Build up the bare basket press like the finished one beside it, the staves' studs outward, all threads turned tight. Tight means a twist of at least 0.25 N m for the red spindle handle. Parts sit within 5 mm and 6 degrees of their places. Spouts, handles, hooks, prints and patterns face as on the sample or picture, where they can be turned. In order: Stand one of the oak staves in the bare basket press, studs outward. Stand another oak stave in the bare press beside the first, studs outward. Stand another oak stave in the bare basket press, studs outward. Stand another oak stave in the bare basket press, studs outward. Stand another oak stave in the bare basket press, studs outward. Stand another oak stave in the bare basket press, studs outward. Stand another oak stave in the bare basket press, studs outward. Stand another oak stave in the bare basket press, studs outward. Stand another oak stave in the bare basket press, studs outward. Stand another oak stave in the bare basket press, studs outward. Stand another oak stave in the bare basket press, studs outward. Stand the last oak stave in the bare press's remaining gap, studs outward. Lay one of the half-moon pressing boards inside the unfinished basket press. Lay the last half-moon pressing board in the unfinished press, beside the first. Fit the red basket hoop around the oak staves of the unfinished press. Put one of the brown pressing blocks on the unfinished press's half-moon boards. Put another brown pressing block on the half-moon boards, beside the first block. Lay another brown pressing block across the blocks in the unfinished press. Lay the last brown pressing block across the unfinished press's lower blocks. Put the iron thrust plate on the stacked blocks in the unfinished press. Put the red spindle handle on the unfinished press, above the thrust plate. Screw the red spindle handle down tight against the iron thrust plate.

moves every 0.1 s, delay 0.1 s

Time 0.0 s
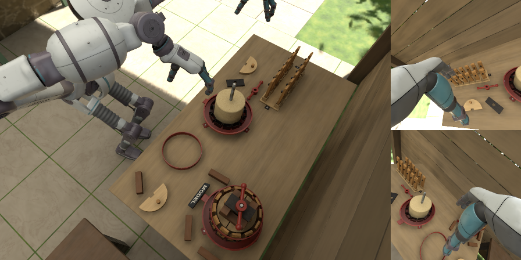C562 R493675387499600500596501472119t521486652i530630654m506630655e370623331 L562684495500600500404500528119t522514652i530370654m506370654e500689595

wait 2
L500501500
R500501500e500497500 Le499498501
Re500494500 Le498496502
Re500493499 Le498495502
Re501492499 Le497495502
Re501491499 Le497494503
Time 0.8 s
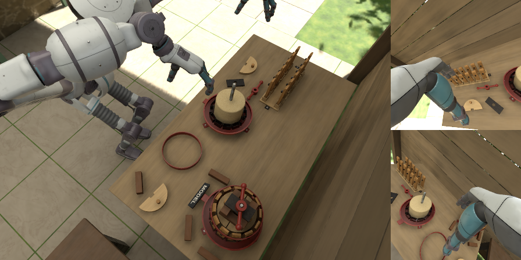C562 R493675387499600500596501472119t521486652i530630654m506630655e370621331 L562684495500600500404500528119t522514652i530370654m506370654e499688595

R501501500e501489500 Le496493503
Re501488500 Le496492504
Re501487499 L500501500e495491504
Re501486499 Le495490505
Re501485499 Le495490505
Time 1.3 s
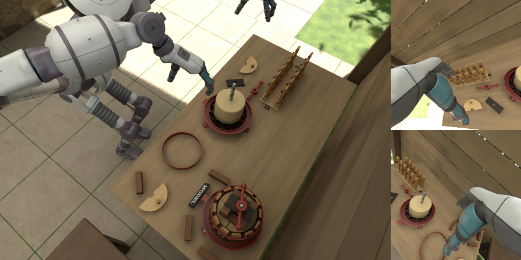C562 R493675387499600500596501472119t521486652i530630654m506630655e370614331 L562684495500600500404500528119t522514652i530370654m506370654e497683598

Re502483499 Le495489505
Re502482499 Le494487505
Re503481500 Le494486505
R500502500e503481500 L500501500e494487505
Re503480500 L500502500e494487505
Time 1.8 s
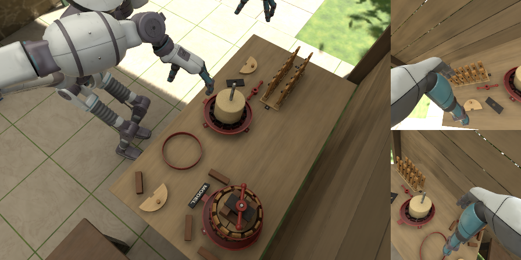C562 R493675387499600500596501472119t521486652i530630654m506630655e371607331 L562684495500600500404500528119t522514652i530370654m506370654e494677599

Re504480500 Le494486505
Re504479500 Le494486505
Re505478501 Le494485504
Re506478501 Le494484504
Re506478501 L500501500e494484504
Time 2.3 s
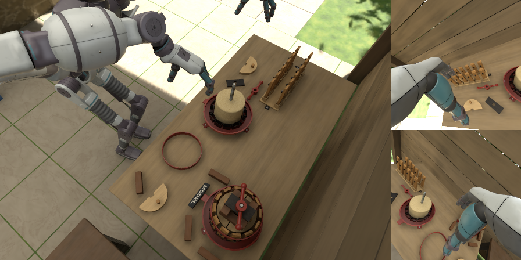C562 R493675387499600500596501472119t521486652i530630654m506630655e374594331 L562685495500600500404500528119t522514652i530370654m506370654e491668602

Re507477501 Le494484504
R501501499e508476502 Le493482504
Re508475503 Le493481504
Re508476503 Le493481503
Re509477503 L500501501e493482503
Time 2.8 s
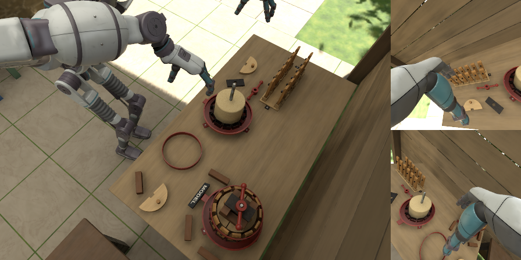C562 R493676387499600500596501472119t521486652i530630654m506630655e378581332 L562685495500600500404500528119t522514652i530370654m506370654e488659604

Re509477503 Le493481502
Re509477503 Le493481502
R500500500e510477504 Le493480501
Re510477504 L499500500e493480501
R500499500e510478504 Le492479500
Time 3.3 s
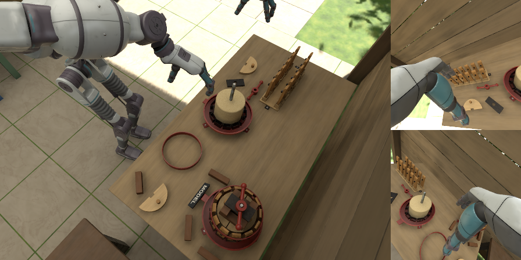C562 R493676387499600500596501472119t521486652i530630654m506630655e383569334 L562685495500600500404500528119t522514652i530370654m506370654e484649604

Re510479505 Le492478499
Re508482505 L500499501e493481499
Re506487504 Le494486499
R500500500e504491503 Le495489499
R501497500e502491503 Le495489499
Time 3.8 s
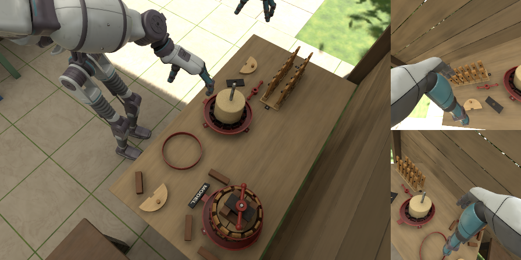C562 R493676387499600500596501472119t521486652i530630654m506630655e387561336 L562685495500600500404500528119t522514652i530370654m506370654e480640604

R500497500e501492503 L500497500e496491498
Re501494503 Le496493499
hold
R500498500 L500497500
L500498500
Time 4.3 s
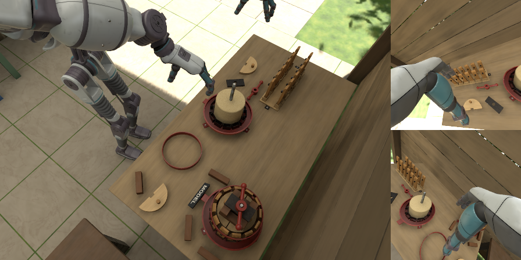C562 R493675387499600500596501472119t521486652i530630654m506630655e388559338 L562685495500600500404500528119t522514652i530370654m506370654e479638603

R500497500 L500497500
hold
hold
hold
hold
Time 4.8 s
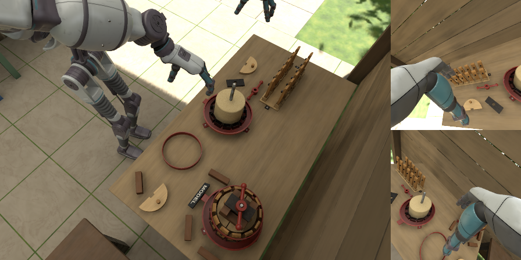C562 R493675387499600500596501472119t521486652i530630654m506630655e388559338 L562685495500600500404500528119t522514652i530370654m506370654e479638604

B505503500
B516508500
B531516501
B543522501
B550526502
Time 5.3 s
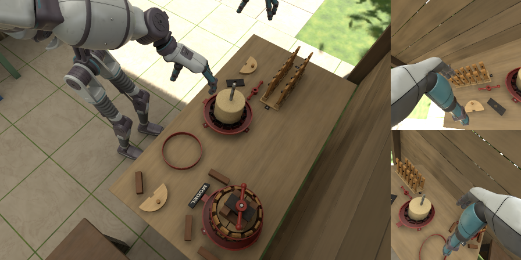C562 R500674388500600500596500472119t521486652i530630654m506630655e399559340 L569683496501600500404501528119t522514652i530370654m506370654e490637606

B551526502
B546524501
B536518500
B521511500
hold
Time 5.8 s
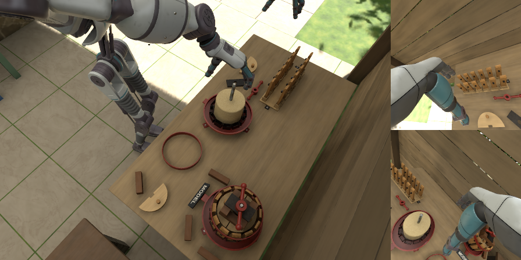C562 R528676395498600500596501473119t521486652i530630654m506630655e421558344 L597686503499600500404499528119t522514652i530370654m506370654e511638611

hold
hold
hold
hold
hold
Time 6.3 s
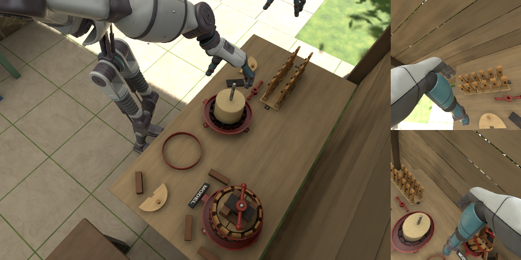C562 R527674394500600500596500473119t521486652i530630654m506630655e423558345 L595684502501600500404501528119t522514652i530370654m506370654e513637611

hold
hold
hold
hold
hold
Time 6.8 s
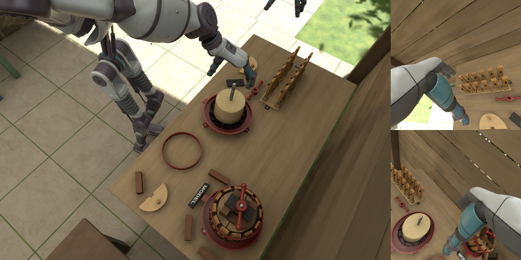C562 R528675395499600500596501473119t521486652i530630654m506630655e423558345 L597684503500600500404500528119t522514652i530370654m506370654e513637611

hold
Li502500500m501500500
Li503500500m502500500
Li503500500m503500500
hold
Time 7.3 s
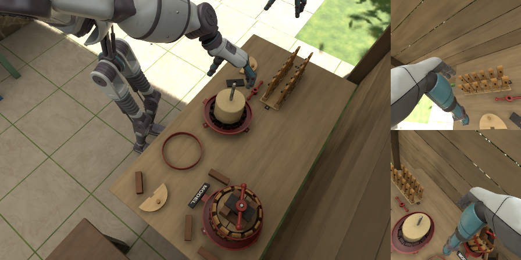C562 R528675395499600500596501473119t521486652i530630654m506630655e423558345 L597684503500600500404500528119t522514652i532371654m507370654e513638611

hold
hold
hold
hold
hold
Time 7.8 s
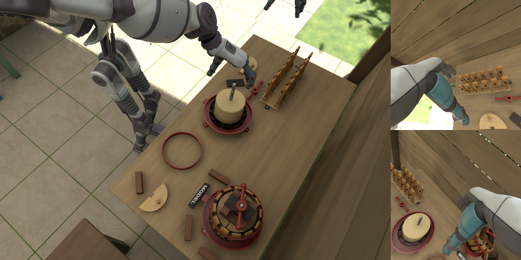C562 R528675395499600500596501473119t521486652i530630654m506630655e423558345 L597684503500600500404500528119t522514652i533371654m509370654e513638611

Ri501500500m501500500
Ri503500500m502500500
Rm503500500
Ri503501500
hold
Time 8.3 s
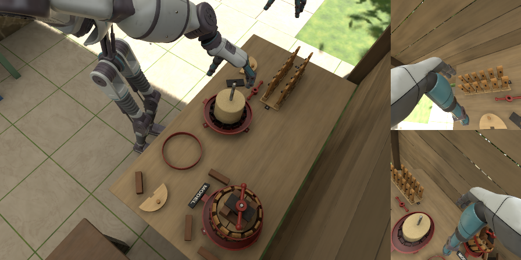C562 R528675395499600500596501473119t521486652i533629654m508630655e423558345 L597684503500600500404500528119t522514652i533371654m509370654e513637611

hold
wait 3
R500499499501501500500
R499499498502502500500
R498498497503503500500e494501497
R497498496505504500500e492501497
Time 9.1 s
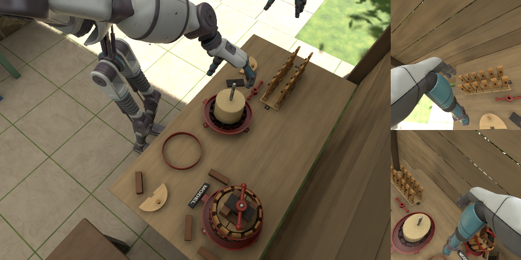C562 R528675394499600502596501471119t521486652i534630654m509630655e422559344 L597684503500600500404500528119t522514652i533371654m509370654e513638611

R496497495506505499500e489501496
R496497494507506499500e487501495
R495495494509508499500e484502494
R495496493510509499500e483503493
R495494493512510499500e480505491
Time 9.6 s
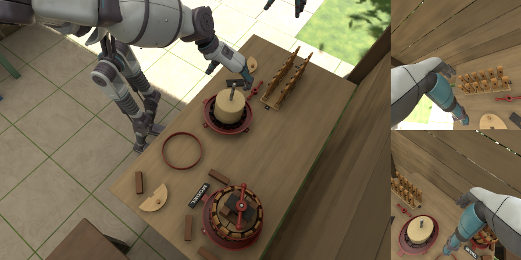C562 R526673392502599517591505459119t521486652i534630654m509630655e415560341 L597685503500600500404500528119t522514652i533371654m509370654e513638611

R495493492513510499500e479506491
R494492492514511498500e477508490
R494492492516513498500e476509490
R494491492518514498500e474510489
R495490492519514498500e474512489
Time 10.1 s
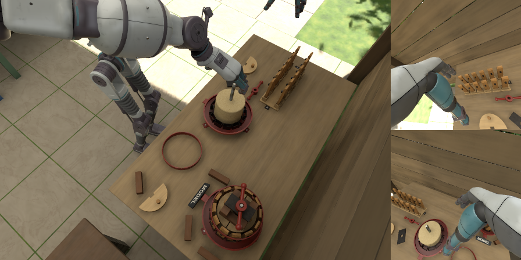C562 R524669389510592538582514445119t521486652i534630654m509630655e405563337 L597684503500600500404500528119t522514652i533371654m509370654e513638611

R495488492520514497500e471514488
R495489492522515497500e472517488
R496487492523516497500e470518488
R497486492525516497500e471520488
R498485492527516497500e471524487
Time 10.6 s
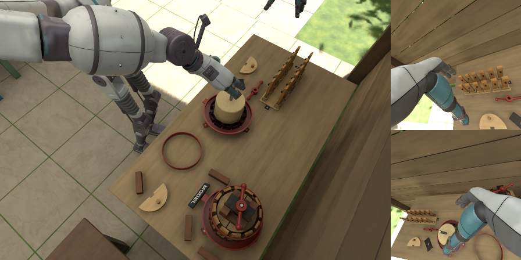C562 R522661386530567568565538434119t521486652i534630654m509630655e388573329 L597685503500600500404500528119t522514652i533371654m509370654e513638611

R499482491528517496500e471526487
R500483490529517496500e473529487
R501482489531516496500e474530488
R501484489533516497500
R503482488534516497500
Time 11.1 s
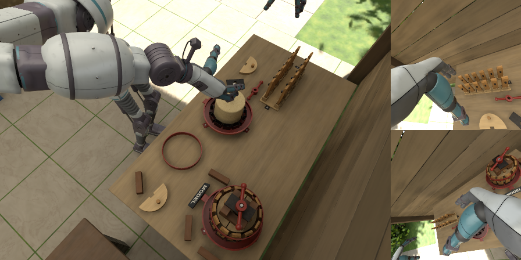C562 R523650381556523580549568446119t521486652i534630654m509630655e374588322 L597685503500600500404500528119t522514652i533371654m509370654e513638611

R503483487535515497500e480540488
R504485486536515497500e485541489
R505486486538514497500e487542489
R506487486539513498500e491543490
R507491485539512499500e493547490
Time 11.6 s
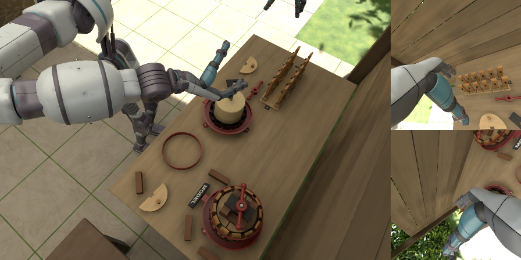C562 R527639374575472560543590488119t521486652i534630654m509630655e366610316 L597684503500600500404500528119t522514652i533371654m509370654e513637611

R509495487540511499500
R510496489541510500500
R512500490541509501500
R514504493541508502500
R516508497541506503500
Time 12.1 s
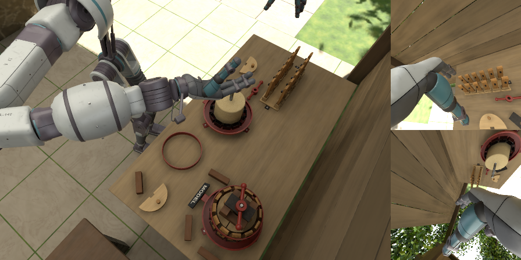C562 R533637366583446514543578544119t521486652i534630654m509630655e369634312 L597684503500600500404500528119t522514652i533371654m509370654e513637611

R518511502541505504500e522545496
R520514507541504505500e527542497
R523516513543503506500e534540498
R525522518542501508500e537538499
R524519520538500509500e536530501
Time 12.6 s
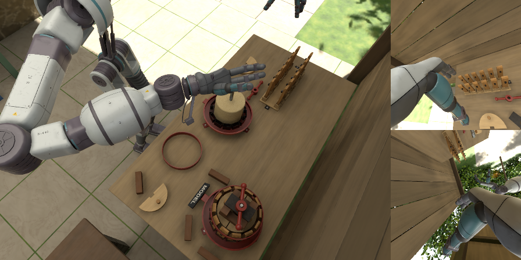C562 R543645368588461472542534584119t521486652i534630654m509630655e383655311 L597684503500600500404500528119t522514652i533371654m509370654e513638611

R524522524538500511500e538526502
R524522526536500512500e539520503
R523522527535500513500e539514503
R522524527534501514500e539510503
R522524527533501515500e539506504
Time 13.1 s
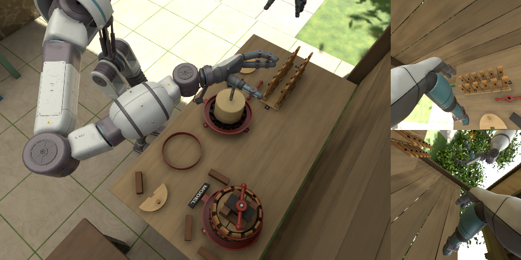C562 R554657380591500460540489591119t521486652i534630654m509630655e399664312 L597684503500600500404500528119t522514652i533371654m509370654e513637611

R521522527531502515500e538501504
R518521526530503516500e536497505
R515523526529504516500e535495505
R513520526527505516500e535491505
R512521526525506517500e534489505
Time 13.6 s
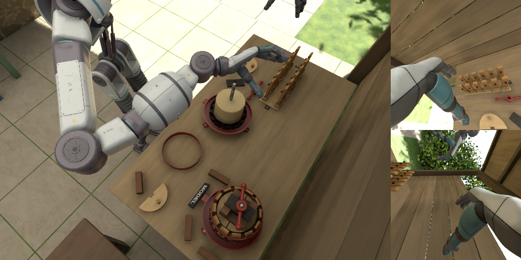C562 R564672395581550468555454570119t521486652i534630654m509630655e422664316 L597684503500600500404500528119t522514652i533371654m509370654e513638611

R510518526524507517500e533487506
R508517525522507516500e532485507
R506517525520508516500e531483507
R504516523518509515500e530482508
R503512522517509515500e528480508
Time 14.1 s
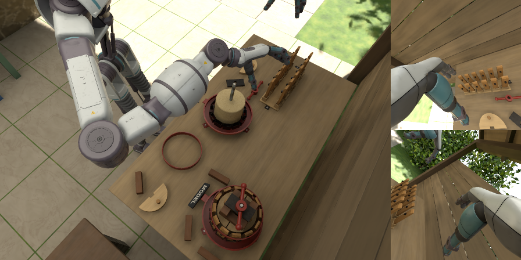C562 R567683409558580483577452542119t521486652i534630654m509630655e439657320 L597684503500600500404500528119t522514652i533371654m509370654e513637611

R501514520515510515500e527480508
R500513517513511514500e526479509
R499510515511511513500e524477509
R498509514510511513500e522477509
R497509511509512512500e521477510
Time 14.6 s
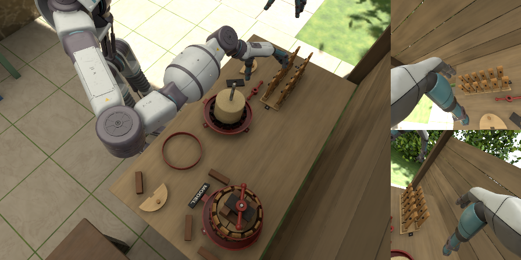C562 R566689417537593494592465518119t521486652i534630654m509630655e449648323 L597684503500600500404500528119t522514652i533371654m509370654e513637611

R497507509507512511500e519477510
R497507507506512510500e517477510
R496506506505512510500e517477510
R496505503504512509500e515478509
R496504501503511508500e513479509
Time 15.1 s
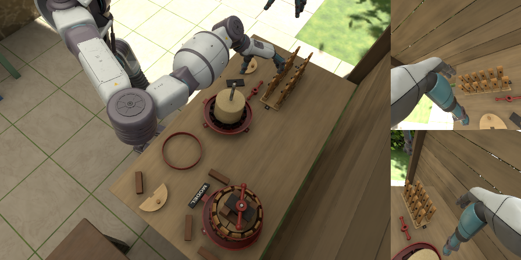C562 R563694421516599500598484491119t521486652i534630654m509630655e460635329 L597685503500600500404500528119t522514652i533371654m509370654e513638611

R496502501502511507500e511479509
R496501500501511506500e511480509
R496502499501510505500e510482508
R496502498501509505500e508484507
R497499498500509504500e507484507
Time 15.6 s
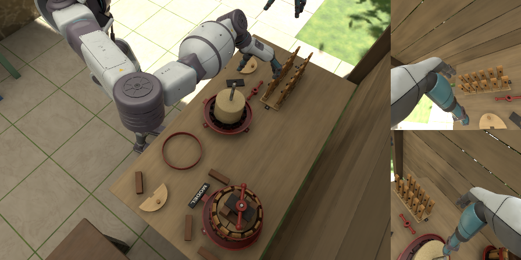C562 R561696421507600501596494474119t521486652i534630654m509630655e465627333 L596685503500600500404500528119t522514652i533371654m509370654e513638611

R497498497500508503500e506485508
R497501498500507503500
R498500497500506503500e505489506
R498499498500505502500
R498499498499504502500e503490504
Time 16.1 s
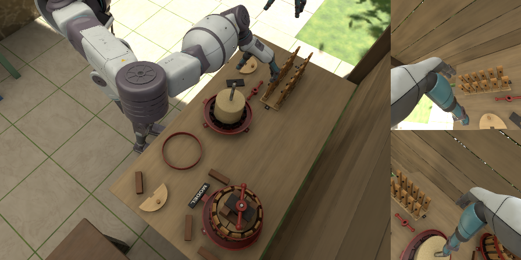C562 R559695420501600501592499462119t521486652i534630654m509630655e467621336 L597684503500600500404500528119t522514652i533371654m509370654e513638611

R498500499499503501500
R500499499500503501500
hold
hold
R500500500
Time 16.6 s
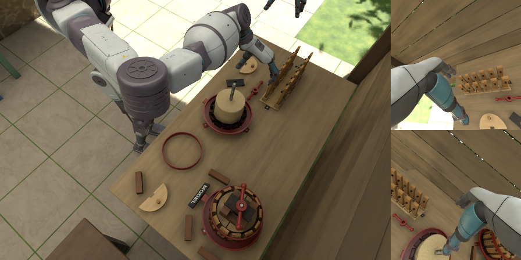C562 R558695419499600501590501457119t521486652i534630654m509630655e468618337 L597684503500600500404500528119t522514652i533371654m509370654e513638611

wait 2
R508506507499501500500t500502501i500498501m500498500e510500508 L507508504500502500500t500498501i500505501m500502500
R518514514499502500500t500505501i500494501m500494500e522503518 L514517508500505500500t500495501i500508501m500506500
R528526523500504500500t500508501i500491501m500491500e533510527 L522530514500508500500t500492501i501511501m500509500
R535533527500505500500t500511501i500491500m500490500 L528540517500509500500t500489501i501510500m500510500
R537537530500506500500t500512501i500493499m500489500 L530544518499510500500t500488501i500510500m500511500
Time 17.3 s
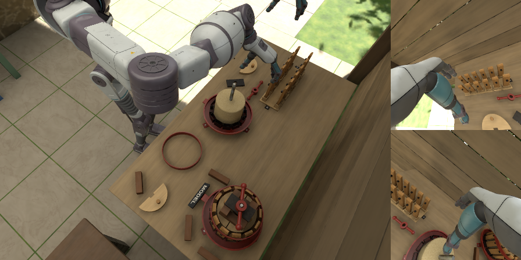C562 R566702426499600500589501454111t521491653i534621656m509623654e480622347 L603693506500600501407500535109t522509653i534381655m509377654e513641612

R537536529500506499500i500493499m500489500 L530544518499510500500i500510499m500511500
R536537529500506498500t500504499i500492500m500489500e535523541 L529543518500510499500i500511500m500511500
R535538528499505498500t500501498i500490500m500489500e532523543 L527543517500510499500t500499498i500511500m500511500
R535538528499505499500t500504499i500489500m500489500e529525543 L527543516500510499500t500496499i500511500m500511500
R533538527500505499500t500508500i500489500m500489500e525527541 L526542515499509499500t500492499i500511500m500511500
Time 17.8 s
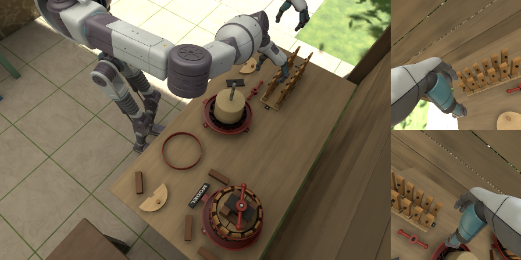C562 R583720439499600500584500446086t522502654i534610655m509608654e495632364 L616713514499600500414499550083t522497654i534396655m509392654e514648610

R527533522500504499500t500510500i500490500m500489500e519524534 L520537512499507499500t499490500i500511500m500511500
R519524515500503499500t500511500i500490500m500489500e513518525 L514526508500505499500t499489500i500511500m500511500
R510512507t500510500i500489500m500489500e506509514 L507512504t500489500i500511500m500511500
R502506502t500510500i500489500m500489500 L501505501t500489500i500505500m500511500
Rt500510500i500494500m500495500 Lt500489500i500504500m500505500
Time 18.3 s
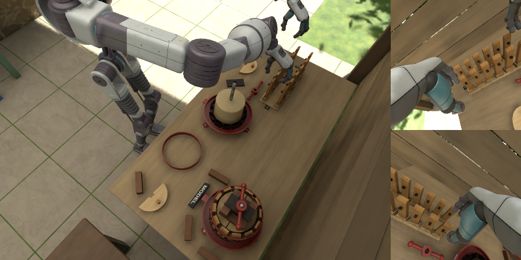C562 R595734449499600500580501440056t522516653i534593655m509591655e504642380 L626729520500600500420500560052t521484653i534413655m509409655e517654605

R499501500500500499500t500510500i500494500m500496500 Lt500489500m500504500
Rt500511500 Lt500498500i500501500m500501500
Rt500502499i500496499m500497499 Lt500495499i500504499m500505499
Rt500510498i499493498m500494498 Lt500499500i500501500m500501500
Rt500502500i500499500m501500500 Lt500495500i500499500
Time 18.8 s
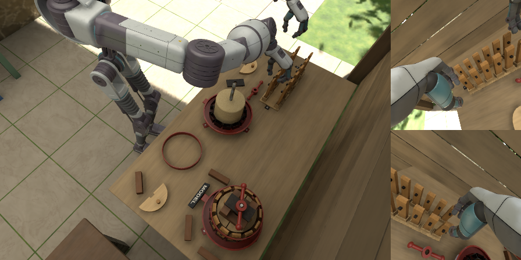C562 R595734449500600500580500440033t522529653i534583654m509583654e504643380 L626729520500600500420500560033t521472653i534418654m509418654e516654605

Rt500503500i500499500m501500500 Lt500497500i499500500m501500500
Rt500508499i500498500m500498500 Lt501490498i499504499m500504498
Rt499500500i500502500m500502500 L500500500t500498500i500499500m500499500
Rt500499501m500502501
Rm500503501 Li501497501
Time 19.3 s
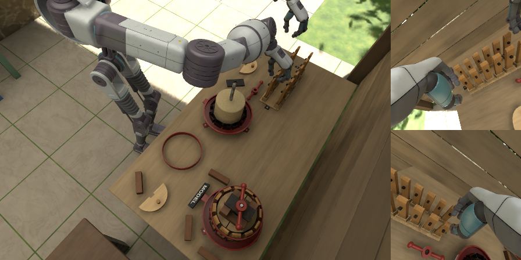C562 R595734449500600500580499440023t522537652i533580654m509580654e504642380 L626729520500600500420500560024t522464652i533420654m509420653e516654605

hold
R500504501t500499500
R499512502
R499519503500499500500
R500522502
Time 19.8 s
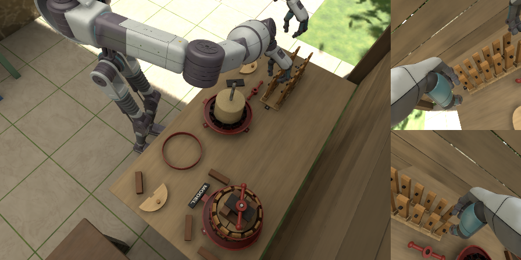C562 R595736450500600500580500440030t521533653i533583654m509583655e504644381 L626729520500600500420500560029t522467653i534417655m509417654e516654605

R501521501e501510504
R500521500
R500515500
R500508499
R500503500
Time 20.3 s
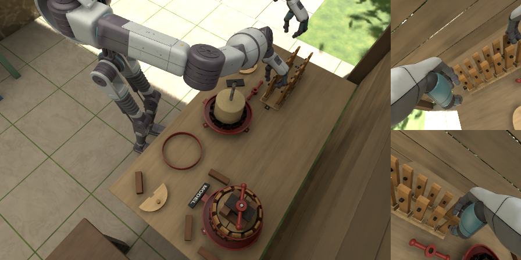C562 R595747450500600500581500441030t521533653i533583654m509583655e504650383 L626729520500600500420500560029t522467653i534417655m509417654e516654605

R500501500
hold
hold
hold
Rt500504500i500498500m500496500
Rt500506500i500496500m500495500
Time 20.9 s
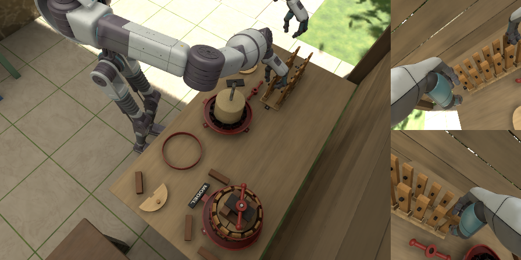C562 R595747450500600500581499441030t521533653i533583654m509583655e504650383 L626729520500600500420500560029t522467653i534417655m509417654e516654605

Rm500495500
Rt500505500i500496500m500495500
Rt500505500i500496500m500495500
Rt500505500i500496500m500495500
Rt500505500i500496500m500495500
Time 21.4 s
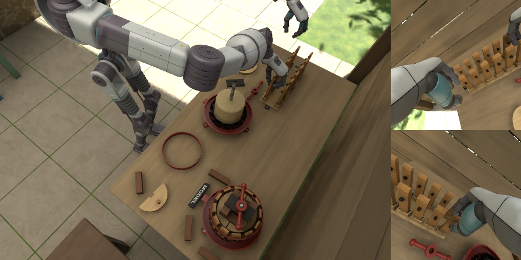C562 R595747450500600500581499441015t522541653i533577654m509575655e504650383 L626729520500600500420500560029t522467653i534417655m509417654e516654605

Rt500505500i500496500m500495500
Rt499500500i500496501m500499500
Ri500496500
Rt500507498i500498499m500496498
Rt502519494i499495497m499491496
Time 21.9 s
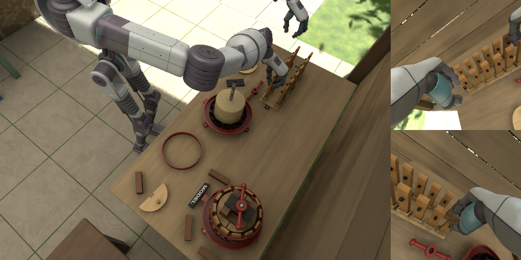C562 R595747450500600500581499441010t521542654i534572655m509572655e504650383 L626729520500600500420500560029t522467653i534417655m509417654e516654605

Rt503529490i498491496m499486494
Rt503529488i498488495m498486493
R500494500t503528489
R500484500i498487495m498485493
R500475499500499500500t503527489e499483494
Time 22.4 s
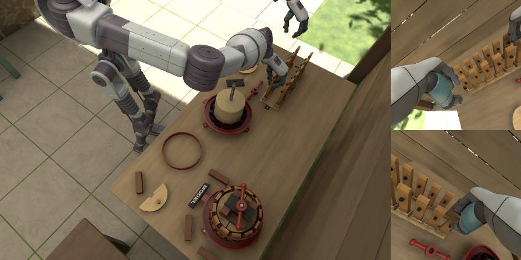C562 R595746450500600500581499441006t522546653i534573654m508571655e504650382 L626729520500600500420500560029t522467653i534417655m509417654e516654605

R498470498500497500500e497479491
R496471495500492501500e494480484
R495477492500486501500e489483477
R494485489500481500500e486486473
R494488489500480500500e484487471
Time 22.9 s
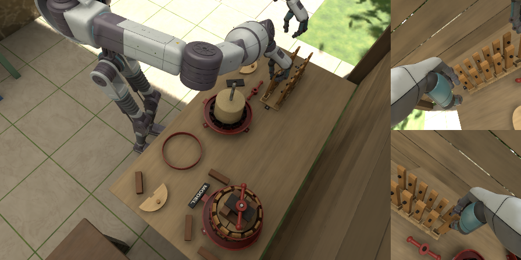C562 R593733448500600499589500453006t522546653i533573654m508571655e502641376 L626729520500600500420500560029t522467653i534417655m509417654e516654605

R493489488500480500500e484489472
R492492489500480501500e484492473
R494491489501480500500e483492474
R494491489501480500500e483491476
R493494488501480500500e483492478
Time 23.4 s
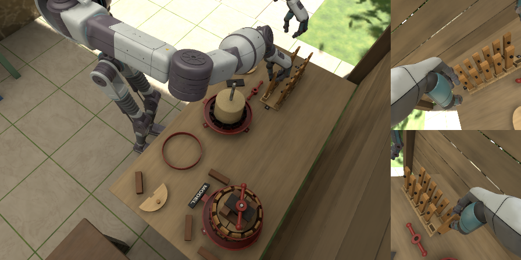C562 R590728442501600499599499488006t522546653i533573654m508571655e494636362 L626729520500600500420500560029t522467653i534417655m509417654e516654606

R493495488500480501500
R494493488500480501500
R493494489501480500500
R493496489501480500500
R493496488500480501500e488491487
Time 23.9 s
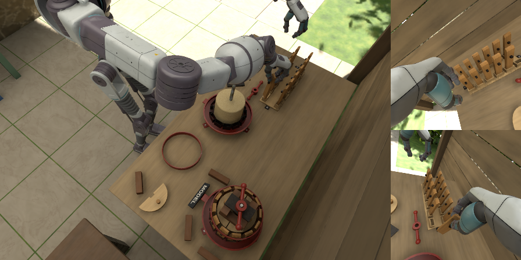C562 R587725436501600499597499524006t522546653i533573654m508571655e486632352 L626729520500600500420500560029t522467653i534417655m509417654e516654605

R494495489500480501500e490490490
R494495489501481500500e490494490
R493496489501481501500
R493496488500480501500
R493496488500480501500
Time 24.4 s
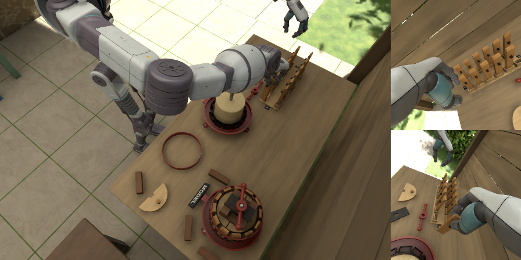C562 R583722430501600499581500559006t522546653i533573654m508571655e480630345 L626729520500600500420500560029t522467653i534417655m509417654e516654605

R493498488500480501500
R493497488500480500500
R494497489500480500500
R493497489500480501500
R493497489500480501500e498515499
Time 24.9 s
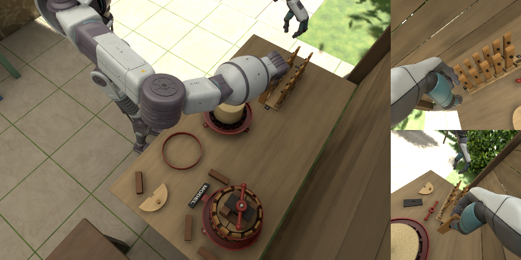C562 R579721424501600500555500584006t522546653i533573654m508571655e476640341 L626729520500600500420500560029t522467653i534417655m509417654e516654605

R493498489500480501500e500512500
R494498489500480500500e502511502
R493500489500480501500
R494497489499480500500
R493497490499480501500
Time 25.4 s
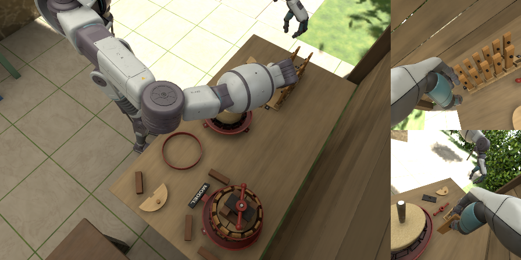C562 R576720419501600500526499597006t522546653i533573654m508571655e475645341 L626729520500600500420500560029t522467653i534417655m509417654e516654605

R493499490499480501500
R494499489499480501500e508502508 L500500500
R494499488499480501500e509500508
R494498489499480501500e509500509
R493500489499480501500e509501509
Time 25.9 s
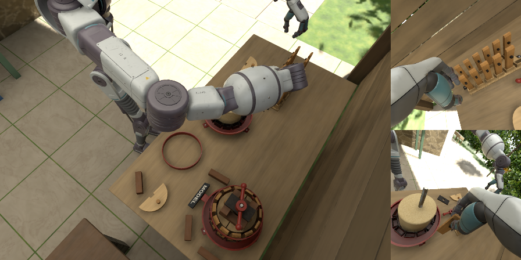C562 R572719413500600500486500599006t522546653i533573654m508571655e479648345 L626729520500600500420500560029t522467653i534417655m509417654e517654605

R493499489499480500500e509500509
R493499489499480500500t502527489i498486495m500486493e509499509
R493500490499480501500e510499510
R493501491499480501500e510499510
R492501492499480501500e508498509
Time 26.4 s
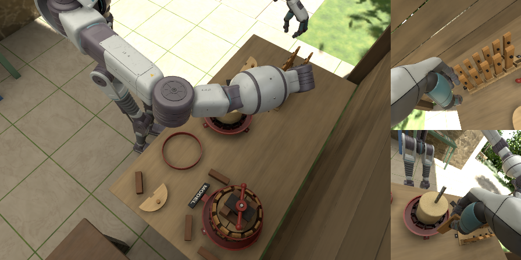C562 R569719408501600501455499589006t522546653i534572654m510571655e482648348 L626729520500600500420500560029t522467653i534417655m509417654e516654605

R491500493498480500500
R488501494498480500500
R486504496498480501500
R484507499499483501500
R482511503499486501500
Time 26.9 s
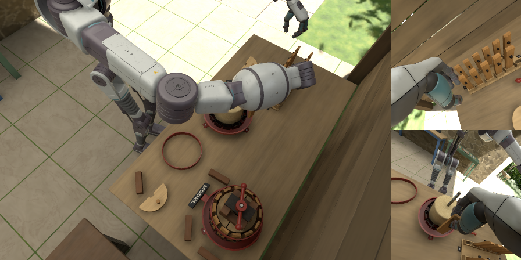C562 R563720405500600500427500568006t522546653i534572654m510571655e485648351 L626729520500600500420500560029t522467653i534417655m509417654e516654605

R484516504499491500500e498503498
R491519504499496500500e500504500
R497515502
R499510501
hold
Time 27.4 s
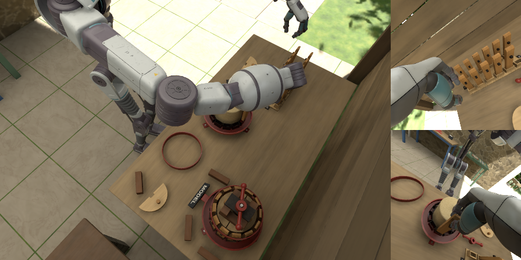C562 R558728406500600499420501560006t522546653i534572654m510571655e484650350 L625729520500600500420500560029t522467653i534417655m509417654e516654605

hold
hold
R499501500
hold
R500502500501499500500
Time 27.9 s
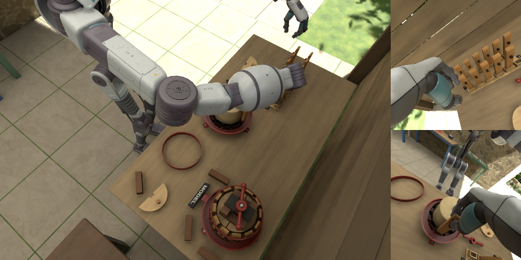C562 R558728406500600499420501560006t522546653i534572654m510571655e484651350 L626729520500600500420500560029t522467653i534417655m509417654e516654605

R500505501501498501500
R499508501502497501500
R499509502502497501500
R499509501502498501500
R500510501501498501500
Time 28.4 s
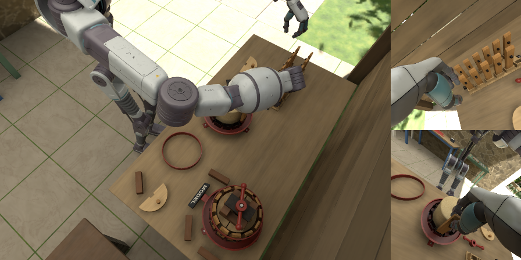C562 R557731407499600503418497557006t522546653i534572654m510571655e485654352 L626729520500600500420500560029t522467653i534417655m509417654e516654605

R500511500t503527490
R500512501
R500513500
R500515500e501504503
R500512499
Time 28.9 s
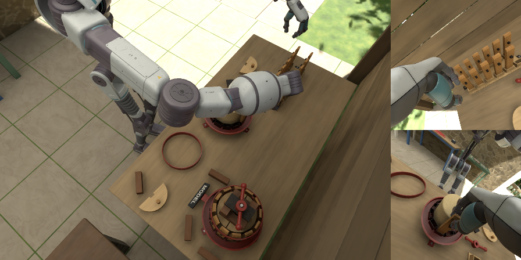C562 R557737407498600503417497556006t522545653i534572654m510571655e485657353 L626729520500600500420500560029t522467653i534417655m509417654e517654605

R500506500
R500503500
hold
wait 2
Rt501514495i498493497m499493497
Rt500499500i500499500m500499500
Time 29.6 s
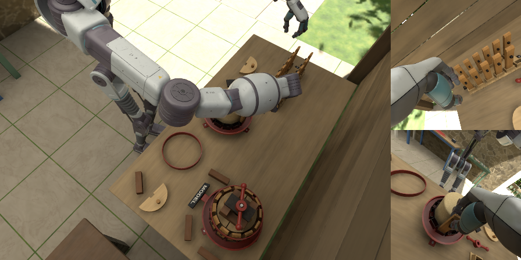C562 R557740407498600503417497556006t522545653i534572654m510571655e486658354 L626729520500600500420500560029t522467653i534417655m509417654e516654605

Ri500501500m500501500
hold
Rt500501500i500501500m500501500
Rt500500499i500501500m500501500
R500500500t500496500i500505500m500505500
Rt500490499i500510500m499510499
Rt500489500i500511500m499510499
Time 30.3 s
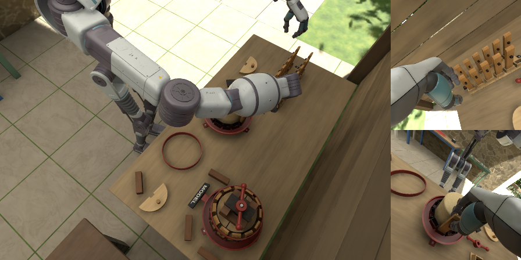C562 R557740407498600503417497556015t522541653i534577654m510576655e486658354 L626729520500600500420500560029t522467653i534417655m509417654e516654605

Rt500493500m499506500
Ri500503500
Ri500499500
R500494500i500497500
R500482500
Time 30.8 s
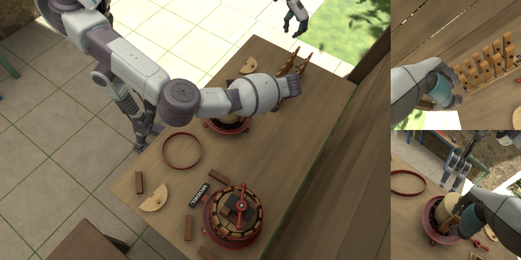C562 R557740407498600503417497556032t522532653i534585654m509584655e486658354 L626729520500600500420500560029t522467653i534417655m509417654e516654605

R502472501500503500500
R504469503500509500500e498485494
R507474505500514501500e498487495
R510483506500517501500
R512491507500519501500
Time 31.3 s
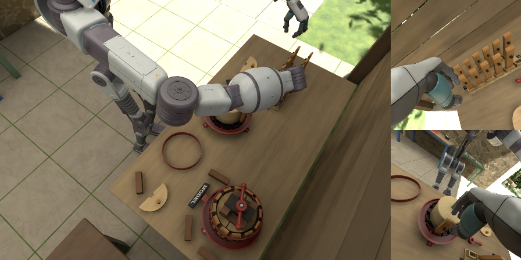C562 R559727409498600503426497567031t522532653i534583654m509584655e485652351 L625729520500600500420500560029t522467653i534417655m509417654e516654605

R512494507500520500500
R512494507500520500500
R511496506500520500500e494497493
R511497506500520500500e494496493
R511498507500520499500
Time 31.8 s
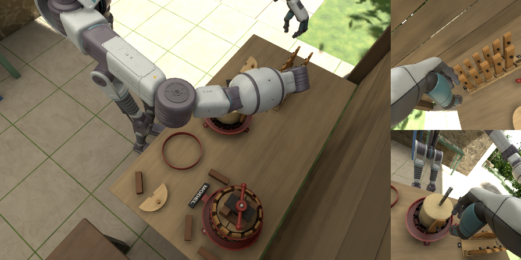C562 R565724412498600502451497587031t522532653i534583654m509584655e483652349 L626729520500600500420500560029t522467653i534417655m509417654e517654605

R512498507500520499500
R511499507500520500500
R511499506500520500500
R511499506500520499500e494495493
R511500507500519499500
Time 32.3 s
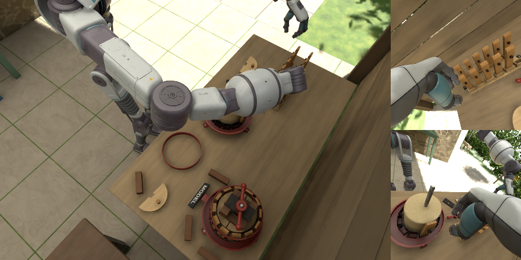C562 R571723416498600502488498599031t522532653i534583654m509584655e480651346 L626729520500600500420500560029t522467653i534417655m509417654e516654605

R512499507500519499500
R511501507500520500500
R511501506500520500500e495493494
R511500507500520499500
R511500507500520499500
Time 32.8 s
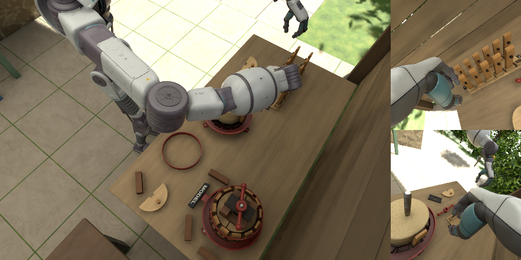C562 R577723419498600502520499598031t522532653i534583654m509584655e478648344 L626729520500600500420500560029t522467653i534417655m509417654e516654605

R511501507500520499500
R511502507500520500500e501487500
R512501507500520500500
R512501507499519499500
R511502508499519499500
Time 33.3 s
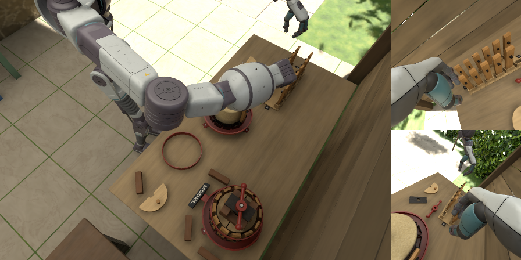C562 R583724423498600502553500585031t522532653i534583654m509584655e478642343 L626729520500600500420500560029t522467653i534417655m509417654e516654605

R511502508500520499500e507478507
R512501507500520499500e509474509
R511502507499520499500
R511504507499520500500
R512502507500520500500
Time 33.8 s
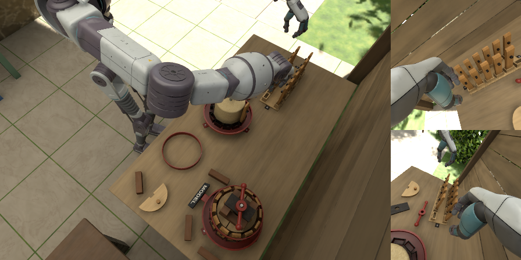C562 R589725426499600501579500561031t522532653i534583654m509584655e482631347 L625729520500600500420500560029t522467653i534417655m509417654e517654605

R512502507500520500500
R511504507499520499500
R511503507499520499500e512493517
R512503507499520499500e512497517
R512503507499520500500e513502517
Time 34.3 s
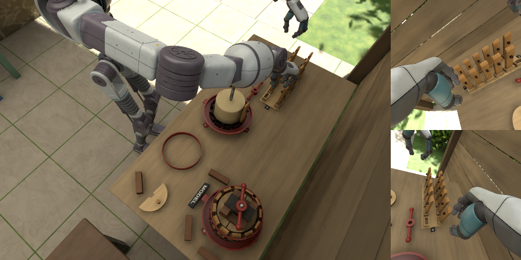C562 R595726430500600501597500526031t522532653i534583654m509584655e489624357 L626729520500600500420500560029t522467653i534417655m509417654e516654605

R511506508500520500500e514506517
R512506507500520500500
R512504507499520499500
R511506507499520500500
R511508507499520500500e516507524
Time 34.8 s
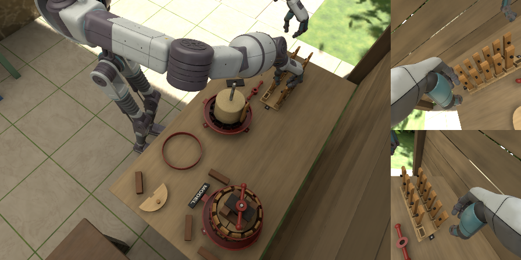C562 R601728434500600501600500494031t522532653i534583654m509584655e495627364 L626729520500600500420500560029t522467653i534417655m509417654e516654605

R512507507499520500500e516506526
R511508508499520500500e516508527
R511510508499520500500e515510528
R511513507499520500500e515513529
R510517506499517499500e513515528
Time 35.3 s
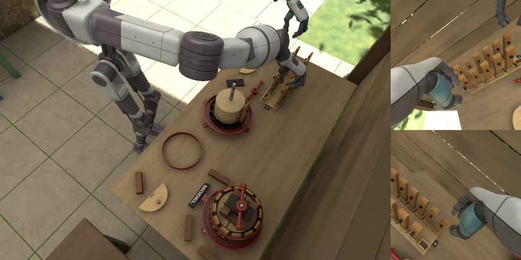C562 R607732437500600500591500459031t522532653i534583654m509584655e502631377 L626729520500600500420500560029t522467653i534417655m509417654e517654605

R507525505499513500500e511520525
R504530503499509500500e508521519
R502529501e504523510
R501521500e500522501
R501510499e497517496
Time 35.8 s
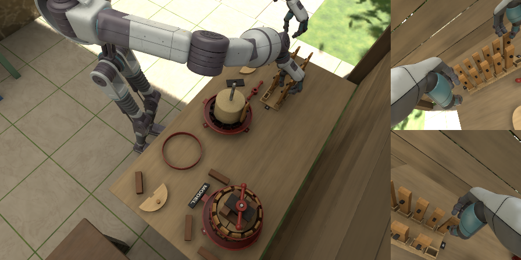C562 R610745439500600500581500441031t522532653i534583654m509584655e507641388 L626730520500600500420500560029t522467653i534417655m509417654e517654605

Re498510496
R499501500
hold
hold
hold
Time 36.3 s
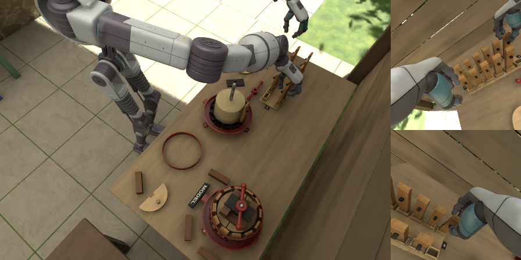C562 R610747439500600499581499441031t522532653i534583654m509584655e507646387 L626729520500600500420500560029t522467653i534417655m509417654e517654606

Rt500504500i500497500m500496500
Rt500505500i500496500m500495500
R500500500t500505500i500496500m500495500
Rt500505500i500496500m500495500
Rt500505500i500496500m500495500
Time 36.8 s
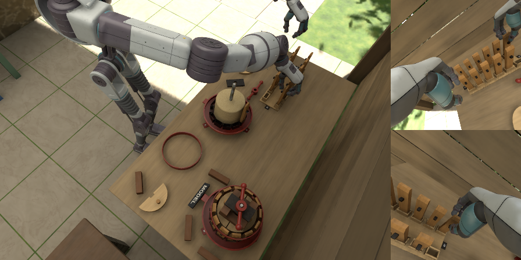C562 R610747439500600499581499441022t522537653i534579654m509579655e507646387 L626729520500600500420500560029t522467653i534417655m509417654e517654606

Rt500504500i500496500m500495500
Rt500505500i500496500m500494500
Rt499505500i500496500m500494500
Rt499505500i500495500m500494500
Rt499500499i500495500m500500499
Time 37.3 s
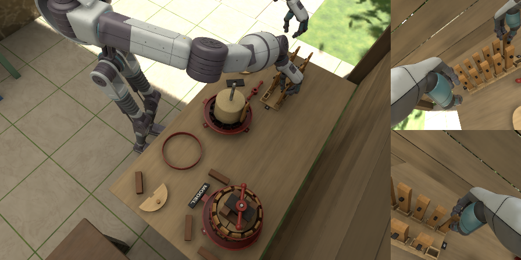C562 R610747439500600499581499441010t522543654i534573655m509571655e507646387 L626729520500600500420500560029t522467653i534417655m509417654e517654606

Rt501511496i499496498m500495497
Rt502522492i498493497m499490495
Rt504530488i497490495m499486493
Rt503528489
R500494500i498488495m499486493
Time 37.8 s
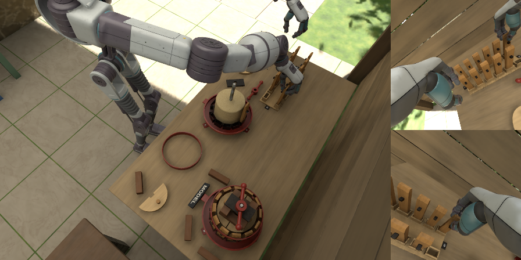C562 R610747439500600499581499441006t522545653i533572654m509571654e507646387 L626729520500600500420500560029t522467653i534417655m509417654e517654606

R500484500
R499473500i498488496
R498466499501499500500e496478491
R495461496501494500500e492473483
R491455490500487500500e486468472
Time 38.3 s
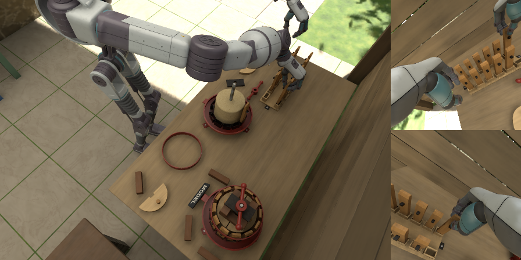C562 R610738439500600500581500441006t522545653i534572654m510571654e506640384 L626729520500600500420500560029t522467653i534417655m509417654e517654606

R486459487500482501500e481471464
R484465485500481501500e479476462
R484471484500480501500e477480463
R485475485500479500500e476483465
R486477485501479500500e475486467
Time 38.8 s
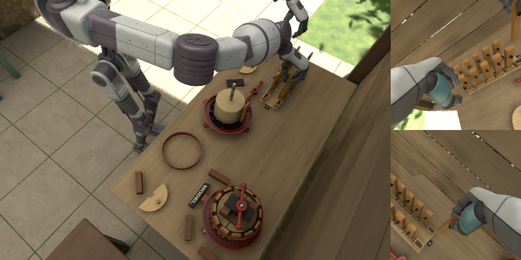C562 R603717432500600499596499471006t522545653i534572654m510571654e494625364 L626729520500600500420500560029t522467653i534417655m509417654e516654605

R484480485501480501500e476489469
R484482484500480501500e476491471
R485483484500479501500e476492473
R485484484501479501500e476493475
R485484484501480500500
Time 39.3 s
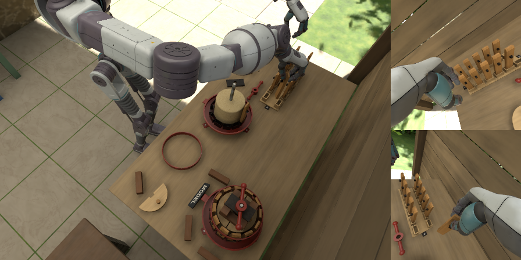C562 R596708425500600499600500504006t522545653i534572654m510571654e485620352 L626729520500600500420500560029t522467653i534417655m509417654e516654605

R485486485501480500500
R485487485500480501500
R485489485500479501500
R485490485501479501500
R485491484501480501500
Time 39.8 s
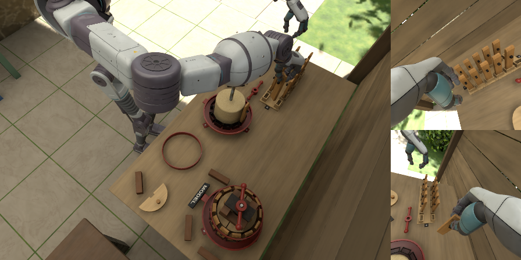C562 R588701418501600499592500539006t522545653i534572654m510571654e474620341 L626729520500600500420500560029t522467653i534417655m509417654e516654605

R484491484500480501500e485510485
R485491484500479501500e487511488
R485493485500479501500
R485493485501480501500
R484495485500480501500
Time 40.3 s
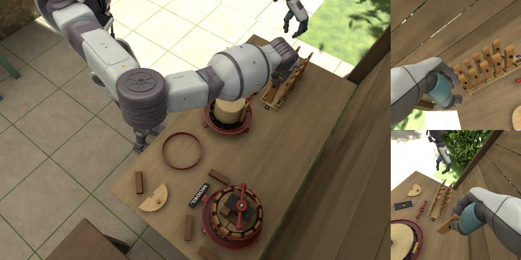C562 R579695409501600499569500572006t522545653i534572654m510571654e465627333 L626729520500600500420500560029t522467653i534417655m509417654e516654605

R485496484500480501500
R485495485500479501500e496509496
R485497485500479502500e498508498
R485498485500480502500e499508499
R485499485500480501500e499508499
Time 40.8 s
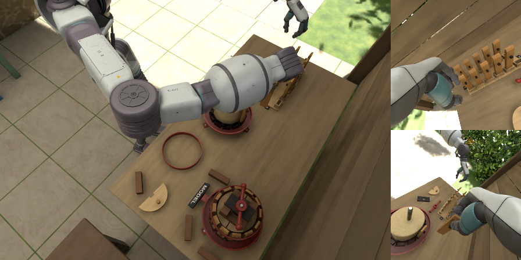C562 R572693402501600500542500591006t522545653i534572654m510571654e462632330 L626729520500600500420500560029t522467653i534417655m509417654e517654605

R484501484500479501500e500506500
R484502485500479501500
R485502486499480501500
R485505489499480502500
R484506494499479502500
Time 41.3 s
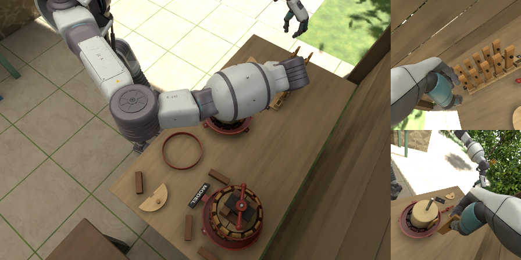C562 R564692394502600500508500600006t522545653i534572654m510571654e461635330 L626729520500600500420500560029t522467653i534417655m509417654e516654605

R484509500499479501500e507504504
R484511505499480501500e507503505
R481518510499481501500e507506505
R478527515500482501500e504511503
R480541516500487501500e503517502
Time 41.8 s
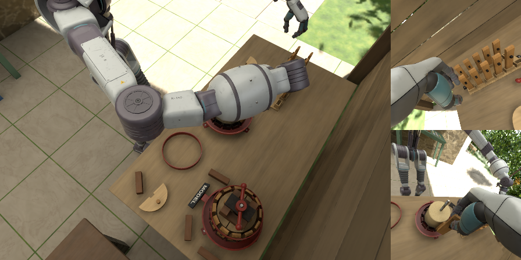C562 R554699395501600500469501595006t522545653i534572654m510571654e464639332 L626729520500600500420500560029t522467653i534417655m509417654e516654605

R485551515500493501500e503522502
R492549511e502521503
R497544505e502519503
R499535501
R499528500
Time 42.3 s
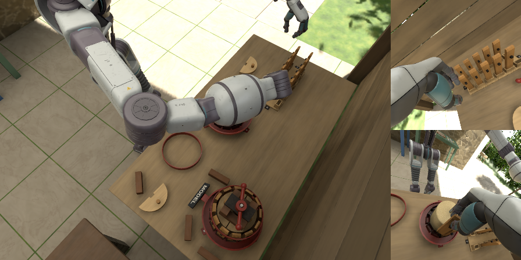C562 R549720401500600500460500592006t522545653i534572654m510571654e465647333 L626729520500600500420500560029t522467653i534417655m509417654e516654605

R500518500500500500500
R500509500
hold
hold
hold
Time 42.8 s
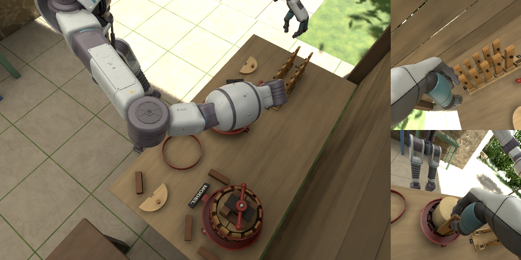C562 R549729401500600500460500592006t522545653i534572654m510571654e465652333 L626729520500600500420500560029t522467653i534417655m509417654e516654605

R500502500500499500500
R500505500501497501500t503526490
R501507500502497502500
R501507500502497502500
R501507499
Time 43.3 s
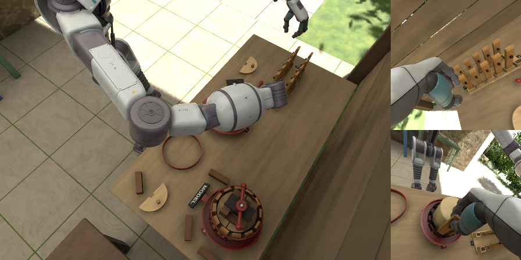C562 R549731401498600502457498590006t522545653i534572654m510570654e466653334 L626729520500600500420500560029t522467653i534417655m509417654e516654605

R500509499
R500512499500500500500e502503502
R500514500e502503502
R500514500
R500514500
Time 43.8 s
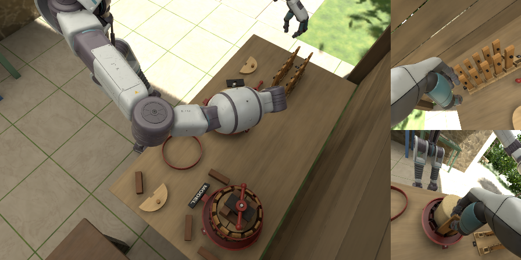C562 R549737401498600502456497590006t522545653i534572654m510570654e468656336 L626729520500600500420500560029t522467653i534417655m509417654e516654605

R500510500
hold
R500501500
hold
hold
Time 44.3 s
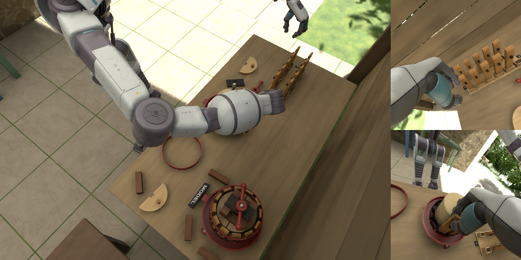C562 R549740401498600502456497590006t522545653i534572654m510570654e468658336 L626729520500600500420500560029t522467653i534417655m509417654e516654605

hold
Rt501513496i499494498m499493497
Rt500499500i500499500m500499500
Ri500501500m500501500
hold
Rt500500499i500501500m500501500
Ri500501500m500501500
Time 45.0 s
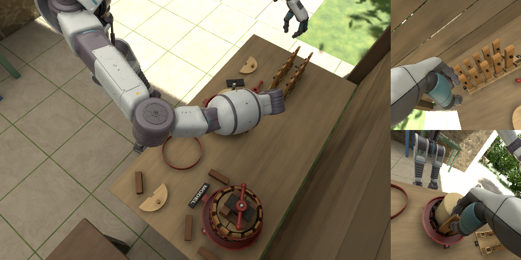C562 R549740401498600502456497590010t522542653i534573654m510572655e468658336 L626729520500600500420500560029t522467653i534417655m509417654e516654605

Rt500496500i500505500m500505500
Rt500491500i500510500m500512499
Rt500490501
Rt500494500i500505500m499507500
hold
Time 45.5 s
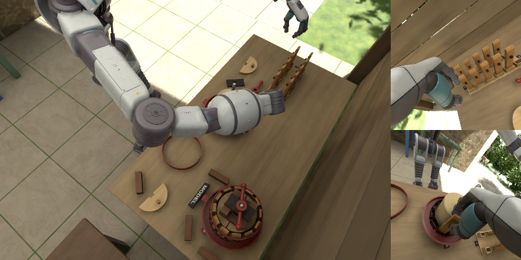C562 R549740401498600502456497590030t522533653i534583655m510584654e468658336 L626729520500600500420500560029t522467653i534417655m509417654e516654605

hold
R500494500m500499500
R500482500
R502471503500503500500e498485496
R506467507500508500500e498483496
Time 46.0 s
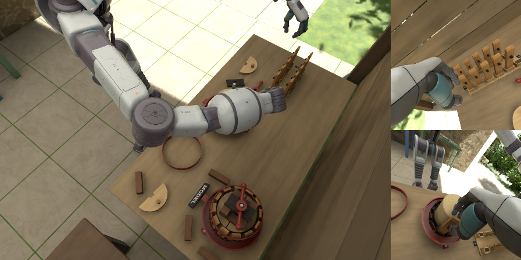C562 R549734401498600502457497590030t522533653i534583654m509583654e467655335 L626729520500600500420500560029t522467653i534417655m509417654e516654605

R509473511500514500500e498487496
R513483514500518500500e498493497
R514491516500520500500e498496498
R515493516500520500500e499496499
R514495516500520500500e499496499
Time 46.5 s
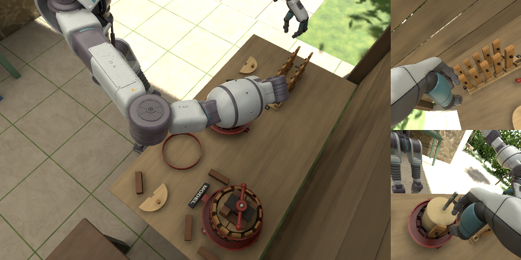C562 R555725407498600502483498598030t522533653i534583654m509583654e467651334 L626729520500600500420500560029t522467653i534417655m509417654e516654605

R514497517500520500500e499496499
R515498516500521499500e499495499
R515498516500521499500e500494499
R514499516500520499500e501493500
R514500517500520500500e503492501
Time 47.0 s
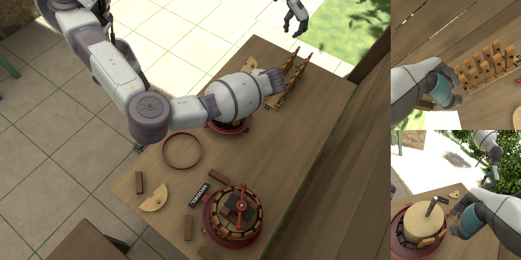C562 R563724416498600501522499597030t522533653i534583654m509583654e467647334 L625729520500600500420500560029t522467653i534417655m509417654e516654605

R515498517500520499500e504489502
R514500516500520499500e505488503
R514501516500521499500
R515501516500521499500
R515501517500520499500
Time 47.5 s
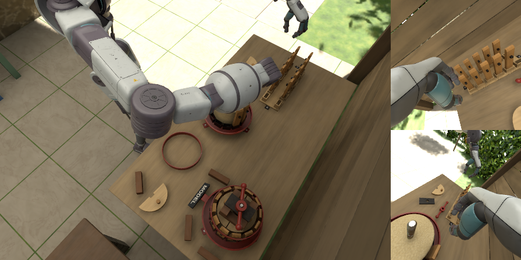C562 R570723425498600502556500583030t522533653i534583654m509583654e471640337 L626729520500600500420500560029t522467653i534417655m509417654e516654605

R515501517499520499500
R514501517499520500500e516476514
R514502517499520500500e517477516
R515503516499520499500e517483517
R515503516500520499500e516490517
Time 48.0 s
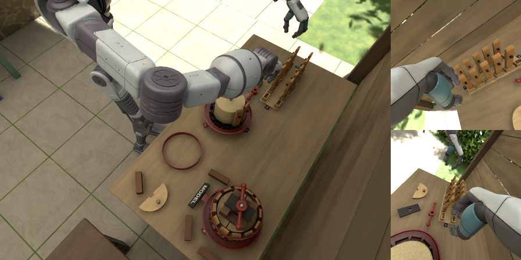C562 R577724433498600501580501561030t522533653i534583654m509583654e477632342 L626729520500600500420500560029t522467653i534417655m509417654e517654605

R515502516500521499500
R514504516499521499500
R514504516499520499500
R515505516499520499500
R515504516499521499500
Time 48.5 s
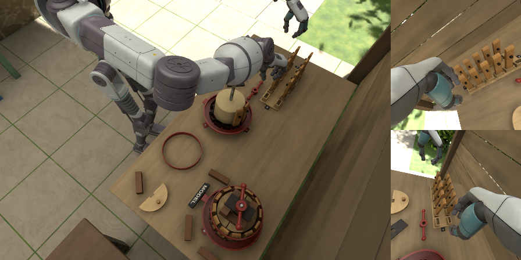C562 R584726441499600501596501528030t522533653i534583654m509583654e485631351 L626729520500600500420500560029t522467653i534417655m509417654e516654605

R515505517499521500500e520506525
R514506517499520500500
R515505517499520499500
R514506517499520499500
R515507516499520500500e520508533
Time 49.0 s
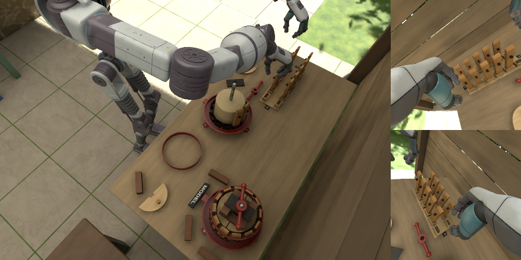C562 R593728450500600501599500488030t522533653i534583654m509583654e497636367 L626729520500600500420500560029t522467653i534417655m509417654e516654605

R514509516499520500500e520507536
R515509516499521499500
R514511517498521500500
R514514517499520500500
R513518515499518499500
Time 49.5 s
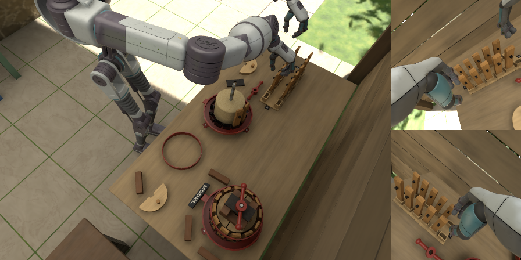C562 R599733458499600501590501456030t522533653i534583654m509583654e504640381 L626729520500600500420500560029t522467653i534417655m509417654e516654605

R510527511499514499500e511519532
R505531507499508500500e508518524
R502529502e504517514
R501520500e501512507
R500511499
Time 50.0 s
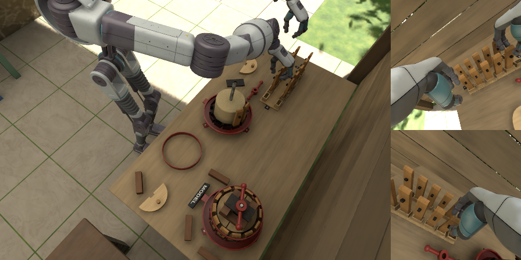C562 R603746462500600500581500442030t522533653i534583654m509583654e509650395 L626729520500600500420500560029t522467653i534417655m509417654e517654605

hold
R499502500500501500500
hold
hold
hold
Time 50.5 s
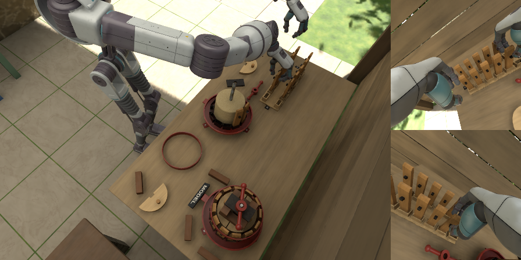C562 R603748462500600500581500441030t522533653i534583654m509583654e509652396 L626729520500600500420500560029t522467653i534417655m509417654e516654605

Rt499502500i500497500m500497500
Rt499503500i500495500m500495500
hold
Rt500503500i500495500m500495500
Rt500503500i500495500m500495500
Ri500495500m500495500
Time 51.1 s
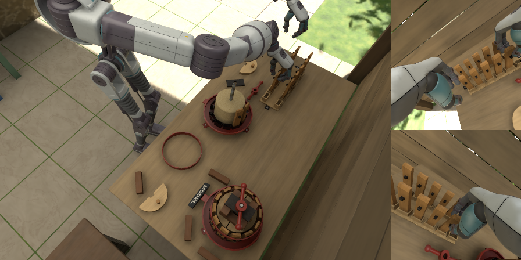C562 R603747462500600500581500441021t521536653i534577655m509577654e509652396 L626729520500600500420500560029t522467653i534417655m509417654e516654605

Rt500503500i500495500m500495500
Rt500503500i500495500m500495500
Rt500503500i500495500m500495500
Rt500503501i500495500m500495500
Rt500499500i500498500m500499500
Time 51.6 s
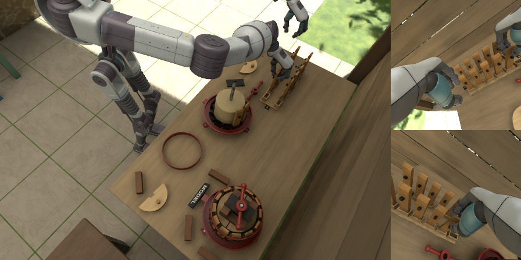C562 R603747462500600500581500441010t521539653i534570655m509570655e509652396 L626729520500600500420500560029t522467653i534417655m509417654e516654605

Rt501510497i499496498m500496498
Rt502521493i498492496m499492495
Rt503528490i497488495m499488494
R500494500i497488495
R500484500t503526490i497487495m499488494
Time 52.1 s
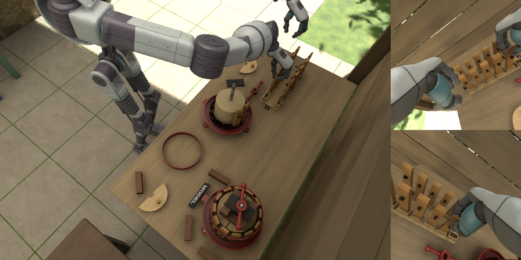C562 R603748462500600500581500441006t521542653i533569654m509568654e509652396 L626729520500600500420500560029t522467653i534417655m509417654e516654605

R500473499500499500500
R498467498500498500500i498486495e498479489
R494463490500494500500e494473478
R489460480500487500500e487470462
R484462471500482501500e480471450
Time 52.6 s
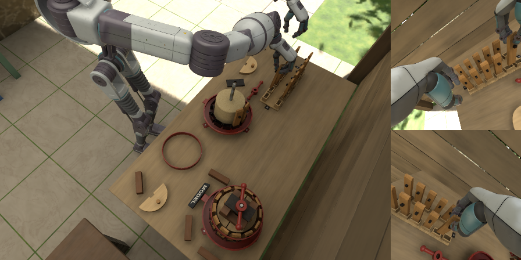C562 R602732459501600499584499446006t522542652i534568655m510569654e508643391 L626729520500600500420500560029t522467653i534417655m509417654e516654605

R482468468500480501500e476475448
R481473467500480501500e473479449
R482476467501480501500e470482451
R483478468501480501500e468484454
R483480468500479501500e467487457
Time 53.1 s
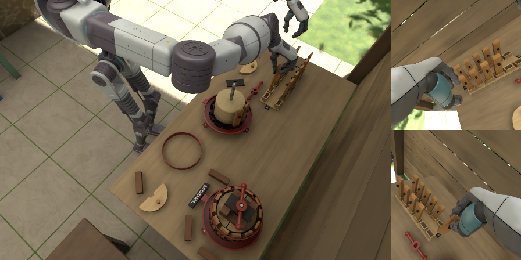C562 R592716441500600499598499482006t522542652i534568655m510569654e493629361 L626729520500600500420500560029t522467653i534417655m509417654e516654605

R482481468500479500500e467488459
R482483467501479500500e466489462
R482484467501480501500
R483483467500480501500
R482485468500480501500
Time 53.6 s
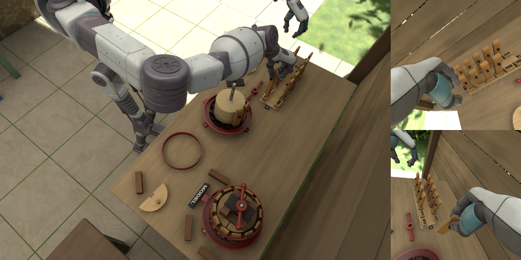C562 R583707425501600499598499518006t522542652i534568655m510569654e476623342 L626729520500600500420500560029t522467653i534417655m509417654e516654605

R482487468501479501500
R483487468501479501500e469498476
R483488467500480501500e471500479
R483489467500480501500e472505480
R482490468501480501500e474511481
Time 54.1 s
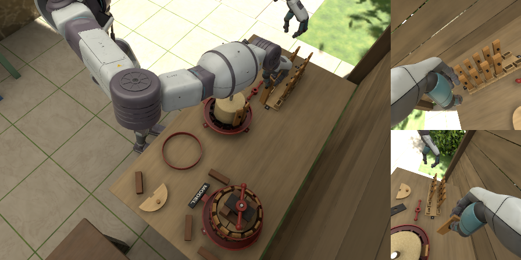C562 R574700409501600499585500552006t522542652i534568655m510569654e460623330 L626729520500600500420500560029t522467653i534417655m509417654e516654605

R481492468501480501500e475513483
R480492469500479501500
R479492471500479500500
R476495474500480501500
R472497476500480501500
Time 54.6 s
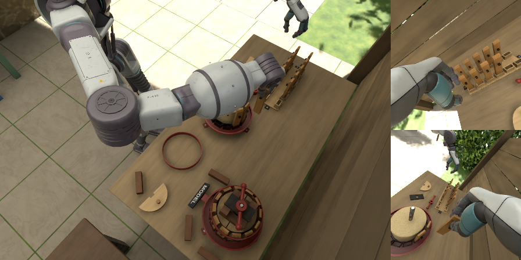C562 R563696394501600499562500579006t522542652i534568655m510569654e448630322 L626729520500600500420500560029t522467653i534417655m509417654e516654605

R471497479500479501500e482507491
R469499483500479501500e484505493
R468501487500480502500e486505494
R468504496500480502500e489506495
R470509508500480502500e496507498
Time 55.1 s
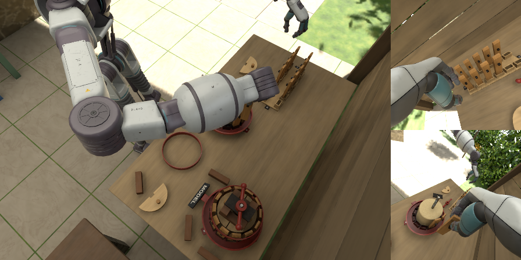C562 R547695386501600500530500595006t522542652i534568655m510569654e440634318 L626729520500600500420500560029t522467653i534417655m509417654e516654605

R474516521500482501500e502508500
R479526531499487501500e506509502
R485541531499493501500e510514504
R494549522500497501500e509518504
R499549510e507519504
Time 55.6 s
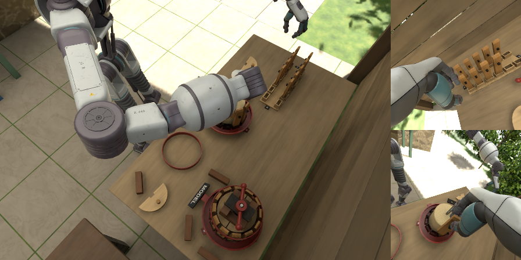C562 R538708398501600499511501599006t522542652i534568655m510569654e441638319 L626729520500600500420500560029t522467653i534417655m509417654e516654605

R500546502t504526491m498487494e505518503
R500535499e503514501
R500526500e502511501
R499518501e501508501
R500508501
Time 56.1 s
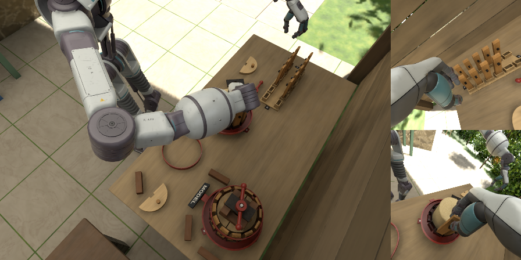C562 R538728399500600500510500599006t522542653i534568655m510569655e444646320 L625730520500600500420500560029t522467653i534417655m509417654e517654605

R500503500
hold
hold
hold
hold
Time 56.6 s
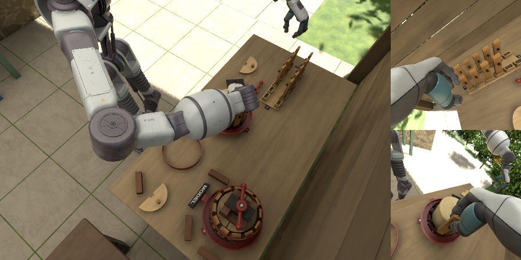C562 R538729399500600500510500599006t522542653i534568655m510569655e444647321 L626729520500600500420500560029t522467653i534417655m509417654e516654605

R501503500501501500500
R502507500502501500500
R502511500502501500500
R501511500502501500500
R500511500
R500512500
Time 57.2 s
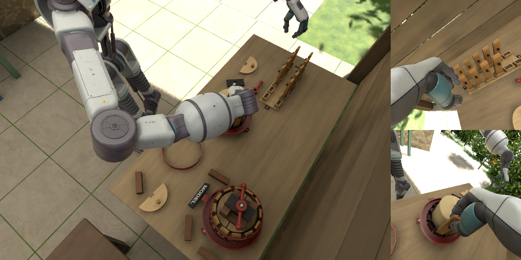C562 R539733399500600502512498599006t522542653i534568655m510569655e444650321 L626729520500600500420500560029t522467653i534417655m509417654e516654605

R500514500
R500514500
R500509500e502501501
R500505500
hold
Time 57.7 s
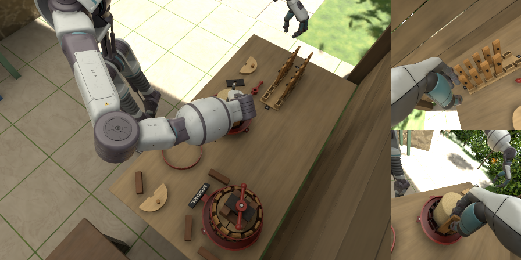C562 R539739399500600503512497599006t522542653i534568655m510569655e445652321 L626729520500600500420500560029t522467653i534417655m509417654e516654605

hold
hold
hold
Rt503519494i497490496m498490495
Rt501507498i499497499m499496498
Rt500499500i500501500m500501500
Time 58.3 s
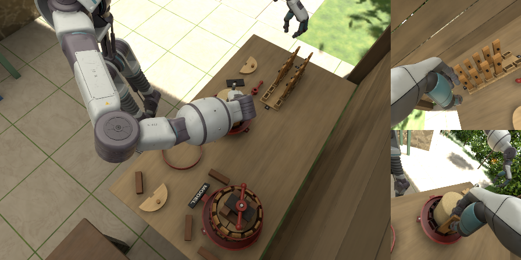C562 R538740399500600503512497599007t522542653i534569655m509569655e445652322 L626729520500600500420500560029t522467653i534417655m509417654e516654605

hold
Ri500501500
Rt500500499m500501500
Rt500498500i500503500m500503500
Rt500494500i500509499m500509499
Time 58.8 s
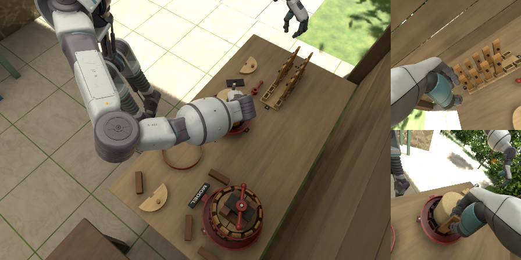C562 R538739399500600503512497599012t522539653i534571655m510572655e445652322 L626729520500600500420500560029t522467653i534417655m509417654e516654605

Rt500490500i500512499m500512499
Rt500492500
Rt500497500m499505500
Ri499502501
R500498500t500502500
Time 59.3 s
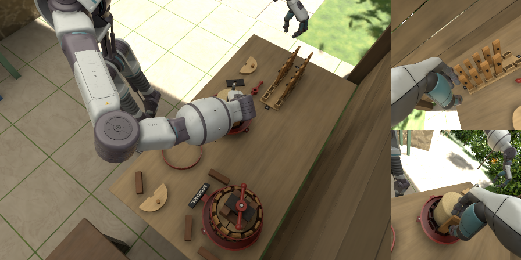C562 R538739399500600503512497599032t522531653i534583654m509583654e445652322 L626729520500600500420500560029t522467653i534417655m509417654e516654605

R500488500
R501476501
R504462503500503500500e498482497
R508456506500507500500e500478498
R516461511500512500500
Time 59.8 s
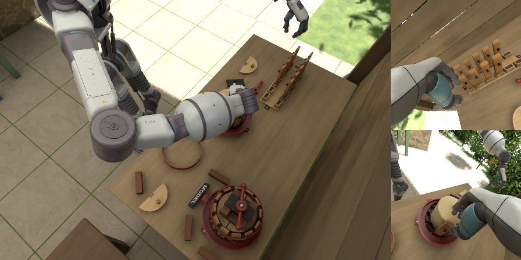C562 R540726400500600503517497599030t522533653i533583655m509583654e444646320 L626729520500600500420500560029t522467653i534417655m509417654e517654605

R523472515500517501500
R526483517500519501500
R527488516500519500500
R527492517500519500500e516485508
R526494517500520500500
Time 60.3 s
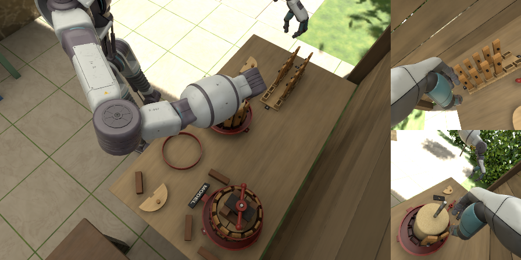C562 R552716408499600502544498590030t522533653i533583655m509583654e449641323 L626729520500600500420500560029t522467653i534417655m509417654e517654605

R526496517500520499500
R526499516500520499500
R527500517499519499500
R527501516499519499500e523483516
R527502517500520499500e524484517
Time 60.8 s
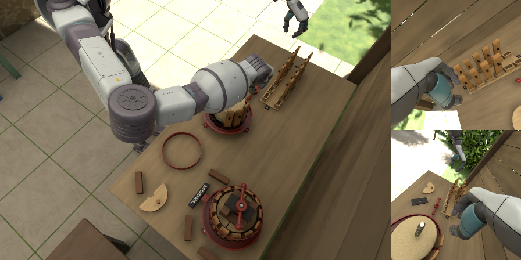C562 R566715417499600501575500567030t522533653i533583655m509583654e462632330 L626729520500600500420500560029t522467653i534417655m509417654e516654605

R526503517500520499500
R525505517499520500500
R527504516499520499500
R528504516499520499500
R527507517499519499500
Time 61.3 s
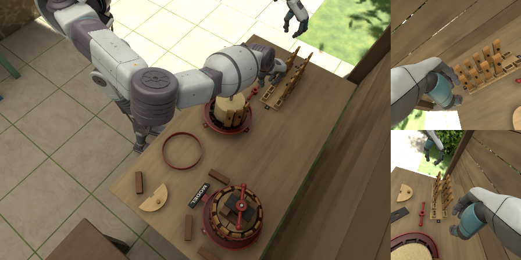C562 R579717425500600501592500539030t522533653i533583655m509583654e472628338 L626729520500600500420500560029t522467653i534417655m509417654e516654605

R527507517499519499500e527505525
R527508516499520499500e527505527
R526509516499520499500e527507529
R526510517499520500500e527509531
R526510517499520500500e527510533
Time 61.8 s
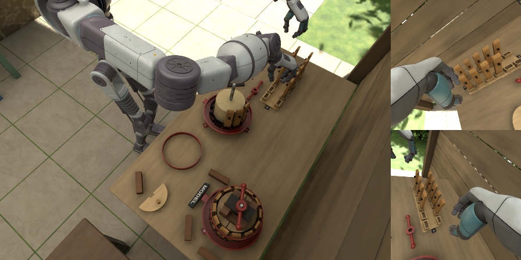C562 R593721434500600501600500502030t522533653i533583655m509583654e488632355 L626729520500600500420500560029t522467653i534417655m509417654e517654605

R527511517499520499500e526511535
R527512517499520499500e525512537
R527513516499520499500e525512540
R526515516499520500500e524514543
R526517517499519500500e523516545
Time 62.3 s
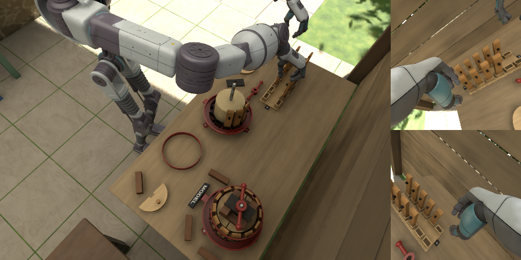C562 R607727443500600501594501467030t522533653i533583655m509583654e501638374 L626729520500600500420500560029t522467653i534417655m509417654e517654605

R526518517499519499500e522517548
R524524516499519499500
R520530512499515499500
R514535508499510500500
R506534503499505500500e505521523
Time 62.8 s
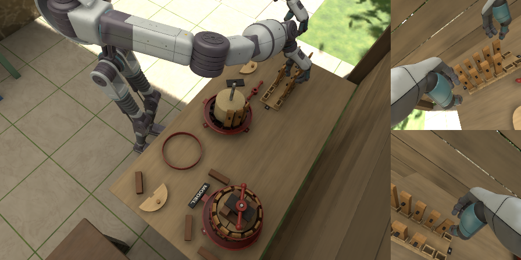C562 R618740450500600500582500442030t522533653i533583655m509583654e509649396 L626729520500600500420500560029t522467653i534417655m509417654e516654605

R501527501
R500516499
hold
hold
R500501500
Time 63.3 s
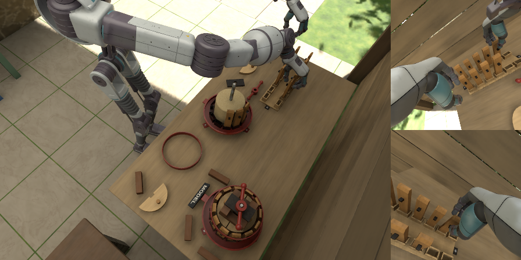C562 R619747450500600500581500441030t522533653i533583655m509583654e510654400 L626729520500600500420500560029t522467653i534417655m509417654e516654605

hold
hold
Ri500497499m500499500
Rt500504500i500494499m500496500
Ri500494500
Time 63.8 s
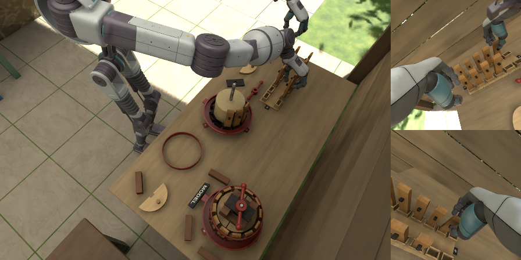C562 R619747450500600500581500441029t522533653i533582655m509583654e510654400 L626729520500600500420500560029t522467653i534417655m509417654e516654605

Rm500496500
Rt500503500i500496500m500496500
Ri500495500m500496501
Rt500503501i500495500m500496501
Rt500503500i500495500m500495500
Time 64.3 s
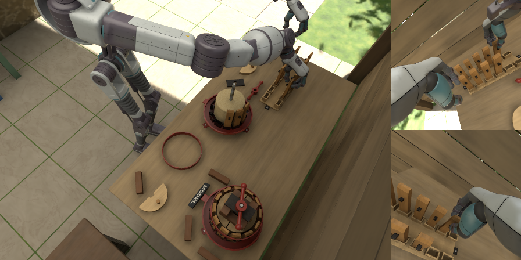C562 R619747450500600500581500441017t522538653i533574655m509576655e510654400 L626729520500600500420500560029t522467653i534417655m509417654e516654605

Rt499504501i500494500m500494500
Rt499505500i500494500m500494500
Rt500502500i500496500m500495500
Rt501506498i500497498m500497498
Rt502517495i498492497m500494496
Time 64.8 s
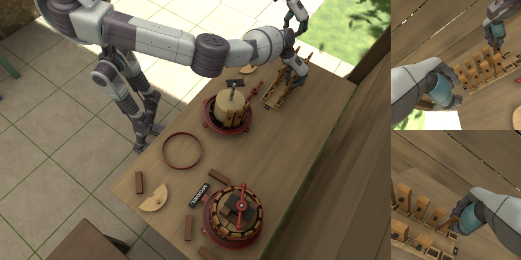C562 R619747450500600500581500441009t521540654i534568655m509570655e510654400 L626729520500600500420500560029t522467653i534417655m509417654e516654605

Rt503528490i497488495m499490494
R500498500t503530489i497486495m499488494
R500489500i497485494m499487494
R499479500
R497470497500499500500
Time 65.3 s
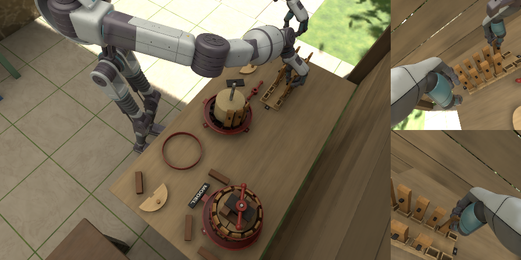C562 R619745450500600500581500441006t522542653i534568655m510570654e510653399 L626729520500600500420500560029t522467653i534417655m509417654e516654605

R492468493500496500500e496477479
R481470480500490500500e488473458
R470475468500485501500e478473440
R463480460500481501500e470477431
R461484459500480501500e465481433
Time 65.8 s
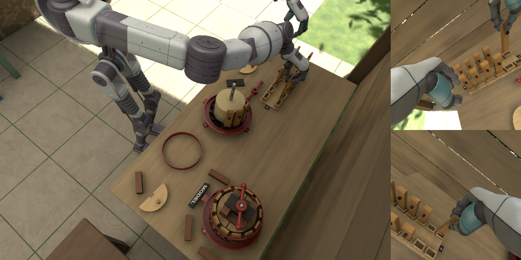C562 R608729439501600499591499458006t522542653i534568655m510569654e502639375 L626729520500600500420500560029t522467653i534417655m509417654e516654605

R460487459501480501500e461484437
R461488460501480501500e457486441
R461490460501479501500e455488445
R461493460500479501500e454489449
R461493459500480501500e453490454
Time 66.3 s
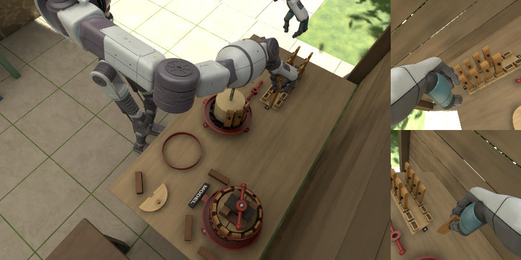C562 R590724421501600499599499489006t522542653i534568655m510569654e485633351 L626729520500600500420500560029t522467653i534417655m509417654e516654605

R461493460501480501500e451490458
R461493459501480501500e450490462
R460495460500480502500e450491466
R460496460500480502500e451493469
R460496462501479501500e451494473
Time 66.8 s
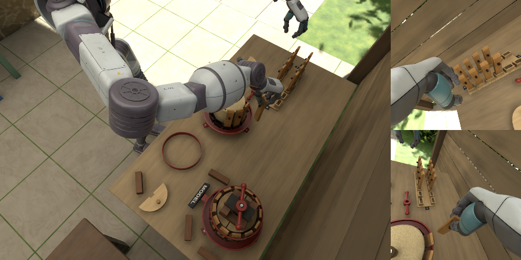C562 R568720398501600499596500528006t522542653i534568655m510569654e455627326 L626729520500600500420500560029t522467653i534417655m509417654e516654605

R457498465501479501500e450498475
R454497471501480501500e450502478
R449499479500480501500e451506480
R446501487500480501500e453509483
R446501497500480501500e458510487
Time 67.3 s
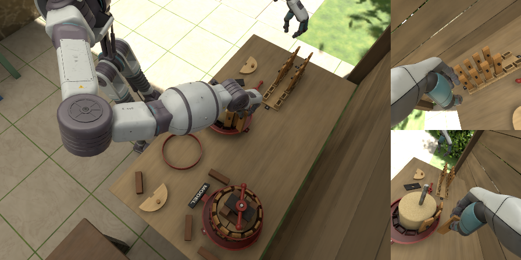C562 R547719385501600499582499557006t522542653i534568655m510569654e435628317 L626729520500600500420500560029t522467653i534417655m509417654e516654605

R449501508500480501500e466509491
R459505524500481502500e486506496
R473509537500484502500e506504501
R491511540500490502500e521502505
R503513535501495501500e526501507
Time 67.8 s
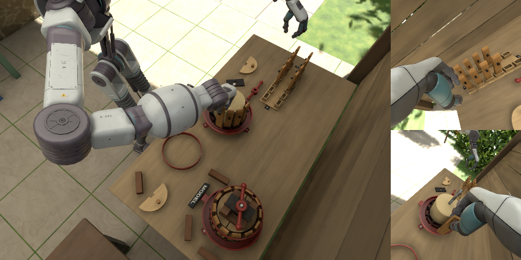C562 R526721397501600499560500580006t522542653i534568655m510569654e424632313 L626729520500600500420500560029t522467653i534417655m509417654e516654605

R505518522
R503519510
R501512502
R499505500
hold
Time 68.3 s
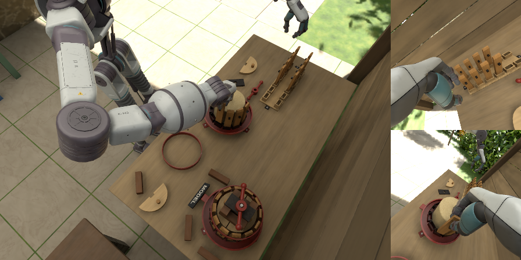C562 R528728403500600500559500581006t522542653i534568655m510569654e431634315 L626729520500600500420500560029t522467653i534417655m509417654e516654605

hold
Rt504528489
hold
R500501499
R500503500500502500500
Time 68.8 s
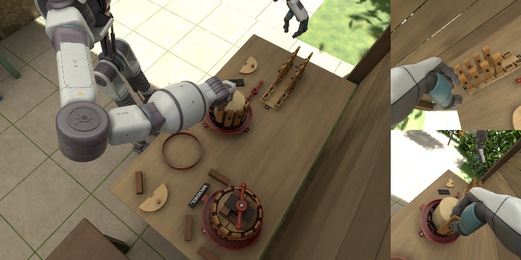C562 R528728403500600500559500581006t522543653i534568655m510570654e431634315 L626729520500600500420500560029t522467653i534417655m509417654e516654605

R501505500501503500500
R501506501501503500500
R501507500501503500500
R501508500501503500500
R500510500
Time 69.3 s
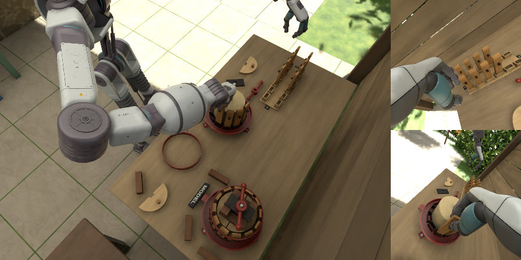C562 R528731403500600501563499578006t522543653i534568655m510570654e431635315 L626729520500600500420500560029t522467653i534417655m509417654e516654605

R500512500
R500513500e504502501
R500513500e505502501
R500513500e504503501
R500510500
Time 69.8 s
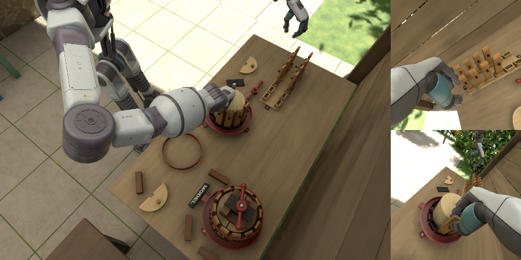C562 R528738403500600502563499577006t522543653i534568655m510570654e433636316 L626729520500600500420500560029t522467653i534417655m509417654e516654605

R501504500
hold
hold
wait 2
Rt502515496i499492497m498493497
Rt500499500i500499500m500499500
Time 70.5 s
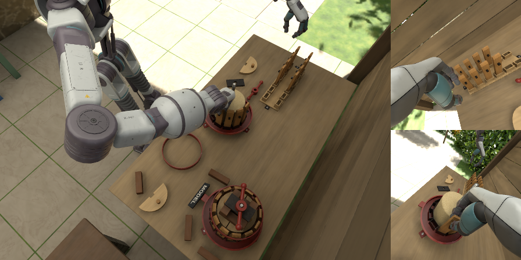C562 R528740403500600502563499577006t522542653i534568655m510570654e434637316 L626729520500600500420500560029t522467653i534417655m509417654e516654605

Ri500501500m500501500
hold
Rt500501500i500501500m500501500
Rt500500499i500501500m500501500
Rt500496500i500506500m500506500
Rt500492499i499512499m500511499
Rt500490500i499513500m499512500
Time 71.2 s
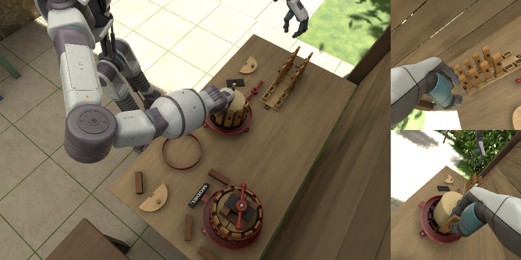C562 R528740403500600502563499577015t522538653i534573655m510574655e434638316 L626729520500600500420500560029t522467653i534417655m509417654e516654605

Rt500494500i500509500m499507500
Rt500499500i500503500
hold
R500493500 L499499495
R500481500 L496498486
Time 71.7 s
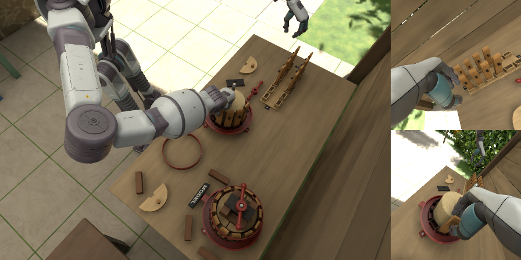C562 R528740403500600502563499577031t522532653i533583655m509583655e433637316 L626729520500600500420500560029t522467653i534417655m509417654e517654605

R496470494500498500500 L492498473e507497492
R487465484500495500500 L489500463e510498487
R478471471500492500500 L486502455e512501483
R470485460500489500500 L486502452e513503481
R466500453500486500500 L485505450e514504479
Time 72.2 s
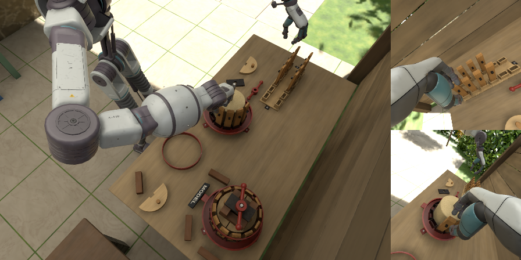C562 R524726397501600501558499581031t522532653i533583655m509583655e423634313 L622729506500600500420500560029t522467653i534417655m509417654e520654601

R465509451500485501500 L486506451e514505477
R466511452500486501500 L487505452e513505476
R466513452499486501500 L488506455e512506476
R465516452499486501500 L488509462e511507478
R465517452499486501500 L491507470e508506483
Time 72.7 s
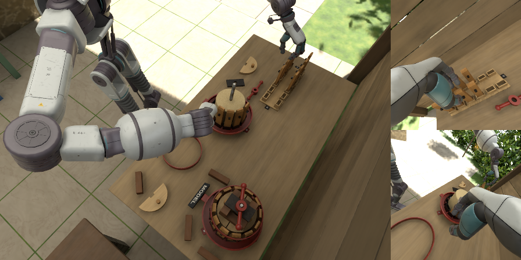C562 R506729373501600501537498593031t522532653i533583655m509583655e401639310 L615732481500600500420500560029t522467653i534417655m509417654e527656589

R465518453499486501500 L494505481e505504489
R466518453499486501500 L497503490
R466519454499486501500
R466520454499486501500
R466521454499486501500
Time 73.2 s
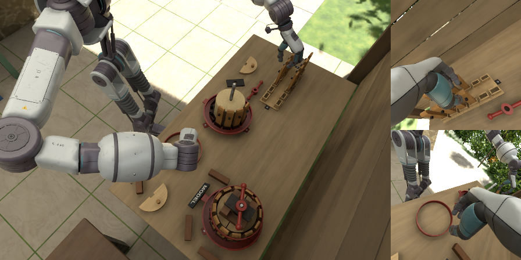C562 R487738347501600501510499599031t522532653i533583655m509583655e386642310 L612734472500600500420500559029t522467653i534417655m509417654e530658583

R466522453499486501500
R466522453498486501500
R466523453498486501500
R467523454499487501500e500500500
R468523456499487501500
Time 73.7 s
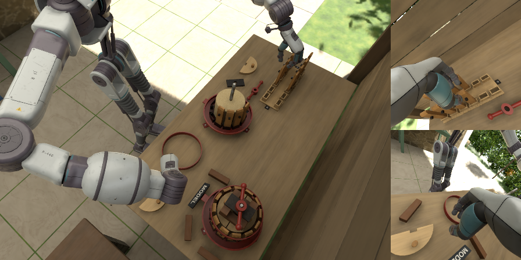C562 R470749323501600501486499599031t522532653i533583655m509583655e382643310 L612734472500600500420500560029t522467653i534417655m509417654e530658584

R473520461498489501500
R477519469498491502500
R485513480499494501500
R493507490499497501500
R498503497
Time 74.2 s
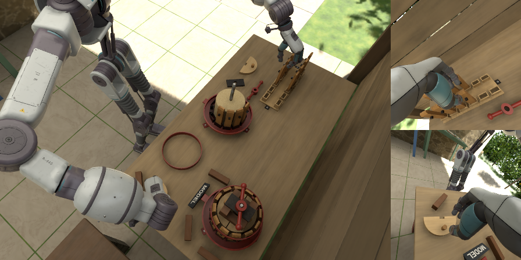C562 R460757308501600501471500596031t522532653i533583655m509583655e382644310 L612734472500600500420500560029t522467653i534417655m509417654e530658583

hold
hold
hold
hold
L501511499500501500500
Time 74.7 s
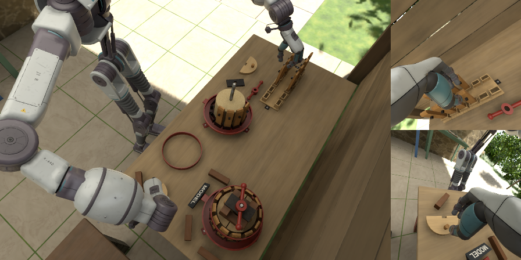C562 R459758307500600500471500596031t522532653i533583655m509583655e383644310 L612734472500600500420500560029t522467653i534417655m509417654e530658583

L502522498
L502530499500501501500
L502525499
L501516500
L500507501
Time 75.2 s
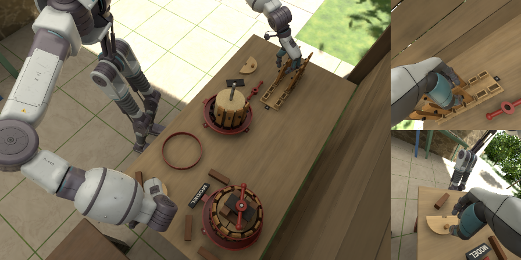C562 R459758307500600500471500596031t522532653i533583655m509583655e383644310 L613746471499600500421499561029t522467653i534417655m509417654e530664581

hold
L499500500
hold
hold
hold
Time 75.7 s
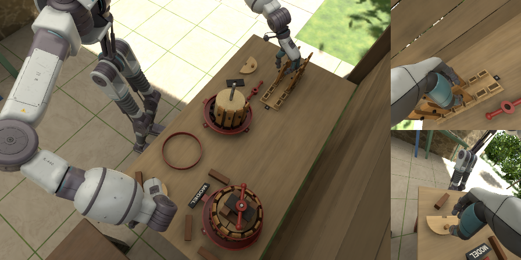C562 R459758307500600500471500596031t522532653i533583655m509583655e383644310 L612746471500600500420500561029t522467653i534417655m509417654e530664581

L500500500
hold
L500501500
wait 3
Lt500498500i500503500m500501500
Lt500495500i500506500m500505500
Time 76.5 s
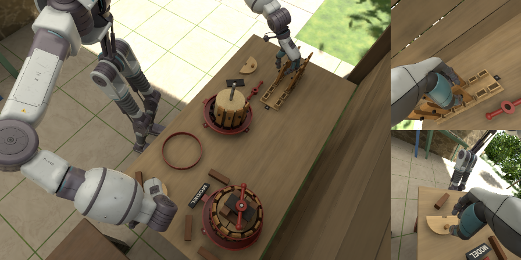C562 R459758307500600500471500596031t522532653i533583655m509583655e383644310 L613746471500600500420500561029t522467653i534417655m509417654e530664581

Lt500495500i500506500
Lt500495500i500506500m500505500
Lt500496500i500506500m500505500
Lt500496500i500506500m500505500
Lt499496500i500506500m500505500
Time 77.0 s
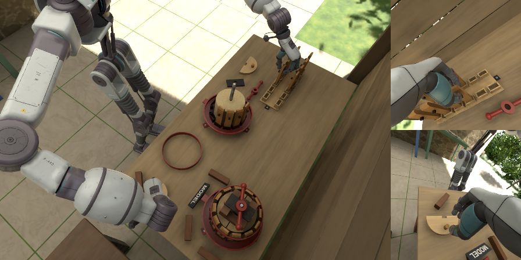C562 R459758307500600500471500596031t522532653i533583655m509583655e383644310 L613746471500600500420500561015t522460653i534426655m509424654e530664581

Lt499496500i500506500m500505500
Lt500501500i500507499m500505500
Lt501495499i499504499m500502499
Lt502484495i498507497m500505497
Lt503472490i497510495m499508495
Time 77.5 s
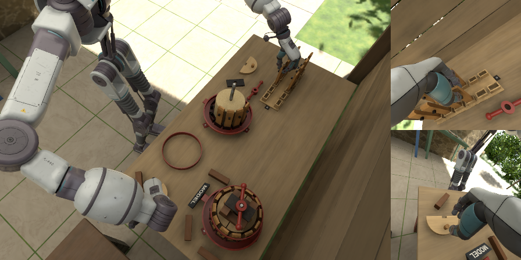C562 R459758307500600500471500596031t522532653i533583655m509583655e383644310 L613746471500600500420500561009t521460654i534432655m509429655e530664581

L501498500t503471488i497513494m499511494
L500489500t503472489i497515494m499512494
L500479500t503473490e501488504
L499470498500503500500e502483505
L497468496500506500500e502484504
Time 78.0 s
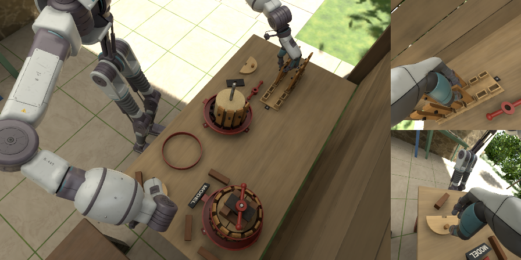C562 R459758307500600500471500596031t522532653i533583655m509583655e383644310 L613742471500600500421500561006t521456653i534431655m509429654e530662582

L493473491500512500500e502488501
L490479487500517500500e502491498
L489485485500520500500e503494495
L489488484500520501500
L489490484500520501500
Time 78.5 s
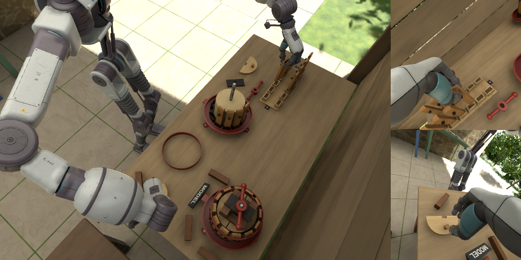C562 R459758307500600500471500596031t522532653i533583655m509583655e383644310 L608729466501600500440500580006t521456653i534431655m509429654e531656581

L488491485500520501500
L488492486500520500500
L488493485499521500500
L488494484499521501500
L489494485500520501500e506502484
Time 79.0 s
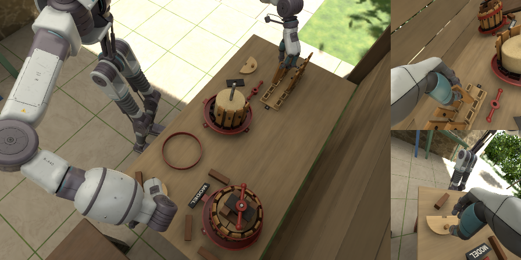C562 R459758307500600500471500596031t522532653i533583655m509583655e383644310 L603725458501600500469500595006t521456653i534431655m509429654e533658577

L489494484500520500500
L489494485500520500500
L488495485500520500500
L488495485501520500500
L488496485501521501500
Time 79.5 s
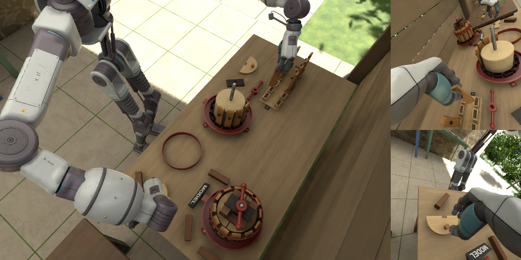C562 R459758307500600500471500596031t522532653i533583655m509583655e383644310 L597722451501600499505501600006t521456653i534431655m509429654e536660568

L489496485500521501500e507500474
L489496484500520500500
L488495484501520500500
L488497485501520500500
L488497485500520500500
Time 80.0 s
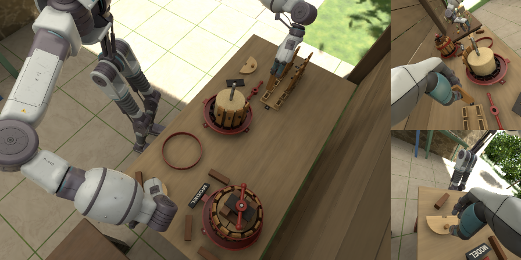C562 R459758307500600500471500596031t522532653i533583655m509583655e383644310 L591719443500600500541500591006t521456653i534431655m509429654e539660555

L488497485500520501500
L488497484501520501500
L489498484501520500500e504495468
L488498484500520500500e503494469
L488497485500520500500
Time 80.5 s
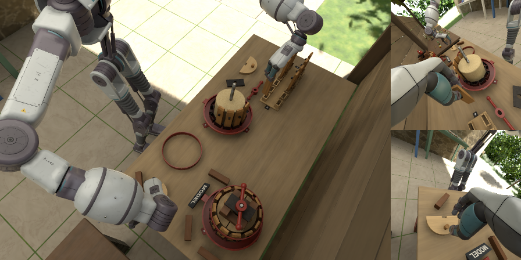C562 R459758307500600500471500596031t522532653i533583655m509583655e383644310 L584718434500600500573500568006t521456653i534431655m509429654e541660538

L488498485501520500500
L488499485501520500500
L488500485501521500500
L488499485501521500500
L488500484501520500500e498494468
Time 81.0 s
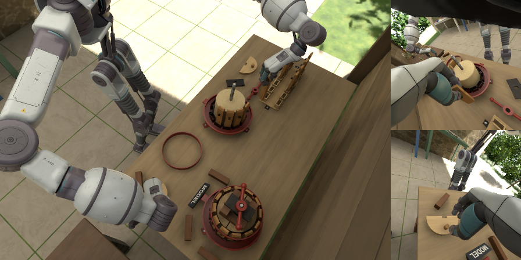C562 R459758307500600500471500596031t522532653i533583655m509583655e383644310 L578717427500600499591500541006t521456653i534431655m509429654e541659524

L488500484500520500500e497493469
L487501485500520500500
L485501485500520499500
L483504486501519499500
L479509488501516500500
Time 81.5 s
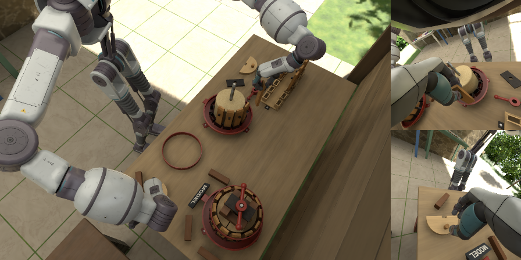C562 R459758307500600500471500596031t522532653i533583655m509583655e383644310 L571718419500600499600500502006t521456653i534431655m509429654e539657507

L478513491500511500500t504473490m498512495
L483518496500506500500
L492518499e499507500
L497513500e499503499
L500507500
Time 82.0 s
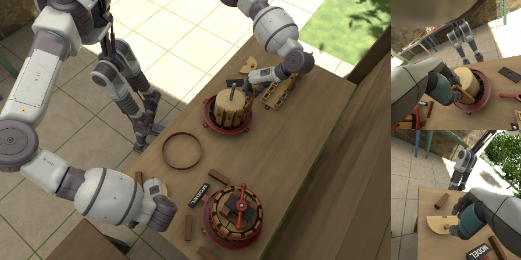C562 R459758307500600500471500596031t522532653i533583655m509583655e383644310 L563726416500600500599500488006t521456653i534431655m508429654e538661504

L500501500
hold
hold
hold
L498503500500498501500
L496507501500497501500
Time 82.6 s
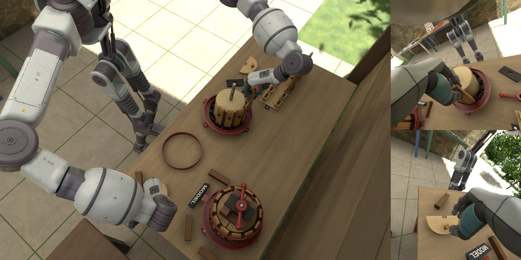C562 R459758307500600500471500596031t522532653i533583655m509583655e383644310 L563726416500600500599500488006t521456653i534431655m508429654e538662505

L494510501501497501500
L495509501501497501500
L497509500500498501500
L498510500
L499512500
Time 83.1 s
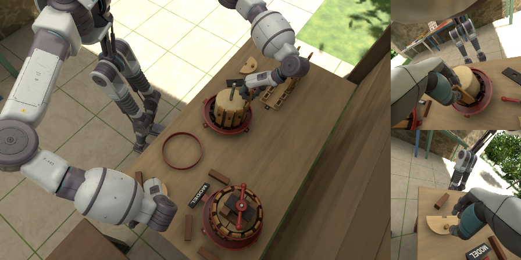C562 R459758307500600500471500596031t522532653i533583655m509583655e383644310 L561731416498600501600502493006t521456653i534431655m508429654e538665506

L500513500
L500514500
L500513500
L500509500
L500504500
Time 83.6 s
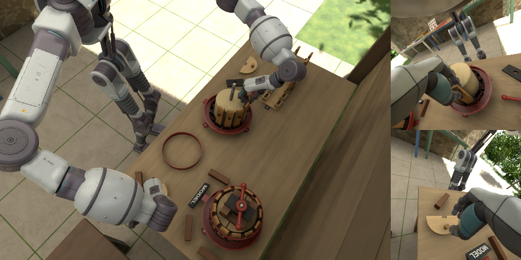C562 R459758307500600500471500596031t522532653i533583655m509583655e383644310 L560737416498600500600502493006t521456653i534431655m508429654e537668505

L500501500
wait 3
Lt502486495i498508497m500506497
Lt500499500i500501500m500501500
Lt500501500i500499500m500499500
hold
Lt500500499i500499500m500499500
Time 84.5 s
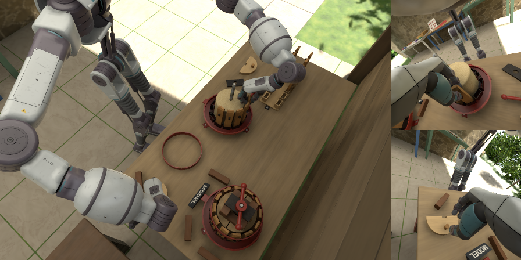C562 R459758307500600500471500596031t522532653i533583655m509583655e383644310 L560738416498600500600502493009t521459653i534429655m508428655e537669505

Li500499500m500499500
Lt500504500i500495500m500495500
Lt500509500i500488500m500491500
Lt500510501i499486500m500490500
Lt500506500i499486498m501494500
Lt500501500i499496499
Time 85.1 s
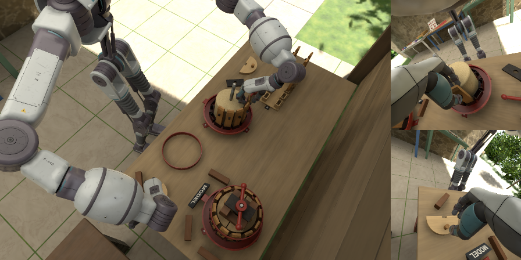C562 R459758307500600500471500596031t522532653i533583655m509583655e383644310 L560738416498600500600502493031t521468653i534415655m508417655e536669505

Li500501500
L500493500e502494502
L500481500i500503500e504488504
L503471502500496500500e506485509
L508468505500491500500i500501500e506486515
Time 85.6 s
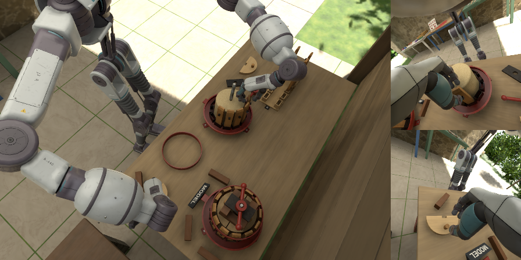C562 R459758307500600500471500596031t522532653i533583655m509583655e383644310 L561732416498600500600502495030t521467653i533417654m509417655e538665507

L514474510500485500500e506490520
L518483512500482500500e505494523
L519490512500480500500e504498524
L519495512500479500500e504500525
L519495512500479500500e504500526
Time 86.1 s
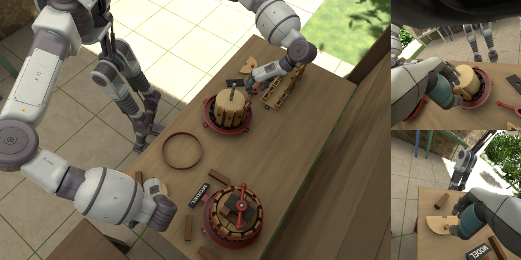C562 R459758307500600500471500596031t522532653i533583655m509583655e383644310 L568724421499600501597501522030t521467653i533417655m509417655e540662515

L519495512500480500500e503500526
L518497513500480500500e502501526
L519498513500479500500e501501527
L519499513500479500500e500500526
L519500513500480500500
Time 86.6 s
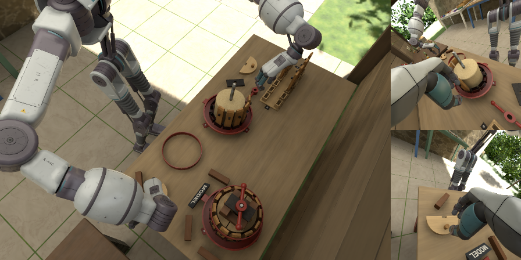C562 R459758307500600500471500596031t522532653i533583655m509583655e383644310 L578722427498600501582501557030t521467653i534417655m509417655e541662528

L519500512499480499500
L519500512499480499500
L518501513500479500500
L519501513500479500500e498498525
L518502512500480499500
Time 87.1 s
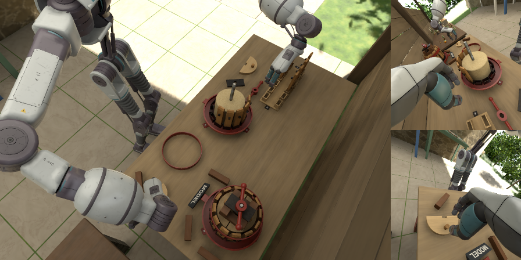C562 R459758307500600500471500596031t522532653i533583655m509583655e383644310 L588722434498600501556501583030t521467653i534417655m509417655e541663541

L519502512500480499500
L518503513500480499500
L518502513499479499500
L519502513499479499500e497496521
L519503512500480500500e498495518
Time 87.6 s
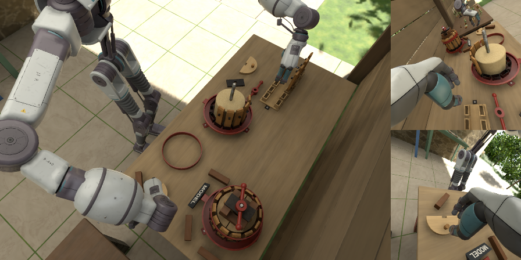C562 R459758307500600500471500596031t522532653i533583655m509583655e383644310 L598723441499600500519500598030t521467653i534417655m509417655e539661554

L519502512500480500500e498495517
L518505512500480500500e497497517
L519502512500479499500e497494517
L519503513500479499500e497493514
L518507514500480499500
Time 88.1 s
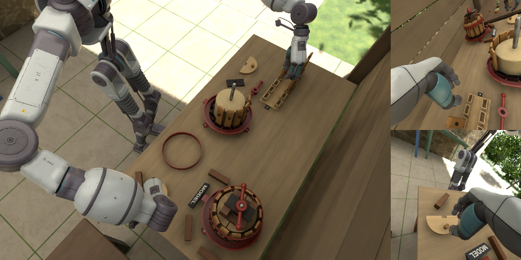C562 R459758307500600500471500596031t522532653i533583655m509583655e383644310 L608725447499600501482499598030t521467653i534417655m509417655e538659562

L518505512500480499500
L518507512500480499500
L519508512500480499500
L519508512500480499500
L519507512500479499500e500492503
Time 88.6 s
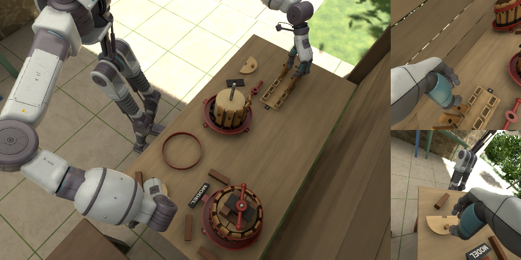C562 R459758307500600500471500596031t522532653i533583655m509583655e383644310 L618728453499600500448500585030t521467653i534417655m509417655e537657565

L518510512500479499500e500493502
L518512512500480499500
L516520511500482500500
L513527509501486500500
L508531506501491499500
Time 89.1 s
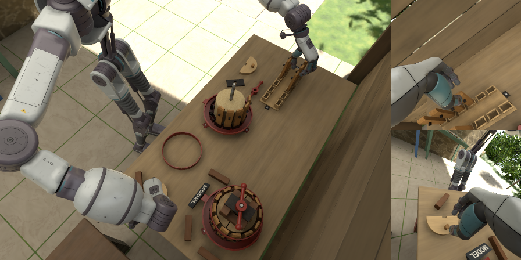C562 R459758307500600500471500596031t522532653i533583655m509583655e383644310 L626735459499600499424500565030t521467653i534417655m509417655e537656565

L503530502
L501522500500499499500e500508496
L500511500
L500503501
hold
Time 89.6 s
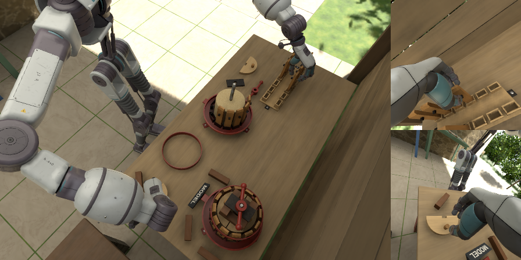C562 R459758307500600500471500596031t522532653i533583655m509583655e383644310 L628746460500600500421500561030t521467653i534417655m509417655e537661563

hold
hold
hold
Lt500497500i500503500m500504500
Lt500496500i500505500m500505500
Lt500496500m500505500
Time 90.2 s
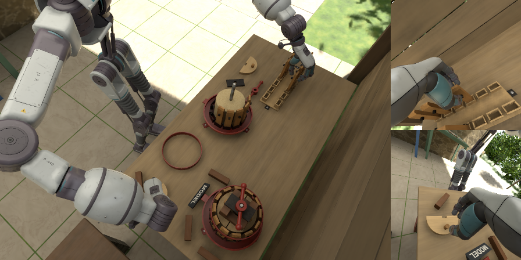C562 R459758307500600500471500596031t522532653i533583655m509583655e383644310 L628746460500600500421500561025t521465653i534419655m509420655e537661563

Lt500496500i500505500m500505500
Lt500497500i500505500m500505500
Lt500497500i500505500m500505500
Lt500496500i500505500m500505500
Lt500496500i500505500m500505500
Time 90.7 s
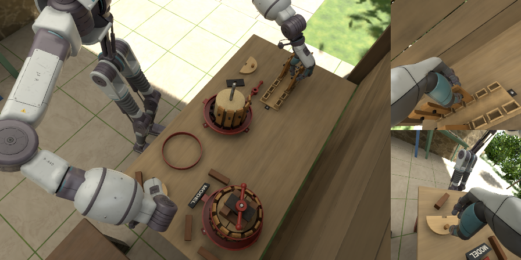C562 R459758307500600500471500596031t522532653i533583655m509583655e383644310 L628746460500600500421500561012t521460653i534427655m509427655e537661563

Lt500496500i500505500m500505500
Lt500501500m500501500
Lt501490497i499504498m499504497
Lt502479493i498508496m499509495
Lt503471489i498511495m499512493
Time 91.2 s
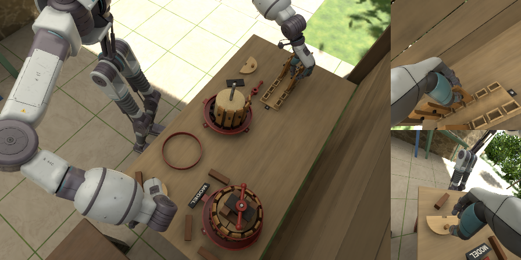C562 R459758307500600500471500596031t522532653i533583655m509583655e383644310 L628746460500600500421500561007t521458653i533430654m509430654e537661563

Lt503473490i498512495m499512494
L500494499i498513495m499513494
L500484499
L499474499500501500500
L497469499500503500500
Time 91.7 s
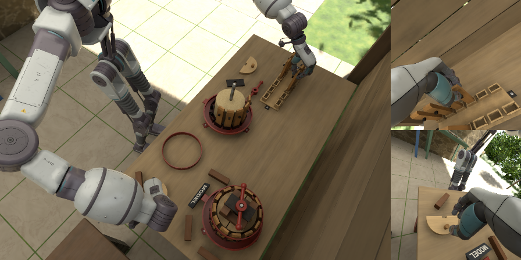C562 R459758307500600500471500596031t522532653i533583655m509583655e383644310 L628740460500600500421500561006t522457653i534430654m510430654e537659564

L491471497500508501500
L485474493500514501500e500487507
L481480491500518500500
L479486490500519500500
L479489490500520501500
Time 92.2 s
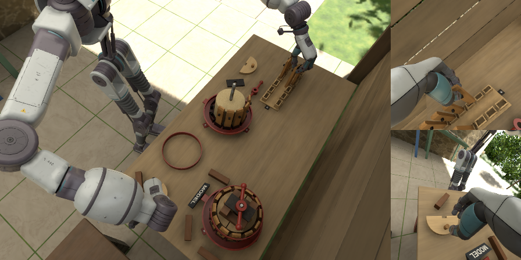C562 R459758307500600500471500596031t522532653i533583655m509583655e383644310 L621729457501600500435501576006t522457653i534430654m510430654e537654567

L479490490500520501500
L480490490500520501500
L479492490500520501500
L479493489500520501500e500503496
L479494490500520501500e501503495
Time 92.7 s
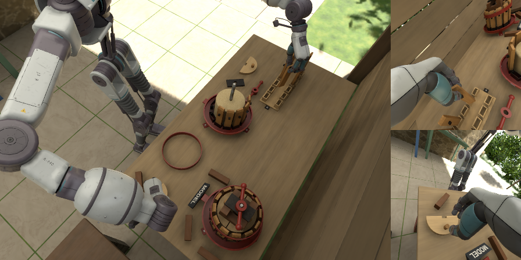C562 R459758307500600500471500596031t522532653i533583655m509583655e383644310 L610724452500600500466500594006t522457653i534430654m510430654e537655568

L479494490500520501500e501503493
L478496490500520501500
L479495490500520500500
L479495490500520501500
L479496490500520501500
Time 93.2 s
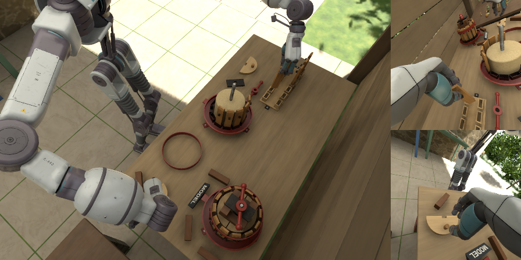C562 R459758307500600500471500596031t522532653i533583655m509583655e383644310 L598721446501600500505500600006t522457653i534430654m510430654e537658564

L480496490500520501500
L480497490500520501500e504500485
L479497489500520501500
L479497490501520500500
L479497490501519500500
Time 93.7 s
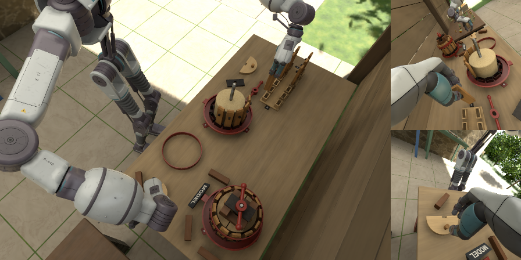C562 R459758307500600500471500596031t522532653i533583655m509583655e383644310 L587719441500600500540500592006t522457653i534430654m510430654e539659557

L479498490500519501500
L479498490500520501500
L479499490500520500500e503499480
L479499490501520500500e503497480
L479499490501520500500e503498479
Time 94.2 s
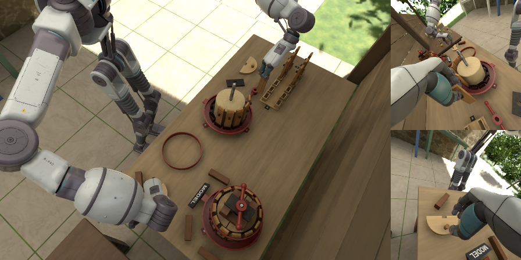C562 R459758307500600500471500596031t522532653i533583655m509583655e383644310 L578718437501600499567500575006t522457653i534430654m510430654e540660550

R499501500 L479502489501520501500e503502478
L479502488500520501500e502501477
L478503487500519500500
L477506486500516500500
L475512485501512500500
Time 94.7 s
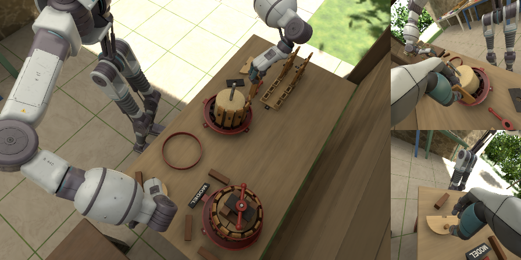C562 R459758307500600500471500596031t522532653i533583655m509583655e383644310 L567719431500600499588500547006t522457653i534430654m510430654e541660539

L480517488501507500500
L489519493t504474490
L496516498
L499510501
hold
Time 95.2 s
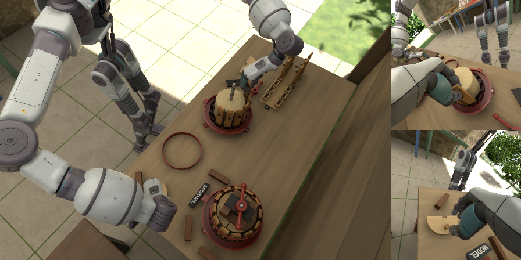C562 R459758307500600500471500596031t522532653i533583655m509583655e383644310 L560727427500600500592500539006t522457653i534430654m510430654e540665533

L500500500
hold
hold
hold
L500504499499500501500e500500499
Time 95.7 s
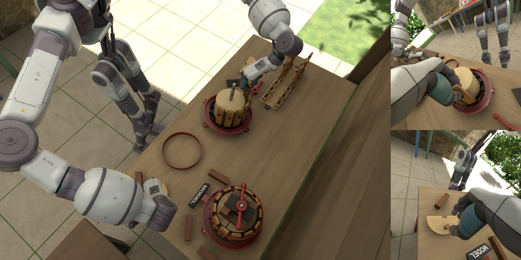C562 R459758307500600500471500596031t522532653i533583655m509583655e383644310 L559727426500600500592500539006t522457653i534430654m510430654e540665533

L500509499e499503498
L500512499499501501500e499505498
L499511499
L499512499
L499513500
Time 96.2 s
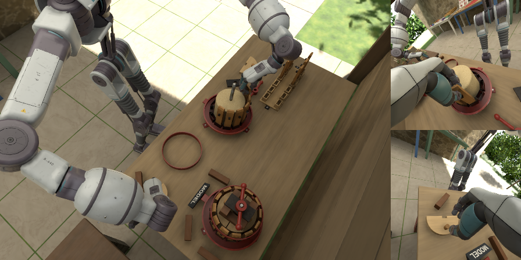C562 R459758307500600500471500596031t522532653i533583655m509583655e383644310 L559732426499600499592502538006t522457653i534430654m510430654e540667533

L500515501
L500514500
L500509499
L500504500
L500501500
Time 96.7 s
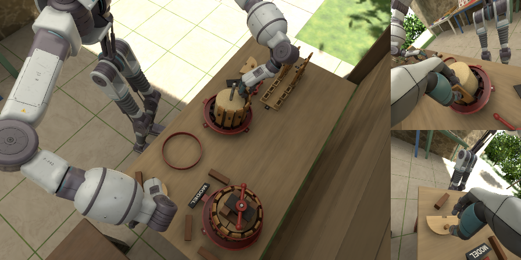C562 R459758307500600500471500596031t522532653i533583655m509583655e383644310 L559738426499600499592502538006t522457653i534430654m510430654e539671532

hold
hold
Lt502487496i498506498m499507497
Lt500501500i500501500m500501500
Li500499500m500499500
L500500500
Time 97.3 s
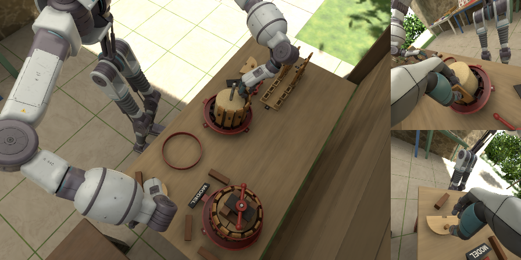C562 R459758307500600500471500596031t522532653i533583655m509583655e383644310 L559738426499600499592502538007t522458653i534430655m510430654e539671532

Lt500499500i500499500m500499500
Lt500500499i500499500m500499500
Lt500504500i500495500m500495500
Lt500509500i500490500m500488499
Lt500510501i500490500m499488500
Lt500506500m499493500
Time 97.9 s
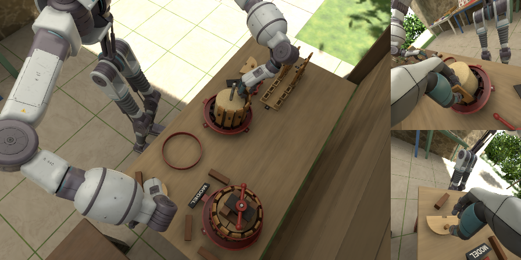C562 R459758307500600500471500596031t522532653i533583655m509583655e383644310 L559738426499600499592502538018t522463653i534424654m510424654e539671532

Lt499501500i499497500
hold
L500493500
L500481500
L504471503500497501500e504484508
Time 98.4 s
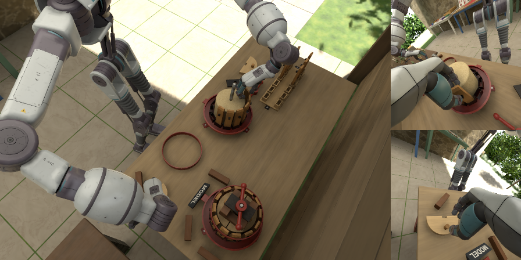C562 R459758307500600500471500596031t522532653i533583655m509583655e383644310 L559737426499600499592502538030t521468653i533417655m509417654e540670532

L509467508500491501500e504482516
L515472514500485500500
L519482518500482500500
L521490520500480501500
L521494520500479501500
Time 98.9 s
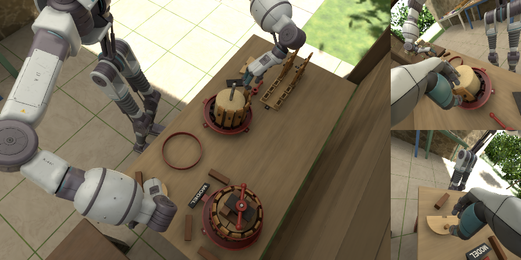C562 R459758307500600500471500596031t522532653i533583655m509583655e383644310 L564724431499600499584502554030t521468653i533417655m509417654e540664541

L521495519500479500500e497494530
L521497519500480500500
L522497519500480500500
L520501520500480500500
L521500520500480499500
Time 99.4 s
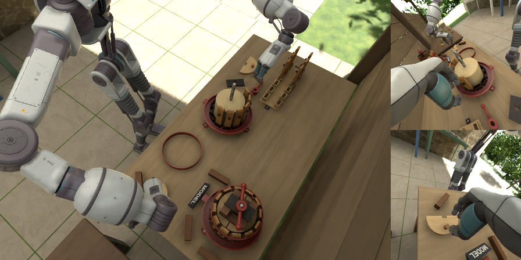C562 R459758307500600500471500596031t522532653i533583655m509583655e383644310 L576722442498600499556502583030t521468653i533417655m509417654e538662559

L521499520500480499500e495494526
L521500519500479500500e495493524
L521501519500479500500
L521502519500480500500
L520503519500480500500
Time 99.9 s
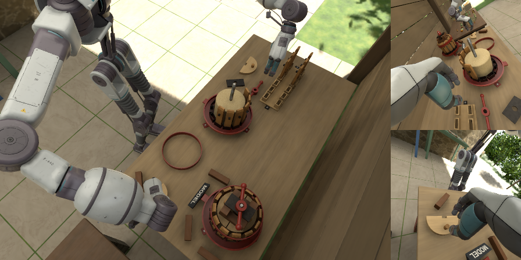C562 R459758307500600500471500596031t522532653i533583655m509583655e383644310 L587722452499600499521501598030t521468653i533417655m509417654e535660571

L520503520500480500500
L521503520500480499500
L521503520501480499500e495492517
L520505519501480499500e495491515
L520505519500479499500e495492514
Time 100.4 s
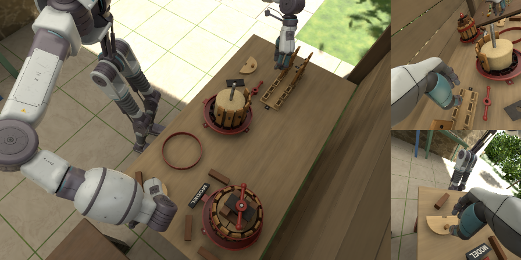C562 R459758307500600500471500596031t522532653i533583655m509583655e383644310 L598724462499600500485500599030t521468653i533417655m509417654e532657580

L521505518500479499500e495494513
L521506519500480500500e496495511
L520508519500480500500
L521507519500480499500
L521509519501480499500
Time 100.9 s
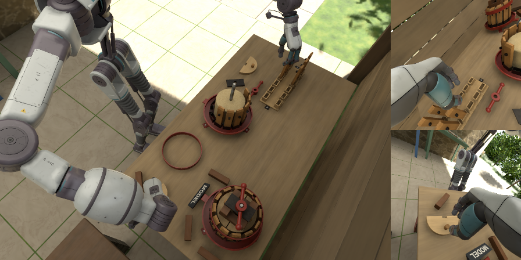C562 R459758307500600500471500596031t522532653i533583655m509583655e383644310 L609727471499600499450500587030t521468653i533417655m509417654e530655585

L520512519501480499500
L521513519500479499500
L518520517500481499500e499503500
L514529514501486500500e501508496
L509533508501492500500e501512494
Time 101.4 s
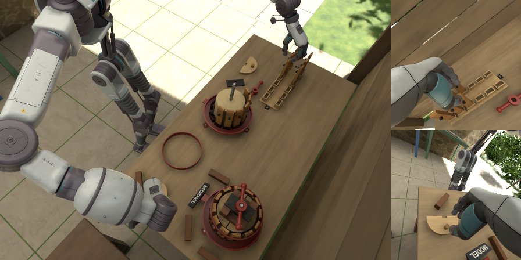C562 R459758307500600500471500596031t522532653i533583655m509583655e383644310 L619734481500600499423500564030t521468653i533417655m509417654e529656586

L503533503e501514494
L501521500500499499500
L500510500
L499504501
L500501500
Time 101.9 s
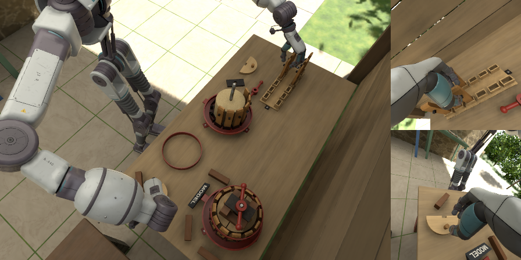C562 R459758307500600500471500596031t522532653i533583655m509583655e383644310 L621746482499600500420500560030t521468653i533417655m509417654e529660584

hold
hold
hold
Lt500496500i500503500m500503500
Lt500495500i500505500m500505500
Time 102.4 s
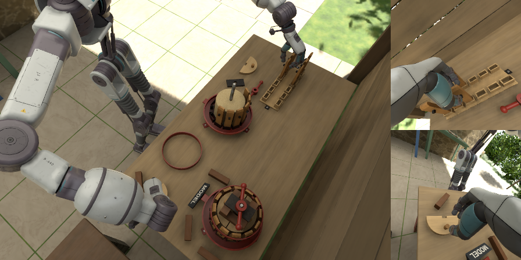C562 R459758307500600500471500596031t522532653i533583655m509583655e383644310 L621746482500600500420500560030t521467653i533417655m509417654e529661584

Lt500495500m500505500
Lt500496500i500505500m500505500
Lt500496500i500505500m500505500
Li500505500m500505500
Lt500496500i500505500m500505500
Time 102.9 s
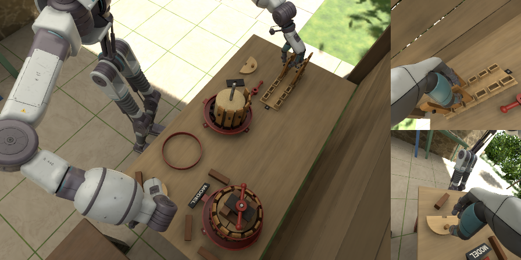C562 R459758307500600500471500596031t522532653i533583655m509583655e383644310 L621746482500600500420500560015t521461653i533425655m509424654e529661584

Lt500496500i500505500m500505500
Lt500496500i500505500m500505500
Lt500499500i500501500m500501500
Lt501490497i499504498m499504498
Lt502479492i498509496m499508495
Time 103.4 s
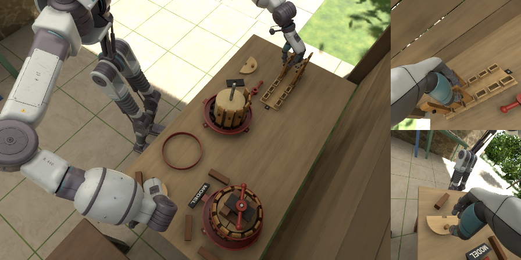C562 R459758307500600500471500596031t522532653i533583655m509583655e383644310 L621746482500600500420500560009t521459654i534429655m509429655e529660584

L500500500t503472489i498513494m499512493
Lt503474490i498513495
L500494500t503474490i498514495m499513494
L500484500
L498473499500501500500
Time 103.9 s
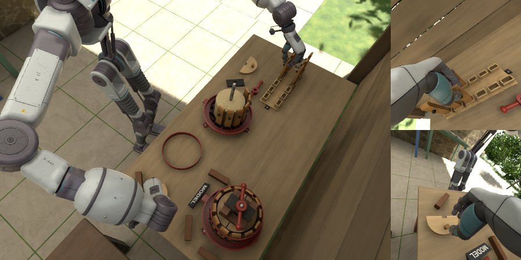C562 R459758307500600500471500596031t522532653i533583655m509583655e383644310 L621746482500600500420500560006t522456653i534430654m510429654e529660584

L495466497500503500500
L488467491500508500500e500484506
L480471484500515500500e500486504
L473479480501520500500e500491502
L472484479500521501500e500495501
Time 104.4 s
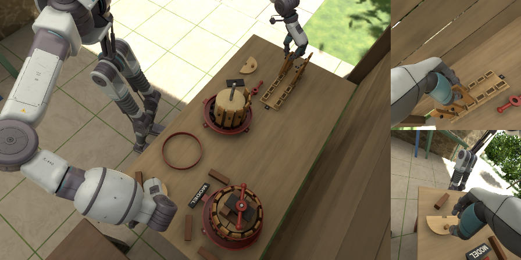C562 R459758307500600500471500596031t522532653i533583655m509583655e383644310 L615729478501600500430500572006t521456653i534430654m510429654e529653587

L472487480500521501500
L472489479500521501500
L472489479500521501500
L471492479500521501500
L471493479499521501500
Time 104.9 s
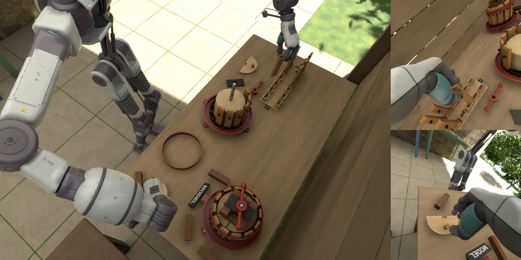C562 R459758307500600500471500596031t522532653i533583655m509583655e383644310 L602723468501600500458500591006t521456653i534430654m510429654e529653586

L471494478500521501500e504502490
L471494479500521501500e505501488
L472494478500520501500
L471497479500520501500
L471498479500521501500
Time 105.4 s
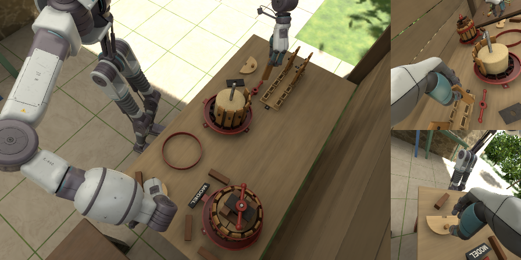C562 R459758307500600500471500596031t522532653i533583655m509583655e383644310 L585719456500600500497500600006t521456653i534430654m510429654e532655580

L472496479500521500500
L472497478500521500500e508503480
L471499479500521501500e508503479
L471500479500521501500e507504477
L471501480500520501500e506505477
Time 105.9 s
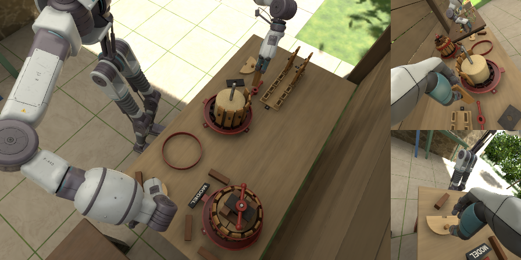C562 R459758307500600500471500596031t522532653i533583655m509583655e383644310 L572718447501600500531500595006t521456653i534430654m510429654e535657572

L469503482500520501500
L468508483500517501500
L470512483500512500500
L477515486500506500500
L487520492
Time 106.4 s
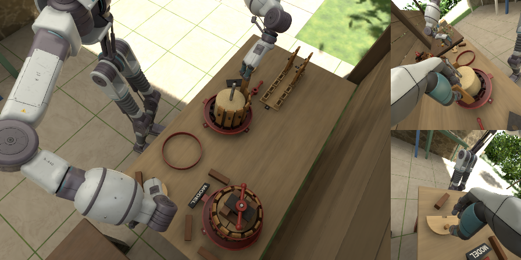C562 R459758307500600500471500596031t522532653i533583655m509583655e383644310 L556721437500600499559500581006t521456653i534430654m510429654e537660562

L495517497t504474490e500506496
L499510500500500500500
hold
L500501500
hold
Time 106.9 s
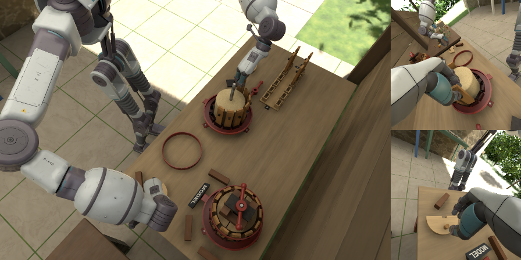C562 R459758307500600500471500596031t522532653i533583655m509583655e383644310 L553728435500600500560500580006t522456653i534430654m510429654e537663560

hold
hold
L500504500500499501500
L500508500499498502500
L500511500
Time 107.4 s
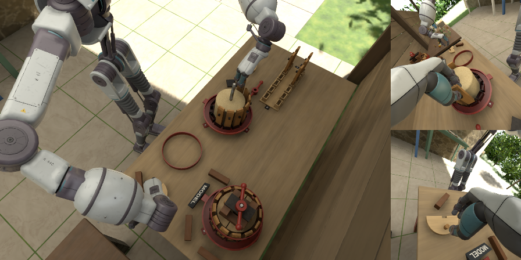C562 R459758307500600500471500596031t522532653i533583655m509583655e383644310 L553729435499600500560501580006t522456653i534430654m510429654e537663560

L501512501
L500512500
L500513500
L500514500
L500514500
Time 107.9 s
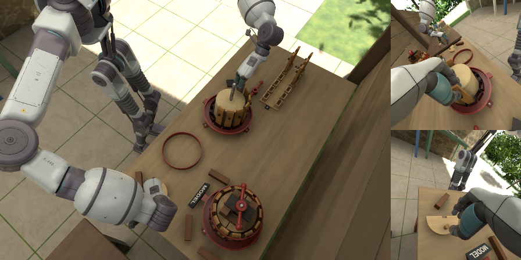C562 R459758307500600500471500596031t522532653i533583655m509583655e383644310 L553735435498600499559502581006t522456653i534430654m510429654e536667560

L499510500
L500504500
hold
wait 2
Lt502487496i498507497m499507497
Lt499500500i500501500m500501500
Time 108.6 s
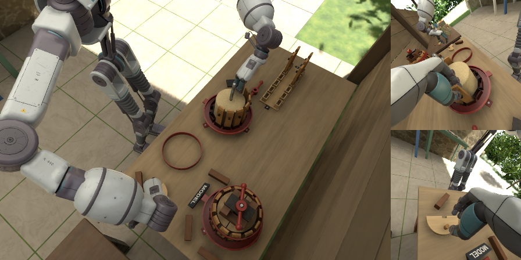C562 R459758307500600500471500596031t522532653i533583655m509583655e383644310 L553739435498600499559502581006t522456653i534430654m510429654e536670559

L500500500t500501500i500499500m500499500
hold
Lt500500499i500499500m500499500
Li500499500m500499500
Lt500504500i500494500m500495500
Lt500509500i500490499m500490499
Lt500510501i499490500m499490500
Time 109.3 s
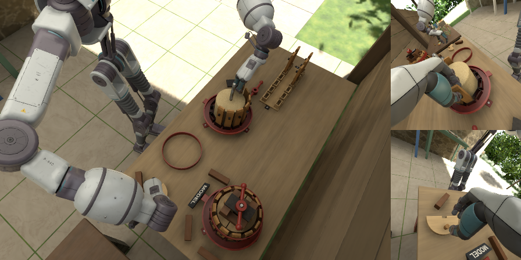C562 R459758307500600500471500596031t522532653i533583655m509583655e383644310 L553739435498600499559502581015t521460653i534425655m510425654e536670559

Lt500506500
Lt500501500
hold
L500494500e502493501
L500482500
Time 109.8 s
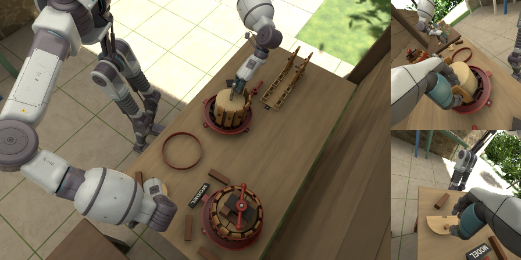C562 R459758307500600500471500596031t522532653i533583655m509583655e383644310 L553739435498600499559502581030t521467653i534417655m509417654e536670559

L505471502500497500500
L513466506500492500500
L524470510500487500500
L531480513500484500500e499484515
L536490516501482501500
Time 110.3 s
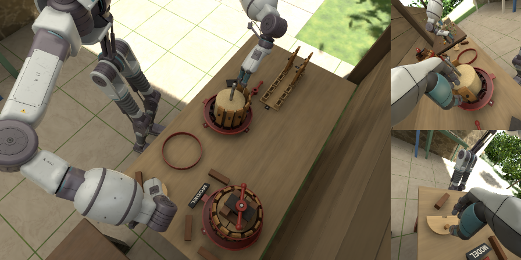C562 R459758307500600500471500596031t522532653i533583655m509583655e383644310 L558725437499600499550502586030t521467653i534417655m509416654e537663563

L537493516501481500500
L536497516500480500500
L536498516500480499500
L537499516500480499500e497492512
L537499516500481499500e498491510
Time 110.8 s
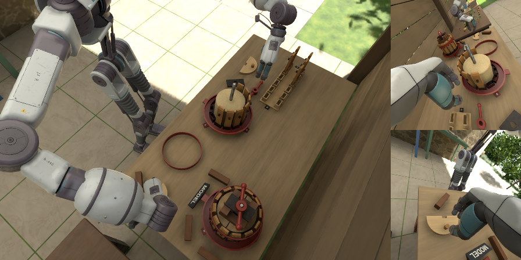C562 R459758307500600500471500596031t522532653i533583655m509583655e383644310 L578722446498600499515501599030t521467653i534417655m509416654e535658572

L536501516500481499500e498493508
L536503516501481499500e498495507
L536503516500480499500e499494506
L536504516500480499500
L536505516500480499500
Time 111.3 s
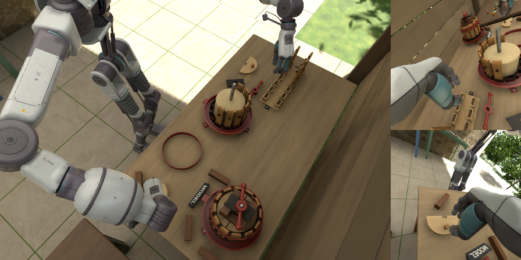C562 R459758307500600500471500596031t522532653i533583655m509583655e383644310 L595723453499600499483500599030t521467653i534417655m509416654e534655575

L537504515500481499500
L536506515501481499500
L536508515501481499500
L536509515501480499500e503496495
L536511516500480499500e503496493
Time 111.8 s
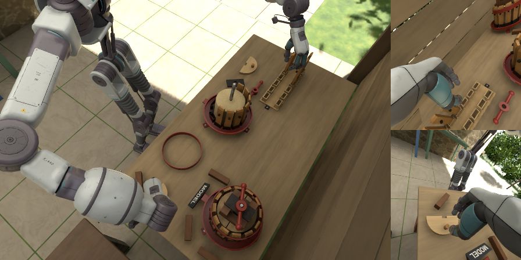C562 R459758307500600500471500596031t522532653i533583655m509583655e383644310 L614725462499600500451500587030t521467653i534417655m509416654e534654574

L536514516500481499500
L536515515500481499500
L530524513501483499500
L522532509501488499500
L513534505501493499500
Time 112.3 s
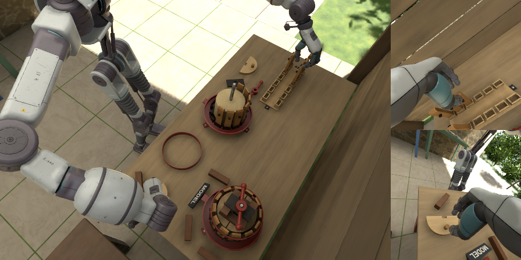C562 R459758307500600500471500596031t522532653i533583655m509583655e383644310 L632733470499600499424500565030t521467653i534417655m509416655e536655569

L504531501e501512492
L500521500e500507496
L499511500e500504498
L500503500e500501499
hold
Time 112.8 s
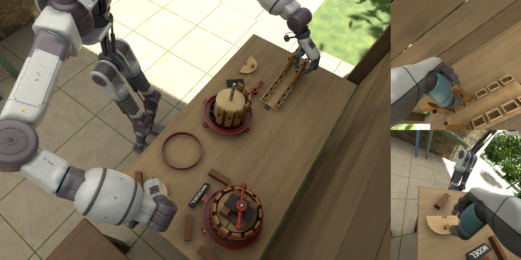C562 R459758307500600500471500596031t522532653i533583655m509583655e383644310 L636746471500600500420500561030t521467653i534417655m509416655e537660565

hold
hold
hold
Lt500497500i500504500m500504500
Lt500496500i500505500m500505500
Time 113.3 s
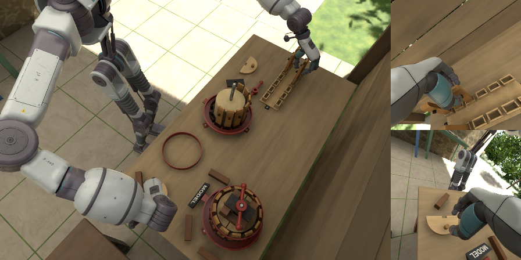C562 R459758307500600500471500596031t522532653i533583655m509583655e383644310 L636746471500600500420500561030t521467653i534417655m509417655e537660565

Lt500496500i500505500m500505500
Lt500496500i500505500m500505500
Li500505500m500505500
Lt500497500i500505500m500505500
Lt500497501i500506500m500505500
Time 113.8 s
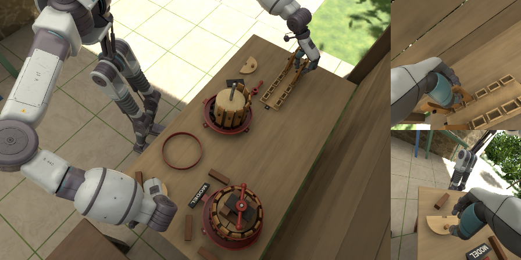C562 R459758307500600500471500596031t522532653i533583655m509583655e383644310 L636746471500600500420500561016t522462653i534425655m509425655e537660565

Lt500497500i500506500m500505500
Lt500496500i500506500m500505500
Lt500499500i500502500m500506500
Lt500493498i499503498m500502498
Lt501482494i498507496m499506496
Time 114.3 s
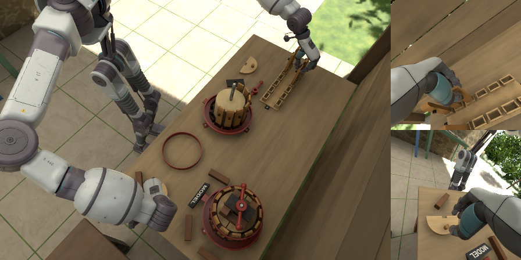C562 R459758307500600500471500596031t522532653i533583655m509583655e383644310 L636746471500600500421500561009t522460654i534431655m509431655e537660565

Lt503472490i497512495m499510494
Lt503472490i497514495m499512494
L500494500
L500485500
L498475499
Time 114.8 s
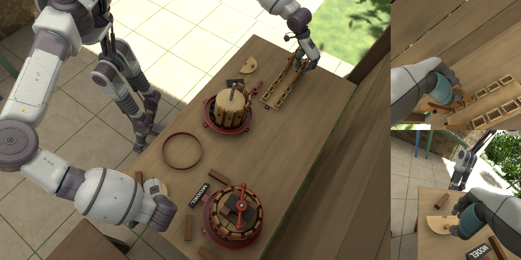C562 R459758307500600500471500596031t522532653i533583655m509583655e383644310 L636745471500600500421500561006t521457653i533431655m509430654e537660565

L495469499500501500500
L484468496500505500500
L469469493500511500500e495483521
L455475488500515501500e493485524
L449479487500517501500e492489523
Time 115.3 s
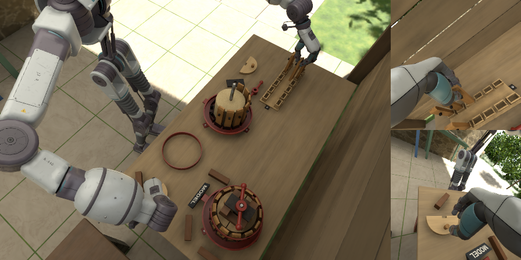C562 R459758307500600500471500596031t522532653i533583655m509583655e383644310 L627729469501600500427500568006t521457653i533431655m509430654e536653572

L446485486500518501500e492494521
L446486486500518501500e493495519
L445488486500518501500e494496516
L445490485500519502500e494498513
L445490485500519502500e495498510
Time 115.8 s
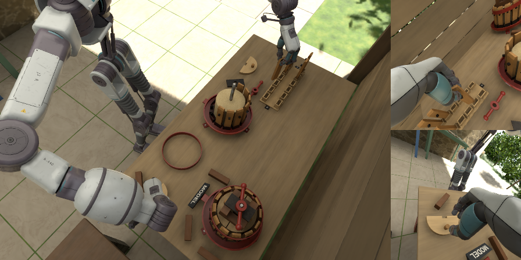C562 R459758307500600500471500596031t522532653i533583655m509583655e383644310 L597721461501600500455500589006t521457653i533431655m509430654e531649584

L444493485500519502500e496499508
L444496486500519501500e497501506
L445496485499519501500e498501503
L444497485500519501500e499502500
L443500485500519502500e501503497
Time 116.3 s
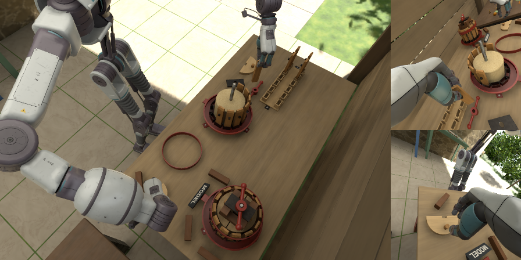C562 R459758307500600500471500596031t522532653i533583655m509583655e383644310 L571718454501600500483500599006t521457653i533431655m509430654e530648586

L445502483500518502500e503504493
L448505479500517501500e506506488
L457508476500513501500e508508482
L470513474500508501500e509509478
L484516478e507509480
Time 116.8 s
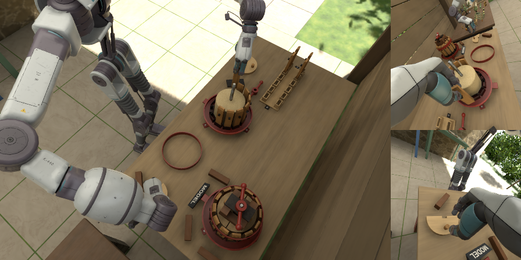C562 R459758307500600500471500596031t522532653i533583655m509583655e383644310 L546720444501600500511500599006t521457653i533431655m509430654e532651582

L494520487e504510487
L499517495
L500509500
L500502501
hold
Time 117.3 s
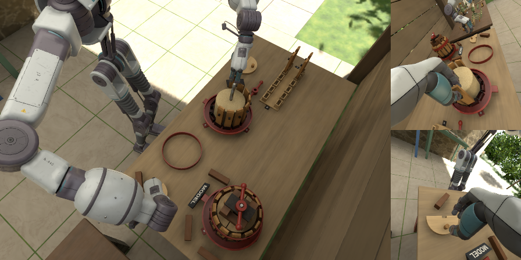C562 R459758307500600500471500596031t522532653i533583655m509583655e383644310 L543727439500600500512500599006t521457653i533431655m509430654e534655576

hold
L500500499
hold
L500502500500500501500
L499506500499499502500
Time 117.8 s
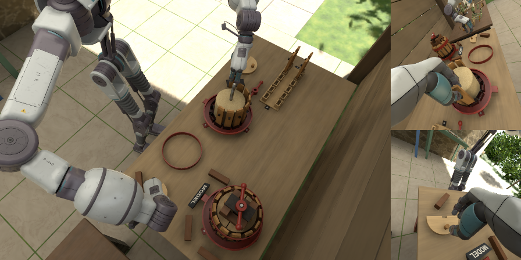C562 R459758307500600500471500596031t522532653i533583655m509583655e383644310 L543728439500600500512500599006t521457653i533431655m509430654e534655576

L499510499
L499511499
L500511499500499500500
L500513500
L500514501
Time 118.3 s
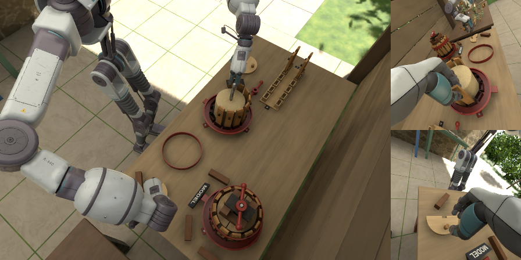C562 R459758307500600500471500596031t522532653i533583655m509583655e383644310 L543734439498600499511501599006t521457653i533431655m509430654e533659576

L499515500
L500512500
L500507500
Le501498499
L500501500
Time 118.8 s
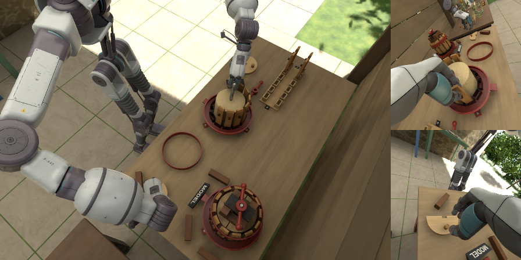C562 R459758307500600500471500596031t522532653i533583655m509583655e383644310 L543738439498600499511501599006t521457653i533431655m509430654e533661575

hold
L500500500
hold
Lt501487496i499507497m499506497
Lt500499500i500501500m500501500
Lt500501500i500499500m500499500
hold
Lt500500499i500499500m500499500
Lt500500499i500499500m500499500
Lt500504500i500495500m500495500
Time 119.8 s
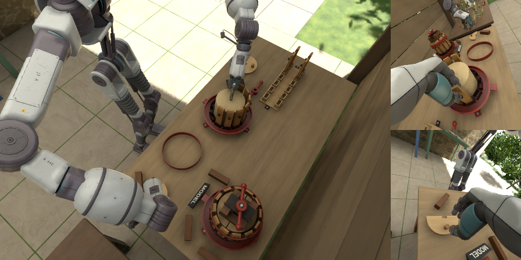C562 R459758307500600500471500596031t522532653i533583655m509583655e383644310 L543738439498600499511501599011t521460653i533429655m509428655e533661575

Lt500509500i500489499m500490499
Lt500510501i500489500m500489500
Lt500505500m500493500
hold
hold
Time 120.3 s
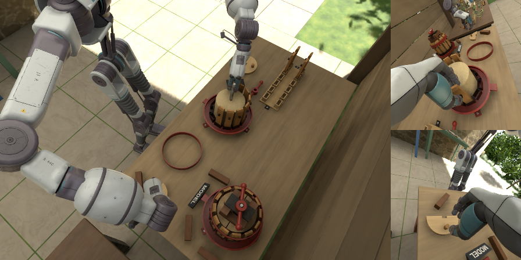C562 R459758307500600500471500596031t522532653i533583655m509583655e383644310 L543738439498600499511501599030t521468653i533417655m509417654e533661575

L500494500t500499500
L500482500
L506471503500498500500
L515465509500495500500e498480511
L527470518500491501500e496480516
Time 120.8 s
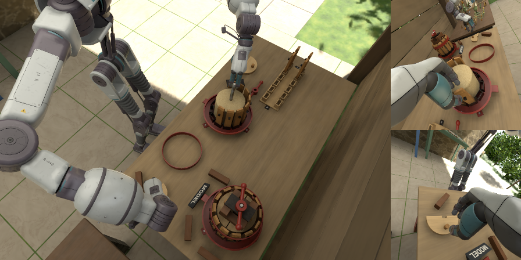C562 R459758307500600500471500596031t522532653i533583655m509583655e383644310 L544730440499600499509501600030t521467653i533417655m509417654e533658576

L539479525500487500500
L545490529501485500500
L549493530501484500500
L549496530500483500500
L548500530500483499500e493495514
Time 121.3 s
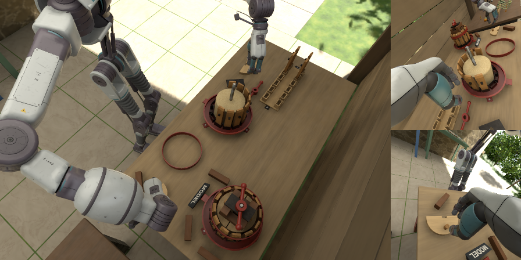C562 R459758307500600500471500596031t522532653i533583655m509583655e383644310 L568722455498600499481501598030t521467653i533417655m509417654e529651588

L548501530501484499500e494494512
L548501530501484499500e495495509
L548505530501483499500e496499507
L548507530501483499500e497500505
L548507530501484499500e499500503
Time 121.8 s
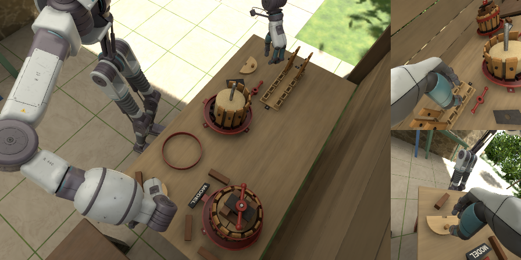C562 R459758307500600500471500596031t522532653i533583655m509583655e383644310 L590723469499600499456500590030t521467653i533417655m509417654e527650592

L547508530500484499500e499501501
L547510529500484499500e501502499
L547510529500484499500e502503496
L546516529501484499500e503506493
L545519528501484498500e504507491
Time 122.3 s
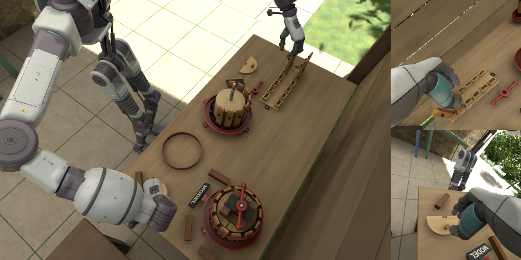C562 R459758307500600500471500596031t522532653i533583655m509583655e383644310 L617729486499600499430500571030t521467653i533417655m509417654e527651591

L538524523501487498500
L526533516501491499500
L513534508500495499500
L505530503
L500521500
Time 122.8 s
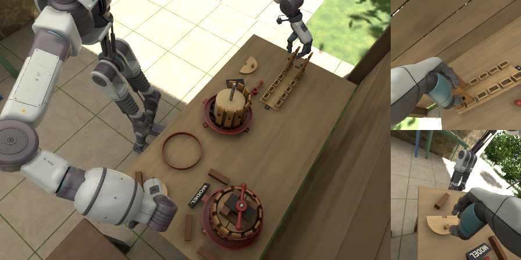C562 R459758307500600500471500596031t522532653i533583655m509583655e383644310 L629742493499600499420500560030t521467653i533417655m509417654e529657586

L499511499
L499504499
hold
hold
hold
hold
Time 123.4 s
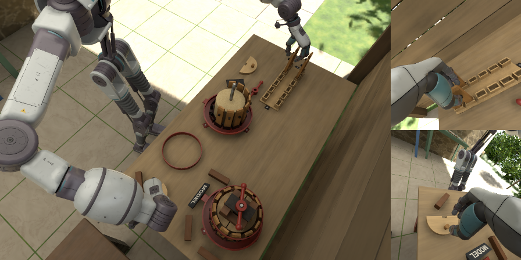C562 R459758307500600500471500596031t522532653i533583655m509583655e383644310 L629746493500600499420500560030t521467653i533417655m509417654e529659585

Lt500497500i501505499m500503500
Lt500495500i501506499m500505500
Li500506500
Lt500496500i500504500m500505500
Lt500496500i500504500m500505500
Lt500496500i500505500m500505500
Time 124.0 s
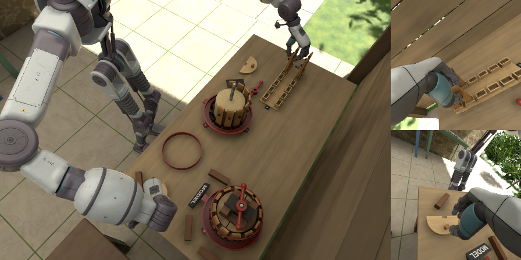C562 R459758307500600500471500596031t522532653i533583655m509583655e383644310 L629746493500600499420500561018t521462653i534424655m509423654e529659585

Lt500496500i500505500m500505500
Lt500496500i500505500m500505500
Lt500496500i500505500m500505500
Lt500496499i499502499m500502499
Lt501485495i498506497m499506497
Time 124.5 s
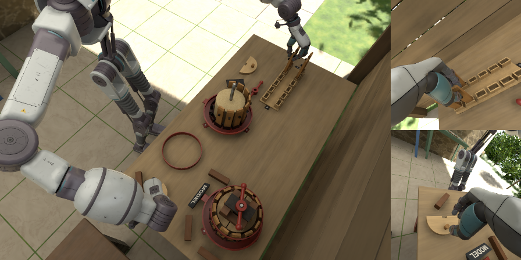C562 R459758307500600500471500596031t522532653i533583655m509583655e383644310 L629746493500600499420500561009t521459654i534429655m509429655e529659585

Lt503475490i497510495m499510494
L500494500t503473489i498513495m499512494e501494500
L500484500t503474490i498514495m499513494e501489502
L499473499
L494469497
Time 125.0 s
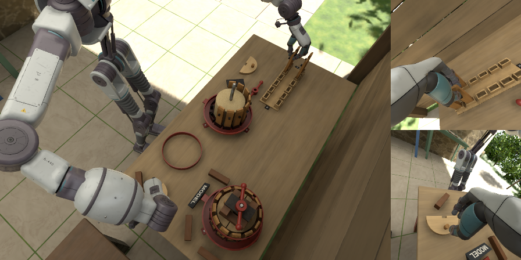C562 R459758307500600500471500596031t522532653i533583655m509583655e383644310 L629742493500600500420501561006t521456653i534430654m509429654e528656587

L482468491500503501500
L467471485501506501500
L455476480500507500500e493486516
L450481477500507500500
L449484476500508501500
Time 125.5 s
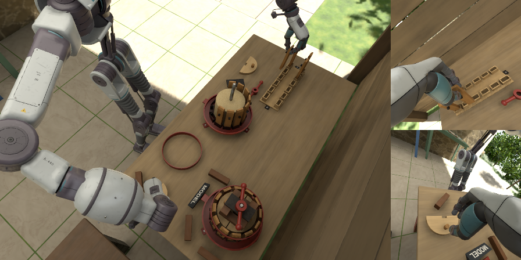C562 R459758307500600500471500596031t522532653i533583655m509583655e383644310 L615727487501600500425501566006t521456653i534430654m509429654e525649594

L447488476500509501500
L448489476500509501500e496495508
L447490476500508501500e497494506
L447491475500508501500e499496503
L447492475500508501500e499498501
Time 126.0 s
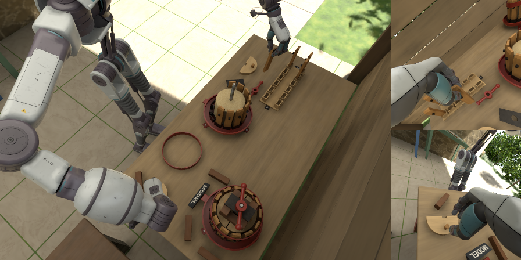C562 R459758307500600500471500596031t522532653i533583655m509583655e383644310 L591722476501600500435500576006t521456653i534430654m509429654e523647597

L447495475500509501500e501499498
L447494475499509501500e502499497
L446497475500508502500e504501494
L447497475500508501500e505502492
L447497475500508501500e506502489
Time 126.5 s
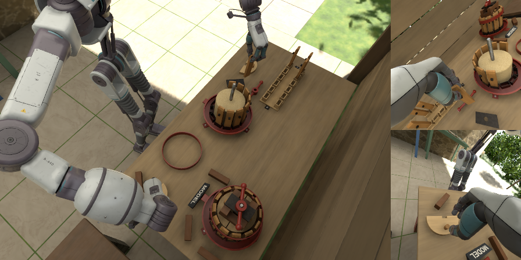C562 R459758307500600500471500596031t522532653i533583655m509583655e383644310 L563719463500600500446500584006t521456653i534430654m509429654e524647597

L446501476500509501500e508504487
L449502473500508501500e511506482
L453504469500508501500e514508475
L465507466500506501500e515509469
L482512467e515510467
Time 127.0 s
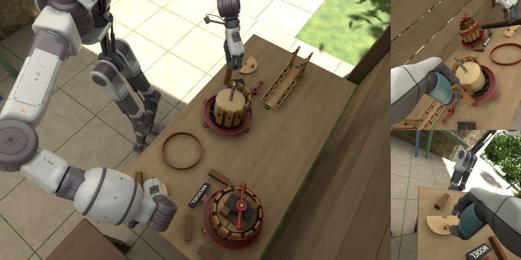C562 R459758307500600500471500596031t522532653i533583655m509583655e383644310 L534719447500600500460500592006t521456653i534430654m509429654e530651585

L495516473500501500500
L500520485
L501516494
L501509500499500500500
hold
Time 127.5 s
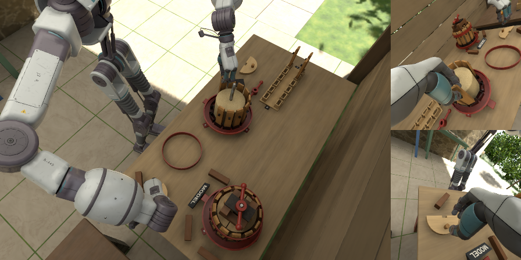C562 R459758307500600500471500596031t522532653i533583655m509583655e383644310 L532727438500600501462499592006t521456653i534430654m509429654e534655576

hold
hold
hold
hold
L501504500499499499500
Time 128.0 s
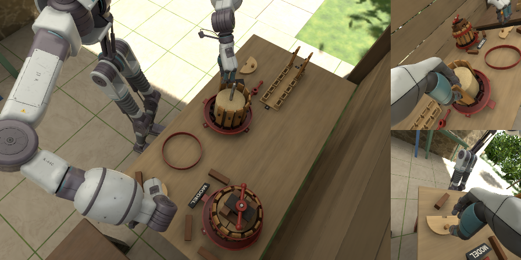C562 R459758307500600500471500596031t522532653i533583655m509583655e383644310 L532728438500600500462500592006t521456653i534430654m509429654e533656577

L501508500498498499500
L500512500
L500512500499499500500
L500513499
L500513500
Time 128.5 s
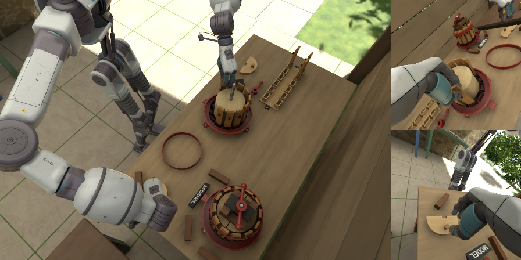C562 R459758307500600500471500596031t522532653i533583655m509583655e383644310 L532732438501600498460502592006t521456653i534430654m509429654e532661577

L499514500e499506499
L500514500e499506499
L500510500e499504499
L500505500
hold
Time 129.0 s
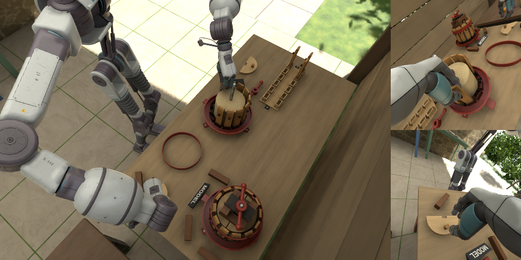C562 R459758307500600500471500596031t522532653i533583655m509583655e383644310 L532738438501600498460502592006t521456653i534430654m509429654e532663577

hold
L500500500
hold
Lt502480493i498510496m499510495
Lt501493498i499503499m500503499
Lt500501500i500499500m500499500
hold
Li500499500m500499500
Lt500500499i500499500m500499500
Lt500502500i500497500m500497500
Lt500507500i500492500m500492500
Lt500511501i500489500m499489500
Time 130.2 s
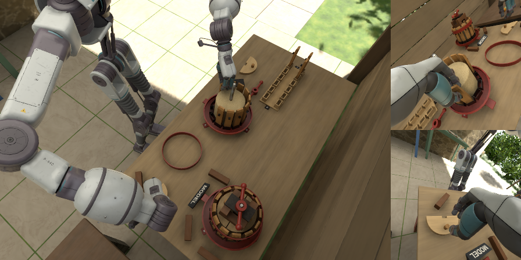C562 R459758307500600500471500596031t522532653i533583655m509583655e383644310 L532739438501600498460502592015t521460653i534425655m510424655e532663577

Lt500507500i500492500m499492500
Lt500503500
hold
L500498500
L500488500
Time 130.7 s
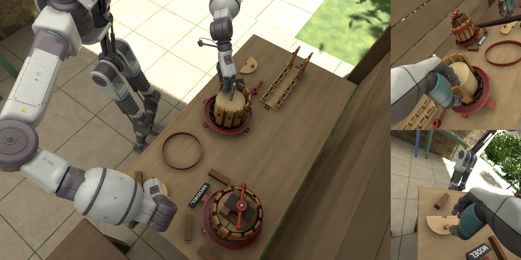C562 R459758307500600500471500596031t522532653i533583655m509583655e383644310 L532738438501600498460502592030t521467653i534417655m509417655e532663577

L502476501500499500500
L513467505500498500500
L527467510500496500500e500475511
L541475516500495500500e498477515
L550485519500494500500e496483515
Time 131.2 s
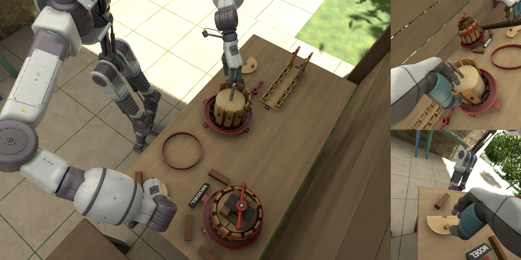C562 R459758307500600500471500596031t522532653i533583655m509583655e383644310 L542724441501600498455503589030t521467653i534417655m509417655e532654581

L555492522500493501500
L556494522500493500500
L555498522501493500500
L554500521501493500500e498494505
L555500521500492500500e499494503
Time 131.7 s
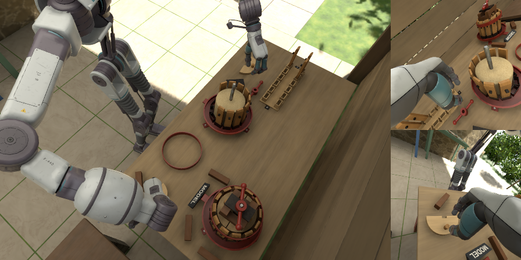C562 R459758307500600500471500596031t522532653i533583655m509583655e383644310 L567722451500600498446501584030t521467653i534417655m509417655e530651586

L555501522500492499500e499496502
L555503522501493499500
L555503522501493499500
L555505522500493500500
L555507522500493500500e504502492
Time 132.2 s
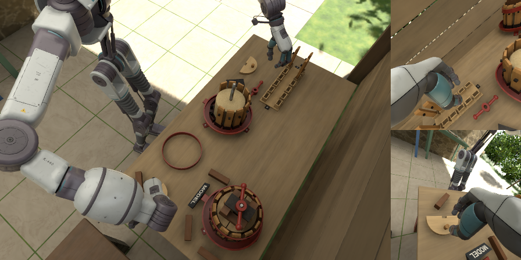C562 R459758307500600500471500596031t522532653i533583655m509583655e383644310 L596723463500600499435501576030t521467653i534417655m509417655e530649586

L555507521500493499500e505501489
L554508521501493499500e506503486
L554510521501493499500e507506484
L553512521501493499500e508508481
L553515521500493499500e508510478
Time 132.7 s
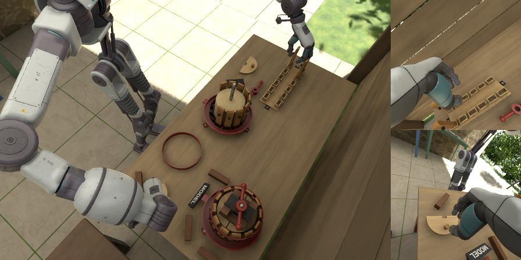C562 R459758307500600500471500596031t522532653i533583655m509583655e383645310 L627728475499600500426500567030t521467653i534417655m509417655e534652578

L550518519500493499500
L539527515501494499500
L525535510501496499500
L512533504
L504527501
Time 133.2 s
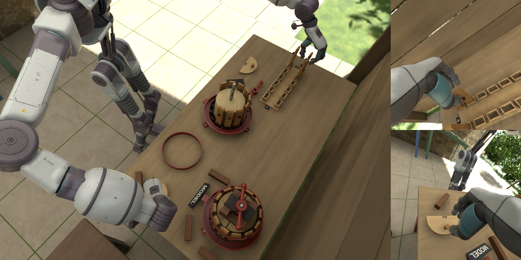C562 R459758307500600500471500596031t522532653i533583655m509583655e383644310 L644742482499600500420499561030t521467653i534417655m509417655e536661566

L500516500
L499508500
hold
hold
hold
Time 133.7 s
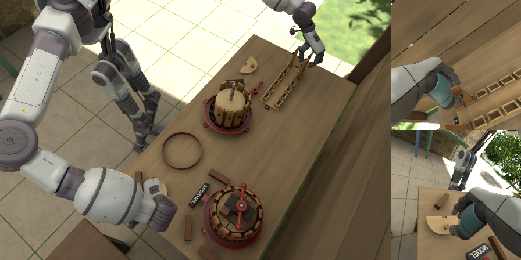C562 R459758307500600500471500596031t522532653i533583655m509583655e383644310 L644746482500600500420500561030t521467653i534417655m509417655e536663565

hold
Lt500498500i500502500m500502500
Lt500495500i500505500m500505500
hold
Lt500496500i500505500m500505500
Lt500497500i500505500m500505500
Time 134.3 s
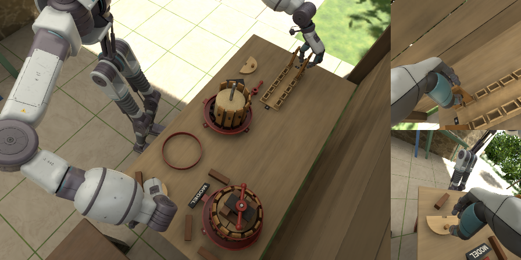C562 R459758307500600500471500596031t522532653i533583655m509583655e383644310 L644746482500600500420500561021t521463653i534422655m509421655e536663565

Lt500497500i500505500m500505500
Lt500497500i500505500m500505500
Lt500496500i500505500m500505500
Lt500496500i500505500m500505500
Lt500499500i500506500m500505500
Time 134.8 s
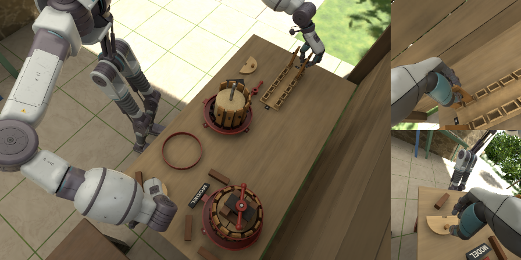C562 R459758307500600500471500596031t522532653i533583655m509583655e383644310 L644746482500600500420500561011t522459653i534428655m509428655e536663565

Lt500495499i499503499m500502499
Lt501484495i498507497m500506496
Lt503473490i497510495m499510494
Lt503472490i497512495m499512494
L500498500t503473490i497514495m499513494
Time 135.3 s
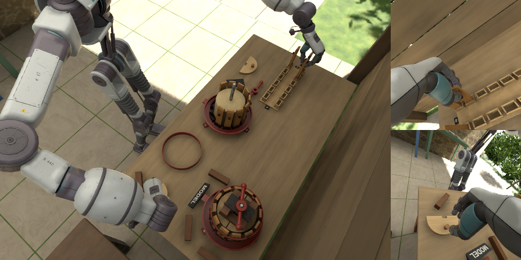C562 R459758307500600500471500596031t522532653i533583655m509583655e383644310 L644746482500600500420500561006t521457653i534430655m509430654e536663565

L500489500e501491503
L499479500e501486506
L494469499e499482511
L486467497e497481516
L470470492e494480524
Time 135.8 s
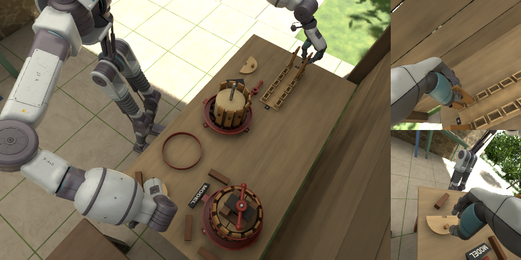C562 R459758307500600500471500596031t522532653i533583655m509583655e383644310 L643739482500600500420500561006t521457653i533431655m510430654e536658568

L454477488e492482530
L445482485e490485531
L444484485e490488527
L443487484e490491523
L443489484e491493520
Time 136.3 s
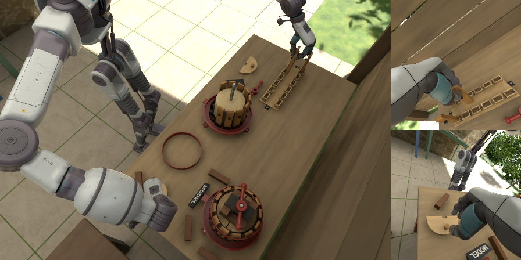C562 R459758307500600500471500596031t522532653i533583655m509583655e383644310 L619726475501600500420501560006t521457653i533431655m510430654e531649584

L442491484e492496517
L442492484e493497514
L442492485e494498511
L442493484e496499507
L442494484e497500505
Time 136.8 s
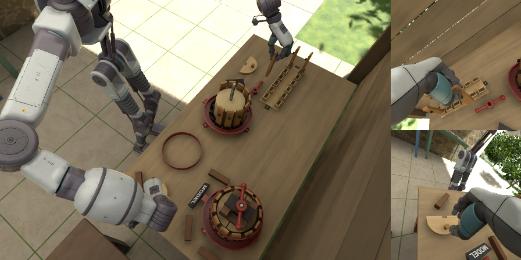C562 R459758307500600500471500596031t522532653i533583655m509583655e383644310 L589721467501600500420501560006t521457653i533431655m510430654e527647591

L442495484e499501502
L442495484e501501499
L441497484e503503495
L442496484e504503492
L442497484e505504488
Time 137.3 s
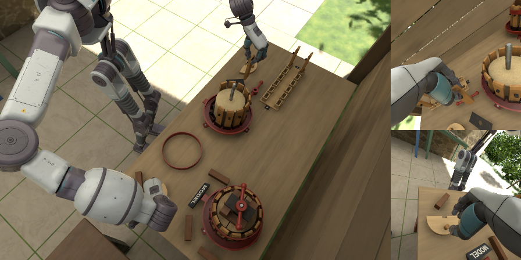C562 R459758307500600500471500596031t522532653i533583655m509583655e383644310 L562719460501600500420501560006t521457653i533431655m510430654e527648591

L442499484e507506485
L442499484e510507480
L443501482e513509474
L446502478e515510465
L459504467501500501500e517511453
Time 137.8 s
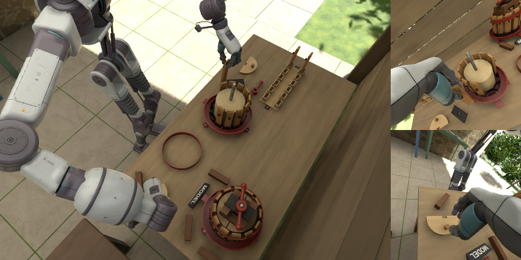C562 R459758307500600500471500596031t522532653i533583655m509583655e383645310 L532718452501600500420501560006t521457653i533431655m510430654e531652583

L476507458e518511445
L495510458e514510452
L509514466e508510466
L512516479e503509482
L507518491e500510493
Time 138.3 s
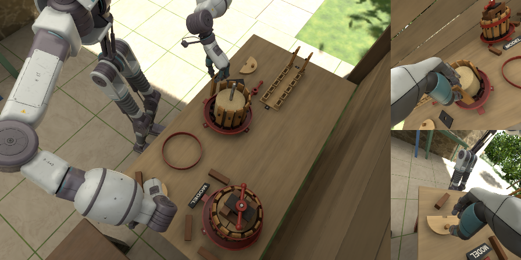C562 R459758307500600500471500596031t522532653i533583655m509583655e383644310 L522722433500600501420499560006t521457653i533431655m510430654e539657560

L503513499
hold
L500501500
hold
Lt504473490
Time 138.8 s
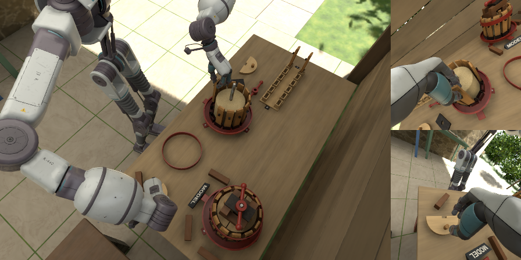C562 R459758307500600500471500596031t522532653i533583655m509583655e383644310 L524727431500600500420500560006t521457653i533431655m510430654e538660558

hold
L500500500499500500500
L500503500498499499500
L500508500498498499500
L500511500498498499500
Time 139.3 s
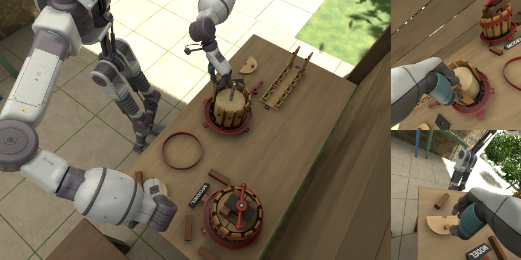C562 R459758307500600500471500596031t522532653i533583655m509583655e383644310 L524728431501600499420501559006t522457653i533431655m510430654e538662558

L500511500
L499513500
L500514500e499506500
L500515500e499506500
L500514500e498507500
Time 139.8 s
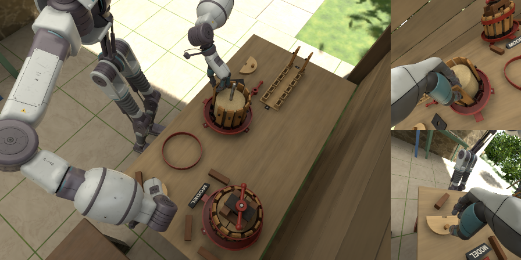C562 R459758307500600500471500596031t522532653i533583655m509583655e383644310 L524735431501600497419503558006t522457653i533431655m510430654e537666559

L500510500e498506500
L500505500e499503500
hold
hold
Lt502486496i499507498m499507497
Lt500499500i500501500m500501500
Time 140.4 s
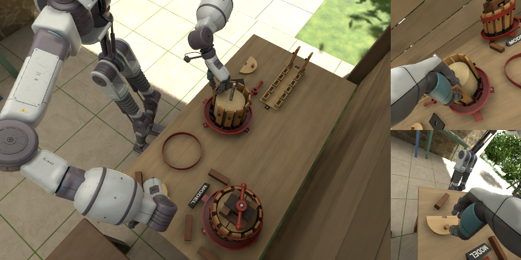C562 R459758307500600500471500596031t522532653i533583655m509583655e383644310 L524738431501600497419503558007t522458653i534430655m509430655e537668559

Lt500501500i500499500m500499500
hold
Lt500500499i500499500m500499500
Li500499500m500499500
Lt500504500i499495500m500494500
Lt500508500i500491499m500489499
Lt500511500i500488499m500489499
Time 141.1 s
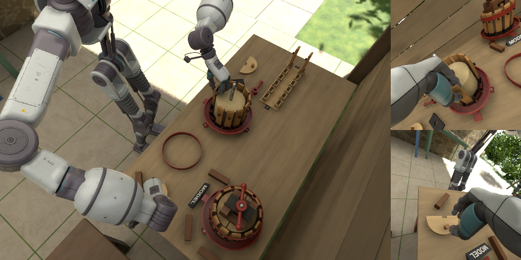C562 R459758307500600500471500596031t522532653i533583655m509583655e383644310 L524739431501600497419503558012t521460653i534428655m510427655e537668559

Lt500506500i500489499m499493500
Lt500501500i500495500
Li500499500
L500493500
L500481500i500501500
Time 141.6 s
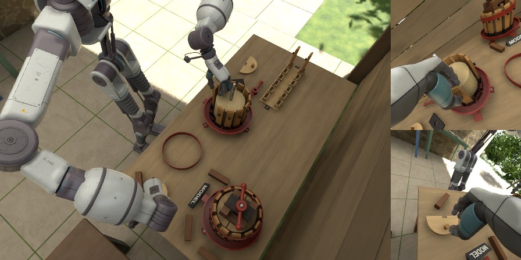C562 R459758307500600500471500596031t522532653i533583655m509583655e383644310 L524739431501600497419503558031t521468653i533416654m509416654e537668559

L507470504e503480507
L519467512e501473518
L533471521e497473531
L542481528e492478539
L548490532e489483541
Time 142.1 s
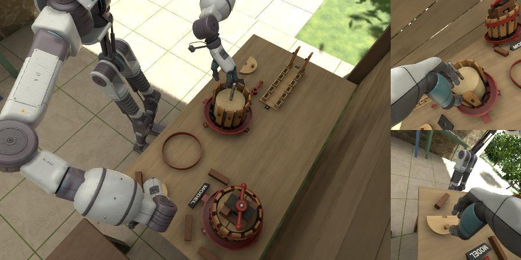C562 R459758307500600500471500596031t522532653i533583655m509583655e383644310 L533724437502600497419503558030t521467653i533417654m509416654e536656570

L551494533e487486540
L551496533e487488536
L551497532500500500500e487489532
L551499532501501500500
L551500532
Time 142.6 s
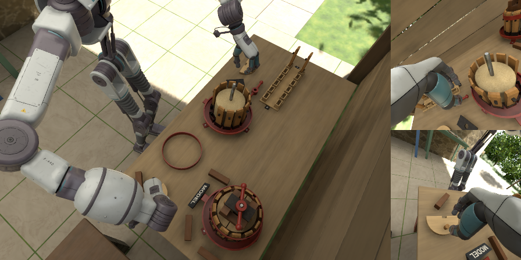C562 R459758307500600500471500596031t522532653i533583655m509583655e383644310 L559722453501600498419502559030t521467653i533417654m509416654e529650587

L550502533
L550502533e491494517
L551502533500500500500e493493514
L551503532e494494510
L550506532e496497507
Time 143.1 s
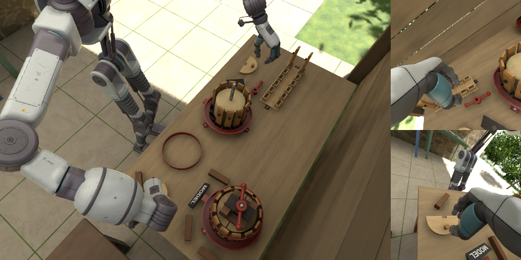C562 R459758307500600500471500596031t522532653i533583655m509583655e383644310 L583722469500600499420501560030t521467653i533417654m509416654e525647594

L550504532
L550507532
L550507532501500499500
L550508532
L549511532e504503492
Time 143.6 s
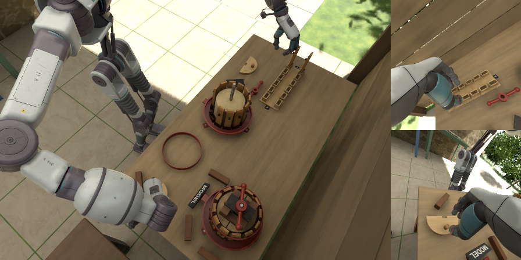C562 R459758307500600500471500596031t522532653i533583655m509583655e383644310 L608726485500600499420500560030t521467653i533417654m509416654e524647596

L549513532e506504489
L549515532
L542523528501501500500
L531530519
L518533511
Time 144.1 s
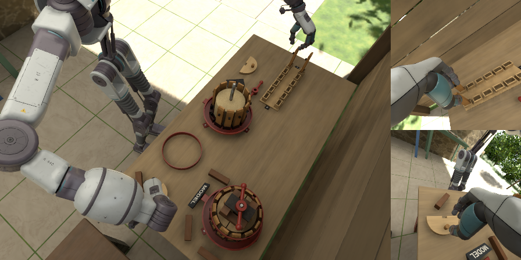C562 R459758307500600500471500596031t522532653i533583655m509583655e383644310 L635735503499600500421499561030t521467653i533417654m509416654e528654587

L507530505
L501521501
L499512499e500502498
hold
hold
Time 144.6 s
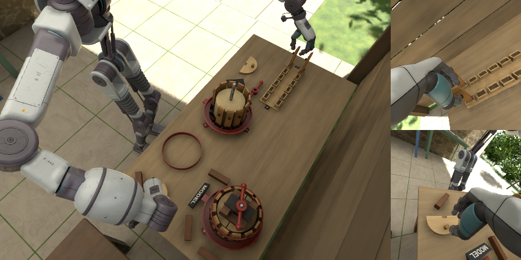C562 R459758307500600500471500596031t522532653i533583655m509583655e383644310 L638746504499600500421500561030t521467653i533417654m509416654e529658585

hold
hold
Lt500497500i500502500m500503500
Lt500496500i500504500m500505500
hold
Lt500497500i500504500m500505500
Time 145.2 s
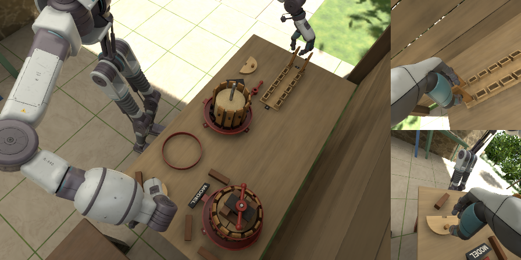C562 R459758307500600500471500596031t522532653i533583655m509583655e383644310 L638746504500600500421500561024t521464653i533419654m509420654e529658585

Lt500497500i500504500m500505500
Lt500497500i500504500m500505500
Lt500497500i500504500m500505500
Lt500497500i500504500m500505500
Lt500497500i500504500m500505500
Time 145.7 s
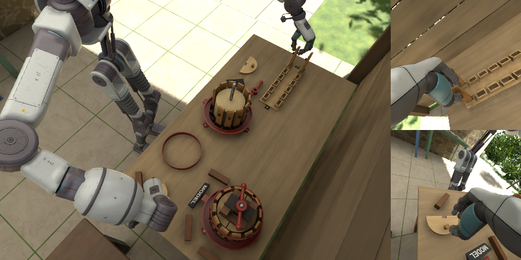C562 R459758307500600500471500596031t522532653i533583655m509583655e383644310 L638746504500600500421500561013t522460653i533426654m509428655e529658585

Lt500496500i500504500m500505500
Lt500501500i500504500m501500500
Lt500499500i500499500m500501500
Lt501489497i499504498m500505497
Lt502478493i498508497m499510495
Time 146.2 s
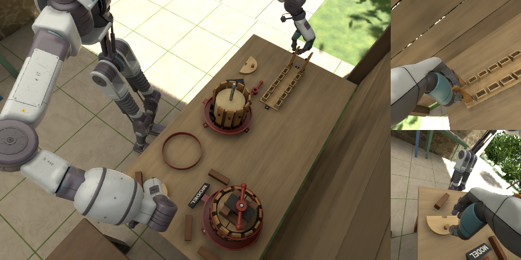C562 R459758307500600500471500596031t522532653i533583655m509583655e383644310 L638746504500600500421500561010t522460653i533428655m509430655e529658585

Lt503472489i498512495m499513493
hold
L500494500t502474490i498513495m498514493
L500484500
L497474499
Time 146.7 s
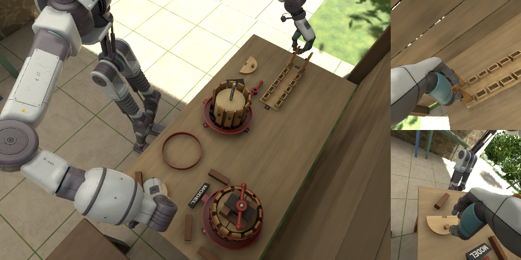C562 R459758307500600500471500596031t522532653i533583655m509583655e383644310 L638745504500600500421500561006t522456653i533429654m509431654e529658585

L493469497500499500500
L481471491500498500500
L466474483500496500500e492480519
L453481477500495501500e490481520
L449484475500495501500e490486518
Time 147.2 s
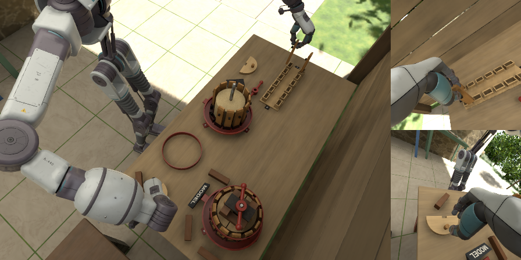C562 R459758307500600500471500596031t522532653i533583655m509583655e383644310 L628731499500600500418500557006t522456653i533429654m508431654e527650592

L448487475500495501500e492492515
L448490475500494501500e493495511
L449491475500494501500e495497508
L449490474500495501500e497498504
L447495474500495501500e500501501
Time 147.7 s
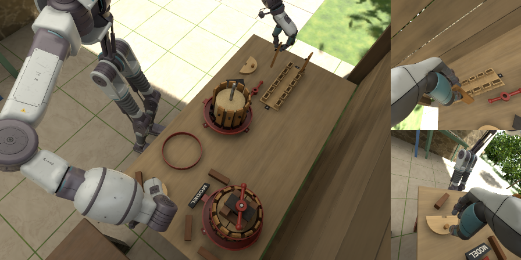C562 R459758307500600500471500596031t522532653i533583655m509583655e383644310 L598724485500600500412500548006t522456653i533429654m508431654e522646599

L447493474500494501500e502501498
L448493474500494501500e504501494
L448494474500495501500e506502490
L448495474500495501500e508502486
L448496474501494501500e511503482
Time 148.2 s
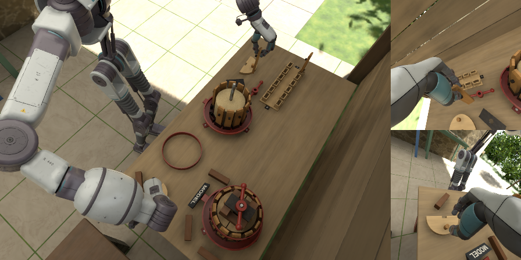C562 R459758307500600500471500596031t522532653i533583655m509583655e383644310 L574721473500600499408501540006t522456653i533429654m508431654e523646598

L448496475501494500500e513504478
L447497474501495501500e514506474
L447498474501495501500e516506470
L448497474500494501500e517506464
L447499474501494501500e518509459
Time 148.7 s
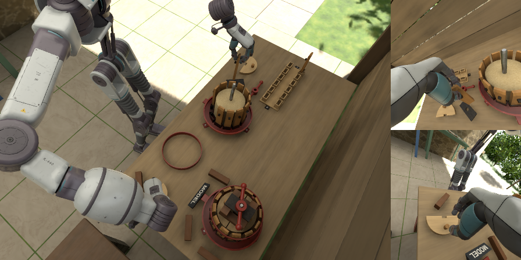C562 R459758307500600500471500596031t522532653i533583655m509583655e383644310 L544719459500600499404500529006t522456653i533429654m508431654e531650582

L448498474501495500500e518510454
L449498472501495500500e517511447
L449502470501494501500e516514441
L453501465501494501500e514515433
L458502459501495500500e511512427
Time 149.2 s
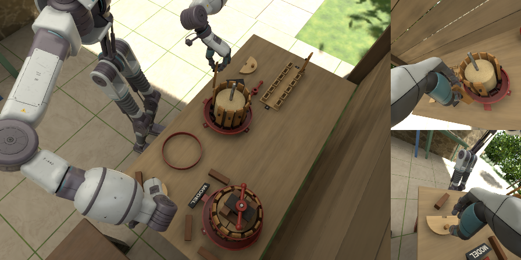C562 R459758307500600500471500596031t522532653i533583655m509583655e383644310 L520719446500600500402500519006t522456653i533429654m508431654e538655562

L472505454501495500500e509496426
L492506451500495500500e505490436
L511508457e502495458
L522512470500499501500e500502480
L524514484
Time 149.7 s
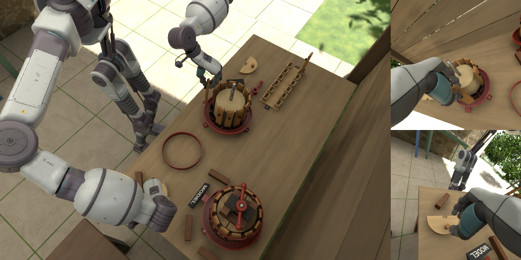C562 R459758307500600500471500596031t522532653i533583655m509583655e383644310 L514722424500600500401500512006t522456653i533429654m508431654e542655529

L517516494
L507516499
L502509500
hold
hold
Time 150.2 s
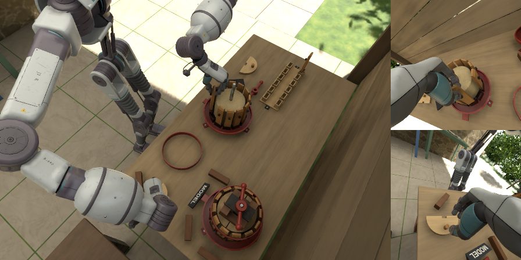C562 R459758307500600500471500596031t522532653i533583655m509583655e383644310 L519728421500600500401500512006t522456653i533429654m508431654e542658528

hold
hold
L501502500500501499500
L500503500499503499500
L500504500499504499500
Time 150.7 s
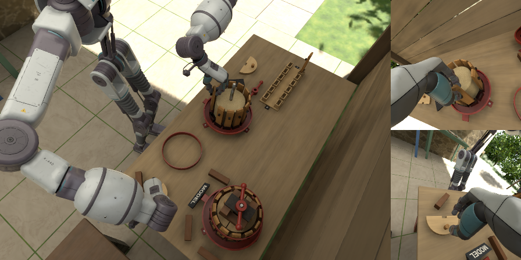C562 R459758307500600500471500596031t522532653i533583655m509583655e383644310 L520729421501600500401501514006t522456653i533429654m508431654e542659529

L500504501499504499500
L500506501500504499500
L500508501500503500500
L500511500500502500500e499502501
L500514500e499504500
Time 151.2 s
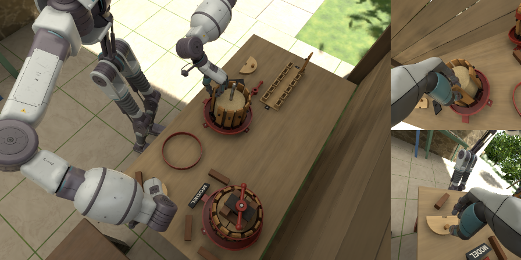C562 R459758307500600500471500596031t522532653i533583655m509583655e383644310 L520732421502600499402502519006t522456653i533429654m508431654e542659530

L500515500e499507499
L500516500e499509500
L501510500
L501504500
hold
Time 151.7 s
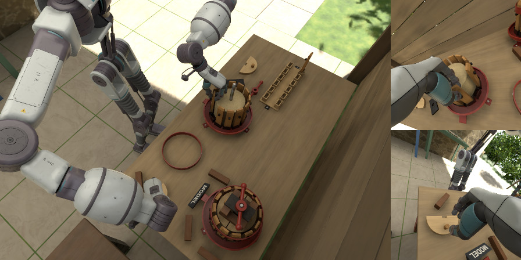C562 R459758307500600500471500596031t522532653i533583655m509583655e383644310 L520738421502600499402502520006t522456653i533429654m508431654e541662530

L499501500
hold
Lt501475490m500513494
Lt501481494i499510497m500510496
Lt500493498i500503499m500504499
Lt500501500i500499500m499500500
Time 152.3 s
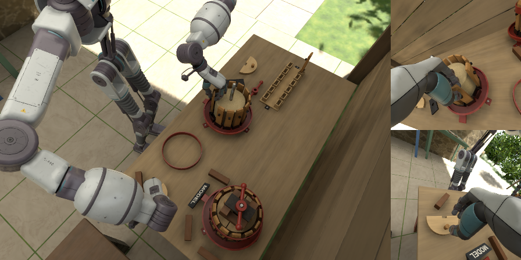C562 R459758307500600500471500596031t522532653i533583655m509583655e383644310 L520738421502600499402502520006t521457653i533429654m509431654e541662530

Lm499499500
Li500499500
Lt500500499i500499500m500499500
Lt500502500i500497500m500497500
Lt500507500i500492500m500490499
Lt500510500i500490500m501487499
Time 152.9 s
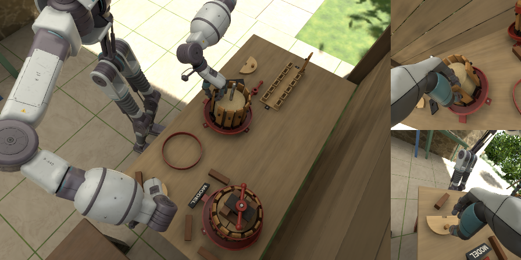C562 R459758307500600500471500596031t522532653i533583655m509583655e383644310 L520739421502600499402502520011t521459652i533426654m508428655e541663530

Lt500507501m501491500
hold
hold
L500498500
L500488500
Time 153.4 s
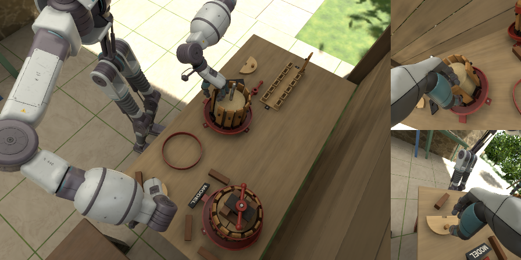C562 R459758307500600500471500596031t522532653i533583655m509583655e383644310 L520739421502600499402502520030t521468654i533417654m509417654e541663530

L500474500
L501459500e504476502
L503449501e505469503
L510446505500501500500e504466512
L520451511500502500500e503468524
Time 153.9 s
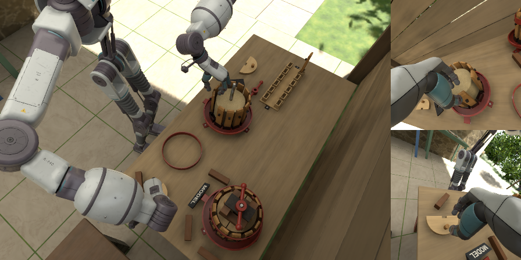C562 R459758307500600500471500596031t522532653i533583655m509583655e383644310 L520723421502600499402502520031t521468654i533416654m509417654e543654531

L534460518500503500500e500471537
L543471524500504501500e498478546
L550481527500505501500e495484551
L551489528500505500500e492490550
L552494528500505500500e490494547
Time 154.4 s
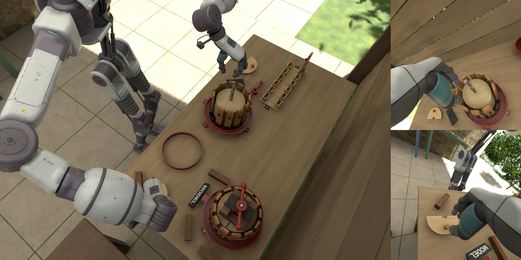C562 R459758307500600500471500596031t522532653i533583655m509583655e383644310 L540704432501600499404501527031t521468654i533416654m509417654e541640555

L552498528500505500500e489497543
L552503528500505500500e489500540
L553503528499504500500e489500535
L552506529499504500500e489502531
L552508529500505500500e490503527
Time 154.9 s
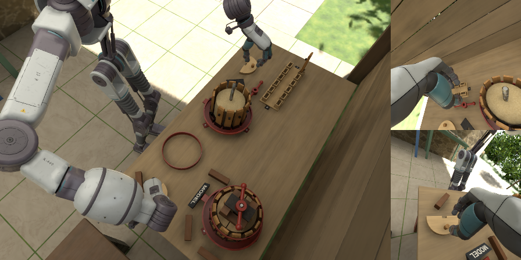C562 R459758307500600500471500596031t522532653i533583655m509583655e383644310 L567704447500600499406501535031t521468654i533416654m509417654e536639574

L551508528500505499500e490503523
L551510528500505499500e491504519
L551512528500505499500e493505515
L551514528499505500500e495506512
L551514527499504500500e497506508
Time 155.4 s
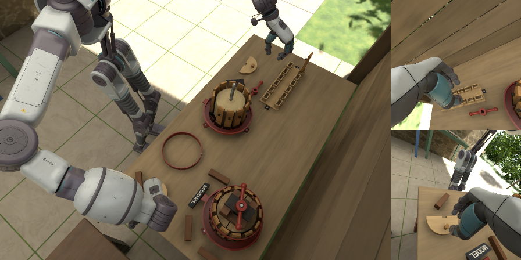C562 R459758307500600500471500596031t522532653i533583655m509583655e383644310 L594709461500600500410500544031t521468654i533416654m509417654e532641583

L551514527500504499500e498506504
L550516527500504499500e499507500
L549517527500505499500e500508497
L549519527500505500500e502510494
L549520527500504500500e504512490
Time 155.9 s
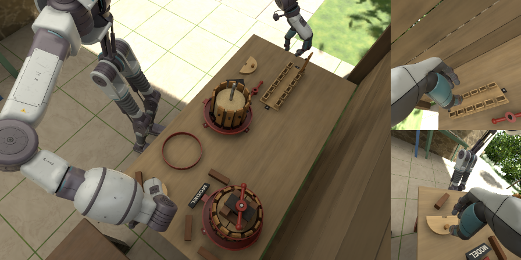C562 R459758307500600500471500596031t522532653i533583655m509583655e383644310 L619717475500600500414500551031t521468654i533416654m509417654e532645582

L549522526500504499500e506514486
L548522525500504499500e506516482
L547525525500504499500e507520477
L543529523500504499500e507523473
L534534518500503499500e506525473
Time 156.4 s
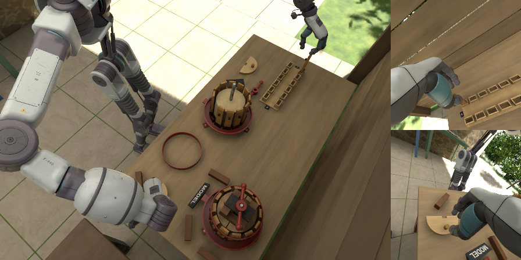C562 R459758307500600500471500596031t522532653i533583655m509583655e383644310 L644729489499600500419500558031t521468654i533416654m509417654e535654572

L523537512500502499500e504524476
L511534505
L503527501
L499515499
L499507499
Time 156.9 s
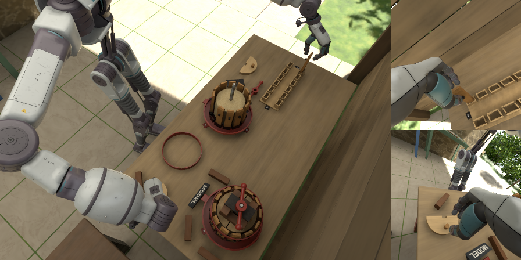C562 R459758307500600500471500596031t522532653i533583655m509583655e383644310 L653744493500600499420500560031t521468654i533416654m509417654e536663564

hold
hold
hold
hold
Lt500496500m500502500
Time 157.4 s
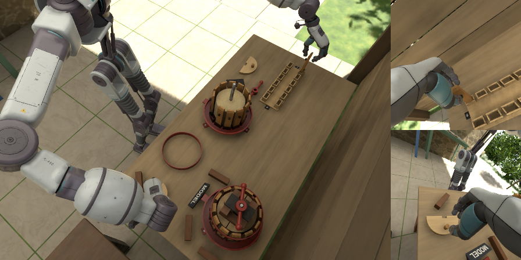C562 R459758307500600500471500596031t522532653i533583655m509583655e383644310 L653746493500600500420500560031t521468654i533416654m509417654e536664564

Lt500493500i500504501m500505500
Lt500493500
Lt500494500i500505500m500505500
Lt500494500i500506500m500505500
Lt500495500i500507500m500505500
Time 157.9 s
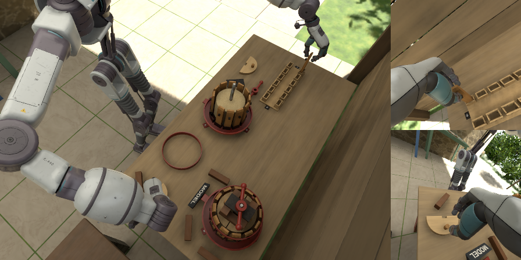C562 R459758307500600500471500596031t522532653i533583655m509583655e383644310 L653746493500600500420500560016t521459654i533422655m509423655e536664564

Lt500495500i500506500m500505500
Lt500494500i500507500m500505500
Lt500498499i500502499m500501499
Lt501488496i499506498m500504498
Lt502478491i498510495m499509495
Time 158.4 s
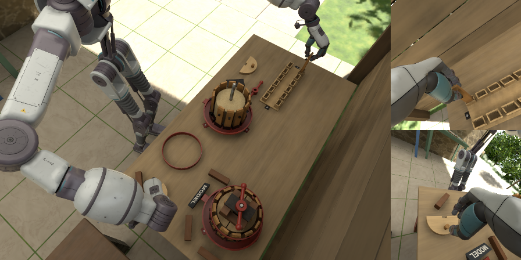C562 R459758307500600500471500596031t522532653i533583655m509583655e383644310 L653746493500600500420500560009t521457654i534427655m509427655e536663564

L500500500t503471488i498514495m499513494
L500498500
L500490500
L499479500i497514495
L494470498
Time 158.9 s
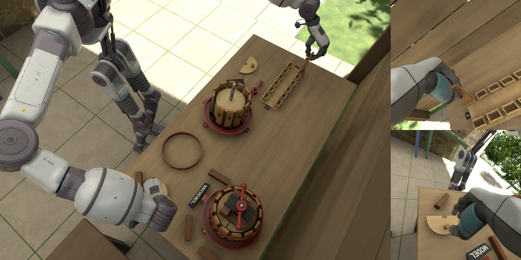C562 R459758307500600500471500596031t522532653i533583655m509583655e383644310 L653742493500600500420500560006t521454653i534428655m509427654e536662565

L486468495500498501500
L471473490500495501500e495474529
L457478485500492500500e492472535
L446485482500491500500e489477534
L444486481500491501500
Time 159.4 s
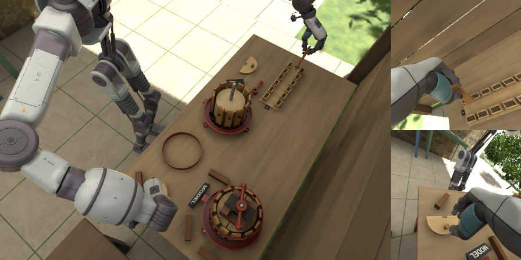C562 R459758307500600500471500596031t522532653i533583655m509583655e383644310 L636730488501600500414501552006t521454653i534428655m509427654e533650580

L445488481500491501500
L445492481500490502500
L445493481500490501500e494495513
L445491480500490501500e496495509
L444492481500490501500e498497504
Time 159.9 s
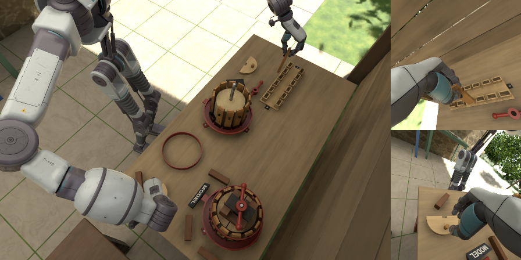C562 R459758307500600500471500596031t522532653i533583655m509583655e383644310 L610725479501600500407501538006t521454653i534428655m509427654e529647588

L444494481500490502500
L444495480501491501500t504474490m499514494
L444496480501491501500e505501491
L444496480501490501500e507500487
L445495480501490501500e509501483
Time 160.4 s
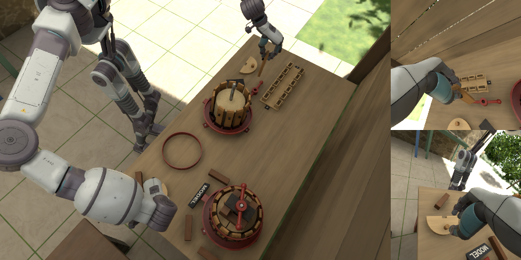C562 R459758307500600500471500596031t522532653i533583655m509583655e383644310 L582721469501600499402501521006t521454653i534428655m509427654e529647588

L444496480501490502500e510503479
L444497480501490502500e512505474
L445496480501490501500e513505469
L444498480501490501500e514507464
L444498480501490501500e514509459
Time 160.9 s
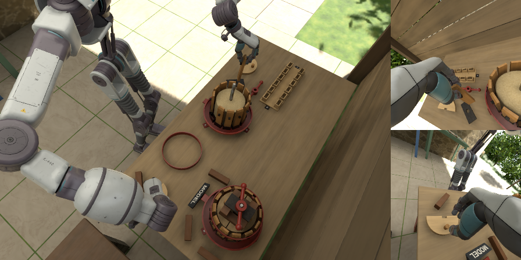C562 R459758307500600500471500596031t522532653i533583655m509583655e383644310 L553719460501600499400501503006t522454653i534428655m509427654e534648578

L444498479501490501500e513512454
L444499478501490501500e513511448
L444499476501490501500e514495438
L447500471502490502500e515477426
L452499464502491501500e511464416
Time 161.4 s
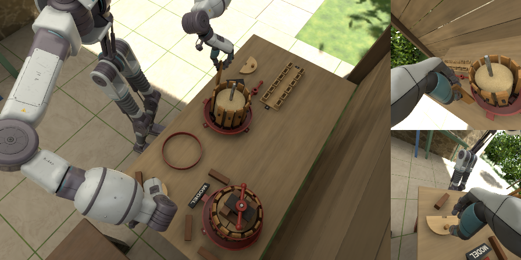C562 R459758307500600500471500596031t522532653i533583655m509583655e383644310 L522718448501600498401501483006t522454653i534428655m509427654e542649547

L459501456502490501500e504460410
L466501450501490501500e497461410
L476501445501490502500e491475418
L487503444501490501500e487481428
L506504448501492501500e487487447
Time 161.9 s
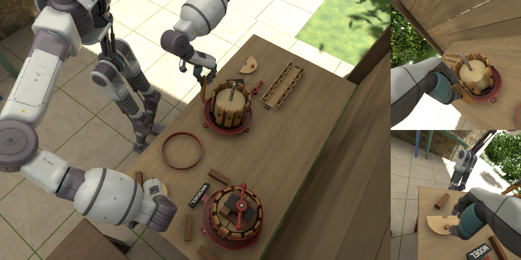C562 R459758307500600500471500596031t522532653i533583655m509583655e383644310 L507719425500600500405500468006t522454653i534428655m509427654e542635512

L523506456500494500500e491495468
L533509474e498504491
L533511490e502505505
L525514500e503506509
L513517503e502509506
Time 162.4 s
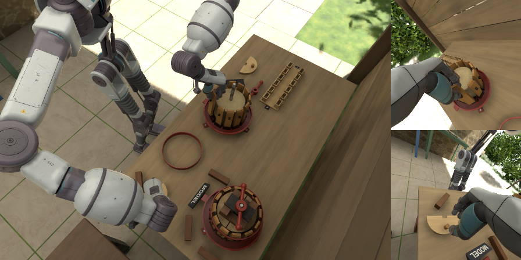C562 R459758307500600500471500596031t522532653i533583655m509583655e383644310 L520724410500600500408500461006t522454653i534428655m509427654e539633497

L504513502e501508503
L501506500e500503501
hold
hold
hold
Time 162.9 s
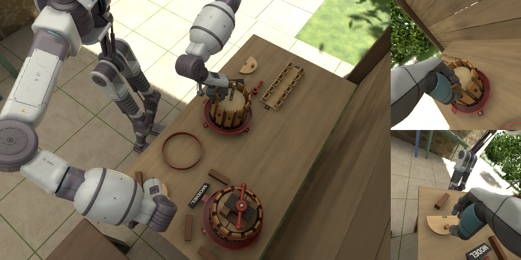C562 R459758307500600500471500596031t522532653i533583655m509583655e383644310 L521728410500600500408500461006t522454653i534428655m509427654e539635498

hold
L499504500501500499500
L498508500501499497500
L497511500502499497500
L498511500
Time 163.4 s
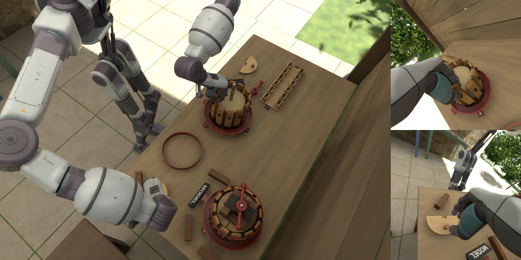C562 R459758307500600500471500596031t522532653i533583655m509583655e383644310 L521730410503600501408503460006t522454653i534428655m509427654e538636497

L500512500501500499500t505474489m498514493
L500514501
L500516501
L500516500e499507497
L500510500
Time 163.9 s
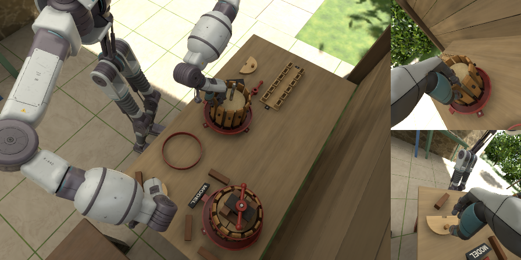C562 R459758307500600500471500596031t522532653i533583655m509583655e383644310 L520738411504600502408504460006t522454653i534428655m508428654e538641494

L500504500
hold
hold
hold
hold
Lt502486496i499508498m500507497
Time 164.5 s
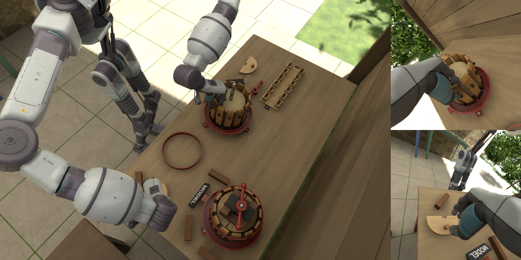C562 R459758307500600500471500596031t522532653i533583655m509583655e383644310 L521739411504600502408504460006t522454653i534428655m508428654e537641494

Lt500500501i500501500m500501500
Lt500501500i500499500m500499500
hold
Lt500500499i500499500m500499500
Li500499500m500499500
Lt500504500i500495500m500495500
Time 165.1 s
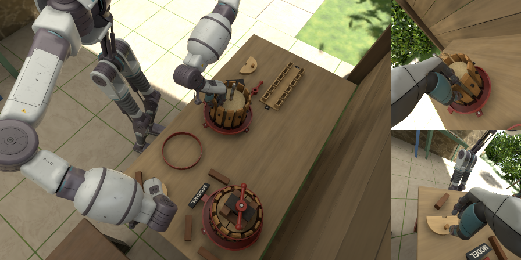C562 R459758307500600500471500596031t522532653i533583655m509583655e383644310 L521739411504600502408504460010t522457653i534426655m508426654e537642494

Lt500510500i500490500m500490500
Lt500511500i500488499
Lt500507500i499488499
Li499492499m501499500
Li500500501
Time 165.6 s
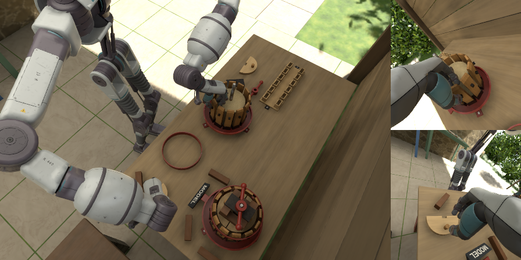C562 R459758307500600500471500596031t522532653i533583655m509583655e383644310 L520739411504600502408504460031t521467653i534415654m508416654e537642494

L500494500i501504501
L500482500
L500466501i500503500
L502454502500501500500e503470510
L506449508500504500500e504463519
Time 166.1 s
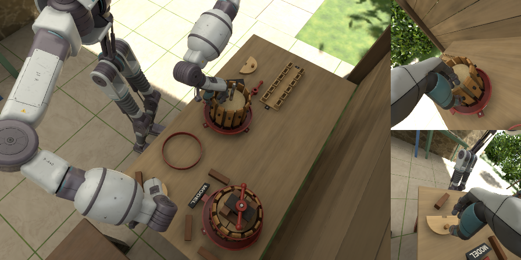C562 R459758307500600500471500596031t522532653i533583655m509583655e383644310 L521729411504600502408504460030t521468653i534416655m509417654e538634496

L512449517500508501500e506461533
L518456529500512501500e508464549
L525468538500516501500e508469563
L529482544501519501500e506478572
L530492546501520501500e502485576
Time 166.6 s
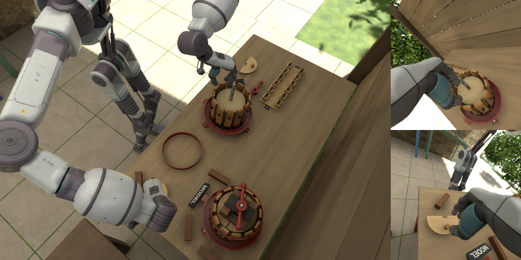C562 R459758307500600500471500596031t522532653i533583655m509583655e383644310 L528709421504600501403504476030t521468653i534417655m509417654e541620515

L529501546500520501500e499493577
L529508545500520501500e495498578
L530512545500520501500e490503577
L530514545500520501500e486506577
L530519546500520501500e482510574
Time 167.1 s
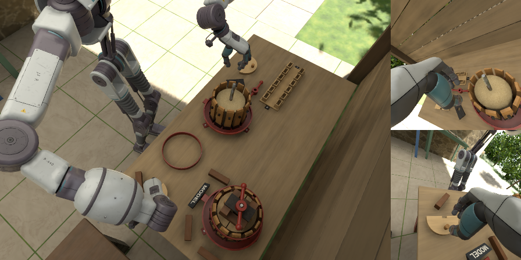C562 R459758307500600500471500596031t522532653i533583655m509583655e383644310 L545710447503600502401503516030t521467653i534417655m509417654e537616561

L529523546499520501500e479513570
L530522545499520501500e475512566
L529526545499520501500e475513558
L530527544499520501500e475513551
L529530544499519501500e475522547
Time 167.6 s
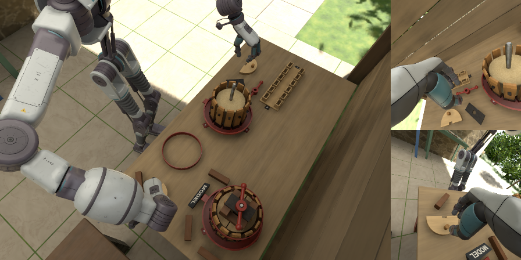C562 R459758307500600500471500596031t522532653i533583655m509583655e383644310 L559722470502600501414501551030t521467653i534417655m509417654e526623592

L530530543499518501500e475528542
L529532543499518500500e478526534
L528534541499518500500e483522525
L525536539500517501500e490513514
L524534535500516500500e495509506
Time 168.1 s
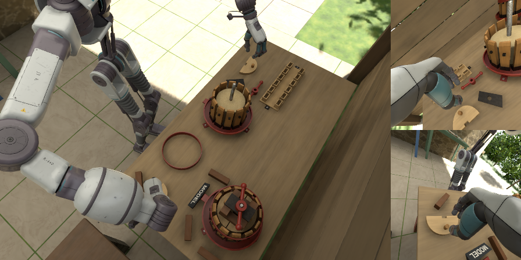C562 R459758307500600500471500596031t522532653i533583655m509583655e383644310 L572736490501600500433500574030t521467653i534417655m509417654e517632607

L522532531500514500500e498511503
L517535526500511500500e500517501
L512532518500508500500e500522500
L508523510e499521501
L502515504500502500500
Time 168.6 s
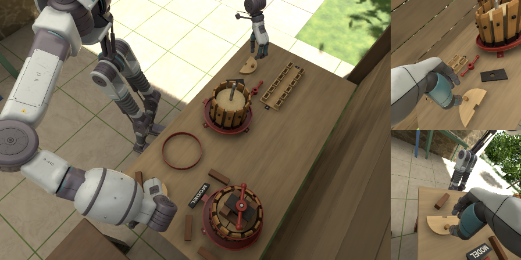C562 R459758307500600500471500596031t522532653i533583655m509583655e383644310 L582753504500600500451500587030t521467653i534417655m509417654e515640608

L499508501
hold
hold
hold
hold
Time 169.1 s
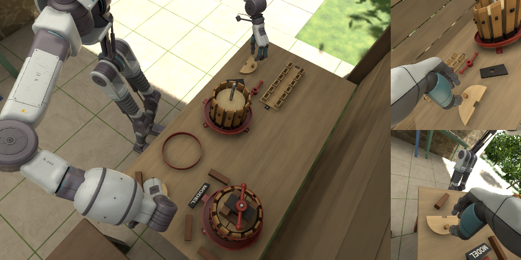C562 R459758307500600500471500596031t522532653i533583655m509583655e383644310 L582757505500600500453500588030t521467653i534417655m509417654e515644608

hold
Lt500506501i499492502m499505497
Lt499520503i496478503m498521481
Lt500534502i492464501m498528460
Lt501536499i491467498m500522447
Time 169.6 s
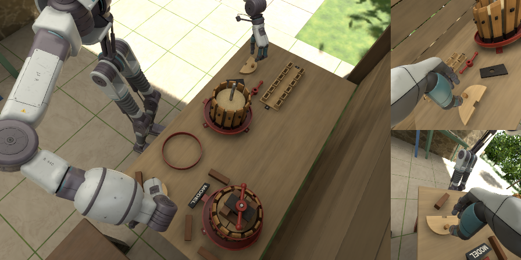C562 R459758307500600500471500596031t522532653i533583655m509583655e383644310 L582757505500600500453500588037t521474655i533408657m508424649e515644608

Lt501528496i493476495m501509463
Li495488496m501500479
Lm500499492
hold
L500501500t500497501i500502501
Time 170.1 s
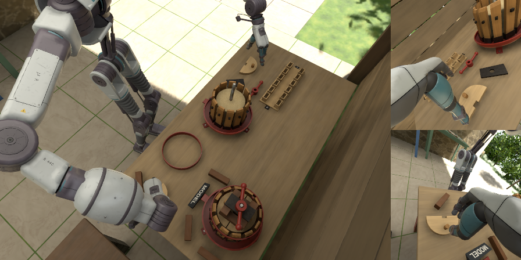C562 R459758307500600500471500596031t522532653i533583655m509583655e383644310 L582757505500600500453500588084t522513652i522371653m508445595e515644608

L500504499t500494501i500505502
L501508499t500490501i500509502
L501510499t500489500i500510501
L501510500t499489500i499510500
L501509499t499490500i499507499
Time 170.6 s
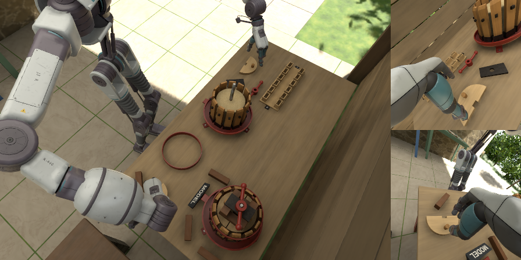C562 R459758307500600500471500596031t522532653i533583655m509583655e383644310 L583761505500600500453500588067t522501653i522383656m508445593e516645607

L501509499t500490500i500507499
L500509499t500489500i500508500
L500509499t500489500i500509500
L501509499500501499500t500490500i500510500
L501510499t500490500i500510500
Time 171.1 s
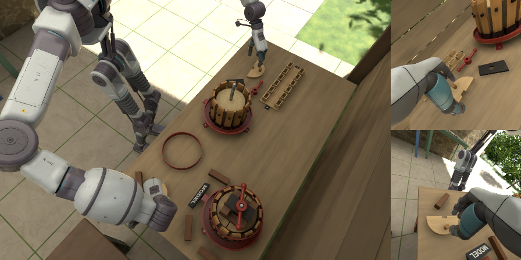C562 R459758307500600500471500596031t522532653i533583655m509583655e383644310 L583765504500600500453500588045t521486653i521396655m508445593e518648605

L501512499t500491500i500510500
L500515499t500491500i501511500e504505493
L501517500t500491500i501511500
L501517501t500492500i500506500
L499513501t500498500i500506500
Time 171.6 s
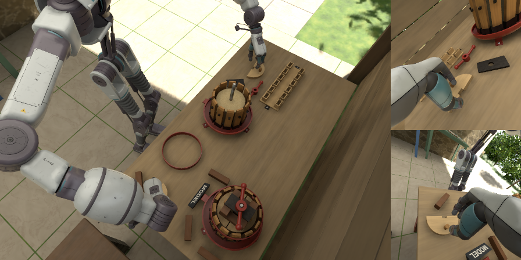C562 R459758307500600500471500596031t522532653i533583655m509583655e383644310 L584771504501600500454500589025t521473653i522410655m508446593e519650603

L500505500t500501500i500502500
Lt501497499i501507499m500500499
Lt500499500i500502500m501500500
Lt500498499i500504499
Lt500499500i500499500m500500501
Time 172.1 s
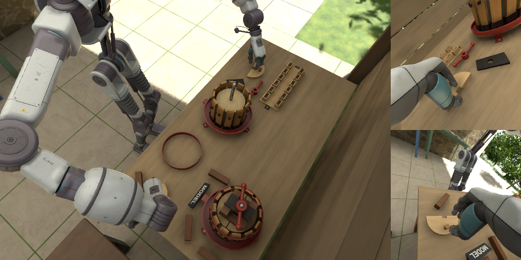C562 R459758307500600500471500596031t522532653i533583655m509583655e383644310 L583775504500600500453500589017t522469653i523417655m508446592e519652602

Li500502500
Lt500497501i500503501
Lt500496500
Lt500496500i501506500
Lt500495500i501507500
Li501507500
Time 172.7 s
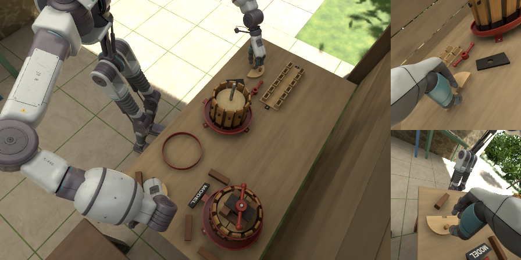C562 R459758307500600500471500596031t522532653i533583655m509583655e383644310 L583775504500600500453500589009t522464653i524423655m508446593e519652602

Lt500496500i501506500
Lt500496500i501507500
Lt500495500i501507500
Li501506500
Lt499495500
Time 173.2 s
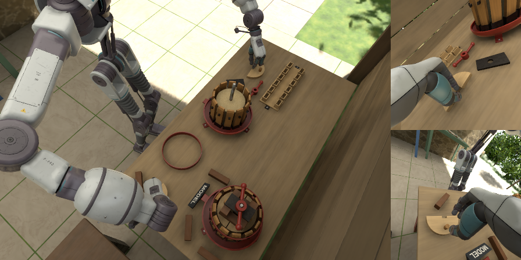C562 R459758307500600500471500596031t522532653i533583655m509583655e383644310 L583775504500600500453500589000t522458653i525432656m508446593e519652602

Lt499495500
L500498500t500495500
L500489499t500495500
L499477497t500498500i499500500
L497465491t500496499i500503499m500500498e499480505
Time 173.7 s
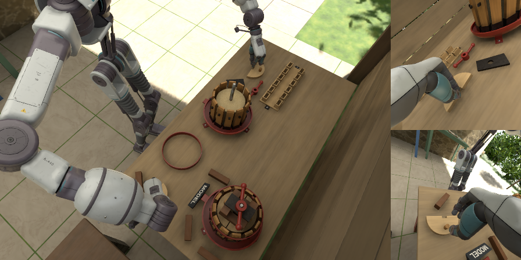C562 R459758307500600500471500596031t522532653i533583655m509583655e383644310 L583772504500600500453500588000t521453654i526435655m508446593e519652603

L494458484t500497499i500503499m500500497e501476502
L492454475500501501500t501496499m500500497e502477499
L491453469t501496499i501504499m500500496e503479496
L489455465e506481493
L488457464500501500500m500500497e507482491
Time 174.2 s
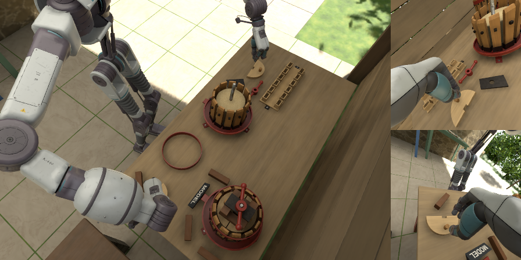C562 R459758307500600500471500596031t522532653i533583655m509583655e383644310 L579747491500600500454500589000t521452653i525435655m508445588e520639603

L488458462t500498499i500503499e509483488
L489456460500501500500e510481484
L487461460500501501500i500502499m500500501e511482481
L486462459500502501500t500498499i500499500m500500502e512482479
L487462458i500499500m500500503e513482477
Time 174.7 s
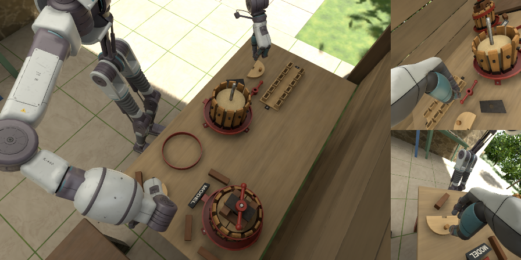C562 R459758307500600500471500596031t522532653i533583655m509583655e383644310 L573728473500600500455500590000t521454654i525438654m508446587e524631597

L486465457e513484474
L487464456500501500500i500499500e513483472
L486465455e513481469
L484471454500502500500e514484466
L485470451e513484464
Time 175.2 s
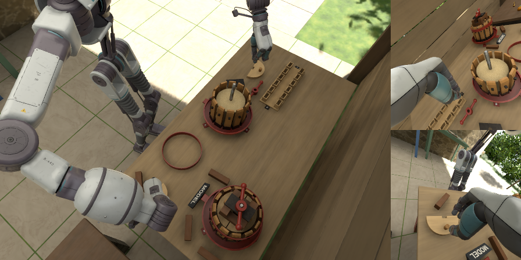C562 R459758307500600500471500596031t522532653i533583655m509583655e383644310 L566711451500600501457499590000t521454654i526438654m508446590e530622583

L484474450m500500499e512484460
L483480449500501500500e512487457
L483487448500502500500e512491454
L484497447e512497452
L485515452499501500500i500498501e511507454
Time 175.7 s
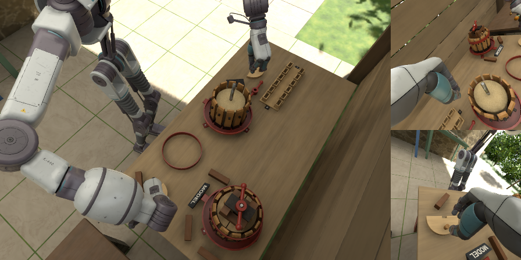C562 R459758307500600500471500596031t522532653i533583655m509583655e383644310 L558700425500600501460499592000t521455654i526438654m508446589e537615562

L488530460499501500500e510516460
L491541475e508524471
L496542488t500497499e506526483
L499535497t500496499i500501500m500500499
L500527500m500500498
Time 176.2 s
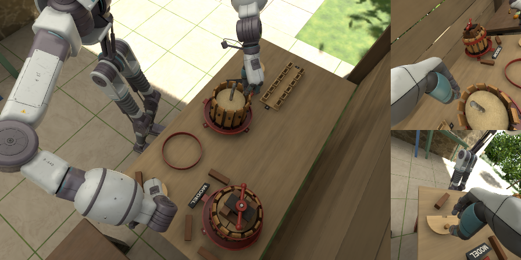C562 R459758307500600500471500596031t522532653i533583655m509583655e383644310 L553718409499600500461499592000t521453653i526436655m508446589e542625543

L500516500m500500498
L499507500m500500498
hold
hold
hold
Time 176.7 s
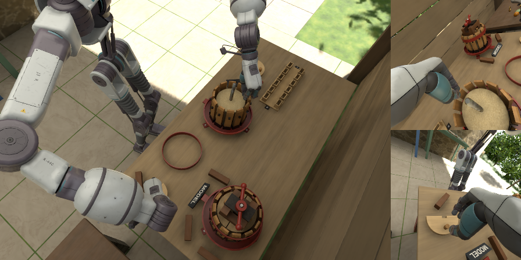C562 R459758307500600500471500596031t522532653i533583655m509583655e383644310 L553722409500600500461500592000t521452653i525435655m508445586e543628543

L501500502
L505498510t500500499i500499500
L510497520t500508500i499491501m500500503
L516500533500499500500t500515500i498482501m500500506e496495529
L520506543500498500500t500516501i497478501m500500507e494497536
L522511549500498500500i498487499m500500504e492501540
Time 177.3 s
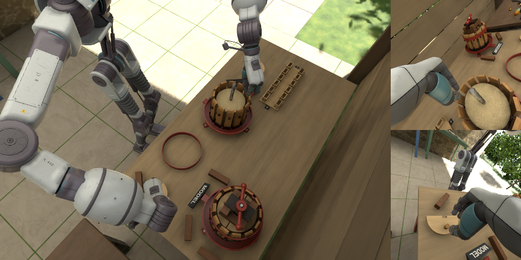C562 R459758307500600500471500596031t522532653i533583655m509583655e383644310 L556721417500600500460500592001t521459653i525428656m508446589e542627550

L522513549500498500500e491504540
L523515549501498500500e490505538
L523517548501498500500t501500500e490506536
L523517547500498500500e489506534
L522519547500498500500e489507532
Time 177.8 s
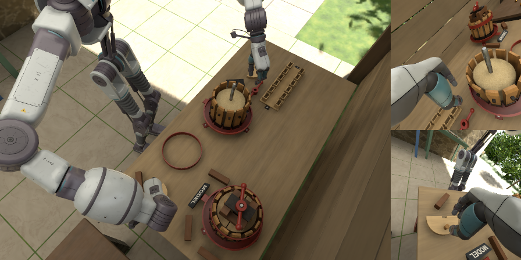C562 R459758307500600500471500596031t522532653i533583655m509583655e383644310 L569729444500600500457500590018t521469653i523415655m508446593e536630573

L522518547500498500500e488506530
L521521547501498500500e488507528
L522521546500498500500e488508525
L522524546500498500500e489509523
L521525545500498500500
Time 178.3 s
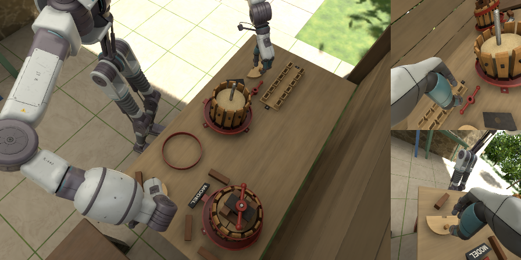C562 R459758307500600500471500596031t522532653i533583655m509583655e383644310 L580739468500600500454500589018t521469653i523415655m508446593e529634588

L520527545501498500500
L521528543
L519531541500498500500e492516513
L516535535e495518508
L514535529e497520504
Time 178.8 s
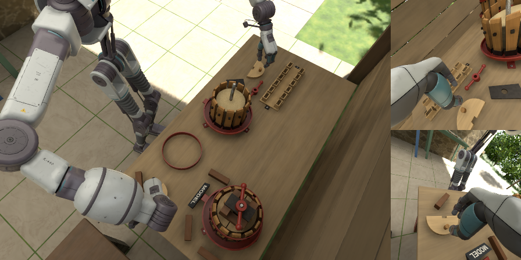C562 R459758307500600500471500596031t522532653i533583655m509583655e383644310 L590754490500600500451500587018t521469653i523415655m508446593e525642595

L508532517e499519500
L504526508501499499500e501514497
L501516502t500499500e502508496
L501507501e501503498
L501500500e500500499
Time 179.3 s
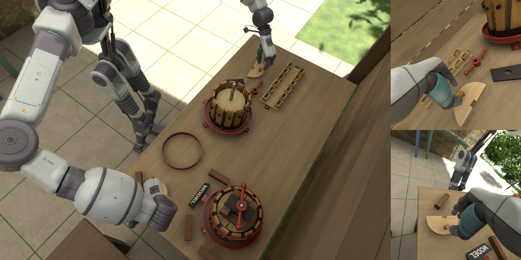C562 R459758307500600500471500596031t522532653i533583655m509583655e383644310 L594767497500600500450500587018t521469653i523415655m508446593e525649595

Le500500499
hold
hold
L499508499500502500500
L498514498500503500500
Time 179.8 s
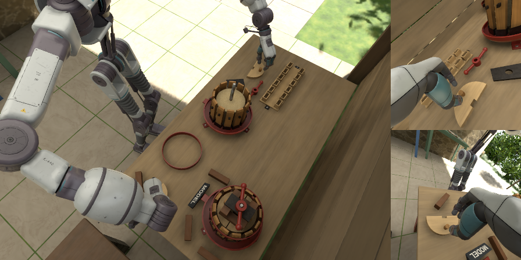C562 R459758307500600500471500596031t522532653i533583655m509583655e383644310 L594767497500600501450500587017t522468653i523415655m508446593e525649595

L497519499
L500516500
L501511500
hold
L500501500
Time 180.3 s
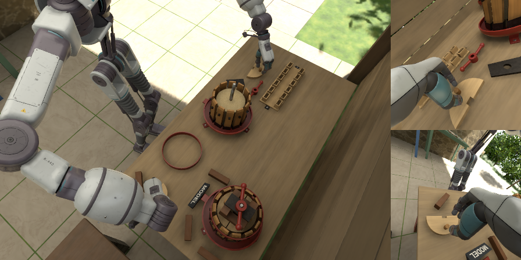C562 R459758307500600500471500596031t522532653i533583655m509583655e383644310 L593775496500600501452499588017t522468653i523415655m508446593e525655593

Le501497499
hold
hold
Lt500498500i500501500
Lt500495500i500504500
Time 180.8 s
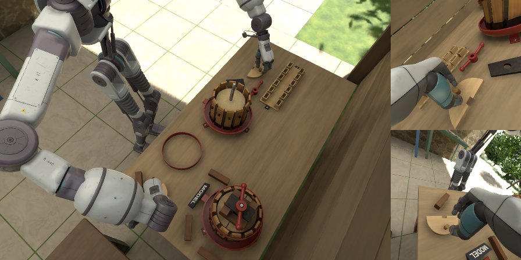C562 R459758307500600500471500596031t522532653i533583655m509583655e383644310 L593775496500600500452500588017t522468653i523415655m508446593e525654593

Lt500495500
Lt500495500i500504500
Lt500495500i501505500
Lt500496500
Lt499495500i500505500
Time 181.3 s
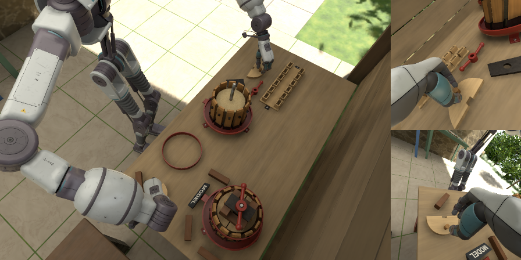C562 R459758307500600500471500596031t522532653i533583655m509583655e383644310 L593775496500600501452500588006t522460653i524422655m508446593e525654593

Lt499500500i500504500
Li500505500
Lt500497499i500503499
Lt501490498i501506498m500500498
Lt502485496i502510496m500501496
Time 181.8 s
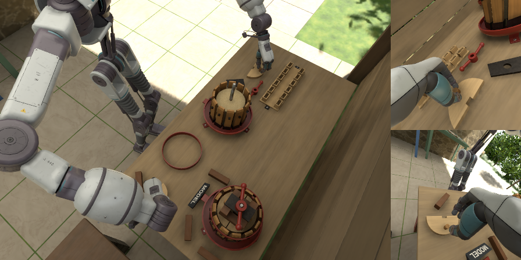C562 R459758307500600500471500596031t522532653i533583655m509583655e383644310 L593775496500600500452500588004t521460653i524425655m508446593e525654593

L500498500t502486496i502512496
L500489499t501487496i502513496m500500496
L499478498m500500496
L496466492m500500496e499479506
L493459486t502487496m500500496e501474503
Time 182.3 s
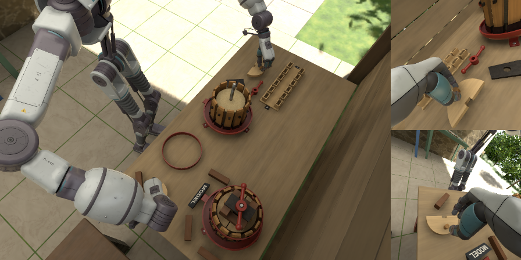C562 R459758307500600500471500596031t522532653i533583655m509583655e383644310 L593767495501600500452500588001t521457653i524425655m509446586e525649594

L490454478500501500500e502471500
L488453473m500500496e503471497
L486454469500501501500e504473494
L485456467500501501500m500500496e504476492
L485457465500502501500e505478490
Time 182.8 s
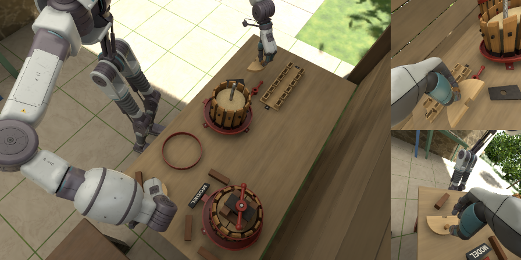C562 R459758307500600500471500596031t522532653i533583655m509583655e383644310 L587746484501600500453500588001t521457653i524425655m509446581e526637594

L483458464m500499498e506478488
L482460463500501501500e507480486
L483459462500501500500e506479484
L483461461500502500500e507479481
L482463460e508480479
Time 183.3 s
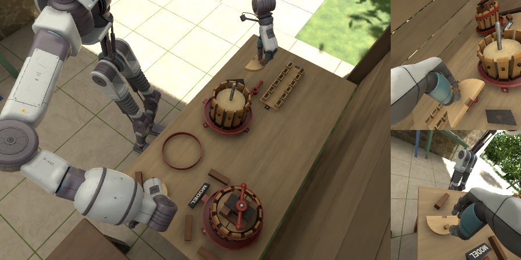C562 R459758307500600500471500596031t522532653i533583655m509583655e383644310 L579725465501600501455500589001t521457653i524425655m509445579e529626587

L480466459500501501500e509482476
L481465458499501501500e508481474
L480466457499502500500e507480472
L479470456500502500500e508482468
L479474454500502500500e509484465
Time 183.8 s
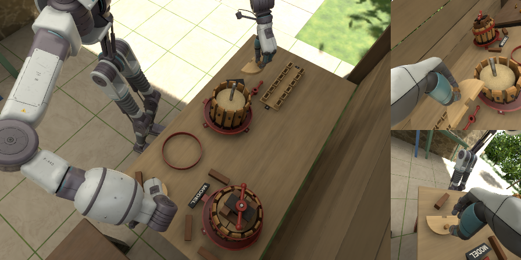C562 R459758307500600500471500596031t522532653i533583655m509583655e383644310 L567706441500600500458500591001t521457653i524425655m509445579e534614571

L479478452t504487496m500499500e509486462
L478486451500501500500e509490459
L477495451500502500500e508495456
L479513456e509505457
L482530463e509515461
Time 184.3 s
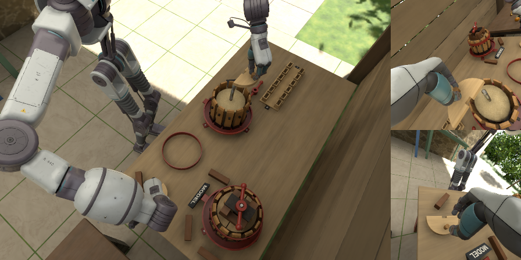C562 R459758307500600500471500596031t522532653i533583655m509583655e383644310 L556701416500600501460499592002t522457653i524425655m509444579e539610550

L489541476499501500500e509524471
L495541487e507525483
L498536497e505523491
L499527500
L500514501
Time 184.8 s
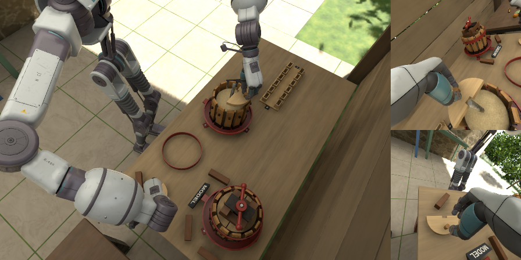C562 R459758307500600500471500596031t522532653i533583655m509583655e383644310 L553719409500600500461500592002t522457653i524425655m509444579e542620541

L500507501
hold
L500500500
hold
hold
L496502504500499502500
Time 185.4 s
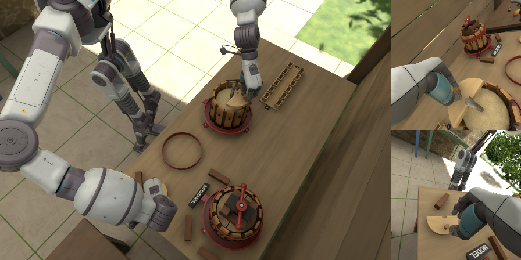C562 R459758307500600500471500596031t522532653i533583655m509583655e383644310 L553722409500600500461500592002t522457653i524425655m509444579e542623541

L492505507500499503500
L493509507500499503500
L496511504
L499515501
L499518500
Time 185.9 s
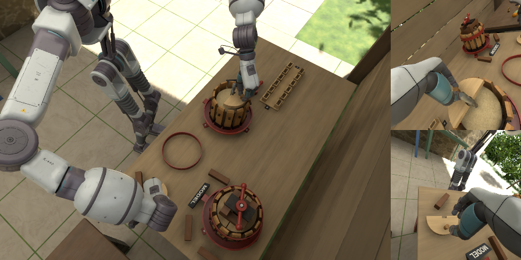C562 R459758307500600500471500596031t522532653i533583655m509583655e383644310 L550727412497600500460499592002t522457653i524425655m509444579e542627542

L500519500e501511497
L500517500e501509497
L500511500t502488496e500506498
L500506501e500504500
Le500500501
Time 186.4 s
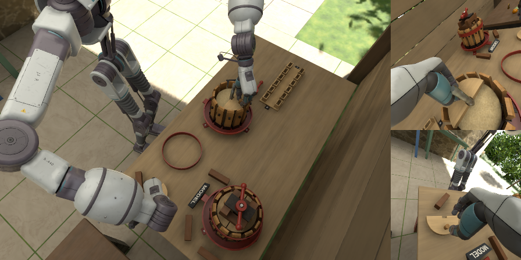C562 R459758307500600500471500596031t522532653i533583655m509583655e383644310 L550734412497600500460499592002t522457653i524425655m509444579e543631541

hold
L499500500
hold
hold
hold
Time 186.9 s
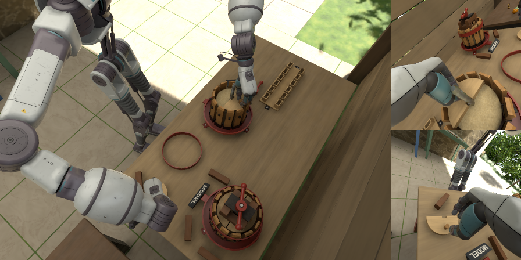C562 R459758307500600500471500596031t522532653i533583655m509583655e383644310 L550734412497600500460499592002t522457653i524425655m509444579e543631541

L500497500499499500500
L500495499
L499497499
hold
L500502500500499500500
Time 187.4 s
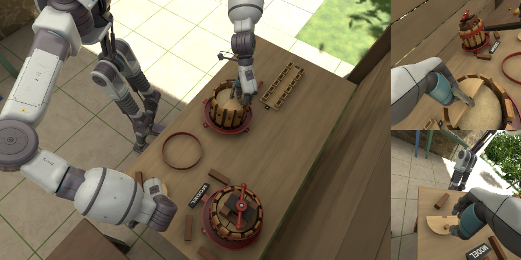C562 R459758307500600500471500596031t522532653i533583655m509583655e383644310 L550733411496600499459500591002t522457653i524425655m509444579e543631542

hold
L500501500
hold
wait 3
Rt500495502i500507502m500496497
Rt499482503i496522503m498481483
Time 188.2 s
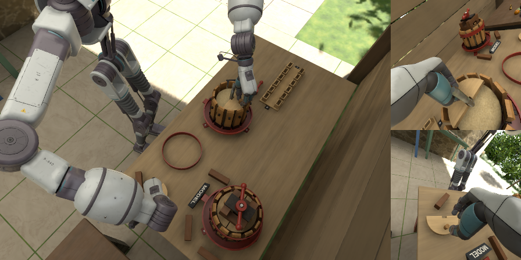C562 R459758307500600500471500596031t522532653i533583655m509583654e383644310 L550733411496600498458500591002t522457653i524425655m509444579e543632542

Rt500466501i493534501m498474463
Rt500463498i491533498m500477450
Rt501473497i493524496m501490458
Rt500484497i494514496m501497479
Ri497506498m501499492
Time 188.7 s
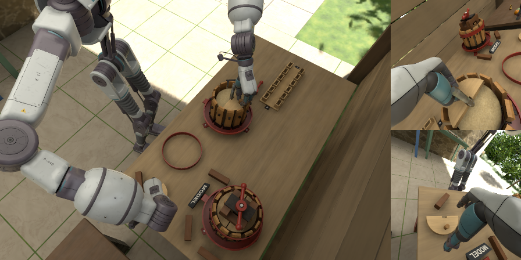C562 R459758307500600500471500596081t522489653i523627654m508555597e383644310 L550733411496600498458500591002t522457653i524425655m509444579e543632542

Rm500500496
hold
Rt500506501i500499500 L500501500t501491497i501510497
Rt500509501i500496501 Lt500497499i500503499
Rt500512501i500493502 Lt500501500i500499500
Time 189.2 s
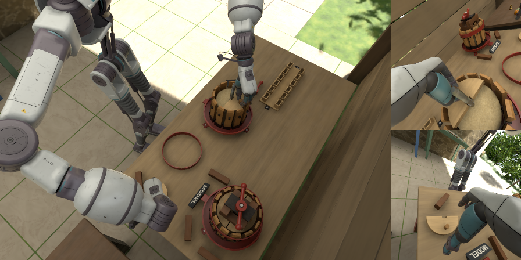C562 R459758307500600500471500596081t521490653i522628653m508555593e383644310 L550734411496600498458500591002t522458653i524425655m509444579e543632542

Rt500511500i500491501
Rt500511500i500489501 Li500499500
Rt500511500i500489500 Lt501501500
Rt500511500i500490500 Lt501503500i500497500
Rt500511500i500489500 Lt500508500i499493500m500501503
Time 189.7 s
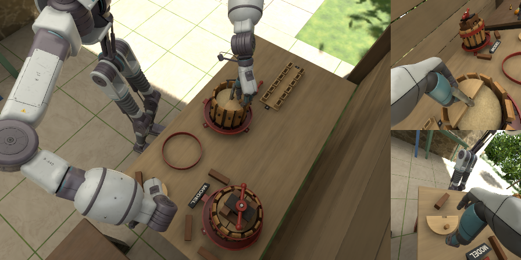C562 R459758307500600500471500596056t522507653i522613655m508555593e383644310 L550734411496600499458500591005t522459653i524423655m509444579e543632542

Rt500511500i500489500 Lt500510500i499493500m500502505
Rt500510500i500489500 Lt499510500i499496500m500501509
Rt500509500i500489500 Lt500507500m500499506
Rt500508500i500489500 Lm500500504
Rt500508500i501489500 Lm500500503
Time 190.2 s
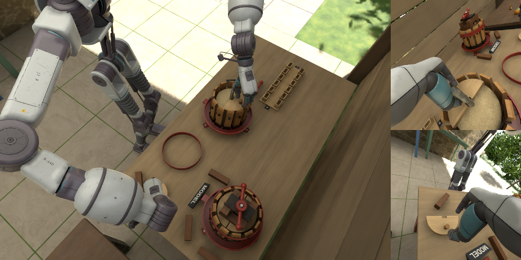C562 R459758307500600500471500596031t521524653i522594655m508554593e383644310 L550734411496600499458499591020t521471653i523416655m509445587e543632542

Rt500504500i500497500 Lt501500500m500500503
Rt500505499i500493499m500500499 Lt500499500m500500503
Rt500498500i500498500m501500500 Lt500498500m500500503
Rt500501500i500495500
Rt500502500m500500501 Lt500498501m500500502
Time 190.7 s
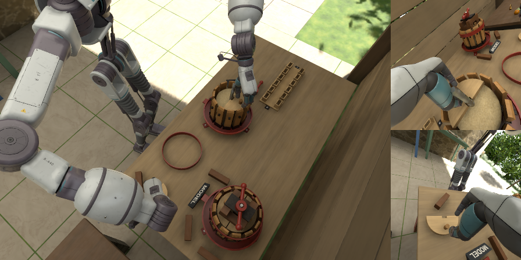C562 R459758307500600500471500596022t521528653i522586655m509554593e383644310 L550734411496600499458500591018t521470653i523416655m509446592e543632542

Rt501508499i501493499m500500499 Lt501498501
Rt501517497i502484496m500500496
R500502500t500500501i500501500m500500501 L500498500t501498500
R500510500t499496501i499505501m500500502 L499488499
R499518500500499500500 L500476501t500498500e498482505
R499523501 L501467513500499499500t500499500e496475517
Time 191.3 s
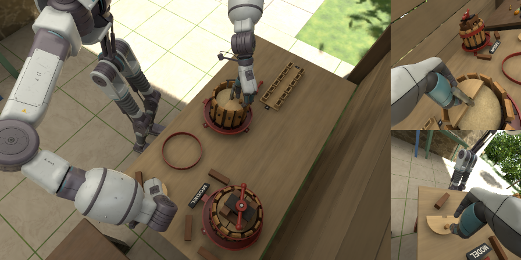C562 R459760307500600500471500596013t522535653i523581654m509554593e384645310 L550732411496600498458500591016t522467654i523416655m509446593e543631542

R499522501 L502466528500498499500e493474531
R499515502 L503472543500497500500t500501500e491479543
R500505502 L504476550500497500500e488482550
L504482555501496500500e485487552
L504484555501496500500e482489553
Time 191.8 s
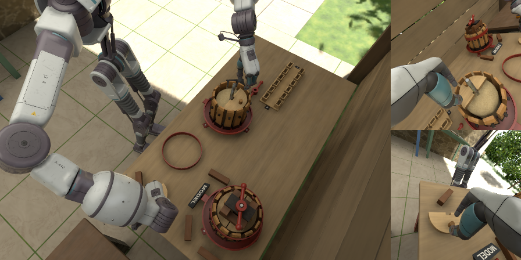C562 R459768308500600500470500595017t521532653i523584655m509554593e388647310 L551716430498600498455501589015t522467654i523416655m509446593e537619565

R500500499 L504486554501496500500e479490553
L504489554501496500500e478493552
L505489555501496500500e475494552
L504491556501496501500e472497551
L505489556501497500500e469498550
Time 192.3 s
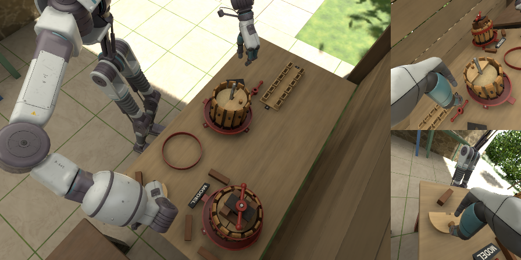C562 R458769307500600500470500595017t521532653i523584655m509554593e388647310 L553710455499600498449501586016t522467654i523416655m509446593e528616587

L504490557501497500500e466500549
L504493557501496500500e465506547
L505491555501496500500e462514549
L504493555501496500500e460521547
L504494556501496500500
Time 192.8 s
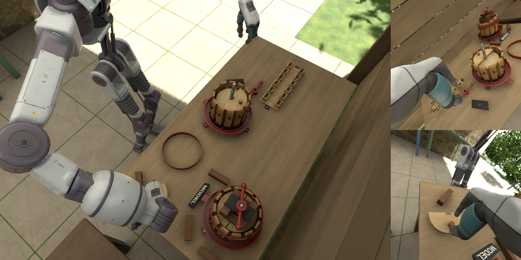C562 R459768307500600500470500595017t521532653i523584655m509554593e388647310 L555705484500600499443501582016t522467654i523416655m509446593e509619613

L505493555501496499500
L504495552501496500500
L503498542501497500500
L503500531501498500500
L502501517
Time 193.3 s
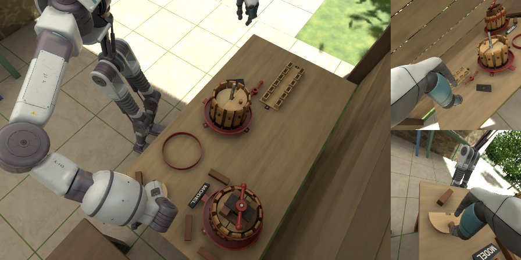C562 R459768307500600500470500595017t521532653i523584655m509554593e388647310 L557702511500600499438501578016t522467654i523416655m509446593e488629632

hold
L501500500
hold
L500500500
hold
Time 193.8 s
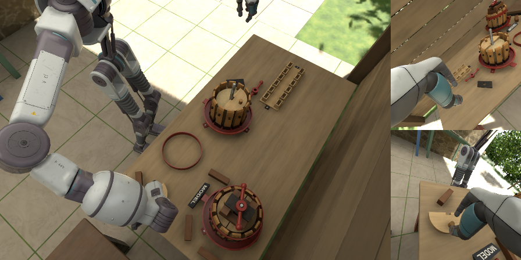C562 R459768307500600500470500595017t521532653i523584655m509554593e388647310 L558702515500600500437500578016t522467654i523416655m509446593e484630634

hold
hold
R502508501
R503515501
R502518501
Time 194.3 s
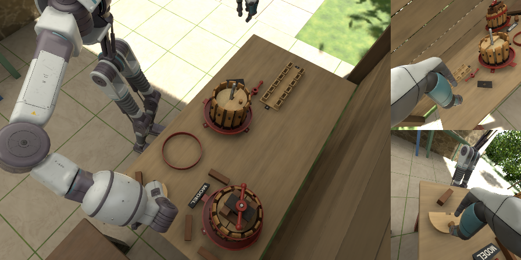C562 R459769307500600500470500595017t521532653i523584655m509554593e389647310 L557702516500600500437500578016t522467654i523416655m509446593e485630634

R501516500e511502500
R500510500
R500504500
hold
hold
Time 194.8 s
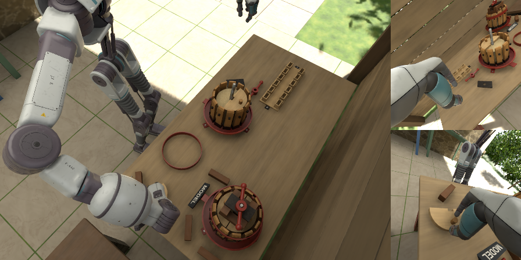C562 R460776308500600500470500595017t521532653i523584655m509554593e393649310 L558702515500600500437500578016t522467654i523416655m509446593e485630634

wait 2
Rt500504500i500497500
Rt500506500i500496500
hold
Rt500504500i500496500
Rt500504500i500496500
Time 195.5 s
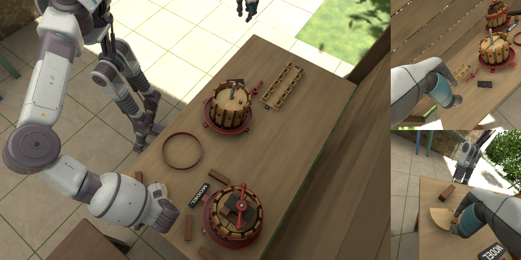C562 R459776308500600500470500595010t521537653i523580655m509554593e393649310 L558702515500600500437500578016t522467654i523416655m509446593e484630634

Ri501496500
Rt500501500i501495500
Rt500498500
Rt500499500i499500500
Rt500505499i500497499m500500499
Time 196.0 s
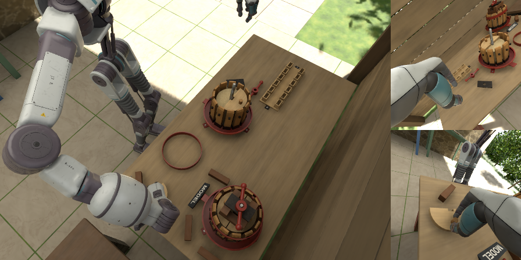C562 R459776308500600500470500595006t521538653i524575655m509554593e393649310 L558702515500600500437500578016t522467654i523416655m509446593e484630634

Rt501511497i501492497m500499496
Rt501514496i502488496
R500495500m500500496
R500484501m500500496
R503472505500503500500t501511497m500500496
R507463513500509500500m500500496
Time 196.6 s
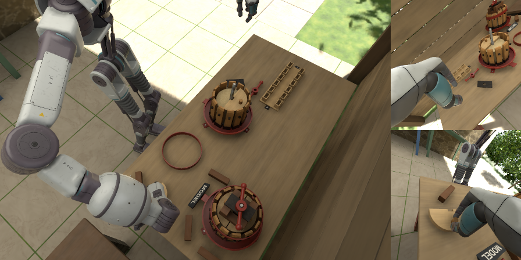C562 R459772308500600500470500595002t521542652i524574654m509554587e389647310 L558703515500600500437500578016t522467654i523416655m509446593e485630634

R512461521501515500500m500500496
R514463526501519500500
R516466528501520500500t502511497m500500496
R516468528501520499500
R516471528501520499500
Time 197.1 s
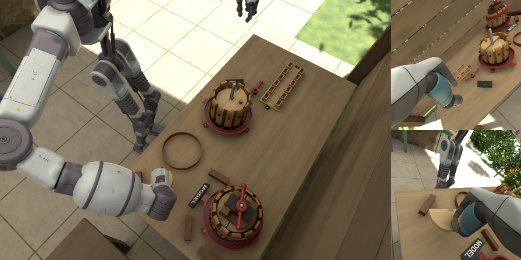C562 R465755318500600499495501600002t521542652i524574654m509554582e378644311 L557703515500600500437500578016t522467654i523416655m509446593e484630634

R515473529501521500500m500501498
R516474529501521500500
R516474528501521499500
R516475528501520499500
R516477528501520499500
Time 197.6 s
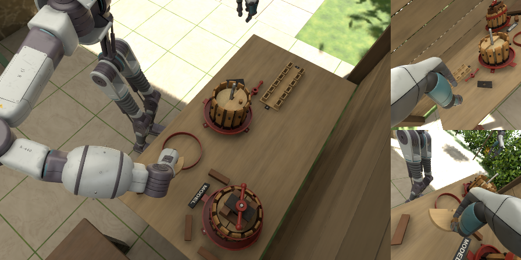C562 R473740333499600499531501595003t521542653i524574654m509555579e368642313 L558702515500600500437500578016t522467654i523416655m509446593e484630634

R516478529501520499500
R516478528501521499500
R516478528500521499500
R516479529500520499500
R515480529501520499500e495502501
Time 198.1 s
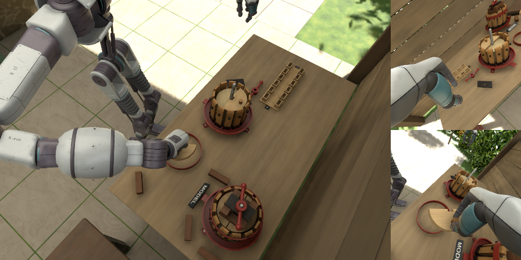C562 R482728349500600499566501575003t521542653i524574654m509555579e361641314 L558702515500600500437500578016t522467654i523416655m509446593e485630634

R516481528501520499500 Le500497500
R516481528501520499500
R517478528500520499500
R514485529500521500500
R516484529500521499500
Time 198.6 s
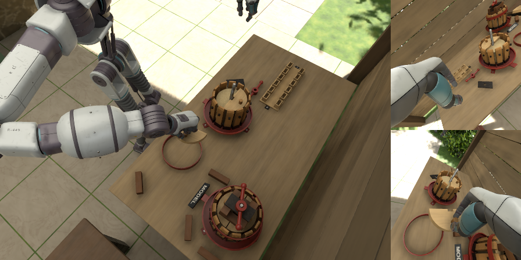C562 R490718364499600500588501547003t521542653i524574654m509555579e364640313 L557703515500600500437500578016t522467654i523416655m509446593e485630634

R517483529501521499500
R516484529501520500500
R516485528502520502500e534496492
R516486526503519504500e540494493
R517486524503519506500e547491494
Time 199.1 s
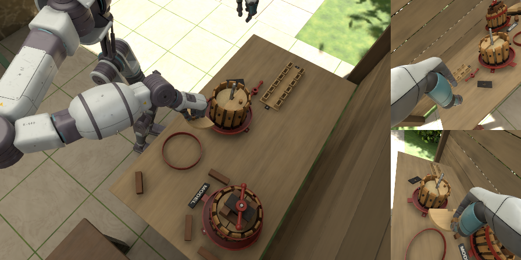C562 R498710378498600502599502513003t521542653i524574654m509555579e380639310 L557702515500600500437500578016t522467654i523416655m509446593e485629634

R516489525503519508500e552490495
R516488527501519507500
R516489528499519506500
R516489529497519504500
R516490529496519503500
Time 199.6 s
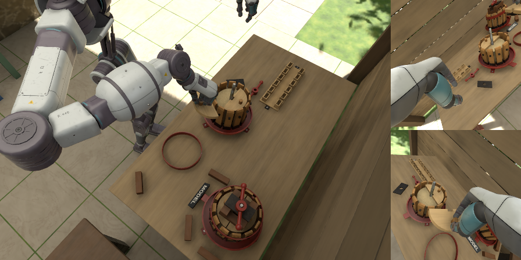C562 R505704390489599506598512483003t521542653i524574654m509555579e403635310 L558703515500600500437500578016t522467654i523416655m509446593e485629634

R516491529495519501500e569486514
R516492529494520499500e570486519
R515494529494520497500e567489521
R514496528496519494500e561494524
R513498527497518493500
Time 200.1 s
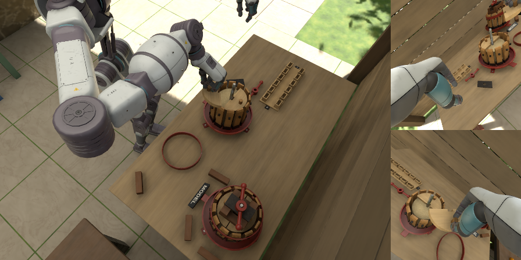C562 R514700406491600502584508446003t521542653i524574654m509555579e443629320 L558703515500600500437500578016t522467654i523416655m509446593e485629634

R512499526498518493500
R513502527498519495500
R514507528499519498500e555492537
R516513530500520500500e554481542
R517520529500520500500e551478546
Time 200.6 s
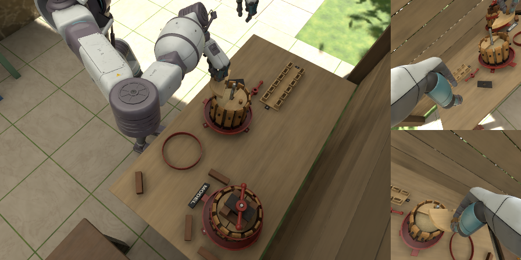C562 R521701420500600500562500421003t521542653i524574654m509555579e470626337 L557702515500600501437500578016t522467654i523416655m509446593e485629634

R514530525500518500500e545484545
R511537518500513500500e535500535
R506537510500508500500e522514521
R502533503e512519510
R501521500
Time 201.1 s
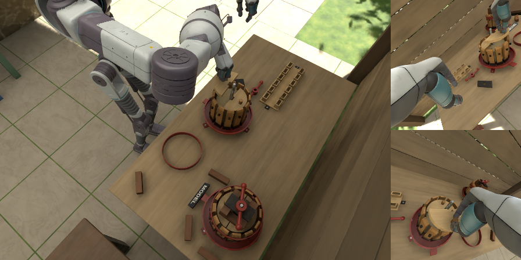C562 R526717430500600500541500409003t521542653i524574654m509555579e485625352 L558703516500600500437500578016t522467654i523416655m509446593e485630634

R499511500
hold
hold
hold
hold
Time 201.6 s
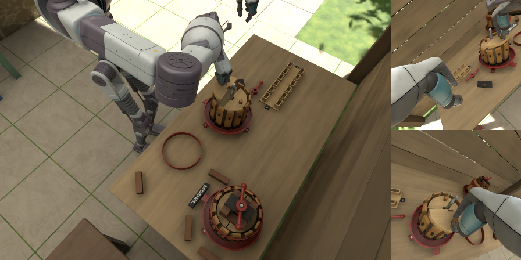C562 R526722430500600500541500409003t521542653i524574654m509555579e486629353 L558702516500600500437500578016t522467654i523416655m509446593e485630634

hold
R503502496500501498500
R506506493500502496500
R505510493500502497500
R503512496
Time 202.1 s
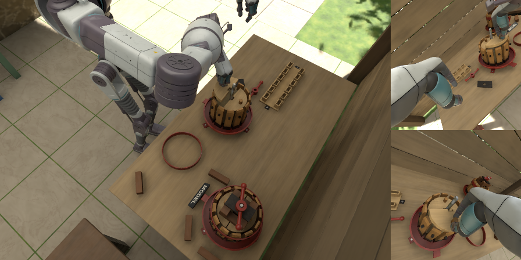C562 R528724428503600500539499408003t521542653i524574654m509555579e486630352 L558702516500600500437500578016t522467654i523416655m509446593e485630634

R501514499t503511497m500501499
R500516500
R499521501e504511504
R499527500t501509498e505513505
R499528499499500501500
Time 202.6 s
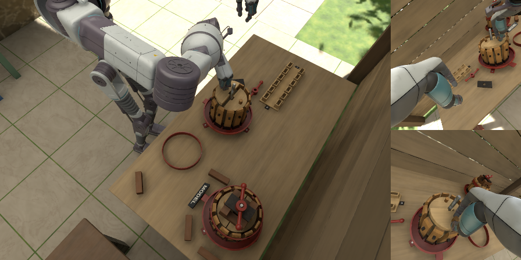C562 R529727428505600501539499408001t522546651i524577655m509556578e486632352 L557702516501600500437500578016t522467654i523416655m509446593e485629634

R499529498
hold
R505502498500500500500 L505502498
hold
L503497498500500500500
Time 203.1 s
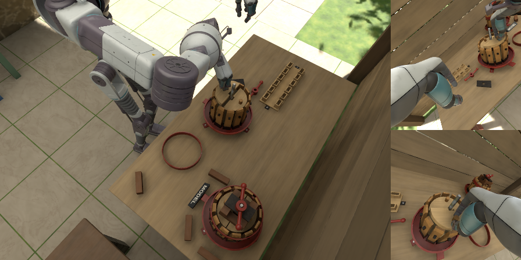C562 R529727428506600503539500408000t522546651i524578655m509556578e485633351 L557704516500600500437500578016t522467654i523416655m509446593e485630634

hold
R498503501
Rt501510497i502488496
hold
hold
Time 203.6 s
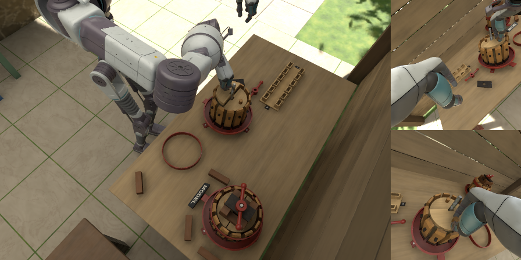C562 R530728428506600502538499408002t521543652i524575655m509556578e485633351 L557703516500600500437500578016t522467654i523416655m509446593e485630634

L501502500
hold
hold
hold
hold
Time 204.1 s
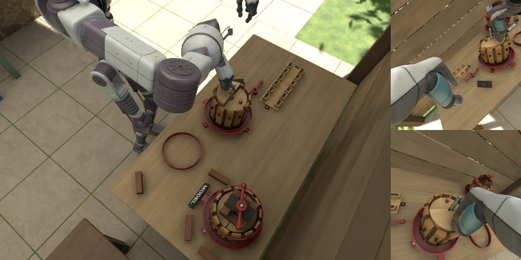C562 R530728428506600501538499408002t521543652i524575655m509556578e485633351 L558703516500600500437500578016t522467654i523416655m509446593e485630634

hold
hold
hold
hold
hold
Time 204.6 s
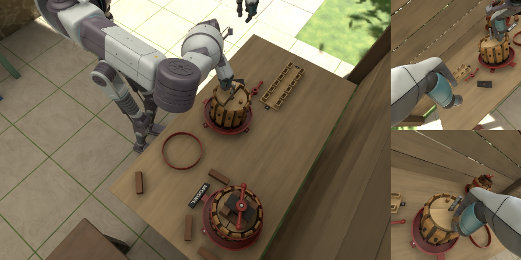C562 R530728428506600502539499408002t521543652i524575655m509556578e485633351 L558703515500600500437500578016t522467654i523416655m509446593e485630634

hold
hold
hold
hold
hold
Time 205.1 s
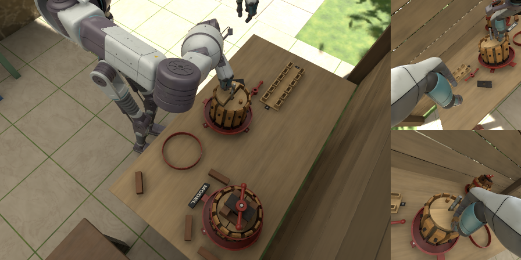C562 R530728428506600502539499408002t521543652i524575655m509556578e485633351 L558703516500600500437500578016t522467654i523416655m509446593e485630634

R499501500501501500500
R498502499502501499500e496499497
R498502499503501499500
R498502499503501499500
R498505499
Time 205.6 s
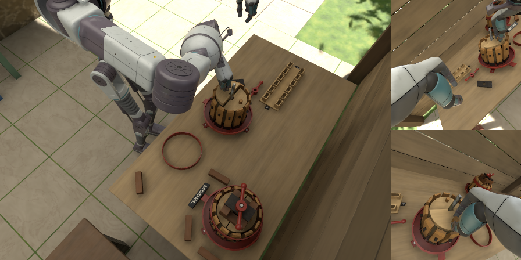C562 R529728428507600504537501407002t521543652i524575655m509556578e484633350 L558703516500600500437500578016t522467654i523416655m509446593e485629634

R499506499501501499500
R500505499
R500506500t502511497i502489497
R500506500
R500506500
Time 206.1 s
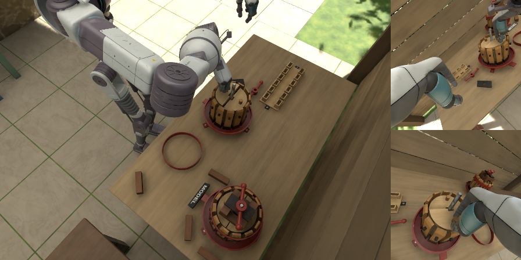C562 R529731427508600506536502407002t522543652i524575655m509556578e483635349 L558703516500600500437500578016t522467654i523416655m509446593e485629634

R500506500
R500506500
R500506500
R500505500
hold
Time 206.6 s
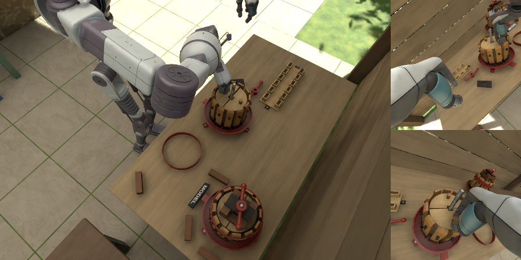C562 R529734427508600506536502407002t522544652i524576655m509556578e484637350 L558703516500600500437500578016t522467654i523416655m509446593e485629634

R499501500
hold
hold
hold
Ri501489497
R500501500t500505499i500495499
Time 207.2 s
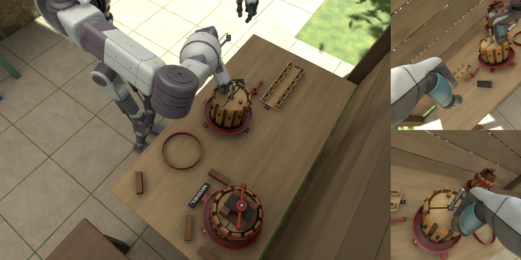C562 R529735428508600506536502407002t522544652i524576655m509556578e484638350 L557703516500600500437500578016t522467654i523416655m509446593e485629634

Rt500499500i501500500
R500500500i500501500
hold
Rt500499500i499501500
Ri500501500
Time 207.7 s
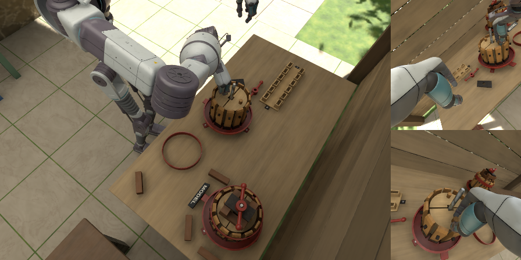C562 R529735428508600506536502407005t521542652i524578655m509556578e484638350 L557703516500600500437500578016t522467654i523416655m509446593e485629634

Rt500494500i500505500m500500502
Rt500492500i499506499m500499507
Ri499504500m500498509
Rt500496501m500498509
Rt500498501m500500503
Rt500498501m500500503
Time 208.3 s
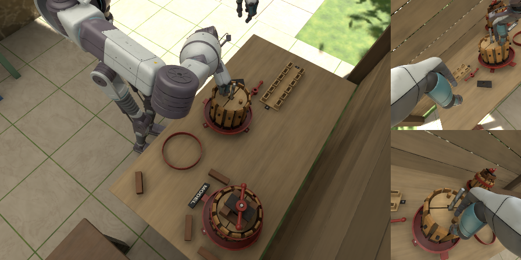C562 R529735427508600506536502407014t522535653i523584655m509554588e484638350 L557703516500600500437500578016t522467654i523416655m509446593e485629634

R500494500t500497500m499500503e500494501
R500485500m499499504e499488499
R500478501m500500503e498485498
R499478501t500500501m500501502e497487498
R500482500t500501500e498490498
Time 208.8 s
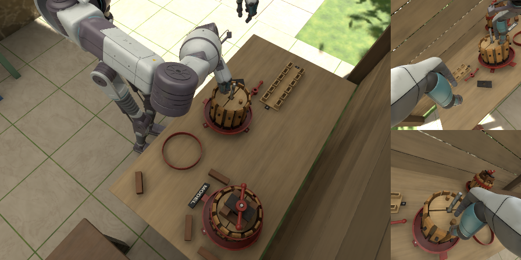C562 R529729428508599506536502407017t521532653i523584655m509553592e483633349 L557703516500600500437500578016t522467654i523416655m509446593e485629634

R501490500e499494499
R500499500
hold
hold
hold
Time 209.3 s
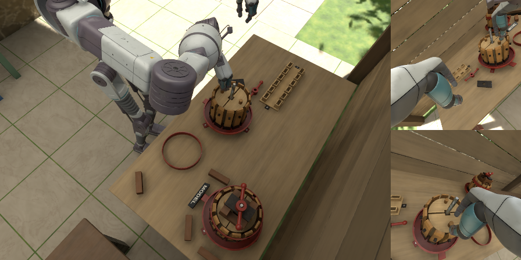C562 R529725427508600506536502407016t522533653i523584655m508554593e483632349 L558703516500600500437500578016t522467654i523416655m509446593e485629634

hold
hold
hold
hold
hold
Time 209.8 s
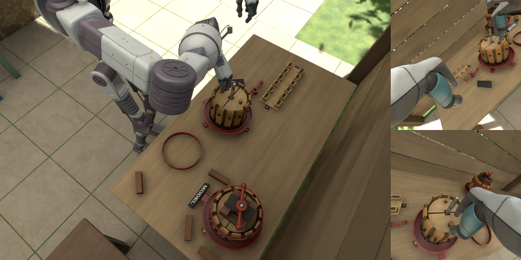C562 R529725428508600506536502407016t522533653i523584655m508554593e483632349 L557703516500600500437500578016t522467654i523416655m509446593e485629634

hold
hold
hold
R499499499 L499500498t500499500i500501500
R494494493500499500500t500497500i500503499 L495499489t500503500i500498500
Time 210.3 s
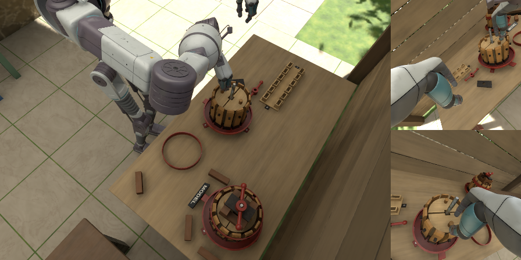C562 R529725428508600506536502407016t522533653i523584655m508554593e483632349 L557703516500600500437500578016t522467654i523416655m509446593e485629634

R487490484501497500500t500493500i499506499 L489498477499499501500t500507500i500494500
R476495471501495499500t500490500i499510499e466493469 L482498462498498502500t500510500i499491500
R468505461501494498500t500489500i498511500e455497461 L477500452498498502500t500511500i499489500
R463512456502493498500t500489500i499511500e445502457 L475503446498498502500t500511500i499489500
R464516456502492499500t500488500i499511500e439506457 L475505446498497502500t500512500i499489500
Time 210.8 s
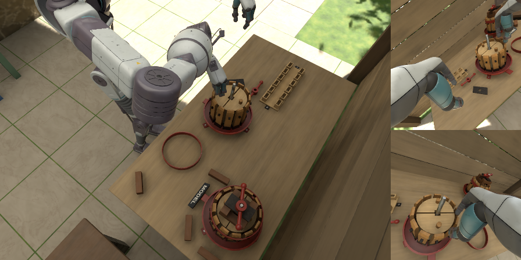C562 R519724415509599508543503410032t521522653i522595654m508554593e464630333 L550703499498600498435500576031t521478654i522406655m509446593e497624625

R466518457502492504500t500488500i500511500e437505462 L476505447497497502500t500512500i500489500
R467520458503492509500t500488500i500511500e436502467 L477506448497498502500t500512499i500489499
R468521458505493510500t500492500e430504469 L476508449497498502500
R467523458507493508500e423509472 L476510449498498502500
R467522458508493502500e413512476 L476510450498498502500i500498500
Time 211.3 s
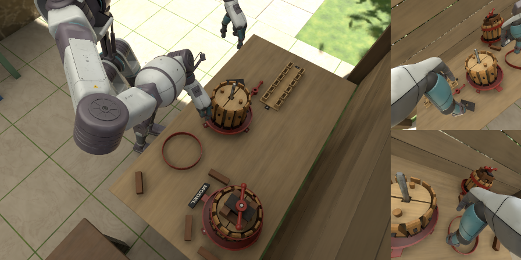C562 R502733396499599513554512416055t521506653i521609654m508554593e438632318 L539706474494600494432501573054t521493653i521391654m509446593e513622609

R467523459509493498500e406515482 L477510451498498502500
R467523461507494493500 L477511453497497502500
R468523462505495490500 L478512454497497502500e528513451
R467525464500496488500 L478516454498498502500e527515448
R467526465494496486500 L478516452498498502500e524518445
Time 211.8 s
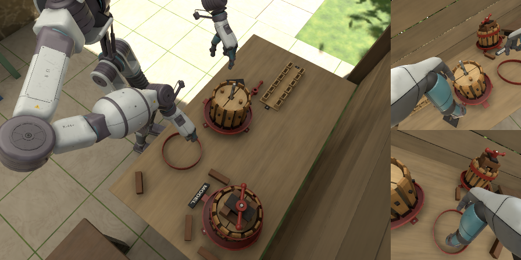C562 R484746373503597526565518426057t521505653i521610654m508554593e382642310 L525713446490599489428501570057t521495653i521389654m509446593e533628579

R468527466492496488500 L478518451498498502500e521522444
R469529466494495492500 L478521452498498502500e517525445
R471530466497495495500 L479523454498498502500e514528446
R473531467499495496500e471495509 L480523455497498501500e510529448
R476532472500495498500e488492504 L479528457497498502500e506532449
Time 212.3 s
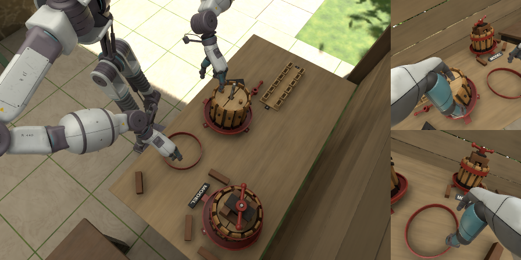C562 R471759357515597518572501431057t521505653i521610654m508554593e360645315 L515721424487598486426500568057t521495653i521389654m509446593e541637555

R482531477e500492500 L480531457498498502500e502535451
R487527483500497499500e505496498 L481536459498498502500e499538453
R495514493 L482541462498498501500e496541457
R499504499 L484545467498498501500e493542463
L487549473e490542470
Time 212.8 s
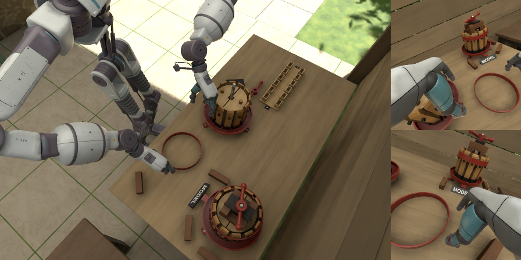C562 R463772348517597519576500435057t521505653i521610654m508554593e358643315 L505739402484597483424499565057t521495653i521389654m509446593e542655530

L490553481498499500500e489542479
L494555489e488541487
L497551495e489536494
L500542499e491528499
L501529501e493519501
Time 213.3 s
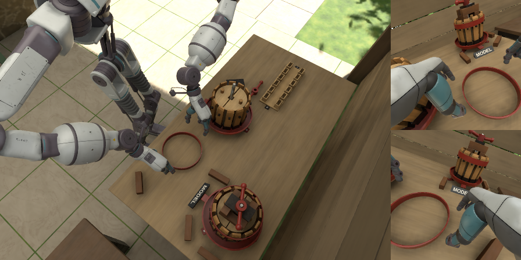C562 R463771348517597519576500435057t521505653i521610654m508554593e358643315 L500764392484597481423500564057t521495653i521389654m509446593e537675519

L501515502
hold
hold
hold
R501504502 L500505500
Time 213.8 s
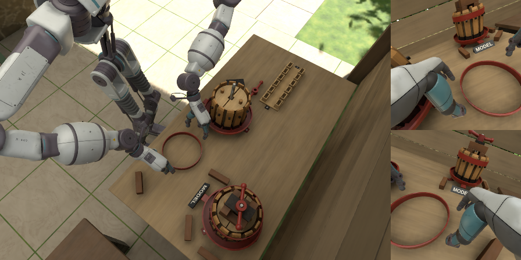C562 R463771348517597519576499435057t521505653i521610654m508554593e358643315 L500772392484597480423500564057t521495653i521389654m509446593e535680519

R502509504 L500511499
R502515504 L499517499
R503517504 L498518498e496511496
R504516504 L496516496
R505512506 L495511494500500500500
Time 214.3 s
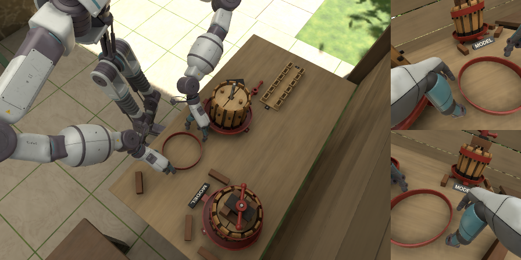C562 R464778350517597519576500435057t521505653i521610654m508554593e366646313 L499779391484597480423500564057t521495653i521389654m509446593e533685517

R506506506 L494506494
R505503507 L493505494t501499501
R505501506 L493505493
R505501505 L494505493
R505500504 L494505494t504498501i501502501
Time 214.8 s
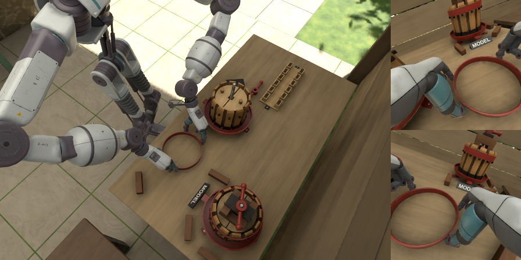C562 R467780353517597519576500435057t521505653i521610654m508554593e371648312 L497780388484597481423500564059t519496653i521388654m509446593e532686515

R505500504 L494505494
R504500504
R504500503t502501500i502499501 Lt503497500i503505501
Rt503501500i503499501 Lt503492501i503510501m500500497
Rt504501500 Lt503487501i503515501m500501496
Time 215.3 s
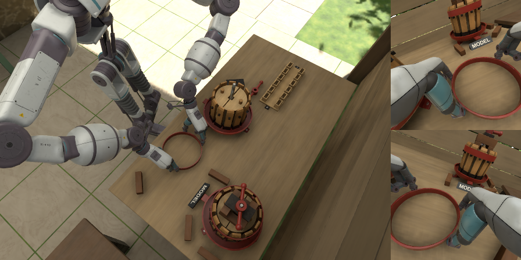C562 R468780354517597518575500434059t519504653i519612654m508554593e373648312 L497780387484597481422500563060t519497653i519388654m509446592e531687513

Ri504498501 Li503515501
R504500503t505502501i504497501 L494506496m500500496
R505498505i505497501 L493504495t503487500m500500496e498501495
R505490505t506503501i505496501 L493497495m500500496e501496495
R505480505t505503501i504498501 L494486495m500500496e503492497
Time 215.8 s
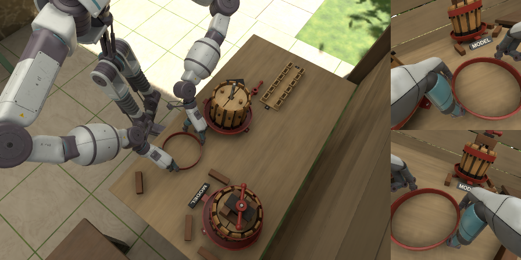C562 R467780354516597518575500434059t518504653i520612654m508554593e373648312 L496780387484597481422500562057t518495653i519389654m509446586e531687513

R506468506t504506501i502495501m500500499 L495471495t504492501i503512501m500500496e506484499
R506459507t504510501i502491501m500499496 L496458497t504496501i502508501m500500496e509476500
R508453510t505514501i503486501 L497452500499501501500t504499500i502506500m500499497e511470503
R512450513m500500496 L500450503t504500500i502504500e512469507
R517448515501497499500t506513500i503486501m500500496 L506447506499501501500t504498500i502505500m500499500e512465512
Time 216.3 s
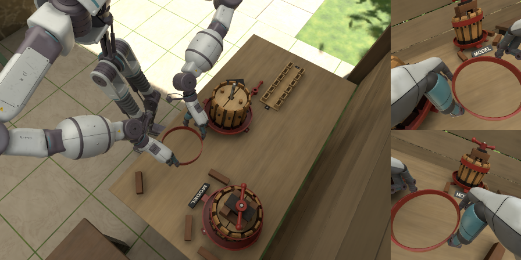C562 R469762355517597518575499433057t515506653i519613654m508554589e361643314 L497763388485597481421500561054t517493653i519391655m509446580e535678514

R520450518501496500500m500500496 L508449509499501501500t505499501i502504501e512465515
R523451520501495500500 L511450511499500501500t505500501i502503501m500500502e511465518
R525452522501495499500i503487501m500500496 L512452513500500501500t505501501m500500504e510466520
R527454523501495499500t507509501i503489501m500500496 L515452515500499501500t506498500i502505500m500500505e508466523
R528456525501495499500t507508501i503491501 L516454517499499501500t506493501i502509501m500500503e507466526
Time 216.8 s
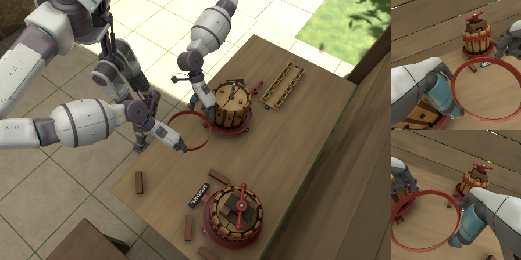C562 R478738362516597518577500437056t515507653i519613654m508554584e355641316 L505739395485597480419500559058t515496653i519389655m509445583e541661523

R531457525501495499500t507506501i503492501m500501497 L518456519499499501500t507488501i503514501m500500499e505467528
R533459526501494500500t507506501i503493501 L519459520500498501500i503513501m500500496e503469529
R535461527501494500500m500501498 L521460521500498501500t507490501e501470531
R535463529501494499500m500501499 L523461522499498501500m500500496e500471533
R535465532500494499500t507507501i503492501 L524465523499498501500m500499497e498474535
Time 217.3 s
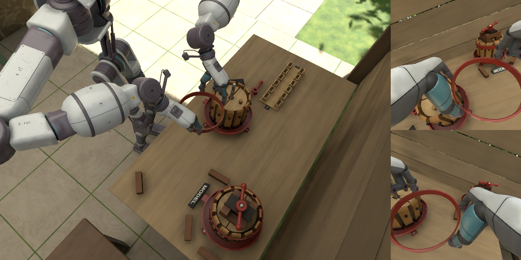C562 R494716373514597520581500442058t514506653i519613654m508555579e372641312 L519716408487597479415500553057t515495653i519389655m509445581e543642542

R537467534500494499500i503491501e553500493 L525466525499498500500e496476535
R539470535501493499500m500500499 L527469526499497500500e494478536
R540477535501493499500 L527475528500497501500e493483537
R543483536501492499500 L529482528500497501500e492489537
R545490537501492499500 L531489529499497500500e490493536
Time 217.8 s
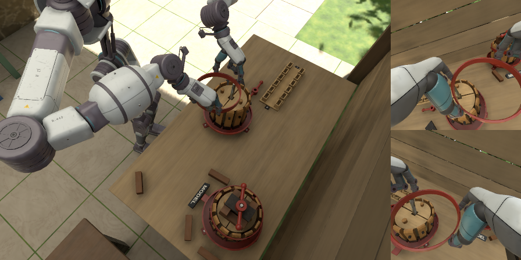C562 R513702388513597521586500448058t514507653i519613654m508556578e400640310 L535703424488597478411500546058t514495653i519389655m509444579e539633562

R542506536501492499500 L529505528499497500500e491502533
R539519534501493499500 L526518525499498501500e492510527
R530534527501494499500 L519532518499499501500e494519518
R521540520501495499500 L512539510499499500500e496523509
R512538513 L503537503
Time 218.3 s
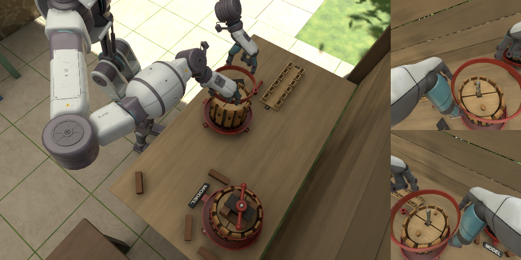C562 R529714400510597522589501455057t514507653i519614654m508556578e423645313 L549715438489597477408499539058t514495653i519389655m509444579e535639575

R506531509 L498530499
R502524508 L496523497t508491501i503511500
R502518507 L496517496
R502510507 L496509495t507492501
R502504506 L496504495t507493501i502509501
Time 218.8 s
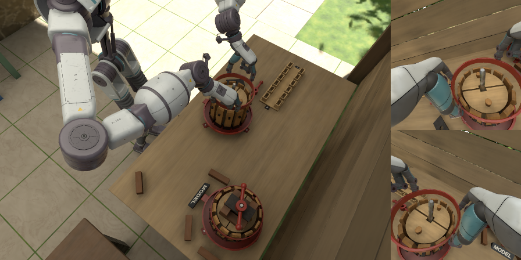C562 R531726401511597522589500455058t514507653i519613654m508556578e426651315 L550726439490597477408500539058t514495653i519389654m509444579e534647576

Lt507495501i502507501
Lt507497501i502506501m500500501
R501499506 Lm500501502
Lt507496501
R501500506 L496499494500502500500t507494501i502509501
R501504504502498499500 L495501493501502500500m500499499e504496491
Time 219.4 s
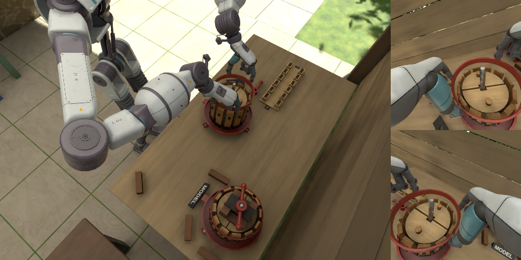C562 R531726401511597522590500455057t514507653i519613654m508556578e426651315 L550727439490597477408500539058t514495653i519389654m509445581e534647576

R500509502503498499500 L494504491502502500500
R500511502503498499500e497502499 L494506491t507493501m500499498
R500510504 L495508493501502500500i503510501
R501508506502498499500 L495508495
R502509507 L495509496
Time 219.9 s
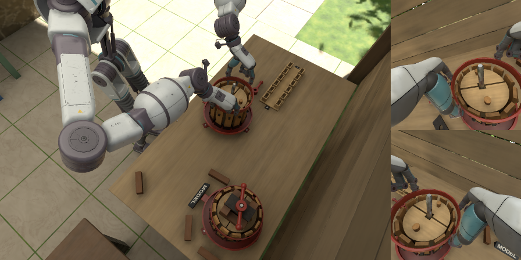C562 R530731400511596524590501456057t515507653i519613654m508556578e424652314 L549730438491598481408499539058t514495653i519389654m509444579e536647572

R502511506 L496511496
R502513506 L496513495
R502515506 L495515494
R502514506 L495514495e501508495
R501509506 L496509495e501504496
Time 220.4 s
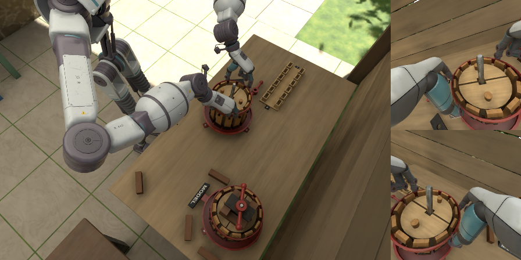C562 R530739400511596525590501456058t514506653i519613654m508556578e425656315 L549738438490598481408499539058t515495653i519389654m509444579e535652571

R501503506 L496503495e501502497
R501499504 L496499496e500500499
R500499502 L497499498e500499501
R499498500 L498498500
R499499499 L499499501
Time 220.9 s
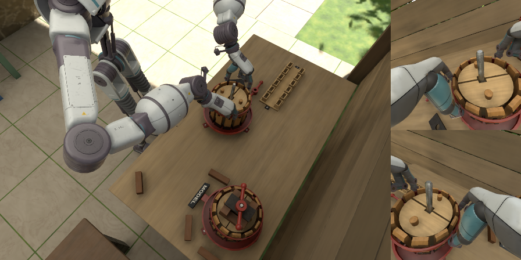C562 R530741400511596525590501456057t516506653i519613654m508556578e424657315 L549740438490598480408499540058t516495653i519390655m509444579e535653571

hold
Rt505506501i502494501 Li502506500
Rt504504500i501496500m500500501 Lt504496500i501504500
Rt504503500i501497500m500500502 Lt504498500i501502500m500501502
Rt504504500i501496500m500500503 Lt504500500i501501500m500501504
Rt504503501i501497501 L499499499i501500500m500501505
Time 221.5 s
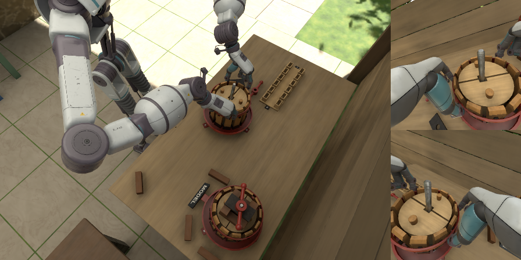C562 R530741399511596526590501457056t517507653i520611654m508555580e423657315 L549740439490598480408499540056t517495653i521392655m509445581e535652572

R502498502t504502501i501498501m500499503 L500498499t504501500i501500500m500501505
R503498502t504501500i501499500m500499503 L501498499i501500500m500501505
R504499502t504502500i501498500m500499504 Li501500500m500500505
Rt504506500i501494500m500500502 L500499498i501500500m500500504
Rm500501498 Lm500500503
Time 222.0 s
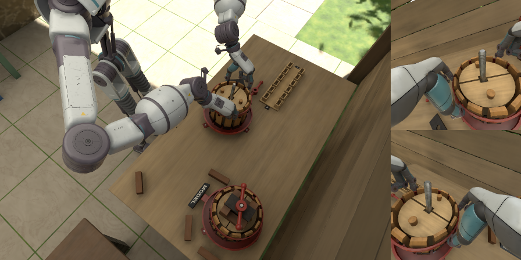C562 R530741399511596526590501457056t517506653i520611655m508554585e424657315 L550740439490598480409499540057t518496653i521390654m509446588e535652572

Rt504504501i501496501 Lt504500501
Rt504502501i501498501 Lm500500502
Rt504501501m500499500 L499499499t504501501i501500501
R500499500t504497501i501502500m500499503 L499499500t504504501i501496501
R499499499t504489501i501510500m500500507 L500499502t503509501i500491501m500500502
R498499497t504490501i501515499m500500508 L501499503t503512500i501489500
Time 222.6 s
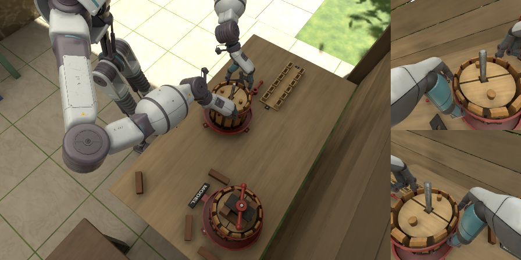C562 R530741399511596526590501457058t519505654i521612655m508554584e424657315 L550739439490597480409499541062t519499654i521387655m509446591e535652573

R498499495t502486498i501510499m500500507e496495498 L502500505t501510498i500488498
R497498492i500506499m500500505 L503499507
R495496490 L505497510t500503499
R494491490m500500501 L506491510
R495485492t500499500 L504484509e497487509
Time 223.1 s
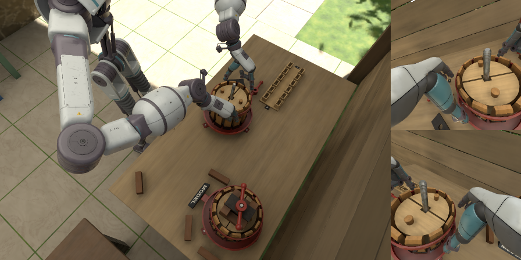C562 R529739396511596526590501457081t521489652i521627654m508555593e419654313 L552739443490597480409499540081t521511652i521373653m509446593e534651577

R498478495 L502476505e498482507
R499474494499500500500 L502474504500501500500e498481507
R499481480494501503500 L502483508500508499500e496484513
R499492462489502506500 L502495515501515499500
R500507452486502508500 L502508520501519499500
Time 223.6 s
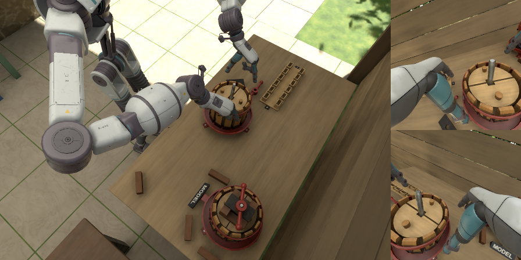C562 R527730391511597523590500457082t521488652i521627654m508554593e416650312 L553729446490598480410500544081t521512652i521373653m509446593e532644581

R500517450485502508500e501495500 L503515521501520499500
R499527451485503508500e505499501 L503523522501520499500
R499529452486503507500e505502501 L503525521500520499500
R499533454486503507500e508506502 L502527521500520500500
R499535456486502507500e510508502 L502528520501519500500
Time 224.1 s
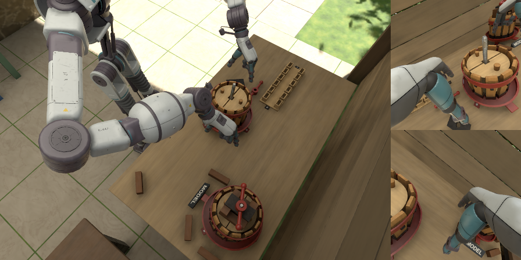C562 R527741362497600496588501452082t521489652i521627654m508554593e416649312 L554739458486598487434500575081t521512652i521373653m509446593e528639590

R499534460487502506500e511509503 L504526519500518500500e502489496
R498535464489502505500e511510503 L503526518500517501500e503496495
R499532469490502503500e511510504 L503524517500516501500e501504498
R500531475491501503500 L503523516501515500500e498519504
R500530480493501503500 L502523516500515500500e493535511
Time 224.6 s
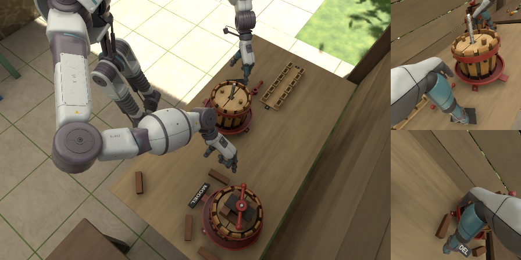C562 R526757343488597478586500449082t521489652i521627654m508554593e421653313 L555751466483598492458500591081t521512652i521373653m509446593e529637588

R499529486495501502500 L501528518500516501500e490543513
R500526491 L502529518499517501500e489545510
R500518496498500500500 L502527517500516501500e490539506
R499510498 L500524513500513501500e494529501
L501514507500508500500
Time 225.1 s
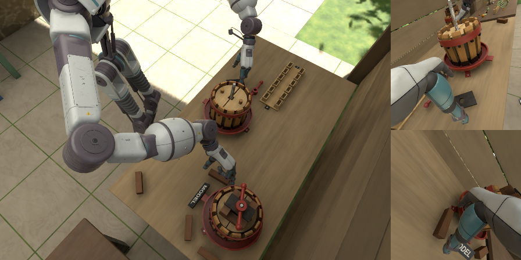C562 R525770336484594471586498448082t521489652i521627654m508554593e426658315 L556765475480598497484499599081t521512652i521373653m509446593e524657593

L500507503
hold
hold
hold
hold
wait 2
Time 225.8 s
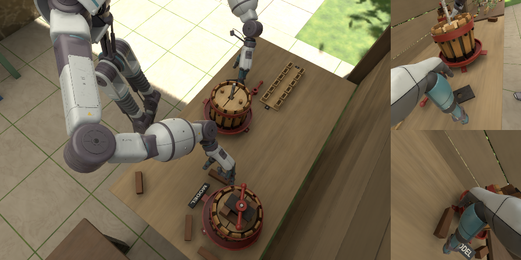C562 R525771336484594470586498448082t521489652i521627654m508554593e426658316 L556769477479598499491499600081t521512652i521373653m509446593e524661593

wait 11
R501508500500499500500
R501515500500498500500
R500519500
R500516500
R500511500
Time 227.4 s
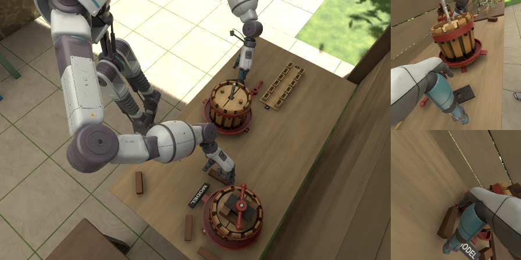C562 R526777336485594470587498450082t521489652i521627654m508554593e427661317 L556769477479598499491499600081t521511652i521373653m509446593e524661593

R500505500
L500500500
hold
hold
hold
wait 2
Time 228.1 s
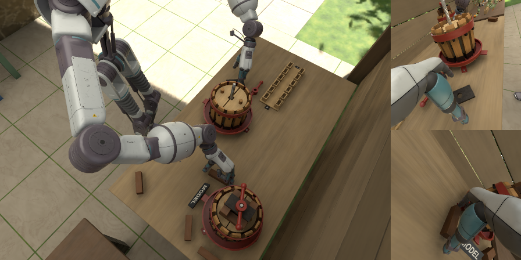C562 R526778336485594470587498450082t521489652i521627654m508554593e428662317 L556769477479598499491499600081t521511652i521373653m509446593e524661593

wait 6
Rt500505501i500495501
Rt500508501i500492501
Rt500511501i500489501
Rt500511500i500495500
Rt500504500i500496500
hold
Rt500508502i501488502m500500497
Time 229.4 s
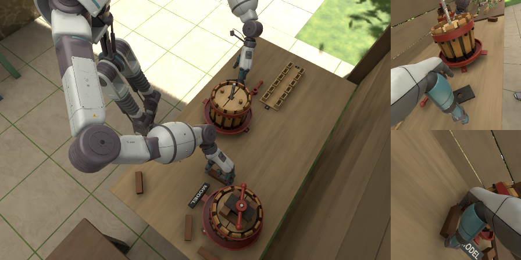C562 R526779336485594470587498450066t522500653i521618654m508554593e428662317 L556769477479598499491499600081t521512652i521373653m509446593e524661593

Rt500517502i501481502m500499496
R500499500t500521501i501480501
R500491500m500500496
R500480500m500500496
R501466503m500500496e493483495
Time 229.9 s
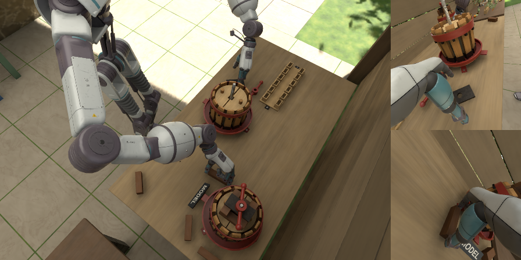C562 R526776336485594470587498450064t522500654i521614655m508554588e426661316 L556769477479598499491499600081t521511652i521373653m509446593e524661593

R502458509m500500496e494480495
R504453518500501500500e499482497
R505453526m500500496e504485499
R507454533e510487501 L500501500
R508456536500501501500m500501497e516488503
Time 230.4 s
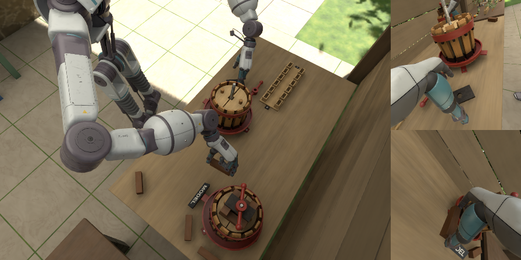C562 R527757343485594470586497449064t521500654i521614655m509554583e425653315 L556769477479598499491499600081t521511652i521373653m509446593e524661593

R509458538500502501500e521489505
R509459539e524489506
R510460541500502500500t501520501m500501498e527489508
R509462543e530490510
R510462544500501501500e533489512
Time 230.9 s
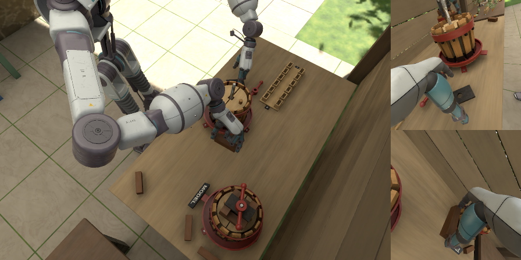C562 R531735362485594471585497447064t521500654i521614655m508555579e435648317 L556769477479598499491499600081t521511652i521373653m509446593e524661593

R510464544500501501500e536489514
R510465545500502501500e538489517
R510467546e539490520
R511468548500502501500e541490523
R510472549e542491526
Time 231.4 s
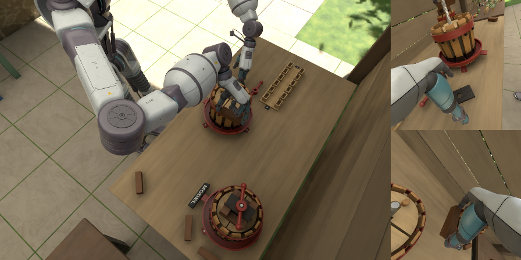C562 R536715387484594471584498445065t522500654i521614655m509556578e457641327 L556769477480598499491499600081t521512652i521373653m509446593e524661593

R511474550500502500500e543489529
R512477552e545475533
R512485554500502500500e547461540
R512494554e546454546
R511511547e540461547
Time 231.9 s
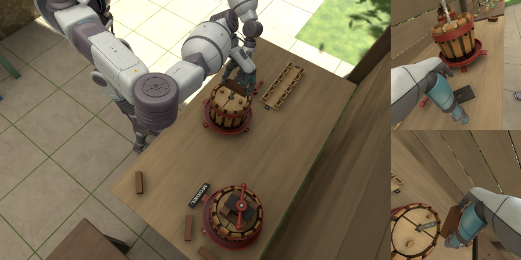C562 R541704414483594471582497443065t522500654i521614655m509556578e480627346 L556769477479598499491499600081t521511652i521373653m509446593e524661593

R508531537501501501500e533487539
R504542521e522512524
R502543507501501500500e512523511
R500536499e505521504
R499528499e503517502
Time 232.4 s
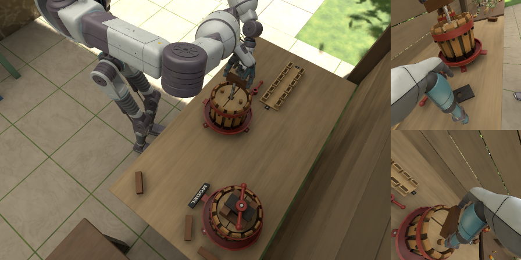C562 R544721427482594472581498441065t522500654i521614655m509556578e491629359 L556769477479598499491499600081t521511652i521373653m509446593e524661593

R499517500
R500506501
R500501500
hold
hold
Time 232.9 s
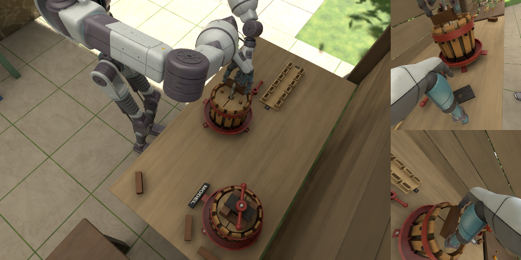C562 R544727427482594472581498441065t522500654i521614655m509556578e491632359 L556769477480598499491500600081t521512652i521373653m509446593e524661593

hold
hold
hold
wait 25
R500505499
R500511497501500500500
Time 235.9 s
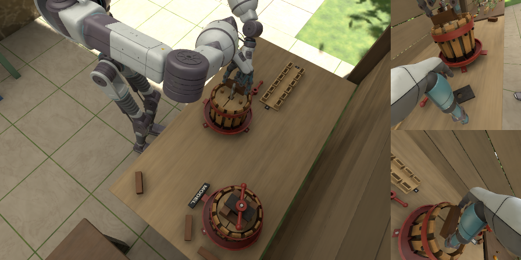C562 R544727427482594472581498441065t522500654i521614655m509556578e491632359 L556769477479598499491499600081t521511652i521373653m509446593e524661593

R500515497
R500513498
R500509500
hold
R500501500
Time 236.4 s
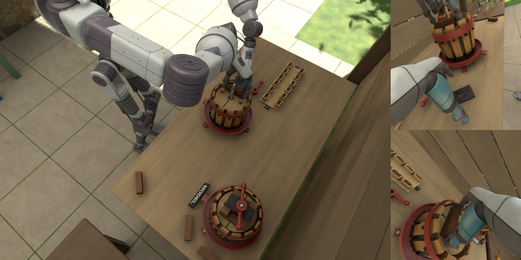C562 R544733426482595473581499441065t522500654i521614655m509556578e491636358 L556769477479598499491499600081t521511652i521373653m509446593e524661593

hold
hold
hold
hold
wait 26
R500498500501500500500
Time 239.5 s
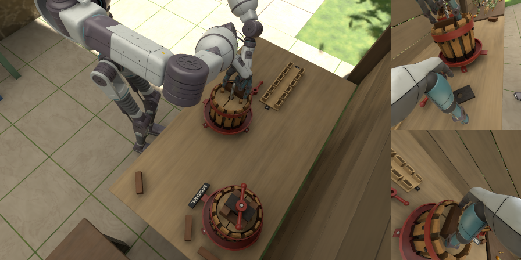C562 R544733426482595473581498441065t522500654i521614655m509556578e491636358 L556769477479598499491499600081t521512652i521373653m509446593e524661593

R500497500
R501498500501500500500
R501500500501500500500
R500502500501500500500
hold
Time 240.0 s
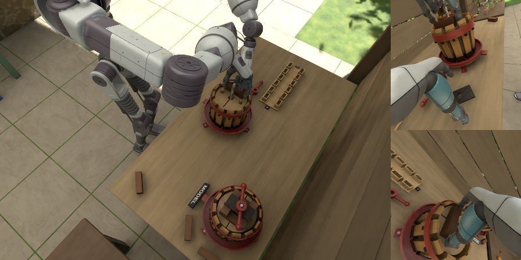C562 R544732426482595474581499441065t522500654i521614655m509556578e490636358 L556769477479598499491499600081t521511652i521373653m509446593e524661593

hold
hold
hold
Rt500520501i502481501
hold
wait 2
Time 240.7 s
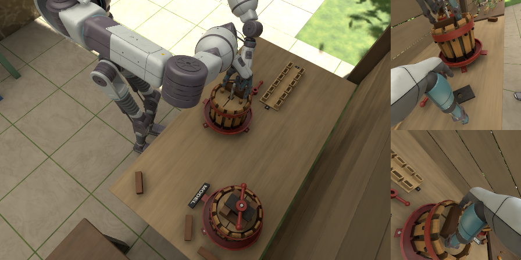C562 R544733426482595474581499441065t521500654i522614655m509556578e490636357 L556769477479598499491499600081t521512652i521373653m509446593e524661593

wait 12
R500501500
hold
hold
hold
hold
hold
hold
hold
hold
R500500500
R500498500
R500497500501500500500e499495499
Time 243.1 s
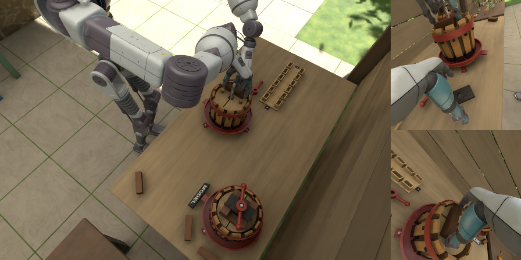C562 R544733426482595474581499441065t521500654i522614655m509556578e490636357 L556769477479598499491499600081t521511652i521373653m509446593e524661593

hold
R500501499t502520501
hold
R500502500
hold
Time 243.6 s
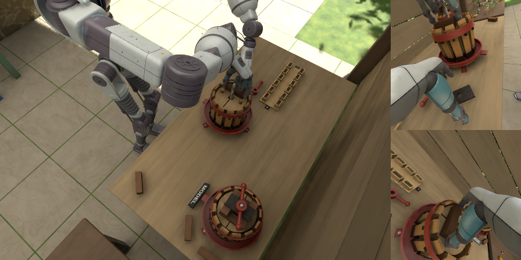C562 R544733426482595475581500441065t522500654i522614655m509556578e490636357 L556769477479598499491499600081t521511652i521373653m509446593e524661593

R500501500
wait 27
Rt500520501i501481501
hold
hold
Rt500513501i501488501
Rt500503500i500497500
Rt500499500i500501500
hold
Rt500499500i500501500
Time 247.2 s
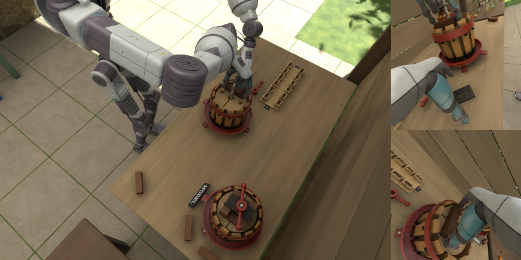C562 R544733426482595475581500441068t522498653i521616655m509556578e490636357 L556769477479598499491499600081t521512652i521373653m509446593e524661593

hold
Rt500497500i500503500
Rt499494500i500506500m500499505
Rm500498509
Rt499498500i500503500m500499510
R500497500t500499500i500501500m500500509
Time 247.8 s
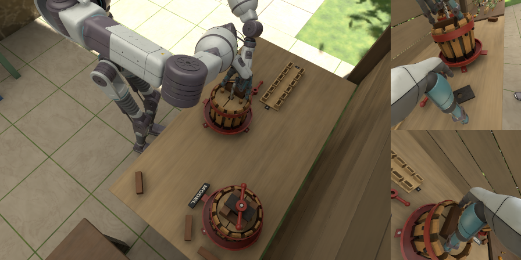C562 R544733426482595475581500441076t521492654i521623655m509554585e490636357 L556769477479598499491499600081t521512652i521373653m509446593e524661593

R500485501
R499472497500500499500m500500504
R496464484501500499500e484477482
R494464469502500499500e472475471
R491468455502500499500e461478462
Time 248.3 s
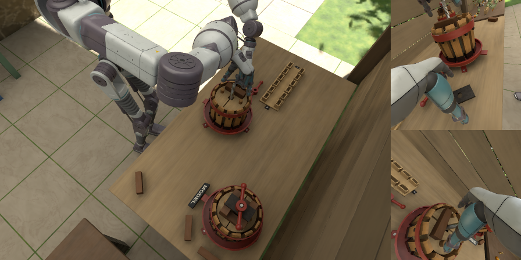C562 R543720420484596476581499441077t521492653i521624655m508554593e484628350 L556769478479598499491500600081t521512652i521373653m509446593e524661593

R490474447502500499500e454484458
R489480443502500499500e450489457
R489482444502500499500e447492459
R490481444502500498500e444493463
R490482443502500498500e442495466
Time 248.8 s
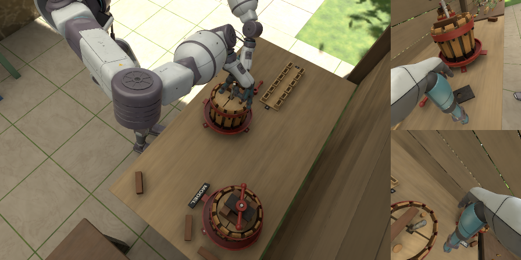C562 R538708392487597480581499442077t521492654i521624655m508554593e458622329 L556769477480598499491499600081t521511652i521373653m509446593e524661593

R488486443502499498500e442499469
R488488442502499498500e442502473
R489488442502500498500e442504477
R489487441502500498500e443505481
R488491442502500499500e446508484
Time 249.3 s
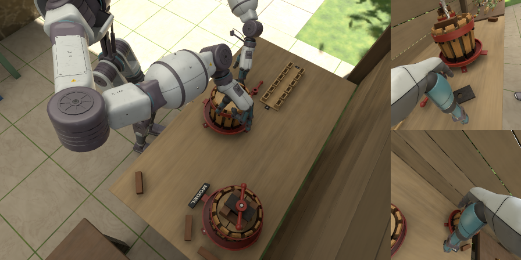C562 R533701362490598484582499442077t521492654i521624655m508554593e428622315 L556768477480598499491500600081t521511652i521373653m509446593e524661593

R488492442502499499500e448510487
R490490441502499498500e449509490
R489493441502500498500e454510493
R488496441502500498500e458511495
R489495441502500497500e461510497
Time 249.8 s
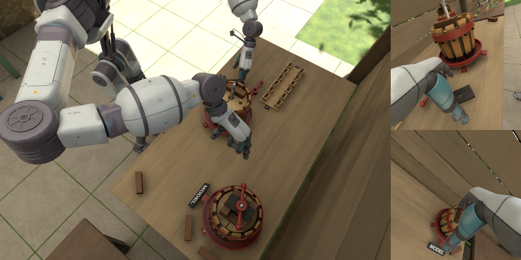C562 R528698335492599487582500443077t521492653i521624655m508554593e407626311 L556769477479598499491499600081t521511652i521373653m509446593e524661593

R489497441502500497500
R489498441502500498500
R488501442502499498500
R488503441502499498500
R489505441502500498500
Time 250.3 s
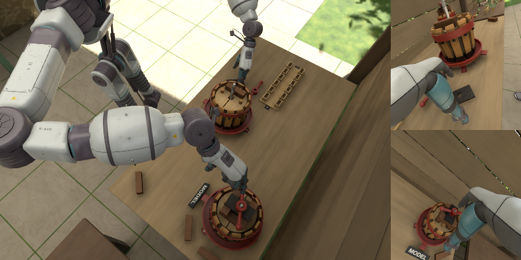C562 R522697302496600492583499444077t521492653i521624655m508554593e387633310 L556769477479598499491499600081t521511652i521373653m509446593e524661593

R489508442502500498500
R489512443502500497500
R489515443502499497500e494502500
R489521445
R490526449501500498500
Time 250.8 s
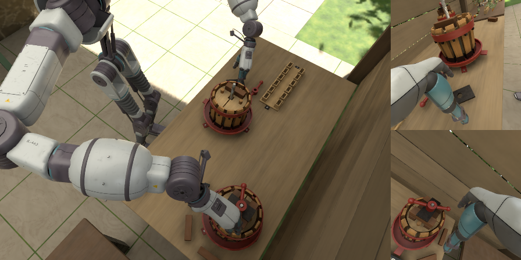C562 R517704272499600496583499445077t521492653i521624655m508554593e383635310 L556769477479598499491499600081t521511652i521373653m509446593e524661593

R492536455501500498500
R493544463501500498500
R496552475
R498557486e518505499
R500560494
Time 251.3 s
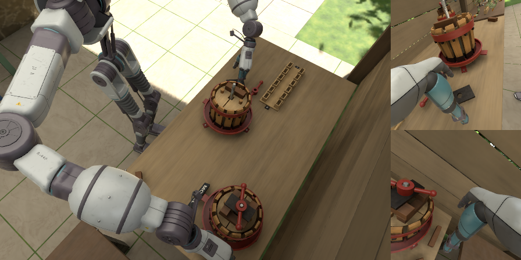C562 R514727255501600498583498445077t521492653i521624655m508554593e390638310 L556769477479598499491499600081t521511652i521373653m509446593e524661593

R501559499
R500562501
R500560501e525512501
R500557501
R501551501
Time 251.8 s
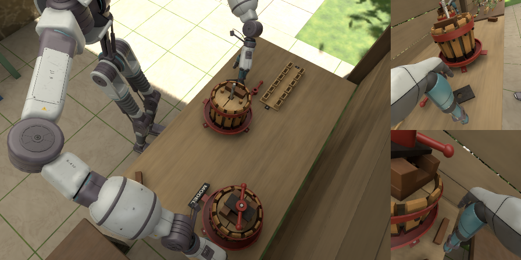C562 R514754254501600498583498445077t521492653i521624655m508554593e400642310 L556769477479598499491499600081t521511652i521373653m509446593e524661593

R500540501
R500528500e510516502
R500514500
R499506500
R501499500
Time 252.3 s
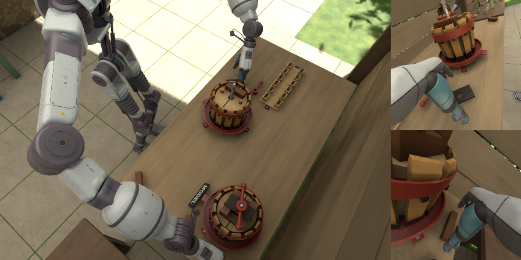C562 R514770255501600498583498445077t521492653i521624655m508554593e408650311 L556769477479598499491499600081t521511652i521373653m509446593e524661593

hold
hold
hold
hold
hold
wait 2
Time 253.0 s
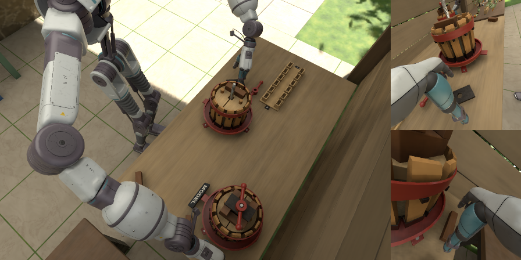C562 R514770255501600498583498445077t521492653i521624655m508554593e408650311 L556769477479598499491499600081t521511652i521373653m509446593e524661593

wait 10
R501507501500499500500t500498499i500502499
R501515501t500497499i500503499
R501519501
R501517500
R501510500
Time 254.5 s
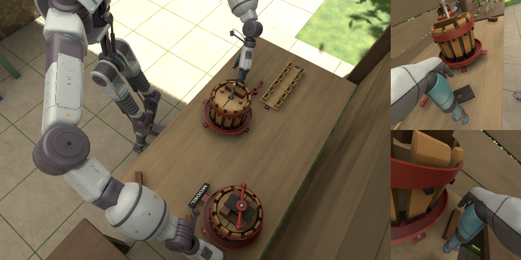C562 R514776255501600498584498446081t521489653i521626654m508554593e410652311 L556769477479598499491499600081t521511652i521373653m509446593e524661593

R499505500
hold
hold
hold
hold
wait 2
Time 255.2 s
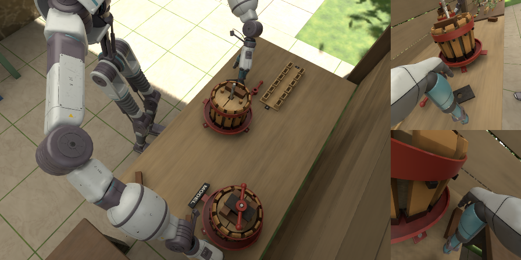C562 R514778255501600498584498446081t521489653i521627653m508554593e412654312 L556769477479598499491499600081t521511652i521373653m509446593e524661593

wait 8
Rt500505501i500493501
Rt500509501i500490501
Rt500511501i500488501
Rt500510500i500495500
Rt500500499i500499500
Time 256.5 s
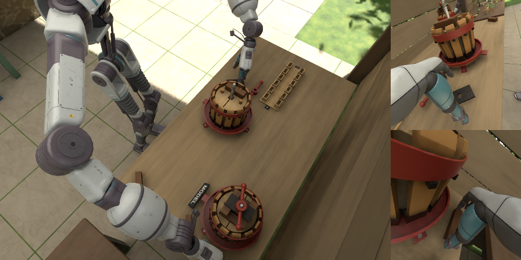C562 R514778255501600498584498446067t521498654i521616655m508554593e412654312 L556769477479598499491499600081t521512652i521373653m509446593e524661593

Rt500503501i500494501m500500499
Rt500511502i501485502m500500496
Rt500520502i501478501
R500496500i502481501m500500496
R500487500t501521501m500500496
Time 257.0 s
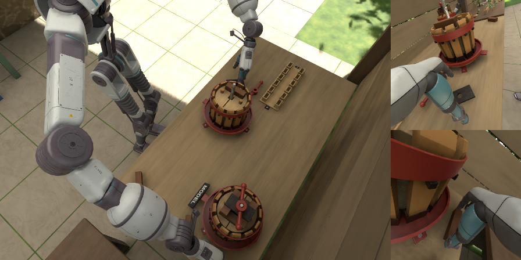C562 R514777255501600498584498446065t521499654i521613655m509554589e411654312 L556769477479598499491499600081t521511652i521373653m509446593e524661593

R500473500m500500496
R500459501t501520501i501481500m500500496
R500451501m500500496e477479497
R499445501e476479497
R500442501m500500496e475481498
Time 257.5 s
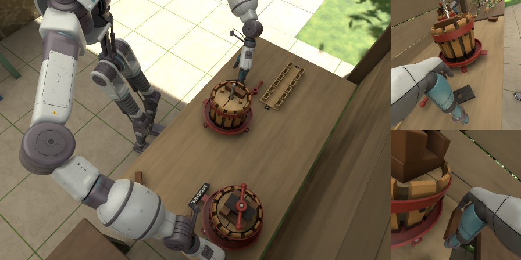C562 R514760255502600497584497446064t521499654i522614655m509554583e404648310 L556769477479598499491499600081t521511652i521373653m509446593e524661593

R499443501e474484499
R500442501
R500441501m500502498
R500440502
R501441506
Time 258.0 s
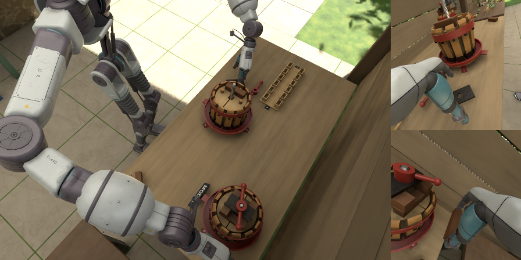C562 R514729256502600497584497446065t521499654i522614655m509555579e391640310 L556769477479598499491499600081t521512652i521373653m509446593e524661593

R502444512
R504449523
R505455534
R507464544
R508471550501501500500
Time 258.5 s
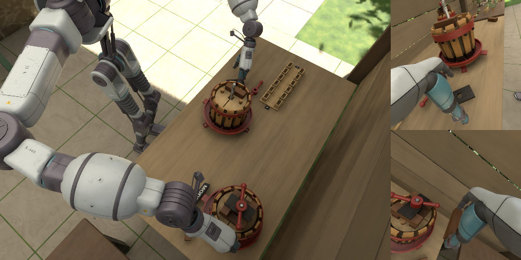C562 R516703267502600497584497446065t521499654i522614655m509556578e382637310 L556769477479598499491499600081t521511652i521373653m509446593e524661593

R508480555
R509485557e499496500
R509491558e504493499
R509493558e507496500
R508498559e510497499
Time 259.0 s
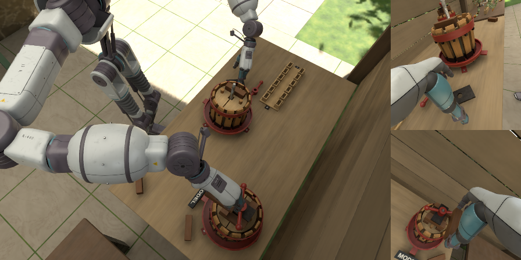C562 R519694295502600498583497445065t521499654i522614655m509556578e380635310 L556769477479598499491499600081t521511652i521373653m509446593e524661593

R509499560501501501500
R509504559
R509505558
R509505558500500500500
R509506557e526492499
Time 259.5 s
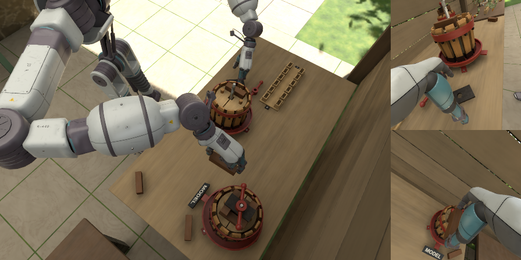C562 R524695325501600498583498444065t521499654i522614655m509556578e388634310 L556769477479598499491499600081t521511652i521373653m509446593e524661593

R508508558e531491500
R508509558501501500500e534492501
R508511558e537495502
R509512557e542495504
R509514556e546496506
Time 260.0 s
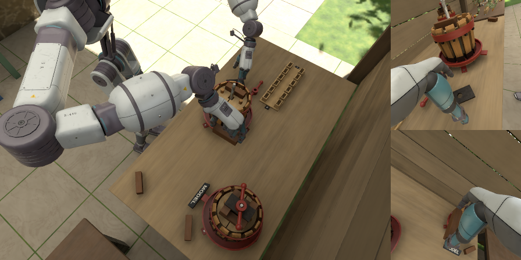C562 R527699355502600498582498443065t521499654i522614655m509556578e404630310 L556769477480598499491499600081t521511652i521373653m509446593e524661593

R509515556e548497508
R508515556e552498512
R508516556500501500500e554499514
R507519556t502520501e556503517
R508519555e555505520
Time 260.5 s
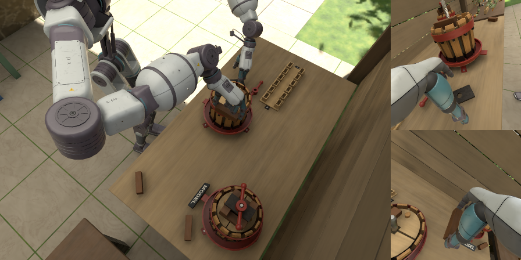C562 R532709387502600498581498442065t522499654i522614655m509556578e435629317 L556769477479598499491499600081t521512652i521373653m509446593e524661593

R508522554e556508524
R508524551e553510526
R507526545e547513525
R505525535e537515522
R502525521e523515515
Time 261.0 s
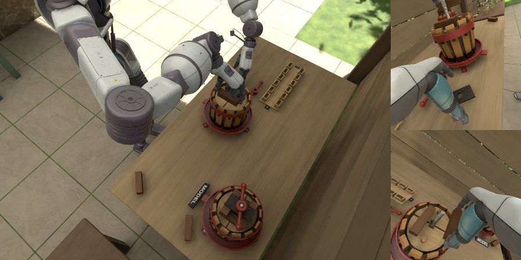C562 R535720410501600498581498442065t523499654i522614655m509556578e457633327 L556769477479598499491499600081t521511652i521373653m509446593e524661593

R501520510
R500511502
hold
R500501499500501500500
hold
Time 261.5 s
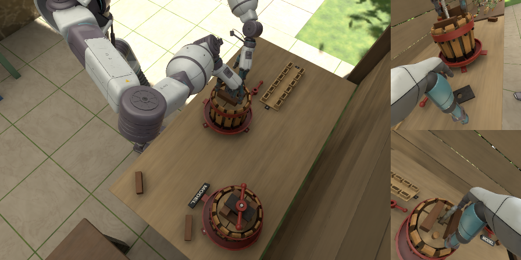C562 R535727414501600498581498441065t523499654i522614655m509556578e463638331 L556769477479598499491499600081t521512652i521373653m509446593e524661593

R500500501
hold
hold
hold
Rt500520501
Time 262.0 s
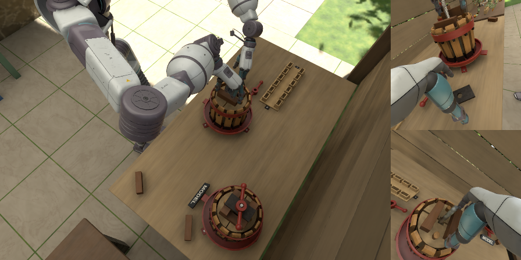C562 R535727414501600498581498441065t523499654i522614655m509556578e464638332 L556769477479598499491499600081t521511652i521373653m509446593e524661593

hold
hold
hold
hold
hold
hold
hold
hold
hold
hold
Rt499520501
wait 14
R500505499
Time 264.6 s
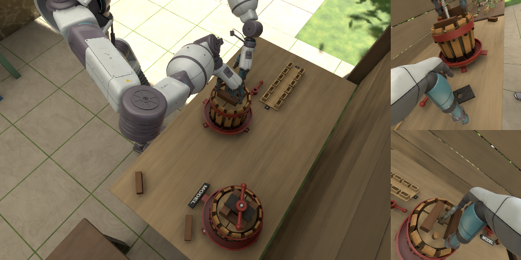C562 R535727414501600498581498441065t521500654i522614655m509556578e464638332 L556769477479598499491499600081t521511652i521373653m509446593e524661593

R500510498499501499500
R500513498
R500512499
R500508499
R500505500
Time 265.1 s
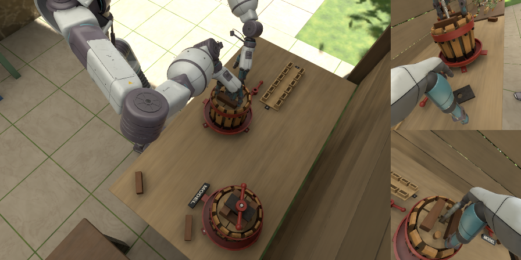C562 R535732413502600497580497440065t521500654i522614655m509556578e464641332 L556769477479598499491499600081t521511652i521373653m509446593e524661593

hold
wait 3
Rt502519501i501480501
hold
hold
hold
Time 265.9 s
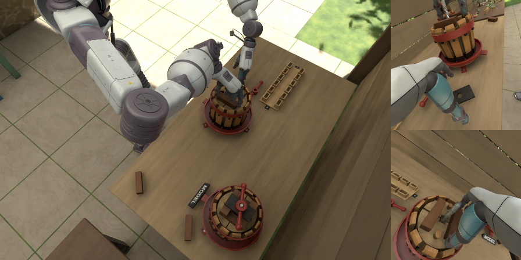C562 R535732413502600497580497440065t521500654i521614655m509556578e464642332 L556769477479598499491499600081t521511652i521373653m509446593e524661593

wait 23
R500500500500500500500
hold
hold
hold
Rt501516501i500483501
Rt500507501i500493501
Rt500499500i501500500
Ri501500500
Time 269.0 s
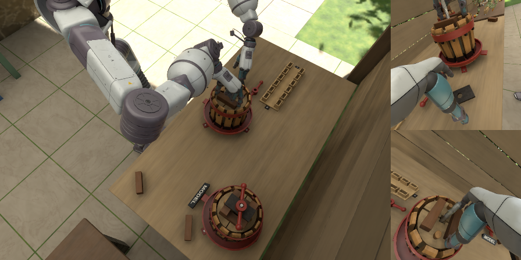C562 R535732413502600498580497440066t522499654i521615655m509556578e464642332 L556769477479598499491499600081t521511652i521373653m509446593e524661593

Rt500499500i500501500
hold
Rt500498500i500502500
Rt500495500i500504501m500499503
Rt500494500i500506500m500499507
Rt500496500i500505500m500500507
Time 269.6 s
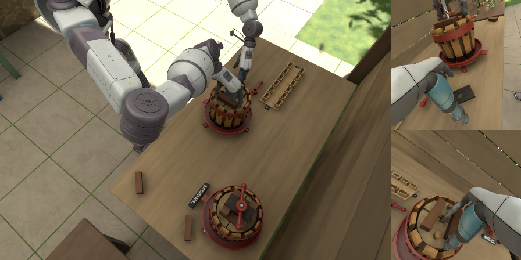C562 R535732413502600497580497440075t522493654i521622655m509555581e464642332 L556769477479598499491499600081t521511652i521373653m509446593e524661593

R500500500m500500507
R499492500m500500507
R498481500m500499506
R493474495499496500500m500499505
R486475488499490500500t499501500e472481482
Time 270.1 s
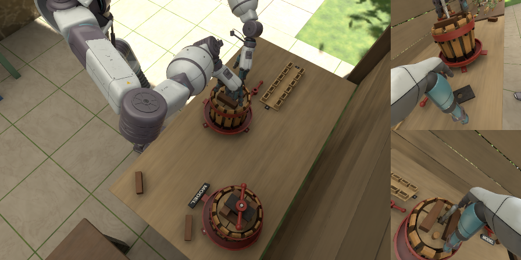C562 R534725413502600497581497442077t522491653i521624655m509555592e462639330 L556769477479598499491500600081t521512652i521373653m509446593e524661593

R477484481500485501500e457485474
R472494477500482501500t500501500e446492471
R470503475500481501500e440499472
R471505475501480500500e435498474
R471507476501480501500e434501477
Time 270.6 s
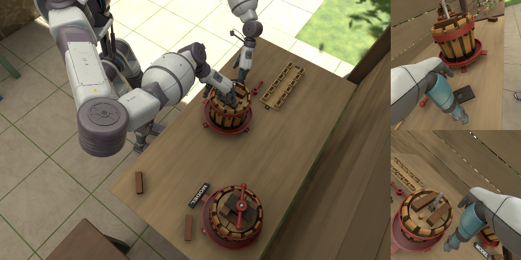C562 R523722403502600497594497466076t521493653i521624655m509554593e442635319 L556768477480598499491500600081t521511652i521373653m509446593e524661593

R470509476500481501500e434504481
R471508475500481501500
R470509475501480501500
R470511475501480501500
R471511475501481501500
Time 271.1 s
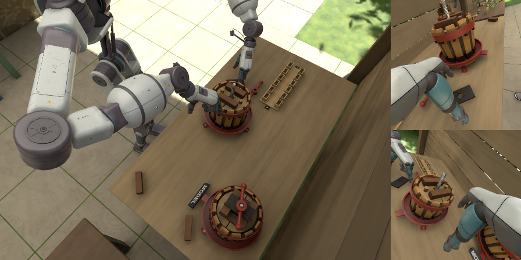C562 R506727389502600497600499505076t521493653i521624655m509554593e401637310 L556769477479598499491499600081t521511652i521373653m509446593e524661593

R471511475501481501500
R471512475501481501500
R471513475500480501500
R471512475500480501500
R471513476500480501500
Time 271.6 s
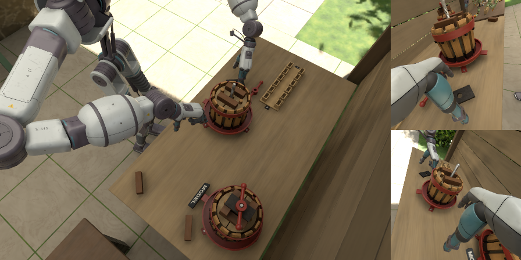C562 R492732378502600498593499536076t521493653i521624655m509554593e378640311 L556769477479598499491500600081t521512652i521373653m509446593e524661593

R471513475500481502500
R471514476500480502500
R471514476501480501500
R470515475501480501500
R470514475500480502500
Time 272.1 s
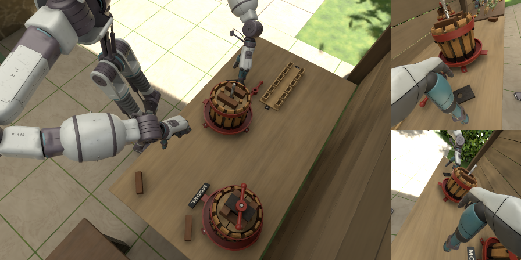C562 R477739365502600499575499566076t522493653i521624655m509554593e360643315 L556769477479598499491499600081t521512652i521373653m509446593e524661593

R471514476500480502500
R471515476500480502500
R470516476500480502500
R470516476500480502500
R470517476500479502500
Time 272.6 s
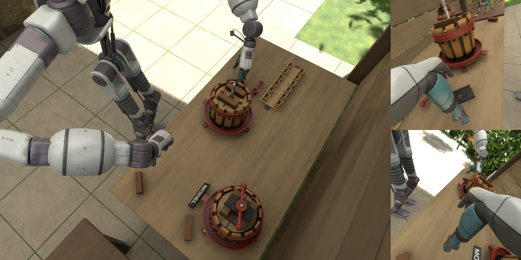C562 R462746352501600500548499588076t522493653i521624655m509554593e352644317 L556769477479598499491499600081t521511652i521373653m509446593e524661593

R471518476500479501500
R471518476500480502500
R471519476499480502500
R470520476499479502500
R470522475500479502500
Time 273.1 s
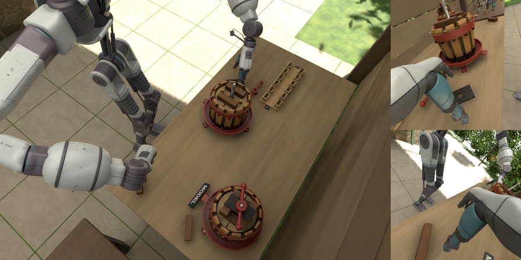C562 R446756339501600501511499599076t522493653i521624655m509554593e353644317 L556769477479598499491499600081t521511652i521373653m509446593e524661593

R471524476500481502500
R474525478499482502500
R480526484499486502500
R489524489499491501500e520498492
R495517495e515497494
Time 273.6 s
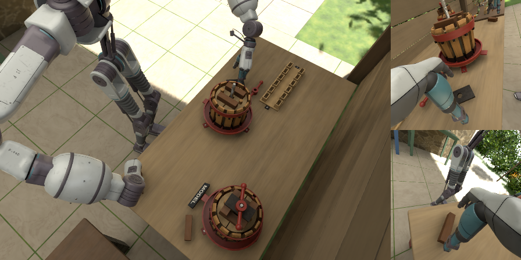C562 R435768329500600501486499599076t522493653i521624655m509554593e358644315 L556769477479598499491499600081t521511652i521373653m509446593e524661593

R498508499
hold
hold
R500500500
hold
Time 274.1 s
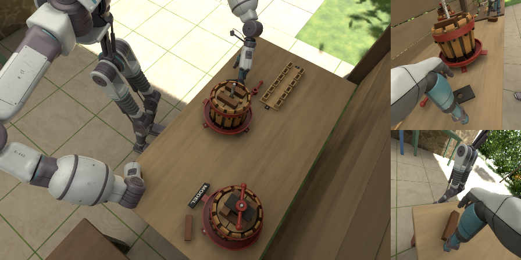C562 R434771329500600501484499599076t522493653i521624655m509554593e362643314 L556769477479598499491499600081t521511652i521373653m509446593e524661593

hold
hold
hold
hold
hold
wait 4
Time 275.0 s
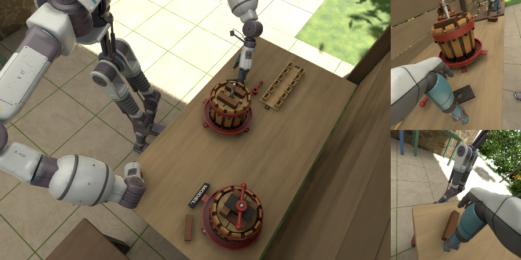C562 R434771329500600501484499599076t522493653i521624655m509554593e362643314 L556769477479598499491499600081t521512652i521373653m509446593e524661593

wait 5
R502507501t500499500i500501500
R503513502500499500500t500496499i500503499
R502517502
R501515501
R500510500
R500505500
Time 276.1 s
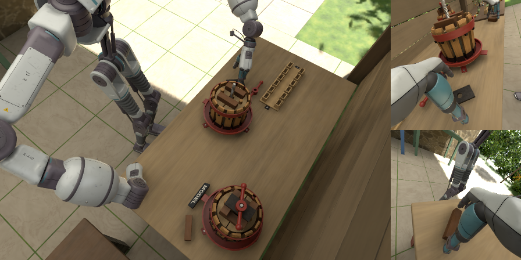C562 R435778329500600501483499599080t521489653i521624655m509554593e368644313 L556769477479598499491499600081t521511652i521373653m509446593e524661593

hold
hold
hold
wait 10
Rt500504501i500499500
Rt500508501i500496500
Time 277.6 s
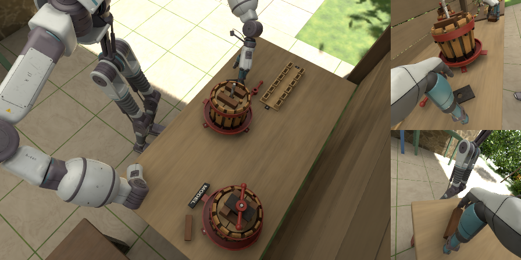C562 R435778329500600501483499599080t521489652i521624655m509554593e368645313 L556769477479598499491499600081t521511652i521373653m509446593e524661593

Rt500511501i500493500
Rt500511500i500503499
Rt500501501i500502500m500500499
Rt500506502i500492502m500500496
Rt500517501i501480502
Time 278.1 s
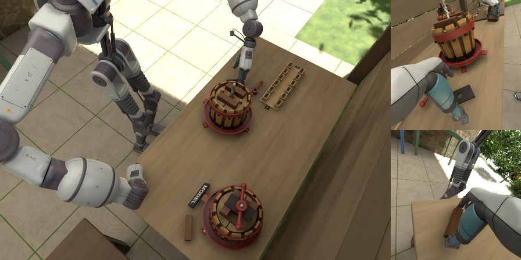C562 R435778329500600501483499599067t521500654i521621655m509554593e368645313 L556769477479598499491499600081t521511652i521373653m509446593e524661593

Rt501521500i501479501m500500496
R500499499t501522500i501483500m500500496
R500490500i501484501m500500496
R501479501t500519501m500500496
R508468507500502500500t500518501i501482502m500500496
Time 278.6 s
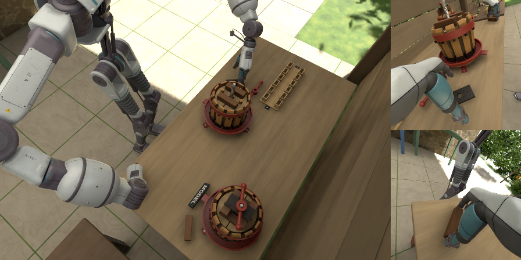C562 R435777329500600501483499599063t522502654i522616655m509554586e367644313 L556769477479598499491499600081t521511652i521373653m509446593e524661593

R517461513500504500500
R526459520500506500500m500500496
R531459524500506500500
R535461526501507500500
R536463527501507500500m500501498
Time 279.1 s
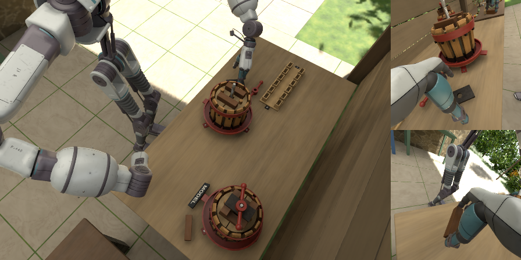C562 R446756338500600500491500600064t521501654i522616656m509554580e360642314 L556769477479598499491499600081t521511652i521373653m509446593e524661593

R537465529501508500500
R538466529501508500500
R539468530501508500500
R540469530500508500500
R541469530500508499500
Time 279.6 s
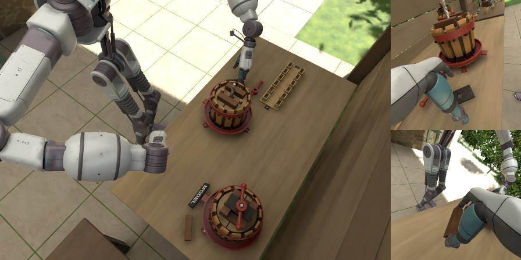C562 R464739352499600501504499600064t521501654i522616656m509555579e366641313 L556769477479598499491499600081t521511652i521373653m509446593e524661593

R541470530501508499500
R540471531501508499500e530497495
R541472532501509499500e532493495
R542472531500509499500
R542474532500509499500
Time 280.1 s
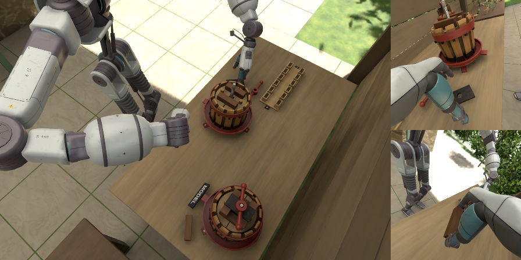C562 R485724368500600500519500598064t521501654i522616656m509555579e381640310 L556769477480598499491499600081t521511652i521373653m509446593e524661593

R542475533501509499500
R543476532501509499500
R543478532501509499500
R544479533500509499500
R545482534500509499500e548488506
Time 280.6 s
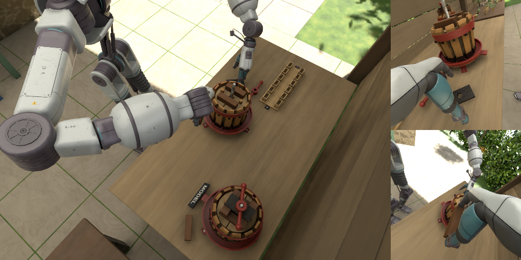C562 R509710386500600501536499593064t521501654i522616656m509555579e407636310 L556769477479598499491499600081t521511652i521373653m509446593e524661593

R546484534500509499500e549486508
R546487534500509499500e550487511
R546492535500509499500e550490513
R547500535500509499500e550492515
R545509533500509499500e549494518
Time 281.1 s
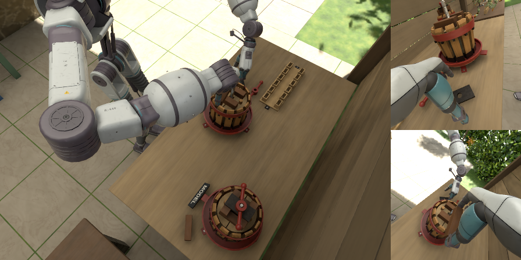C562 R532704405500600500550500586064t521501654i522616656m509555579e434629317 L556769477479598499491499600081t521511652i521373653m509446593e524661593

R537522526500508499500e541501516
R526531518500506498500e530507513
R513536509e518512507
R505529502e508511503
R500518499
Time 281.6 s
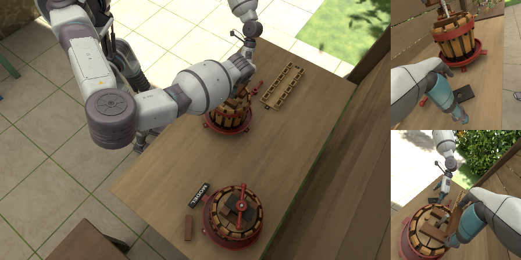C562 R546715415500600500559500581064t521501654i522616656m509555579e449631323 L556769477479598499491499600081t521511652i521373653m509446593e524661593

R499509499
hold
hold
hold
hold
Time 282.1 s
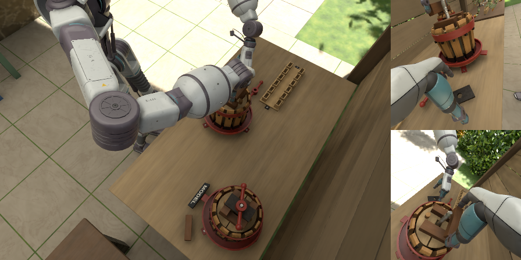C562 R546719415501600500559499581064t521501654i522616656m509555579e449633323 L556769477479598499491499600081t521511652i521373653m509446593e524661593

hold
hold
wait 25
R501506500
R502512501500500501500
R502517501
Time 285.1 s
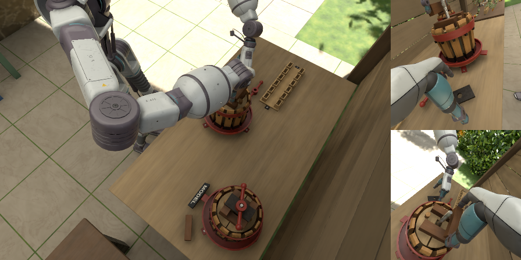C562 R546721415501600500559499581064t521501654i522616656m509555579e450634323 L556769477479598499491499600081t521512652i521373653m509446593e524661593

R502515500
R500510500
hold
R499502500
hold
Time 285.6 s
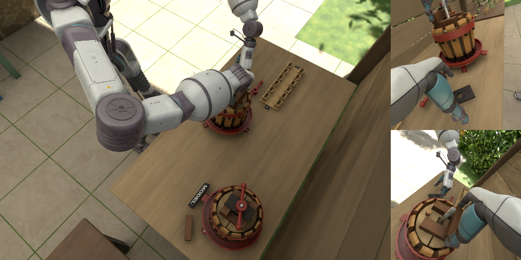C562 R547726415500600500559500581064t521501654i522616656m509555579e451636324 L556769477479598499491499600081t521512652i521373653m509446593e524661593

R500502500500500500500
hold
Rt502518501i500483501
hold
hold
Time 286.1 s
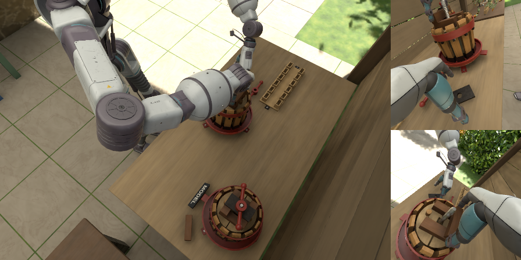C562 R547726415500600499559500581064t521501654i521616655m509555579e451636324 L556769477479598499491499600081t521512652i521373653m509446593e524661593

hold
hold
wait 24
Rt501519501i502483502
hold
hold
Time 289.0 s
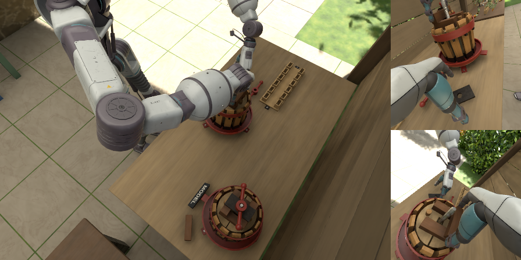C562 R547726415500600499559501581064t521501654i521616655m509555579e451636324 L556769477479598499491499600081t521511652i521373653m509446593e524661593

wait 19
R500500500500500500500
hold
hold
hold
Rt500514501i500487501
Rt500505501i500496501
Rt500499500i500501500
hold
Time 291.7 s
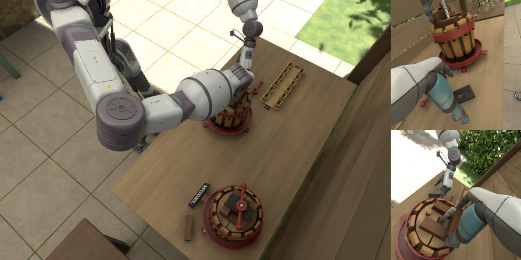C562 R547726415500600499559501581065t521501654i521617655m509555579e451636324 L556769477479598499491499600081t521511652i521373653m509446593e524661593

Rt500499500
Ri500500501
Rt500498500i500502500
Rt500497501i500503500
hold
Rt500497500m500499503
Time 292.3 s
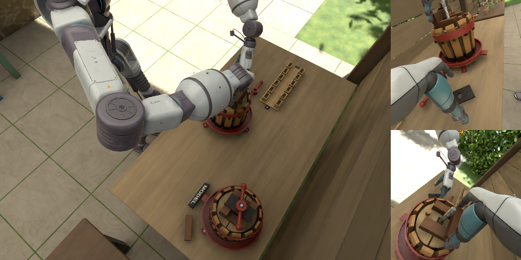C562 R547726415500600499559501581073t521496654i521622655m509555579e451636324 L556769477479598499491499600081t521511652i521373653m509446593e524661593

R500499500t500498499i500501500m500500507
R500489500t500497499i500501500m500498509
R499478499i500501500m500499509
R495468490501499500500i500501500m500500507
R489467478501497499500t500499500e474490488
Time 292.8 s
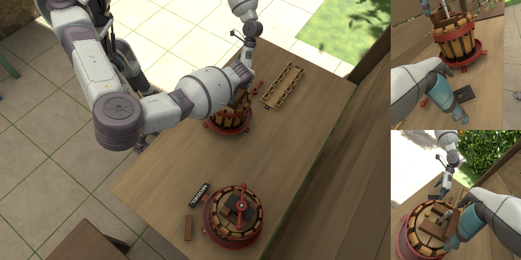C562 R546718414500600500558500581075t521493654i521623655m509554590e448634322 L556769477479598499491500600081t521511652i521373653m509446593e524661593

R483477462500495499500m500501503e465496484
R479489452500494499500i500501500e460503484
R477500446500493500500m500500501e458509485
R478504446500493500500e459509487
R478509447500493500500e463510489
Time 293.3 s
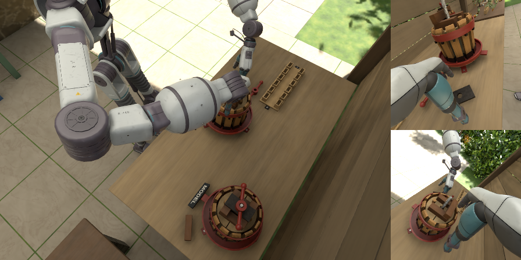C562 R538712393503600500550499586076t521492654i521623655m509555593e432634316 L556768477480598499491500600081t521511652i521373653m509446593e524661593

R478511448500494500500e465510491
R478510448499494499500e467508493
R478511448499493499500e470506495
R477515449500493500500e474507496
R478516449500494500500e476506497
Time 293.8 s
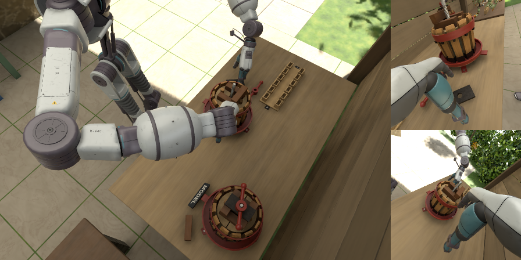C562 R526717366505600500539498592076t521492654i522623655m509555593e414639311 L556769477479598499491499600081t521512652i521373653m509446593e524661593

R479516449499494500500e479505498
R479517449499493500500e482505498
R478518450499493500500e485505499
R478520450499494499500e487505499
R480517450499494499500
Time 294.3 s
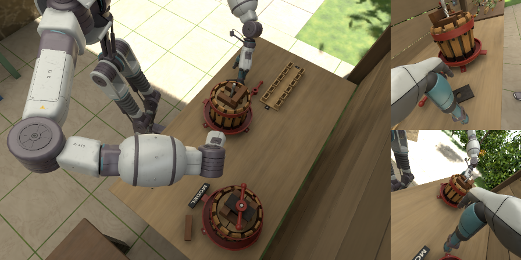C562 R515726340506600501528497596076t521492654i522623655m509555593e403642310 L556769477479598499491499600081t521511652i521373653m509446593e524662593

R479522451499494500500
R479523452499494500500
R480522452499494499500
R480525452498494499500e504504500
R480527453498494500500
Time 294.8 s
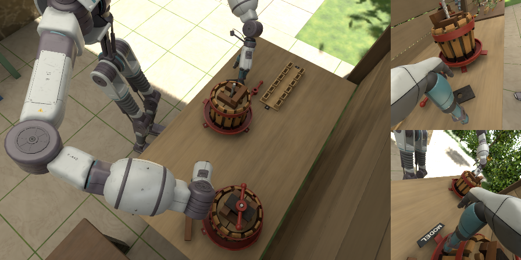C562 R504739312509600501516497599076t521492654i522623655m509555593e399645310 L556769477479598499491499600081t521511652i521373653m509446593e524661593

R481528454498494500500
R481530456499494500500
R482533457499495499500
R483536460499495499500
R485540466498496500500e524517504
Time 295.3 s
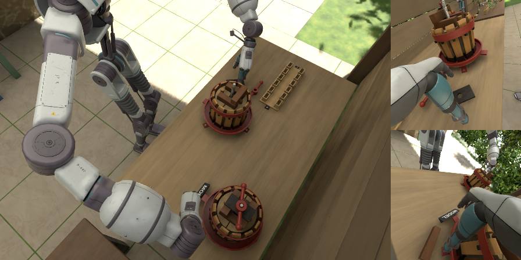C562 R495752291510599502507497600076t521492654i522623655m509555593e404650310 L556769477480598499491499600081t521512652i521373653m509446593e524661593

R489540473498497500500e526518505
R494536483498498500500
R497529493
R500517499
R501507500
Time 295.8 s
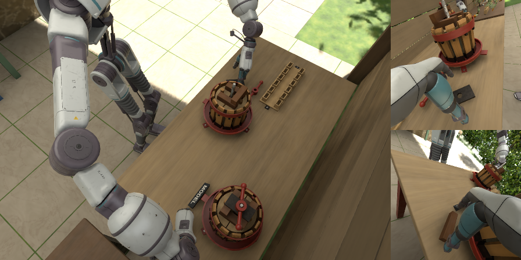C562 R491770281511599501503499600076t521492654i522623655m509555593e415660313 L556769477479598499491499600081t521512652i521373653m509446593e524661593

hold
hold
hold
R500500500
hold
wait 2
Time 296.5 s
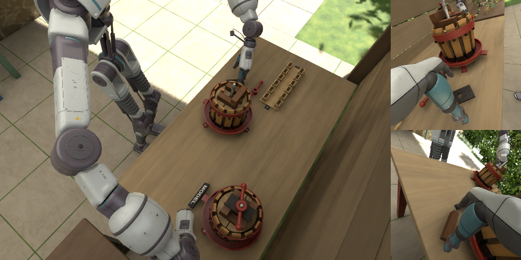C562 R491771281510599500503499600076t521492654i522623655m509555593e416661314 L556769477479598499491499600081t521511652i521373653m509446593e524661593

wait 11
R501507500t501498499i500503499
R502514501500499500500t501497499i500504499
R502518501
R501516500
R500510500t500499500
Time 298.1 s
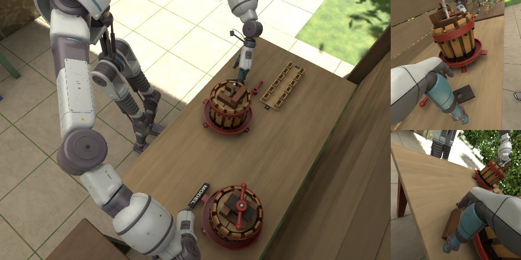C562 R492776281510599501502499600080t522490653i521626654m509555593e419664315 L556769477479598499491499600081t521511652i521373653m509446593e524661593

R499505500
R500501500
hold
hold
hold
hold
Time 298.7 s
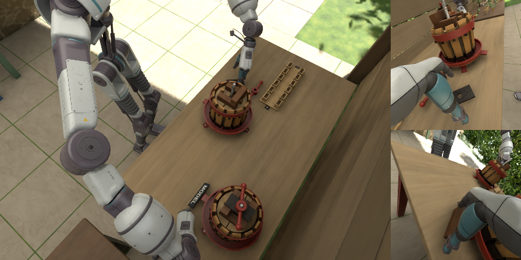C562 R492778281510599500502499600081t522489653i521626654m509555593e420666316 L556769477479598499491499600081t521511652i521373653m509446593e524661593

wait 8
Rt500502500i500499500
Rt500506501i500496501
Rt500508501i500493501
Rt500510500i500491500
Rt500509500i500490500
Rt500502500i500497500m500500499
Rt500508501i500491502m500500496
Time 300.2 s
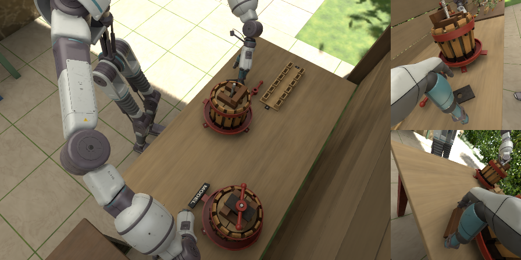C562 R492778281510599500502499600066t522500653i522617654m509555593e420666316 L556769477479598499491499600081t521511652i521373653m509446593e524661593

Rt500517502i501483503
R500499500t500519502i501481502m500500496
R500491500t500520501i501480501m500500496
R500481501m500500496e491485495
R502468507500501500500m500500496e483476492
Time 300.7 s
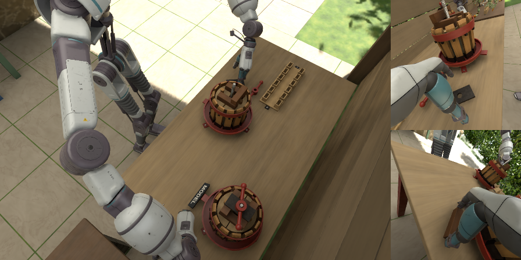C562 R492777281510599501502499600064t522500654i522615656m509555588e419665315 L556769477479598499491499600081t521511652i521373653m509446593e524661593

R504459516500502500500m500500496e475472490
R507456526500503500500e469472491
R508456533501504500500m500500496e469475493
R511458539501505500500
R512461542501505500500
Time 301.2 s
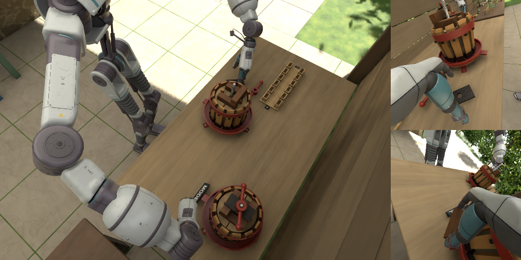C562 R495755293511599499507500600064t521500654i521615655m509555581e403649310 L556769477479598499491500600081t521512652i521373653m509446593e524661593

R513464545501505500500m500501498
R513465546501505500500
R514467547501505500500
R514468547502506500500
R514470548502506500500e492491500
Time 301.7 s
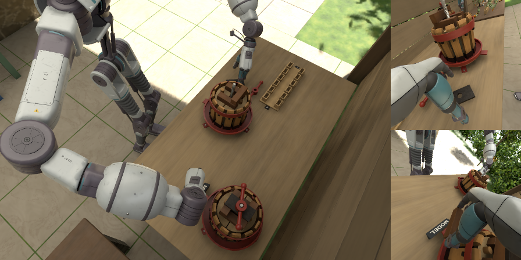C562 R501739314510599498515501599064t521500654i521615655m509556579e395645310 L556769477479598499491499600081t521511652i521373653m509446593e524661593

R514471548501506500500e494491500
R515471550501506499500e498492500
R514474551501506500500
R515475551501506500500
R515476551501506500500
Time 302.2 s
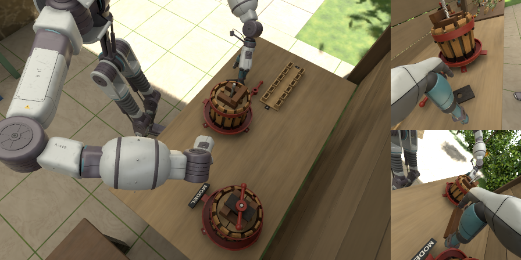C562 R508724339510599497526500596064t521500654i521615655m509556579e392641310 L556769477479598499491499600081t521511652i521373653m509446593e524661592

R516477552501506499500
R516477552501506499500e513494499
R515479553501506499500e518492500
R515480553501506499500e522493501
R516480554500506499500e525493502
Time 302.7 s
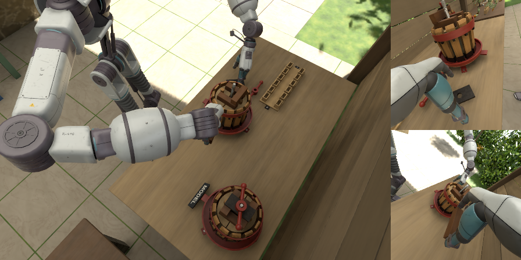C562 R515713366509600497537500593064t521500654i521615655m509556579e399639310 L555770477479598499491499600081t521512652i521373653m509446593e524662593

R515485554500506500500e529493502
R516488555501507500500e533493503
R517488555501507499500e536492505
R517491556501506499500e539491507
R516494556500506499500e543491510
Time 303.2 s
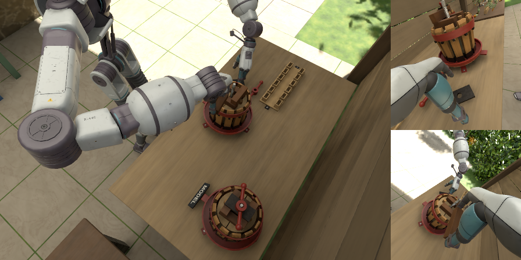C562 R524704397509599495549500587064t521500654i521615655m509556579e420633312 L556769477479598499491499600081t521511652i521373653m509446593e524661593

R515504556500507499500e547494513
R515513554501507499500e548499515
R513524543501505499500
R510532530501503499500
R505534516500502499500t502520501
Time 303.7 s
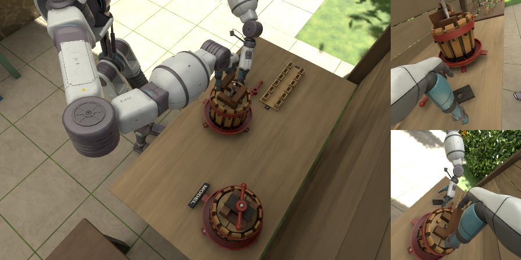C562 R531708422509599494557500582064t521500654i521615655m509556579e439632318 L556769477479598499491499600081t521511652i521373653m509446593e524661593

R502530506
R500519500
R499510499
R500502499
hold
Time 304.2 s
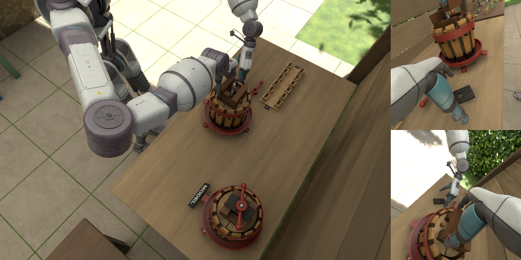C562 R532720426510599494559499581065t523500654i521615655m509556579e444639320 L556769477480598499491499600081t521511652i521373653m509446593e524661593

hold
hold
hold
hold
Rt500520501i501482501
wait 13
Rt499520501
hold
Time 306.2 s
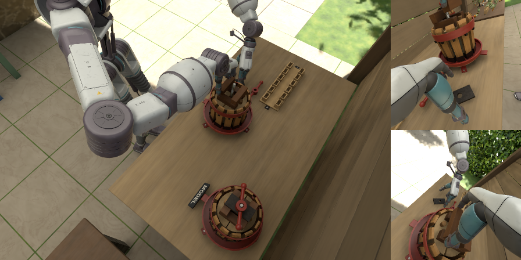C562 R532720426510599494559499581065t522500654i521615655m509556579e444639320 L556769477479598499491499600081t521511652i521373653m509446593e524661593

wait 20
Rt501520501
hold
hold
hold
hold
hold
hold
hold
hold
R500504501501499501500e501498501
R500509501e502501501
R500513501501499500500e502504501
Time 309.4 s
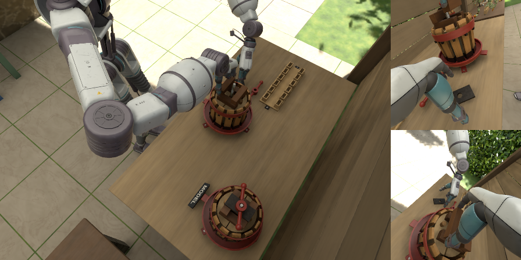C562 R532721426509599495558499582064t521501654i521615655m509556579e445639321 L556769477479598499491499600081t521512652i521373653m509446593e524661593

R500515500
R501508499
R500503499
R500503500
hold
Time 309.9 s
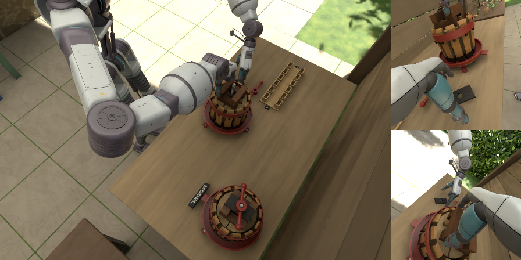C562 R532725426509599495557498582064t521501654i521615655m509556579e445640321 L556769477479598499491499600081t521511652i521373653m509446593e524661593

hold
hold
hold
Rt502520501
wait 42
Li500499500
Lt500501500i500498500
Lt500502500i500498500
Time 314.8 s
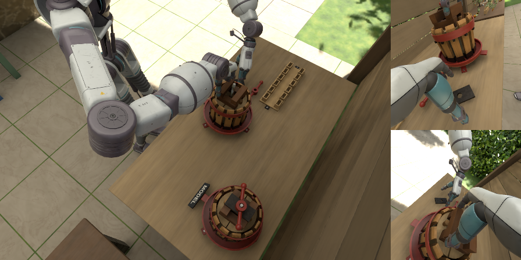C562 R532725426509599495557499582064t521501654i521615655m509556579e446640321 L556769477479598499491499600082t521512652i521372653m509446593e524661593

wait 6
Rt503521501
hold
hold
hold
hold
R500502500501500500500
hold
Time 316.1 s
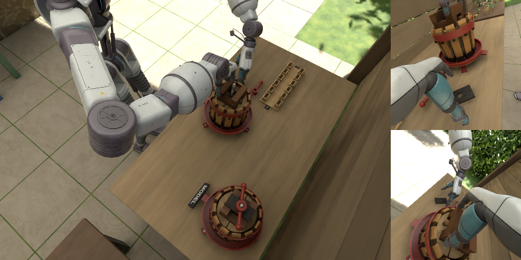C562 R532725426509599495557499582064t522501654i521615655m509556579e446640321 L556769477479598499491499600084t521513652i521371653m509446593e524661593

hold
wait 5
L500503500t500492501i500510502
L500506499t500488501i500513502
L500508499t500487501i500515501
L501508499t500488500i500512500
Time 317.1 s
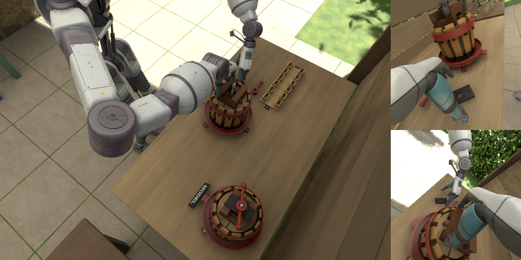C562 R532725426509599495557499582064t522501654i521615655m509556579e446640321 L556770477479598499491499600073t521506653i521379654m509446593e524662592

L501508499t500489500i500511500
L501508499499500500500t500489500i500510496
L501508499t500490496i501511490
Rt501520501 L501509499500501500500t502489489i501506492
L500511499t502490485i501504492
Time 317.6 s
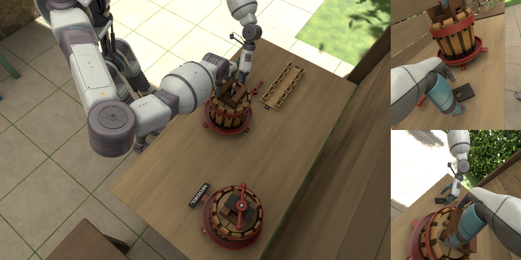C562 R532725426509600495557499582064t522501654i521615655m509556579e446640321 L556774477479598498492500600046t521489653i522399650m509446593e524665591

L500513499t502494490i501502496
L500515500t500496500i502507493m500500499
L500516500t498499497i501502495m500499500e501508495
L501517500t500500497i500500497e501508495
L500515500t501501497m500500501e500508495
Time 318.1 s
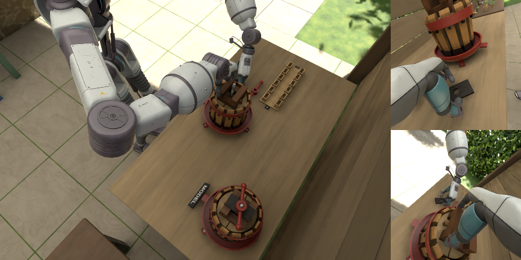C562 R532725426509600495557499582064t522501654i521615655m509556579e446640321 L556781476479598498492500600031t523478641i524407639m509446592e524669589

R500502499 L500511500t501501498e499506497
Lt502500500e499503499
Lt499500500
L499505500
hold
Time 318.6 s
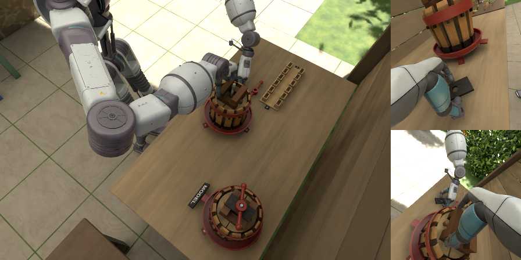C562 R532725426509599495557499582064t521501654i521615655m509556579e445640321 L556784476479598498492500600032t525478636i524405638m509446593e524671587

hold
R501500500500500500500
Lt498500501
Li500501501
hold
R501500500500500500500
Lt498500501i500500501
hold
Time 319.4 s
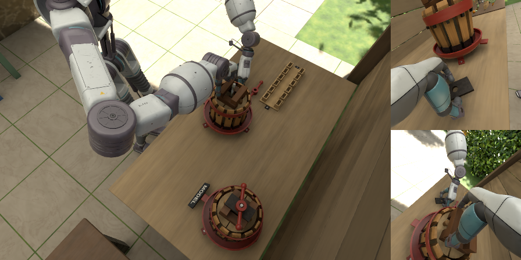C562 R532725427509600495557499582064t522501654i521615655m509556579e446640321 L556784476480598499492500600032t524479637i524406638m509446593e524671588

hold
Rt501514501i501487501 Lt499497497i501502497
Rt500504500i500496500 Lt500494497i501504497
Rt500499500i500501500 Li501504497
Li500504499
Rt500499500i500501500 Lt500502502i500501500
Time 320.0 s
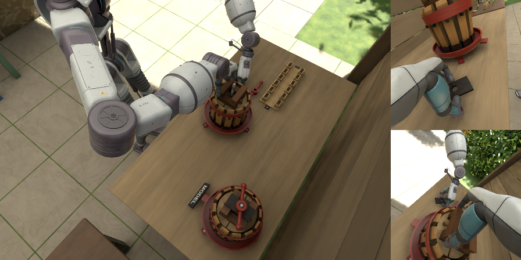C562 R532725427509600495557499582067t522499654i521617655m509556579e446640321 L556785476479598499492500600027t524475634i525409635m509446593e524672587

R500501500 Lt500495501i501507498m500500498
Rt500497501i500503501 Lt500488499i502513496m500501496
Ri500502501 Lt501484497i503516494
Rt500498500i500503500m500499502 Lm500500496
Rt500498500i500502500m500499507 Lt501482494i503517494m500500496
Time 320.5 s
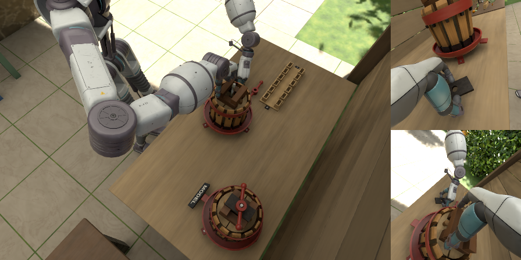C562 R532725427509599495557499582073t522495654i521620655m509556579e446640321 L556785476479598499492500600024t524474635i525412635m509446590e524671587

R500498499m500498509 L500501500m500500496
R500489499501500500500i500503499m500500507 L500495500m500500496
R499477497t500499499m500500506 L500488500t501483494m500500496
R496467488501503500500m500500505 L500480499
R492465477501506500500i500501500m500500504 L499475499m500500496
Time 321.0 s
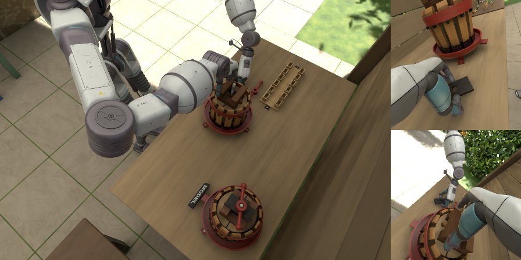C562 R532720426509600496557498582074t522494654i521622655m509554588e444639320 L556783476479598499492500600024t524473634i525411635m509446584e524670588

R488471463502509501500i500501500e460487485 L498466498e501481507
R485479452502510502500e452491485 L498457495500502501500e502476507
R484486447502512502500m500500501e447496485 L497450490500504501500m500498498e504474504
R484490446502512502500e447501488 L496448486500505500500e505475501
R484493446501512502500e449502491 L495448481500506500500e507476496
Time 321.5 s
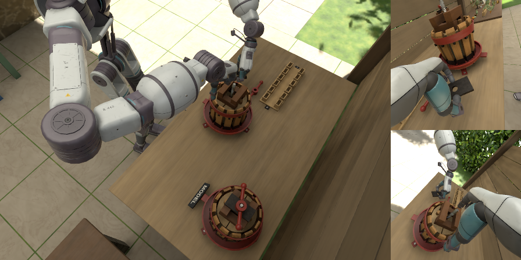C562 R527706407507600497569497572076t522493653i521624655m509554592e423633313 L556764474479598499495500600024t524473634i525412635m509446580e524660592

R485493446501513502500e450502493 L495448477500508500500e509477491
R484495446501513502500e452503496 L493450473500510500500e511480485
R484496445501513502500 L492452470500511500500e512482481
R484496445501512502500 L492453467500511501500e514483475
R484499446501512502500 L491456465500512501500e515484471
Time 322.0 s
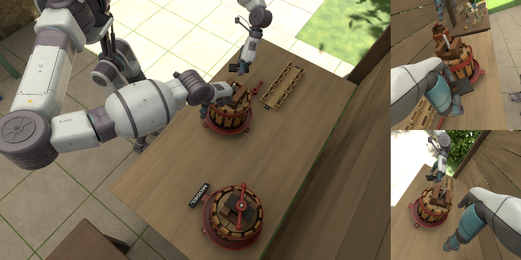C562 R518703376503600499585497552076t522493653i521624655m509554593e392635310 L552736461481598502512500599025t524473634i525412635m509444579e531647584

R485500447501513502500 L490459463500513500500e516486467
R486500451501512502500 L490460461500514500500e516486463
R488502460500509502500 L489462459500515501500e515488457
R492503471500507501500 L488465456500515501500e515489453
R496503484 L488467454500516500500e514490448
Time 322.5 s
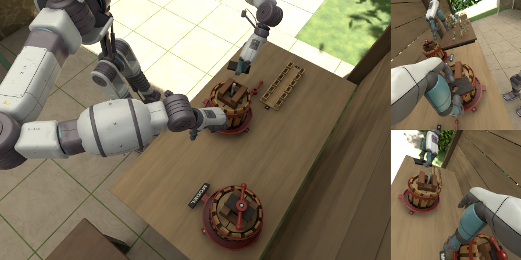C562 R511703353501600501593499536076t522493653i521624655m509554593e379638311 L547717444481598506533500594025t524473634i525412635m509444579e537641569

L488475454501516501500e512494445
L489482455500515501500e509497445
R500499500 L490493462500513501500e506502451
L492509476500509500500e503509468
L497515490500504500500e501510484
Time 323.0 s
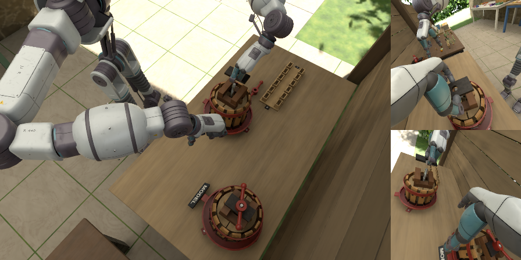C562 R510704349500600501594500533076t522493653i521624655m509554593e377638311 L542706421482598512557501582025t524473634i525412635m509444579e543639542

L500512499
L500505501
hold
hold
hold
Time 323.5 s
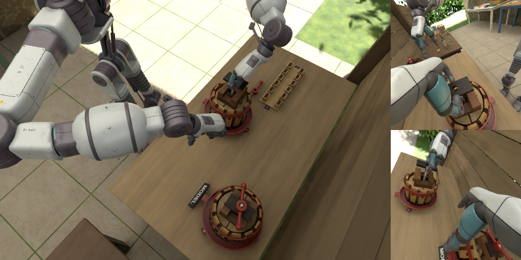C562 R510703349500600501594500533076t522493653i521624655m509554593e376638311 L541711419483598512560501580025t524473634i525412635m509444579e543642538

R500501500
hold
hold
R500500501
hold
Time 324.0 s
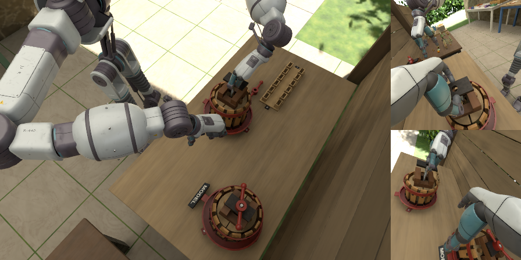C562 R510704349500600501594500533076t522493653i521624655m509554593e377638311 L541711419483598512560501580025t524473634i525412635m509444579e543642538

hold
L500500500
L499504500
L497508499
L497509499501500499500
L499507500
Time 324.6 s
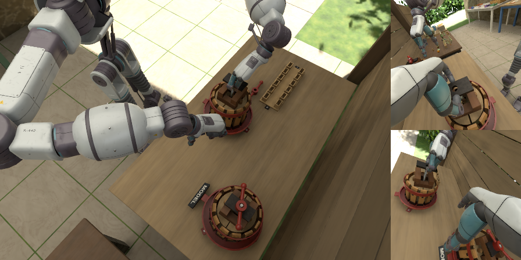C562 R510704349500600501594500533076t522493653i521624655m509554593e377638311 L540713418483598512560501580025t524473634i525412635m509444579e543643538

L500507500500500500500
L500510500
L500513500e500505498
L500514500e500504498
L500515500t502483493i502517494e500506498
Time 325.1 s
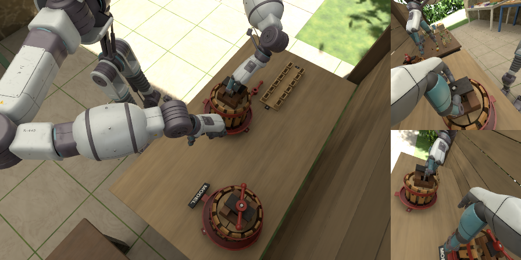C562 R510704349500600501594500533076t522493653i521624655m509554593e377638311 L540719418483598513560500580025t524473634i525412635m509444579e543646537

L500515500
L500509500
L500504501
hold
hold
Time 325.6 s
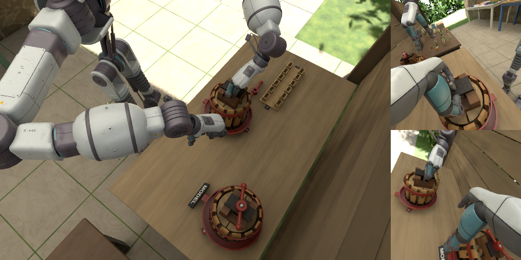C562 R510704349500600501594499533076t522493653i521624655m509554593e377638311 L540724418483598513560500580025t525473634i525411635m509444579e543649537

hold
hold
L500499500
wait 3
L500500500t501489497i502510497
Lt500498500i500502500
Lt500501500i500499500
hold
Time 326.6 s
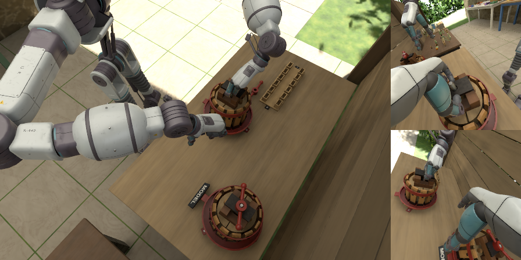C562 R510704349500600501594500533076t522493653i521624655m509554593e377638311 L540724418483598513560500580026t525474634i525411636m509444579e543649537

Lt500501500
Lt500501500i500499500
Lt497504503i499496501
Lt502508508i498493507m500501506
Lt497507508m500502509
Lt497502503i499498504m500502509
L500496500m500500507
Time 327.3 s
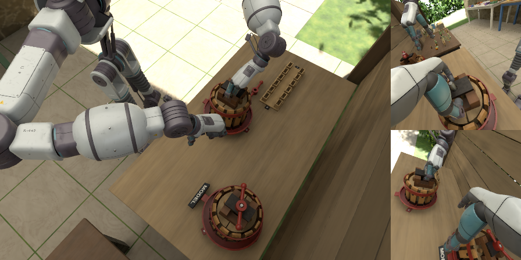C562 R510704349500600501594500533076t522493653i521624655m509554593e377638311 L540724418483598513560500580037t524482641i523403641m509445584e543649537

L500485500t498498498m500500505
L501471500500499500500t501499499m500499504
L502460502500498499500t502500500e501475507
L505461506501494499500t502500500e500473513
L511475512501488497500e499477522
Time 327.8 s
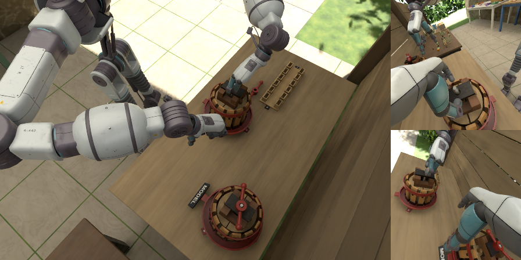C562 R510704349500600501594500533076t522493653i521624655m509554593e377638311 L541714419483598512559500581035t521480640i523403642m509446592e543643539

L516494517501483497500e497486529
L518506520501481496500e496489531
L519508519501480496500e495489530
L518511519501480496500e495490528
L517513518500481496500e495491526
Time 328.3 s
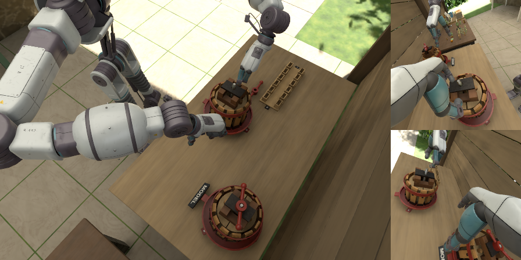C562 R510704349500600501594500533076t522493653i521624655m509554593e377638311 L549710428486599510530494595035t523480640i523403642m509445592e541634555

L517514519500481496500
L517515519501481496500
L518516519501481496500
L517517519500481496500
L518519519500480496500e495488515
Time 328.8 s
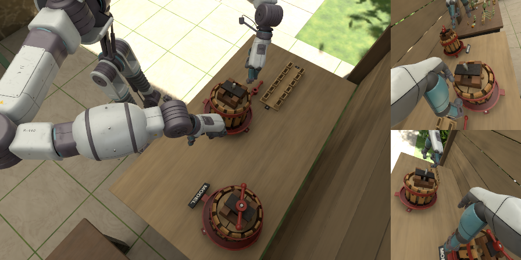C562 R510704349500600501594499533076t522493653i521624655m509554593e377638311 L558718437490599507495492600035t523480640i523403642m509445592e538629566

L517519519500481496500e495487511
L517520519500481496500e496489509
L517521518499481496500e496494508
L517525518499480497500
L517525519500480497500
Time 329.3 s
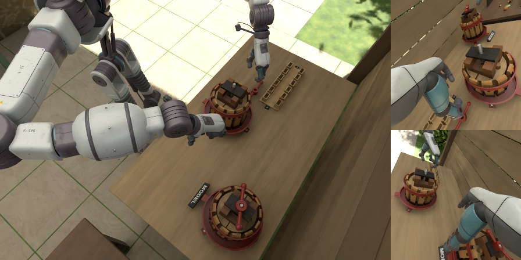C562 R510704349500600501594500533076t522493653i521624655m509554593e377638311 L567728446493600504464494593035t523480640i523403642m509445592e536625570

L517527520500480497500
L517529519499480497500
L518532519499480497500
L517536519500481497500e498535509
L516541517500482497500e498536505
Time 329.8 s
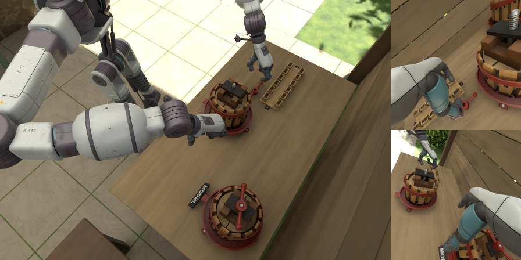C562 R510704349500600501594499533076t522493653i521624655m509554593e377638311 L577744456497600501431497572035t523480640i523403642m509445592e534639576

L513541513499486498500e498535502
L508535508499491498500e498529500
L503527504e499521498
L500515501e499512498
L500505500
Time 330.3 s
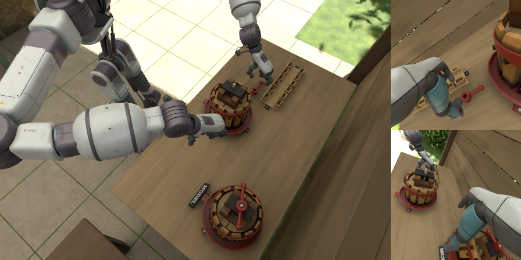C562 R510704349500600501594500533076t522493653i521624655m509554593e377638311 L581760461499600499420500559035t523480640i523403642m509445592e534651576

hold
hold
hold
L501499500
hold
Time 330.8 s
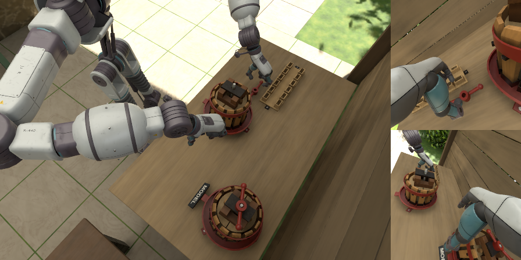C562 R510704349500600501594500533076t522493653i521624655m509554593e377638311 L581761461500600499420500559035t523480640i523403642m509445592e534652576

hold
Lt501502502i500497503
Lt502510509i498488510
Lt498521513i498476512
Lt498527510i499473507
Lt497521504i501484502
Lt500513499i501492499
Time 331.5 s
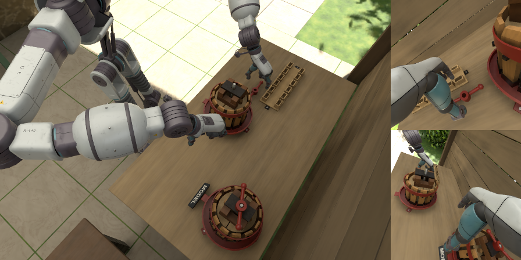C562 R510704349500600501594500533076t522493653i521624655m509554593e377638311 L581761461500600499420500559068t522501653i521379654m509445592e534652576

hold
hold
L500504500t500498500i500501500
L501508500t500494501i500504501
L501511500t500491501i500507501
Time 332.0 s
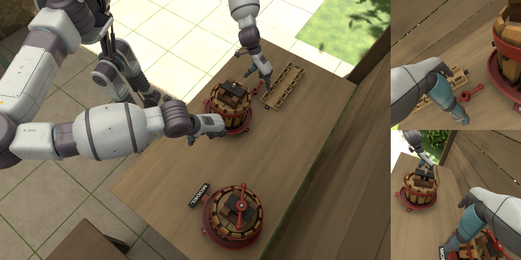C562 R510704349500600501594499533076t522493653i521624655m509554593e377638311 L581762461500600499420500559083t522513652i522373654m509445592e534652576

L501510499t500490501i500507500
L501510499501500500500t499489500i499507499
L501510500t499489500
L501510500t500489500i500506499
L501512500t500489500i500507500
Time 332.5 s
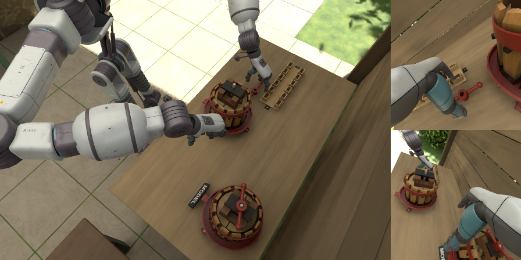C562 R510704349500600501594500533076t522493653i521624655m509554593e377638311 L582767461500600500420499559059t521496653i521388655m509445592e534656574

L501514500t500489500i500510500
L501517500t500490500i500511500e500509495
L500519500t500502500i500504500e500510494
L500519500t500495500i501505500m500500499e500511495
L499514500t500501500i500501500m500500501
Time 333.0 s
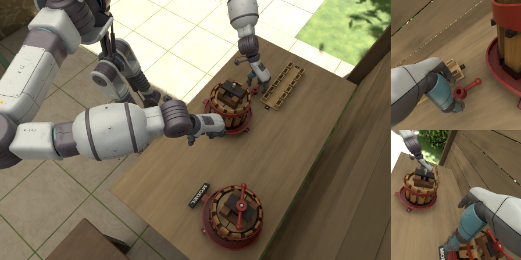C562 R510704349500600501594500533076t522493653i521624655m509554593e377638311 L582776461500600500420499559042t522485653i521399655m509445592e534661572

L500506500t500497500i500504500
Lt500498500i500504500m500500501
Lt500487498i501514498m500500497
Lt501478496i503521496m500501496
Lt500501500i500497500m500500501
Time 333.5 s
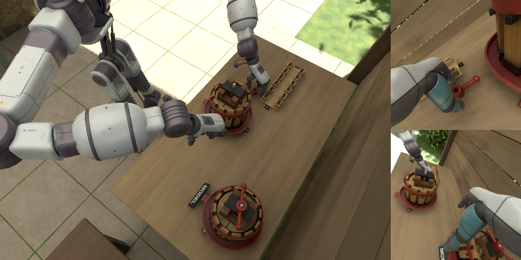C562 R510704349500600501594500533076t522493653i521624655m509554593e377638311 L582778461500600500420500559033t522480653i522407655m509445592e534663571

Lt499505501i499495501
Lt499503501i499498501m500500502
Lt500489499i501512499m500500497
Lt500499500i500499500m499500500
Lt500499501i500499501m500500501
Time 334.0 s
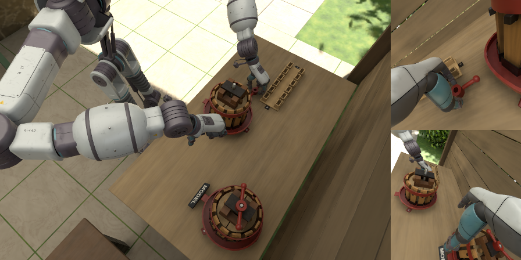C562 R510704349500600501594500533076t522493653i521624655m509554593e377638311 L582778461500600500420500559022t521472653i522414654m509446592e534663571

Lt500500501i500500501
Lt501490499i501511499m500500498
Lt500499500i500501500m500500501
Lt500501500i499500500m500500501
Lt500493499i501506499m499500500
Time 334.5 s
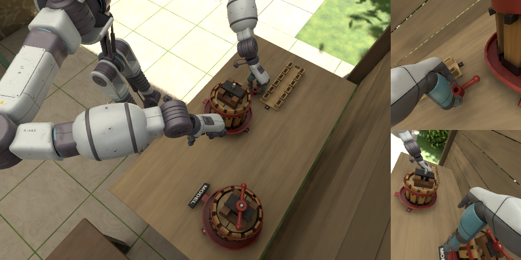C562 R510704349500600501594500533076t522493653i521624655m509554593e377638311 L582778461500600500420500559018t521470653i523415655m509446593e534663571

Lt501485497i502515497m500501496
Lt502479495i503520495
L500498500i503518495m501500496
L500489500t502480495i503519495m500500496
L500477500m500500496
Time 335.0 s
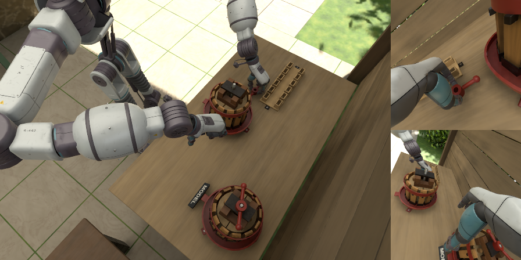C562 R510704349500600501594500533076t522493653i521624655m509554593e377638311 L582778461500600500419500559014t522467653i523418655m509446588e534663571

L500462499m500500496e501476508
L497452497500498500500m500500496e501470508
L494445493500496500500e502469507
L491443491500494500500t502481495i503518495m500500496e502470504
L487444487500491501500e503473500
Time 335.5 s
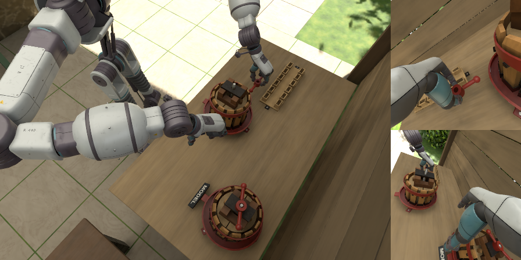C562 R510704349500600501594500533076t522493653i521624655m509554593e377638311 L581756459501600500417501556014t521467653i523418655m509446582e534651575

L485443483500489501500t501482495i502517495m500499497e503474495
L481446480501487501500t502483496m500498498e505477488
L478448479501486500500e507478482
L476449476501484500500e509478475
L475452474501482500500e510479469
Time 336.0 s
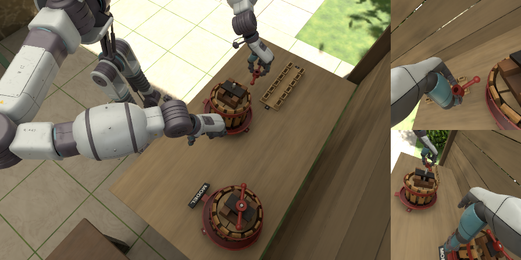C562 R510704349500600501594500533076t522493653i521624655m509554593e377638311 L571726450500600500406500534015t521467653i523418655m509444578e537637570

L473453471501481501500e510478461
L471456470501480501500e510479456
L470460470501480500500e509481451
L470464470501479500500i502516496e508483448
L470468470501479500500e506485446
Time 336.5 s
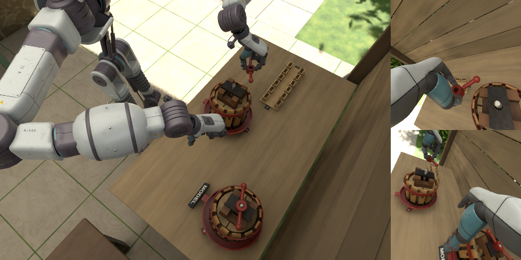C562 R510704349500600501594500533076t522493653i521624655m509554593e377638311 L558707437500600500400500503015t521467653i523418655m509444578e541629554

L470473470501480500500e503488445
L472483472501481500500e501494447
L476493475501483500500t502485496i503515495e499490451
L483507484501488501500e498488463
L492514491500494500500i502515496e498493478
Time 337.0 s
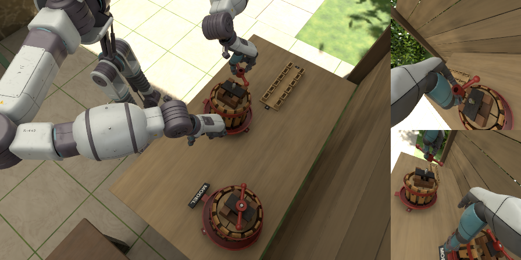C562 R510704349500600501594500533076t522493653i521624655m509554593e377638311 L543699423500600500405500470015t522467653i524418655m509444578e542622525

L498512498500498500500t502482495i502517495e499500491
L499507500t502481495i502519495
Lt502481495
hold
hold
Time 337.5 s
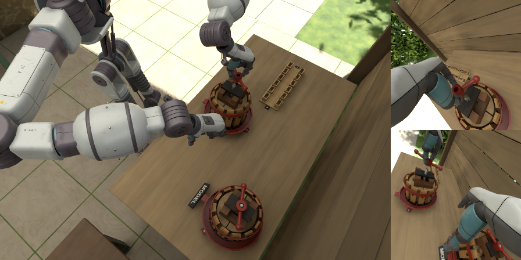C562 R510704349500600501594500533076t522493653i521624655m509554593e377638311 L543702422500600500405500468015t522467653i523418655m509444578e542623522

L500499500
hold
L498501499
L494505495500500499500t502483496i503518495
L493508493
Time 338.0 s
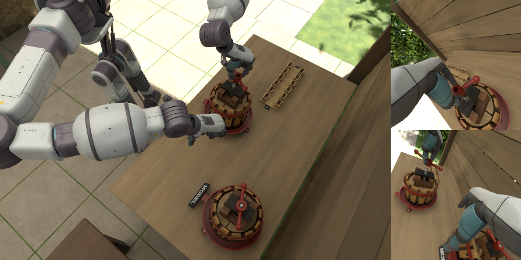C562 R510704349500600501594500533076t522493653i521624655m509554593e377638311 L542703422500600500405500468015t522467653i523418655m509444578e542623522

L494509493
L496508496
L498507499499500500500
L500505501
L500505501i502517495
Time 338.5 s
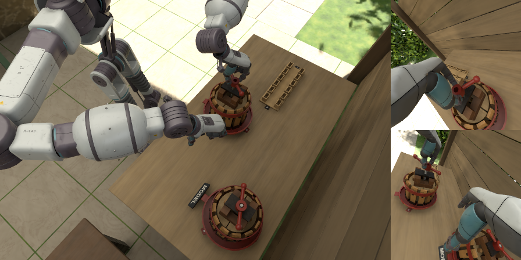C562 R510704349500600501594500533076t522493653i521624655m509554593e377638311 L540708419501600500405501468015t522467653i523418655m509444578e542626519

L499506500
L499507500
L500506500e500500497
L500503500
L500500500
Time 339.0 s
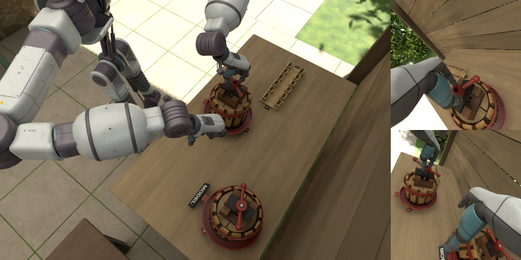C562 R510704349500600501594500533076t522493653i521624655m509554593e377638311 L540711419501600500405501468015t522467653i523418655m509444578e542627518

L500500500
hold
hold
L500500500500511500500
L500500500500524499500
L500500500500539499500e501489536
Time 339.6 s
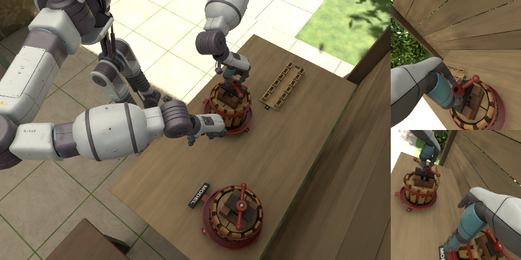C562 R510704349500600501594500533076t522493653i521624655m509554593e377638311 L540711419501600500403501477015t522467653i523418655m509444578e542627520

L500500500500548500500e500488546
L499500500500544500500
L499500501499533500500i503519495e498496536
L499500500499518501500
L499500500499507501500
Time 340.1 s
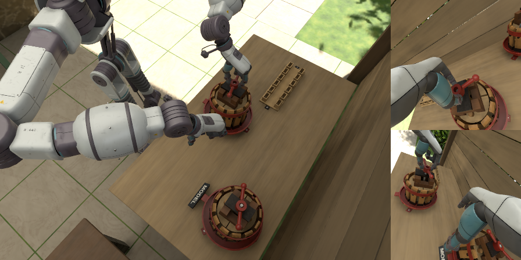C562 R510704349500600501594499533076t522493653i521624655m509554593e377638311 L540711419502600500411501545015t523466653i523417655m509444578e542622540

hold
hold
L500499500500500500500t501485496i503518495
hold
hold
hold
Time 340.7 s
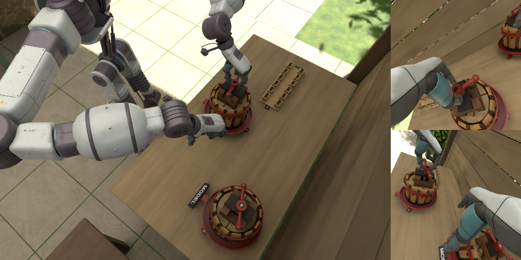C562 R510704349500600501594500533076t522493653i521624655m509554593e377638311 L540711419502600500411501546015t522466653i523417655m509444578e542622540

L499500500t500487497i502516496
Lt500494499i501507499
Lt500501500i500499500
hold
Lt500501500
Lt500501500i500500499
Lt500502500i500499500
Lt500506500i499495500m500501503
Lt500509500i499491500m500501507
Lt500511500i499490500m500500507
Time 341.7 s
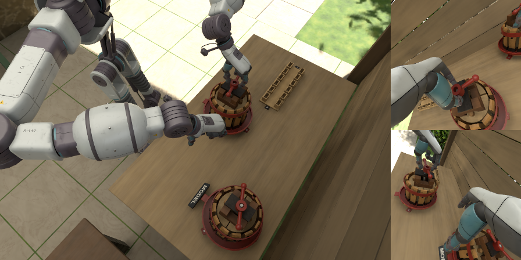C562 R510704349500600501594500533076t522493653i521624655m509554593e377638311 L540711419501600500411501546024t522473653i522410655m509445581e542622540

Lt500511500i500490500m500500508
Lt500512500i500490500m500500507
Lt500512500i500490500m500501506
Lt500512500i500489500
Lm500500502
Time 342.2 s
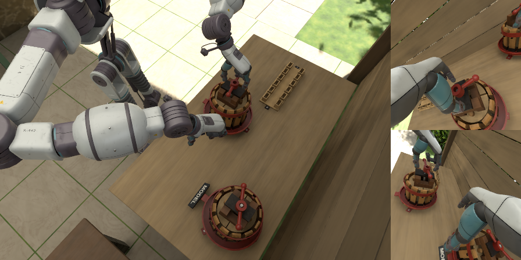C562 R510704349500600501594500533076t522493653i521624655m509554593e377638311 L540711419501600500411501546050t522490653i521394655m509446592e542622540

hold
hold
L499500500501500502500
L498500500502499504500
L498498499503499506500
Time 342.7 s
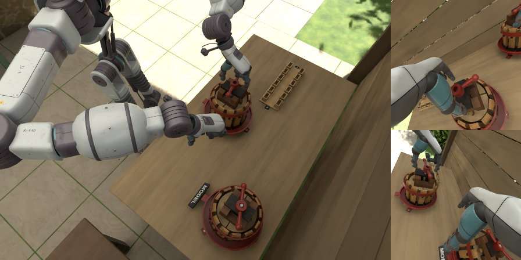C562 R510704349500600501594500533076t522493653i521624655m509554593e377638311 L540711419500600501411499546056t522494653i522390655m509446593e542622540

L499496499504500508500
L500495499505500510500
L501495500505500511500
L500495497506500512500e500495492
L499494493506500512500e500495487
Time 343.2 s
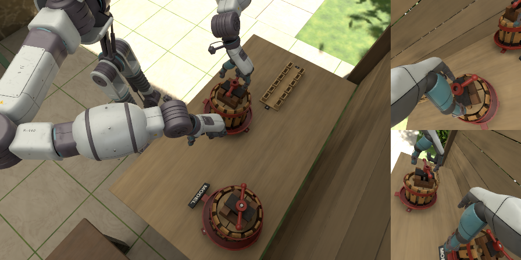C562 R510704349500600501594500533076t522493653i521624655m509554593e377638311 L539709420481598510413479544056t522494653i522390655m509446593e542620538

L496494489506500511500e500497483
L494496488505500510500e500501483
L491498489503500507500
L489499492
L484499495
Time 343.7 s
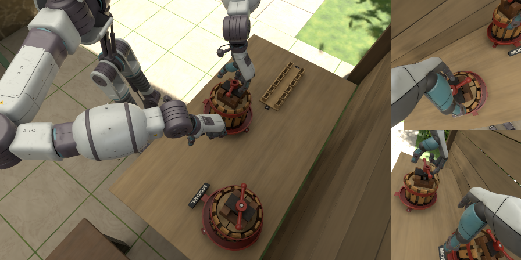C562 R510704349500600501594500533076t522493653i521624655m509554593e377638311 L534707414467593517417463542056t522494653i522390655m509446593e542620530

L478499497
L472500504e499495498
L467501514e499494506
L472501526i500503500
L483500536i500504500
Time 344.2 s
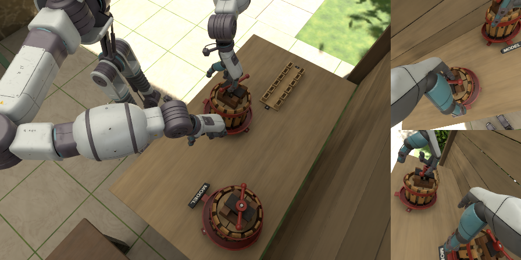C562 R510704349500600501594499533076t522493653i521624655m509554593e377638311 L522707417468593516417464542057t522494653i521387655m509446593e542619530

L500500539
L514500538i500503500e497499538
L527501528501500501500e497499532
L537501516e498501522
L539501499e500503505
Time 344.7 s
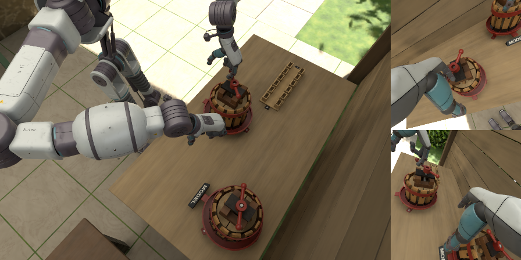C562 R510703350500600501594499533076t522493653i521624655m509554593e377638311 L529707435468593516417464543055t522495653i522393655m509446593e540619549

L537501486i499498499e502504490
L528501472i499497499e503503475
L517502464e503503466
L500501461i500496500e503502462
L486501463i500497500e502501463
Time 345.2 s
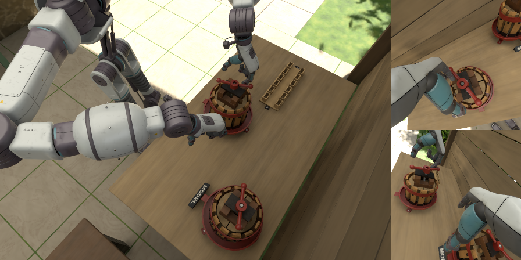C562 R510704349500600501594500533076t522493653i521624655m509554593e377638311 L540708421467593517417463542056t522495653i521391654m509446593e542620537

L473501472e501499470
R500499500500500500500 L464499483e499496480
L461499499e499496494
L463500513i501502501e499496506
L472501527e500497520
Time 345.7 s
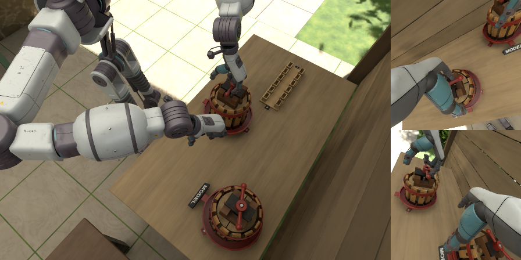C562 R510704349500600501594500533076t522493653i521624655m509554593e377638311 L524708415468593517417464542058t522495653i521387654m509446593e542619529

L483501536i501504501e499497531
L499501539e499499538
L513500538i500504501e497500540
L526501529e497502534
L536500518i499501500e497502524
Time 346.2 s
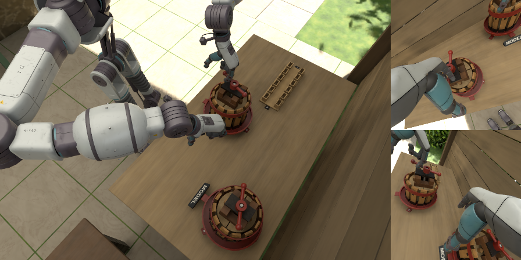C562 R510704349500600501594500533076t522493653i521624655m509554593e377638311 L525708433468593516417464542055t522495653i522392656m509446593e540618547

L539501501e500503507
L538502487i499498499e502504492
L529501473i499497499e504503476
L518501464i499496499e504503467
L501502461i500496499e503503462
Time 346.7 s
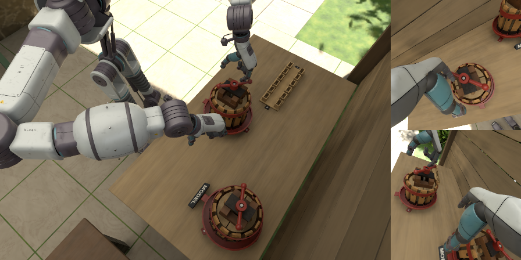C562 R510704349500600501594500533076t522493653i521624655m509554593e377638311 L540708428467593517417463542055t522495653i521392655m509446593e541620545

L487500462e501501463
L474500471e500498470
L464501482e500498478
L461500498e500497493
L463499512i501502501e499495505
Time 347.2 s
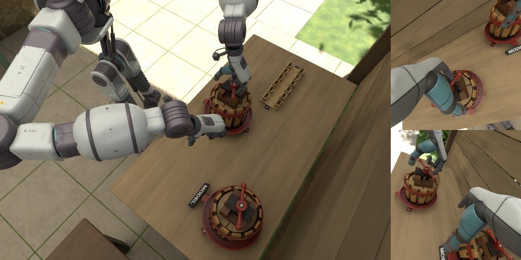C562 R510704349500600501594500533076t522493653i521624655m509554593e377638311 L530709413467593517417463542058t522495653i521387654m509446593e542620528

L471500526
L481501536i501503501
L498501540i500504501
L512501538e498499540
L526501529e497499534
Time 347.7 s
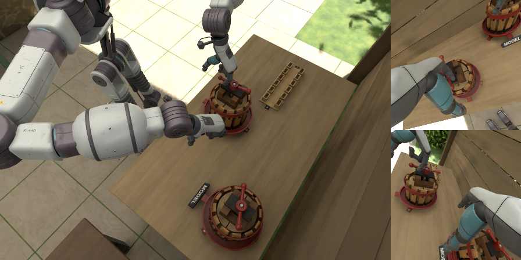C562 R510704349500600501594500533076t522493653i521624655m509554593e377638311 L520709428468593516417464542057t522495653i522390655m509446593e541619539

R500500500 L535501518e497501524
L539500502e499502509
L538501489i499499499e501503493
L529502475i499498499e504504478
L519501465i499497499e504503468
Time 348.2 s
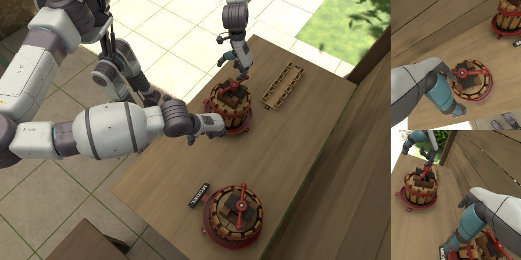C562 R510704349500600501594500533076t522493653i521624655m509554593e377638311 L539709430467593517417463542055t522495653i521393655m509446593e541620545

L503501460i500497499e503503462
L489500461i500497500e501501462
L474500470e500499469
L465501482i501498500e500498478
L461500497i501500500e500496491
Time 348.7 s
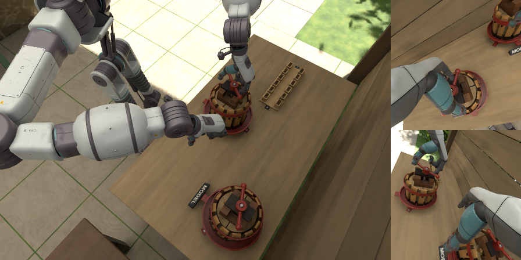C562 R510704349500600501594500533076t522493653i521624655m509554593e377638311 L534710414467593517417463542057t522495653i520388654m509446593e542621530

L463500511i501501500e500496503
L471500520e500497514
L482500525i501503501e499498519
L493500522i500503501e499498520
L498501517i500504501
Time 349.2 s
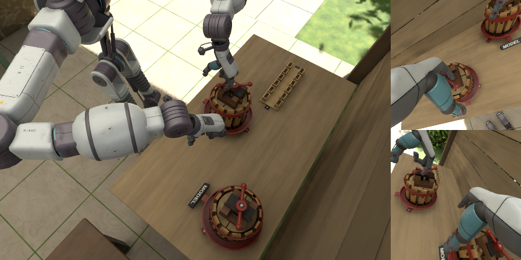C562 R510704349500600501594500533076t522493653i521624655m509554593e377638311 L520710421468593516417464542058t522495653i522387654m509446593e542619532

L500501510
hold
hold
Li499500499
L500500500
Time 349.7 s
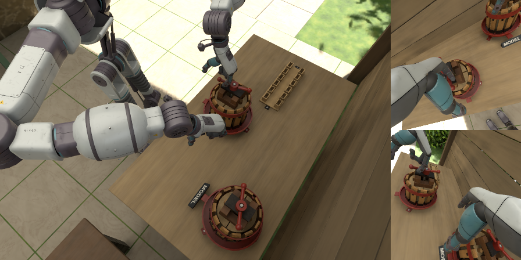C562 R510704349500600501594500533076t522493653i521624655m509554593e377638311 L520710425468593517417464542056t522495653i522391655m509446593e541619537

L501500504
L502500509i500499500
L505500515i500499500
L509501519
L518501520
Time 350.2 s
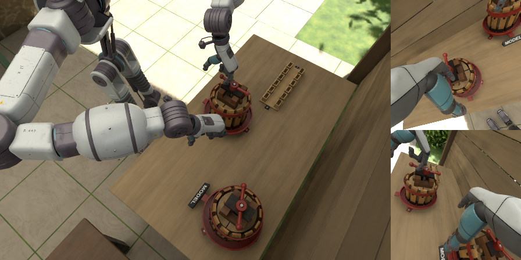C562 R510704349500600501594500533076t522493653i521624655m509554593e377638311 L521710430468593517417464542056t522495653i522390654m509446593e541619543

L527501518i499499500e498499522
L533501509e498499514
L534501499e500501503
L532500486e502503490
L526502476e503504479
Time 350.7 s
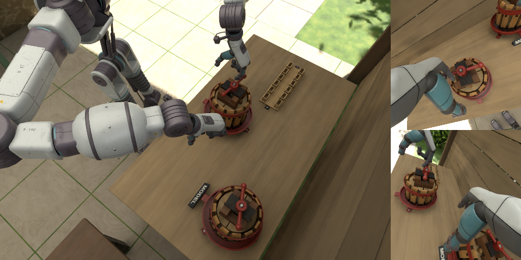C562 R510704349500600501594500533076t522493653i521624655m509554593e377638311 L537710433467593517417463542056t522495653i521391655m509446593e541620547

L515501468e503503470
L504500464i500498500e502501466
L493501469e502502469
L488500476e501500476
L485500484
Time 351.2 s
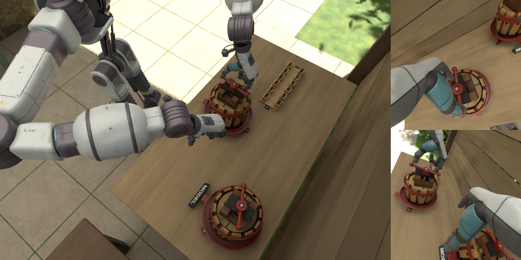C562 R510704349500600501594500533076t522493653i521624655m509554593e377638311 L539711418467593517417463542057t522495653i521389655m509446593e542621535

L484500489
L484499493i501501500
L485500496
L487500498i502504501
L489500499i502505501
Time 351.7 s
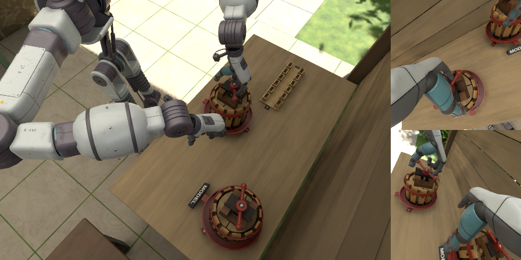C562 R510704349500600501594500533076t522493653i521624655m509554593e377638311 L532711414468593517417464542059t522495653i520385654m509446593e542621528

L489500499i502507501
L490500500i503509501
L492500500i503512501
Li504514502
Li504517502
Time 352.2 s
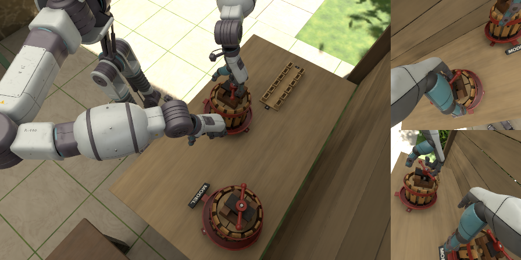C562 R511704349500600501594500533076t522493653i521624655m509554593e377638311 L530711414468593517416464541061t522495653i520381653m509446593e542620528

Li504518502
Li504519502
L496500499i505520502
L499500499i505521502
L502500499i504522501
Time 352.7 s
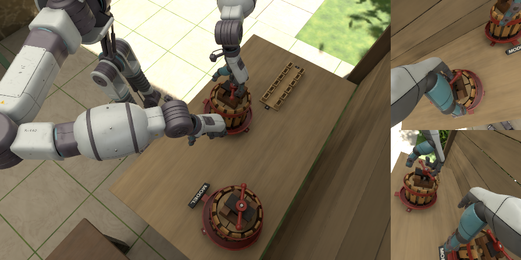C562 R511704349500600501594500533076t522493653i521624655m509554593e377638311 L530711414468593517416464541059t522495653i521384654m509446593e542620528

L504500500
L506499501i503519500e500499503
L508498503i502516500e500498505
L509497505i501513500e500498506
L508496506i500508500
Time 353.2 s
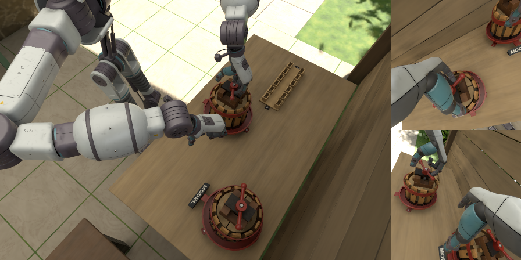C562 R510704349500600501594500533076t522493653i521624655m509554593e377638311 L534711414468593517417464542052t522495653i524399655m509446593e542621529

L508490507i499503500
L508483506i499497500
L506474505i498489500
L503469504i498487500e496483507
L500471507e496482510
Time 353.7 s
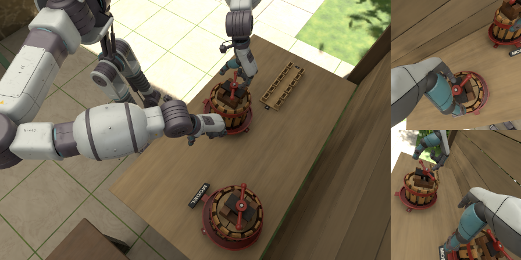C562 R510704349500600501594500533076t522493653i521624655m509554593e377638311 L538701417468593517417464542054t522495653i522395655m509446593e541616534

L495479514i499495499
L490486525
L486483534
L484482540
L482483543e491488542
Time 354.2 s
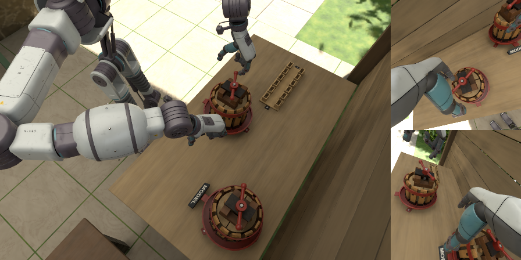C562 R510704349500600501594500533076t522493653i521624655m509554593e377638311 L532691430468593516417464542056t522495653i521390654m509446593e539610548

L484485539e490489538
L486488533e491492533
L489493526e493497526
L491497521e495499521
L495498513e496499513
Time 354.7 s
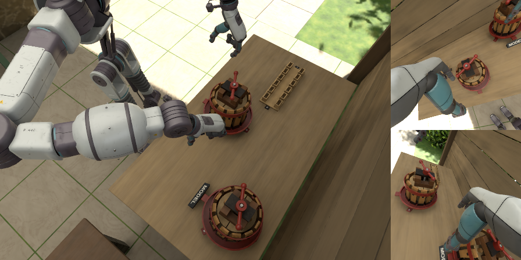C562 R510704349500600501594500533076t522493653i521624655m509554593e377638311 L525685447468593516417464542056t522495653i521390654m509446593e534607564

L498501506e499500505
L500500501
hold
hold
hold
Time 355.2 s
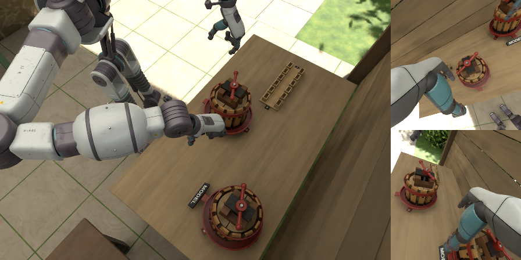C562 R510704349500600501594500533076t522493653i521624655m509554593e377638311 L525686448468593517417464542056t522495653i521390654m509446593e534607565

hold
hold
hold
hold
hold
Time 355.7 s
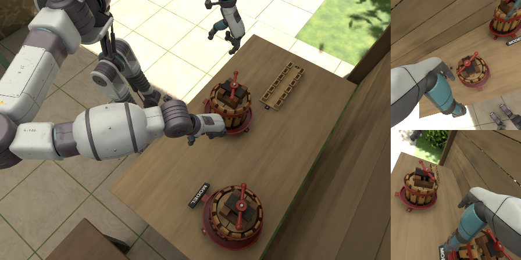C562 R510704349500600501594500533076t522493653i521624655m509554593e377638311 L525686448468593517417463542056t522495653i521390654m509446593e534607565

hold
hold
hold
hold
hold
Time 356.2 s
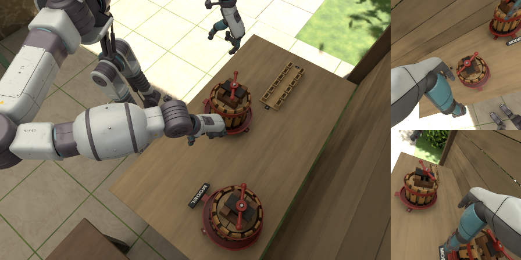C562 R510704349500600501594500533076t522493653i521624655m509554593e377638311 L525686448468593517417463542056t522495653i521390654m509446593e534607565

done
